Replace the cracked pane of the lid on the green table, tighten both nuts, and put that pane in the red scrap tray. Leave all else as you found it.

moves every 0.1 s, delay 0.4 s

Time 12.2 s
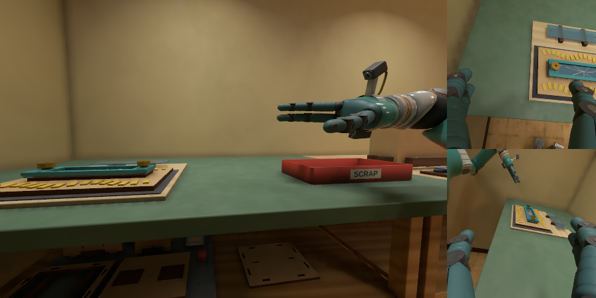C504 R536492317400507497495471596126t500425646i512574647m488574647e601533260 L385483299495573568598492516126t500575645i512426647m488426647e361485206 E507504

hold
R500498500 L500498500
R500492500e502492500 L500493500e499498504
R500485500e503483499 L500486499e498494507
R500479500501500500500e502477499 L500480499501500500500e497489507
R500475499e502475500 L500475500e497485508
R500473499e502474501 L500473500e496482509
R500477500e500476500 L500477500e497482507
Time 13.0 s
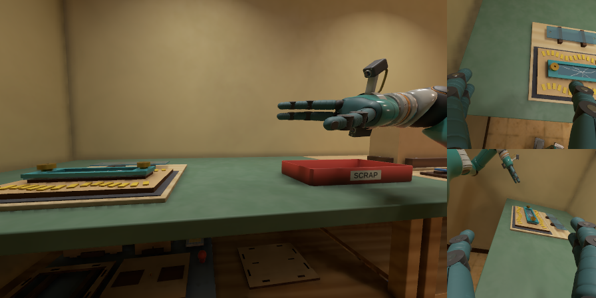C504 R536491317400507497495471595126t500425646i512574647m488574647e601533260 L385482299495573568599492515126t500575645i512426647m488426647e360486206 E507504

R500479500e499476499 L500479500e498483504
R500479500501500500500e499476498 L500479500e498483503
R500478500e499476498 L500479500501500500500e498483503
R500479500e499476498 L500479499e498483503
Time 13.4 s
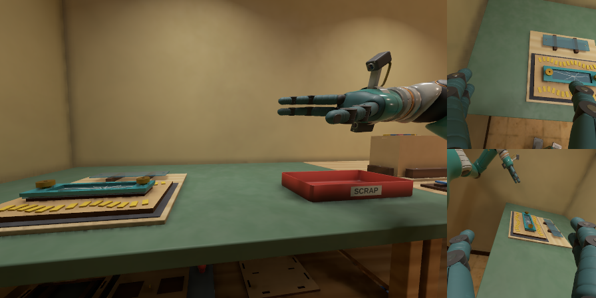C504 R535488316400507497495470595126t500425646i512574647m488574647e602530259 L385480297495573569599492515126t500575645i512426647m488426647e359488210 E507504

R499479499e498476497 L500479499e498482503
R500481499e497476496 L500481500e498481502
R500480500e497475495 L500480500e498481502
R500481500e497474495 L500480500e498481502
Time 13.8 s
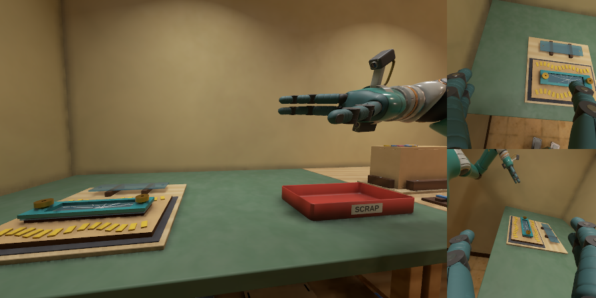C504 R535489314400507497495469595126t500425646i512574647m488574647e601529257 L385481296495572569599492515126t500575645i512426647m488426647e358490210 E507504

R500482500e496474495 L500481500e498481503
R500487501e494476493 L500485501499500500500e498483502
R500494501499500500500e493479492 L500492502e499486501
R500501501498500500500e495490494 L500499502498500500500e499494502
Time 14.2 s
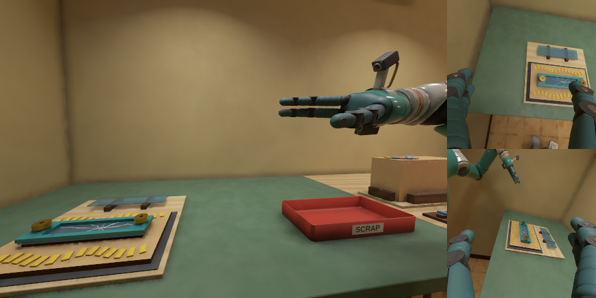C504 R535491313400507497495469595126t500425646i512574647m488574647e600529253 L385483294495572569599492515126t500575645i512426647m488426647e357493210 E507504

R500504501 Le500500504
hold
R500496500
hold
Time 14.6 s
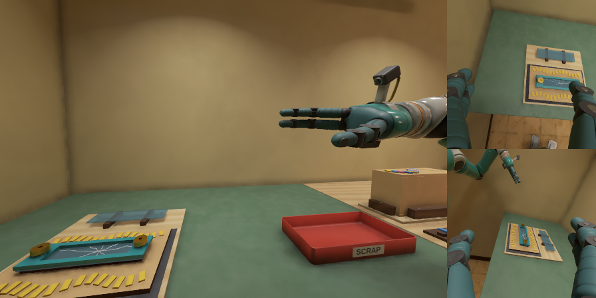C504 R535497312400507497495470595126t500425646i512574647m488574647e598532250 L384489294495573569599492515126t500575645i512426647m488426647e356498209 E507504

E501501
E516507
E545519
E577533
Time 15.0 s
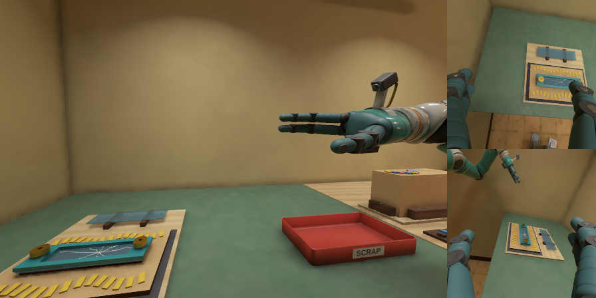C504 R535498312400507497495471596126t500425646i512574647m488574647e597531250 L384489294495574568599492515126t500575645i512426647m488426647e356497210 E507504

E599543
E603545
E585537
E553523
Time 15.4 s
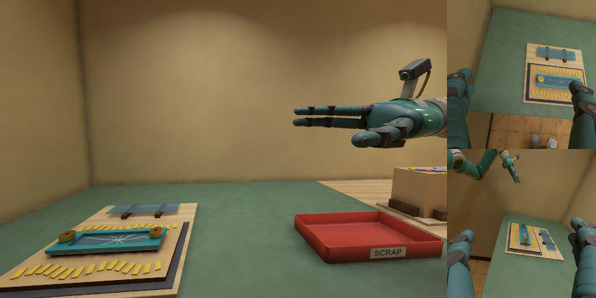C506 R544497308400507507505471596126t500425646i512574647m488574647e599530239 L392488305502573568600492505126t500575645i512426647m488426647e355496225 E513506

hold
hold
hold
hold
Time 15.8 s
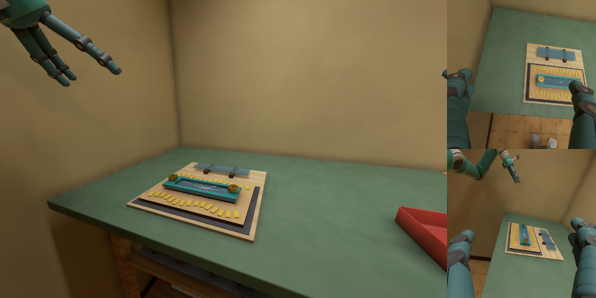C517 R572493282411507546542471586126t500425646i512574647m488574647e595526197 L432484340529573561593492465126t500575645i512426647m488426647e366492281 E537516

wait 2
R499502498497502495500t500505500i500495500m500495500 L519510501501508494500t500495500i500505500m500505500
R499505496493504490500t500512500i500488500m500488500 L537521503502516488500t500488500i500512500m500512500
R499506495492504488500i500489500m500489500 L543525504503519486500t500488500i500512500m500512500
R498506496492504488500t500510499i500490499m500490499 L544525503504519486500t500490500i500511500m500511500
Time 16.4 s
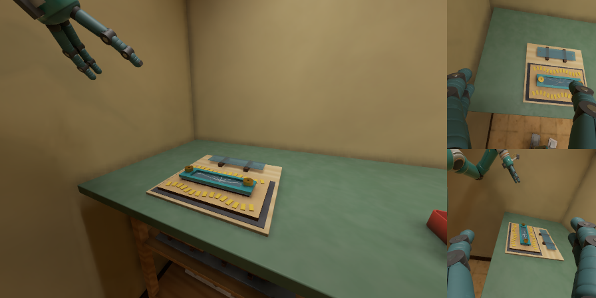C518 R575492278414507551547471583126t500425646i512574647m488574647e594526192 L438483344532573560591492460126t500575645i512426647m488426647e369492288 E540518

R498506496492505488500t500507499i500490499m500490499 L545525503506518485500t500493500i500511500m500511500
R499506495493505487500t500506500i500489500m500489500 L545524502507518485500t500495500i500511500m500511500
R499506495493505488500t500506500i500488500m500488500 L545522501509516488500t500495500i500511500m500511500
R498506496493506488500t500506500i500487500m500487500 L545521499510514491500t500494500i500511500m500511500
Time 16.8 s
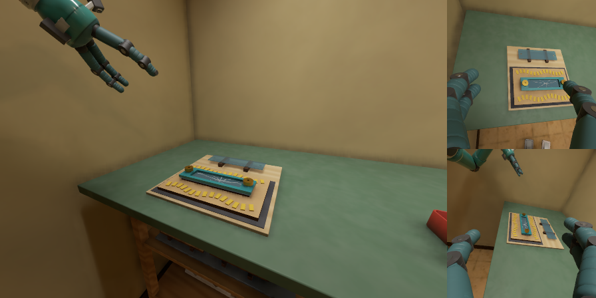C518 R574494277418521553547472584111t500435646i512563647m488563647e597523189 L451490344553566553580481444111t500565646i512437647m488437647e371501287 E540518

R498507496493506488500t500508500i500488500m500488500 L546519496510513494500t500492500i500511500m500511500
R498507495494506488500t500508500i500488500m500488500 L546516495511512497500t500492500i500511500m500511500
R498506495494507488500t500509500i500488500m500488500 L547513493511510500500t500491500i500512500m500512500
R498506496494507488500t500509500i500488500m500488500 L546511490512509503500t500491500i500512500m500512500
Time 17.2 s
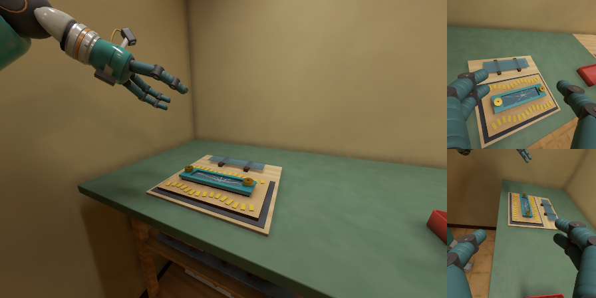C518 R574497275428542555548473583090t500443646i512551647m488551647e601517185 L471500345577548542559474423091t500557646i512449647m488449647e379517285 E540518

R498506496494506488500t500509500i500494500m500494500 L546508488512509508500t500491500i500511500m500511500e526503528
R498507496495507488500t500510500i500495500m500495500 L547506486512508511500t500491500i500506500m500506500
R498507496495507488500t500512500i500496500m500496500 L548503484513508514500t500489500i500504500m500504500
R498507495495507489500t500508500i500499500m500499500 L548503483513508516500t500488500
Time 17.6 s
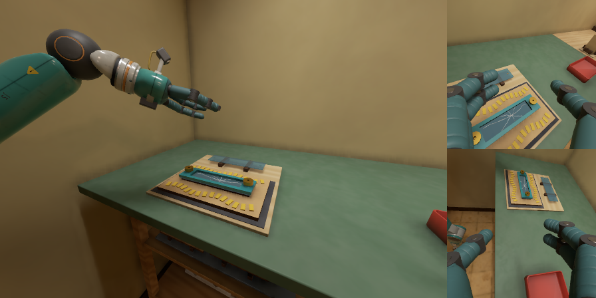C518 R573501273443559556552473581066t500453645i512536647m488536647e605512181 L491507342586538534543484411068t500548646i512462647m488462647e388526289 E540518

R497507496495508488500t500508499i500492499m500492499 L548501482512508517500t500493498i500508498m500508498e552482547
R497507496496508488500t500503500i500499500m500499500 L547501482511509517500t500497500i500501500m500501500e559482541
R497507496496507488500t500509498i500494498m500494498 L548501482511510517500t500498500e563480535
R497507496496507488500t500502500i500502500m500502500 L549501481511511517500e566479528
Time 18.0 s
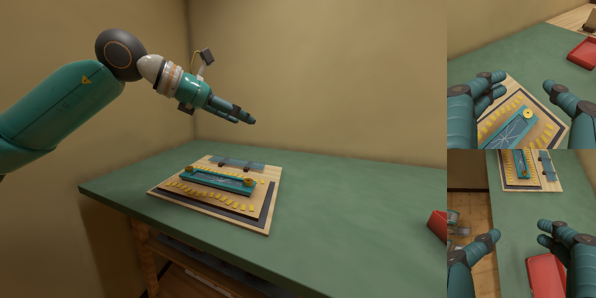C518 R573505271461573556555470578047t500465646i512528647m488528647e607507180 L512510335584544531531507405047t500537646i512472647m488472647e402525304 E540518

R498508496497508488500 L549501481510512517500e568478520
R498508495497508488500i500503501m500503501 L549501481510512517500i500499500m500499500e568477513
R497507495497508488500 L548501481509513517500e565476507
R497507496498508488500 L548501480508514517500e564475501
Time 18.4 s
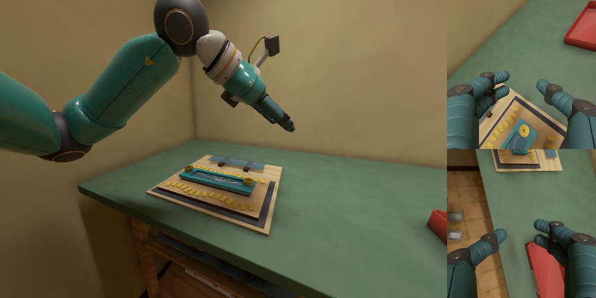C518 R572508269484583553558464573032t500474645i512523646m488523646e610500184 L535512326574561529510533406037t500529646i512475647m488475647e434514324 E540518

R497507497498508488500e500488516 L548501481508514516500e561474495
R497507496498507489500e501483515 L545501482507513515500e554475490
R498504497499504493500e501488509 L528500488504509509500
R499502499500501497500e501496503 L509501496501503503500
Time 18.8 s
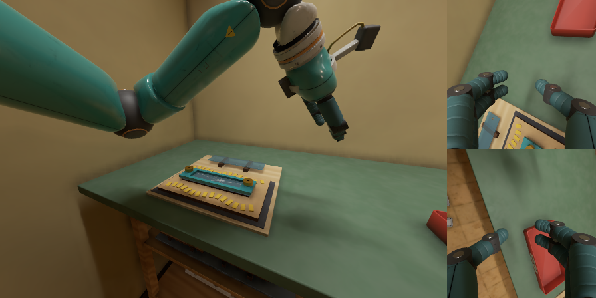C518 R571511267503586550559458569036t500473645i512526646m488526646e610498188 L554513319563572527486545412037t500528646i512474647m488474647e456507327 E540518

hold
R500499500500500500500
hold
B501498504
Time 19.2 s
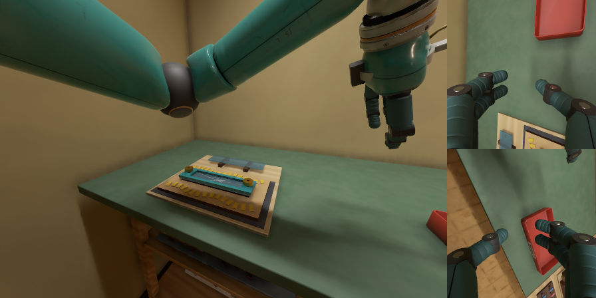C518 R571514266521586547559450564036t500473645i512526646m488526646e610493194 L571514311552582525461549422037t500528646i512473647m488473647e478497324 E540518

B503496512
B505493522
B507490531
B509488539
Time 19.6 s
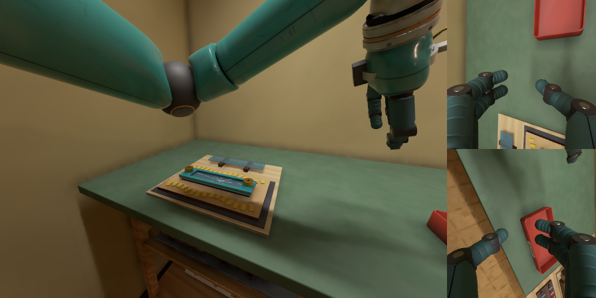C518 R571514266522586547558450564036t500473645i512526646m488526646e610492194 L571514311552582525461548422037t500528646i512473647m488473647e478497324 E540518

B511486546
B513483553
B514481560
B516479566
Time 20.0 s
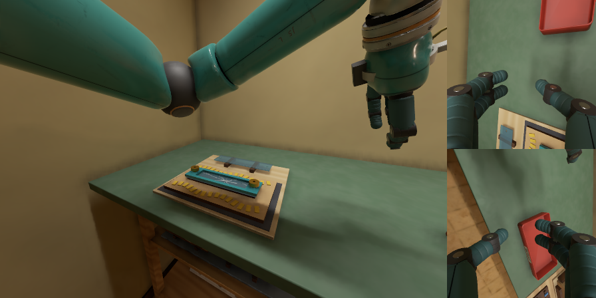C518 R571514266522586547558450564036t500473645i512526646m488526646e611493194 L571514311552582525461548422037t500528646i512473647m488473647e478497324 E540518

B517478571
B518477575
B519476578
B520475580
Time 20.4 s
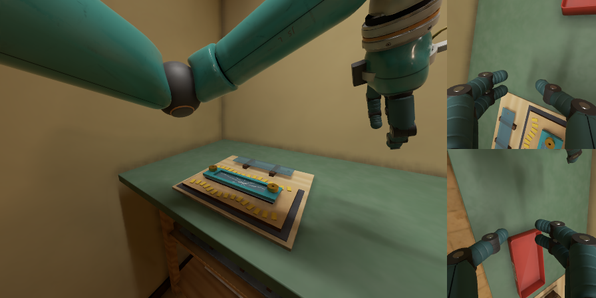C518 R571514266522586547558450564036t500473645i512526646m488526646e612493197 L571514311552582525461548422037t500528646i512473647m488473647e477497324 E540518

B520475582
B519475581
B519476579
B519476578
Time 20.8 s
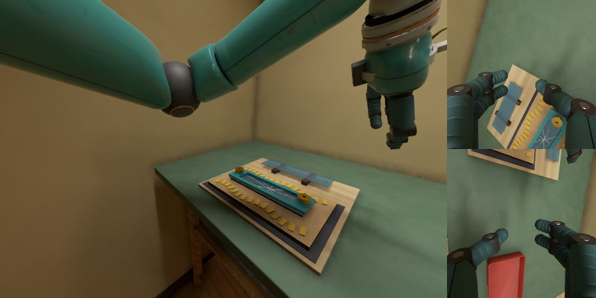C518 R571514266522586547558450564036t500473645i512526646m488526646e613493198 L571514311552582525461549422037t500528646i512473647m488473647e476497324 E540518

B519477575
B518478571
B516479567
B514481561
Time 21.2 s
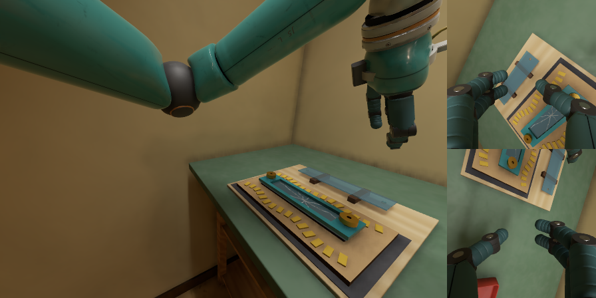C518 R571514266522586547558450564036t500473645i512526646m488526646e610493194 L571514311552582525461548422037t500528646i512473647m488473647e478497324 E540518

B513483555
B511485547
B509487540
B507490532
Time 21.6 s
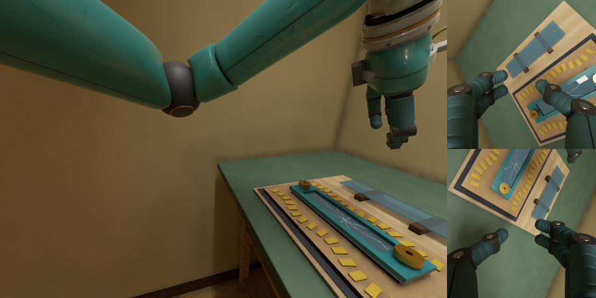C518 R571514266522586547558450564036t500473645i512526646m488526646e612492197 L571514311552582525461548422037t500528646i512473647m488473647e477497323 E540518

B505493523
B503496514
B502498506
hold
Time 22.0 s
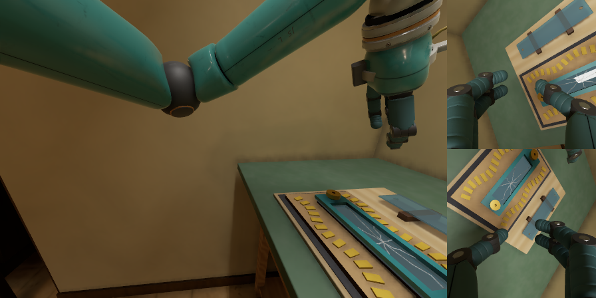C518 R571514266522586547558450564036t500473645i512526646m488526646e611492195 L571514311552582525461548422037t500528646i512473647m488473647e477497324 E540518

hold
hold
hold
E492502
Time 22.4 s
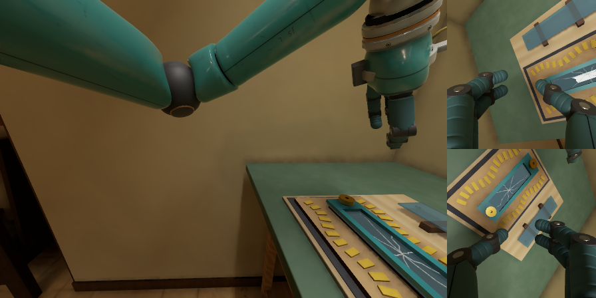C518 R571514266522586547558450564036t500473645i512526646m488526646e610492194 L571514311552582525461548422037t500528646i512473647m488473647e478497324 E540518

E470506
E437513
E403519
E379524
E368526
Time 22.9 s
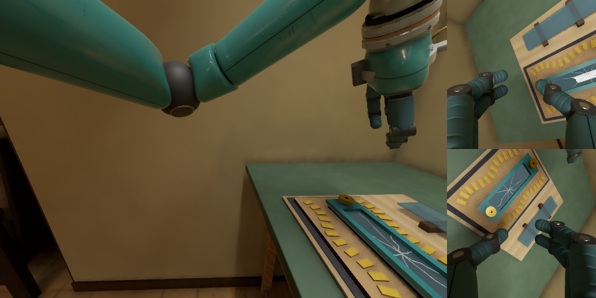C518 R570514267521586547557450565036t500473645i512526646m488526646e611492196 L569514313552582526462548421037t500528646i512473647m488473647e477497323 E539518

E375525
E395521
E429514
hold
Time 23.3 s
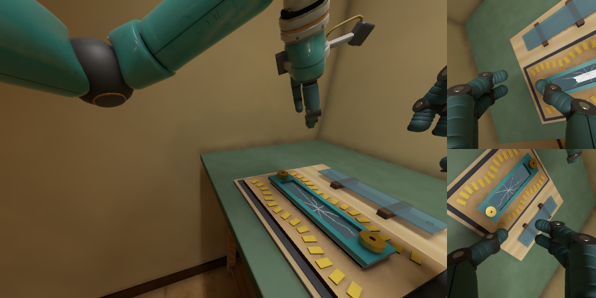C523 R548512293500586552527450582036t500473645i512526646m488526646e614490243 L529512334537582544497548413037t500528646i512473647m488473647e440495307 E515523

hold
hold
hold
hold
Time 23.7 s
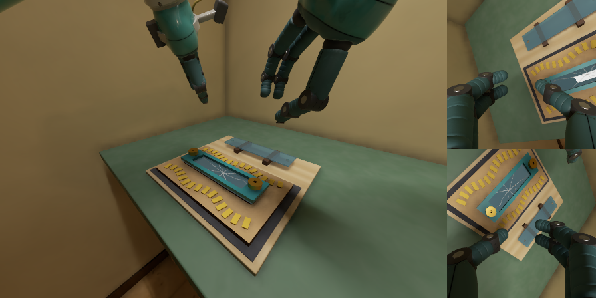C528 R516510308479586547490450586036t500473645i512526646m488526646e596488290 L481510337515582556534548419037t500528646i512473647m488473647e411493275 E491528

hold
R499502500498502500500 L499502500498500501500
R496510500489510500500e493491505 L496510500489502504500
R493518500480519500500e490481509 L493519500480504506500
R492522500476525499500e487478511 L490523501476505507500
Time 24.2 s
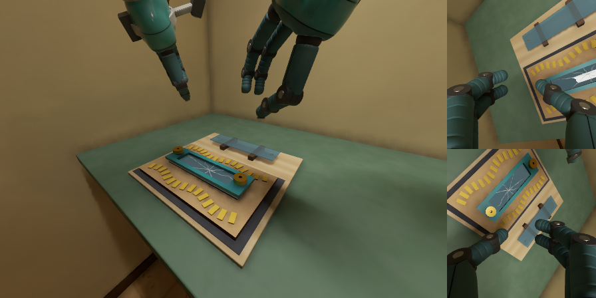C528 R513510308477586546487450586036t500473645i512526646m488526646e594488294 L478510337514582556537548421037t500528646i512473647m488473647e410493272 E489528

R492524499476527497500e484482511 L490524500474506508500e517484512
R492523499479527496500e481494508 L492522499476506507500e517480512
R493522499481526495500e481500506 L493521500480505505500e516482509
R495524499486525496500e487500504 L495523500485505504500e513489506
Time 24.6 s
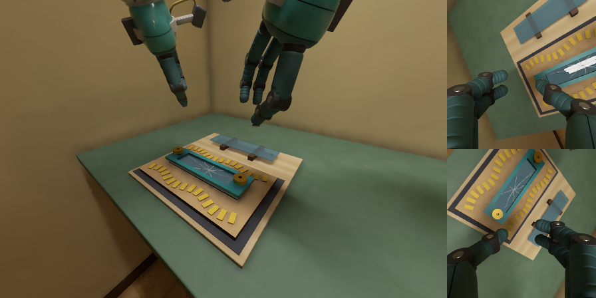C528 R511516308485593532505468595036t500473645i512526646m488526646e590482297 L475516337509592538530534411037t500528646i512473647m488473647e414489275 E489528

R497523500492524497500e492505502 L496523500491504503500e510497503
R498523500496522499500e497512499 L498522500496504501500
R500521500499520500500 L499520500499504500500
R500514500500512500500 L500513500
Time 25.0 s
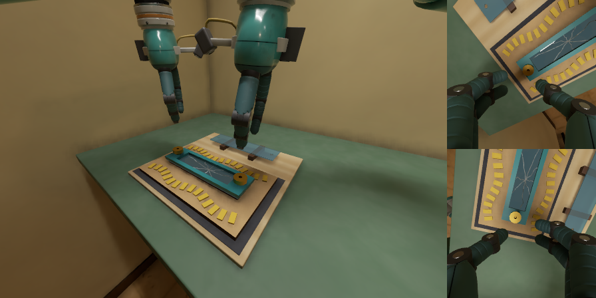C528 R508526307498600505543496590036t500473645i512526646m488526646e582480300 L472526336502600506520505402037t500528646i512473647m488473647e422482279 E489528

hold
hold
hold
R500505499500509500500 L499507499500510500500
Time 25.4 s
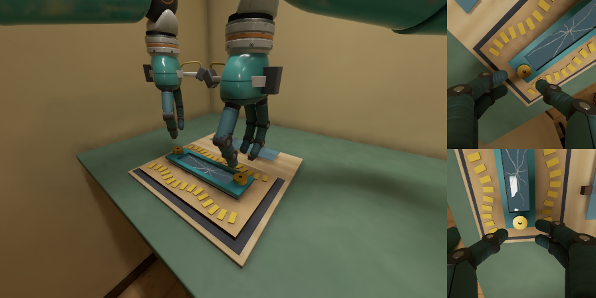C528 R508535307500600500569500572036t500473645i512526646m488526646e581485300 L471535336500600499514499401037t500528646i512473647m488473647e423484279 E489528

R499510498500518500500 L499513497500520500500
R499512497500520500500 L499515496500524500500
R499511498500518500500 L500513497500523500500
R500510499500514500500 L500512498500520500500
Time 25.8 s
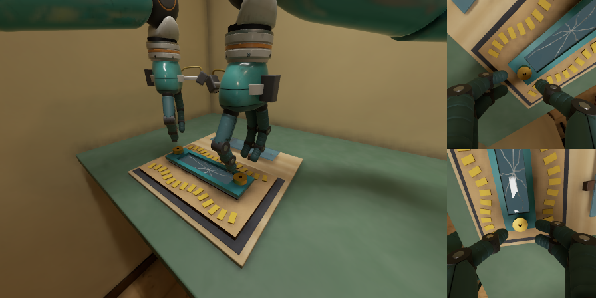C528 R508536307500600500571500571036t500473645i512526646m488526646e581485300 L471536336500600500513500401037t500528646i512473647m488473647e423484279 E489528

R500509500500510500500 L500511498500516500500
R500509500500508500500 L500510499499513500500
R499508499500507500500t500503500i500496500m500496500 L500509500499510500500t500495500i500505500m500505500
Rt500511500i500488500m500488500 L500506500500506500500t500488500i500513500m500513500
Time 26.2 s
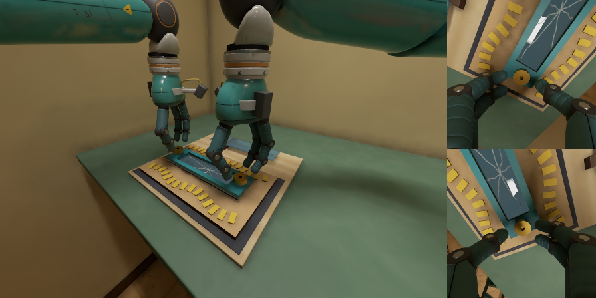C528 R507541306500600500588500548036t500473645i512526646m488526646e581489299 L471542334500600500478500402037t500528646i512473647m488473647e421486279 E489528

R500501500 L500502500t500497499i500502499m500502499
Rt500503499i500497499m500497499 Lt500489496i500509497m500509497
Rt500508496i500493497m500494497 Lt500480491i500516494m500516494
Rt500517492i500486494m500487494 Lt500474488i500521492m500521492
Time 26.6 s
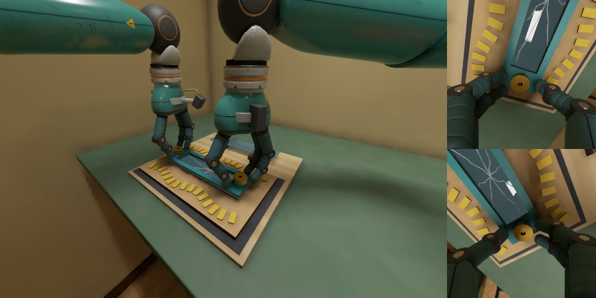C528 R507544306500600499593500538032t500475645i512524646m488524646e581491298 L471546334500600500461500408033t500525646i512476647m488476647e421488278 E489528

Rt500522489i500482492m500483493 Lm500518493
Rt500521490i500483493 Lt500477489m500517494
Rt500521490i500482493m500483493
hold
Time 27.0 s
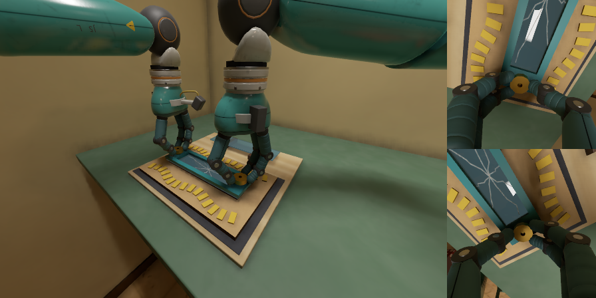C528 R507545306500600500593500538018t500482644i512518646m488517646e581492298 L471547334500600500460500408016t500517644i512483645m488484645e421488278 E489528

Lm500517493
Rt500521490
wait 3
R500499500
hold
hold
R501499499501476501500 L500500500500475500500
R501499499501451501500 L501500499501450500500e503508498
R501499499500441500500 L501500499501442500500
R501499499500440499500 L501500500501441500500
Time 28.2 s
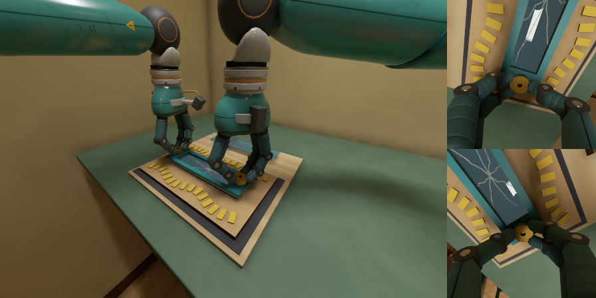C528 R507545306500600500593500538015t500484643i512516645m488516645e581492298 L471547334500600500460500408015t500516644i512484645m488485646e421488278 E489528

R501500499500440499500e501488503 L501500500500440500500
R502499500500440500500 L501500501501440500500
R502499500500440500500 L500500501501440500500e504511498
R501499500500440500500 L500500501501440500500
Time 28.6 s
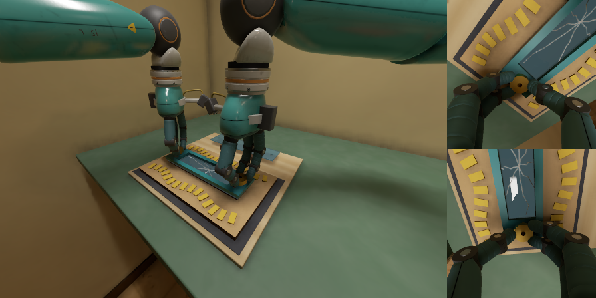C528 R508545306499600500557500582015t500484643i512517646m488516645e582489298 L471547334500600500517500401015t500516644i512484645m488485646e422491277 E489528

R501499500500440500500 L500500501501440500500
R501499501500440500500 L500500501501440500500
R501499501501440499500 L499500501501440500500e507510497
R500499501501440500500 L499500501501439500500
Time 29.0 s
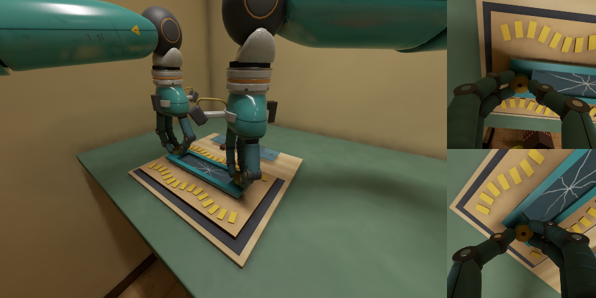C528 R508545306500600500471500596015t500484643i512517646m488516645e582485299 L471547334500600500588500452015t500516644i512484645m488485646e424494277 E489528

R500499501500440500500 L499500501501440500500
R500499501500440499500t500518492i500483493m500485494e499490502 L499500500500441500500
R500499500500440499500t500514494i500486495m500488496 L499500500500441500500
R500499500500441500500t500513495i500487495m500489496 L499500500501440500500e509512496
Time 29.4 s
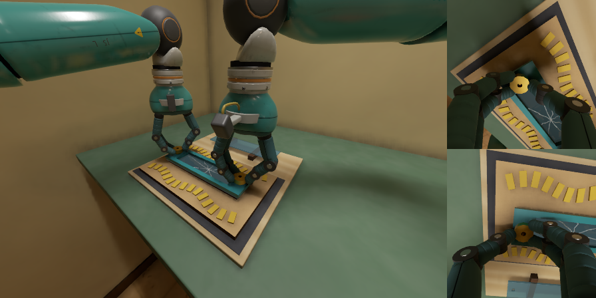C528 R508544306500600501404500526015t500484643i512517646m488516645e582481300 L471546334500600500587500549015t500516644i512484645m488485646e427499276 E489528

R500499500500440500500t500515494i500486495m500488496 L499500500501440500500
R500499500501440500500t500518492i500485494m500486495 L499500500501441501500
R499499500500441500500t500520491i500483493m500484494 L499500499500441501500
R499499500500443499500t500522489i500482492m500483493 L499500499501442500500e504506498
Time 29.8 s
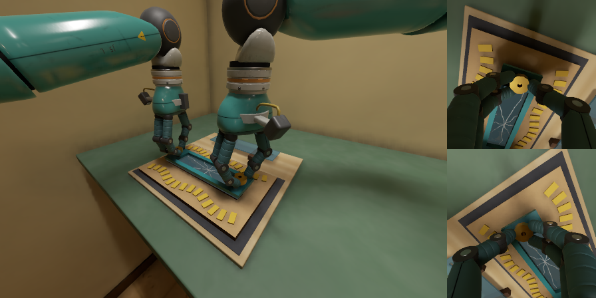C528 R508545306500600500419500441015t500484644i512517646m488516645e582478300 L471547335500600500517500599015t500516644i512484645m488485646e430503274 E489528

R499499500500443500500t500520491i500483493m500485494 L499500499501443500500e499502499
R499499499500443500500t500513495i500489496m500490497 L499500499500443500500t500481492i500516494m500515494e499501500
R499499499501443500500t500506498i500495499m500496499 L499500499500444501500t500492497i500507498m500507498e500500500
R499500499501443500500t500499500i500501500m500501500 L500500499501444501500t500501500i500499500m500499500e500501500
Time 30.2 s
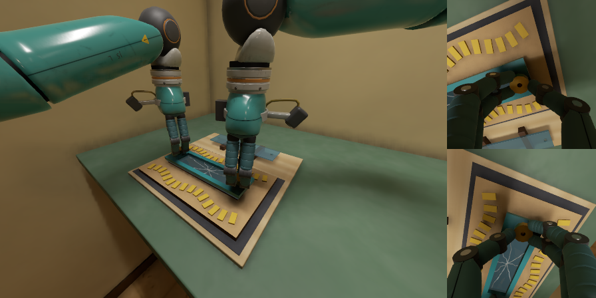C528 R508545307499600500483500401015t500484644i512516646m488516646e582477301 L471546335500600500443500582015t500516644i512484645m488485646e433506273 E489528

R499500500500460500500t500499500i500502500m500502500 L500500499501460500500t500502500i500498500m500498500
R500500500t500498500i500503500m500503500 Lt500502500i500497500m500497500
R500500500500514500500t500497500i500503500m500504500 L500500501500514500500t500503500i500496500m500497500e490489504
R501500501500542500500t500497500 L500499502500542500500e477473509
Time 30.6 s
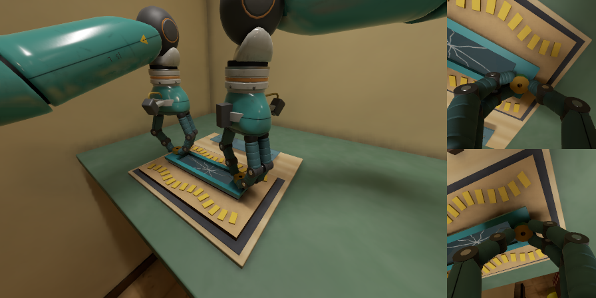C528 R508544306500600500564500423016t500483644i512517646m488516646e581474301 L470546334500600500401500510016t500517644i512483646m488484646e433506273 E489528

R500499501500556500500 L500499502499556500500i500498500m500498500
R501500501500559500500t500498500i500502500m500502500e501502500 L500500501499559500500t500501500m500497500
R502500500500560500500t500497500i500502500m500502500 L501500501499560500500t500501500i500499500
R501499500500560500500t500497500i500502500m500502500 L501499501499559500500t500502500
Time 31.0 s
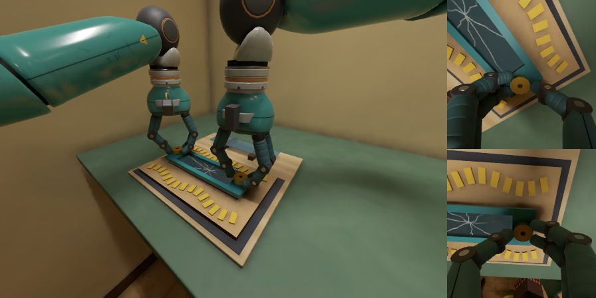C528 R507544306500600500576500435023t500480645i512521646m488520646e581474301 L470546334500600501400500494023t500520644i512480646m488481646e428502274 E489528

R501499500500560501500t500498501 L501499501499559500500t500503501i500498501
R501500500500560501500 L501499500499560500500m500499501
R501500500500559500500m500501500e501503499 L501499500500559499500
R500500499499559500500 L501499500500559499500
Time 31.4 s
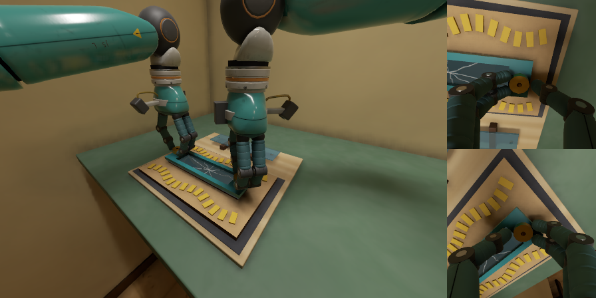C528 R508544307500600500497500400028t500477645i512523646m488522646e581476301 L470546335500600500432500573027t500522644i512478646m488478646e425496277 E489528

R500500499499560500500 L501500500499560500500t500501500
R501501499500559500500 L501500500499560501500
R501500499500559500500 L501499500500560500500
R500500498500559501500e501504499 L500500499499559500500
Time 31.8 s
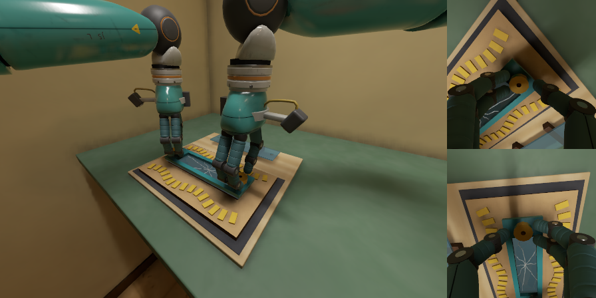C528 R508544306500600501420500440031t500475645i512524646m488523646e582478300 L471546335500600500515500599031t500524645i512476647m488476647e423492277 E489528

R499500499500560500500 L500500499499559500500
R499500499500560500500 L500500499499559500500e498497500
R499500499500560500500 L500500499499560500500
R499499500500559501500t500499500 L500500499499560500500
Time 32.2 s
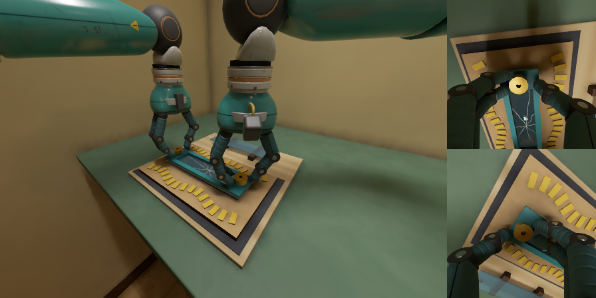C528 R508544306500600500403500525031t500475645i512524646m488524646e582481300 L471546334500600500587500550032t500525645i512476647m488476647e422488278 E489528

R499499500500560501500e500506499 L500499499500560500500
R499500499500560500500 L500500499500559500500
R499500500500559500500 L499500500499559500500
R499500501500559501500t500502500i500499500m500499500 L498500500499560500500t500499500i500502500m500502500
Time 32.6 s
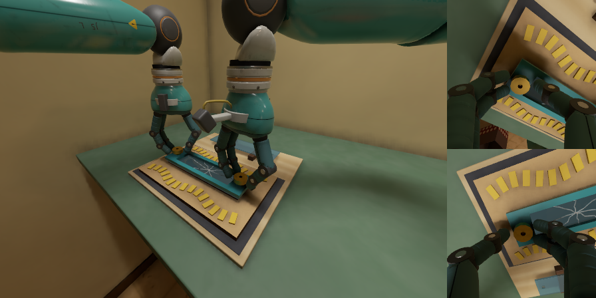C528 R508544306500600500459500591031t500475645i512524646m488524646e582485299 L471546334500600500593500464032t500525645i512476647m488476647e422486279 E489528

R499501501500560501500t500510500i500490500m500491500e499508498 L499500500499560500500t500490500i500505500m500506500
R499500501499559500500t500504499i500497500m500498500 L500500500499558500500i500505500
R500500500499542500500t500501500 L499499500500542500500t500495500i500505500m500506500
R500500500500518500500t500501500i500499500m500496500 L499500500500518500500t500502500i500505500m500505500
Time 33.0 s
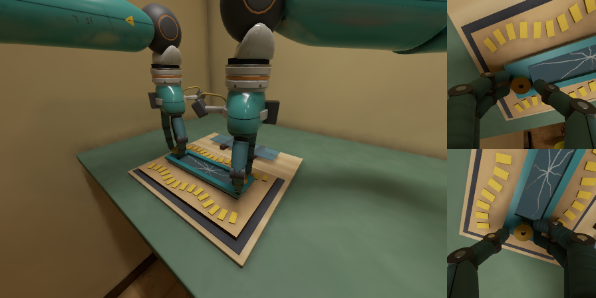C528 R508544306500600501546500589032t500475646i512524646m488524646e582488299 L471546334500600500530500405032t500525645i512476647m488477647e420483279 E489528

Rt500499500i500500501m500496500 Lt500497499i500502499m500502499
Ri500501500 L500500500t500486495i500509497m500508497
Rt500504499i500497499 Lt500476490i500516493m500516493
Rt500513496i500490497m500491497 Lt500474487i500520491m500520491
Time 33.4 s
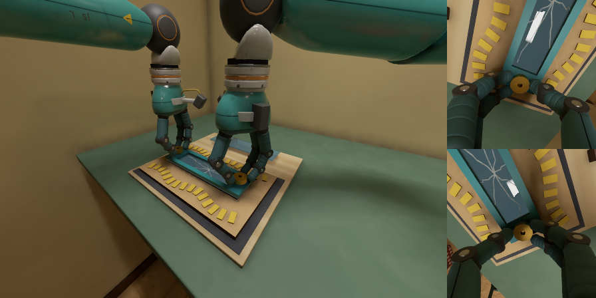C528 R508544306500600500591500541023t500480645i512519646m488520646e581491298 L471546334500600500464500407020t500518646i512481647m488482647e420482279 E489528

Rt500522491i500483494m500484494 Lm500520491
R499501500i500484494 Lt500475487i500520492m500521491
Rt500517493i500486495m500487495
R500501500i500485495m500486495
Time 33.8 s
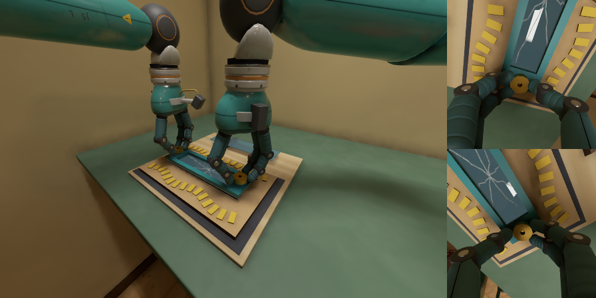C528 R508544306500600500593500537020t500481645i512518646m488518647e581491298 L470546334500600500460500408016t500516645i512483646m488484646e420482279 E489528

Rt500519492i500483494m500484494
Rt500521490i500481493m500482493
R500501500500493500500t500523489i500480492m500481492 L500499500500493500500
R501501500500470500500 L501499500500471500500
R501501499500449500500i500480491 L501500500500450500500e502507499
R501501499500442499500 L501500500501442500500
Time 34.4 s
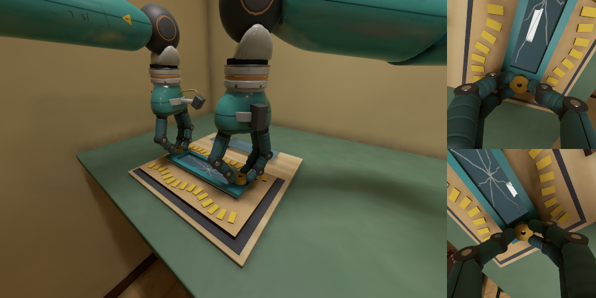C528 R507544306500600500593500537015t500484644i512517646m488516646e581491298 L470546334500600500460500408015t500516645i512483646m488484646e420482279 E489528

R501502500501440499500 L501499500501440500500
R502502500500439500500e502489502 L500499501501440500500
R502501500500439500500 L500500501500440500500
R502501501500439500500 L500500502500440500500
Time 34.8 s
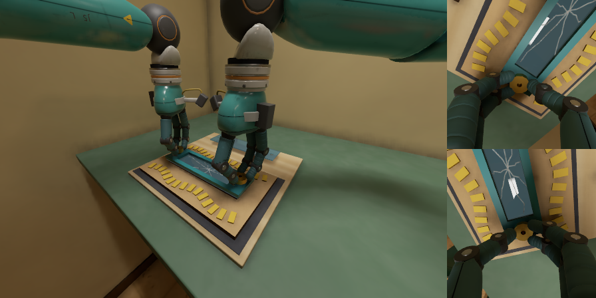C528 R507544306499600500571500571014t500485644i512516646m488516646e582489298 L471546334500600500499500400015t500515645i512483646m488484646e420483279 E489528

R501502501500440499500 L500499502501441500500
R501502501501440499500 L499499502501441500500
R501502501501440500500 L499500502501440500500e502508498
R501502501500440500500 L499500501501440500500
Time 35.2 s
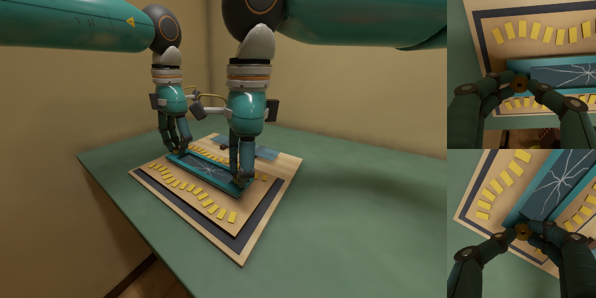C528 R508544306499600500477500597014t500485644i512516646m488516646e582484299 L471546334500600500585500447015t500516645i512483646m488484646e422485279 E489528

R501502501500440499500 L498500501501440500500
R500502501500439499500 L498500501500440500500
R500501501500439500500e499491502 L498500501500440500500
R500502501500439500500 L498500501501440500500
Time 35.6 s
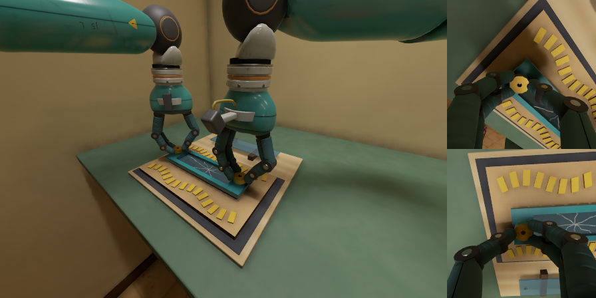C528 R508544306499600501410499544014t500485644i512516646m488516646e582481300 L471546335500600500595500532015t500516645i512483646m488484646e422488278 E489528

R500502501500440500500 L498499500501440500500e503510498
R499502501500440499500 L498500500500440500500
R499502500500439499500 L498500500500440500500
R499502500500439500500 L499500499501440501500
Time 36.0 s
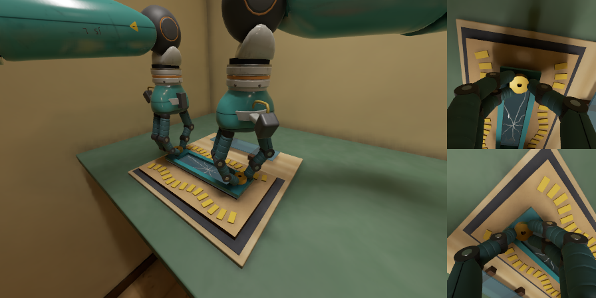C528 R508544307500600500405500467014t500485644i512516646m488516646e582478301 L471546335500600500544500590015t500516645i512483646m488484646e423490278 E489528

R499502500500439500500 L499500499501440501500
R500502499500440500500 L499500499501441500500
R500502499500439499500t500515494i500487495m500487496 L500500498501440500500t500483492i500513495m500513495e505512497
R500502499500440499500t500504499i500497499m500497499 L500500498500440500500t500496499i500503499m500503499
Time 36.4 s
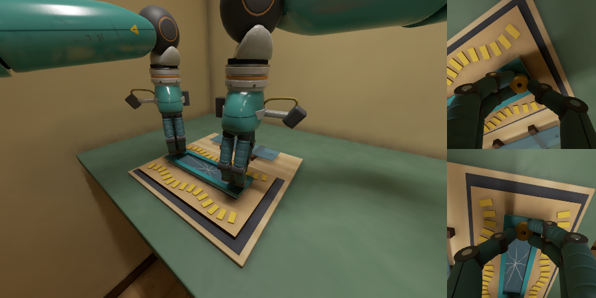C528 R508544307500600500466500406014t500485644i512516646m488516646e581476301 L470546335500600500458500591015t500515645i512483646m488484646e424494277 E489528

R500502499500447499500t500499500i500501500m500501500e498494501 L500500498500448500500t500501500i500499500m500499500
R501501499500469500500t500498500i500502500m500502500 L500500499500470500500t500502500i500498500m500498500
R501501500500497500500t500497500i500503500m500503500 L500500500500498500500t500503500i500497500m500497500
R501502500499528500500t500495500i500505500m500505500 L500500501500529500500t500505500i500495500m500496500
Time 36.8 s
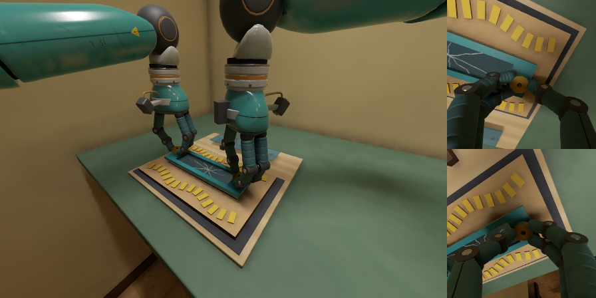C528 R507544307499600500552501415014t500484644i512516646m488516646e581474301 L470546334500600500403500523015t500516645i512483646m488484646e426498276 E489528

R501501501499550500500t500494500i500505500m500506500 L500500502500550500500t500507500i500494500m500494500
R501500501500558500500 L501500501500558500500t500505500i500497500m500496500
R501500501500559500500m500502500e501502500 L501499501499559500500e497492503
R501500500500559500500 L501499501499560500500
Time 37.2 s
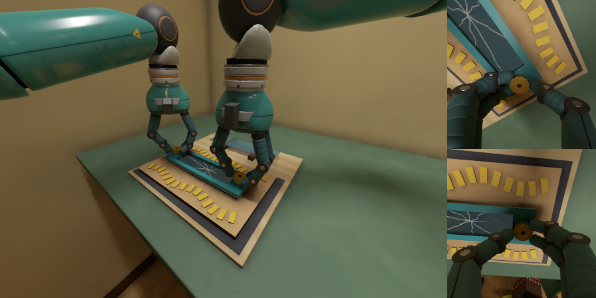C528 R507544307500600500581500441021t500481645i512520646m488519646e580474301 L470546334500600500401500484022t500519645i512480646m488480646e426500275 E489528

R501500500500559500500 L501500501499560500500
R501500500500560500500 L501499501500560500500
R501501500500560500500 L501500501499559500500
R501500500500559500500e502503499 L501500501499559500500
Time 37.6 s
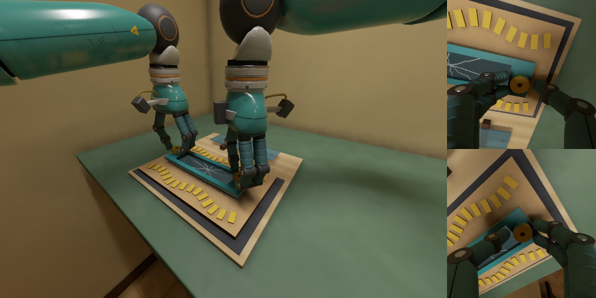C528 R508544307500600500508500400031t500475645i512524646m488524646e581475301 L470546334500600500424500565032t500525645i512476646m488476647e425495277 E489528

R501500499500560501500 L501500500499560500500
R501500498500560501500 L501500499499560500500
R500500498500560500500 L501500499499560500500e498496500
R500500499500559500500 L501500500500559500500
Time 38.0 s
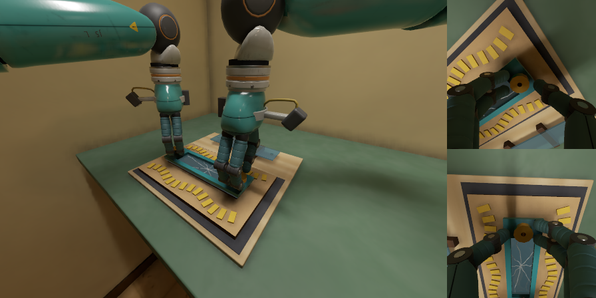C528 R508544307500600500428500431031t500475645i512524646m488524646e582478301 L471545335500600500503500600032t500525645i512476646m488476647e423491278 E489528

R500501499499560500500 L501500499499560500500
R499500499499560501500e500505499 L501500499499560500500
R499500499500560500500 L500500499499559500500
R499500499500559500500 L499500499499559500500
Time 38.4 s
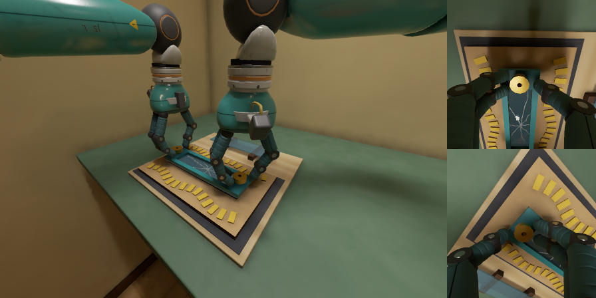C528 R508544306500600501401500514031t500475645i512524646m488524646e582481300 L471546335500600500580500559032t500525645i512476646m488476647e422488278 E489528

R499500500500559500500 L499500499499560500500
R499500500500560500500 L500500499499560500500
R499500500500560501500e499506499 L500500499499559500500
R499500500500560501500 L499500500500559500500
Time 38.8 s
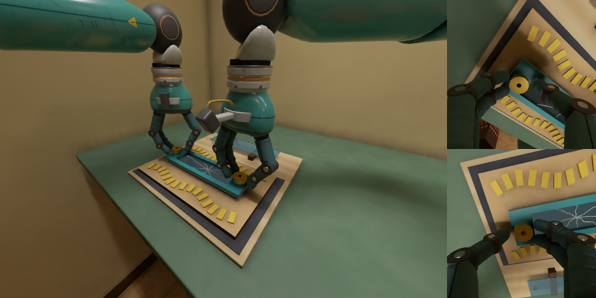C528 R508544306500600500440500580031t500475645i512524646m488524646e582483300 L471546334500600500599500486032t500525645i512476646m488476647e422486279 E489528

R499500501500560500500t500504500i500494500m500494500 L499500500499560500500t500495500i500505500m500506500
R499500501499559500500t500503500i500499500m500499500 L499500500499559500500i500510500m500510500e500499500
R499500501500552500500t500507498i500494498m500494498 L499500500499552500500t500495500i500504500m500505500
R499501500500530500500t500503501i500496500m500496500 L499500500499530500500t500495500i500505500m500505500
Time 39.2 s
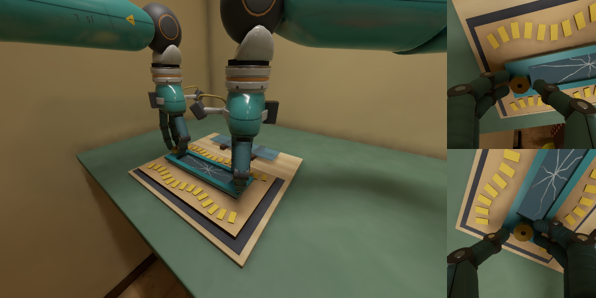C528 R508544306499600500536500593031t500475645i512524646m488524646e582487299 L471546334500600500541500409032t500525645i512476646m488476647e420483279 E489528

Rt500503501 L500500500500510500500t500498499i500501499m500502499
Rt500497501i500497501m500502501 Lt500488495i500509497m500509497
R500500500i500496500 Lt500479490i500516493m500516493
R500500500500492500500t500509497i500494498m500493498 L500500500500492500500t500475487i500519492m500520491
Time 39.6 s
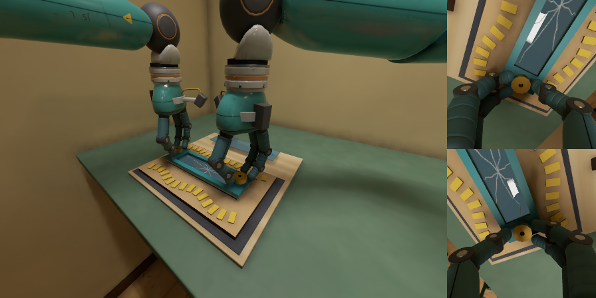C528 R507544306500600500592500540022t500480644i512520646m488520646e581491298 L470546334500600500463500407021t500521646i512482647m488482647e420482279 E489528

R500500499500470500500t500520492i500487495m500485495 L500500500500470500500t500476488m500519492
R500500499500450500500t500526488i500482492m500480492 L500500500501450500500i500518493
R501500499500442500500t500518492i500486494m500486495e502488503 L500499501501442500500
R501500499500440500500t500516494i500487495 L500499501501440500500
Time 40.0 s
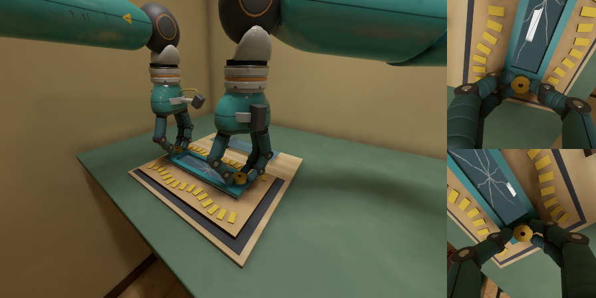C528 R507544306500600500593500537023t500479645i512517647m488520647e581491298 L470546334500600500460500408017t500519645i512484646m488484646e420482279 E489528

R502500500501440500500t500518492i500486494m500485494 L500499501501439499500
R501500500500440500500t500520491i500484493m500483493 L500499501501440499500
R501500500500440499500t500523489i500482492m500481492 L499499501500441500500
R501500500500440500500 L499500500500440500500e503507499
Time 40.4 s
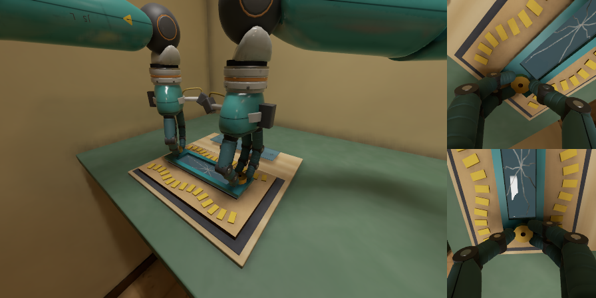C528 R507544306500600500543500590016t500483644i512516646m488517646e581486299 L471546334500600500532500405016t500518644i512485645m488485646e420483279 E489528

R501500500500440500500 L499500500501439500500
R501500500500441500500 L499499500501441500500
R501500501500440500500e500490502 L499500500501441500500
R501500501500440500500t500516493i500487495m500486495 L500500500501440500500
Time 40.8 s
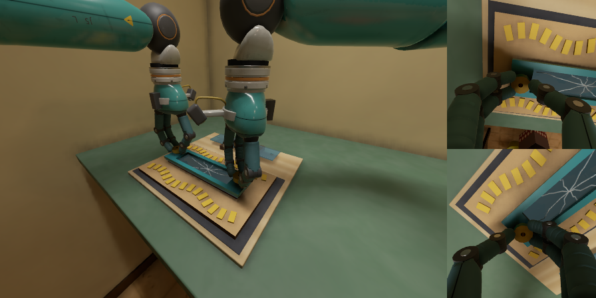C528 R508544306500600500456500590016t500483644i512516646m488517646e582483300 L471546334500600500594500466016t500518644i512485646m488485646e421486278 E489528

R500500501501440499500 L500499500500440500500
R500500501501440499500i500488495 L500499500500440500500e503509498
R500500500500440500500 L500500499501440500500
R500500500500440500500 L500500499501440500500
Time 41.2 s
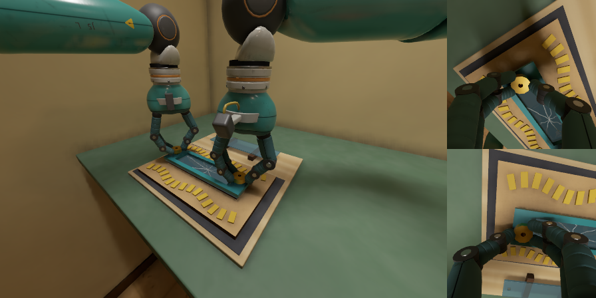C528 R508544306499600500406499533016t500483644i512516646m488517646e582481300 L470546334500600500590500543016t500518644i512485646m488485646e421488278 E489528

R499500500500440500500 L500499499501440500500
R499500500500441499500 L500500499501441500500
R499500500500441499500e497492501 L500500499501441500500
R499500500500440500500 L500500499501440500500e506511497
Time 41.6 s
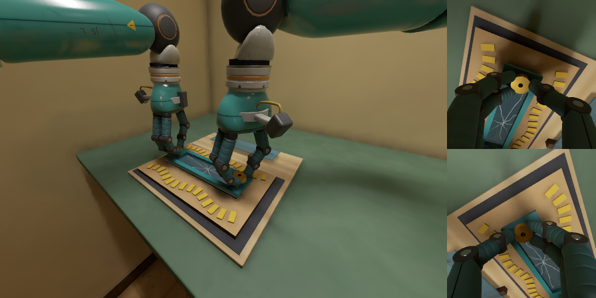C528 R508544307499600500422500438016t500483644i512516646m488517646e582477301 L470546334500600500512500599016t500518644i512485646m488485646e423492277 E489528

R499500499500440500500 L501500499501440500500
R499500499501440500500t500511496i500492497m500491497 L501500499501440500500t500484494i500512496m500512496
R499500499501439500500t500503499i500498499m500498499 L501500500501440500500t500496499i500503499m500503499
R500500499500447500500t500499500i500501500m500501500 L501500500500447500500t500501500i500499500m500499500
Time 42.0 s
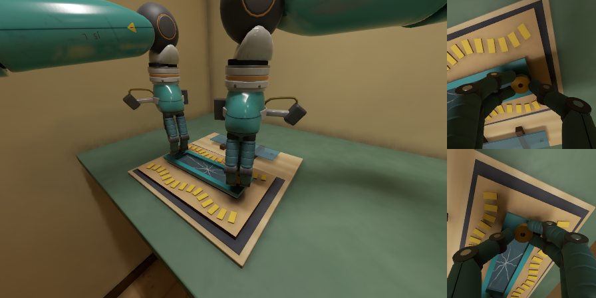C528 R508544307500600500499500400016t500483644i512516646m488517646e581475301 L470546334500600500430500572016t500518644i512485646m488485646e424496276 E489528

R500500500500470500500t500498500i500502500m500502500 L500500500500470500500t500502500i500498500m500497500
R500500500500498500500t500497500i500503500m500504500 L500500500500498500500t500502499i500496500m500496500
R500500500500528500500t500497500i500503500m500504500 L500500500500528500500t500502499i500496500
R501500500500550500500e500501500 L499500501500550500500t500502500m500497500e496494502
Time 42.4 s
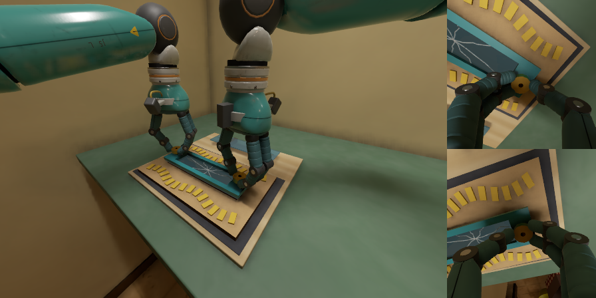C528 R507544307500600501570501429018t500482645i512517646m488518646e581474301 L470546334500600500400500501017t500519645i512484646m488485646e426499275 E489528

R501500501500558500500t500498500i500503500 L499500501499558500500i500497500m500497500
R501499501500560500500t500498500i500503500m500501500 L500500501499560500500i500497500m500496500
R501500501500560500500m500501500 L500500501500560500500t500501500
R501500500500560500500t500498500e502503499 L500500501500560500500t500502501
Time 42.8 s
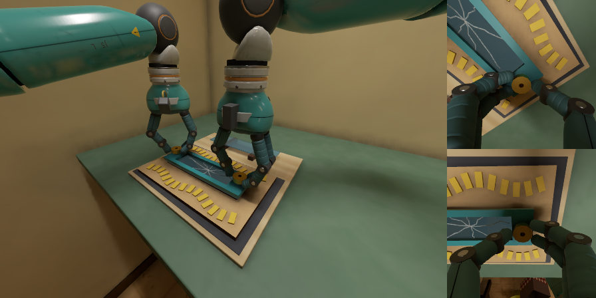C528 R507544306500600500575500434024t500479645i512520646m488521646e581474301 L470546334500600500400500494024t500522644i512481646m488481646e426499275 E489528

R501500500500559501500 L500500501499559500500
R501500500500559501500 L501500500499559500500
R501501499499560500500 L501500500500560500500
R500500499499560500500 L500499501500560500500i500499501m500499501e497495502
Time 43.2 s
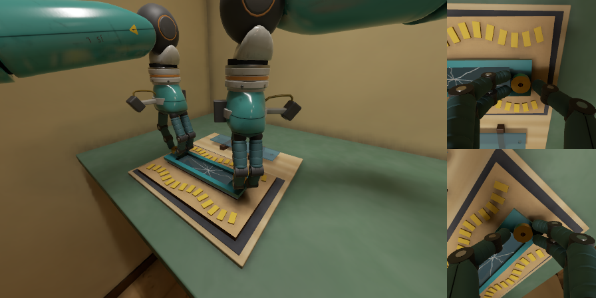C528 R508544307500600500497500400029t500476645i512523646m488523646e581476301 L470546334500600500432500573029t500523645i512477646m488477646e424495276 E489528

R500500499500560500500e501503500 L500500500499560500500
R500500499500560500500 L501500500499560500500
R500499500500559500500 L501499500500559500500
R500500499500559500500 L501501499499559500500
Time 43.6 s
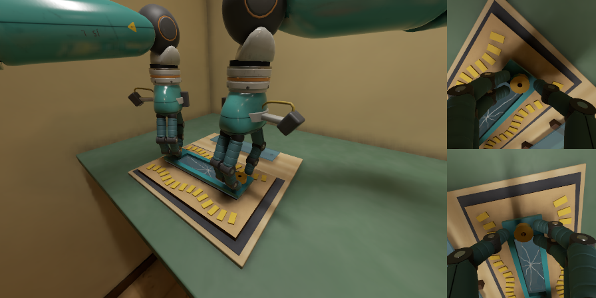C528 R508544306500600500414500449031t500475645i512523646m488523646e582479300 L470546334500600500526500597031t500525646i512477646m488477646e422491277 E489528

R499500499500560500500 L501500499499560500500
R499500499500559501500e500505499 L500499500500559500500
R499500499500560501500 L500500499500560500500
R499500499500560500500 L500500499499559500500
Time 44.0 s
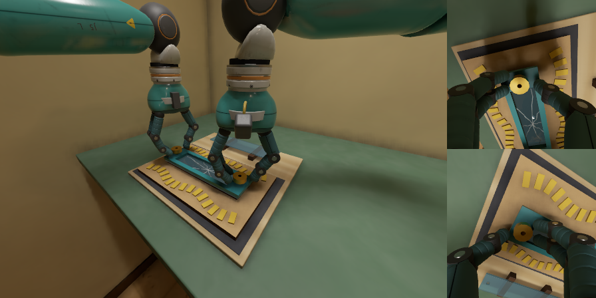C528 R508544306500600500407500536031t500475645i512523646m488523646e582481300 L471546334500600500592500540033t500525646i512476647m488476647e421487278 E489528

R499500499500560500500 L499500500499560500500
R499500501500560500500e499507499 L499500500499560500500e499498500
R499500501500559501500 L499499499500559500500
R499500500500559501500t500505500i500495500m500495500 L500500499500560500500t500495500i500506500m500506500
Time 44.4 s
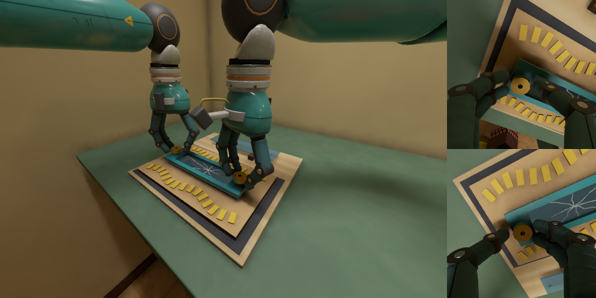C528 R508544306500600500458499591031t500475645i512523646m488523646e582483300 L471546334500600500593500464033t500525646i512476647m488476647e421485279 E489528

R499500500499560500500t500503500i500499500m500499500 L499500500499560501500
R499500501499553500500t500508498i500495499m500494499e498506499 L499500500499553501500t500495500i500506500m500506500
R500500501500530500500t500503500i500497500m500496500 L500500500500530500500t500495500i500506500m500506500
R500500500t500503501i500496501 Lt500498499i500502499m500502499
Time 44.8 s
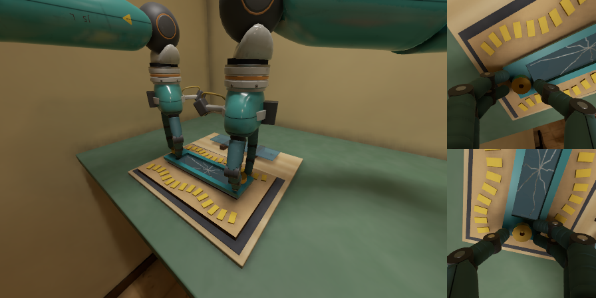C528 R507544306499600501555500584031t500475645i512523646m488523646e581488299 L470546333500600500520500402032t500525646i512476647m488476647e419483279 E489528

Rt500497501m500497501 Lt500491496i500506497m500506497
R500500500500500500500t500502500i500499500m500499500 Lt500481491i500513494m500513494
Rt500512495i500492496m500491497 Lt500474487i500519492m500519492
Rt500522490i500484493m500484493
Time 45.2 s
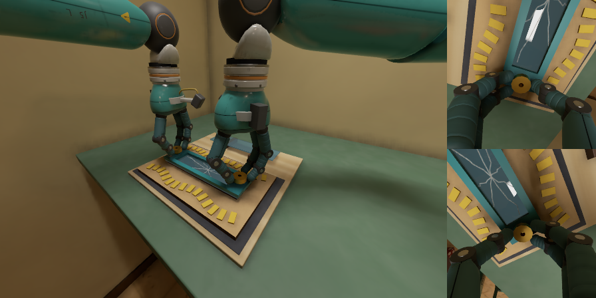C528 R507544306500600500592500538021t500481644i512519646m488519646e581490298 L470546333500600500461500408021t500521646i512482647m488482647e419481279 E489528

R500500500500492500500t500525488i500482492m500481492 L499499500500493500500t500477489i500517493
R500500499500470500500t500523489m500483493 L500499500500471500500t500483493i500512496m500514495
R501500499500450500500t500523489i500481493m500482493 L500499500500450500500t500484494i500511496
R501500499500442500500 L500500500500441500500
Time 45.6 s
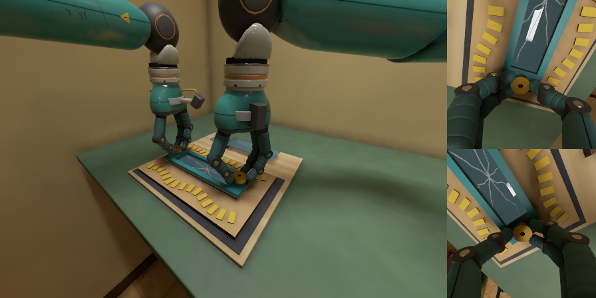C528 R507544306500600500593500537019t500481645i512518646m488517646e581490298 L470546333500600500460500408017t500518644i512485646m488483646e419481279 E489528

R501500499500441500500 L500500501501440500500
R501500499501440500500e501489502 L500500501501440500500e502508499
R501500499500440500500 L500500501501440500500t500482493
R501500500500440499500 L500500501501440500500
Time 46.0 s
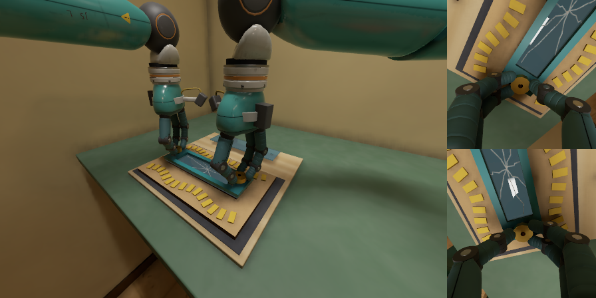C528 R507544306500600500570500571015t500483644i512517645m488515645e581488299 L470546333500600500499500400017t500518645i512485646m488483646e420482279 E489528

R500500500500440500500 L499500500501440500500t500480491i500513495m500516494
R500500500500440500500 L499499500501440500500t500477489i500515493m500518492
R500500500500440500500 L499500500501441500500i500516493m500519492
R500500500500440499500e500490502 L500500501501440499500t500483493i500511496m500515495
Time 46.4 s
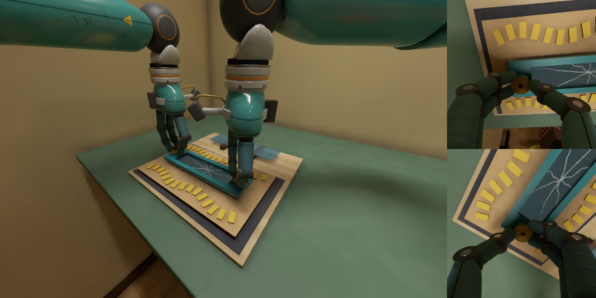C528 R508544306500600500478500597015t500484644i512517646m488516646e582483300 L470546334500600500584500446017t500518645i512485646m488483646e421485279 E489528

R500500500500440499500 L500499500501440499500
R500500500500440500500 L499499500500440500500t500484493m500514495e503509498
R501500501500440500500 L499500500500440500500t500483493m500515494
R500500501500440499500 L500500500501441500500t500484493
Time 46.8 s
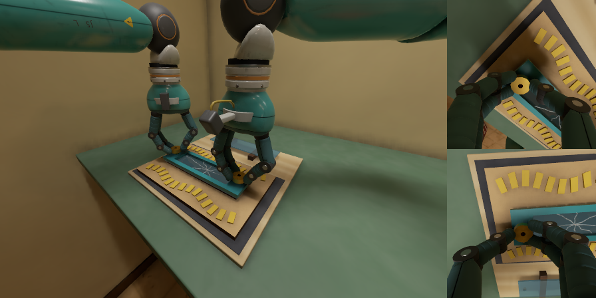C528 R508544306499600500415499553015t500484644i512516646m488515646e582482300 L470546334500600500598500521016t500518645i512485646m488483646e421487278 E489528

R500500500500440499500 L500500500501440500500
R500500500500440500500 L500500499501440500500
R500500500500441500500 L500500499501441500500t500483493
R500500500501441500500e499492501 L500500499500441500500m500514495e505511498
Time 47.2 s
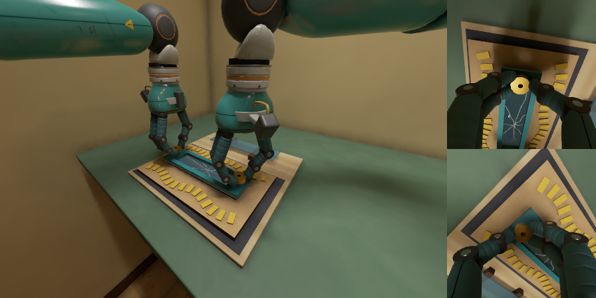C528 R508544306499600500410499457015t500484644i512516646m488516646e581478301 L470546334500600500534500594017t500518645i512485646m488483646e422491277 E489528

R500500500501440500500 L500500499500440500500
R500500500501440499500 L500500499500440500500
R501500500500441499500t500515494i500488496m500488496 L500500499501440501500t500489496i500507498m500510497
R500500500500441500500t500504499i500497499m500497499 L500500500501440501500t500497499i500502499m500502499
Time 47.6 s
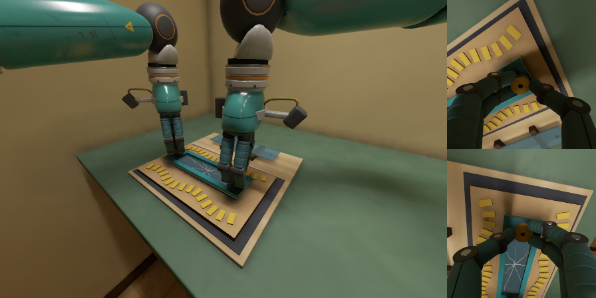C528 R507544306499600500477500403015t500483644i512516646m488515646e581475301 L470546334500600500448500585017t500518645i512485646m488483646e423495276 E489528

R501500500500447500500t500499500i500501500m500501500 L500500500501448500500t500501500i500499500m500499500
R501500500501470500500t500498500i500502500m500502500 L500500500500470500500t500502500i500498500m500498500
R500500500500497500500t500498499i500503500m500504500 L500500500500497500500t500503500i500497500m500497500
R500500500500528500500t500497499i500505500m500506500e500499500 L500500501500528500500t500505500i500494500m500496500e499497501
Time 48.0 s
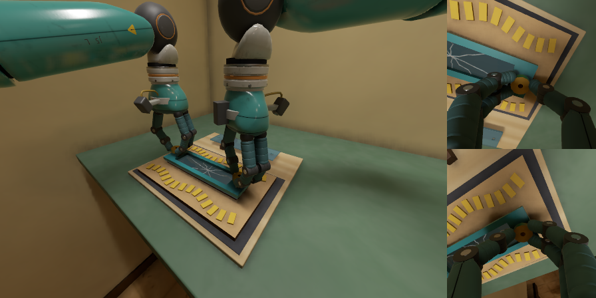C528 R507544306500600500553500415015t500483644i512516646m488515646e580474302 L470545333500600500403500523017t500518645i512485646m488483646e424498276 E489528

R500500501500550500500t500495500i500505500m500506500 L499500501499550500500i500494500m500496500
R500500501500559500500t500495500 L499500501499559500500
R501501500500560501500t500497501 L500500501500560500500
R501500500500559500500t500499501i500502501e502503499 L501500501500560500500
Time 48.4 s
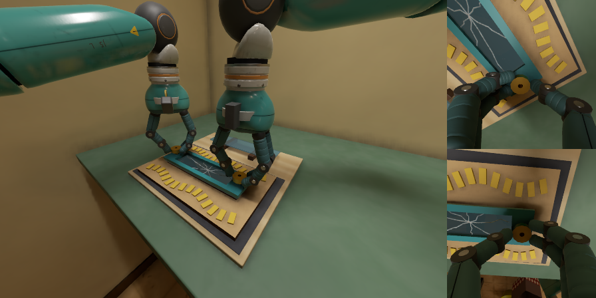C528 R507544306500600500581500442022t500479645i512519646m488519646e580473302 L470545333500600500401500484023t500521645i512482646m488480646e425499275 E489528

R501499500500559500500 L500499501499559500500
R500500500500560500500 L500499501499560500500
R500501499500560500500 L501500500499560500500e498494502
R500500500500560500500 L501499501500560500500
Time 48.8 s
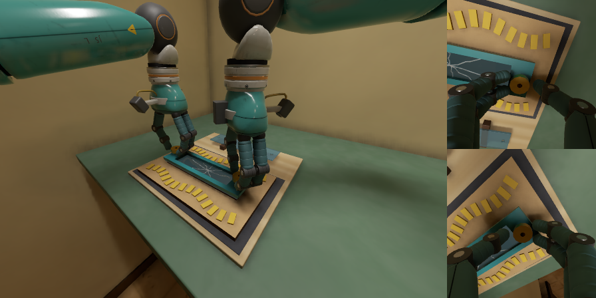C528 R508544306500600500519500402031t500475645i512523646m488523646e581475301 L470546334500600500418500557031t500525645i512477646m488477647e423496276 E489528

R501500499500560501500e502503499 L501500500500560500500
R501500499500560501500 L501500500499560500500
R500499499500560500500 L501500500499559500500
R499500499499560500500 L500500500499560500500
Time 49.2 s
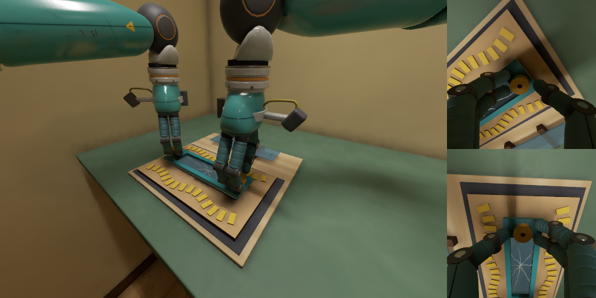C528 R508544306500600500428500431032t500475646i512524647m488524646e581478301 L470545334500600500503500600031t500525645i512477646m488476647e422491277 E489528

R499500500500560500500 L501499500500560500500
R500500500500560501500e501505499 L501500499500560500500
R500500499500559501500 L500500499499559500500
R499500499500560500500 L500500499499560500500
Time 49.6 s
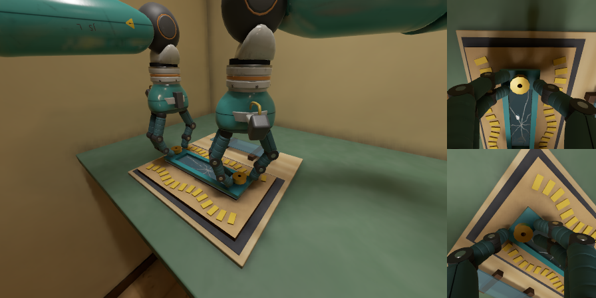C528 R508544306500600500400500503032t500475646i512524647m488524646e582479300 L470546334500600500573500568031t500525645i512477646m488476647e421488278 E489528

R499500499500560500500 L500499500499560500500e499497500
R499500500500559500500 L500500499499559500500
R499500500500559501500e499506499 L499501499500559500500
R499500500500560501500 L499500500500560500500
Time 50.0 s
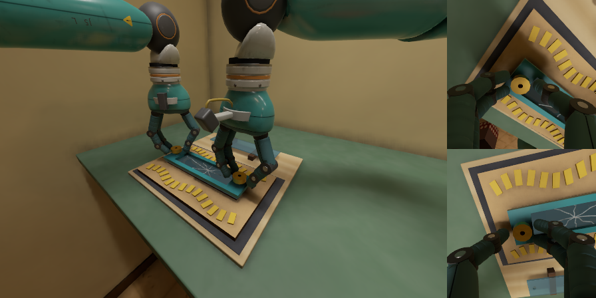C528 R508544306499600500439499580032t500475646i512524647m488524646e582482300 L470545334500600500599500486031t500525645i512477646m488476647e420485279 E489528

R499500501500559500500t500506500i500494500m500495501 L499500500499560501500t500495500i500505500m500505500
R499500501499559500500t500510500m500490501 L499499500499560501500t500491500i500509500
R500500501499552501500t500505500i500494499m500496500e500506498 L499500500499551500500t500496500i500504500m500505500
R500500500500530500500t500505500i500494500m500494500 L500500500500530500500t500501500i500504500m500505500
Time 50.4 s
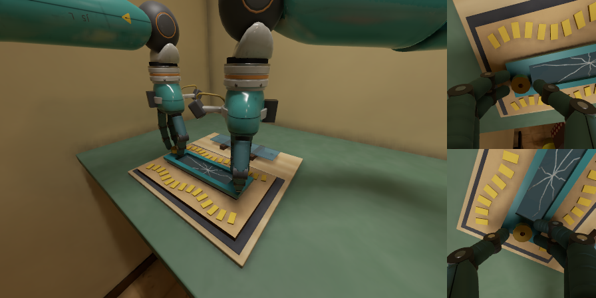C528 R507544305500600500525500597032t500475646i512524647m488524646e581485299 L470545333500600500551500414031t500525645i512477646m488476647e419483279 E489528

R500500500500510500500t500507497i500495498m500494497 Li500499500m500505500
Rt500516493i500488496m500487495 Lt500493498i500504499m500504499
Rt500518491i500486494m500485494 Lt500482494i500511496m500510496
R500500500501492500500t500518492 L500500500500492500500t500484494
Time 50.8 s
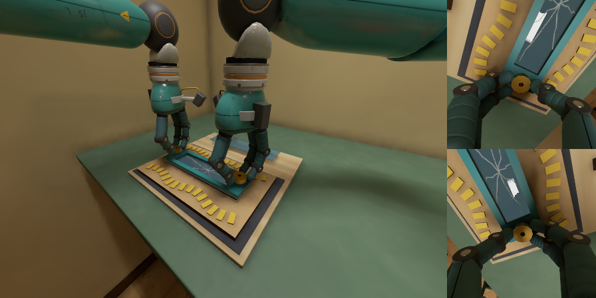C528 R507544306499600500591501541020t500481646i512519647m488519647e581489299 L470545333500600500463500407021t500520646i512482646m488481647e419481279 E489528

R500500499501470500500 L500500500500470499500t500487495
R500500499500450500500 L500500500500450499500t500485494i500512496m500510496
R500500499500442499500m500486495 L500500500500442500500t500483493i500513495m500512495
R501500499500441499500 L500500500501441500500e501508499
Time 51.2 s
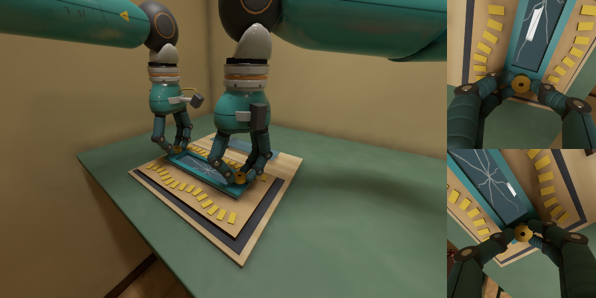C528 R507544306500600500593501537015t500483645i512516646m488516646e581489298 L470545333500600500460500408017t500518645i512484646m488485646e419481279 E489528

R501500499500440500500 L499500500501440500500i500514495m500512495
R501500500500440500500i500486495 L499500500501440500500t500482492
R501500500500440500500t500520491i500484494m500483494e501489502 L499500500501440500500t500479491i500516494m500514494
R501500500500441500500t500523489i500482492m500481492 L500500500501441500500t500477489i500518493m500516493
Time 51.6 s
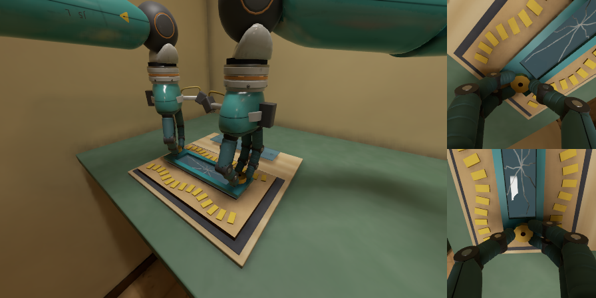C528 R507544305500600501543500590015t500484645i512516646m488516646e581486299 L470545333500600500533500405016t500517645i512484646m488485646e419483279 E489528

R501500500500441499500t500524488i500481492m500480492 L500500500500441500500t500475488i500519492m500517493
R501500500500440499500t500523489 L499500500500440500500t500479490i500517493m500515494
R501500500500440500500t500517493i500486495m500485495 L499500500501440500500t500483493i500514495m500512496
R501500500500440500500t500516493m500486495 L500500500501440500500t500482492m500512495e502509498
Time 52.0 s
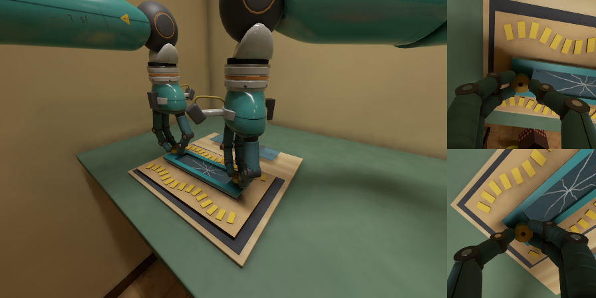C528 R507544306499600500456499590015t500484645i512516646m488516646e582482300 L470545333500600500594500467015t500517645i512484646m488485646e419485278 E489528

R500500500500441499500t500518492i500485494m500484494 L500500500501441500500t500480490i500516493m500514494
R500500500500440499500t500521490i500483493m500481492 L500500500501440500500t500483492i500514494m500512495
R500500500500440500500t500523488i500481492m500480491e499491501 L500500500500440500500t500483493
R500500501500440500500m500479491 L500500500500440500500
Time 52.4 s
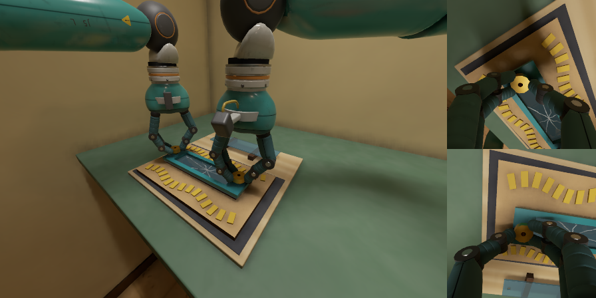C528 R508544306499600500402499522015t500484645i512516646m488516647e582480300 L470545333500600500585500553015t500517645i512484646m488485646e420488278 E489528

R500500501500440499500t500523489m500480492 L500500500501440500500
R500500500501440499500t500517492i500486494m500485494 L500500500501440500500e503511497
R500500500501440500500t500519491i500484493m500483493 L500500500501440500500m500512496
R500500500500440500500t500522489i500482492m500481492 L500500499501440500500t500482492i500515494
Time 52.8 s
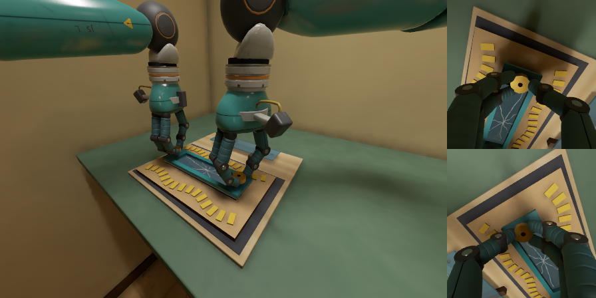C528 R508544306499600500422499438014t500484645i512516646m488516646e581476301 L470545333500600500512500599015t500517645i512484646m488485646e422491277 E489528

R500500500500440500500t500524488i500481492m500480491 L501500499501441500500t500479490i500517493m500514494
R500499500500448500500 L500500500500448500500t500477489i500519492m500516493
R500499500500470500500 L500499500500470500500t500476488i500520492m500517493
R500498500 L500498500500491500500
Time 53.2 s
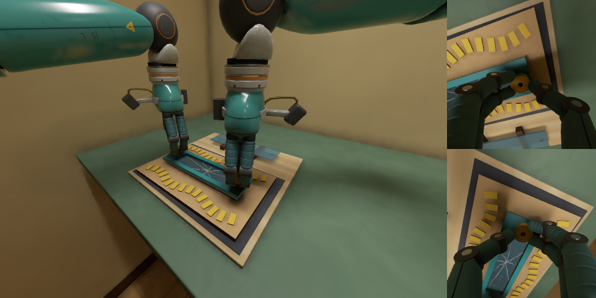C528 R507544306500600500489500401015t500484645i512516646m488516646e581475301 L470545334500600500438500579015t500517645i512484646m488485646e423495276 E489528

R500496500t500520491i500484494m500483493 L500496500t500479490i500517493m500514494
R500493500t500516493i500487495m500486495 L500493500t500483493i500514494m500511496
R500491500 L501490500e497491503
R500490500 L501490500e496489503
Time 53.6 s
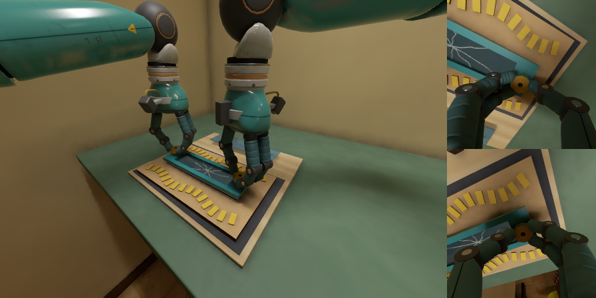C528 R507543306499600500556500417014t500484645i512516646m488516646e581474301 L470545333500600500402500519015t500517645i512484646m488485646e424497276 E489528

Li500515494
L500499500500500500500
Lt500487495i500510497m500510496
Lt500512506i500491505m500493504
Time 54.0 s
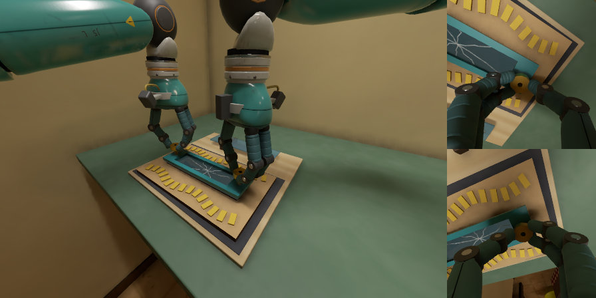C528 R507541306499600500556500417015t500484645i512516646m488516646e581472301 L470542333500600500402500519015t500517645i512484646m488485646e424495276 E489528

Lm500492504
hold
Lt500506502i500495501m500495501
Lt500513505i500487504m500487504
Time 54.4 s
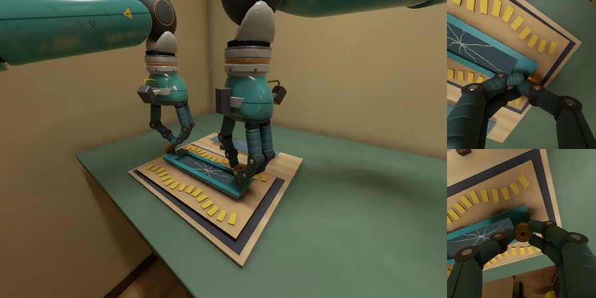C528 R507539306499600500556500417015t500484645i512516646m488516646e581472301 L470541333500600500402500519000t500503639i512495642m488494643e423494277 E489528

Lt500531506i500467505m500470505
R500499500 Lt500549502i500456502m500451502
Lt500544497i500456497m500452497
Lt500529495i500469495m500467495
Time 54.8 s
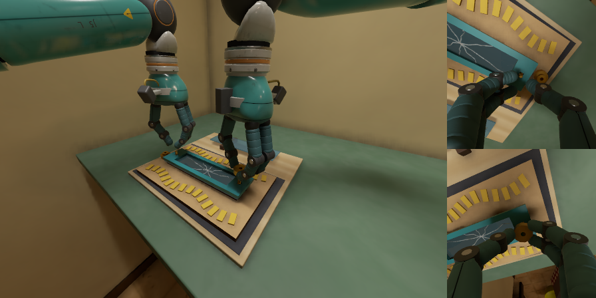C528 R507539306499600500556500417015t500484645i512516646m488516646e581472301 L470541333500600500402500519013t500516646i512485647m488486647e423494277 E489528

Lt500517495i500481496
hold
Lm500498499
R503499499500504500500 L499500500500503500500t500494499i500506499m500505499
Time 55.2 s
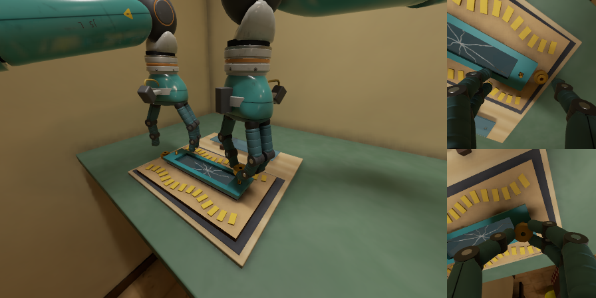C528 R507539306499600500556500417015t500484645i512516646m488516646e581472301 L470541333500600500402500519100t500560650i512445651m488442651e423494277 E489528

R513497496500516500500e512494497 L498500501500511500500t500487500i500512500m500511500
R524495493500530500500 L497499501500519500500i500511500m500511500
R533497491500540500500 L497499501500522500500t500490499i500511499m500511499
R538501489500546500500i500486495m500485494 L497499501500523500500t500493500i500511500m500510500
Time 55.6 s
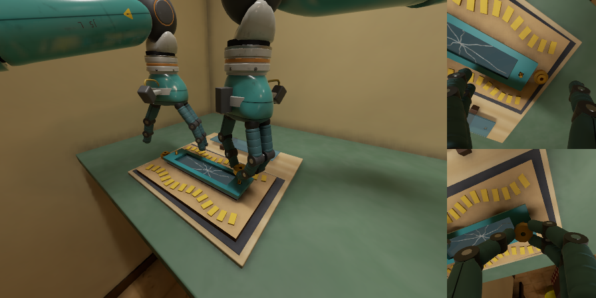C528 R507539306499600500556500417015t500484645i512516646m488516646e581472301 L470541333500600500402500520126t500576646i512426647m488427647e423494277 E489528

R538503488499548500500t500519492i500484494m500483493 L497500502500522500500t500494500i500511500m500511500
R536504489499546500500t500522490i500482492m500481492 L497500502500522500500t500494500i500512500m500512500
R530508491500539500500t500523489i500480492m500479491 L497500501499522500500t500494500i500512498m500511499
R523513493500530500500e521500486 L497500501499523500500t500493500i500512493m500511494
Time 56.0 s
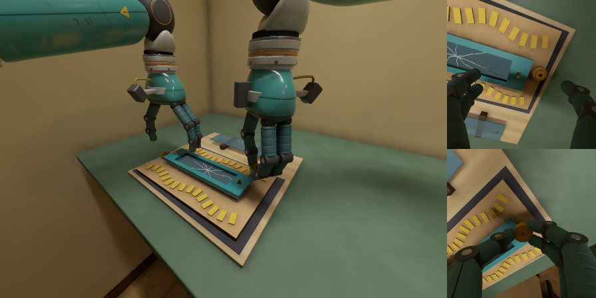C528 R517538303499600500519501402015t500484645i512516646m488516646e590469298 L469541334500600500409500542106t500562646i512439647m488440647e422492277 E489528

R515519496499519499500t500520491i500484493m500482493e510504492 L497500501500523500500t500492500i500512487m500512488
R507523498499509499500t500516493i500487494m500486494 L496500502500522500500t500491498i500512486m500512485
R502525499500503500500 L496501501500522500500t500491494i500510490m500510489
R500522500i500487495 L497501501500523500500t500491491i500503496m500503495
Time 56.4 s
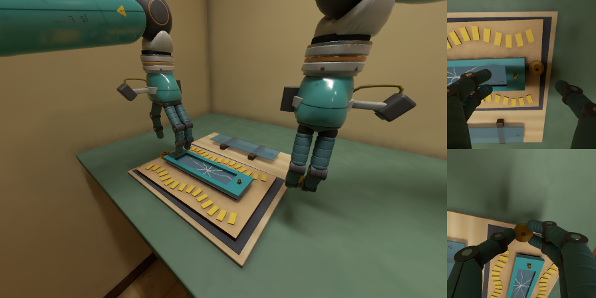C528 R532540298499600501455500411014t500484645i512516646m488516646e605469290 L468541334500600500429500570084t500554646i512454646m488453647e421491277 E489528

R500515500 L498499501500523500500t500490488i500503499m500503499
R500510500500500500500 L497499502500522500500t500489489
L496500502500522500500t500491495i500501500m500501500
L496501501499522500500t500498503i500505498m500505498
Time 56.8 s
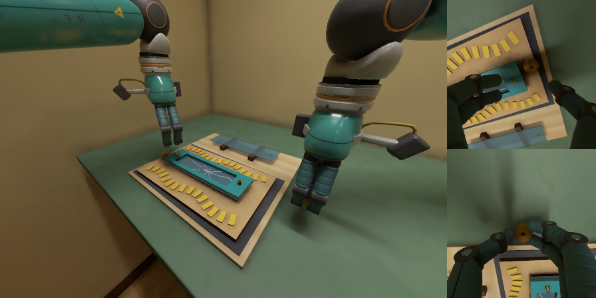C528 R536550297500600500439500421015t500484645i512516646m488516646e608474288 L466542335500600500456500590058t500544644i512470632m488469632e420489277 E489528

Rt500517493i500486495m500485494 L497500501499523500500t500505503i500501500m500501500
Rm500486495 L497500501500523500500t500501497
L497500501500522500500t500498496i500498501
Rt500516493 L497500501500522500500t500496496
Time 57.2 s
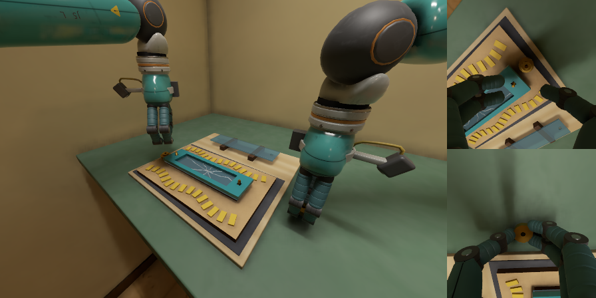C528 R536555297500600500439500421015t500484645i512516646m488516646e607476288 L465541336500600500489500599042t500531631i512472631m488471631e419488277 E489528

L497499502500523500500t500497499
R500501500 L497500502500522500500e499501500
L497500501500521500500
Rt500517493m500485494 L497502500500519500500
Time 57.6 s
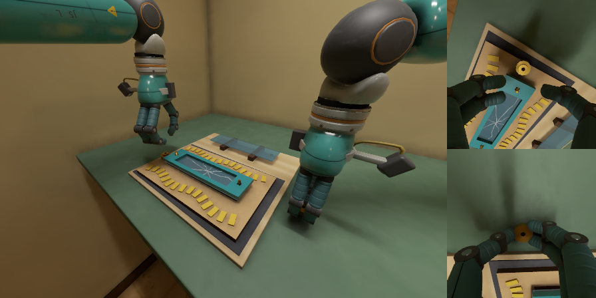C528 R536555297500600500439500421015t500484645i512516646m488516646e607476288 L463541336500600500527500596041t500531630i512473631m488473631e418486277 E489528

Rt500520491i500484494m500483493 L498502501500516500500
Rt500521490i500483493 L499504501500512500500
Rt500517493i500486495m500485494 L499505501500509500500
Rt500520491i500484493m500483493 L499506501500506500500
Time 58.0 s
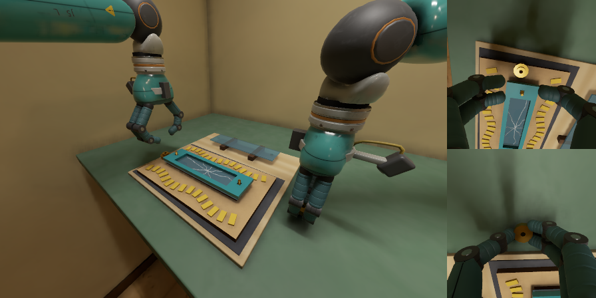C528 R536554297500600500439500421015t500483645i512516646m488516646e607476288 L462541337500600500554500584039t500529630i512473631m488473631e417486277 E489528

Rt500522489i500482492m500481492 L499507500
Rt500524488i500481492m500480491 L500507500
L500507500
L500507500
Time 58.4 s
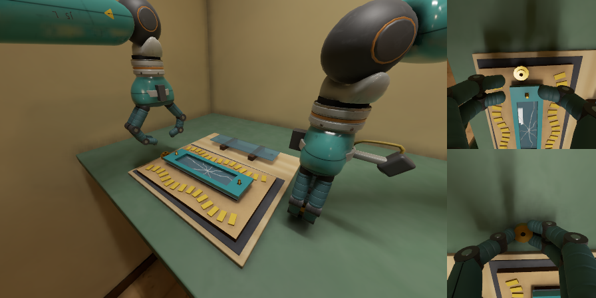C528 R536554297500600500439500421015t500484645i512516646m488516646e607476288 L461543337500600500570500571039t500529630i512473631m488473631e417486277 E489528

Rt500521490i500483493m500482493
Rt500523489i500482492m500481492
Ri500481492m500480492
Rt500520491i500484494m500483493
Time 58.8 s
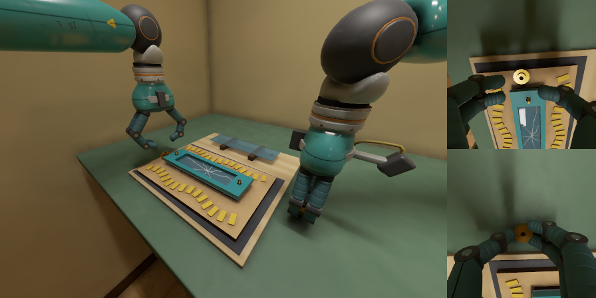C528 R536554297500600500439500421014t500484645i512515646m488515646e607476288 L461546337500600500571500570039t500529630i512473631m488473631e417487277 E489528

L500501500
Rt500522490i500483493m500482493 L500505500
Rt500524489i500481492m500480492 L500509500
Rt500521490i500483493m500482493 L500510500
Rt500523489i500481492m500481492 L500509500499501501500
Rm500480492 L500508500
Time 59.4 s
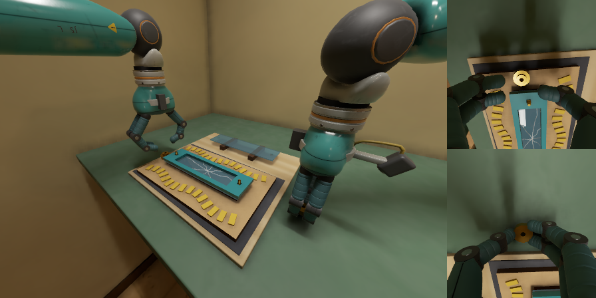C528 R536554297500600500439500421014t500484645i512515646m488515646e607476288 L461547337500600500571500571039t500529630i512473631m488473631e417488277 E489528

L500507500500500500500
L500507500
L500506500
L500505500
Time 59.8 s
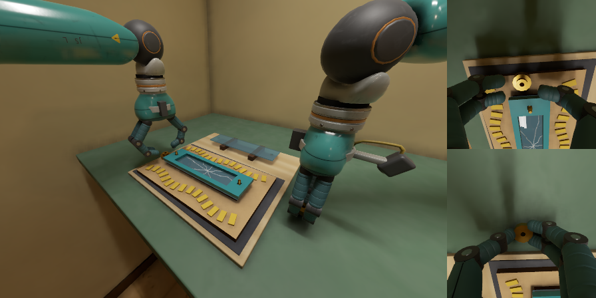C528 R536554297500600500439500421014t500484645i512515646m488515646e607476288 L461551337500600500571500570039t500529630i512473631m488473631e418489277 E489528

L500505500
hold
hold
Lt500499500i500502500m500502500
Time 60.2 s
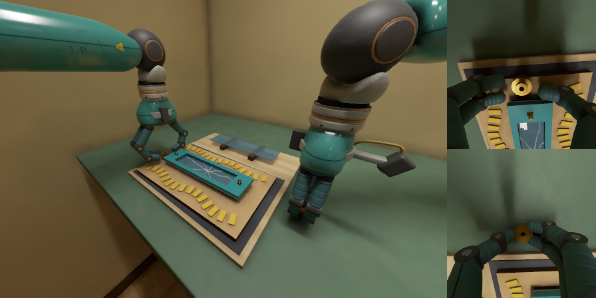C528 R536554297500600500439500421014t500484645i512515646m488515646e607476288 L461554337500600500571500570039t500529630i512473631m488473631e418491276 E489528

Lt500495500i500505500m500505500
Lm500505500
Lt500496500i500505500m500505500
Lt500497500i500505500m500505500
Li500505500m500505500
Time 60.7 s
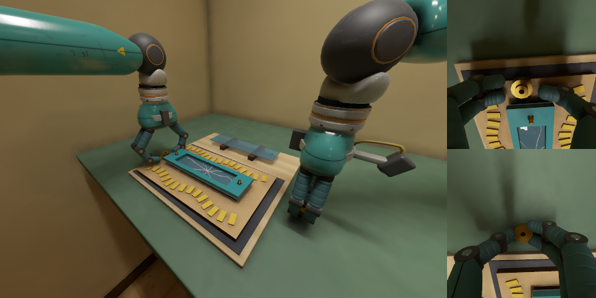C528 R536554297500600500439500421014t500484645i512515646m488515646e607476288 L461555337500600500571500570039t500529630i512473631m488473631e419491276 E489528

Lt500497500i500505500m500505500
Lt500497500i500505500m500505500
Lt500496500i500505500m500505500
Lt500501500i500505500m500505500
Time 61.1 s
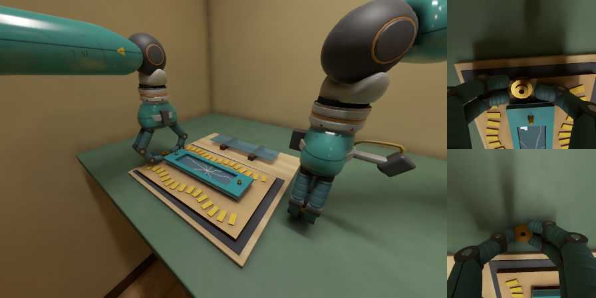C528 R536554297500600500439500421014t500484645i512515646m488515646e607476288 L461555337500600500571500570026t500523630i512480631m488480631e419491276 E489528

Lt500499499i500501499m500501499
Rt500520491i500484494m500483493 Lt500497497i500502498m500501498
Rt500518492i500486494m500485494
Rt500521490i500484493m500483492 Lt500495498i500503499m500503499
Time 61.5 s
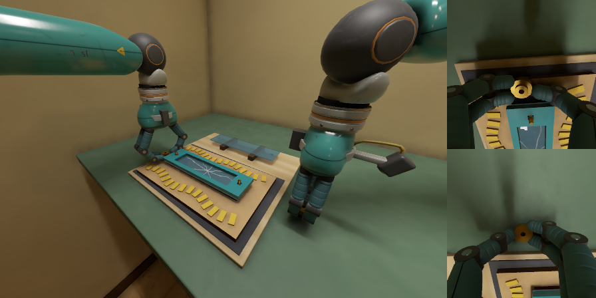C528 R536554297500600500439500421014t500484645i512515646m488515646e607476288 L461555337500600500571500570019t500521630i512484631m488485631e419491276 E489528

Rt500523489i500481492m500480492
Rm500480491
Rt500521490i500483493m500482493
Rt500523489i500481492m500480492
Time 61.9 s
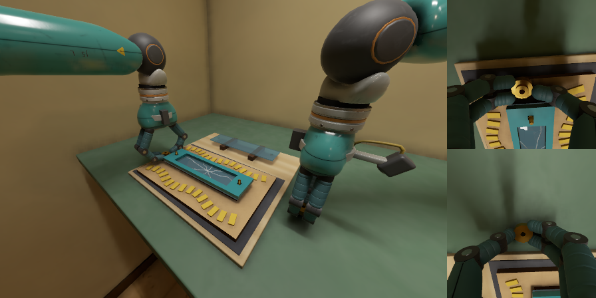C528 R536554297500600500439500421015t500484645i512515646m488515646e607476288 L461555337500600500571500570019t500521629i512484630m488485630e419491276 E489528

L500499500t500495498i500505498m500504498
L500496500
L499492501m500505498
L499490501
L500488500
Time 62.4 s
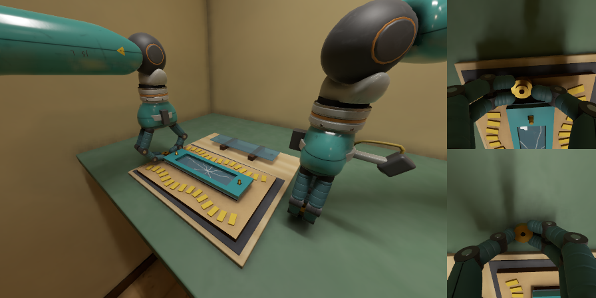C528 R536554297500600500439500421014t500484645i512515646m488515646e607476288 L461555337500600500571500570018t500520629i512484631m488485631e419491276 E489528

L501487500
L501486500
Ri500482492m500481491 L500487499
Rt500522490i500483493m500482492 L500491500
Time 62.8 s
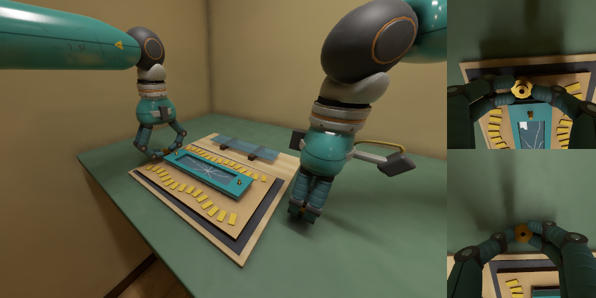C528 R536554297500600500439500421014t500484645i512515646m488515646e607476288 L461552337500600500571501570018t500520629i512485631m488485631e418489277 E489528

Rt500523488i500481492m500480491
Rt500520491i500484494m500483493
Rt500518492i500486494m500485494 L500500500
Rt500522490i500483493m500482492
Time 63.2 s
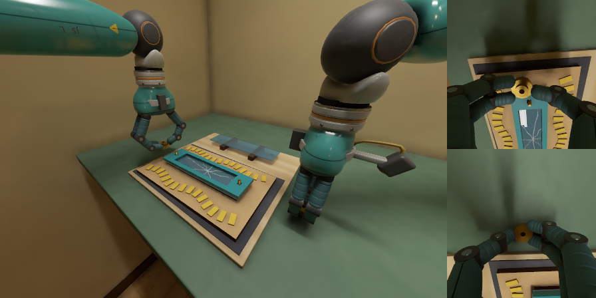C528 R536554297500600500439500421014t500484645i512515646m488515646e607476288 L461546337500600500571500570018t500520629i512485631m488485631e417487277 E489528

Rt500524488i500481492m500480491 L499494500501501500500
L497486500501503500500
L491484502504510499500
Rt500520491i500484494m500483493 L483490503508520497500
Rt500517493i500487495m500486494 L476496504511526497500
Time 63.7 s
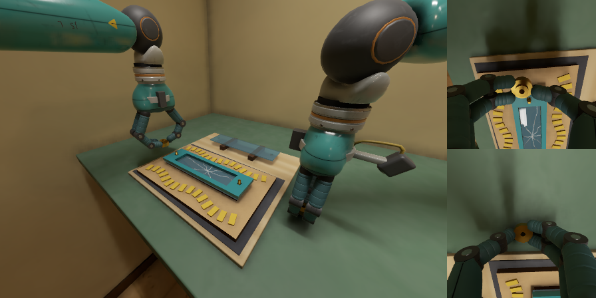C528 R536554297500600500439500421014t500484645i512515646m488515646e607476288 L461545337500600500571500570018t500520629i512485631m488485631e417486277 E489528

Rt500519491i500485493m500484493 L474497505512529498500
Rt500522489i500482492m500482492 L474498505513530500500
Rt500524488i500481492m500480491 L474498505514530501500
Rt500523489i500482493m500481492 L474498505515529502500
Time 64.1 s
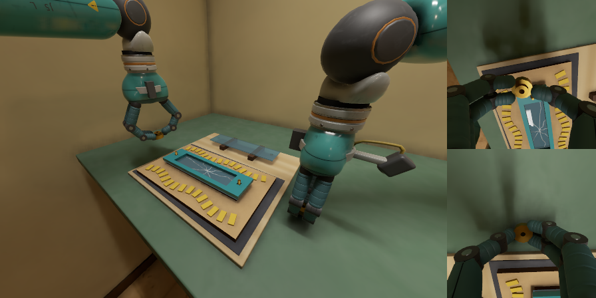C528 R536554297500600500439500421014t500484645i512515646m488515646e607476288 L457540338502600506582494558018t500520629i512485631m488485631e410484275 E489528

Rt500522490i500483493m500482492 L474498505515528503500
Rt500520491i500484494m500483493 L474498505516528505500t500496499i500506497
L475498505517527506500
Rm500484493 L478500504517524506500
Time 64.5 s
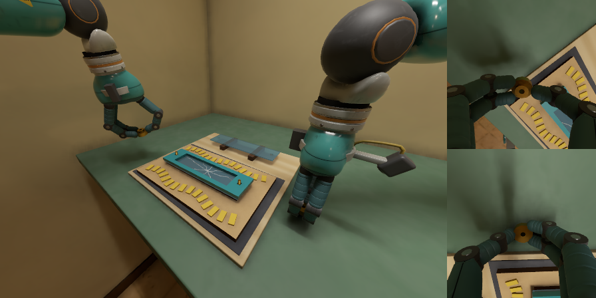C528 R536554297500600500439500421014t500484645i512515645m488515646e607476288 L446539340510597524598486515018t500520629i512485631m488485631e396484267 E489528

Rt500522490i500482493m500482493 L480502503517520505500
Rt500523489i500482492m500481492 L484504502518515503500
Rt500522489 L487506502519512501500
Rt500523489 L491509501519508499500
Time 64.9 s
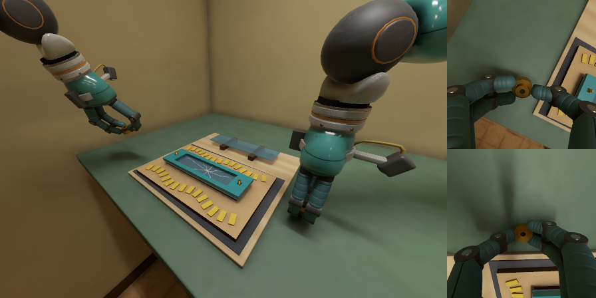C528 R536554297500600500439500421014t500484645i512515646m488515646e607476288 L435538343518589541596494471018t500521630i512485631m488486631e384485257 E489528

Rt500522490i500483493 L494511501519504497500
Rt500519492i500485494m500484494 L497512500519502494500e495526475
Rt500518492i500486494 L498513500519501492500e498531475
Rt500519491i500485494 L500514499518500492500e503535476
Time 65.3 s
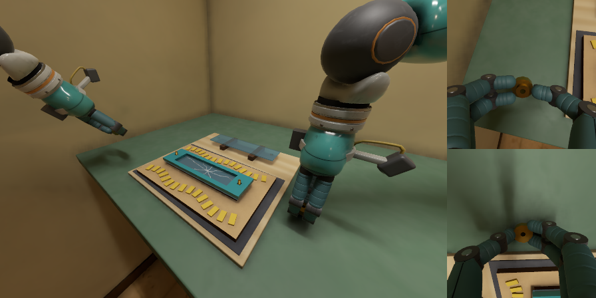C528 R536554297500600500439500421014t500484645i512515646m488515646e607476288 L428539345527574561585511448018t500521630i512485631m488486631e375489243 E489528

Rt500518492i500486494 L500514499518500492500
Rt500520491i500485494 L499513500518500493500
Rt500516493i500487495m500486494 L500514500516500493500
Rt500518492i500486495m500484494 L500512500513500494500
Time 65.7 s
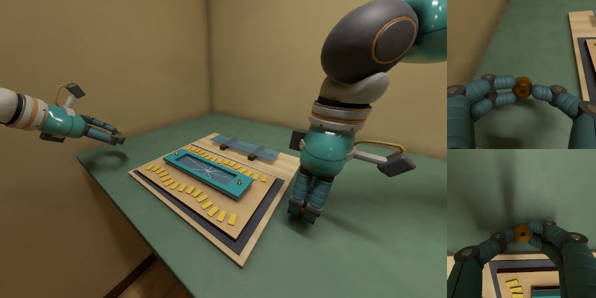C528 R536554297500600500439500421015t500483645i512515646m488515646e607476288 L427544345535552578585518450018t500521630i512485631m488486631e374501233 E489528

Rt500521490i500484493m500482492 L500511500511500496500
Rt500524488i500482492m500480491 L500510500509500497500
Rt500520491i500484494m500483493 L500510499506500497500
Rt500518492i500486494m500485494 L501508500503500498500
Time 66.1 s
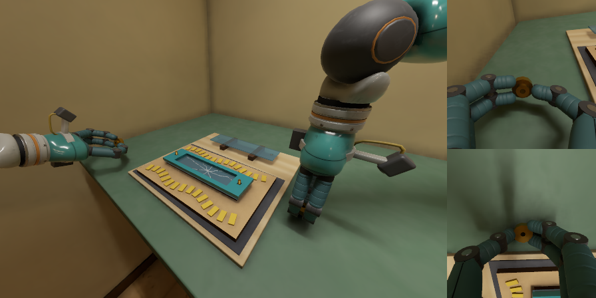C528 R536554297500600500439500421015t500483645i512515646m488516646e607476288 L427549345539529587587520454018t500521630i512485631m488486631e378513227 E489528

Rt500516493i500487495m500486495 L501507500
Rt500518492i500486494m500485494 L500507501
Rt500517493i500487495 L499507500
Rt500520491i500485494m500484493 L500504500
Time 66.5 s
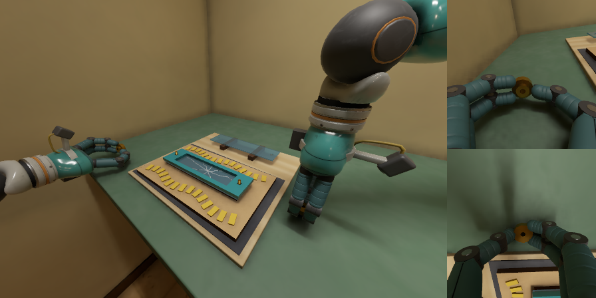C528 R536554297500600500439500421014t500484645i512515646m488515646e607476288 L427553345540515590588521457018t500521630i512485631m488486631e382519225 E489528

Rt500522489i500483493m500482492
Rt500519491i500485494m500484493
Rt500516493i500487495m500486495
Rt500518492m500485494 Li500505497m500504498
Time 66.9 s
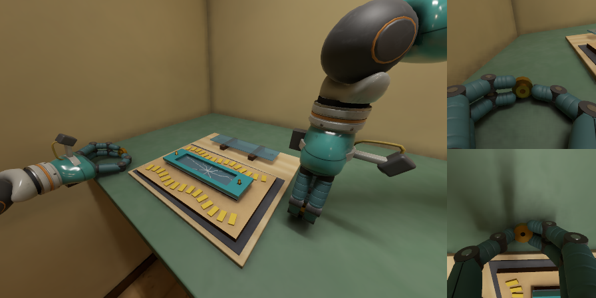C528 R536554297500600500439500421015t500483645i512515646m488515646e607476288 L427556345540514590588521457018t500521630i512485631m488486631e383520226 E489528

Rt500521490i500484493m500483493 Lt500498499i500502499m500502499
Rt500524489i500482493m500481492 Lt500501500i500499500m500499500
Rt500524488i500481492 Lt500502500i500498500m500498500
Lt500503500i500497500m500497500
Li500498500m500498500
hold
Lt500502500
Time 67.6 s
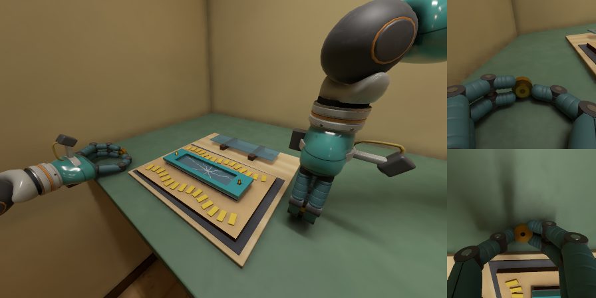C528 R536554297500600500439500421014t500484645i512515646m488515646e607476288 L427556345540514590588520457020t500521630i512484631m488485631e383520226 E489528

L500502500t500503500
Lt500511501i500490500m500489500
Rt500523489i500482492 Lt500514501i500489499m500488499
Rt500517493i500487495m500485495 Lt500513501
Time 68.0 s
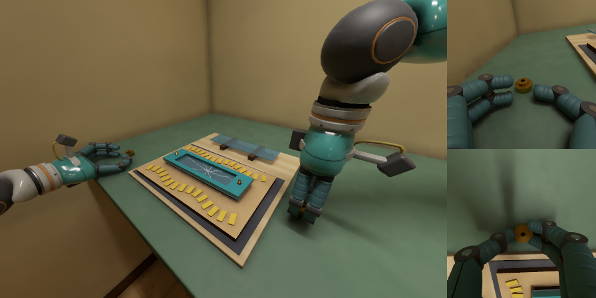C528 R536554297500600500439500421014t500484645i512515646m488515646e607476288 L427556345540514590588520457023t500523630i512482631m488483631e383520226 E489528

Rt500516493m500486495 Lt500510501i500495500
Rt500517493 Li500498500m500498500
Rt500520491i500485494m500483493 Lt500504500
Rt500522490i500483493m500481492 Lt500502499
Rt500524488i500481492m500480491 Lt500500499
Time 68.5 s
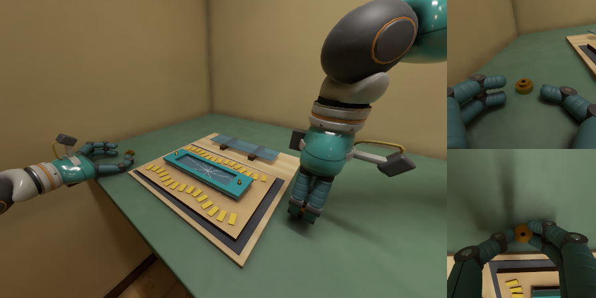C528 R536554297500600500439500421014t500484645i512515646m488515646e607476288 L427556345540514590588520457043t500533630i512473630m488473630e383520226 E489528

hold
L501498499t500499500
L500491499t500499501
L500485500500500501500t500499501
L500483501498500501500t500497500i500502500m500501500
Rt500520491i500484494m500483493 L501486501493500503500t500498500i500501500
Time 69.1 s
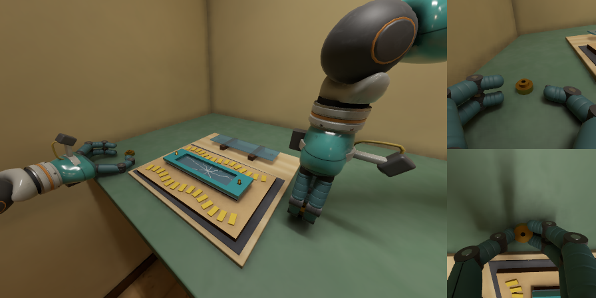C528 R536554297500600500439500421014t500484645i512515645m488515646e607476288 L427555345541514590588520457047t500535629i512471631m488471630e383520226 E489528

Rt500516493i500487495m500486495 L501490502487500506500t500496499i500502499m500502499
L501493503481500508500t500495500i500501500m500501500e489475515
L502495504477499509500t500499500i500501500e491470522
Rt500517493 L503496504476499509500t500499500i500500501
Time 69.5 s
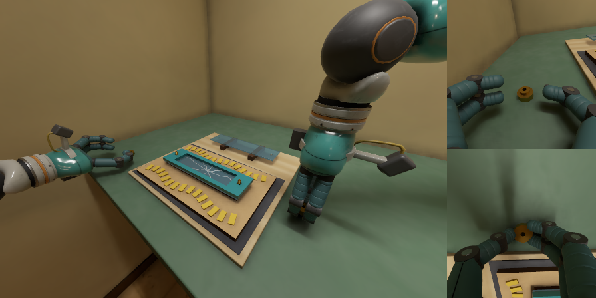C528 R536554297500600500439500421014t500484645i512515646m488515646e607476288 L427550345540518590588520457045t500534630i512472631m488471630e380517225 E489528

Rt500519492i500486495m500485494 L501496504476499509500t500499500
Rt500517493i500487495m500486494 L502498503475499509500
L502498504475499510500
L503498504475500510500
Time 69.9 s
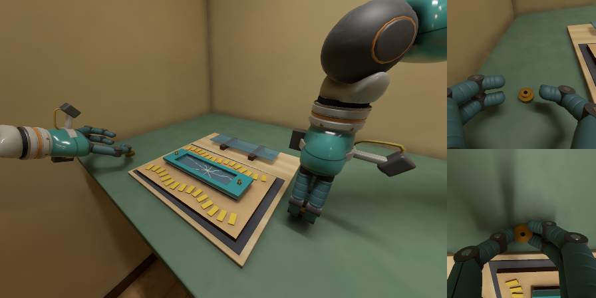C528 R536554297500600500439500421015t500483645i512515646m488515646e607476288 L427548346537543582586518452040t500530630i512473630m488472630e377508231 E489528

Rm500486495 L503497504475499510500
L503498504476499510500
L503498504476499510500
L503499505476499510500
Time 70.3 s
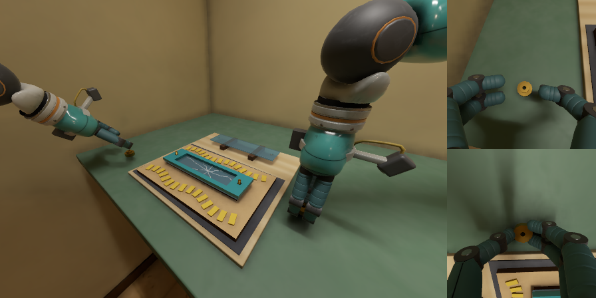C528 R536554297500600500439500421015t500483645i512515646m488515646e607476288 L428548347527574562584513448040t500529630i512472631m488472630e379495246 E489528

Rt500519492i500486494m500485494 L503499505476499509500
Rt500517493i500487495m500486495 L503502503480499508500
Rt500519492i500486495m500485494 L502505502486499506500
Rt500521490i500484493m500483492 L500510501492499504500
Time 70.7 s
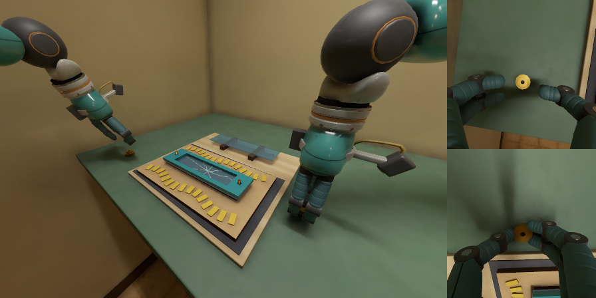C528 R536554297500600500439500421015t500483645i512515646m488515646e607476288 L429547349512596527583505445040t500529630i512472631m488472630e396485267 E489528

Rt500524488i500482492m500481491 L499513500
Rm500481492 L499511500
Rt500518493i500487495m500486495
Rt500516493m500487495
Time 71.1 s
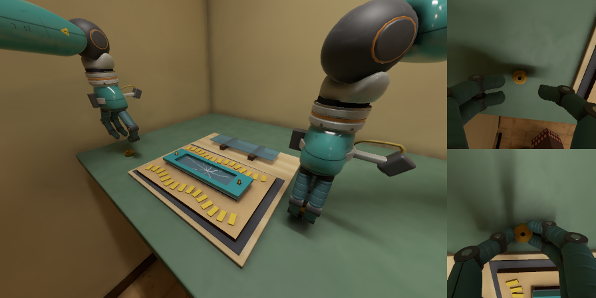C528 R536554297500600500439500421015t500483645i512515646m488515646e607476288 L429549350501600501584500445040t500529630i512472631m488472630e414482277 E489528

hold
Rt500517493 L499501500
L499504500
L499508501
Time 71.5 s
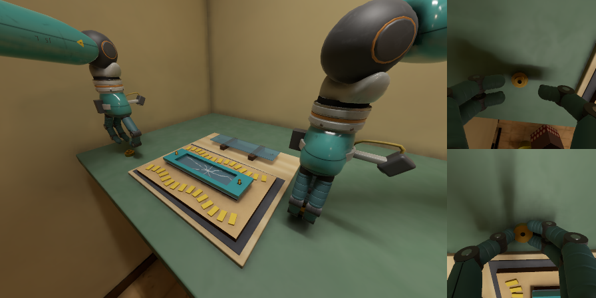C528 R536554297500600500439500421015t500483645i512515645m488515646e607476288 L429552350500600500584500445040t500529630i512472631m488472630e415483277 E489528

L499510502
Rm500486494 L499510502
Rt500520491i500485494m500484494 L500509501
Rt500517493i500487496m500486495 L500507501
Rt500519492i500486495m500485494 L499506501
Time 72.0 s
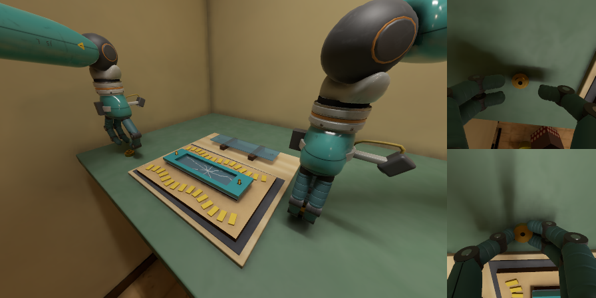C528 R536554297500600500439500421015t500483645i512515645m488515646e607476288 L429554350500600500584500446040t500529630i512472631m488472630e416484277 E489528

Rt500518493i500487495m500486495 L500507500
Rt500519492i500486494m500485494 L500507500
Rt500518493i500487495m500486495 L500506500
Rt500520491i500485494m500484494 L500504500499500500500
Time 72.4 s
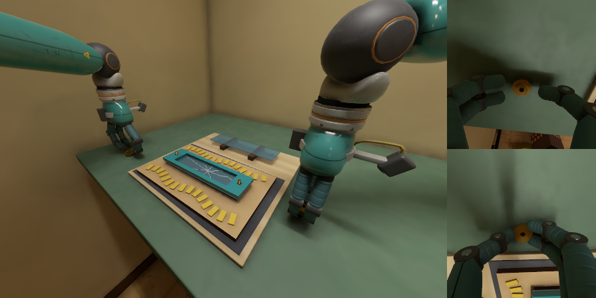C528 R536554297500600500439500421015t500483645i512515646m488515646e607476288 L429558351500600500584500446040t500529630i512472631m488472630e419486278 E489528

Rt500518492i500486495m500485494 L500502500
Rt500520491i500485494m500484494
Rt500518492i500486495m500485494 Lt500498500i500502500m500501501
Rt500520491i500485494m500484494 Lt500490500i500505500m500510501
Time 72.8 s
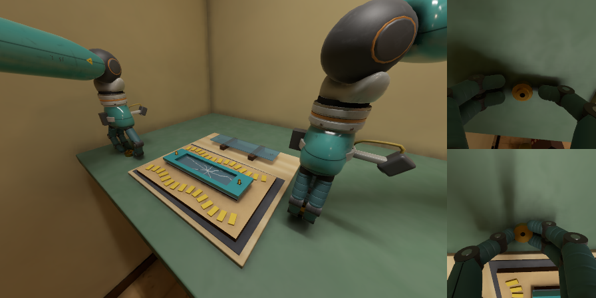C528 R536554297500600500439500421015t500483645i512515646m488515646e607476288 L429560351500600500584500446040t500529630i512472631m488472630e420487278 E489528

Rt500523489i500483493m500482492 Li500505500m500510500
Rt500524488i500482492m500481492 Lt500497500i500505500m500505500
Lt500499500i500505500m500503500
Li500505500m500502500
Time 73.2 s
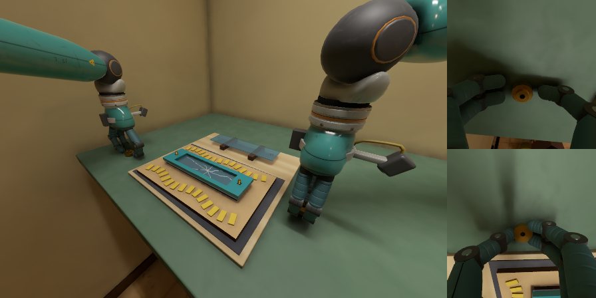C528 R536554297500600500439500421015t500483645i512515646m488515646e607476288 L429561351500600499584500446035t500526630i512474631m488474631e421487278 E489528

Rt500520490i500484493m500483493 Lt500498500
Rt500516493i500487495m500486495 Lt500501499i500501499m500502499
Lt500499499i500502499m500503499
Rt500517493 Lt500497498i500503499m500504498
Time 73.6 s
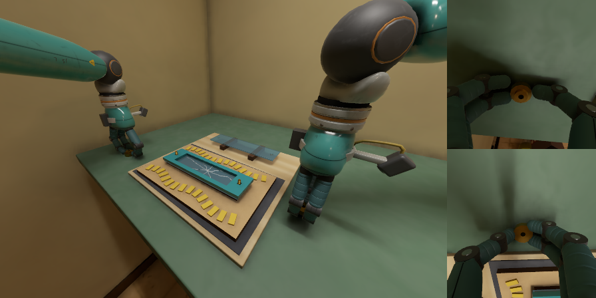C528 R536554297500600500439500421014t500484645i512515646m488515646e607476288 L429561351500600499584500446024t500522630i512480631m488481631e421487278 E489528

Rt500520491i500485494m500484494
Rt500523489i500483493m500482492 Lt500496499m500504499
Rt500524488i500482492m500480492 Li500502500
Rt500521490i500484493m500483493
Rt500517493i500487495m500486495 Lt500498499
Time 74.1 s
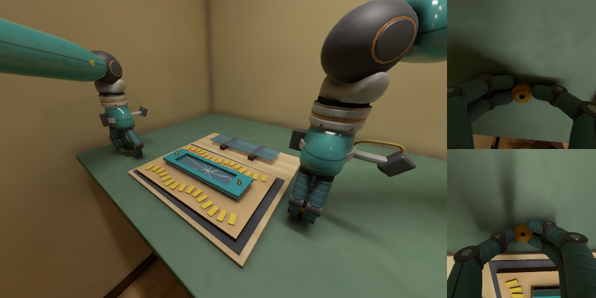C528 R536554297500600500439500421015t500483645i512515646m488515646e607476288 L429561351500600499584500446021t500521629i512483630m488483631e421487278 E489528

Lt500499499i500499500m500503499
L500498500t500499500
Rt500520491i500485494m500484494 L500496500
Rt500523489i500483493m500482492 L500493500
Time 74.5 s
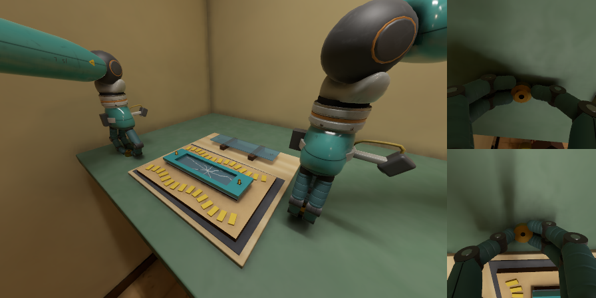C528 R536554297500600500439500421015t500483645i512515646m488515646e607476288 L429561351500600499584500446019t500520629i512486630m488483631e421487278 E489528

Rt500524488i500482492m500481492 L500492500t500499499
Rt500523489i500483493m500482492 L500490501
Rt500519491i500486494m500485494 L500489500
Rt500517493i500487495m500486495 L500488500i500499501
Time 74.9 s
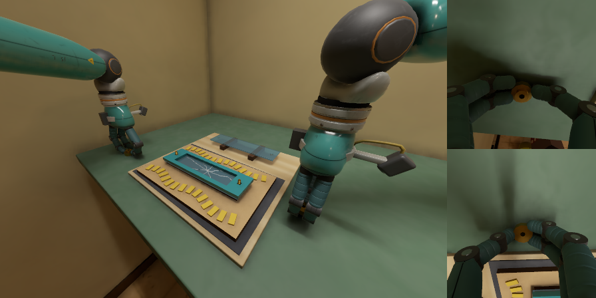C528 R536554297500600500439500421014t500483645i512515646m488515646e607476288 L429559351500600499584500445020t500520630i512485630m488483631e420486278 E489528

L500489500t500499500
L500492500
Rt500520491i500485494m500484494 Lm500502499
Rt500518492i500487495m500486494
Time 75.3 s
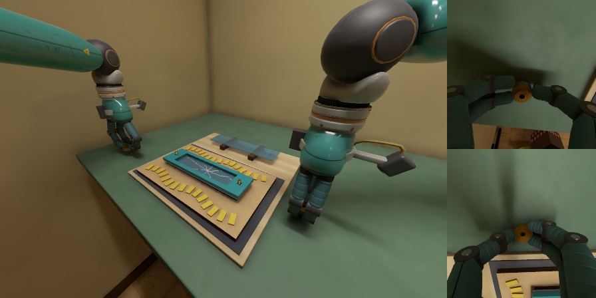C528 R536554297500600500439500421015t500483645i512515646m488515646e607476288 L429554351500600499584500446020t500521629i512484630m488483631e418484278 E489528

Rt500520491i500485494m500484494 L501500500
Rt500523489i500483493m500482492
Rt500524488i500482492m500481492
L499500500502500500500
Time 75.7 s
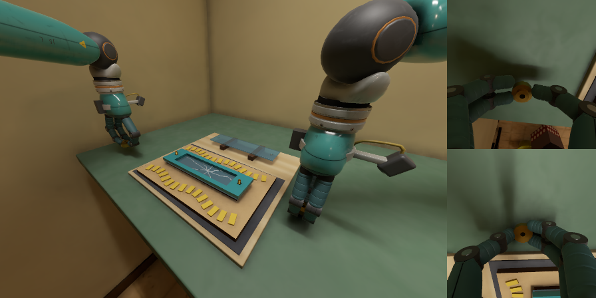C528 R536554297500600500439500421015t500483645i512515646m488515646e607476288 L429552351500600499584500446020t500521630i512484631m488483631e417483278 E489528

Rt500518493i500487495m500486495 L499500499509500497500
Rt500517493m500487495 L498500498515500494500
Rt500519492i500486495m500485494 L497500497518500492500
Rt500522490i500484494m500483493 L498500497520500491500
Rt500519492i500486495m500486495 L499500496521500491500
Ri500486494m500485494 L499500496521501491500
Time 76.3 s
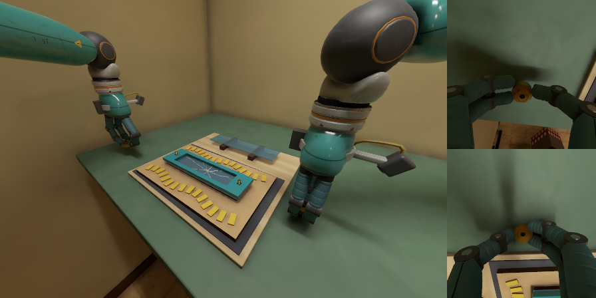C528 R536554297500600500439500421014t500484645i512515646m488515646e607476288 L429552351502600505584501446020t500521630i512484631m488483631e411484276 E489528

Rt500521490i500484493m500483493 L499500497521501491500
Rt500524488i500482492m500481492 L499500497521500491500
L499501497522500490500
L499501497522500491500
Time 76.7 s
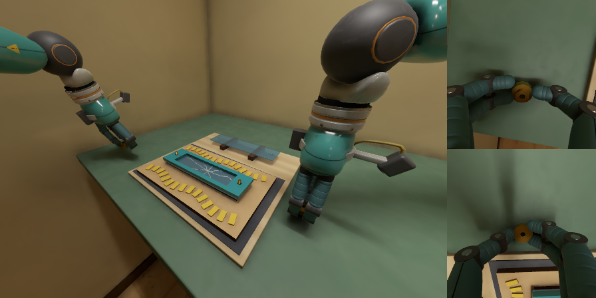C528 R536554297500600500439500421015t500483645i512515646m488515646e607476288 L429552349516592537584507447020t500521630i512484631m488483631e388490258 E489528

Rt500520491i500485494m500483494 L499502497521501491500e491526469
Rt500518492i500486495m500485494 L500501498521501491500
Rt500517493i500487495m500486495 L500502498521500491500
Rt500520491i500485494m500484493 L500501498522500491500
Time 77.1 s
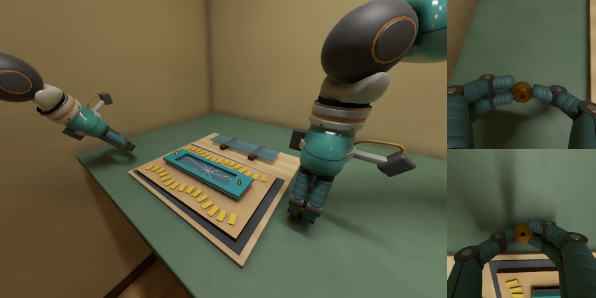C528 R536554297500600500439500421014t500484645i512515646m488515646e607476288 L428552349528572563586511450020t500521630i512484631m488483631e379497244 E489528

Rt500523489i500483493m500482492 L499503498521500491500
Rt500519491i500485494m500484494 L499503498519500492500
Ri500486494m500485494 L500503499515500493500
Rt500520491i500485494m500484494 L501504499511500495500
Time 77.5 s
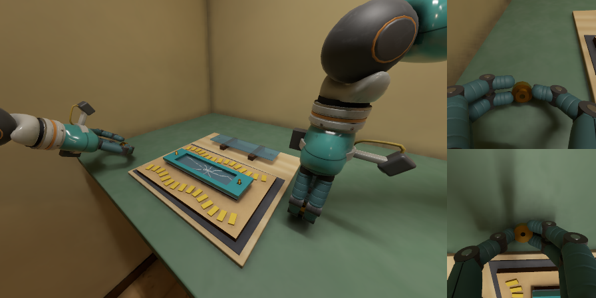C528 R536554297500600500439500421015t500483645i512515646m488515646e607476288 L429551348536545582587514453020t500521630i512484631m488483631e379510232 E489528

Rt500517493i500487495m500486495 L501505499506500498500
L500505500503500499500
Rt500519492i500486495m500485494 L500506500
Rt500517493i500487495m500486495 L500506500
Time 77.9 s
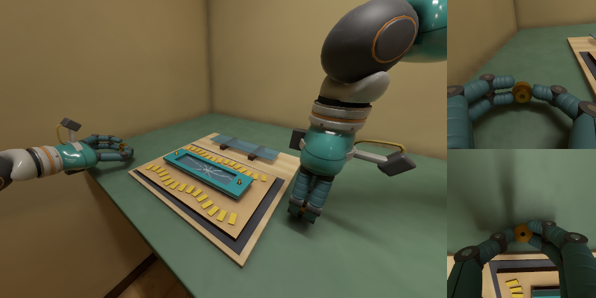C528 R536554297500600500439500421015t500483645i512515646m488515646e607476288 L428551347540518590589515457020t500521630i512484631m488483631e383519227 E489528

Rt500519492i500486495m500485494 L500505500
Rt500521490i500484493m500483493 L500505501
Rt500524488i500482492m500481492 L500504501
hold
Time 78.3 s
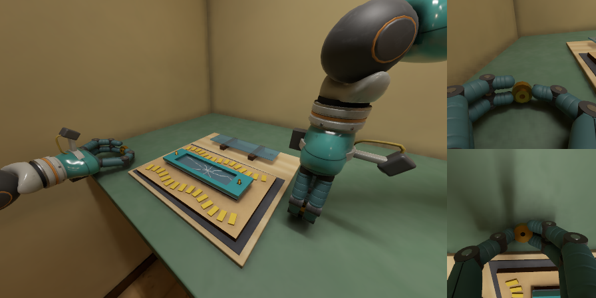C528 R536554297500600500439500421015t500483645i512515646m488515646e607476288 L428554347540514591589516458020t500521630i512484631m488483631e384520227 E489528

Rt500521490i500484493m500483493
Rt500517493i500487495m500486495
Rt500521491i500484494m500483493
Rt500524488i500482492m500481491 L500501499
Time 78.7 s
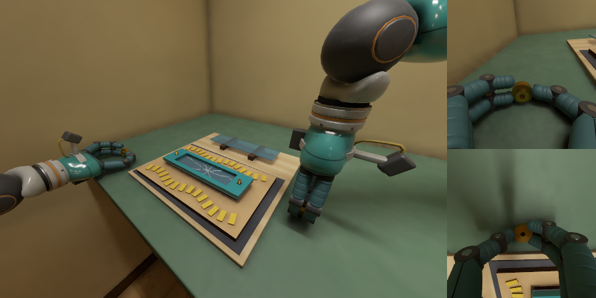C528 R536554297500600500439500421014t500484645i512515646m488515646e607476288 L428555347540514591589516458020t500521630i512484631m488483631e384521228 E489528

L500501498
Rm500481492 L499501498
Rt500518492i500487495m500486495 L498501497
Rt500520491i500485494m500484494 L498501497
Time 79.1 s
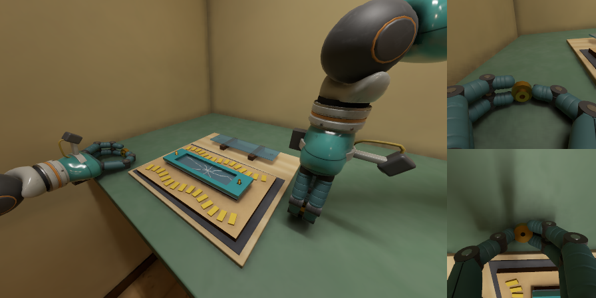C528 R536554297500600500439500421014t500484645i512515646m488515646e607476288 L428556347540514591589516458020t500521630i512484631m488483631e384521228 E489528

Rt500523489i500483493m500482493 L499501497
Rt500524488i500482492m500481492
hold
hold
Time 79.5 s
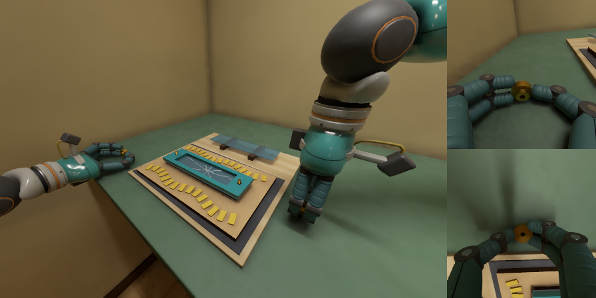C528 R536554297500600500439500421014t500483645i512515646m488515646e607476288 L428556346540514591589516458020t500521630i512484631m488483631e384521227 E489528

Rt500518492i500487495m500486494 Lt500499500m500501500
Rt500517493i500488495m500487495 Lt500499500m500501500
Ri500487495m500486494 Lt500501500i500499500m500499500
Rt500520491i500485494m500484494 Lt500503500i500497500m500497500
Rt500523489i500483493m500482492 Lt500504500i500496500m500496500
Rt500524488i500482492m500481492 Lt500506500i500493500m500494500
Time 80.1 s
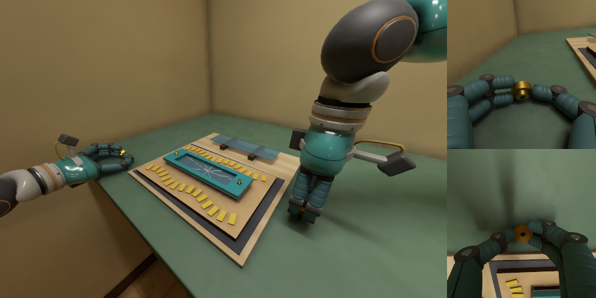C528 R536554297500600500439500421015t500484645i512515646m488515646e607476288 L428556345540514591589516458020t500521630i512484631m488483631e384521226 E489528

Lt500508501i500492500m500493500
Rt500518492i500487495m500486494 Lt500507501
Rt500517493m500487495 Lt500506501
Lt500503500
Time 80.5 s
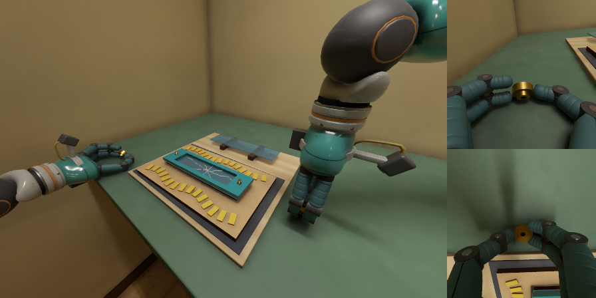C528 R536554297500600500439500421014t500484645i512515646m488515646e607476288 L428556345540514591589516458028t500525630i512480631m488479631e384521226 E489528

Rt500517493 Lt500502499
Rt500519492i500486495m500485494 Lt500501498
Rt500522490i500484494m500483493 Lt500500498
Rt500524488i500482492m500481492
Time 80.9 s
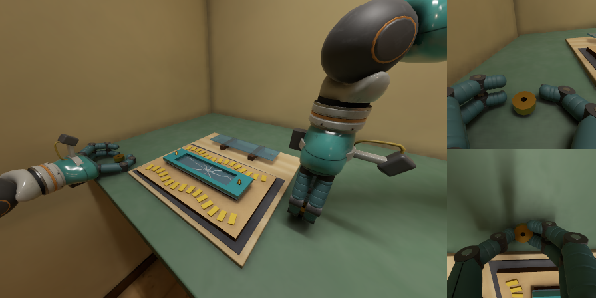C528 R536554297500600500439500421015t500483645i512515646m488515646e607476288 L428556345540514591589516458040t500531630i512474631m488474631e384521226 E489528

Lt500499500
hold
Rt500520490i500484494m500483493
Rt500516493i500487495m500486495 Lt500499501
hold
Rt500511496i500492497m500491497 Lt500498501
Rt500503499i500498499m500498499
Rt500499500i500501500m500501500
Rt500498500i500502500m500502500
Rt500497500i500503500m500503500
Rt500495500i500505500m500506500
Rt500493500i500508500m500509500
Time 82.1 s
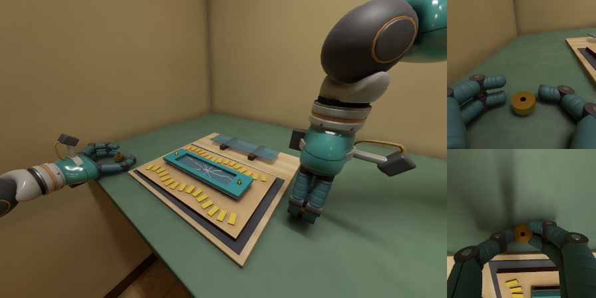C528 R536554297500600500439500421017t500482645i512517646m488517646e607476288 L428556345540514590589515458038t500528630i512474631m488474631e384521226 E489528

Ri500506501m500506500 Lt500500499
hold
hold
R500497500 L499498500
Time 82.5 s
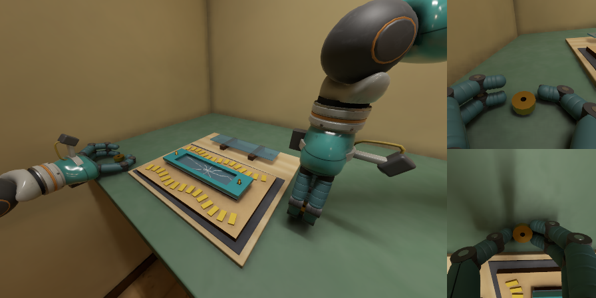C528 R536554297500600500439500421028t500477645i512522646m488522646e607476288 L428556345540514591589515458038t500528630i512474631m488474631e384521226 E489528

R500488500 L499490500
R500481500 L500482500499500500500
R500478500 L503479499495500500500t500499501
R500479500t500494500i500506500m500506500 L505480498489499500500
R500481500t500485500i500515500m500514500 L508480498481498499500
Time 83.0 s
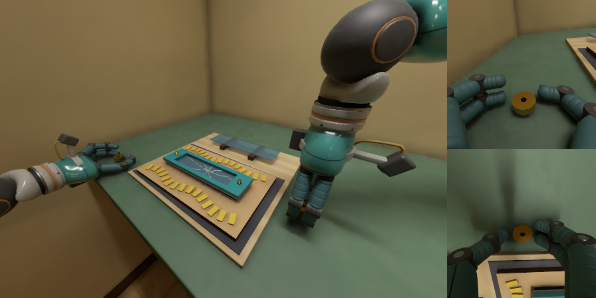C528 R536553297500600500439500421034t500474645i512525647m488525646e607475288 L427555345540514591589516458038t500528629i512474631m488474631e383520226 E489528

R500485500m500514500 L511481497474496499500
R500491500 L513481497470494500500
L513482496468493500500e500475534
R501500501 L513482496468491501500e503470542
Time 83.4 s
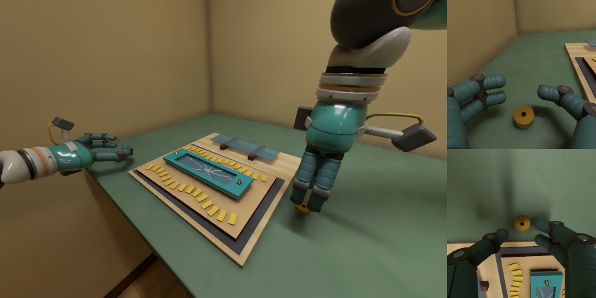C528 R536544297500600500439500421040t500471645i512528647m488528646e608470288 L429547345539525589590511457037t500528630i512474631m488474631e380517225 E489528

L514483496468490502500
R500500500 L514484496468489504500
L512484497473490504500
L507491497484494503500
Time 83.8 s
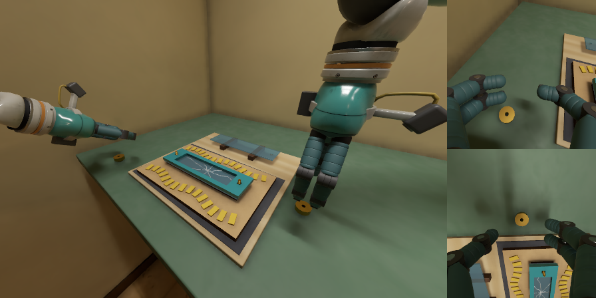C528 R536541297500600500439500421063t500459645i512539647m488540646e608469288 L434541343533557575593494463037t500527630i512474631m488474631e380511234 E489528

hold
L499501500499500500500
hold
hold
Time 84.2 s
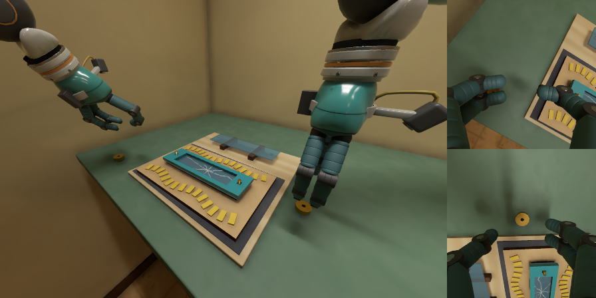C528 R536540297500600500439500421064t500459645i512540647m488540646e608469288 L439534341520586547597487482037t500527630i512474631m488474631e387498254 E489528

hold
hold
Lt500503503i500497503m500497503
Lt500514512i500485512m500485512
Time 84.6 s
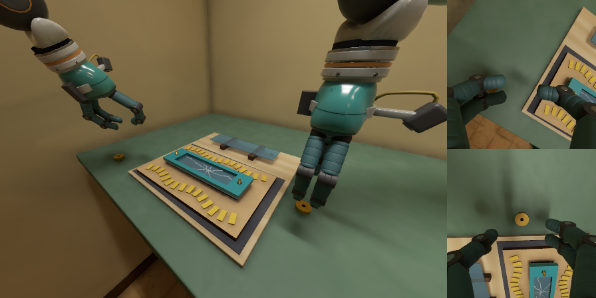C528 R536540297500600500439500421064t500459645i512540647m488540646e609469288 L440533341519589543598487484037t500527630i512474631m488474631e388497256 E489528

Lt500532516i500468516m500467516
Lt500536513i500460512m500459512
Lt500531504i500472505m500472504
Lt500519499i500486500m500485499
Li500493499m500494499
Li500496499
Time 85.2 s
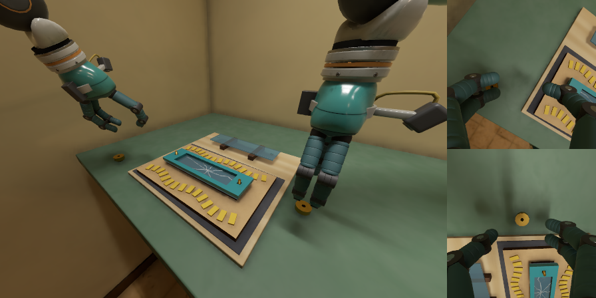C528 R536540297500600500439500421064t500459645i512540647m488540646e609469288 L440533341519589543598487484067t500542642i512458643m488458643e388497256 E489528

Lt500499500i500500499m500501500
L509500496497495499500t500489500i500511500m500511500
L520502491493489497500t500488500i500512500m500511500
L527503489491486497500t500489499i500511499m500510499
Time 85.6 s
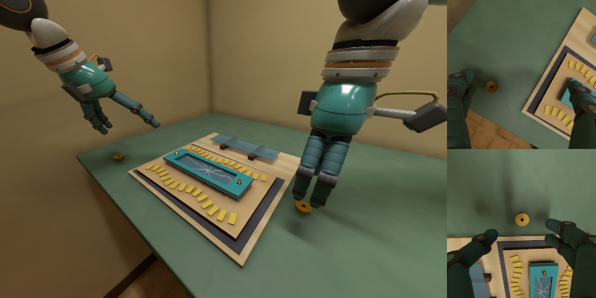C528 R536541297500600500439500421064t500459645i512540647m488540646e609469288 L440533341519589543598487484126t500575646i512427647m488426647e388497256 E489528

L528503489490484497500t500493499i500511499m500510499
L529503488490484498500t500494500i500511500m500511500
L529504488490484498500t500495500i500513500m500512500
L528503489490484498500t500494500i500506500m500511500
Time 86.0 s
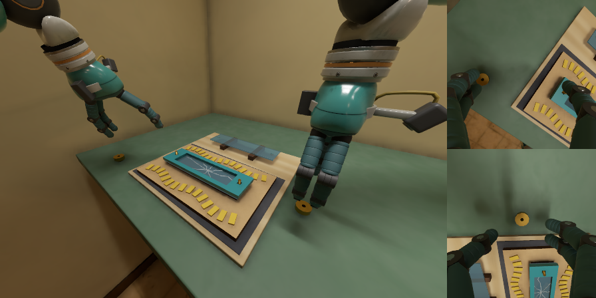C528 R536541297500600500439500421064t500459645i512540647m488540646e609469288 L447534338516591537599483499107t500563646i512439647m488438647e392498259 E489528

L528503489491483499500t500493500i500505500m500505500
L529503488491483500500t500492500i500504500m500504500
L529503488491483500500i500501500m500501500
L528503488492483500500t500499500i500504500m500505500e522494513
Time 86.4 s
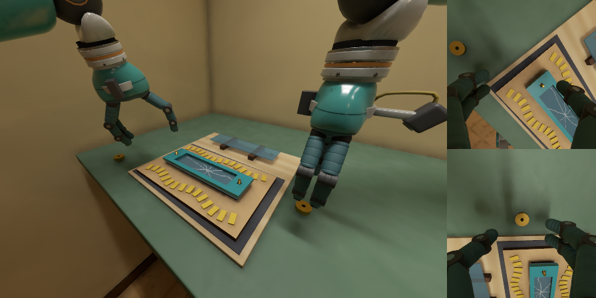C528 R536541297500600500439500421064t500459645i512540647m488540646e608469288 L457536333512595527596482522089t500556646i512451646m488450647e400499264 E489528

L528503488492483500500t500499500i500502500m500501500e519485514
L528503489492483501500t500497500i500501500e519481514
L529503489492483501500i500502500m500502500e521482514
L527504489493484502500t500499500i500500501m500499500e521484513
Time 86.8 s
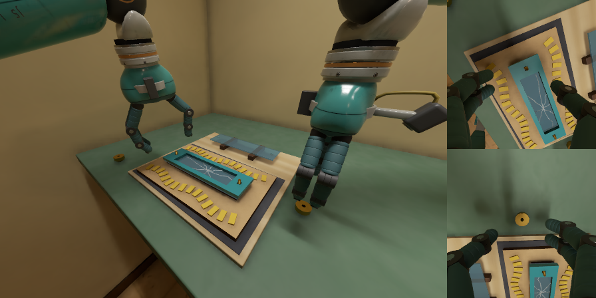C528 R536541297500600500439500421064t500459645i512540647m488540646e608469288 L470537327507598516587486548077t500549646i512455646m488455647e411499270 E489528

L524505490494486502500t500499500i500501500m500501500e521491509
L517506493495489501500t500499500i500499500m500499500
L511507495497493501500
L506509497498497501500t500499500
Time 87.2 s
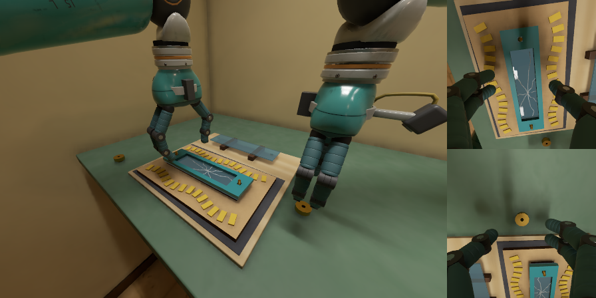C528 R536541297500600500439500421064t500459645i512540647m488540646e608469288 L483539321501600504570497572073t500546646i512457647m488457647e422491277 E489528

L502510499499499500500
L500508500
hold
hold
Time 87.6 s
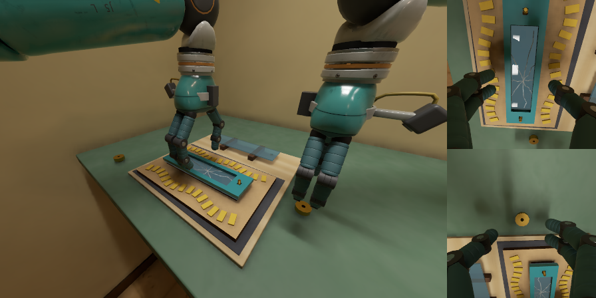C528 R536541297500600500439500421064t500459645i512540647m488540646e608469288 L489542318498600499561502579072t500546646i512456647m488456647e428491279 E489528

L501506501501500500500t500499500i500501500m500501500
L501512501t500497500i500502500m500502500
L501513500t500492500i500506500m500506500
L500510500t500497500i500502500m500502500
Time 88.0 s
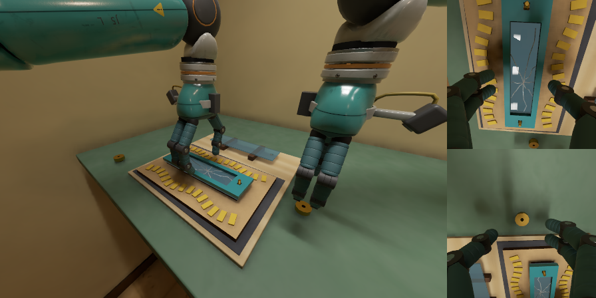C528 R536541297500600500439500421064t500459645i512540647m488540646e608469288 L489544318499600498561502579072t500545646i512456647m488456647e428492278 E489528

L500506500t500501500i500499500m500499500
Li500498500
hold
Lt500496500i500504500m500505500
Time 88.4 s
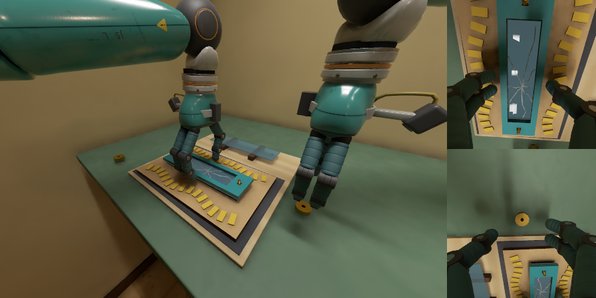C528 R536541297500600500439500421064t500459645i512540647m488540646e608469288 L489549318499600499561502579063t500540646i512460647m488460647e428495277 E489528

Lt500495500i500505500m500505500
Lt500495500i500505500m500505500
Lt500495500i500505500m500505500
Lt500495500i500505500m500505500
Lt500499500i500501500m500501500
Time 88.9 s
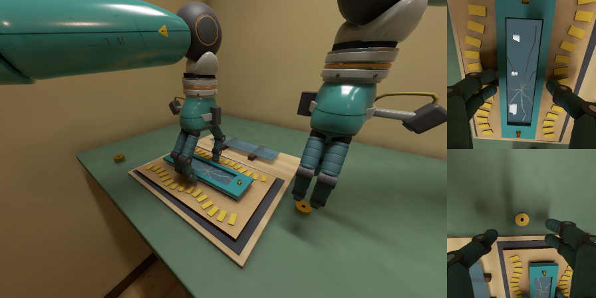C528 R536541297500600500439500421064t500459645i512540647m488540646e608469288 L489550319499600499561502579067t500542646i512458647m488458647e428495277 E489528

Lt500493498i500504499m500504499
Lt500487497i500509498m500509498
Lt500483496i500512498m500512498
Lt500485497
Lt500484497i500513498m500513498
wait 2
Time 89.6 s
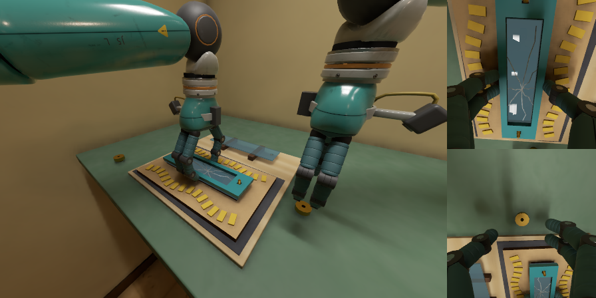C528 R536541297500600500439500421064t500459645i512540647m488540646e608469288 L489550319499600499561501579055t500536645i512464646m488464646e428495277 E489528

L500495500
L500490500
L500482500
L500479500
L500485500
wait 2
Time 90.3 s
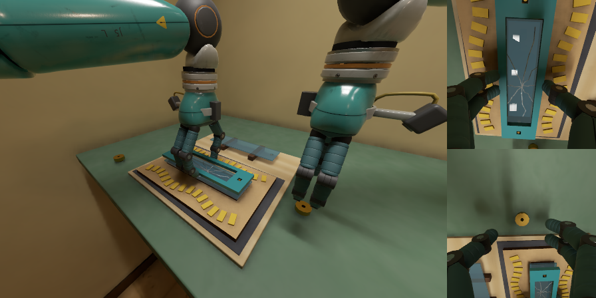C528 R536541297500600500439500421064t500459645i512540647m488540646e608469287 L489545319499600499561501579055t500536645i512464646m488464646e428493278 E489528

hold
L487498491e481496497
R498500501 L473497481e464494492
R488499505 L466497477
R477498510 L468497477
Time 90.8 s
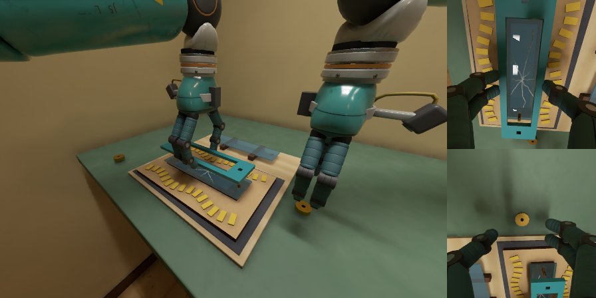C528 R536541297500600500439500421064t500459645i512540647m488540646e608469287 L489542319499600499561502579055t500536645i512464646m488464646e428491279 E489528

R466499515 L469497478500500500500e464498485
R457498520e458505523 L468497478e463489484
R452497522e453503522 L468497478e464488483
R450497522500499500500 L470497480
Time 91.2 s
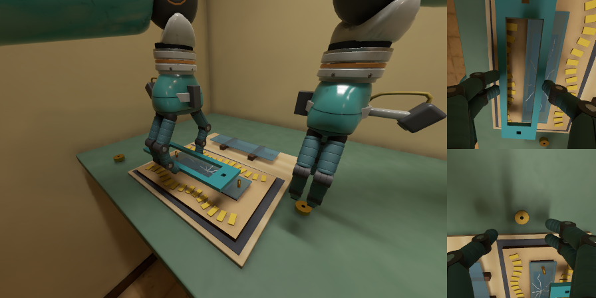C528 R533541299500600500439500421064t500459645i512540647m488540646e604470291 L478540311499600499561501579055t500536645i512464646m488464646e412490274 E489528

R450498522 L482499487
R451497523 L494499496
R455499521
R460501518
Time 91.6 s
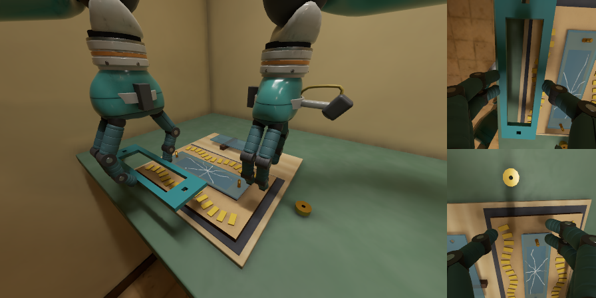C528 R517540306500600500439500421064t500459645i512540647m488540646e590471298 L466539302499600500561501579055t500536645i512464646m488464646e400486269 E489528

R474507512
R489512505
R498509501
R500503500
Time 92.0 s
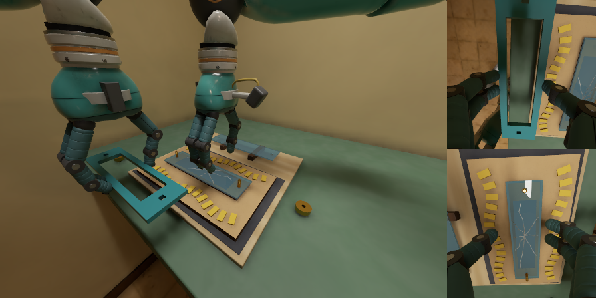C528 R493539317500600499440499420064t500459645i512540647m488540646e564474304 L461539299499600499561501579055t500536645i512464646m488464646e395486266 E489528

hold
hold
R500506500
R501512501
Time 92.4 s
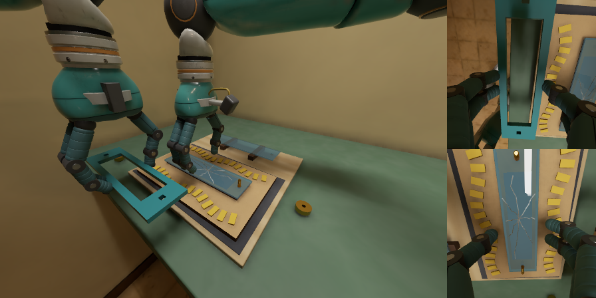C528 R489542320500600499440499420064t500459645i512540647m488540646e561476304 L461539299499600499561501579055t500536645i512464646m488464646e395486266 E489528

R501514501499500500500
R501512501
R500511501
R500508500
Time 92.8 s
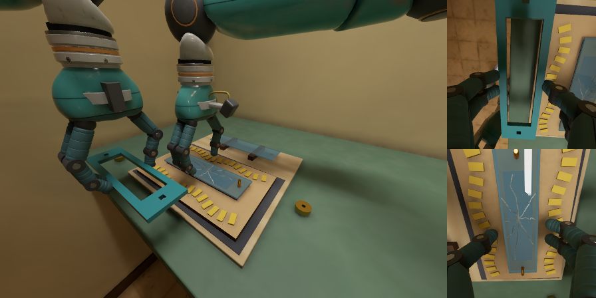C528 R489545320499600499440499420064t500459645i512540647m488540646e561478304 L461539299499600499561501579055t500536645i512464646m488464646e395486266 E489528

R500505500
hold
R500501500t500504500i500496500m500496500
Rt500505500i500495500m500495500 L500500500
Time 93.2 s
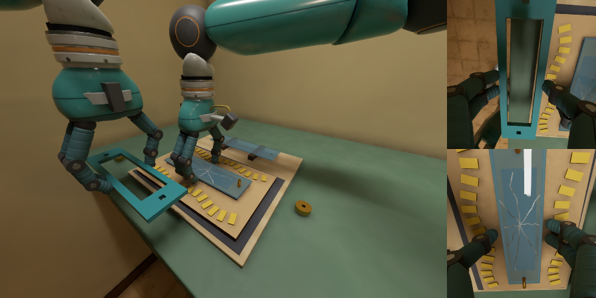C528 R489549320499600499440499420064t500459645i512540647m488540646e560480304 L461539299499600499561501579055t500536645i512464646m488464646e395486266 E489528

Rm500495500
Rt500505500i500495500m500495500
Rt500501500i500499500m500499500
Rt500505500i500496500m500497500
Rt500510499i500493499m500493499
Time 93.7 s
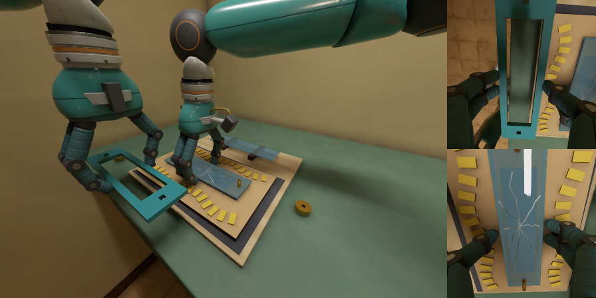C528 R489550320499600499440499420059t500461645i512538647m488537646e560480304 L461539299499600499561501579055t500536645i512464646m488464646e395486266 E489528

Rt500513498i500491499m500491499
hold
Rt500513497i500489498m500489498
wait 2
R500496500
R500490500
R500482500e502487502
R500479500e503485502
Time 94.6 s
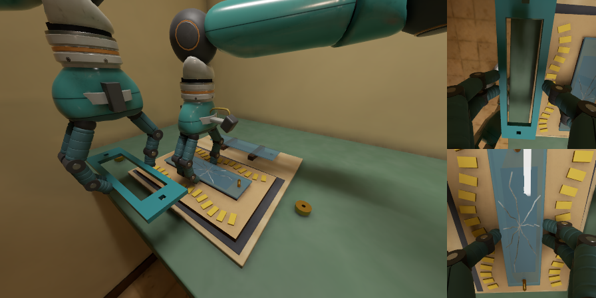C528 R489550320499600499440499420053t500465645i512535646m488535646e560480304 L461539299499600499561501579055t500536645i512464646m488464646e395486266 E489528

R500485500e502491501
R500494500e501497500
hold
hold
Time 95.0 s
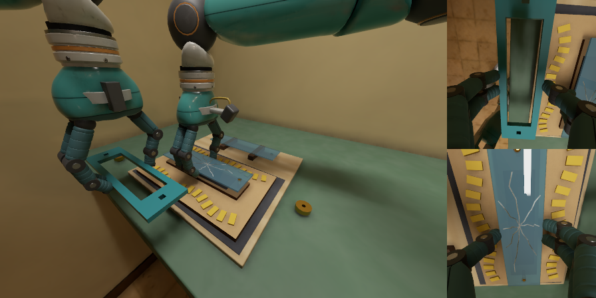C528 R489543320499600499440499420053t500465645i512535646m488535646e561476304 L461538299499600499561501579055t500536645i512464646m488464646e395486266 E489528

hold
hold
R521500498500500501500
R543499496
R553499495501501501500
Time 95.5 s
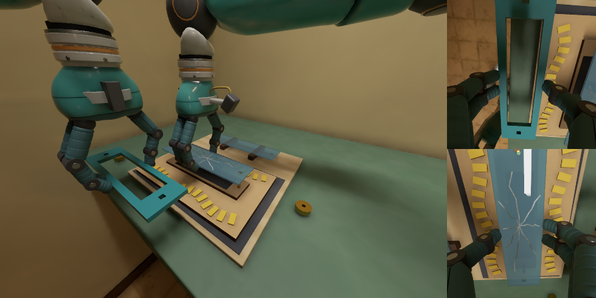C528 R489542320499600499440499420053t500465645i512535646m488535646e561475304 L461538299499600499561501579055t500536645i512464646m488464646e395486266 E489528

R552499494
R550499495500500501500
R550499496500500501500e549490482
R551499495500500501500e547488479
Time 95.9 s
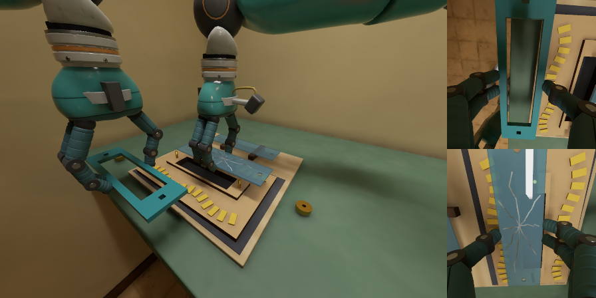C528 R501541319498600499439498420053t500465645i512535646m488535646e571475303 L461538299499600499561501579055t500536645i512464646m488464646e395486266 E489528

R551499494500501501500e545488475
R551500494500501501500
R549499496
R544504496500500500500
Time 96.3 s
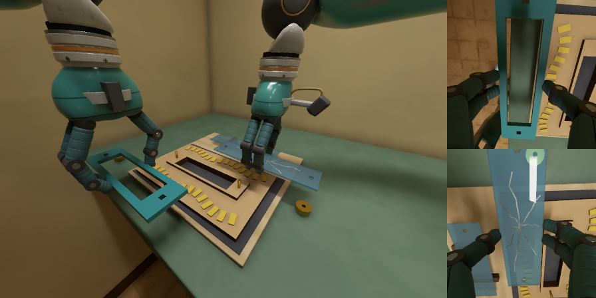C528 R526541316496600501439498421053t500465645i512535646m488535646e598471294 L461538299499600499561501579055t500536645i512464646m488464646e395486266 E489528

R536507497
R524515497
R512521499500500500500
R505524500
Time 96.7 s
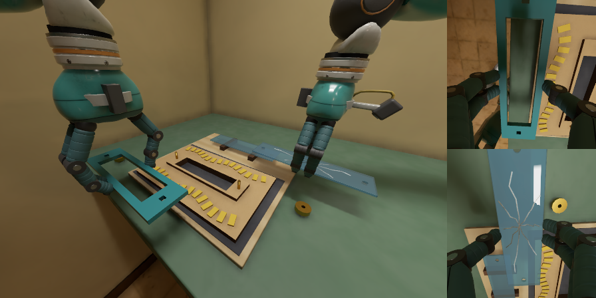C528 R545542314495600501438498421053t500465645i512535646m488535646e612468285 L461539299499600499561501579055t500536645i512464646m488464646e395486266 E489528

R501522500
R500517499
R499511500
R499505500
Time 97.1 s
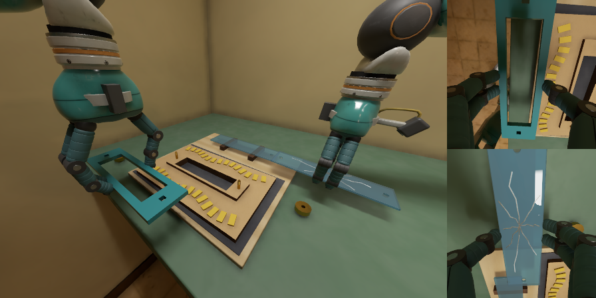C528 R554549312495600501438498421053t500465645i512535646m488535646e619468278 L461539299499600499561501579055t500536645i512464646m488464646e395486266 E489528

hold
R500502500500500501500
hold
hold
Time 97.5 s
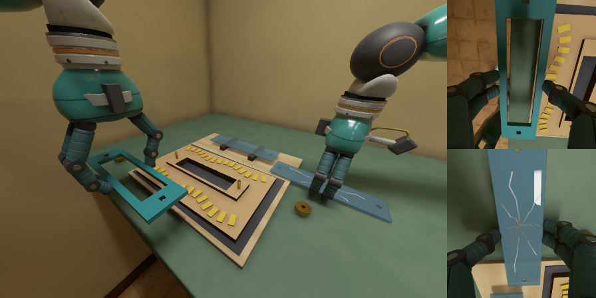C528 R554555312495600502438498421053t500465645i512535646m488535646e618472279 L461539299499600499561501579055t500536645i512464646m488464646e395486266 E489528

Rt500509499i500492499m500492499
Rt500503500i500497500m500497500
Rt500499500i500501500m500501500
Rt500498500i500502500m500502500
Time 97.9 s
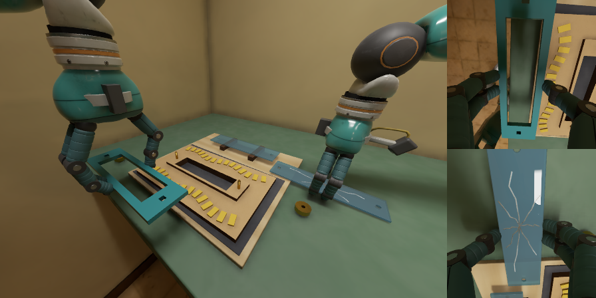C528 R554555312495600502438498421053t500464645i512535646m488535646e618472278 L461539299499600499561501579055t500536645i512464646m488464646e395486266 E489528

Rt500497500i500503500m500503500
Rt500495500i500504500m500504500
Rt500494500i500505500m500504500
Rt500493501i500506501
Rt500494501
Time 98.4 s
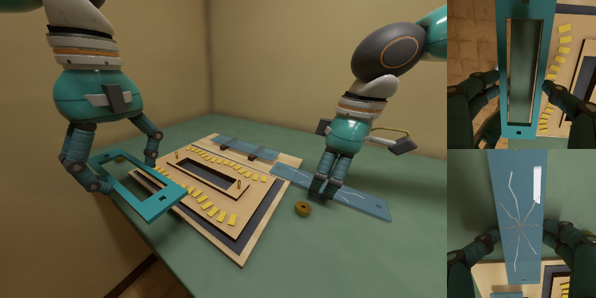C528 R554555312495600502438498421056t500463645i512536646m488537647e618472278 L461539299499600499561501579055t500536645i512464646m488464646e395486266 E489528

Rt500495501i500505501
R501500500i500504500
R501489500
R500475501t500495500i500504500m500503500
R496470504t500499500i500501500
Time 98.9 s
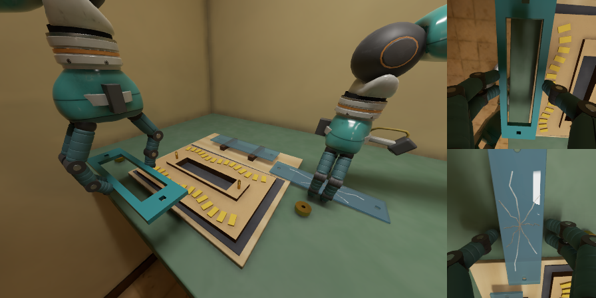C528 R554555312494600502438498421065t500458645i512540647m488541647e618472278 L461539299499600499561501579055t500536645i512464646m488464646e395486266 E489528

R491475509500500499500e493489508
R482484519t500502500i500499500e483497517
R474491527499500499500e474505524
R469494532499500499500
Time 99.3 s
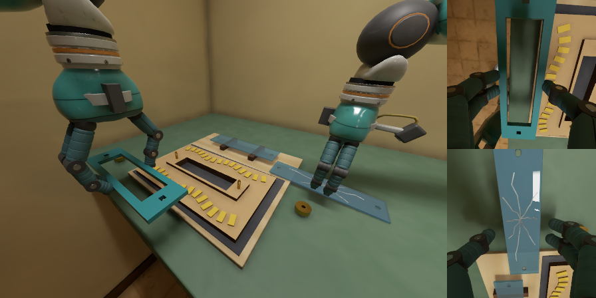C528 R553546313494600502438498421073t500454646i512545647m488542647e619468278 L461539299499600499561501579055t500536645i512464646m488464646e395486266 E489528

R466500534
R465500535500500499500
R465499536500500499500
R465499535500500498500
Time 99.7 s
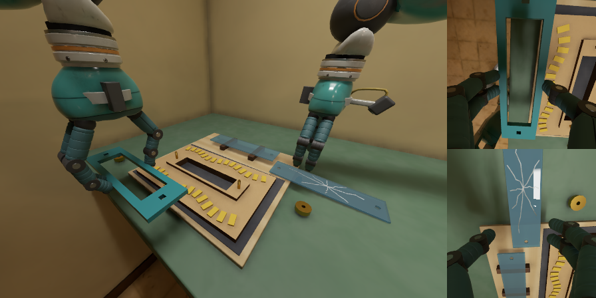C528 R545541322495600501438498421071t500455646i512544647m488543647e613467284 L461539299499600499561501579055t500536645i512464646m488464646e395486266 E489528

R465499535
R467500534500500499500
R469501532500500499500
R479506522
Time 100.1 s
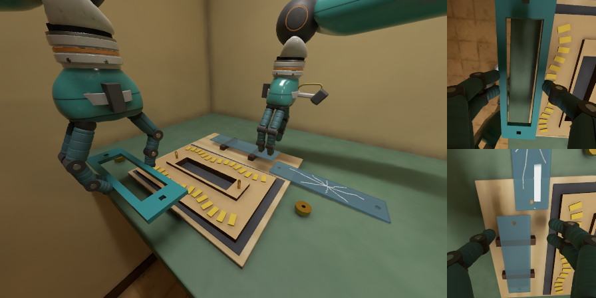C528 R530541338497600500438498421071t500455646i512544647m488543647e595472296 L461539299499600499561501579055t500536645i512464646m488464646e395486266 E489528

R490511511
R497508504
R500503501
hold
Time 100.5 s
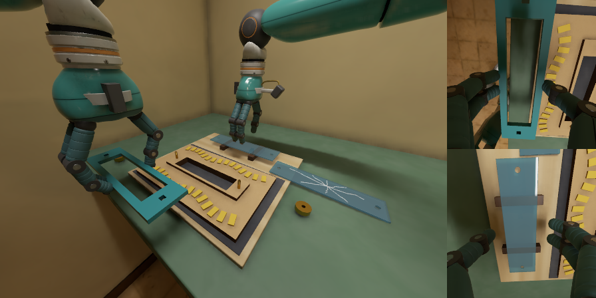C528 R516542352499600498439498421071t500455646i512544647m488543647e571475303 L461539299499600499561501579055t500536645i512464646m488464646e396486266 E489528

hold
hold
R501505500
R501510499t500504500i500497500m500497500e499502500
R501512499499501500500t500502500i500498500m500499500e499502500
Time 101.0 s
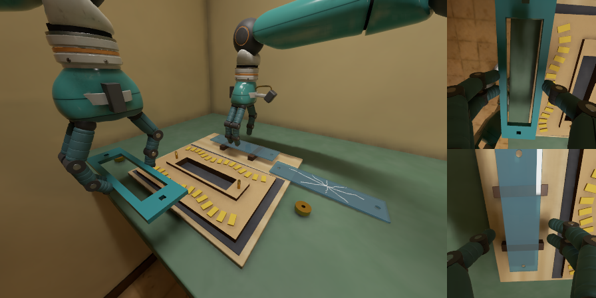C528 R515544354499600499438499421071t500455646i512544647m488543647e569476303 L461539299499600499561501579055t500536645i512464646m488464646e395486266 E489528

R501510499t500505500i500497500m500496500
R500510499t500499500i500499500m500501500
R500507500m500501500
Rm500501500
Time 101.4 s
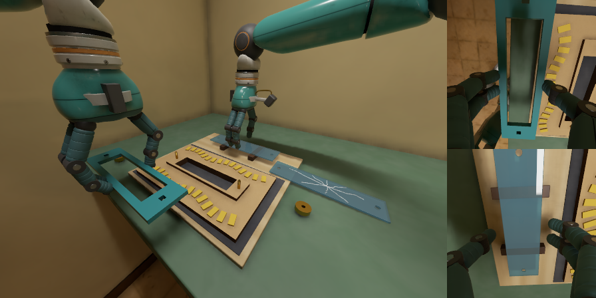C528 R515547353499600499438499421068t500457646i512543647m488542647e569477303 L461539299499600499561501579055t500536645i512464646m488464646e395486266 E489528

R501501500
Rt500504500i500496500m500496500
Rt500505500i500495500m500495500
Rt500505500i500495500m500495500
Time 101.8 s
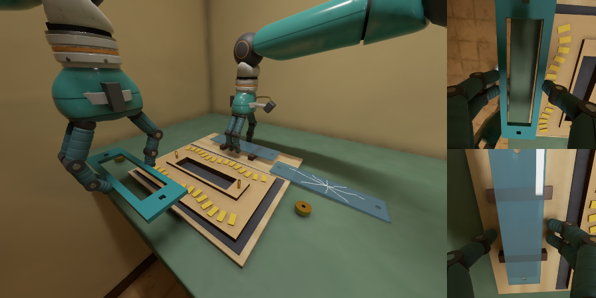C528 R515550353499600498438498422067t500457646i512542647m488542647e569479303 L461539299499600499561501579055t500536645i512464646m488464646e395486266 E489528

Rt500505500i500495500m500495500
Rt500505500i500495500m500495500
Rt500502500i500498500m500498500
Rt500506499i500495499m500496499
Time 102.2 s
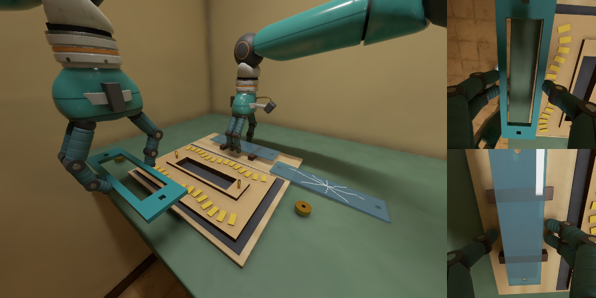C528 R516550353499600498438498422059t500461646i512538647m488538647e569479303 L461539299499600499561501579055t500536645i512464646m488464646e395486266 E489528

Rt500511498i500492499m500493499
Rt500513497i500491498m500491498
Rt500514497i500490498m500490498
Ri500489498
Rm500490499
hold
R500499500
R500494500
R499487500
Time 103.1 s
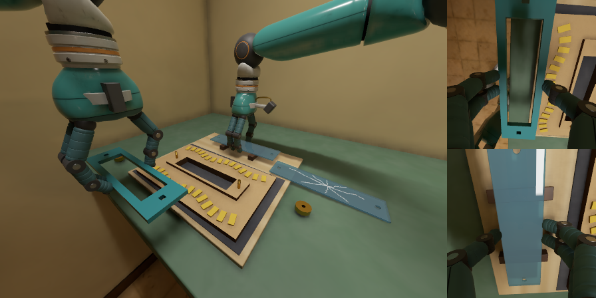C528 R516550353499600498438498422053t500465645i512535647m488535646e569479303 L461539299499600499561501579055t500536645i512464646m488464646e395486266 E489528

R498480498
R495477493
R488483483
R480491474500499500500
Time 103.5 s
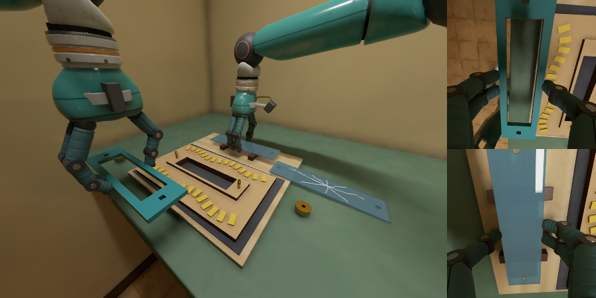C528 R516549353499600498438498422053t500465645i512535647m488535647e569477303 L461539299499600499561501579055t500536645i512464646m488464646e395486266 E489528

R475498468
R473499465499499500500
R473500464e491498501
R473500464
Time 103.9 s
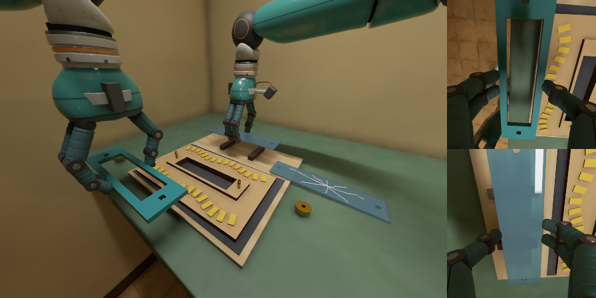C528 R512541348499600499438498422053t500465645i512535647m488535647e570474303 L461539299499600499561501579055t500536645i512464646m488464646e395486266 E489528

R472499464500499500500
R474500467
R481504475499499500500
R489507485
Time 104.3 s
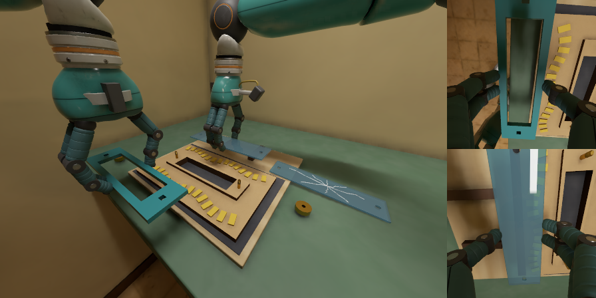C528 R500540333499600498439498421053t500465645i512535647m488535647e567474304 L461539299499600499561501579055t500536645i512464646m488464646e395486266 E489528

R495505493
hold
hold
hold
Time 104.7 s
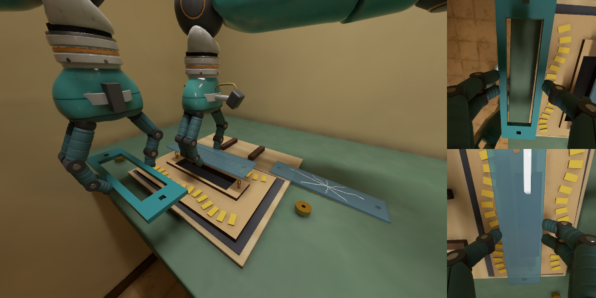C528 R490542321499600498440498420053t500465645i512535647m488535647e561476304 L461539299499600499561501579055t500536645i512464646m488464646e395486266 E489528

R500502501500500501500
R500503501501500501500
R500503500501501501500
R500503500501501501500
R500504500
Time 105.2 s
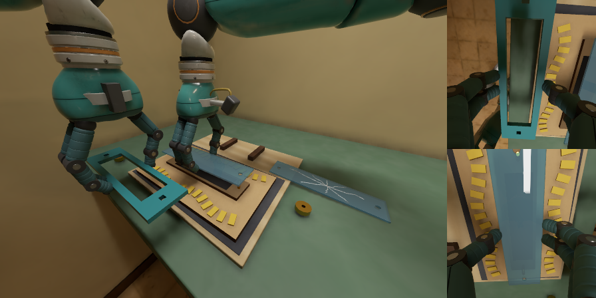C528 R489542320499600497440497420053t500465645i512535647m488535647e561476304 L461539299499600499561501579055t500536645i512464646m488464646e395486266 E489528

R500504500
R500505500
R500505499
hold
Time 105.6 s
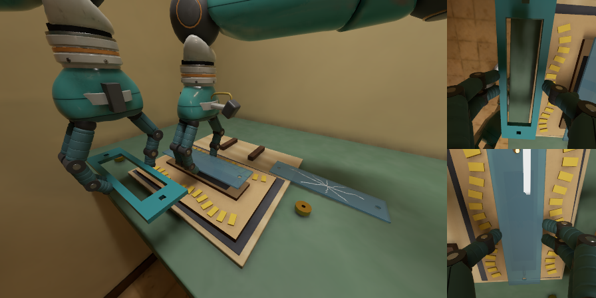C528 R489544320497600499439497421053t500465645i512535647m488535647e562477304 L461539299499600499561501579055t500536645i512464646m488464646e395486266 E489528

hold
hold
R499500501
R499501501
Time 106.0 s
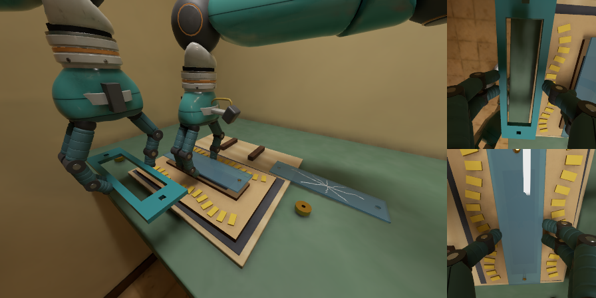C528 R489546320497600499439497421053t500465645i512535647m488535647e562478304 L461539299499600499561501579055t500536645i512464646m488464646e395486266 E489528

R500504500
R500507500
R500508500
R500507500
R500504500
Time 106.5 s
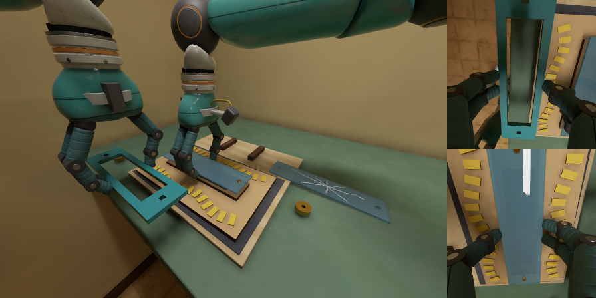C528 R489546320497600499439497421053t500465645i512535647m488535647e562478304 L461539299499600499561501579055t500536645i512464646m488464646e395486266 E489528

hold
hold
Rt500506499i500495499m500495499
Rt500501500i500499500m500499500
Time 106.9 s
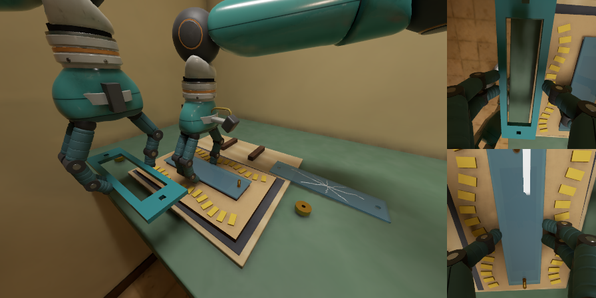C528 R489550320498600499439498421053t500465645i512535647m488535647e561480304 L461539299499600499561501579055t500536645i512464646m488464646e395486266 E489528

Rt500499500i500502500m500502500
Rt500497500i500503500m500503500
Rt500496500i500504500m500504500
Rt500496500i500504500m500504500
hold
Rt500498500
R500492500
R501478500
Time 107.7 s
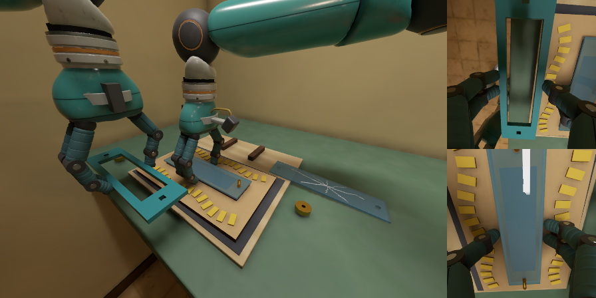C528 R489550320497600499439497421060t500461645i512538647m488538647e561480304 L461539299499600499561501579055t500536645i512464646m488464646e395486266 E489528

R505471497t500509500i500491500m500491500
R513475493t500512500i500488500m500488500e516482501
R526484488t500501500i500499500m500499500 L502500501
R537492484t500505499i500496499m500496499 L505500503
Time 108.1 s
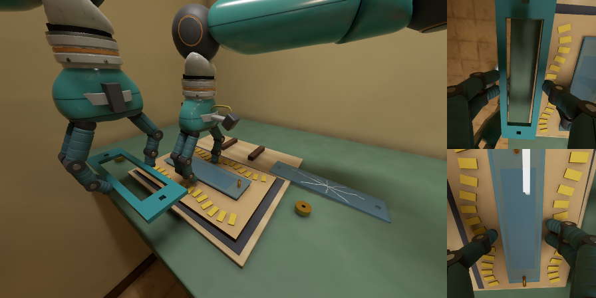C528 R489545320497600499439497421064t500459645i512540647m488540647e562478304 L461539299499600499561501579055t500536645i512464646m488464646e395486266 E489528

R545499480500500499500t500504500i500496500m500496500 L508500506
R548500478t500504500i500496500m500496500 L512501508
R549501477500500499500t500507498i500494499m500494499 L517501511
R548502478500501499500t500501500i500499500m500499500 L521502514
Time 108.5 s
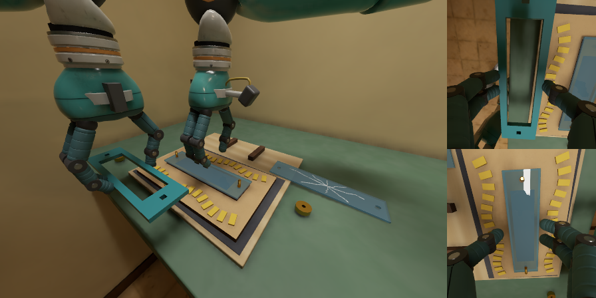C528 R499538315497600499439498421051t500465645i512534647m488534647e574472303 L462539300499600499561501579055t500536645i512464646m488464646e396486267 E489528

R546503479t500505499i500496499m500496499 L524502517500500501500
R542504480500500499500t500498501i500501501m500501501 L527502519
R534507485i500500501m500500501 L529502520
R523512490t500498501e519497487 L530502521
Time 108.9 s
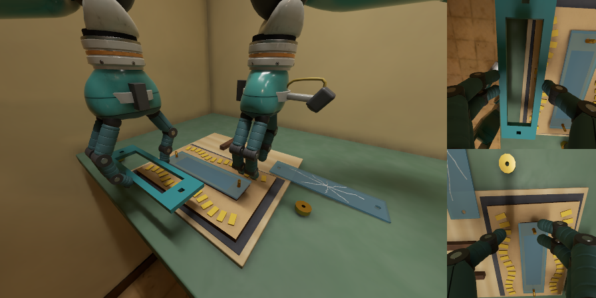C528 R520538305498600500439499421038t500472644i512528646m488528646e594471296 L469539304499600499561502579055t500536645i512464646m488464646e403486271 E489528

R513517495 L528503519501500501500
R505520499 L525504517
R502517500 L518506512
R500508500 L509508506
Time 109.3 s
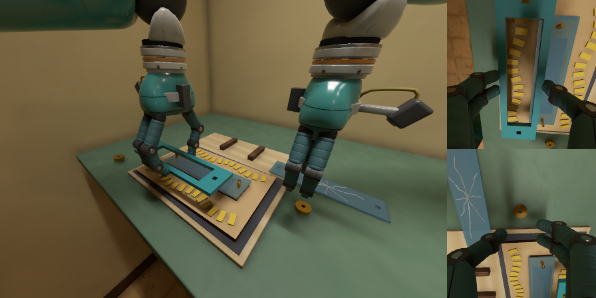C528 R534540298499600501439500421040t500471645i512528647m488528647e606469290 L479540312498600499561502579055t500536645i512464646m488464646e414486276 E489528

L502508502
hold
L500501500
hold
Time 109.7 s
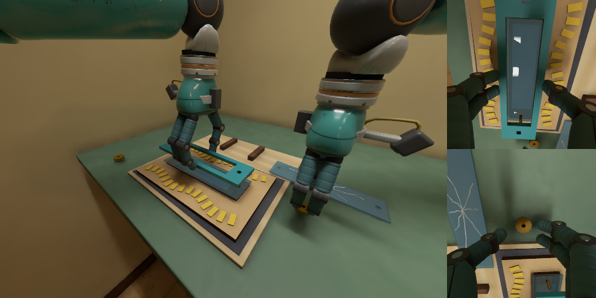C528 R536548297499600500439500421040t500471645i512528647m488528647e608472288 L489543318497600500561502579055t500536645i512464646m488464646e427486280 E489528

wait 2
L499501500499499499500
L499502500
L499503500499500499500
L500503500
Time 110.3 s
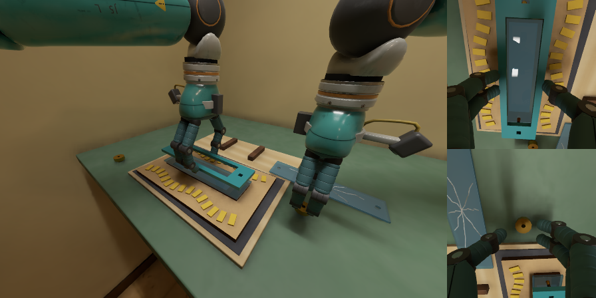C528 R536548297500600500439500421040t500471645i512528647m488528647e608472288 L489544318497600500561502579055t500536645i512464646m488464646e427486280 E489528

L500504501
L500505500
L500505500
hold
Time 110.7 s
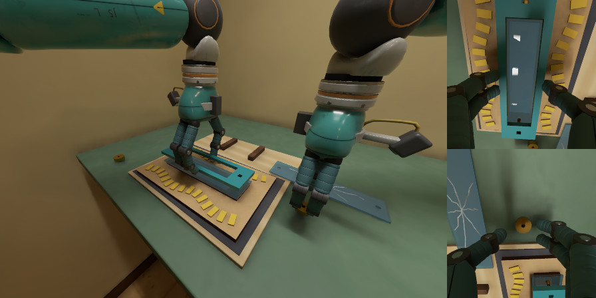C528 R536548297500600500439500421040t500471645i512528647m488528647e608472288 L489545318498600498560502580055t500536645i512464646m488464646e427487280 E489528

hold
hold
L500500500
L500501500
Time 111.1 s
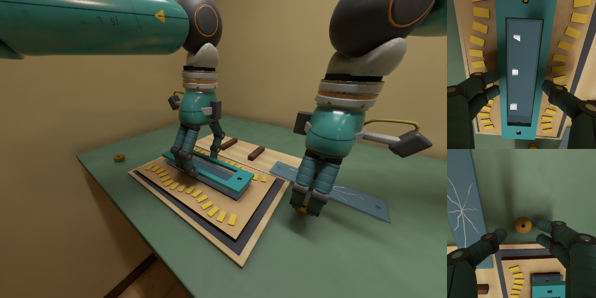C528 R536548297500600500439500421040t500471645i512528647m488528647e608472288 L489547318498600498560502580055t500536645i512464646m488464646e427488279 E489528

L500503500
L500505500
L500506500
L500506500
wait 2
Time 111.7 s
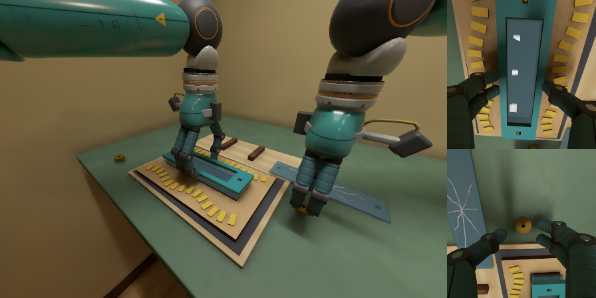C528 R536548297500600500439500421040t500471645i512528647m488528647e608472288 L489548318498600499560502580055t500536645i512464646m488464646e427488279 E489528

L500502499501499502500
L501501498502499504500
L501501499
L500501500
hold
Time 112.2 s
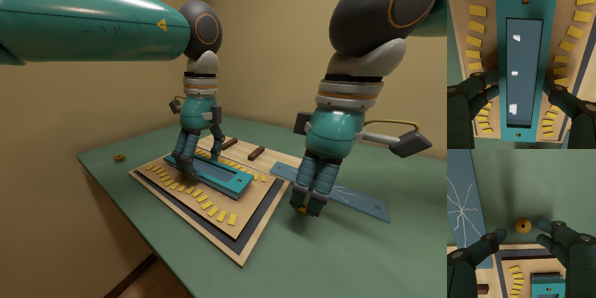C528 R536548297500600500439500421040t500471645i512528647m488528647e608472288 L489549319498600499560502580055t500536645i512464646m488464646e428489279 E489528

L499502501
L498502500
hold
L499502499
hold
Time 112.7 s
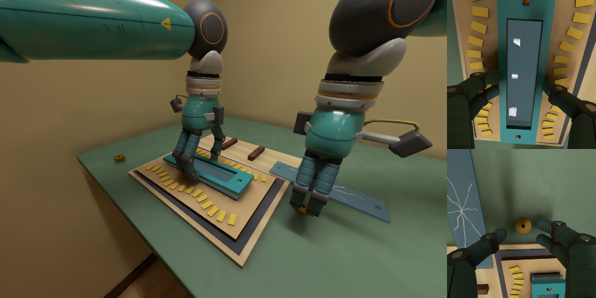C528 R536548297500600500439500421040t500471645i512528647m488528647e608472288 L489549318495600500560503580055t500536645i512464646m488464646e428489279 E489528

L501500499
L502500499
L501500500
hold
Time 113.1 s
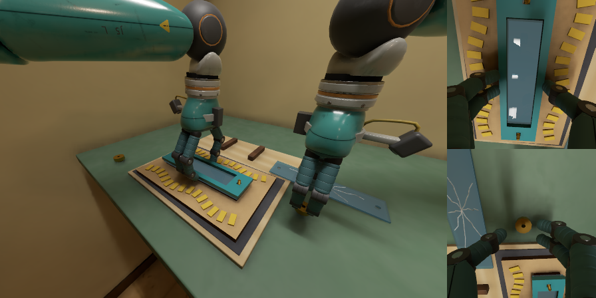C528 R536548297500600500439500421040t500471645i512528647m488528647e608472288 L489550318495600500560503580055t500536645i512464646m488464646e428489279 E489528

hold
hold
L499501500
hold
L500500500
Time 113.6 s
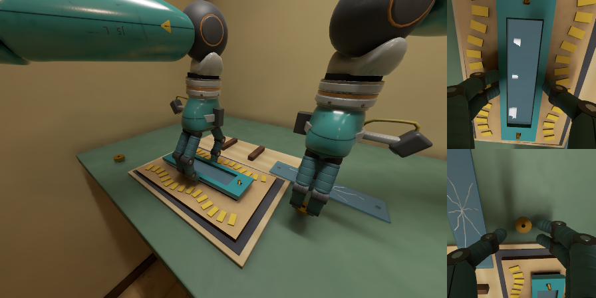C528 R536548297500600500439500421040t500471645i512528647m488528647e608472288 L489550318495600500560503580055t500536645i512464646m488464646e428489279 E489528

hold
L500500500t500488498i500510498m500510498
Lt500496500i500503500m500503500
Lt500501500i500499500m500499500
Lt500502500i500498500m500498500
Lt500503500i500497500m500497500
Lt500503500i500497500m500497500
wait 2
L500498500t500501500
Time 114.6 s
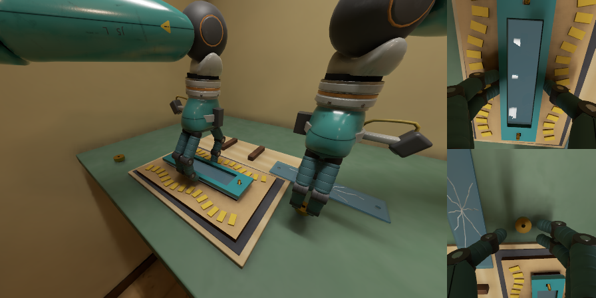C528 R536548297500600500439500421040t500471645i512528647m488528647e608472288 L489550318495600500560503580059t500538645i512462646m488462646e428489279 E489528

L500487500
L499475501500499500500t500496500i500504500m500504500
L491474504500494500500t500488500i500512500m500512500
L479481507500488500500t500496500i500503500m500503500
L465490512501481499500t500498500i500502500m500502500
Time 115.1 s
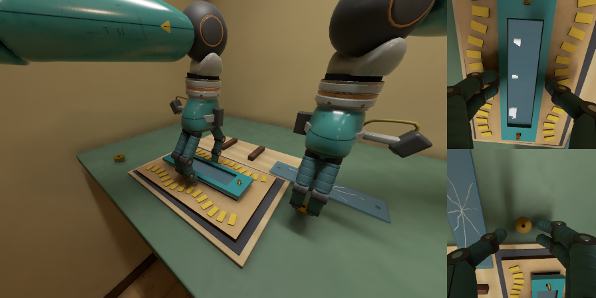C528 R536548297500600500439500421040t500471645i512528647m488528647e608472288 L489549318495600500560503580064t500541645i512460646m488460646e428489279 E489528

L453497515501475499500t500495500i500505500m500505500
L448501517501471499500t500493499m500505500
L448501518501471499500t500497500i500503500m500503500
L449501518501471499500t500496499i500503499m500503499
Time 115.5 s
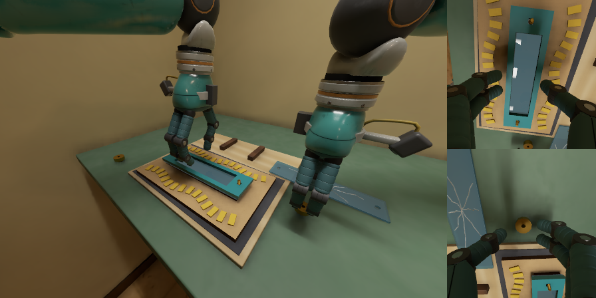C528 R536548297499600500439500421040t500471645i512528647m488528647e608472288 L485540320495600500552503585050t500534646i512467647m488467646e425484280 E489528

L448501517501471499500t500491498i500507498m500507498
L448501517501471499500t500498500i500502500m500502500
L449501517501471499500t500502501i500499501
L452503516501472499500
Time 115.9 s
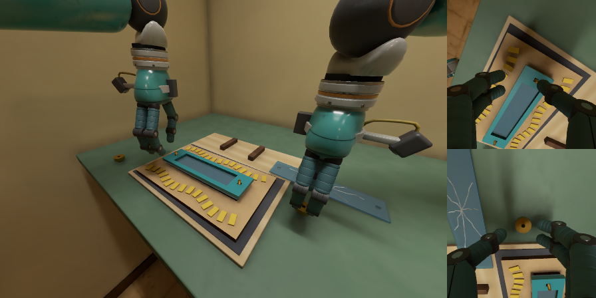C528 R536548297499600500439500421040t500471645i512528647m488528647e608472288 L463539328497600500514501599042t500530645i512470647m488470647e412484276 E489528

L458505515500473499500
L469510511500476499500
L480514507501479500500t500501500
L490519504501482501500
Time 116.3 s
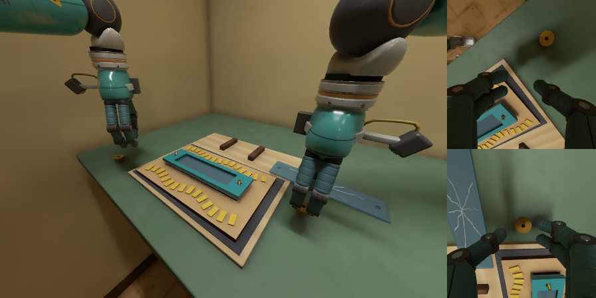C528 R536548297499600500439500421040t500471645i512528647m488528647e608472288 L440540336499600499469500595036t500526645i512473646m488473646e404483272 E489528

L497520502500485500500
L500513500500491500500
L500504501
hold
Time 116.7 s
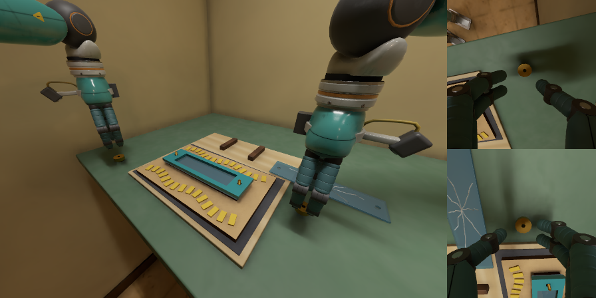C528 R536548297500600500439500421040t500471645i512528647m488528647e608472288 L426545341500600500434500575039t500529645i512472647m488473646e402485271 E489528

hold
R500505500t500501500i500499500m500499500 L501505500t500499500i500501500
R499510500t500504499i500496499m500496499 L501511500t500495499i500504499m500503500
R500512500t500501500i500499500m500499500 L501513500t500499500i500501500m500500501
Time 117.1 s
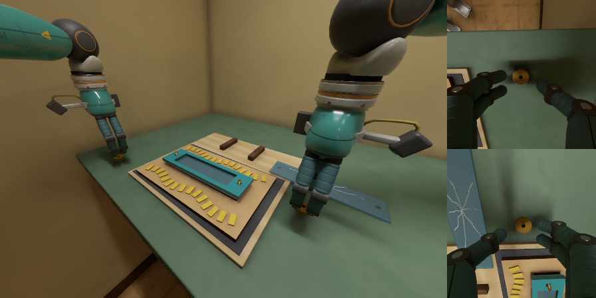C528 R536548297500600500439500421040t500471645i512528647m488528647e608472288 L425549341500600500426500567040t500529645i512472647m488473646e403487271 E489528

R500510500 L500510501t500494499i500505499m500504499
R500508500 L500508500t500501500i500499500m500499500
R500507500 L500508500m500499500
R500505500 L500505500m500499501
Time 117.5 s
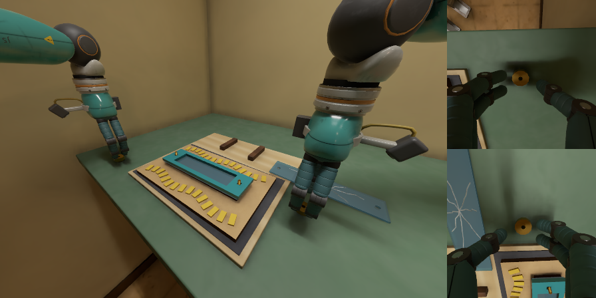C528 R536550297500600500439500421038t500472645i512527647m488527647e608473288 L426552341500600499426500568038t500528645i512473647m488473646e404488271 E489528

hold
L500500500
Rt500504500i500495500m500495500 Lt500497501i500503501m500505500
Rt500512500i500487500m500487500 Lt500489501i500511501m500512500
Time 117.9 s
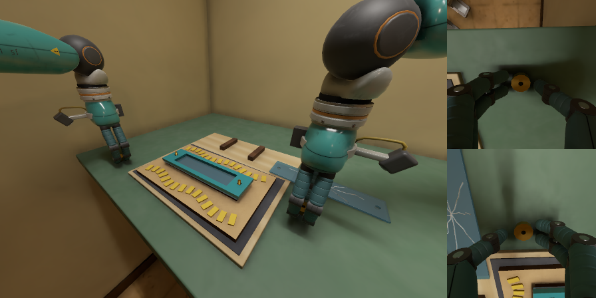C528 R536554297500600500439500421037t500473645i512527647m488527647e607476288 L426556342500600499426500568036t500527645i512474646m488474646e405490271 E489528

Lt500489500i500512500
Rt500507498i500494498m500494498 Lt500496499i500504499m500504499
Rt500514494i500489495m500489495 Lt500488495i500509496m500510496
Rt500523488i500483492m500483492 Lt500479490i500515494m500517493
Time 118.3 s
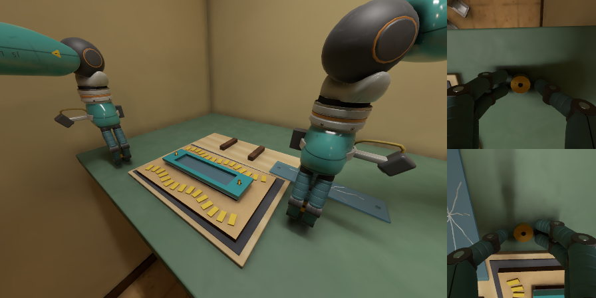C528 R536554297500600500439500421033t500474645i512524647m488524647e607476288 L426556341500600500426500568033t500526646i512475647m488476647e405490271 E489528

Rt500523489i500482493m500482493 Lt500474487i500519492m500521491
Rt500523489i500481493m500482493 Lt500476488
hold
Ri500481492m500481492 Lt500479491i500517494m500518493
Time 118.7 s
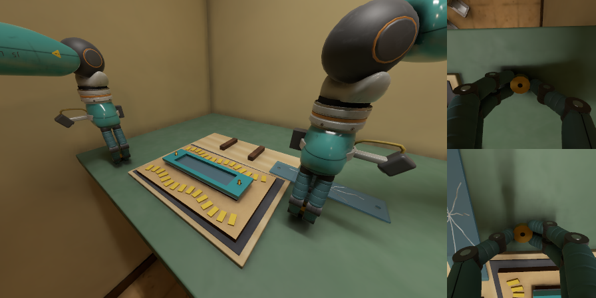C528 R536554297500600500439500421016t500483644i512516646m488516646e607476288 L426556341500600500426500568018t500518645i512483646m488483646e405490271 E489528

Lt500484494i500513496m500514495
R500497500 L500498500
R500486500 L500488500
R499475500500498500500 L501477500
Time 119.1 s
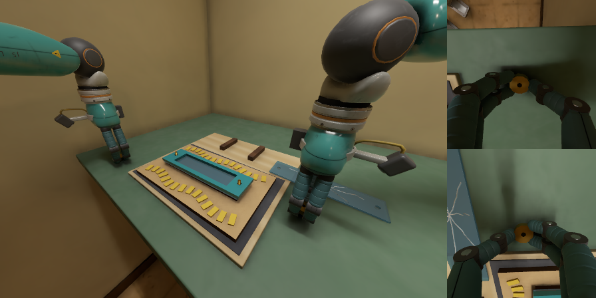C528 R536554297500600500439500421014t500484644i512516646m488516646e607476288 L426556341500600500426500568016t500517644i512483646m488484646e405490271 E489528

R494474502500490500500 L505475499500496500500e497493501
R490479503500480499500 L512479497500490500500
R483487505500468500500 L523486495500482500500
R478492507500458500500 L531489494500475500500
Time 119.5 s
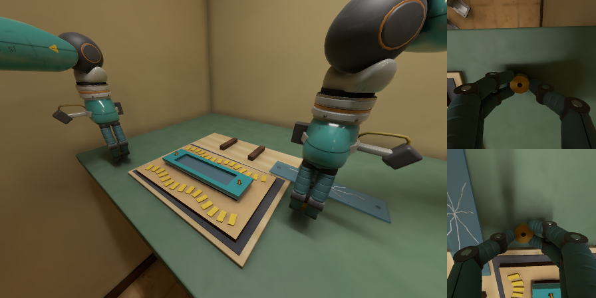C528 R536549297499600500440500420014t500484644i512516646m488516646e608472288 L426551342500600500427500568017t500517645i512483646m488484646e404487271 E489528

R475496507500454500500e476498514 L537494493500472500500
R475496507500453500500e475497514 L540495492500469501500t500482492i500514494m500515494
R475495507501452500500e476498512 L542496492500468500500
R475497506501452500500e476500511 L541497492500468500500t500480490i500516493m500517493
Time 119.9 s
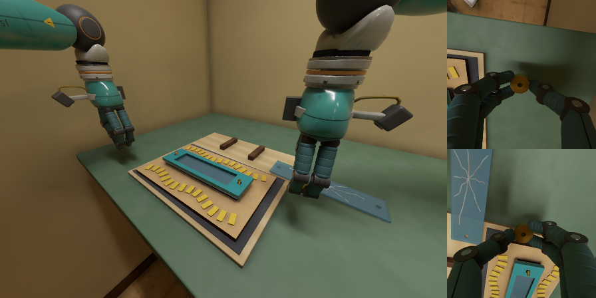C528 R529542299499600500481500402014t500484644i512516646m488516646e602470292 L435544339500600500412500547017t500517645i512483646m488484646e405486272 E489528

R475495507501452500500 L541494492500468500500t500477489i500518493m500519492
R475496507500452500500 L540496491500468500500t500476488i500519492m500520491
R477497507500456500500 L535498493501472500500
R480499505501462500500 L527500495500478500500m500519492
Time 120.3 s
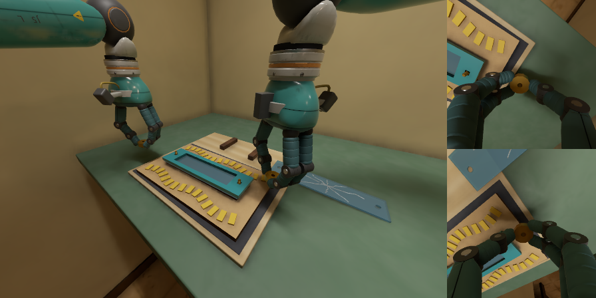C528 R519540302499600500542500409014t500484644i512516646m488516646e594469297 L450542336500600500400500509017t500517645i512483646m488484646e409488274 E489528

R488503503501475500500 L516504497500487500500t500479490i500517493m500517493
R495506502500489500500 L507506498500495500500t500484493i500513495m500513495
R499505500500497500500 L501505499
R499502500 L500502500
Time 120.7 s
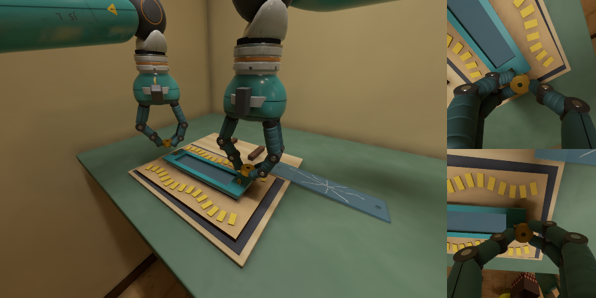C528 R508539306500600500592500461014t500484644i512516646m488516646e582469301 L468541332500600499407500462016t500517645i512483646m488485646e420491277 E489528

hold
L500500500
hold
R501501499 L500501501
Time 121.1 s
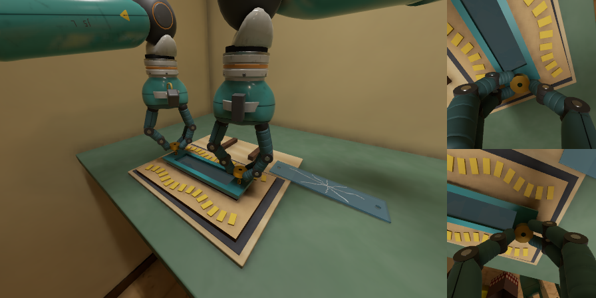C528 R507541306500600501596500471014t500484644i512516646m488516646e580470302 L470543332500600499409500458017t500517645i512483646m488484646e421492277 E489528

R501502499 L500502502
R500503499 L500502502
R500504499 L499502502
R500504499 L499504501
R500505500 L500505500500499500500
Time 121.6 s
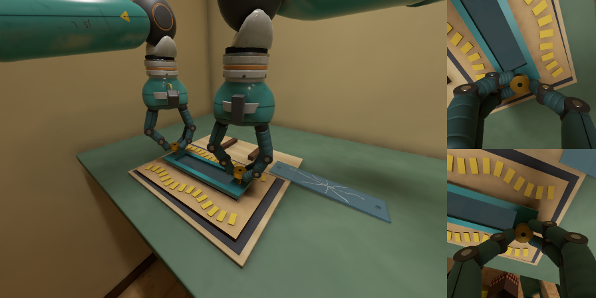C528 R507541306500600501596500471014t500484644i512516646m488516646e580471302 L470543332500600499409500458017t500517645i512483646m488484646e421492277 E489528

R500505500 L501505500
R501505500 L500505500
hold
L500501500t500482492i500514495m500514495
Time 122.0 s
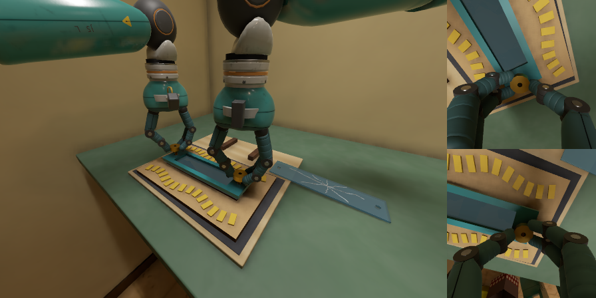C528 R507543306500600501596501471014t500484644i512516646m488516646e580472302 L469544333500600499409500458017t500517645i512483646m488484646e421492277 E489528

Lt500483493m500513495
Lt500481491i500515494m500515494
R500501500499503500500 L500501500500504500500t500477489i500518493m500518493
R500502500499523500500 L500501501500524500500t500476488i500519492m500519492
R501502501499545500500e500502500 L500501501500545500500
R501502501500555500500 L500501501500555500500
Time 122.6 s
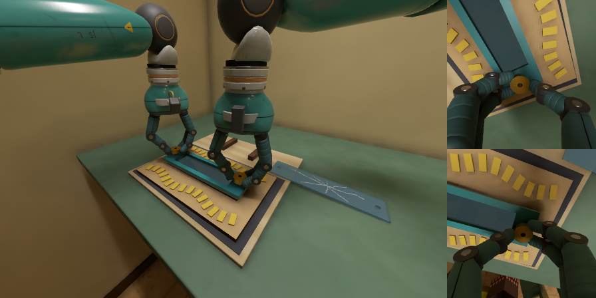C528 R507544306500600501596500471014t500484644i512516646m488516645e580473302 L469546333500600499409500458017t500517645i512483646m488484646e422493277 E489528

R501502500500558500500 L500501500500557500500
R501502500500558500500 L500501500500558500500
R501502500500558500500 L500501501499558501500
R501502500500558500500e501503499 L500501500499557501500
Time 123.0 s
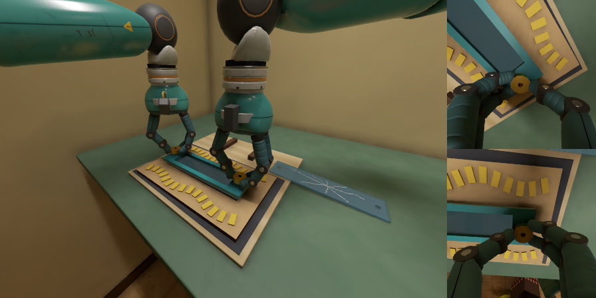C528 R507544306500600499574500433014t500484644i512516646m488516645e580473302 L470546333500600500400500501016t500517644i512483646m488486646e421491277 E489528

R501502500500558500500 L500501500500557501500
R501502499500558500500 L500501500500557500500
R501502499500558500500 L500501500500557500500
R501502499500558500500 L500501501500557501500e500498501
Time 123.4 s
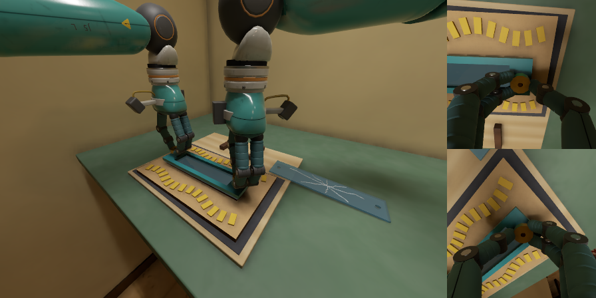C528 R507544306500600500499500400014t500484644i512516646m488515645e581475301 L470546333500600500435500576016t500517644i512483646m488486646e420487278 E489528

R501502499499558500500e500504499 L500501501500557501500
R500502499499558500500 L499501501499557500500
R500502499500557500500 L499501501499557500500
R500502499500558499500 L499501500500557500500
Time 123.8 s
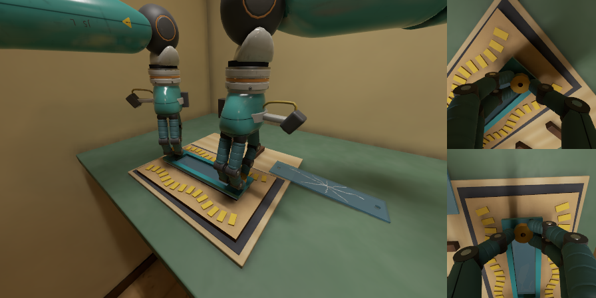C528 R508544306500600500424500436014t500484644i512516646m488516645e581478301 L470546333500600500515500599016t500517644i512483646m488486646e420485278 E489528

R500502499500558499500 L499501501500556500500
R499502499500558500500e500506499 L499501501500557500500
R499502499500557500500 L499500501500557500500
R499502499499558500500 L499501501500557500500
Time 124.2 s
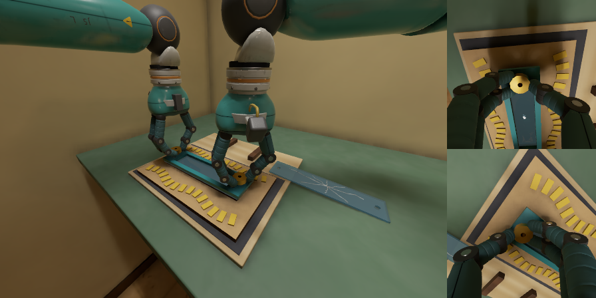C528 R508545306500600500400500505014t500484644i512516646m488516645e582479300 L471546333500600500578500562015t500517644i512483646m488486646e420484279 E489528

R499502499499557500500 L499501501499557500500
R499502500500558500500e499507499 L499501501499558500500
R499502500500558500500 L500501501500557500500
R499502500500558500500 L500501501500556500500
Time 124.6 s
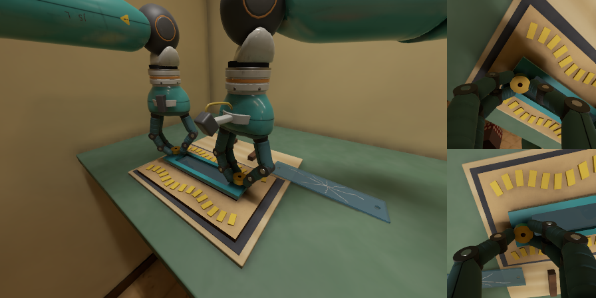C528 R508545305500600500438500579014t500484644i512516646m488516645e581482300 L470546332500600500598500482015t500517644i512483646m488486646e419482279 E489528

R499502500499557500500t500517492i500486494m500486495 L500501501499556500500t500482492i500515495m500513495
R499502501499557500500t500506498i500495499m500495499e499508499 L500501501499557500500t500494498i500505499m500505499
R499502501500553500500t500499500i500501500m500501500 L500501501499553500500t500501500i500499500m500499500
R500502500500534500500t500498500i500502500m500502500 L500501500500533500500t500502500i500498500m500498500
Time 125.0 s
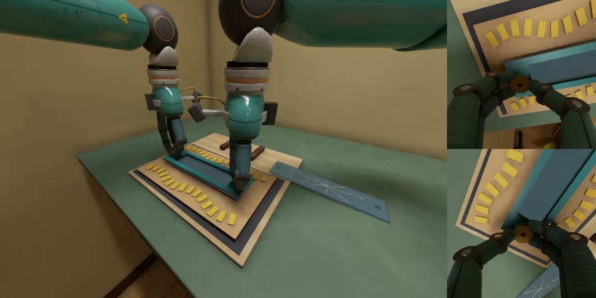C528 R507545305500600500529500596014t500484644i512516646m488516645e581487299 L470546332500600500541500409015t500517644i512483646m488486646e418479279 E489528

R500502500500509500500t500497500i500503500m500503500 L501501500500508500500t500503500i500497500m500497500
R500501499500479500500t500496500i500504500m500504500 L501500500500479500500t500504500i500496500m500496500
R500500499500456500500t500495500i500505500m500505500 L501499499500455500500
R501499499500445500500t500496501m500505501 L501499499501445500500i500499500
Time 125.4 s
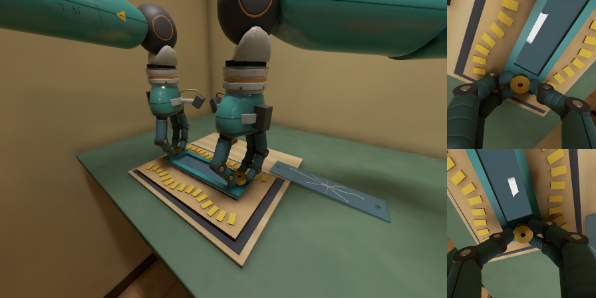C528 R507544305500600500588500548018t500482644i512517646m488517646e581489299 L469546333500600500465500406019t500519645i512481646m488484646e418478279 E489528

R501500500500443500500t500497501i500503501e502489502 L501500500501444499500t500501500i500499500m500496500
R501500500500443500500 L501501501501443499500t500502500e502507499
R501500500500443500500 L501501501500443500500
R501500500500443500500 L501500500500443500500
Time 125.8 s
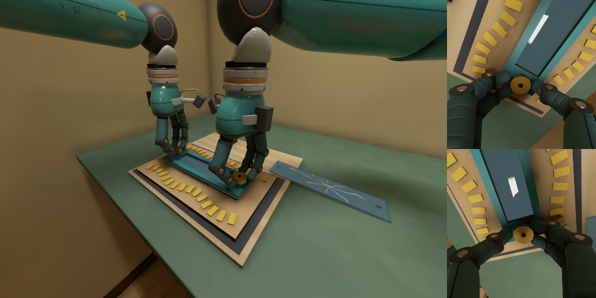C528 R507545305500600500563500578027t500477644i512522646m488522646e581487299 L470546332500600500505500400027t500522645i512477646m488481646e418479279 E489528

R502500500500443500500 L501500500501443500500t500501501m500499501
R501499501500444500500 L501500500501443500500
R501500501500443500500 L500500501501443499500i500499500m500499500
R501501501500443500500 L500500501501443499500
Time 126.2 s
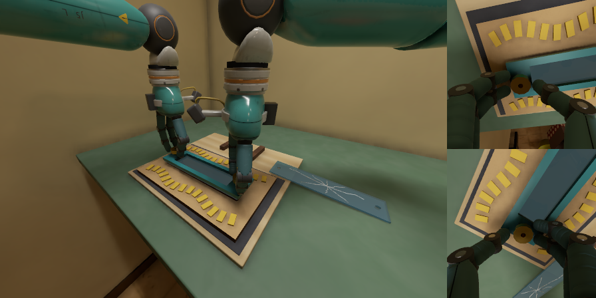C528 R507545305500600500493500600031t500476645i512524647m488524647e581484300 L470546333500600500571500430030t500524645i512477646m488477646e419481279 E489528

R500501501499443500500 L500501501500443500500
R500500501500444500500e498491502 L500500501500444500500
R500500501500443500500 L500500501501443500500
R500500501500443500500 L499500500501443500500
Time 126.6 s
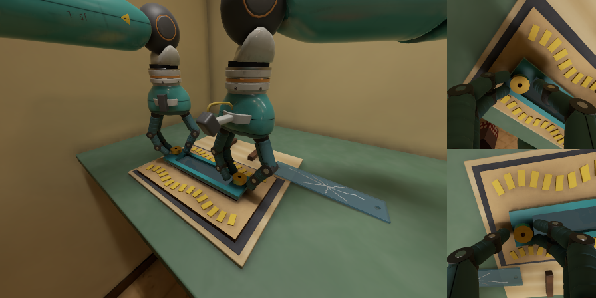C528 R508545305500600500420500560031t500475645i512524647m488524647e582482300 L471546333500600500600500508032t500525646i512477646m488476647e419482279 E489528

R499500501500443500500 L499501500500444500500
R500500501500443500500 L499501500500443499500e501509498
R500500500500443500500 L499501500501443499500
R499500500500444500500 L498500500501444500500
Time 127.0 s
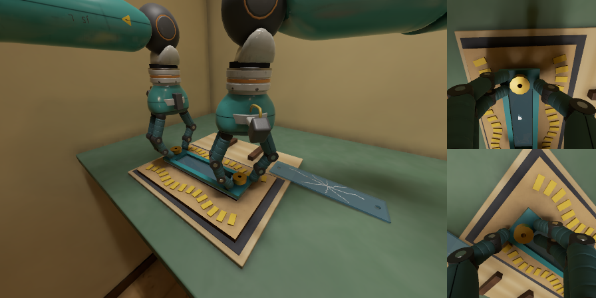C528 R508545306500600499405500469031t500475645i512524647m488524647e582478301 L470546333500600500550500586032t500525646i512476646m488476646e420484279 E489528

R499500500500444500500 L499500500500444500500
R499500500500444500500 L500500500500443500500
R499500500500443500500e498493501 L500500499500443500500
R499500500500443500500 L499500499501443500500
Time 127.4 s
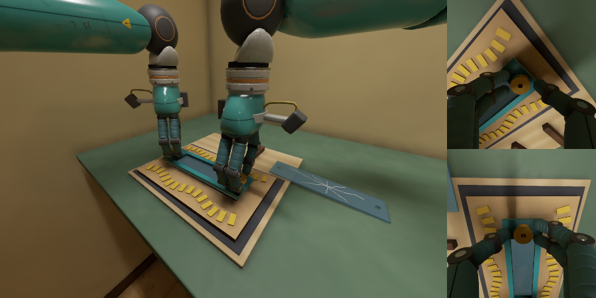C528 R508545306500600499461500408031t500475645i512524647m488524647e581476301 L470546333501600500468500595032t500525646i512476646m488476646e420487278 E489528

R499500500500443500500t500504500i500495500m500495500 L499501499501443500500t500495499i500503500m500504500
R499501499500443500500t500505500i500494500m500494500 L500501499500443500500t500494499i500510500m500510500
R500501499500447500500t500505500i500494500 L500500499500447500500t500495500
R500500499500466500500t500505500i500494500m500494500 L500500499501466500500t500496500i500504500m500505500
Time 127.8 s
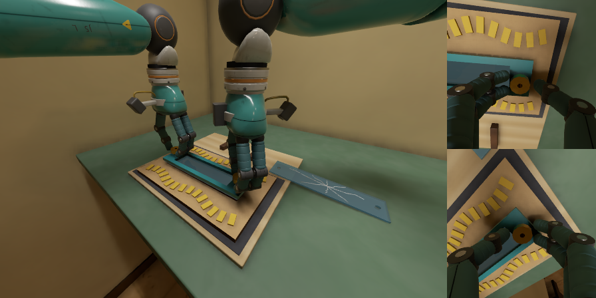C528 R507545306500600500543500410031t500475645i512524647m488524647e580474301 L470546333500600500408500539032t500525646i512476646m488476646e420490277 E489528

R500500499500488500500t500505500i500495500m500495500 Lt500496500i500499500m500499500
Rt500507498i500495498m500495498 L499500500500498500500t500496499i500504499m500504499
Rt500516493i500488495m500489495 Lt500487494i500513495m500513495
R500500500499504500500t500523488i500482492m500483492 L500500500500504500500t500478490i500520492m500521492
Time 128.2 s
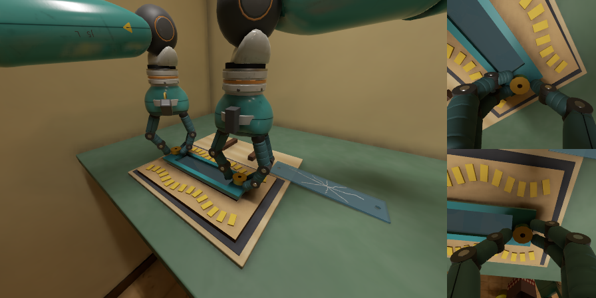C528 R507545306500600500594500467021t500480645i512518647m488519647e580473302 L470546333500600500408500462020t500520645i512483647m488483647e421493276 E489528

R501500500500524500500e501499500 L500500501500524500500t500476488i500521491m500521491
R501500500500545500500t500523488i500482492m500483493 L499500501499545500500m500521491
R501499500500555500500 L499500501499555500500t500482492i500515494m500515494
R501499500500557500500 L499500501500556501500t500482492i500516494m500516494
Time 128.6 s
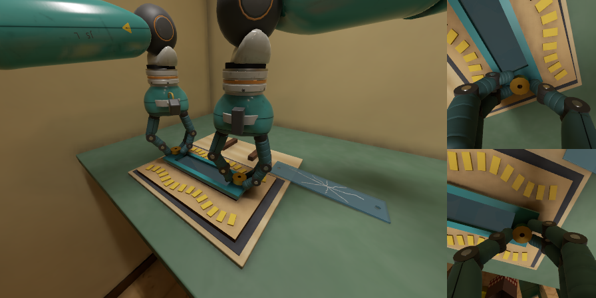C528 R507545306500600500596500471016t500482646i512516646m488516646e580473302 L470546333500600500410500457018t500518645i512483646m488483647e421493276 E489528

R501500500500557500500e501502500 L499500501500557501500t500479490i500518493m500518493e499496501
R500499499500557500500 L499500502500558500500t500477489i500520492m500520492
R501499499500557500500 L499500502499557500500m500520491
R501500500500557500500 L499500502500557501500
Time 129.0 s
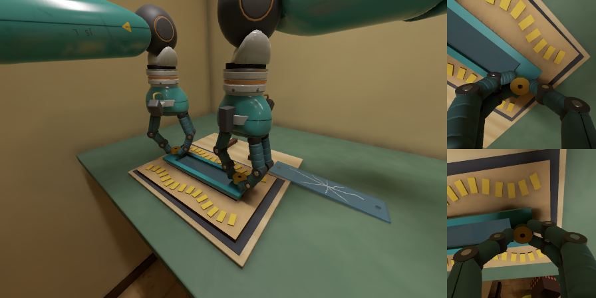C528 R507545306500600499566500425015t500483645i512515646m488515646e580474301 L470547333501600500401501512015t500517644i512485646m488485646e420490277 E489528

R501500500500557499500 L500500501500557501500
R501499500500557499500 L500500501500557500500
R501499500500557500500e501502500 L500500501499556500500
R500499499500557500500 L500500501500556501500
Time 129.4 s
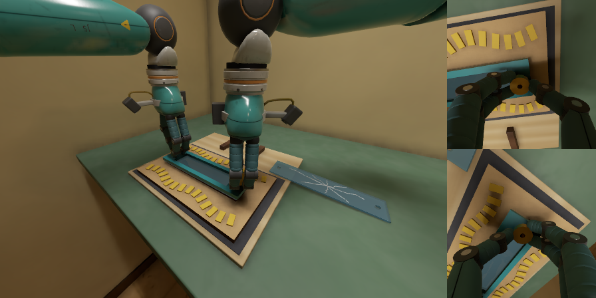C528 R507545306500600499477499403014t500483645i512515646m488515646e581476301 L470546333500600500453500588015t500516644i512485646m488485646e420487278 E489528

R500499499500557500500 L500500501500557500500
R500500499500557500500 L500500501500557500500
R500500500500557500500 L501500500500557501500
R500499500500557499500e499504499 L501500500500557501500
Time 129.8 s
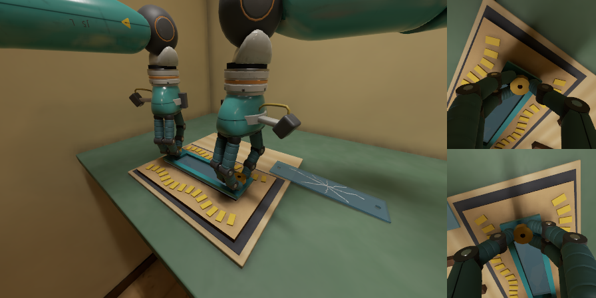C528 R508545306500600499417500444014t500483644i512515646m488515646e581478301 L470546334500600500525500597015t500517644i512485646m488485646e420485278 E489528

R500499500500557499500 L501500500499557500500t500479490i500517493m500518492
R500499500500557500500 L500500499499557500500t500484493i500513495m500514494
R500500499500557500500 L500500499499558500500
R500500500500558500500e500505499 L500500499500558500500
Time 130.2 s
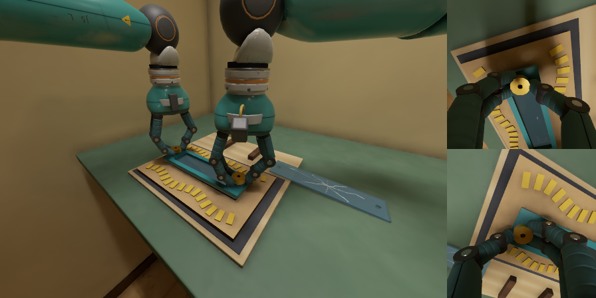C528 R507545305499600500404500526014t500484644i512515646m488515646e581481300 L470546334500600500590500545015t500517644i512485646m488485646e420483279 E489528

R499499500500557500500 L500500499500557500500
R500499500500557500500 L500500499499557500500
R500500500500557500500 L500500499499557500500
R499499500500557500500t500517492i500486494m500487494e499506499 L499500499500557500500t500488495i500510496m500511496
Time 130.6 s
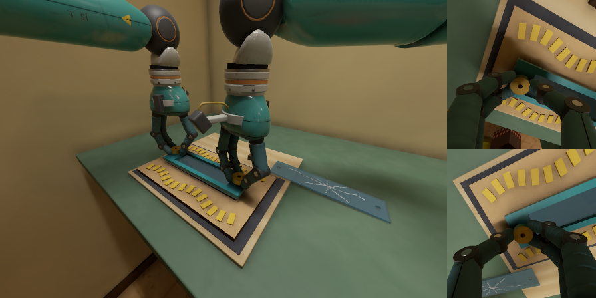C528 R507545305500600500457500590014t500484644i512515646m488515646e581484300 L470547333500600500592500461015t500517645i512485646m488485646e420481279 E489528

R499499500500557500500t500506498i500495499m500495499 L499500499500557501500t500496499i500504499m500504499
R500499500500553500500t500499500i500501500m500501500 L499500499499553501500t500501500i500499500m500499500
R500499500500534500500t500498500i500502500m500502500 L500500499499534500500t500502500i500498500m500498500
R500500500499508500500t500498500i500503500m500503500 L500500499500508500500t500503500i500497500m500497500
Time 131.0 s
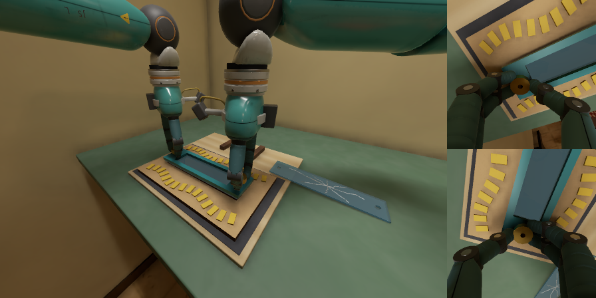C528 R507545305500600500549500587014t500483644i512515646m488515646e581487299 L470547333501600500521500402015t500517645i512485646m488485646e419479279 E489528

R500500500500478500500t500497500i500504500m500504500 L500500500500478500500t500504500i500496500m500496500
R501500499500455500500t500495500i500507500m500507500 L501500500500455500500t500504500i500494500m500493500e501506499
R501500499500445500500i500505500 L501500500501445500500t500503500i500494500
R500499500500444500500m500503500 L501500500501444500500t500502500i500497500m500497500
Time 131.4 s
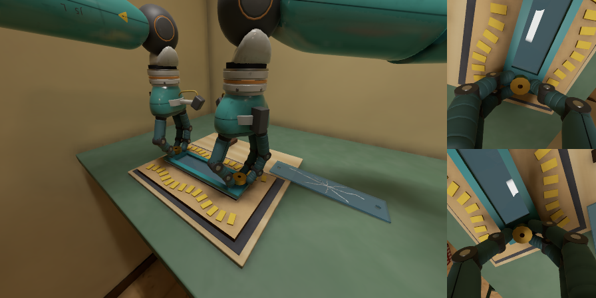C528 R507545305500600500590500544020t500480645i512517646m488517646e581490298 L470547333500600500462500408020t500520645i512482647m488483647e418478279 E489528

R500499500500443500500e500488502 L500499501501443499500
R500500500500443500500 L500500501500443499500
R501499500500443500500 L500499501500442500500
R501500500499444500500 L500500501501443500500
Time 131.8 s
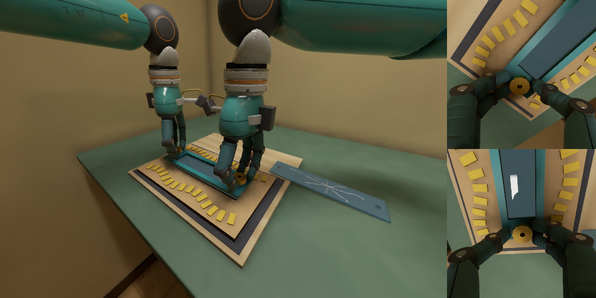C528 R507545305500600500554500584029t500476645i512523646m488523646e581488299 L470547333500600500515500401029t500523645i512477647m488477647e419480279 E489528

R501499501500443500500 L500499501501443500500
R500500501500443500500 L500500501501444500500
R500500500500443500500 L500500501501444500500
R501500500500444500500e501491502 L499500501500443499500
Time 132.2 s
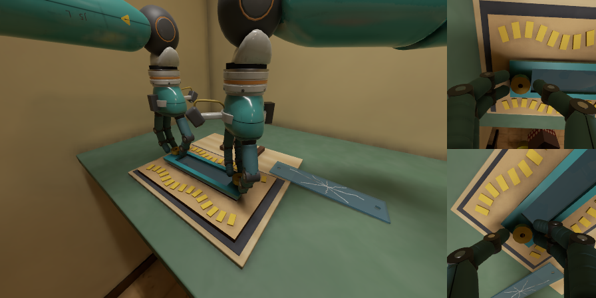C528 R507545305500600500472500596031t500475645i512524646m488524646e581484300 L470547333500600500585500447031t500524645i512476647m488476647e420481279 E489528

R501500500500443500500 L499500500500443499500
R500500501500443500500 L499500500501443500500
R499499501500443500500 L500499501501443500500
R500500501500443500500 L500500500500443500500
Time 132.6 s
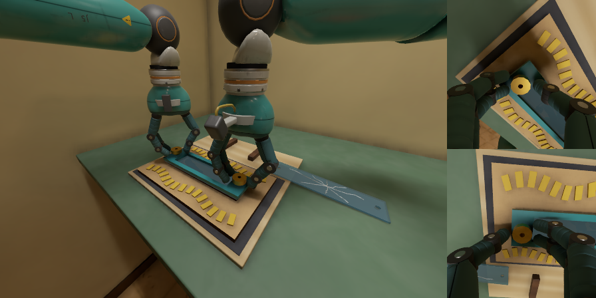C528 R508545305500600500405500532031t500475645i512524646m488524646e581480300 L470546334500600500592500539031t500524645i512476647m488476647e420483279 E489528

R500501500499443500500 L499501500500443500500e501509498
R500500501499443500500 L499500500501443500500
R499500501500443500500 L499500499501443500500
R499499500501442500500e498492501 L499500499500443500500
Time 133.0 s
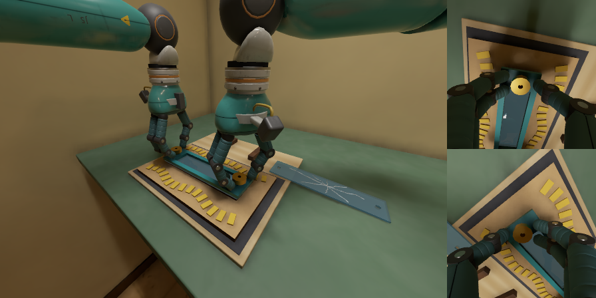C528 R508544306500600500408500460031t500475645i512524646m488524646e581478301 L470546334500600500541499591031t500524645i512476647m488476647e420484279 E489528

R499500500500443500500 L499501499500443500500
R499500500500443500500 L500500500501443500500
R499501499500443500500 L500500499501443500500
R499500499500443500500t500503500i500496500m500497500 L500500499501443499500t500497500i500504500m500504500
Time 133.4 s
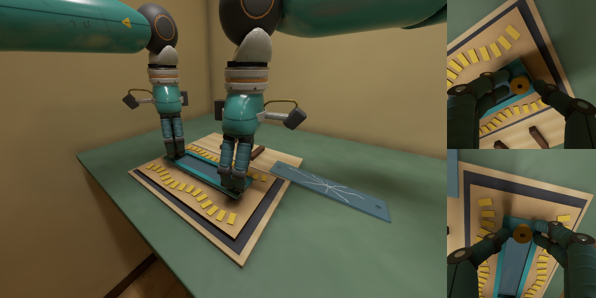C528 R508545306500600499470499404031t500475645i512524646m488524646e581476301 L470546334500600500458500591031t500524645i512476647m488476647e420487278 E489528

R499499500499444500500t500510500i500495500m500490500 L500500499501444499500t500491500i500510500m500505500
R500500500499447500500m500494500e499494501 L500500499500447500500t500496500i500505500m500505500
R500500499500467501500t500504500i500495500m500496500 L500500500500467500500t500496500i500505500m500505500
R501500499500488500500t500498500i500495500m500501500 L499500500500487500500t500497501i500500499m500505500
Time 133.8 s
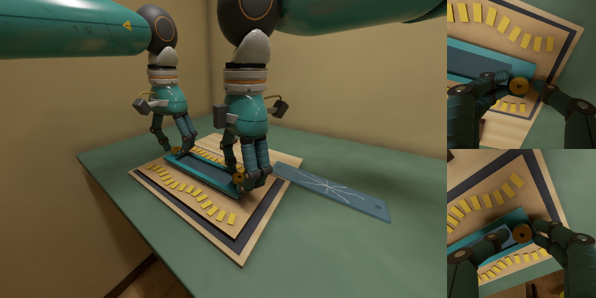C528 R507545306500600500553500415031t500475645i512524646m488524646e580474301 L469546333500600500404500528031t500524645i512476647m488476647e420490277 E489528

R500500500500498500500t500501500i500499500m500499500 Lt500501500i500501499m500501499
Rt500512496i500494498m500493498 Lt500491496i500508497m500508497
R500500500500504500500t500518493i500491496m500488496 L500500500500505500500t500484493i500515495m500514495
R501500500500524500500t500515494m500491496 L500500501500524500500t500483493i500515495m500514495
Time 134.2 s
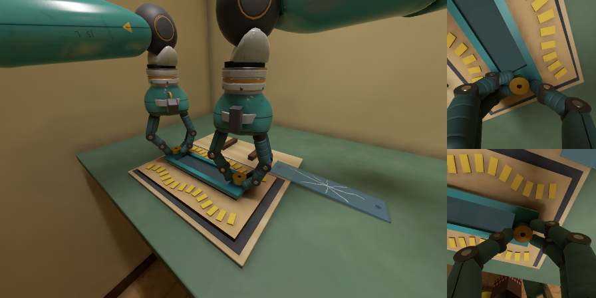C528 R507544306500600500596500471019t500481646i512519647m488517646e580472302 L470546333500600500409500458020t500519645i512482647m488481647e421492277 E489528

R501500500500545500500t500516493i500490496m500489496 L499500501500545500500
R501500500500555500500t500518492i500488496m500488496 L499500502500555500500
R501500500500557499500t500521490i500486494m500486494 L499500502499557501500t500483492i500516494m500515494
R501500499500557499500t500523489i500484494m500484494e500502500 L500500502499557501500t500480490i500518493m500517493
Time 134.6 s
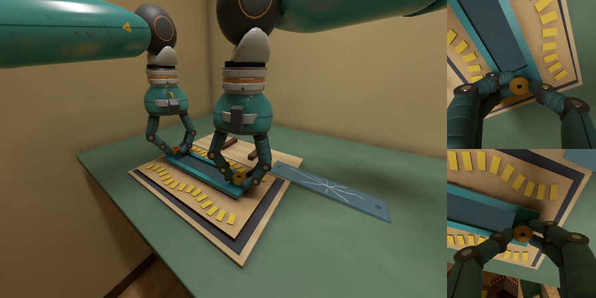C528 R507545306500600499594500465016t500483645i512517646m488516646e580473302 L470546333500600500407500464016t500516644i512484646m488483646e421492277 E489528

R501500499500557500500t500526487i500483493m500482493 L500500502500557500500t500478489i500520492m500519492
R501500500500557500500t500525487 L500499502500557500500
R501500500500557500500 L500499502500557500500
R500500500500557500500m500482492e500503499 L500500502500556500500
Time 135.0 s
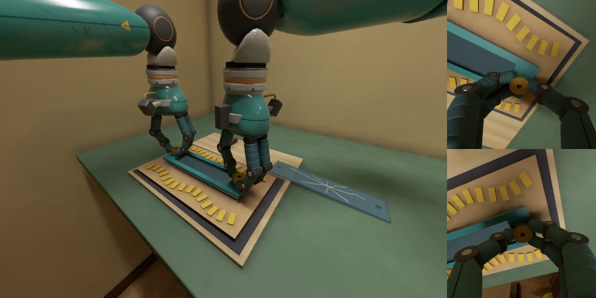C528 R507545306500600500539500408015t500483645i512516646m488515646e580475301 L469546333500600500410500543015t500516644i512484646m488483646e420488278 E489528

R500500499500557500500 L500500501500556501500e502497501
R500500499500557500500 L501499501500557501500
R501500499500556500500 L502500500499557500500t500481491i500518493m500517493
R501500500500556500500 L502499500500557500500t500486494i500514495m500513495
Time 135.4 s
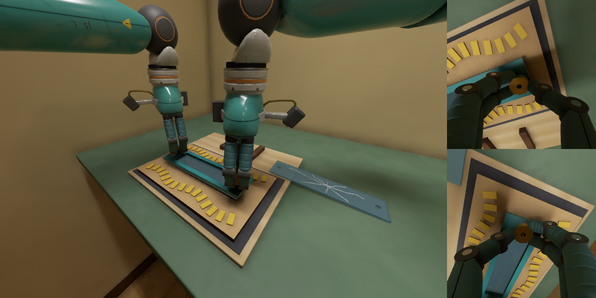C528 R507545306500600500466500406014t500484645i512516646m488515646e581477301 L470546334501600500463500593015t500515644i512484646m488483646e420486278 E489528

R500500500500557500500e500504500 L501499500500557500500
R500500500500557500500 L501500499500556500500
R500500500500557500500 L501500499499557500500m500512495
R500500500500557500500 L501500499499558501500
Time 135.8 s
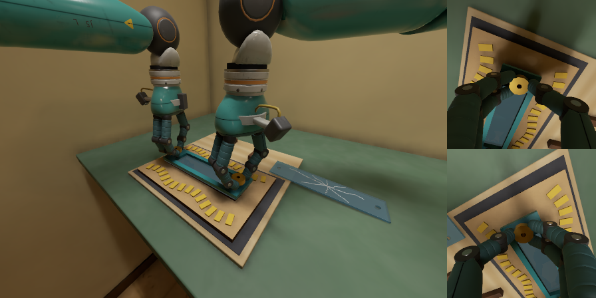C528 R507545306500600500407500464014t500484645i512517646m488515646e581479301 L470547334500600500545500589015t500515644i512484646m488483646e421484279 E489528

R500499500499557500500e500504499 L501500499500557501500
R500500500499557500500 L501500498499557500500
R500500500500557500500 L501500498499557500500
R500499500500557500500 L500500498499557500500
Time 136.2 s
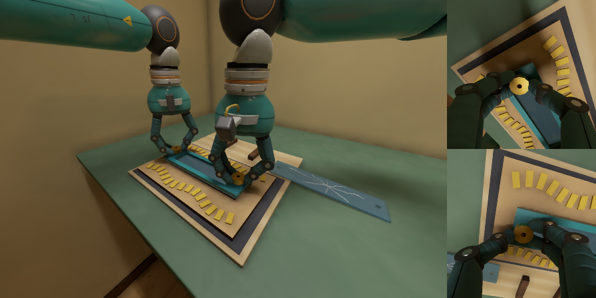C528 R507545306500600500417500555014t500484645i512517646m488515646e581482300 L471546334500600500599500514015t500516645i512484646m488483646e420482279 E489528

R500500500500557500500 L500499498499557500500
R499500500500557500500e499506499 L499500499499557500500
R499499500500558500500t500518492i500487495m500486495 L499500499500557500500t500489496i500511496m500510497
R499499500500558500500t500506498i500495499m500495499 L499500499500558500500t500496499i500504499m500503499
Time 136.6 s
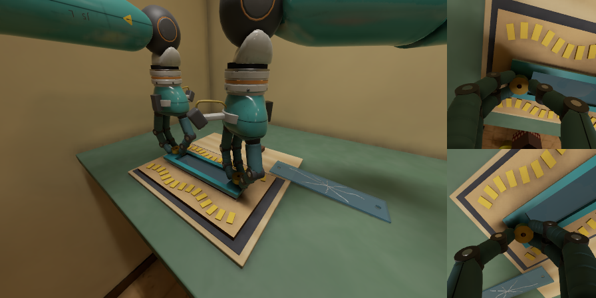C528 R507545305500600500476500597014t500484645i512517646m488515646e581484300 L471547333500600500582500443015t500516644i512484646m488483646e420480279 E489528

R500500500500553500500t500499500i500501500m500501500 L499500499499554501500t500501500i500499500m500499500
R500500499499533500500t500498500i500502500m500502500 L499500500499533501500t500502500i500498500m500498500
R500500499499508500500t500497499i500503499m500503499 L500500500500508500500t500503500i500497500m500497500
R500500499500478500500t500497500i500504500m500504500e500493502 L501500500500478500500t500504500i500496500m500496500
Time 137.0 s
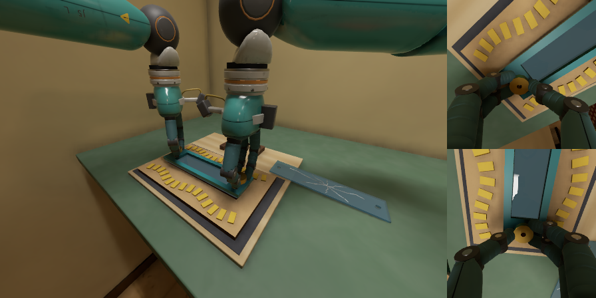C528 R507545306500600500566500575015t500484645i512517646m488516646e581488299 L470547333501600501501501400016t500516645i512484646m488483646e419479279 E489528

R500500499500455500500t500494500i500506500m500506500 L501500500501455500500t500506500i500494500m500495500
R501499500500445500500 L501499500501445500500i500496500
R501499501500443500500i500502500 L501499501501443499500m500498500
R500500500500443500500 L501500501501443499500e502507499
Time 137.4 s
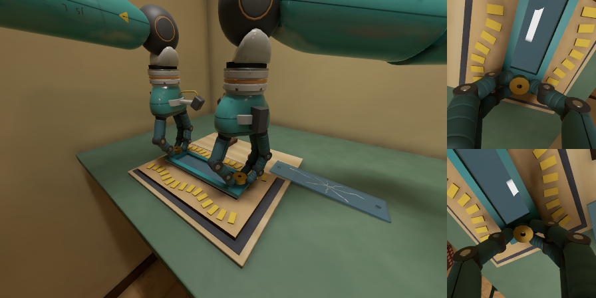C528 R507545305500600499587500548021t500481645i512520646m488518646e581489299 L470547333500600500467500406022t500519645i512481647m488480646e419478279 E489528

R500500500500444500500 L500500501500443500500
R501499500500443500500 L500500501500443500500
R501500500500443500500 L500500501501443500500
R500500501500443500500 L500500501501443500500
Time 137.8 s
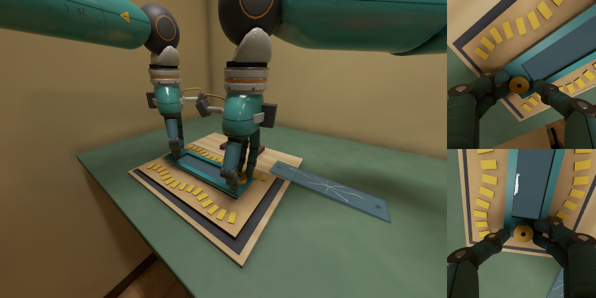C528 R507545305500600499535500594031t500476645i512525646m488523646e581486299 L471546333500600500536500407031t500524645i512476647m488476647e419479279 E489528

R500499501500443500500e500490502 L500500501501443499500
R500499501500443501500 L500500501501443499500
R501500500500443500500 L499500501500444500500
R500500500500443500500 L499500501500444500500
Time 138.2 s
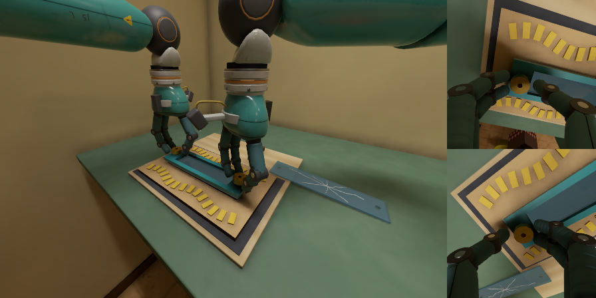C528 R508545305500600500453500588032t500475645i512524646m488524646e581483300 L471547333500600500594500466031t500525645i512476647m488476647e420481279 E489528

R500500500500443500500 L499500501501443500500
R500500501500444500500 L499499500501443500500
R500500501500443500500 L499500500500443500500
R500500501500443500500e498492502 L499500500500443500500
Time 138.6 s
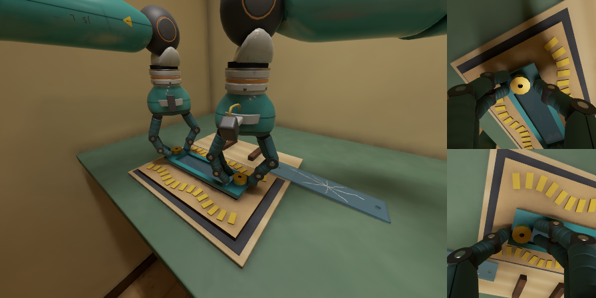C528 R508545306500600500402500522032t500475645i512524646m488524646e581480300 L470547334500600500588500548031t500525645i512476647m488476647e420483279 E489528

R499500500500443500500 L499500500501443500500
R499500500500443500500 L499500499501443500500
R499500500500443500500 L499499499501443500500
R500500500500444500500 L499500499500443500500e501510498
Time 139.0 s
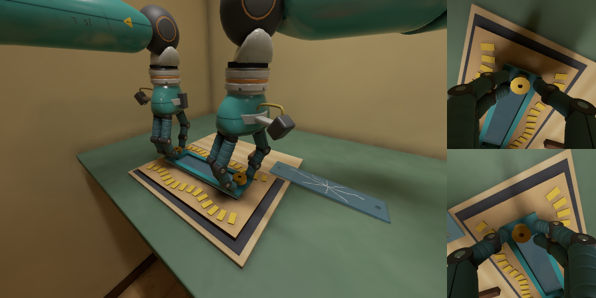C528 R508545306500600500419500441032t500475645i512524646m488524646e581478301 L470546334500600500521500598031t500525645i512476647m488476647e420484279 E489528

R500500500500443500500 L499501499500443499500
R499500500500443500500 L500501499501444499500
R499499500500442500500t500503500i500497500m500497500e498492500 L500499500501443500500t500497500i500504500m500504500
R500500499500443500500t500510500i500490500m500490500 L501500499500443500500t500491500i500505500m500510500
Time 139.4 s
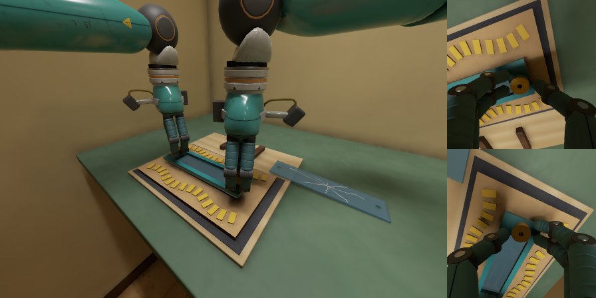C528 R507545306500600500502500400032t500475645i512524646m488524646e580475301 L470546334500600500432500573031t500525645i512476647m488476647e420488278 E489528

R500500499500448500500t500506498i500496499m500496499 L500500499500447500500i500505500m500505500
R500501499500467500500t500501500i500499500m500499500 L500502499500466500500t500496500i500505500m500505500
R499500500500488500500t500501500i500499500m500499500 Lt500501501i500505500m500500499
Rt500511497i500491498m500492498 Lt500496499i500503499m500505499
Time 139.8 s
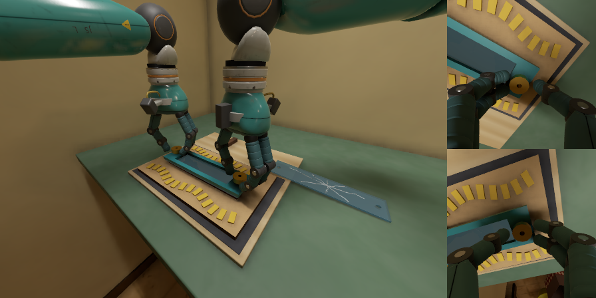C528 R507544306500600499570499429031t500476645i512524646m488523646e580473302 L470546334500600500400500507030t500524645i512477647m488477647e421490277 E489528

Rt500521491i500483494m500484494 L500500500500500500500t500486494i500509496m500512496
Rt500518492m500486495 Lt500481491i500513494m500515494
R500500500500504500500t500517493i500485495m500489496 L499500500500504500500i500513495
R500500500500524500500t500517493m500489496 L499500500500524500500t500482492i500513495m500515495
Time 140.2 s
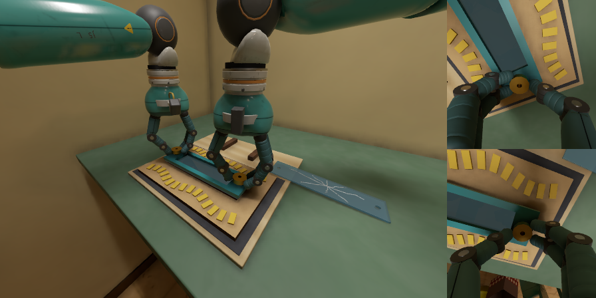C528 R507545306500600500596500471021t500481645i512520646m488518646e579473302 L470546333500600500409500458020t500518646i512482647m488481647e421492277 E489528

R500500501500545500500i500485495 L500499501500545500500t500482492i500514495m500515495
R501500501500555500500t500518492i500484494m500488496e502502500 L500499502500554500500t500481492
R501500501500556500500 L500500502499556501500t500481491m500516494
R501500501500557500500t500519491m500487495 L500500501499557501500t500480491i500515495
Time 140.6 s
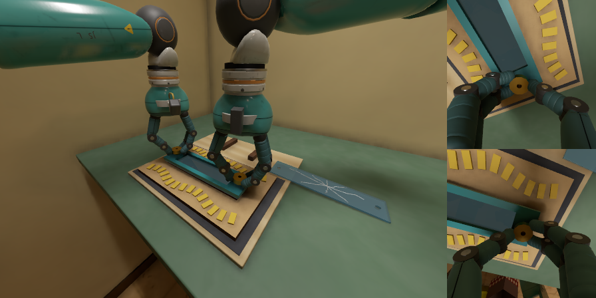C528 R507545306500600500595500469015t500484644i512518646m488515645e579473302 L470547333500600500408500460015t500516644i512483646m488483646e421492277 E489528

R501500501500557500500i500483494 L500500501500557500500i500516494
R501500501500557500500 L500500501500557500500t500480490m500517493
R501500500500557500500e501502499 L500500501500558500500t500477489i500518493m500519492
R501500500500557500500 L500500501499557501500t500476488i500519493m500520492
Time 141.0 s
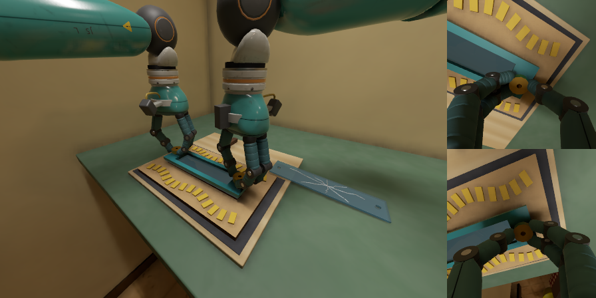C528 R507545306500600499539499408015t500484644i512518646m488514645e580475302 L470546334500600500409500543015t500515644i512483646m488483646e421488278 E489528

R501500500500557500500t500520491 L500500501499557501500
R501500500500557499500t500521490i500482493m500486494 L501499501500557500500i500519492
R501500500500557499500t500522489i500481492m500485494 L501499501500557500500
R501500499500557500500e502503499 L500500501500557500500
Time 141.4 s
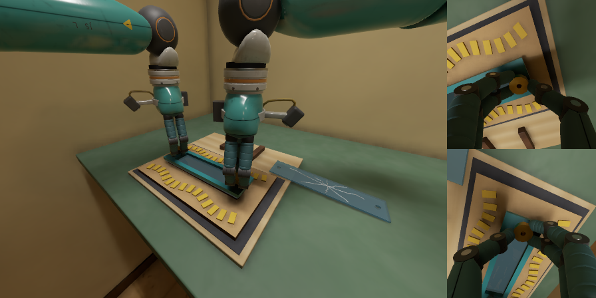C528 R507545307500600499457499410015t500484644i512517646m488514645e581476301 L470547334501600500473500596015t500515644i512483646m488483646e421485278 E489528

R501500499500557500500t500523489i500480492m500484494 L501500500500557500500
R501500499500557500500m500484493 L501499500500557500500
R501500499500557500500 L500500500500557500500e499499500
R501500499500556500500 L500500499500556500500
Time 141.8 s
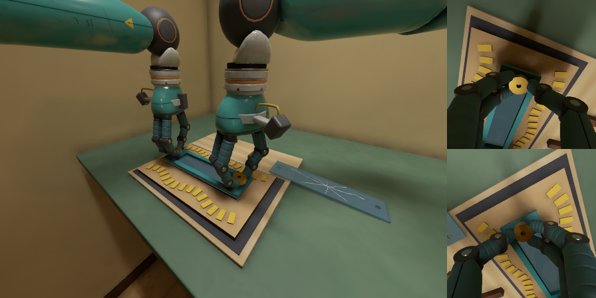C528 R508545307500600499407500464015t500484644i512518646m488515645e581479301 L470547334500600500545500589015t500515644i512483646m488483646e421484279 E489528

R501500498500558499500 L500500499500557500500
R500500498500557499500e499504500 L500500499500557501500
R500500498500557500500 L500499499500558501500
R500500499500557500500 L499499499499557500500
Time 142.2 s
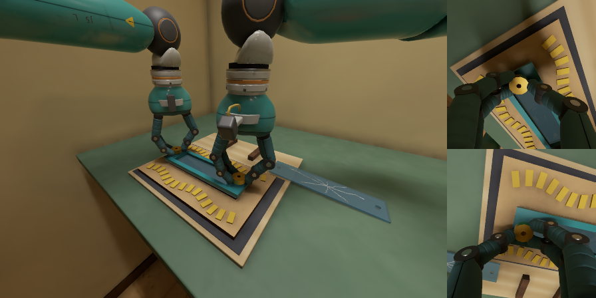C528 R508545306500600500417500555014t500484644i512518646m488515645e582482300 L471547334500600500599500514015t500515644i512483646m488483646e420482279 E489528

R500500499499557500500 L499500500499556500500
R500500499499558500500 L499500500499557500500
R499500499500557500500t500517492i500484494m500487495e499505499 L499500499500557500500t500482491i500514494m500515494
R499500499500556499500t500506498i500494499m500496499 L499500499500557500500t500494498i500505499m500505499
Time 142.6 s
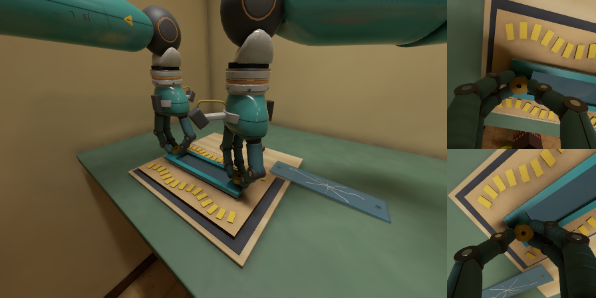C528 R508545306500600500477500597014t500485644i512518646m488515645e582484300 L471547334500600501582500443015t500515644i512483646m488483646e420480279 E489528

R499500500500553500500t500499500i500501500m500501500 L499500500499553501500t500501500i500499500m500499500
R500500500500533500500t500498500i500502500m500502500 L499500500499533501500t500502500i500498500m500498500
R500500500500508500500t500498500i500503500m500503500 L500500499500508500500t500503500i500497500m500497500
R500500500500478500500t500497500i500504500m500504500 L500500500500479499500t500503500i500496500m500496500
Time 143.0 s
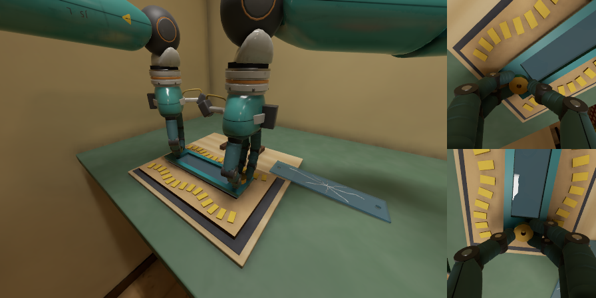C528 R508545306500600500558500581015t500484644i512518646m488515645e582487299 L470547333500600500511500401015t500515644i512483646m488483646e419479279 E489528

R501500500500455500500t500495500i500505500m500506501 L501500500500455500500t500506500i500494500m500494500
R501500500500445500500i500503500 L502500500500445500500i500495500m500496500
R501499500500443500500i500501500m500504501e501488502 L502499500501443500500t500504500i500498500
R501499501500443500500t500498500 L500499501501443500500e500506499
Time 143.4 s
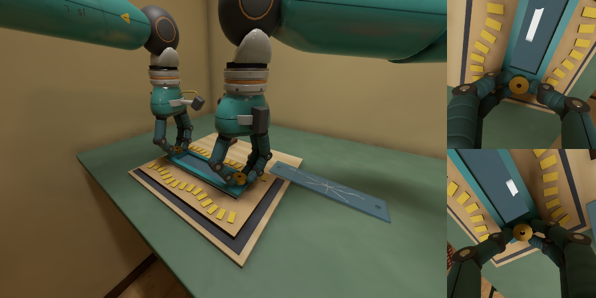C528 R507545306500600500587500549021t500481645i512521647m488517646e581489299 L470547333500600500467500406021t500518645i512480646m488480647e419478279 E489528

R501499501500443500500 L500500501501443499500i500501500
R501500500499443500500m500501500 L500502501500443499500
R500499501500443500500 L501498502501443500500
R500500501500443500500 L501499501501443500500
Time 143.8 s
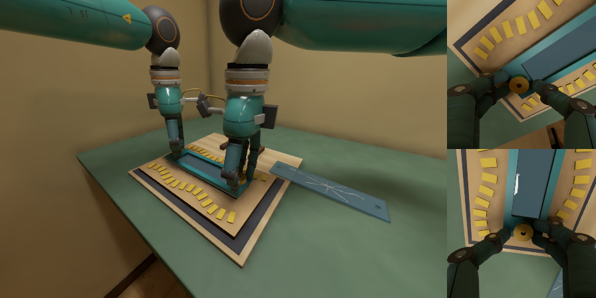C528 R508545305500600500535500594030t500476645i512524647m488522647e581486299 L471547333500600500536500407031t500524645i512475647m488476647e420479279 E489528

R500500501500444500500 L500500500501444500500
R500500501500443500500e500491501 L499500501500443500500
R500500501500443500500 L499500501500443500500
R500499501500443500500 L499500500501443500500
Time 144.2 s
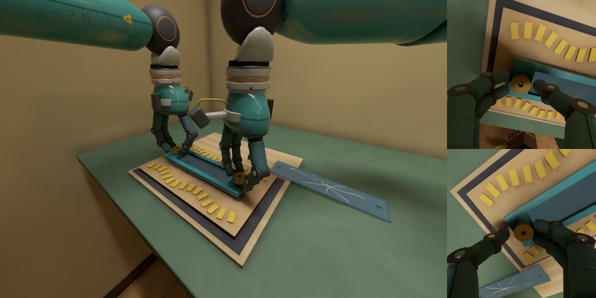C528 R508545306500600500443500582031t500475645i512524647m488524647e582482300 L471546334500600500597500476031t500524645i512476647m488476647e420481279 E489528

R500501500499443500500 L499501500501443500500
R499500501500443500500 L499500501501443499500
R499500501500443500500 L499500501501443499500
R499500500500443500500e499492502 L499500500500443500500
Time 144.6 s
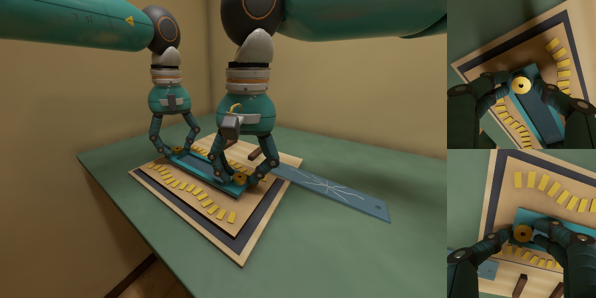C528 R508545306500600500402500522031t500475645i512524647m488524647e582480300 L471546334500600500588500548031t500524645i512476647m488476647e421482279 E489528

R499500500500443500500 L499500499500443500500
R500499500500443500500 L499500499500443500500
R499499500500443500500 L499499500501443500500e501508498
R499500500500444500500 L500500499501444500500
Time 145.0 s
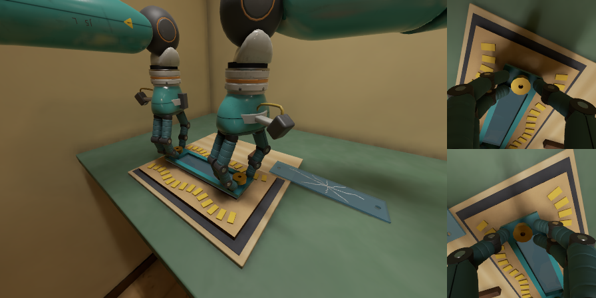C528 R508545307500600500419500441031t500475645i512524647m488524647e581478301 L470547335500600501521499598031t500524645i512476647m488476647e420484279 E489528

R499501500500443500500 L500501498501443500500
R500500500500443500500 L500500499500443500500
R500500499500443500500t500503501i500495500m500495500 L500500499500444499500t500497501i500504500m500505500
R500500499500443500500t500510501 L500501499501443499500t500491501i500510500
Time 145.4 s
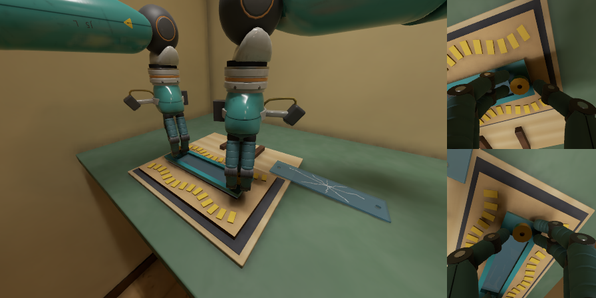C528 R507544307500600500492500400031t500475645i512524647m488524647e580475301 L470546334500600500440500580031t500524645i512476647m488476647e421487278 E489528

R499500499499448500500t500507500i500495500m500495500e499494501 L500501499501447500500t500496500i500505500m500506500
R499500500499467500500t500506500i500494500m500495500 L500499500500466500500t500494500i500505500m500501500
R500500500500487500500t500499500i500494500m500495500 L499500500t500497499i500502499m500503499
Rt500506498i500496499m500497499 L499500500500498500500t500489496i500508497m500509497
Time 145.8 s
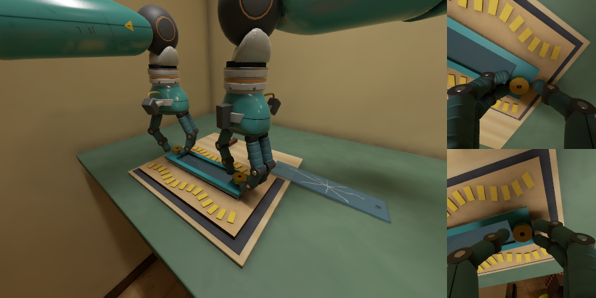C528 R507545306500600500570500428030t500476645i512523647m488523647e580474302 L470546334500600500400500507030t500524645i512477647m488477647e421490277 E489528

Rt500516493i500490496m500490496 Lt500481491i500515494m500517494
R500500500t500526488i500484493m500485493 Li500515494
R500500500500504500500t500525487i500483492m500484493 L500499500500504500500i500514495
R501500500500522500500t500526487i500482492m500483493 L499499501500523500500t500483492i500515494m500516494
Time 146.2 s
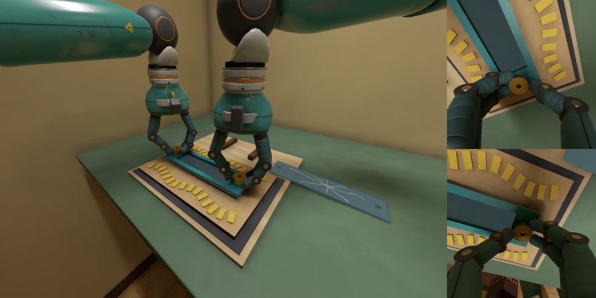C528 R507545306500600499596500472019t500481646i512518647m488517647e580472302 L470546334500600500409500458019t500517645i512482647m488479647e421492277 E489528

R501500500500540500500 L499500502500543500500t500484493i500514495m500515495
R501499500500548500500i500481492m500482492 L499500502500552501500t500483492i500515494m500516494
R501500500500551500500t500526487 L499499502499555501500t500480490i500517493m500517493
R501500500500551500500e501501500 L499500502499555501500t500478489i500519493m500519493
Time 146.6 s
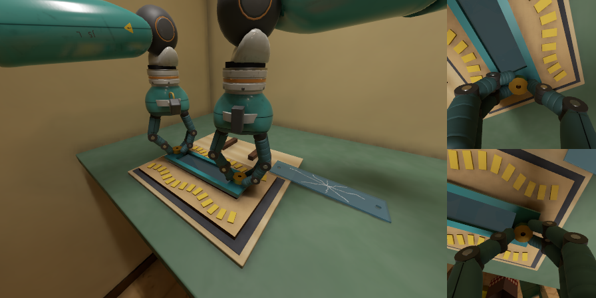C528 R507545306500600500594500465015t500484645i512516646m488515646e580473302 L470546334500600500407501464015t500515645i512484646m488481647e421491277 E489528

R501499499500551500500 L499500502500554500500t500477488i500520492m500520492
R501499499500550500500 L499499502500554500500
R501500500500550500500 L500499502500554500500
R501500500500551499500 L500500502500555501500
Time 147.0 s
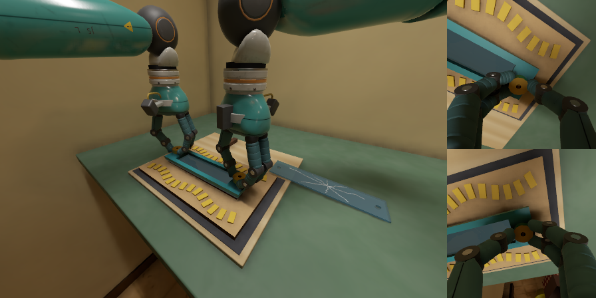C528 R507545307500600500548500412014t500484645i512516646m488515646e580474301 L470547334500600500408500540015t500515644i512484646m488481646e421488278 E489528

R501499500500551499500e500502499 L501500502500555501500
R501500500500551500500 L501499502499555501500
R501500499500550500500 L501499501499554500500
R501500498499550500500 L502500500500554500500
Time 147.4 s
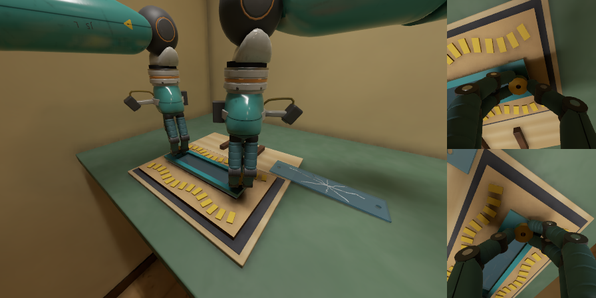C528 R507545307500600500475500403014t500484645i512516646m488515646e581476301 L470546335501600500465500594015t500514644i512484646m488481646e421485279 E489528

R500499499500550500500e501503500 L502499500500554500500e500499501
R500500499500550500500 L501499500500555500500
R501500499500550500500 L501500499500555500500t500479490i500517493m500519493
R501499499500550500500 L501500499500554500500t500483492i500514494m500516494
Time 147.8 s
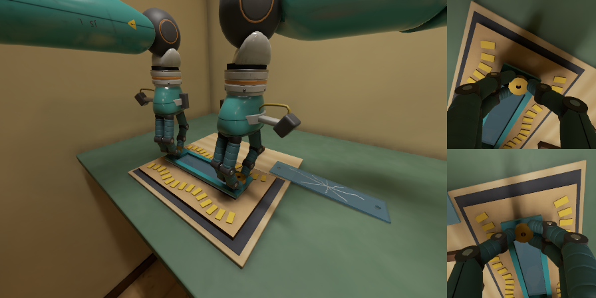C528 R508545307500600500420500439014t500484645i512516646m488516646e581478301 L470547335500600500536500593015t500514644i512484646m488481646e422484279 E489528

R500500500500550500500 L501499499500554501500t500481491i500516494m500517494
R500500500500551500500e499503499 L501499499500555501500t500483492i500514494m500515494
R500499500500550500500 L501500498499554500500t500484493i500514495m500514495
R500500499500547500500 L500500498499549500500
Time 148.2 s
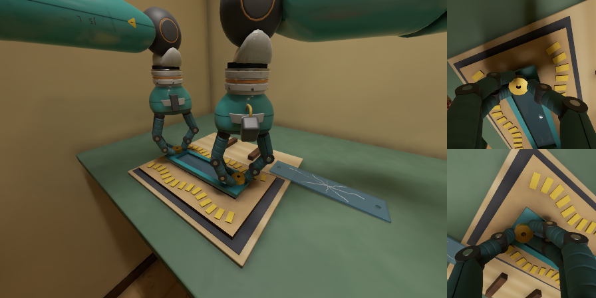C528 R508545306500600500402500519014t500485645i512517646m488516646e582481300 L471547335500600500596500528015t500515644i512484646m488482646e421482279 E489528

R499500499500543500500 L500500498499543500500
R499499500500536500500 L500500498499536500500
R500499500500529500500 L500500499500530500500
R500499500500522500500 L500500499500523500500
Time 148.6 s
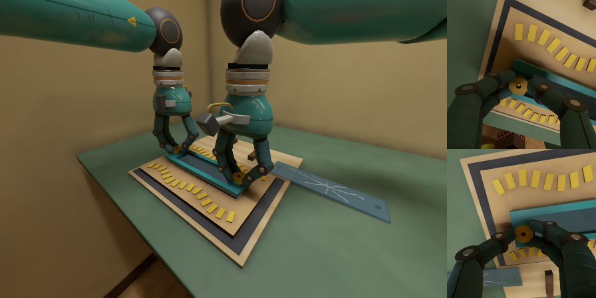C528 R508545306500600500435500576014t500485645i512517646m488516646e582482300 L471547335500600500591500458015t500515644i512484646m488481646e421481280 E489528

R500499500500516500500e499499501 L500499499500516500500
R500499500500509500500 L500500499500508500500t500483492i500515494m500515494
L500500500500503500500t500480491i500517493m500517493
Lt500478489i500519492m500519492
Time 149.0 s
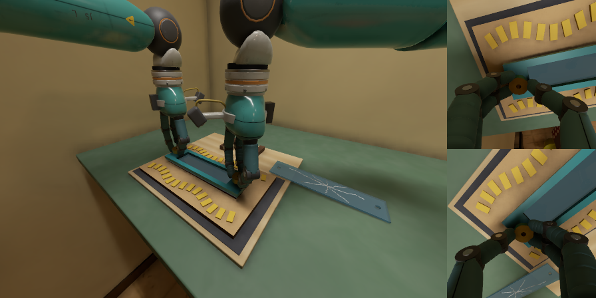C528 R508545306500600500488500599014t500485645i512517646m488516646e582485299 L471547334500600500551500414015t500515645i512484646m488481646e421480280 E489528

Lt500477488i500520491m500520492
hold
hold
hold
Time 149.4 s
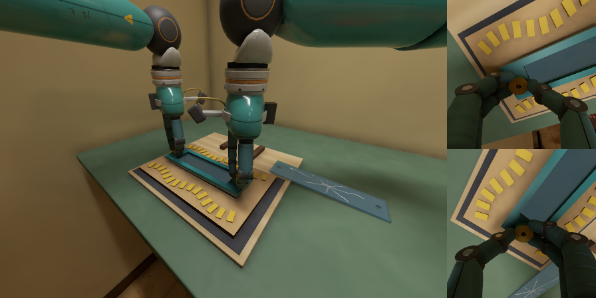C528 R508545306500600500499500600014t500485645i512517646m488516646e582484300 L471547334500600500542500409015t500515645i512484646m488482646e420479280 E489528

R501499500
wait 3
Rt500513495i500490496m500490497
Rt500499500i500499500m500499500
Rt500499500i500501500m500501500
Rt500498500i500502500m500502500
Rt500497500i500503500m500503500
Rt500493500i500506500m500507500
Rt500493500i500507500m500507500
Rm500504500
Ri500501500
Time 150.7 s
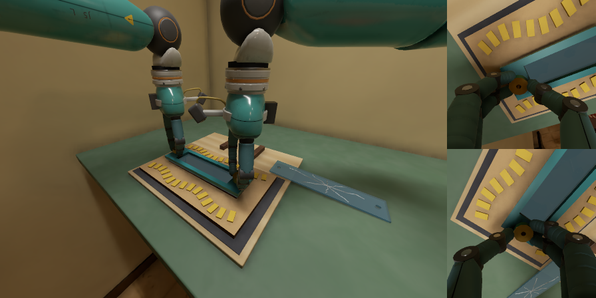C528 R508545306500600500499500600021t500481646i512520647m488519646e582484300 L471547334500600500542500409015t500515644i512484646m488482646e420479280 E489528

hold
R500500501500488500500
R501500501500467500500
R501500501500451500500
R501500500500446500500
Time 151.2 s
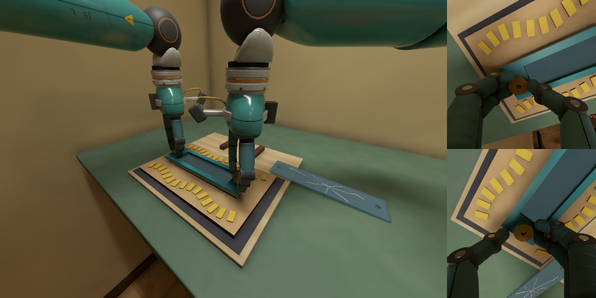C528 R508545306500600500499500600033t500474646i512526647m488524647e582484300 L471547334500600500542500409015t500515644i512484646m488482646e420479280 E489528

R501499501500446500500
R501499501500446500500e500491501
R501500500500458500500t500509500i500491500m500492500
R500500500500480500500t500503499i500497499m500498499
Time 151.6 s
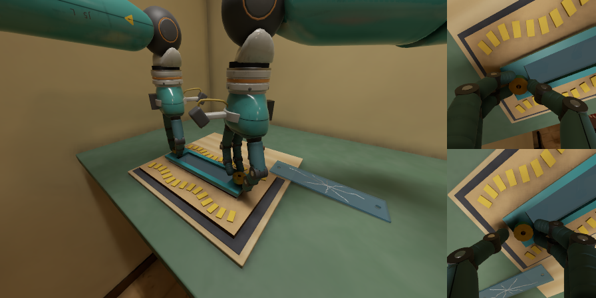C528 R508545306500600500448500586033t500474646i512525647m488524647e582482300 L471547334500600500542500409015t500515644i512484646m488482646e420479280 E489528

Rt500512496i500491497m500491497
Rt500505500i500499500m500500501
Rt500502501i500501500m500502501
Rt500502499i500496499m500497499
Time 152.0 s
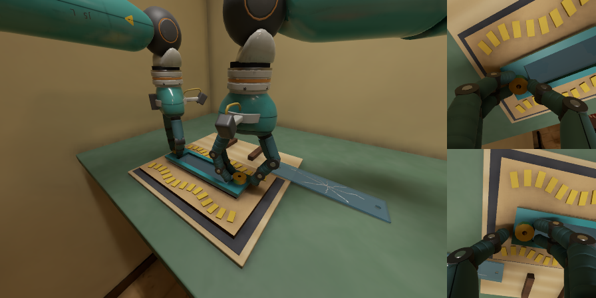C528 R509545307500600500407500537030t500476646i512523647m488523647e582480300 L471547334500600500542500409015t500515644i512484646m488482646e420480280 E489528

Rt500512494i500487496m500488496
Rt500521489i500480492m500481493
Rt500521489i500480492m500482493
Rt500522489i500480492m500482493
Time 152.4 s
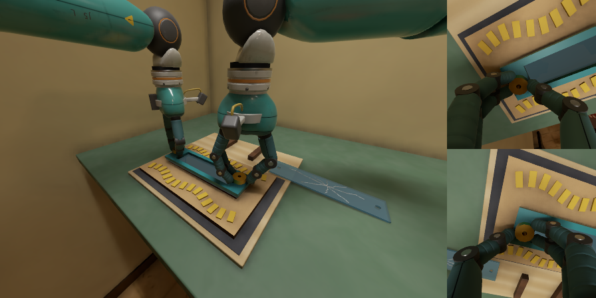C528 R509545307500600500406500533019t500484644i512520646m488519646e582480300 L471547334500600500542500409015t500515644i512484646m488482646e421480280 E489528

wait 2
R501499499500514500500t500519491i500482493m500484494 L500500499500512500500
R501499499500529500500t500514494i500486495m500489496 L499500499500523500500
R501500499500535500500t500515494i500485495m500487496 L499500500499527500500
R500500499500533500500t500518492i500484494m500485495 L499500500499526501500
R500500499500520499500t500520491i500483494m500482494 L499500500500517501500
R500500500500507499500t500520490i500482493m500480493
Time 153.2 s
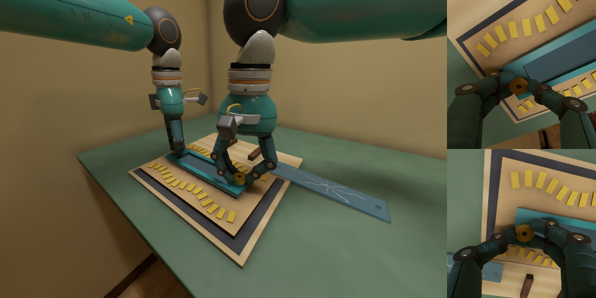C528 R509545306500600500415500552016t500485643i512518646m488518646e583481300 L471547334501600501526500403015t500515644i512484646m488482646e420479280 E489528

Rm500480492
hold
L499500500500502500500
L499500500500512500500
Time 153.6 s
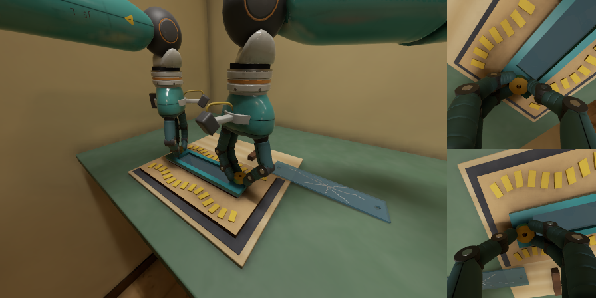C528 R508545306500600500435500576015t500486643i512517646m488519646e582483300 L471547334500600500501500400015t500515644i512484646m488482646e420479280 E489528

L499500500500522500500
L499500500499527500500
L499500500499526500500
L499500500500517500500
hold
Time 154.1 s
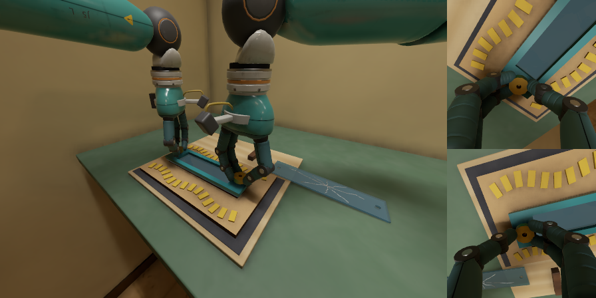C528 R508545306500600500435500576014t500486643i512516646m488519646e582483300 L471547334500600500490500401015t500515644i512484646m488482646e420479280 E489528

L500500500500502500500
hold
hold
Lt500483492i500516494m500515495
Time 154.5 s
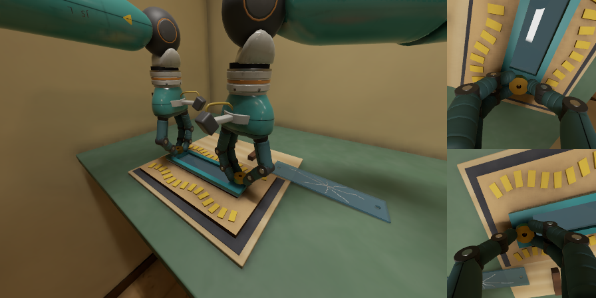C528 R508545306500600500435500576014t500486643i512516646m488519646e582482300 L471547334500600500461500408015t500515644i512484646m488482646e420478280 E489528

Lt500494498i500506499m500505499
Lt500501500i500499500m500499500
Lt500502500i500498500m500498500
Lt500503500i500497500m500497500
Lt500503500i500496500m500496500
Lt500507500i500494500m500494500
Li500493500m500494500
Lt500505500i500494500m500494500
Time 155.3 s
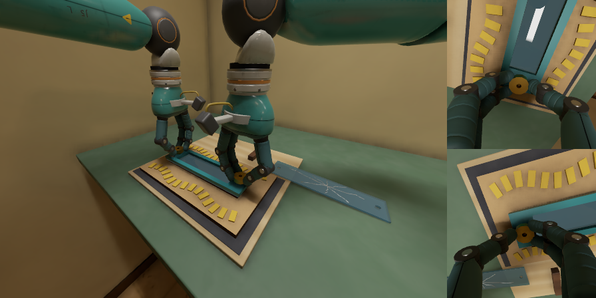C528 R509545306500600500435500576014t500486643i512516646m488519646e582482300 L471547334500600500461500408020t500517645i512481646m488480647e420478280 E489528

L500500500i500495500
L500500500500496500500m500497500
L500500501500477500500i500499500m500499500
L500500501500457500500i500502500m500501500
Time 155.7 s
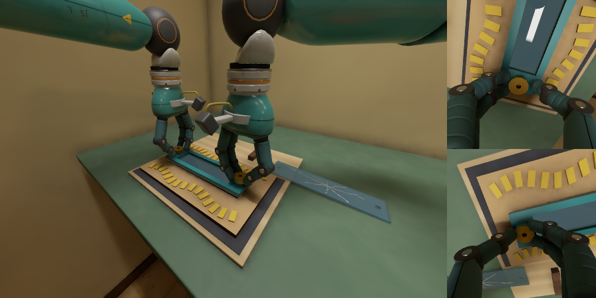C528 R509545306500600500435500576014t500486643i512516646m488519646e582482300 L471547334500600500460500408032t500524645i512476646m488475647e420478280 E489528

L501500501501448500500m500502500
L501500501501446500500m500504500e501506499
L501500501500446500500i500502500
L500500501500450500500t500497500i500503500m500504500
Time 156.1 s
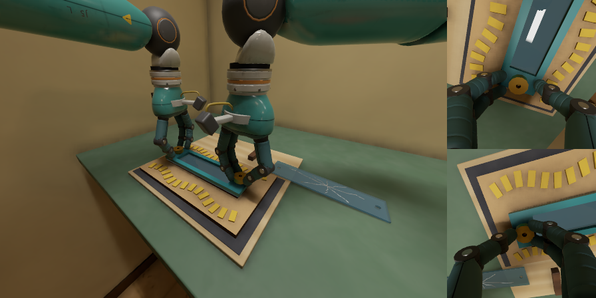C528 R509545306500600500435500576014t500486643i512516646m488519646e582482300 L471547334500600500483500402036t500525645i512472646m488472647e420478280 E489528

L500500500501469500500t500490500i500511500m500511500
L500500500501488500500t500497500i500502500m500502500
Lt500489497i500509498m500509498
Lt500481492i500513495m500514495
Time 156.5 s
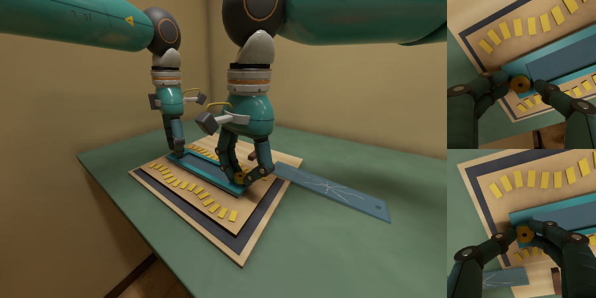C528 R509545306500600500435500576014t500486643i512516646m488519646e582482300 L471547334500600500559500419033t500525645i512475646m488475647e421480280 E489528

Lt500476488i500518493m500518492
Lt500478489m500515494
Lt500476489i500519493m500516494
Lt500477489
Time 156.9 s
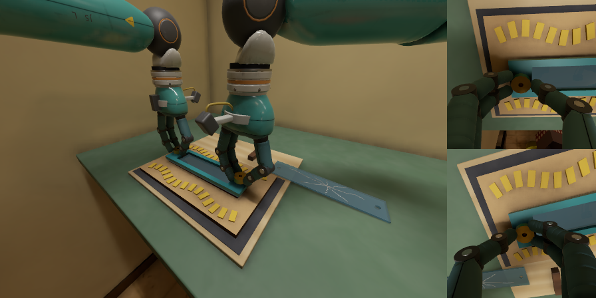C528 R509545306500600500435500576014t500486643i512516646m488519646e582482300 L471547334500600500573500432019t500519645i512482646m488483646e421481280 E489528

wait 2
L500500500499515500500
L499500500499529500500
L500500500499534500500
L500500500500533500500i500520492m500512495
L500500500500521500500
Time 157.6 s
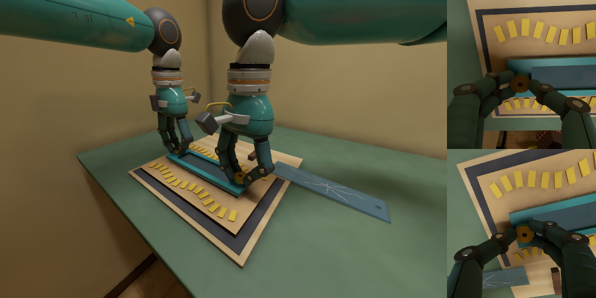C528 R509545306500600500435500576014t500486643i512516646m488519646e582482300 L471547334500600501573501431016t500517644i512483646m488486645e421481279 E489528

Rm500481493 Li500522491
hold
hold
R501500500500511500500
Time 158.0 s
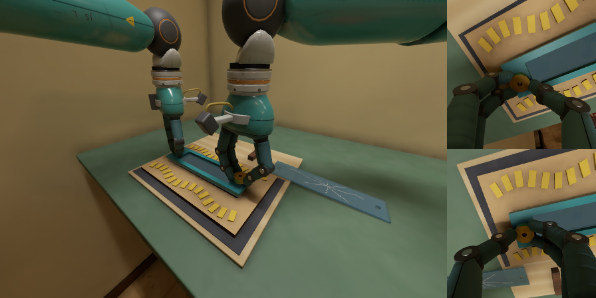C528 R509545306500600500435500576015t500486643i512516646m488519646e582483300 L471547334500600501531501405014t500516644i512481646m488488645e421480280 E489528

R501500500500522500500e501499500
R500500500500526500500
R500500500500524500500
R500500500500515500500
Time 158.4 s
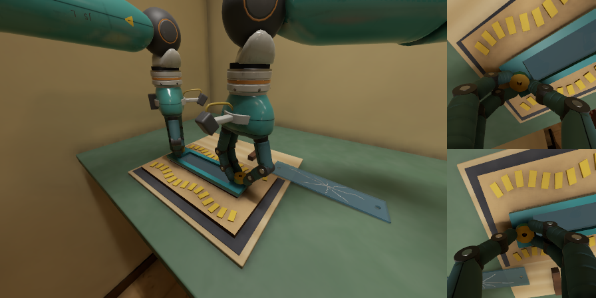C528 R509545306500600500435500576015t500486643i512516646m488519646e582483300 L471547334500600500530500404014t500516644i512481646m488489645e421480280 E489528

R501500500 L500500500500501500500
hold
Li500523490m500509496
R501500500499503500500
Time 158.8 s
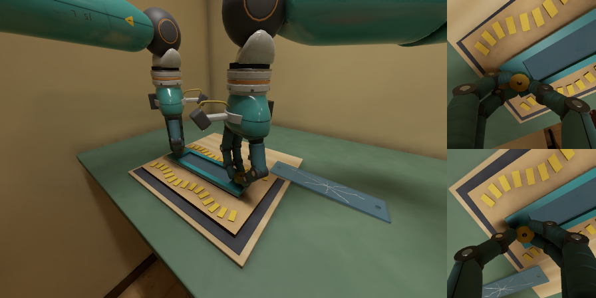C528 R508545306500600500463500593014t500486643i512516646m488519646e582483300 L471547334500600500530500404014t500516644i512481646m488489645e421480280 E489528

R501500500499513500500
R501500500500523500500
R500500500500528499500
R500500500500527499500
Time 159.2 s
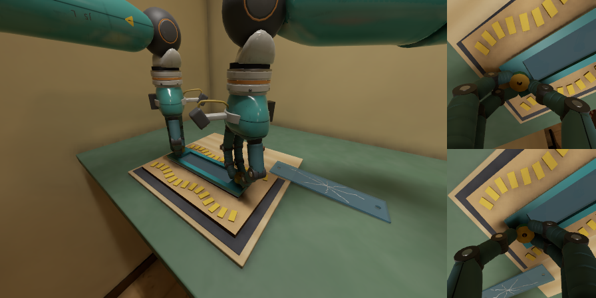C528 R508545306500600500468500595014t500486643i512516645m488519646e582483299 L471547334500600501529501404014t500516644i512481646m488489645e421480280 E489528

R501500501500517500500
hold
hold
Rt500516493i500488496m500485495 Lt500483493i500519493m500506498
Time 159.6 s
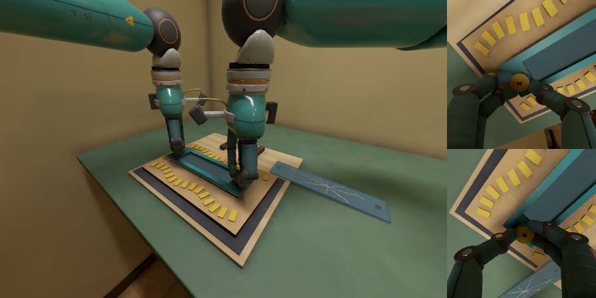C528 R508545306500600500499500600014t500486643i512515645m488519646e582485299 L471547334500600501529501404014t500516644i512481646m488489645e421480280 E489528

Rt500506498i500496499m500495499 Lt500494498i500507498m500502499
Rt500499500i500501500m500501500 Lt500501500i500499500m500499500
Rt500498500i500502500m500502500 Lt500502500i500498500m500498500
Rt500497500i500503500m500503500 Lt500503500i500497500m500496500
Rt500496500i500504500m500503500 Lt500504500i500496500m500495500
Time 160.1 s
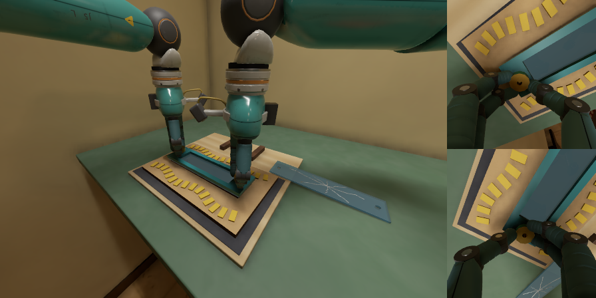C528 R508545306500600500508500600015t500485644i512515646m488519646e582485299 L471547334500600501529501404015t500516644i512481646m488489645e421480280 E489528

Rt500491500i500509500m500506499 Lt500508500i500493500m500489501
Rt500492501i500510500m500504500 Li500492500m500489501
Rt500494501m500502500 Lt500505501i500493500m500491501
Ri500503500 Li500495500m500495501
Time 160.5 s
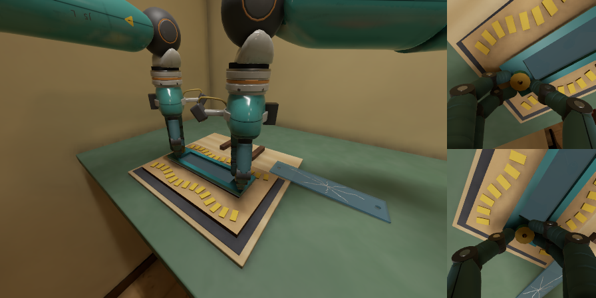C528 R508545306500600500509500600021t500482644i512518646m488523647e582485299 L471547334500600501529500404021t500520644i512478646m488486645e421480280 E489528

R500498500i500500501 L500498500i500499500
R500487500 L500489500i500503500
R502477500500501500500t500494500i500504500m500505500 L500477500500499500500t500506500i500499500m500494500
R512478502500505500500t500486500i500512500m500513500 L501472500503495499500t500512500i500492500m500488500
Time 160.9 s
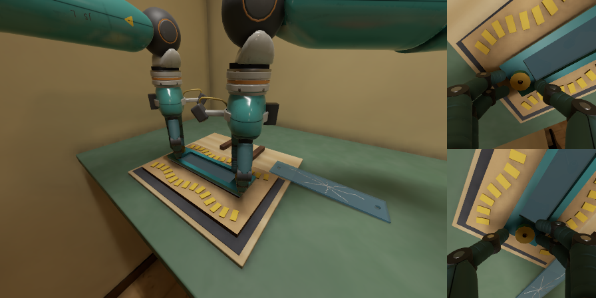C528 R508545306500600500509500600036t500474645i512528646m488527647e582485299 L471547335500600501529500404038t500527645i512470646m488475646e421480280 E489528

R524486503500508500500t500485500i500514500m500515500e523487495 L501473499507490498500
R537495505501512501500i500511500m500511500 L503473499511484496500
R546501507501516501500 L504472500515478494500
R551504507501518501500 L504473500516476492500
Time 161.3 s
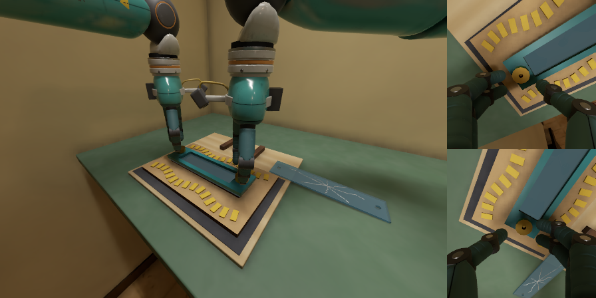C528 R510538306500600500513500599046t500468645i512531647m488531647e584481299 L471539335501600502532502405047t500533646i512469646m488469646e419475280 E489528

R551505507501518501500 L504474499516475490500
R552506508500518501500 L504474499517474488500
R550506508500518501500 L504474500516475486500
R542509506501515501500 L504474500516476484500
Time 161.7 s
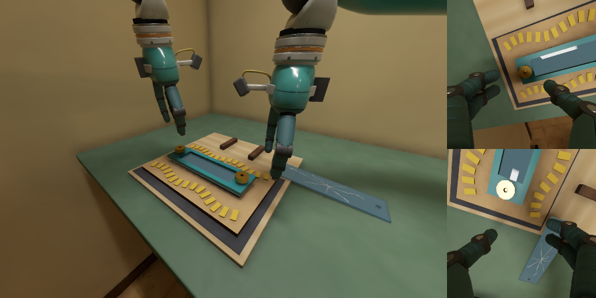C528 R529537309498600502534499594067t500458645i512541647m488542647e602477291 L472527335505597523559515420060t500539645i512463646m488462646e409471277 E489528

R531513504501511501500 L504476500515479484500
R517519503500506500500e509499490 L502486500509487490500
R506522502 L500495500503495496500e499505498
R501514501500501500500
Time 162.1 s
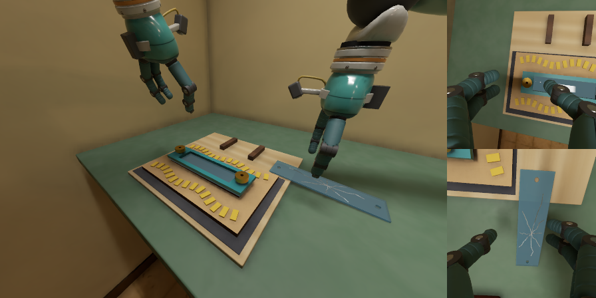C528 R548539311497600503555499583067t500457645i512542647m488542647e616474281 L474516335510589545584517448060t500539645i512463646m488462646e403470274 E489528

R500506500 L500502500
hold
hold
hold
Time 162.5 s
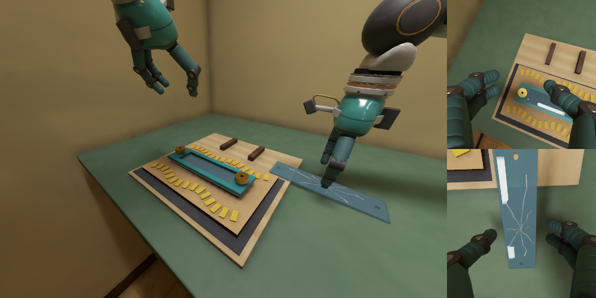C528 R555548312497600503562499579067t500457645i512542647m488542647e621474276 L475511335513582556593510464060t500539645i512463646m488462646e400472271 E489528

hold
R499500500
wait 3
R499506499i500499500m500499500
R498512499501499500500
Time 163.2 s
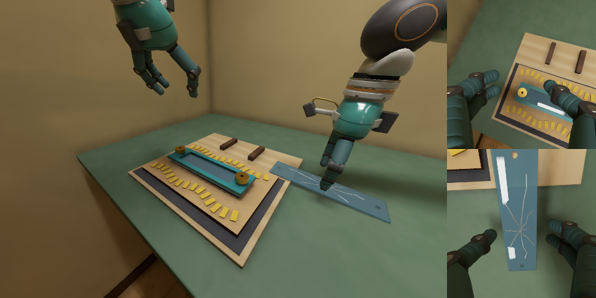C528 R555548312497600503562499578067t500457645i512542647m488542647e621475276 L475511335513582556593510464060t500539645i512463646m488462646e400472271 E489528

R499514499
R499512499501500500500
R499510499
R499508500
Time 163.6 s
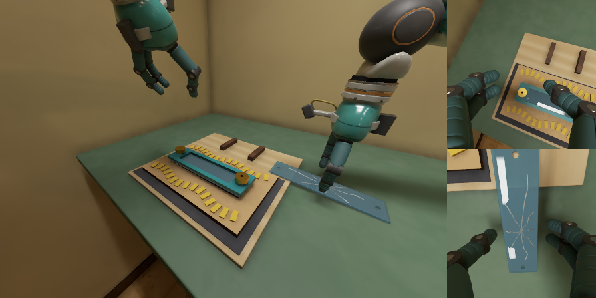C528 R554550312497600504562499579067t500457645i512541647m488541647e620476276 L475511335513582556593510464060t500539645i512463646m488462646e400472271 E489528

hold
Rt500501500
Rt500504500i500496500m500496500
Rt500505500i500495500m500495500
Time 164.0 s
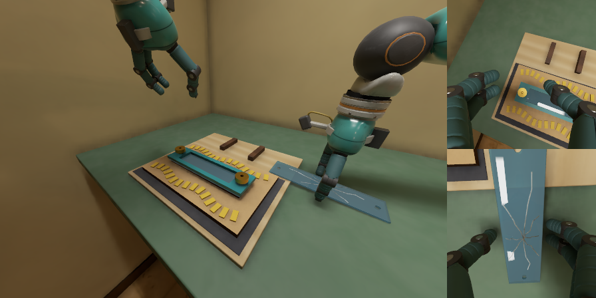C528 R554555312497600505562498579066t500457645i512541647m488541646e620479276 L475511335513582556593510464060t500539645i512463646m488462646e400472271 E489528

Ri500495500
Rt500505500i500495500m500495500
Rt500505500i500495500m500495500
Rt500505500m500495500
Rt500501500i500499500m500499500
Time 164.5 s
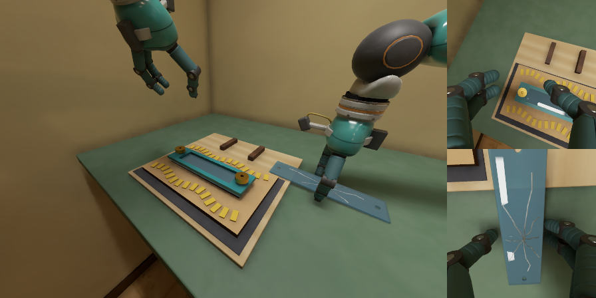C528 R554555312497600505562498579060t500460645i512537647m488539646e620479276 L475512335513582556593510464060t500539645i512463646m488462646e400472271 E489528

Rt500505500i500496500m500497500
Rt500510498i500492498m500494499
R501502500t500513498i500490498m500492499
hold
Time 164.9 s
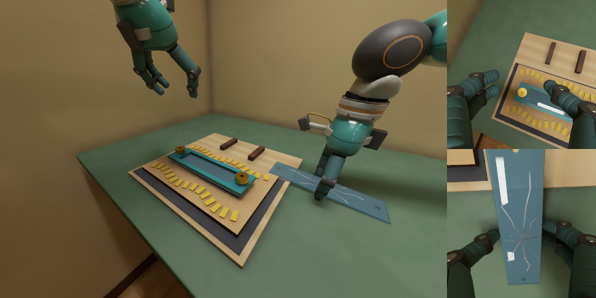C528 R554555312497600505561498579054t500463645i512534647m488535646e620479276 L475512335513582556593510464060t500539645i512463646m488462646e400472271 E489528

Rt500513498i500489498m500491499
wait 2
R501497500
R501491500
R500482501
R499476500
R498472501500498500500
R495470504500494499500
R485474510499483498500
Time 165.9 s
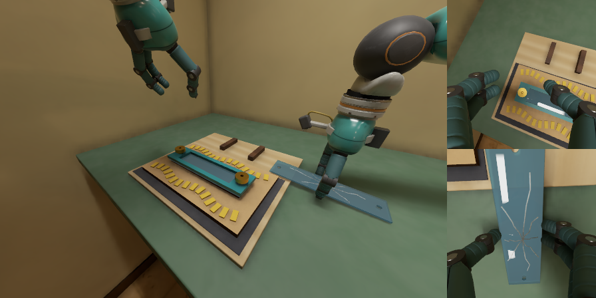C528 R554552312497600505562498579053t500464645i512534646m488534646e620477276 L475511335513582556593510464060t500539645i512463646m488462646e400472271 E489528

R474478516499472497500
R468482520499466496500
R468484520498466496500
R479490513499478498500
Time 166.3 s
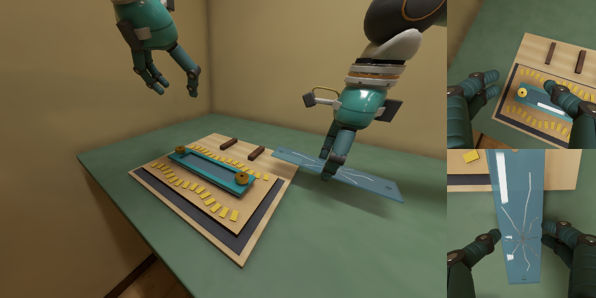C528 R552540313497600505556498583053t500464645i512534646m488534646e618473279 L475511335513582556593510464060t500539645i512463646m488462646e400472271 E489528

R493497504500492499500
hold
hold
hold
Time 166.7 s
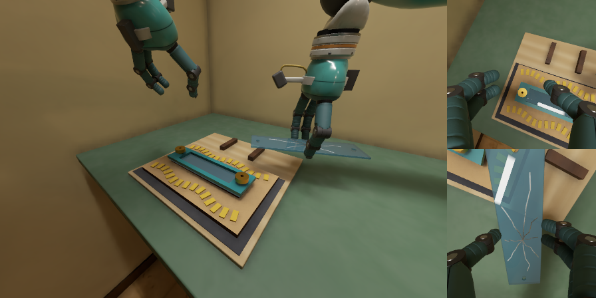C528 R541533320501600502516498599053t500464645i512534646m488534646e608474288 L475511335513582556593510464060t500539645i512463646m488462646e400472271 E489528

hold
B498500497
B492498487
B484495473
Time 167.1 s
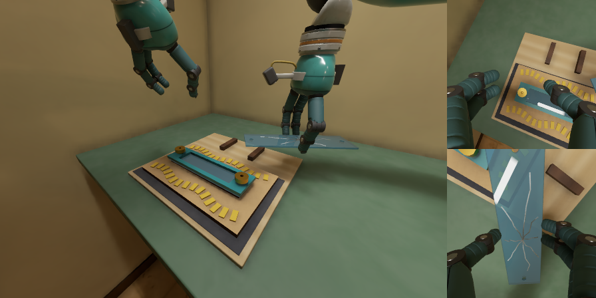C528 R539532322501600502508498600053t500464645i512534646m488534646e605474290 L475511335513582556593510464060t500539645i512463646m488462646e400472271 E489528

B475493460
B467491448
B462490439
B457489431
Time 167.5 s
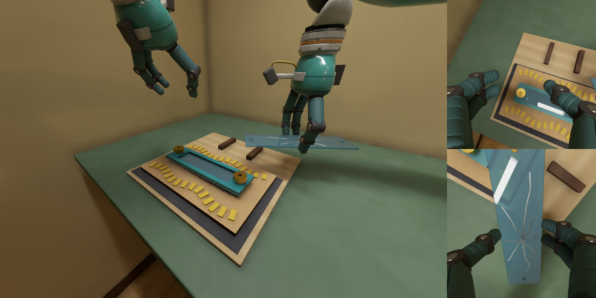C528 R539533321502600502509498600053t500464645i512534646m488534646e608474286 L475512335513582556593510464060t500539645i512463646m488462646e402472271 E489528

B455489427
B454489427
B455489428
B458490432
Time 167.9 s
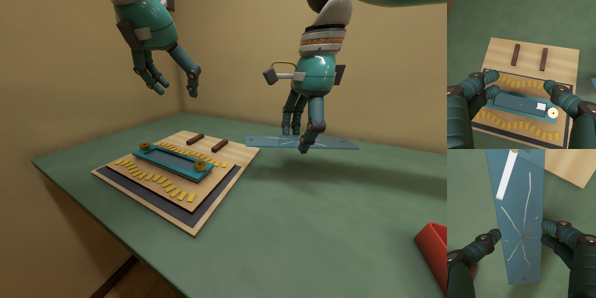C528 R539532322501600502509498600053t500464645i512534646m488534646e606474289 L475512335513582556593510464060t500539645i512463646m488462646e400472271 E489528

B462491438
B468492448
B476493461
B484495473
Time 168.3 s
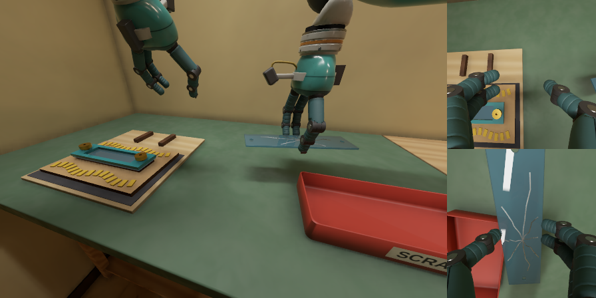C528 R539532322501600502509498600053t500464645i512534646m488534646e605474289 L475511335513582556593510464060t500539645i512463646m488462646e400472272 E489528

B493498487
hold
hold
hold
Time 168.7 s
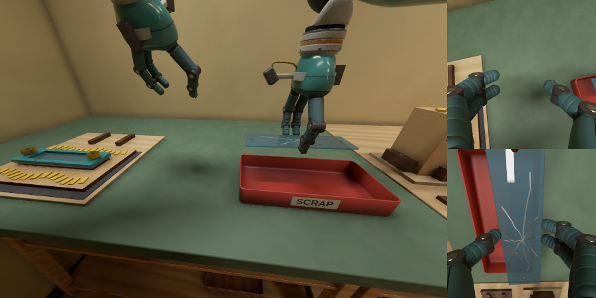C528 R539532322501600502509498600053t500464645i512534646m488534646e606474288 L475511335513582557593511464060t500539645i512463646m488462646e401472272 E489528

hold
hold
hold
hold
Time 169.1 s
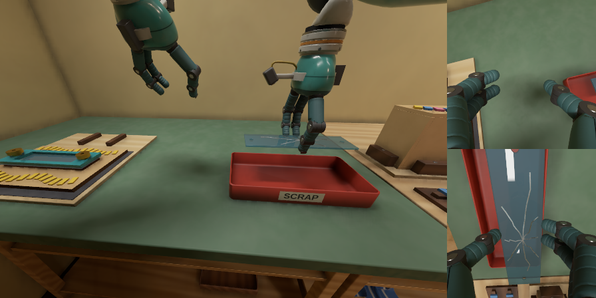C528 R539532321501600502509498600053t500464645i512534646m488534646e606474289 L475512335513582556593510464060t500539645i512463646m488462646e400472271 E489528

R498510495500501500500
R497521490
R496525490500501499500
R497524493500501499500
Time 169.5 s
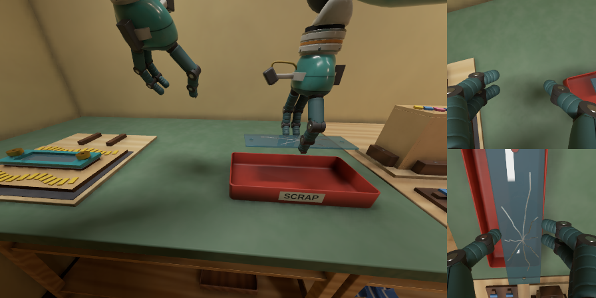C528 R539532322501600502509498600053t500464645i512534646m488534646e605474289 L475511335513582556593510464060t500539645i512463646m488462646e400472271 E489528

R498524495500501500500
R499523497
R500520499
R500517500
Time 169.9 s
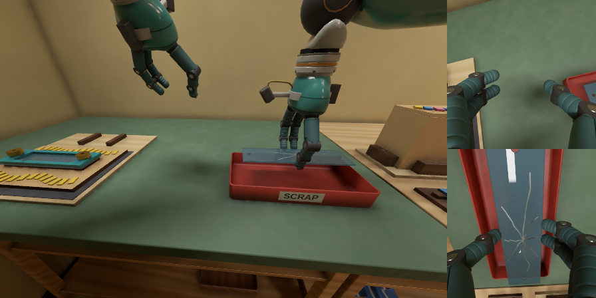C528 R538541318502600502510498599053t500464645i512534646m488534646e605478289 L475511335513582556593510464060t500539645i512463646m488462646e400472271 E489528

R500513500
R500509500
hold
hold
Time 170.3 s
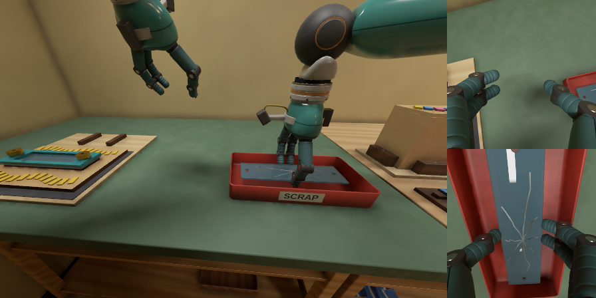C528 R537551317502600502511498599053t500464645i512534646m488534646e604483289 L475511335513582556593510464060t500539645i512463646m488462646e400472271 E489528

hold
Rt500506499i500494499m500496499
Rt500500499i500499500m500499500
Rt500499500i500502500m500502500
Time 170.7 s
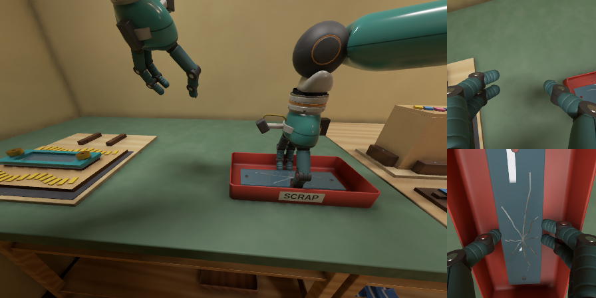C528 R537554317502600502511498599053t500464645i512534646m488534646e604485288 L475511335513582556593510464060t500539645i512463646m488462646e400472271 E489528

Rt500498500i500503500m500503500
Rt500498500i500503500m500503500
Ri500503500m500503500
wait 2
R500493500
R500480500
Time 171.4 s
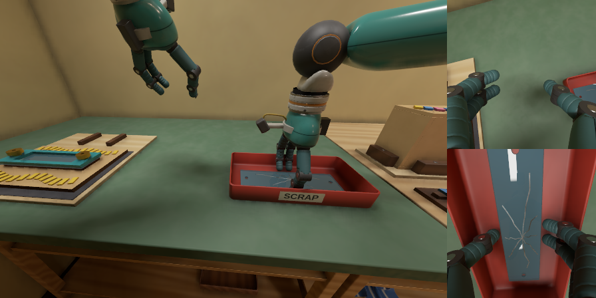C528 R537554317502600502511498599059t500461645i512537647m488537646e604485288 L475511335513582556593510464060t500539645i512463646m488462646e400472271 E489528

R499471501
R499468502501500500500
R497467506505500502500t500492500i500509500m500508500e503481501
R493467511510500505500t500486500i500515500m500514500
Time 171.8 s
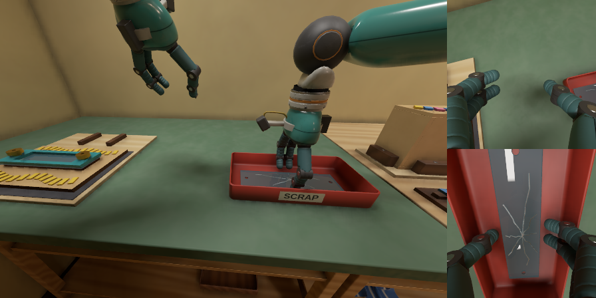C528 R537551317502600502511498599061t500460645i512538647m488538646e604485288 L475511335513582556593510464060t500539645i512463646m488462646e400472271 E489528

R488467518516500507500i500513500m500513500
R485468524521500509500t500492500
R483467527524500511500
R482467528524499512500
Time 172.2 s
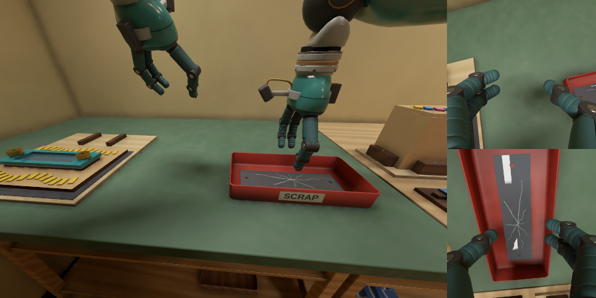C528 R536535320499599510511490599074t500454645i512545647m488545646e606476289 L475511335513582556593510464060t500539645i512463646m488462646e400472271 E489528

R486475521519499509500
R494488510509500504500
hold
hold
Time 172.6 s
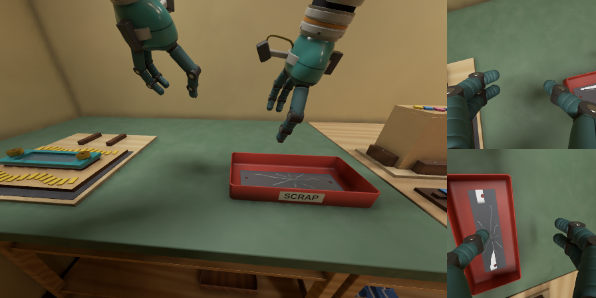C528 R528521332485589542514459590089t500446645i512553647m488553646e609473287 L475511335513582556593510464060t500539645i512463646m488462646e400472271 E489528

hold
hold
hold
hold
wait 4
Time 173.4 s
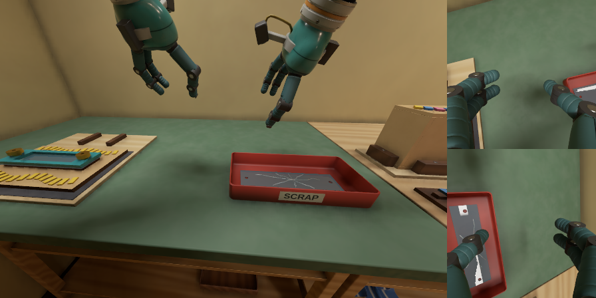C528 R527518335482585549516453587090t500446645i512553647m488553646e609473287 L475511335513582556593510464060t500539645i512463646m488462646e400472271 E489528

R499500500
hold
R500500500
hold
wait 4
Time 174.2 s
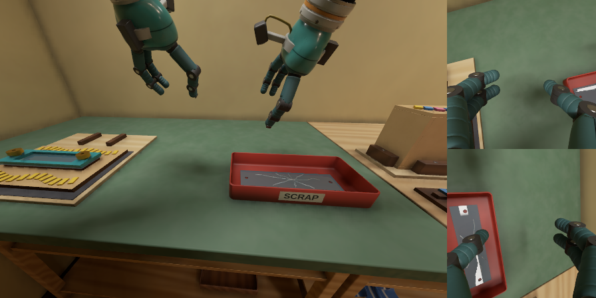C528 R527518335482585549516453587090t500446645i512553647m488553646e609473287 L475511335513582556593510464060t500539645i512463646m488462646e400472271 E489528

hold
hold
hold
hold
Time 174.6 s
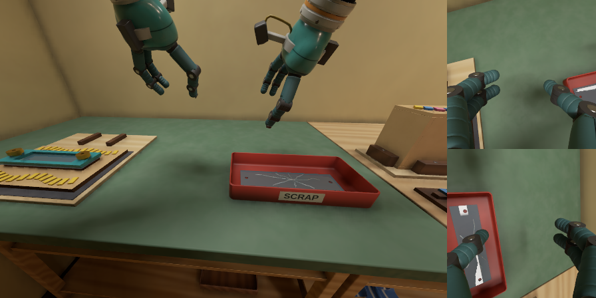C528 R527518335482585549516453587090t500446645i512553647m488553646e609473287 L475511335513582556593510464060t500539645i512463646m488462646e400472271 E489528

done
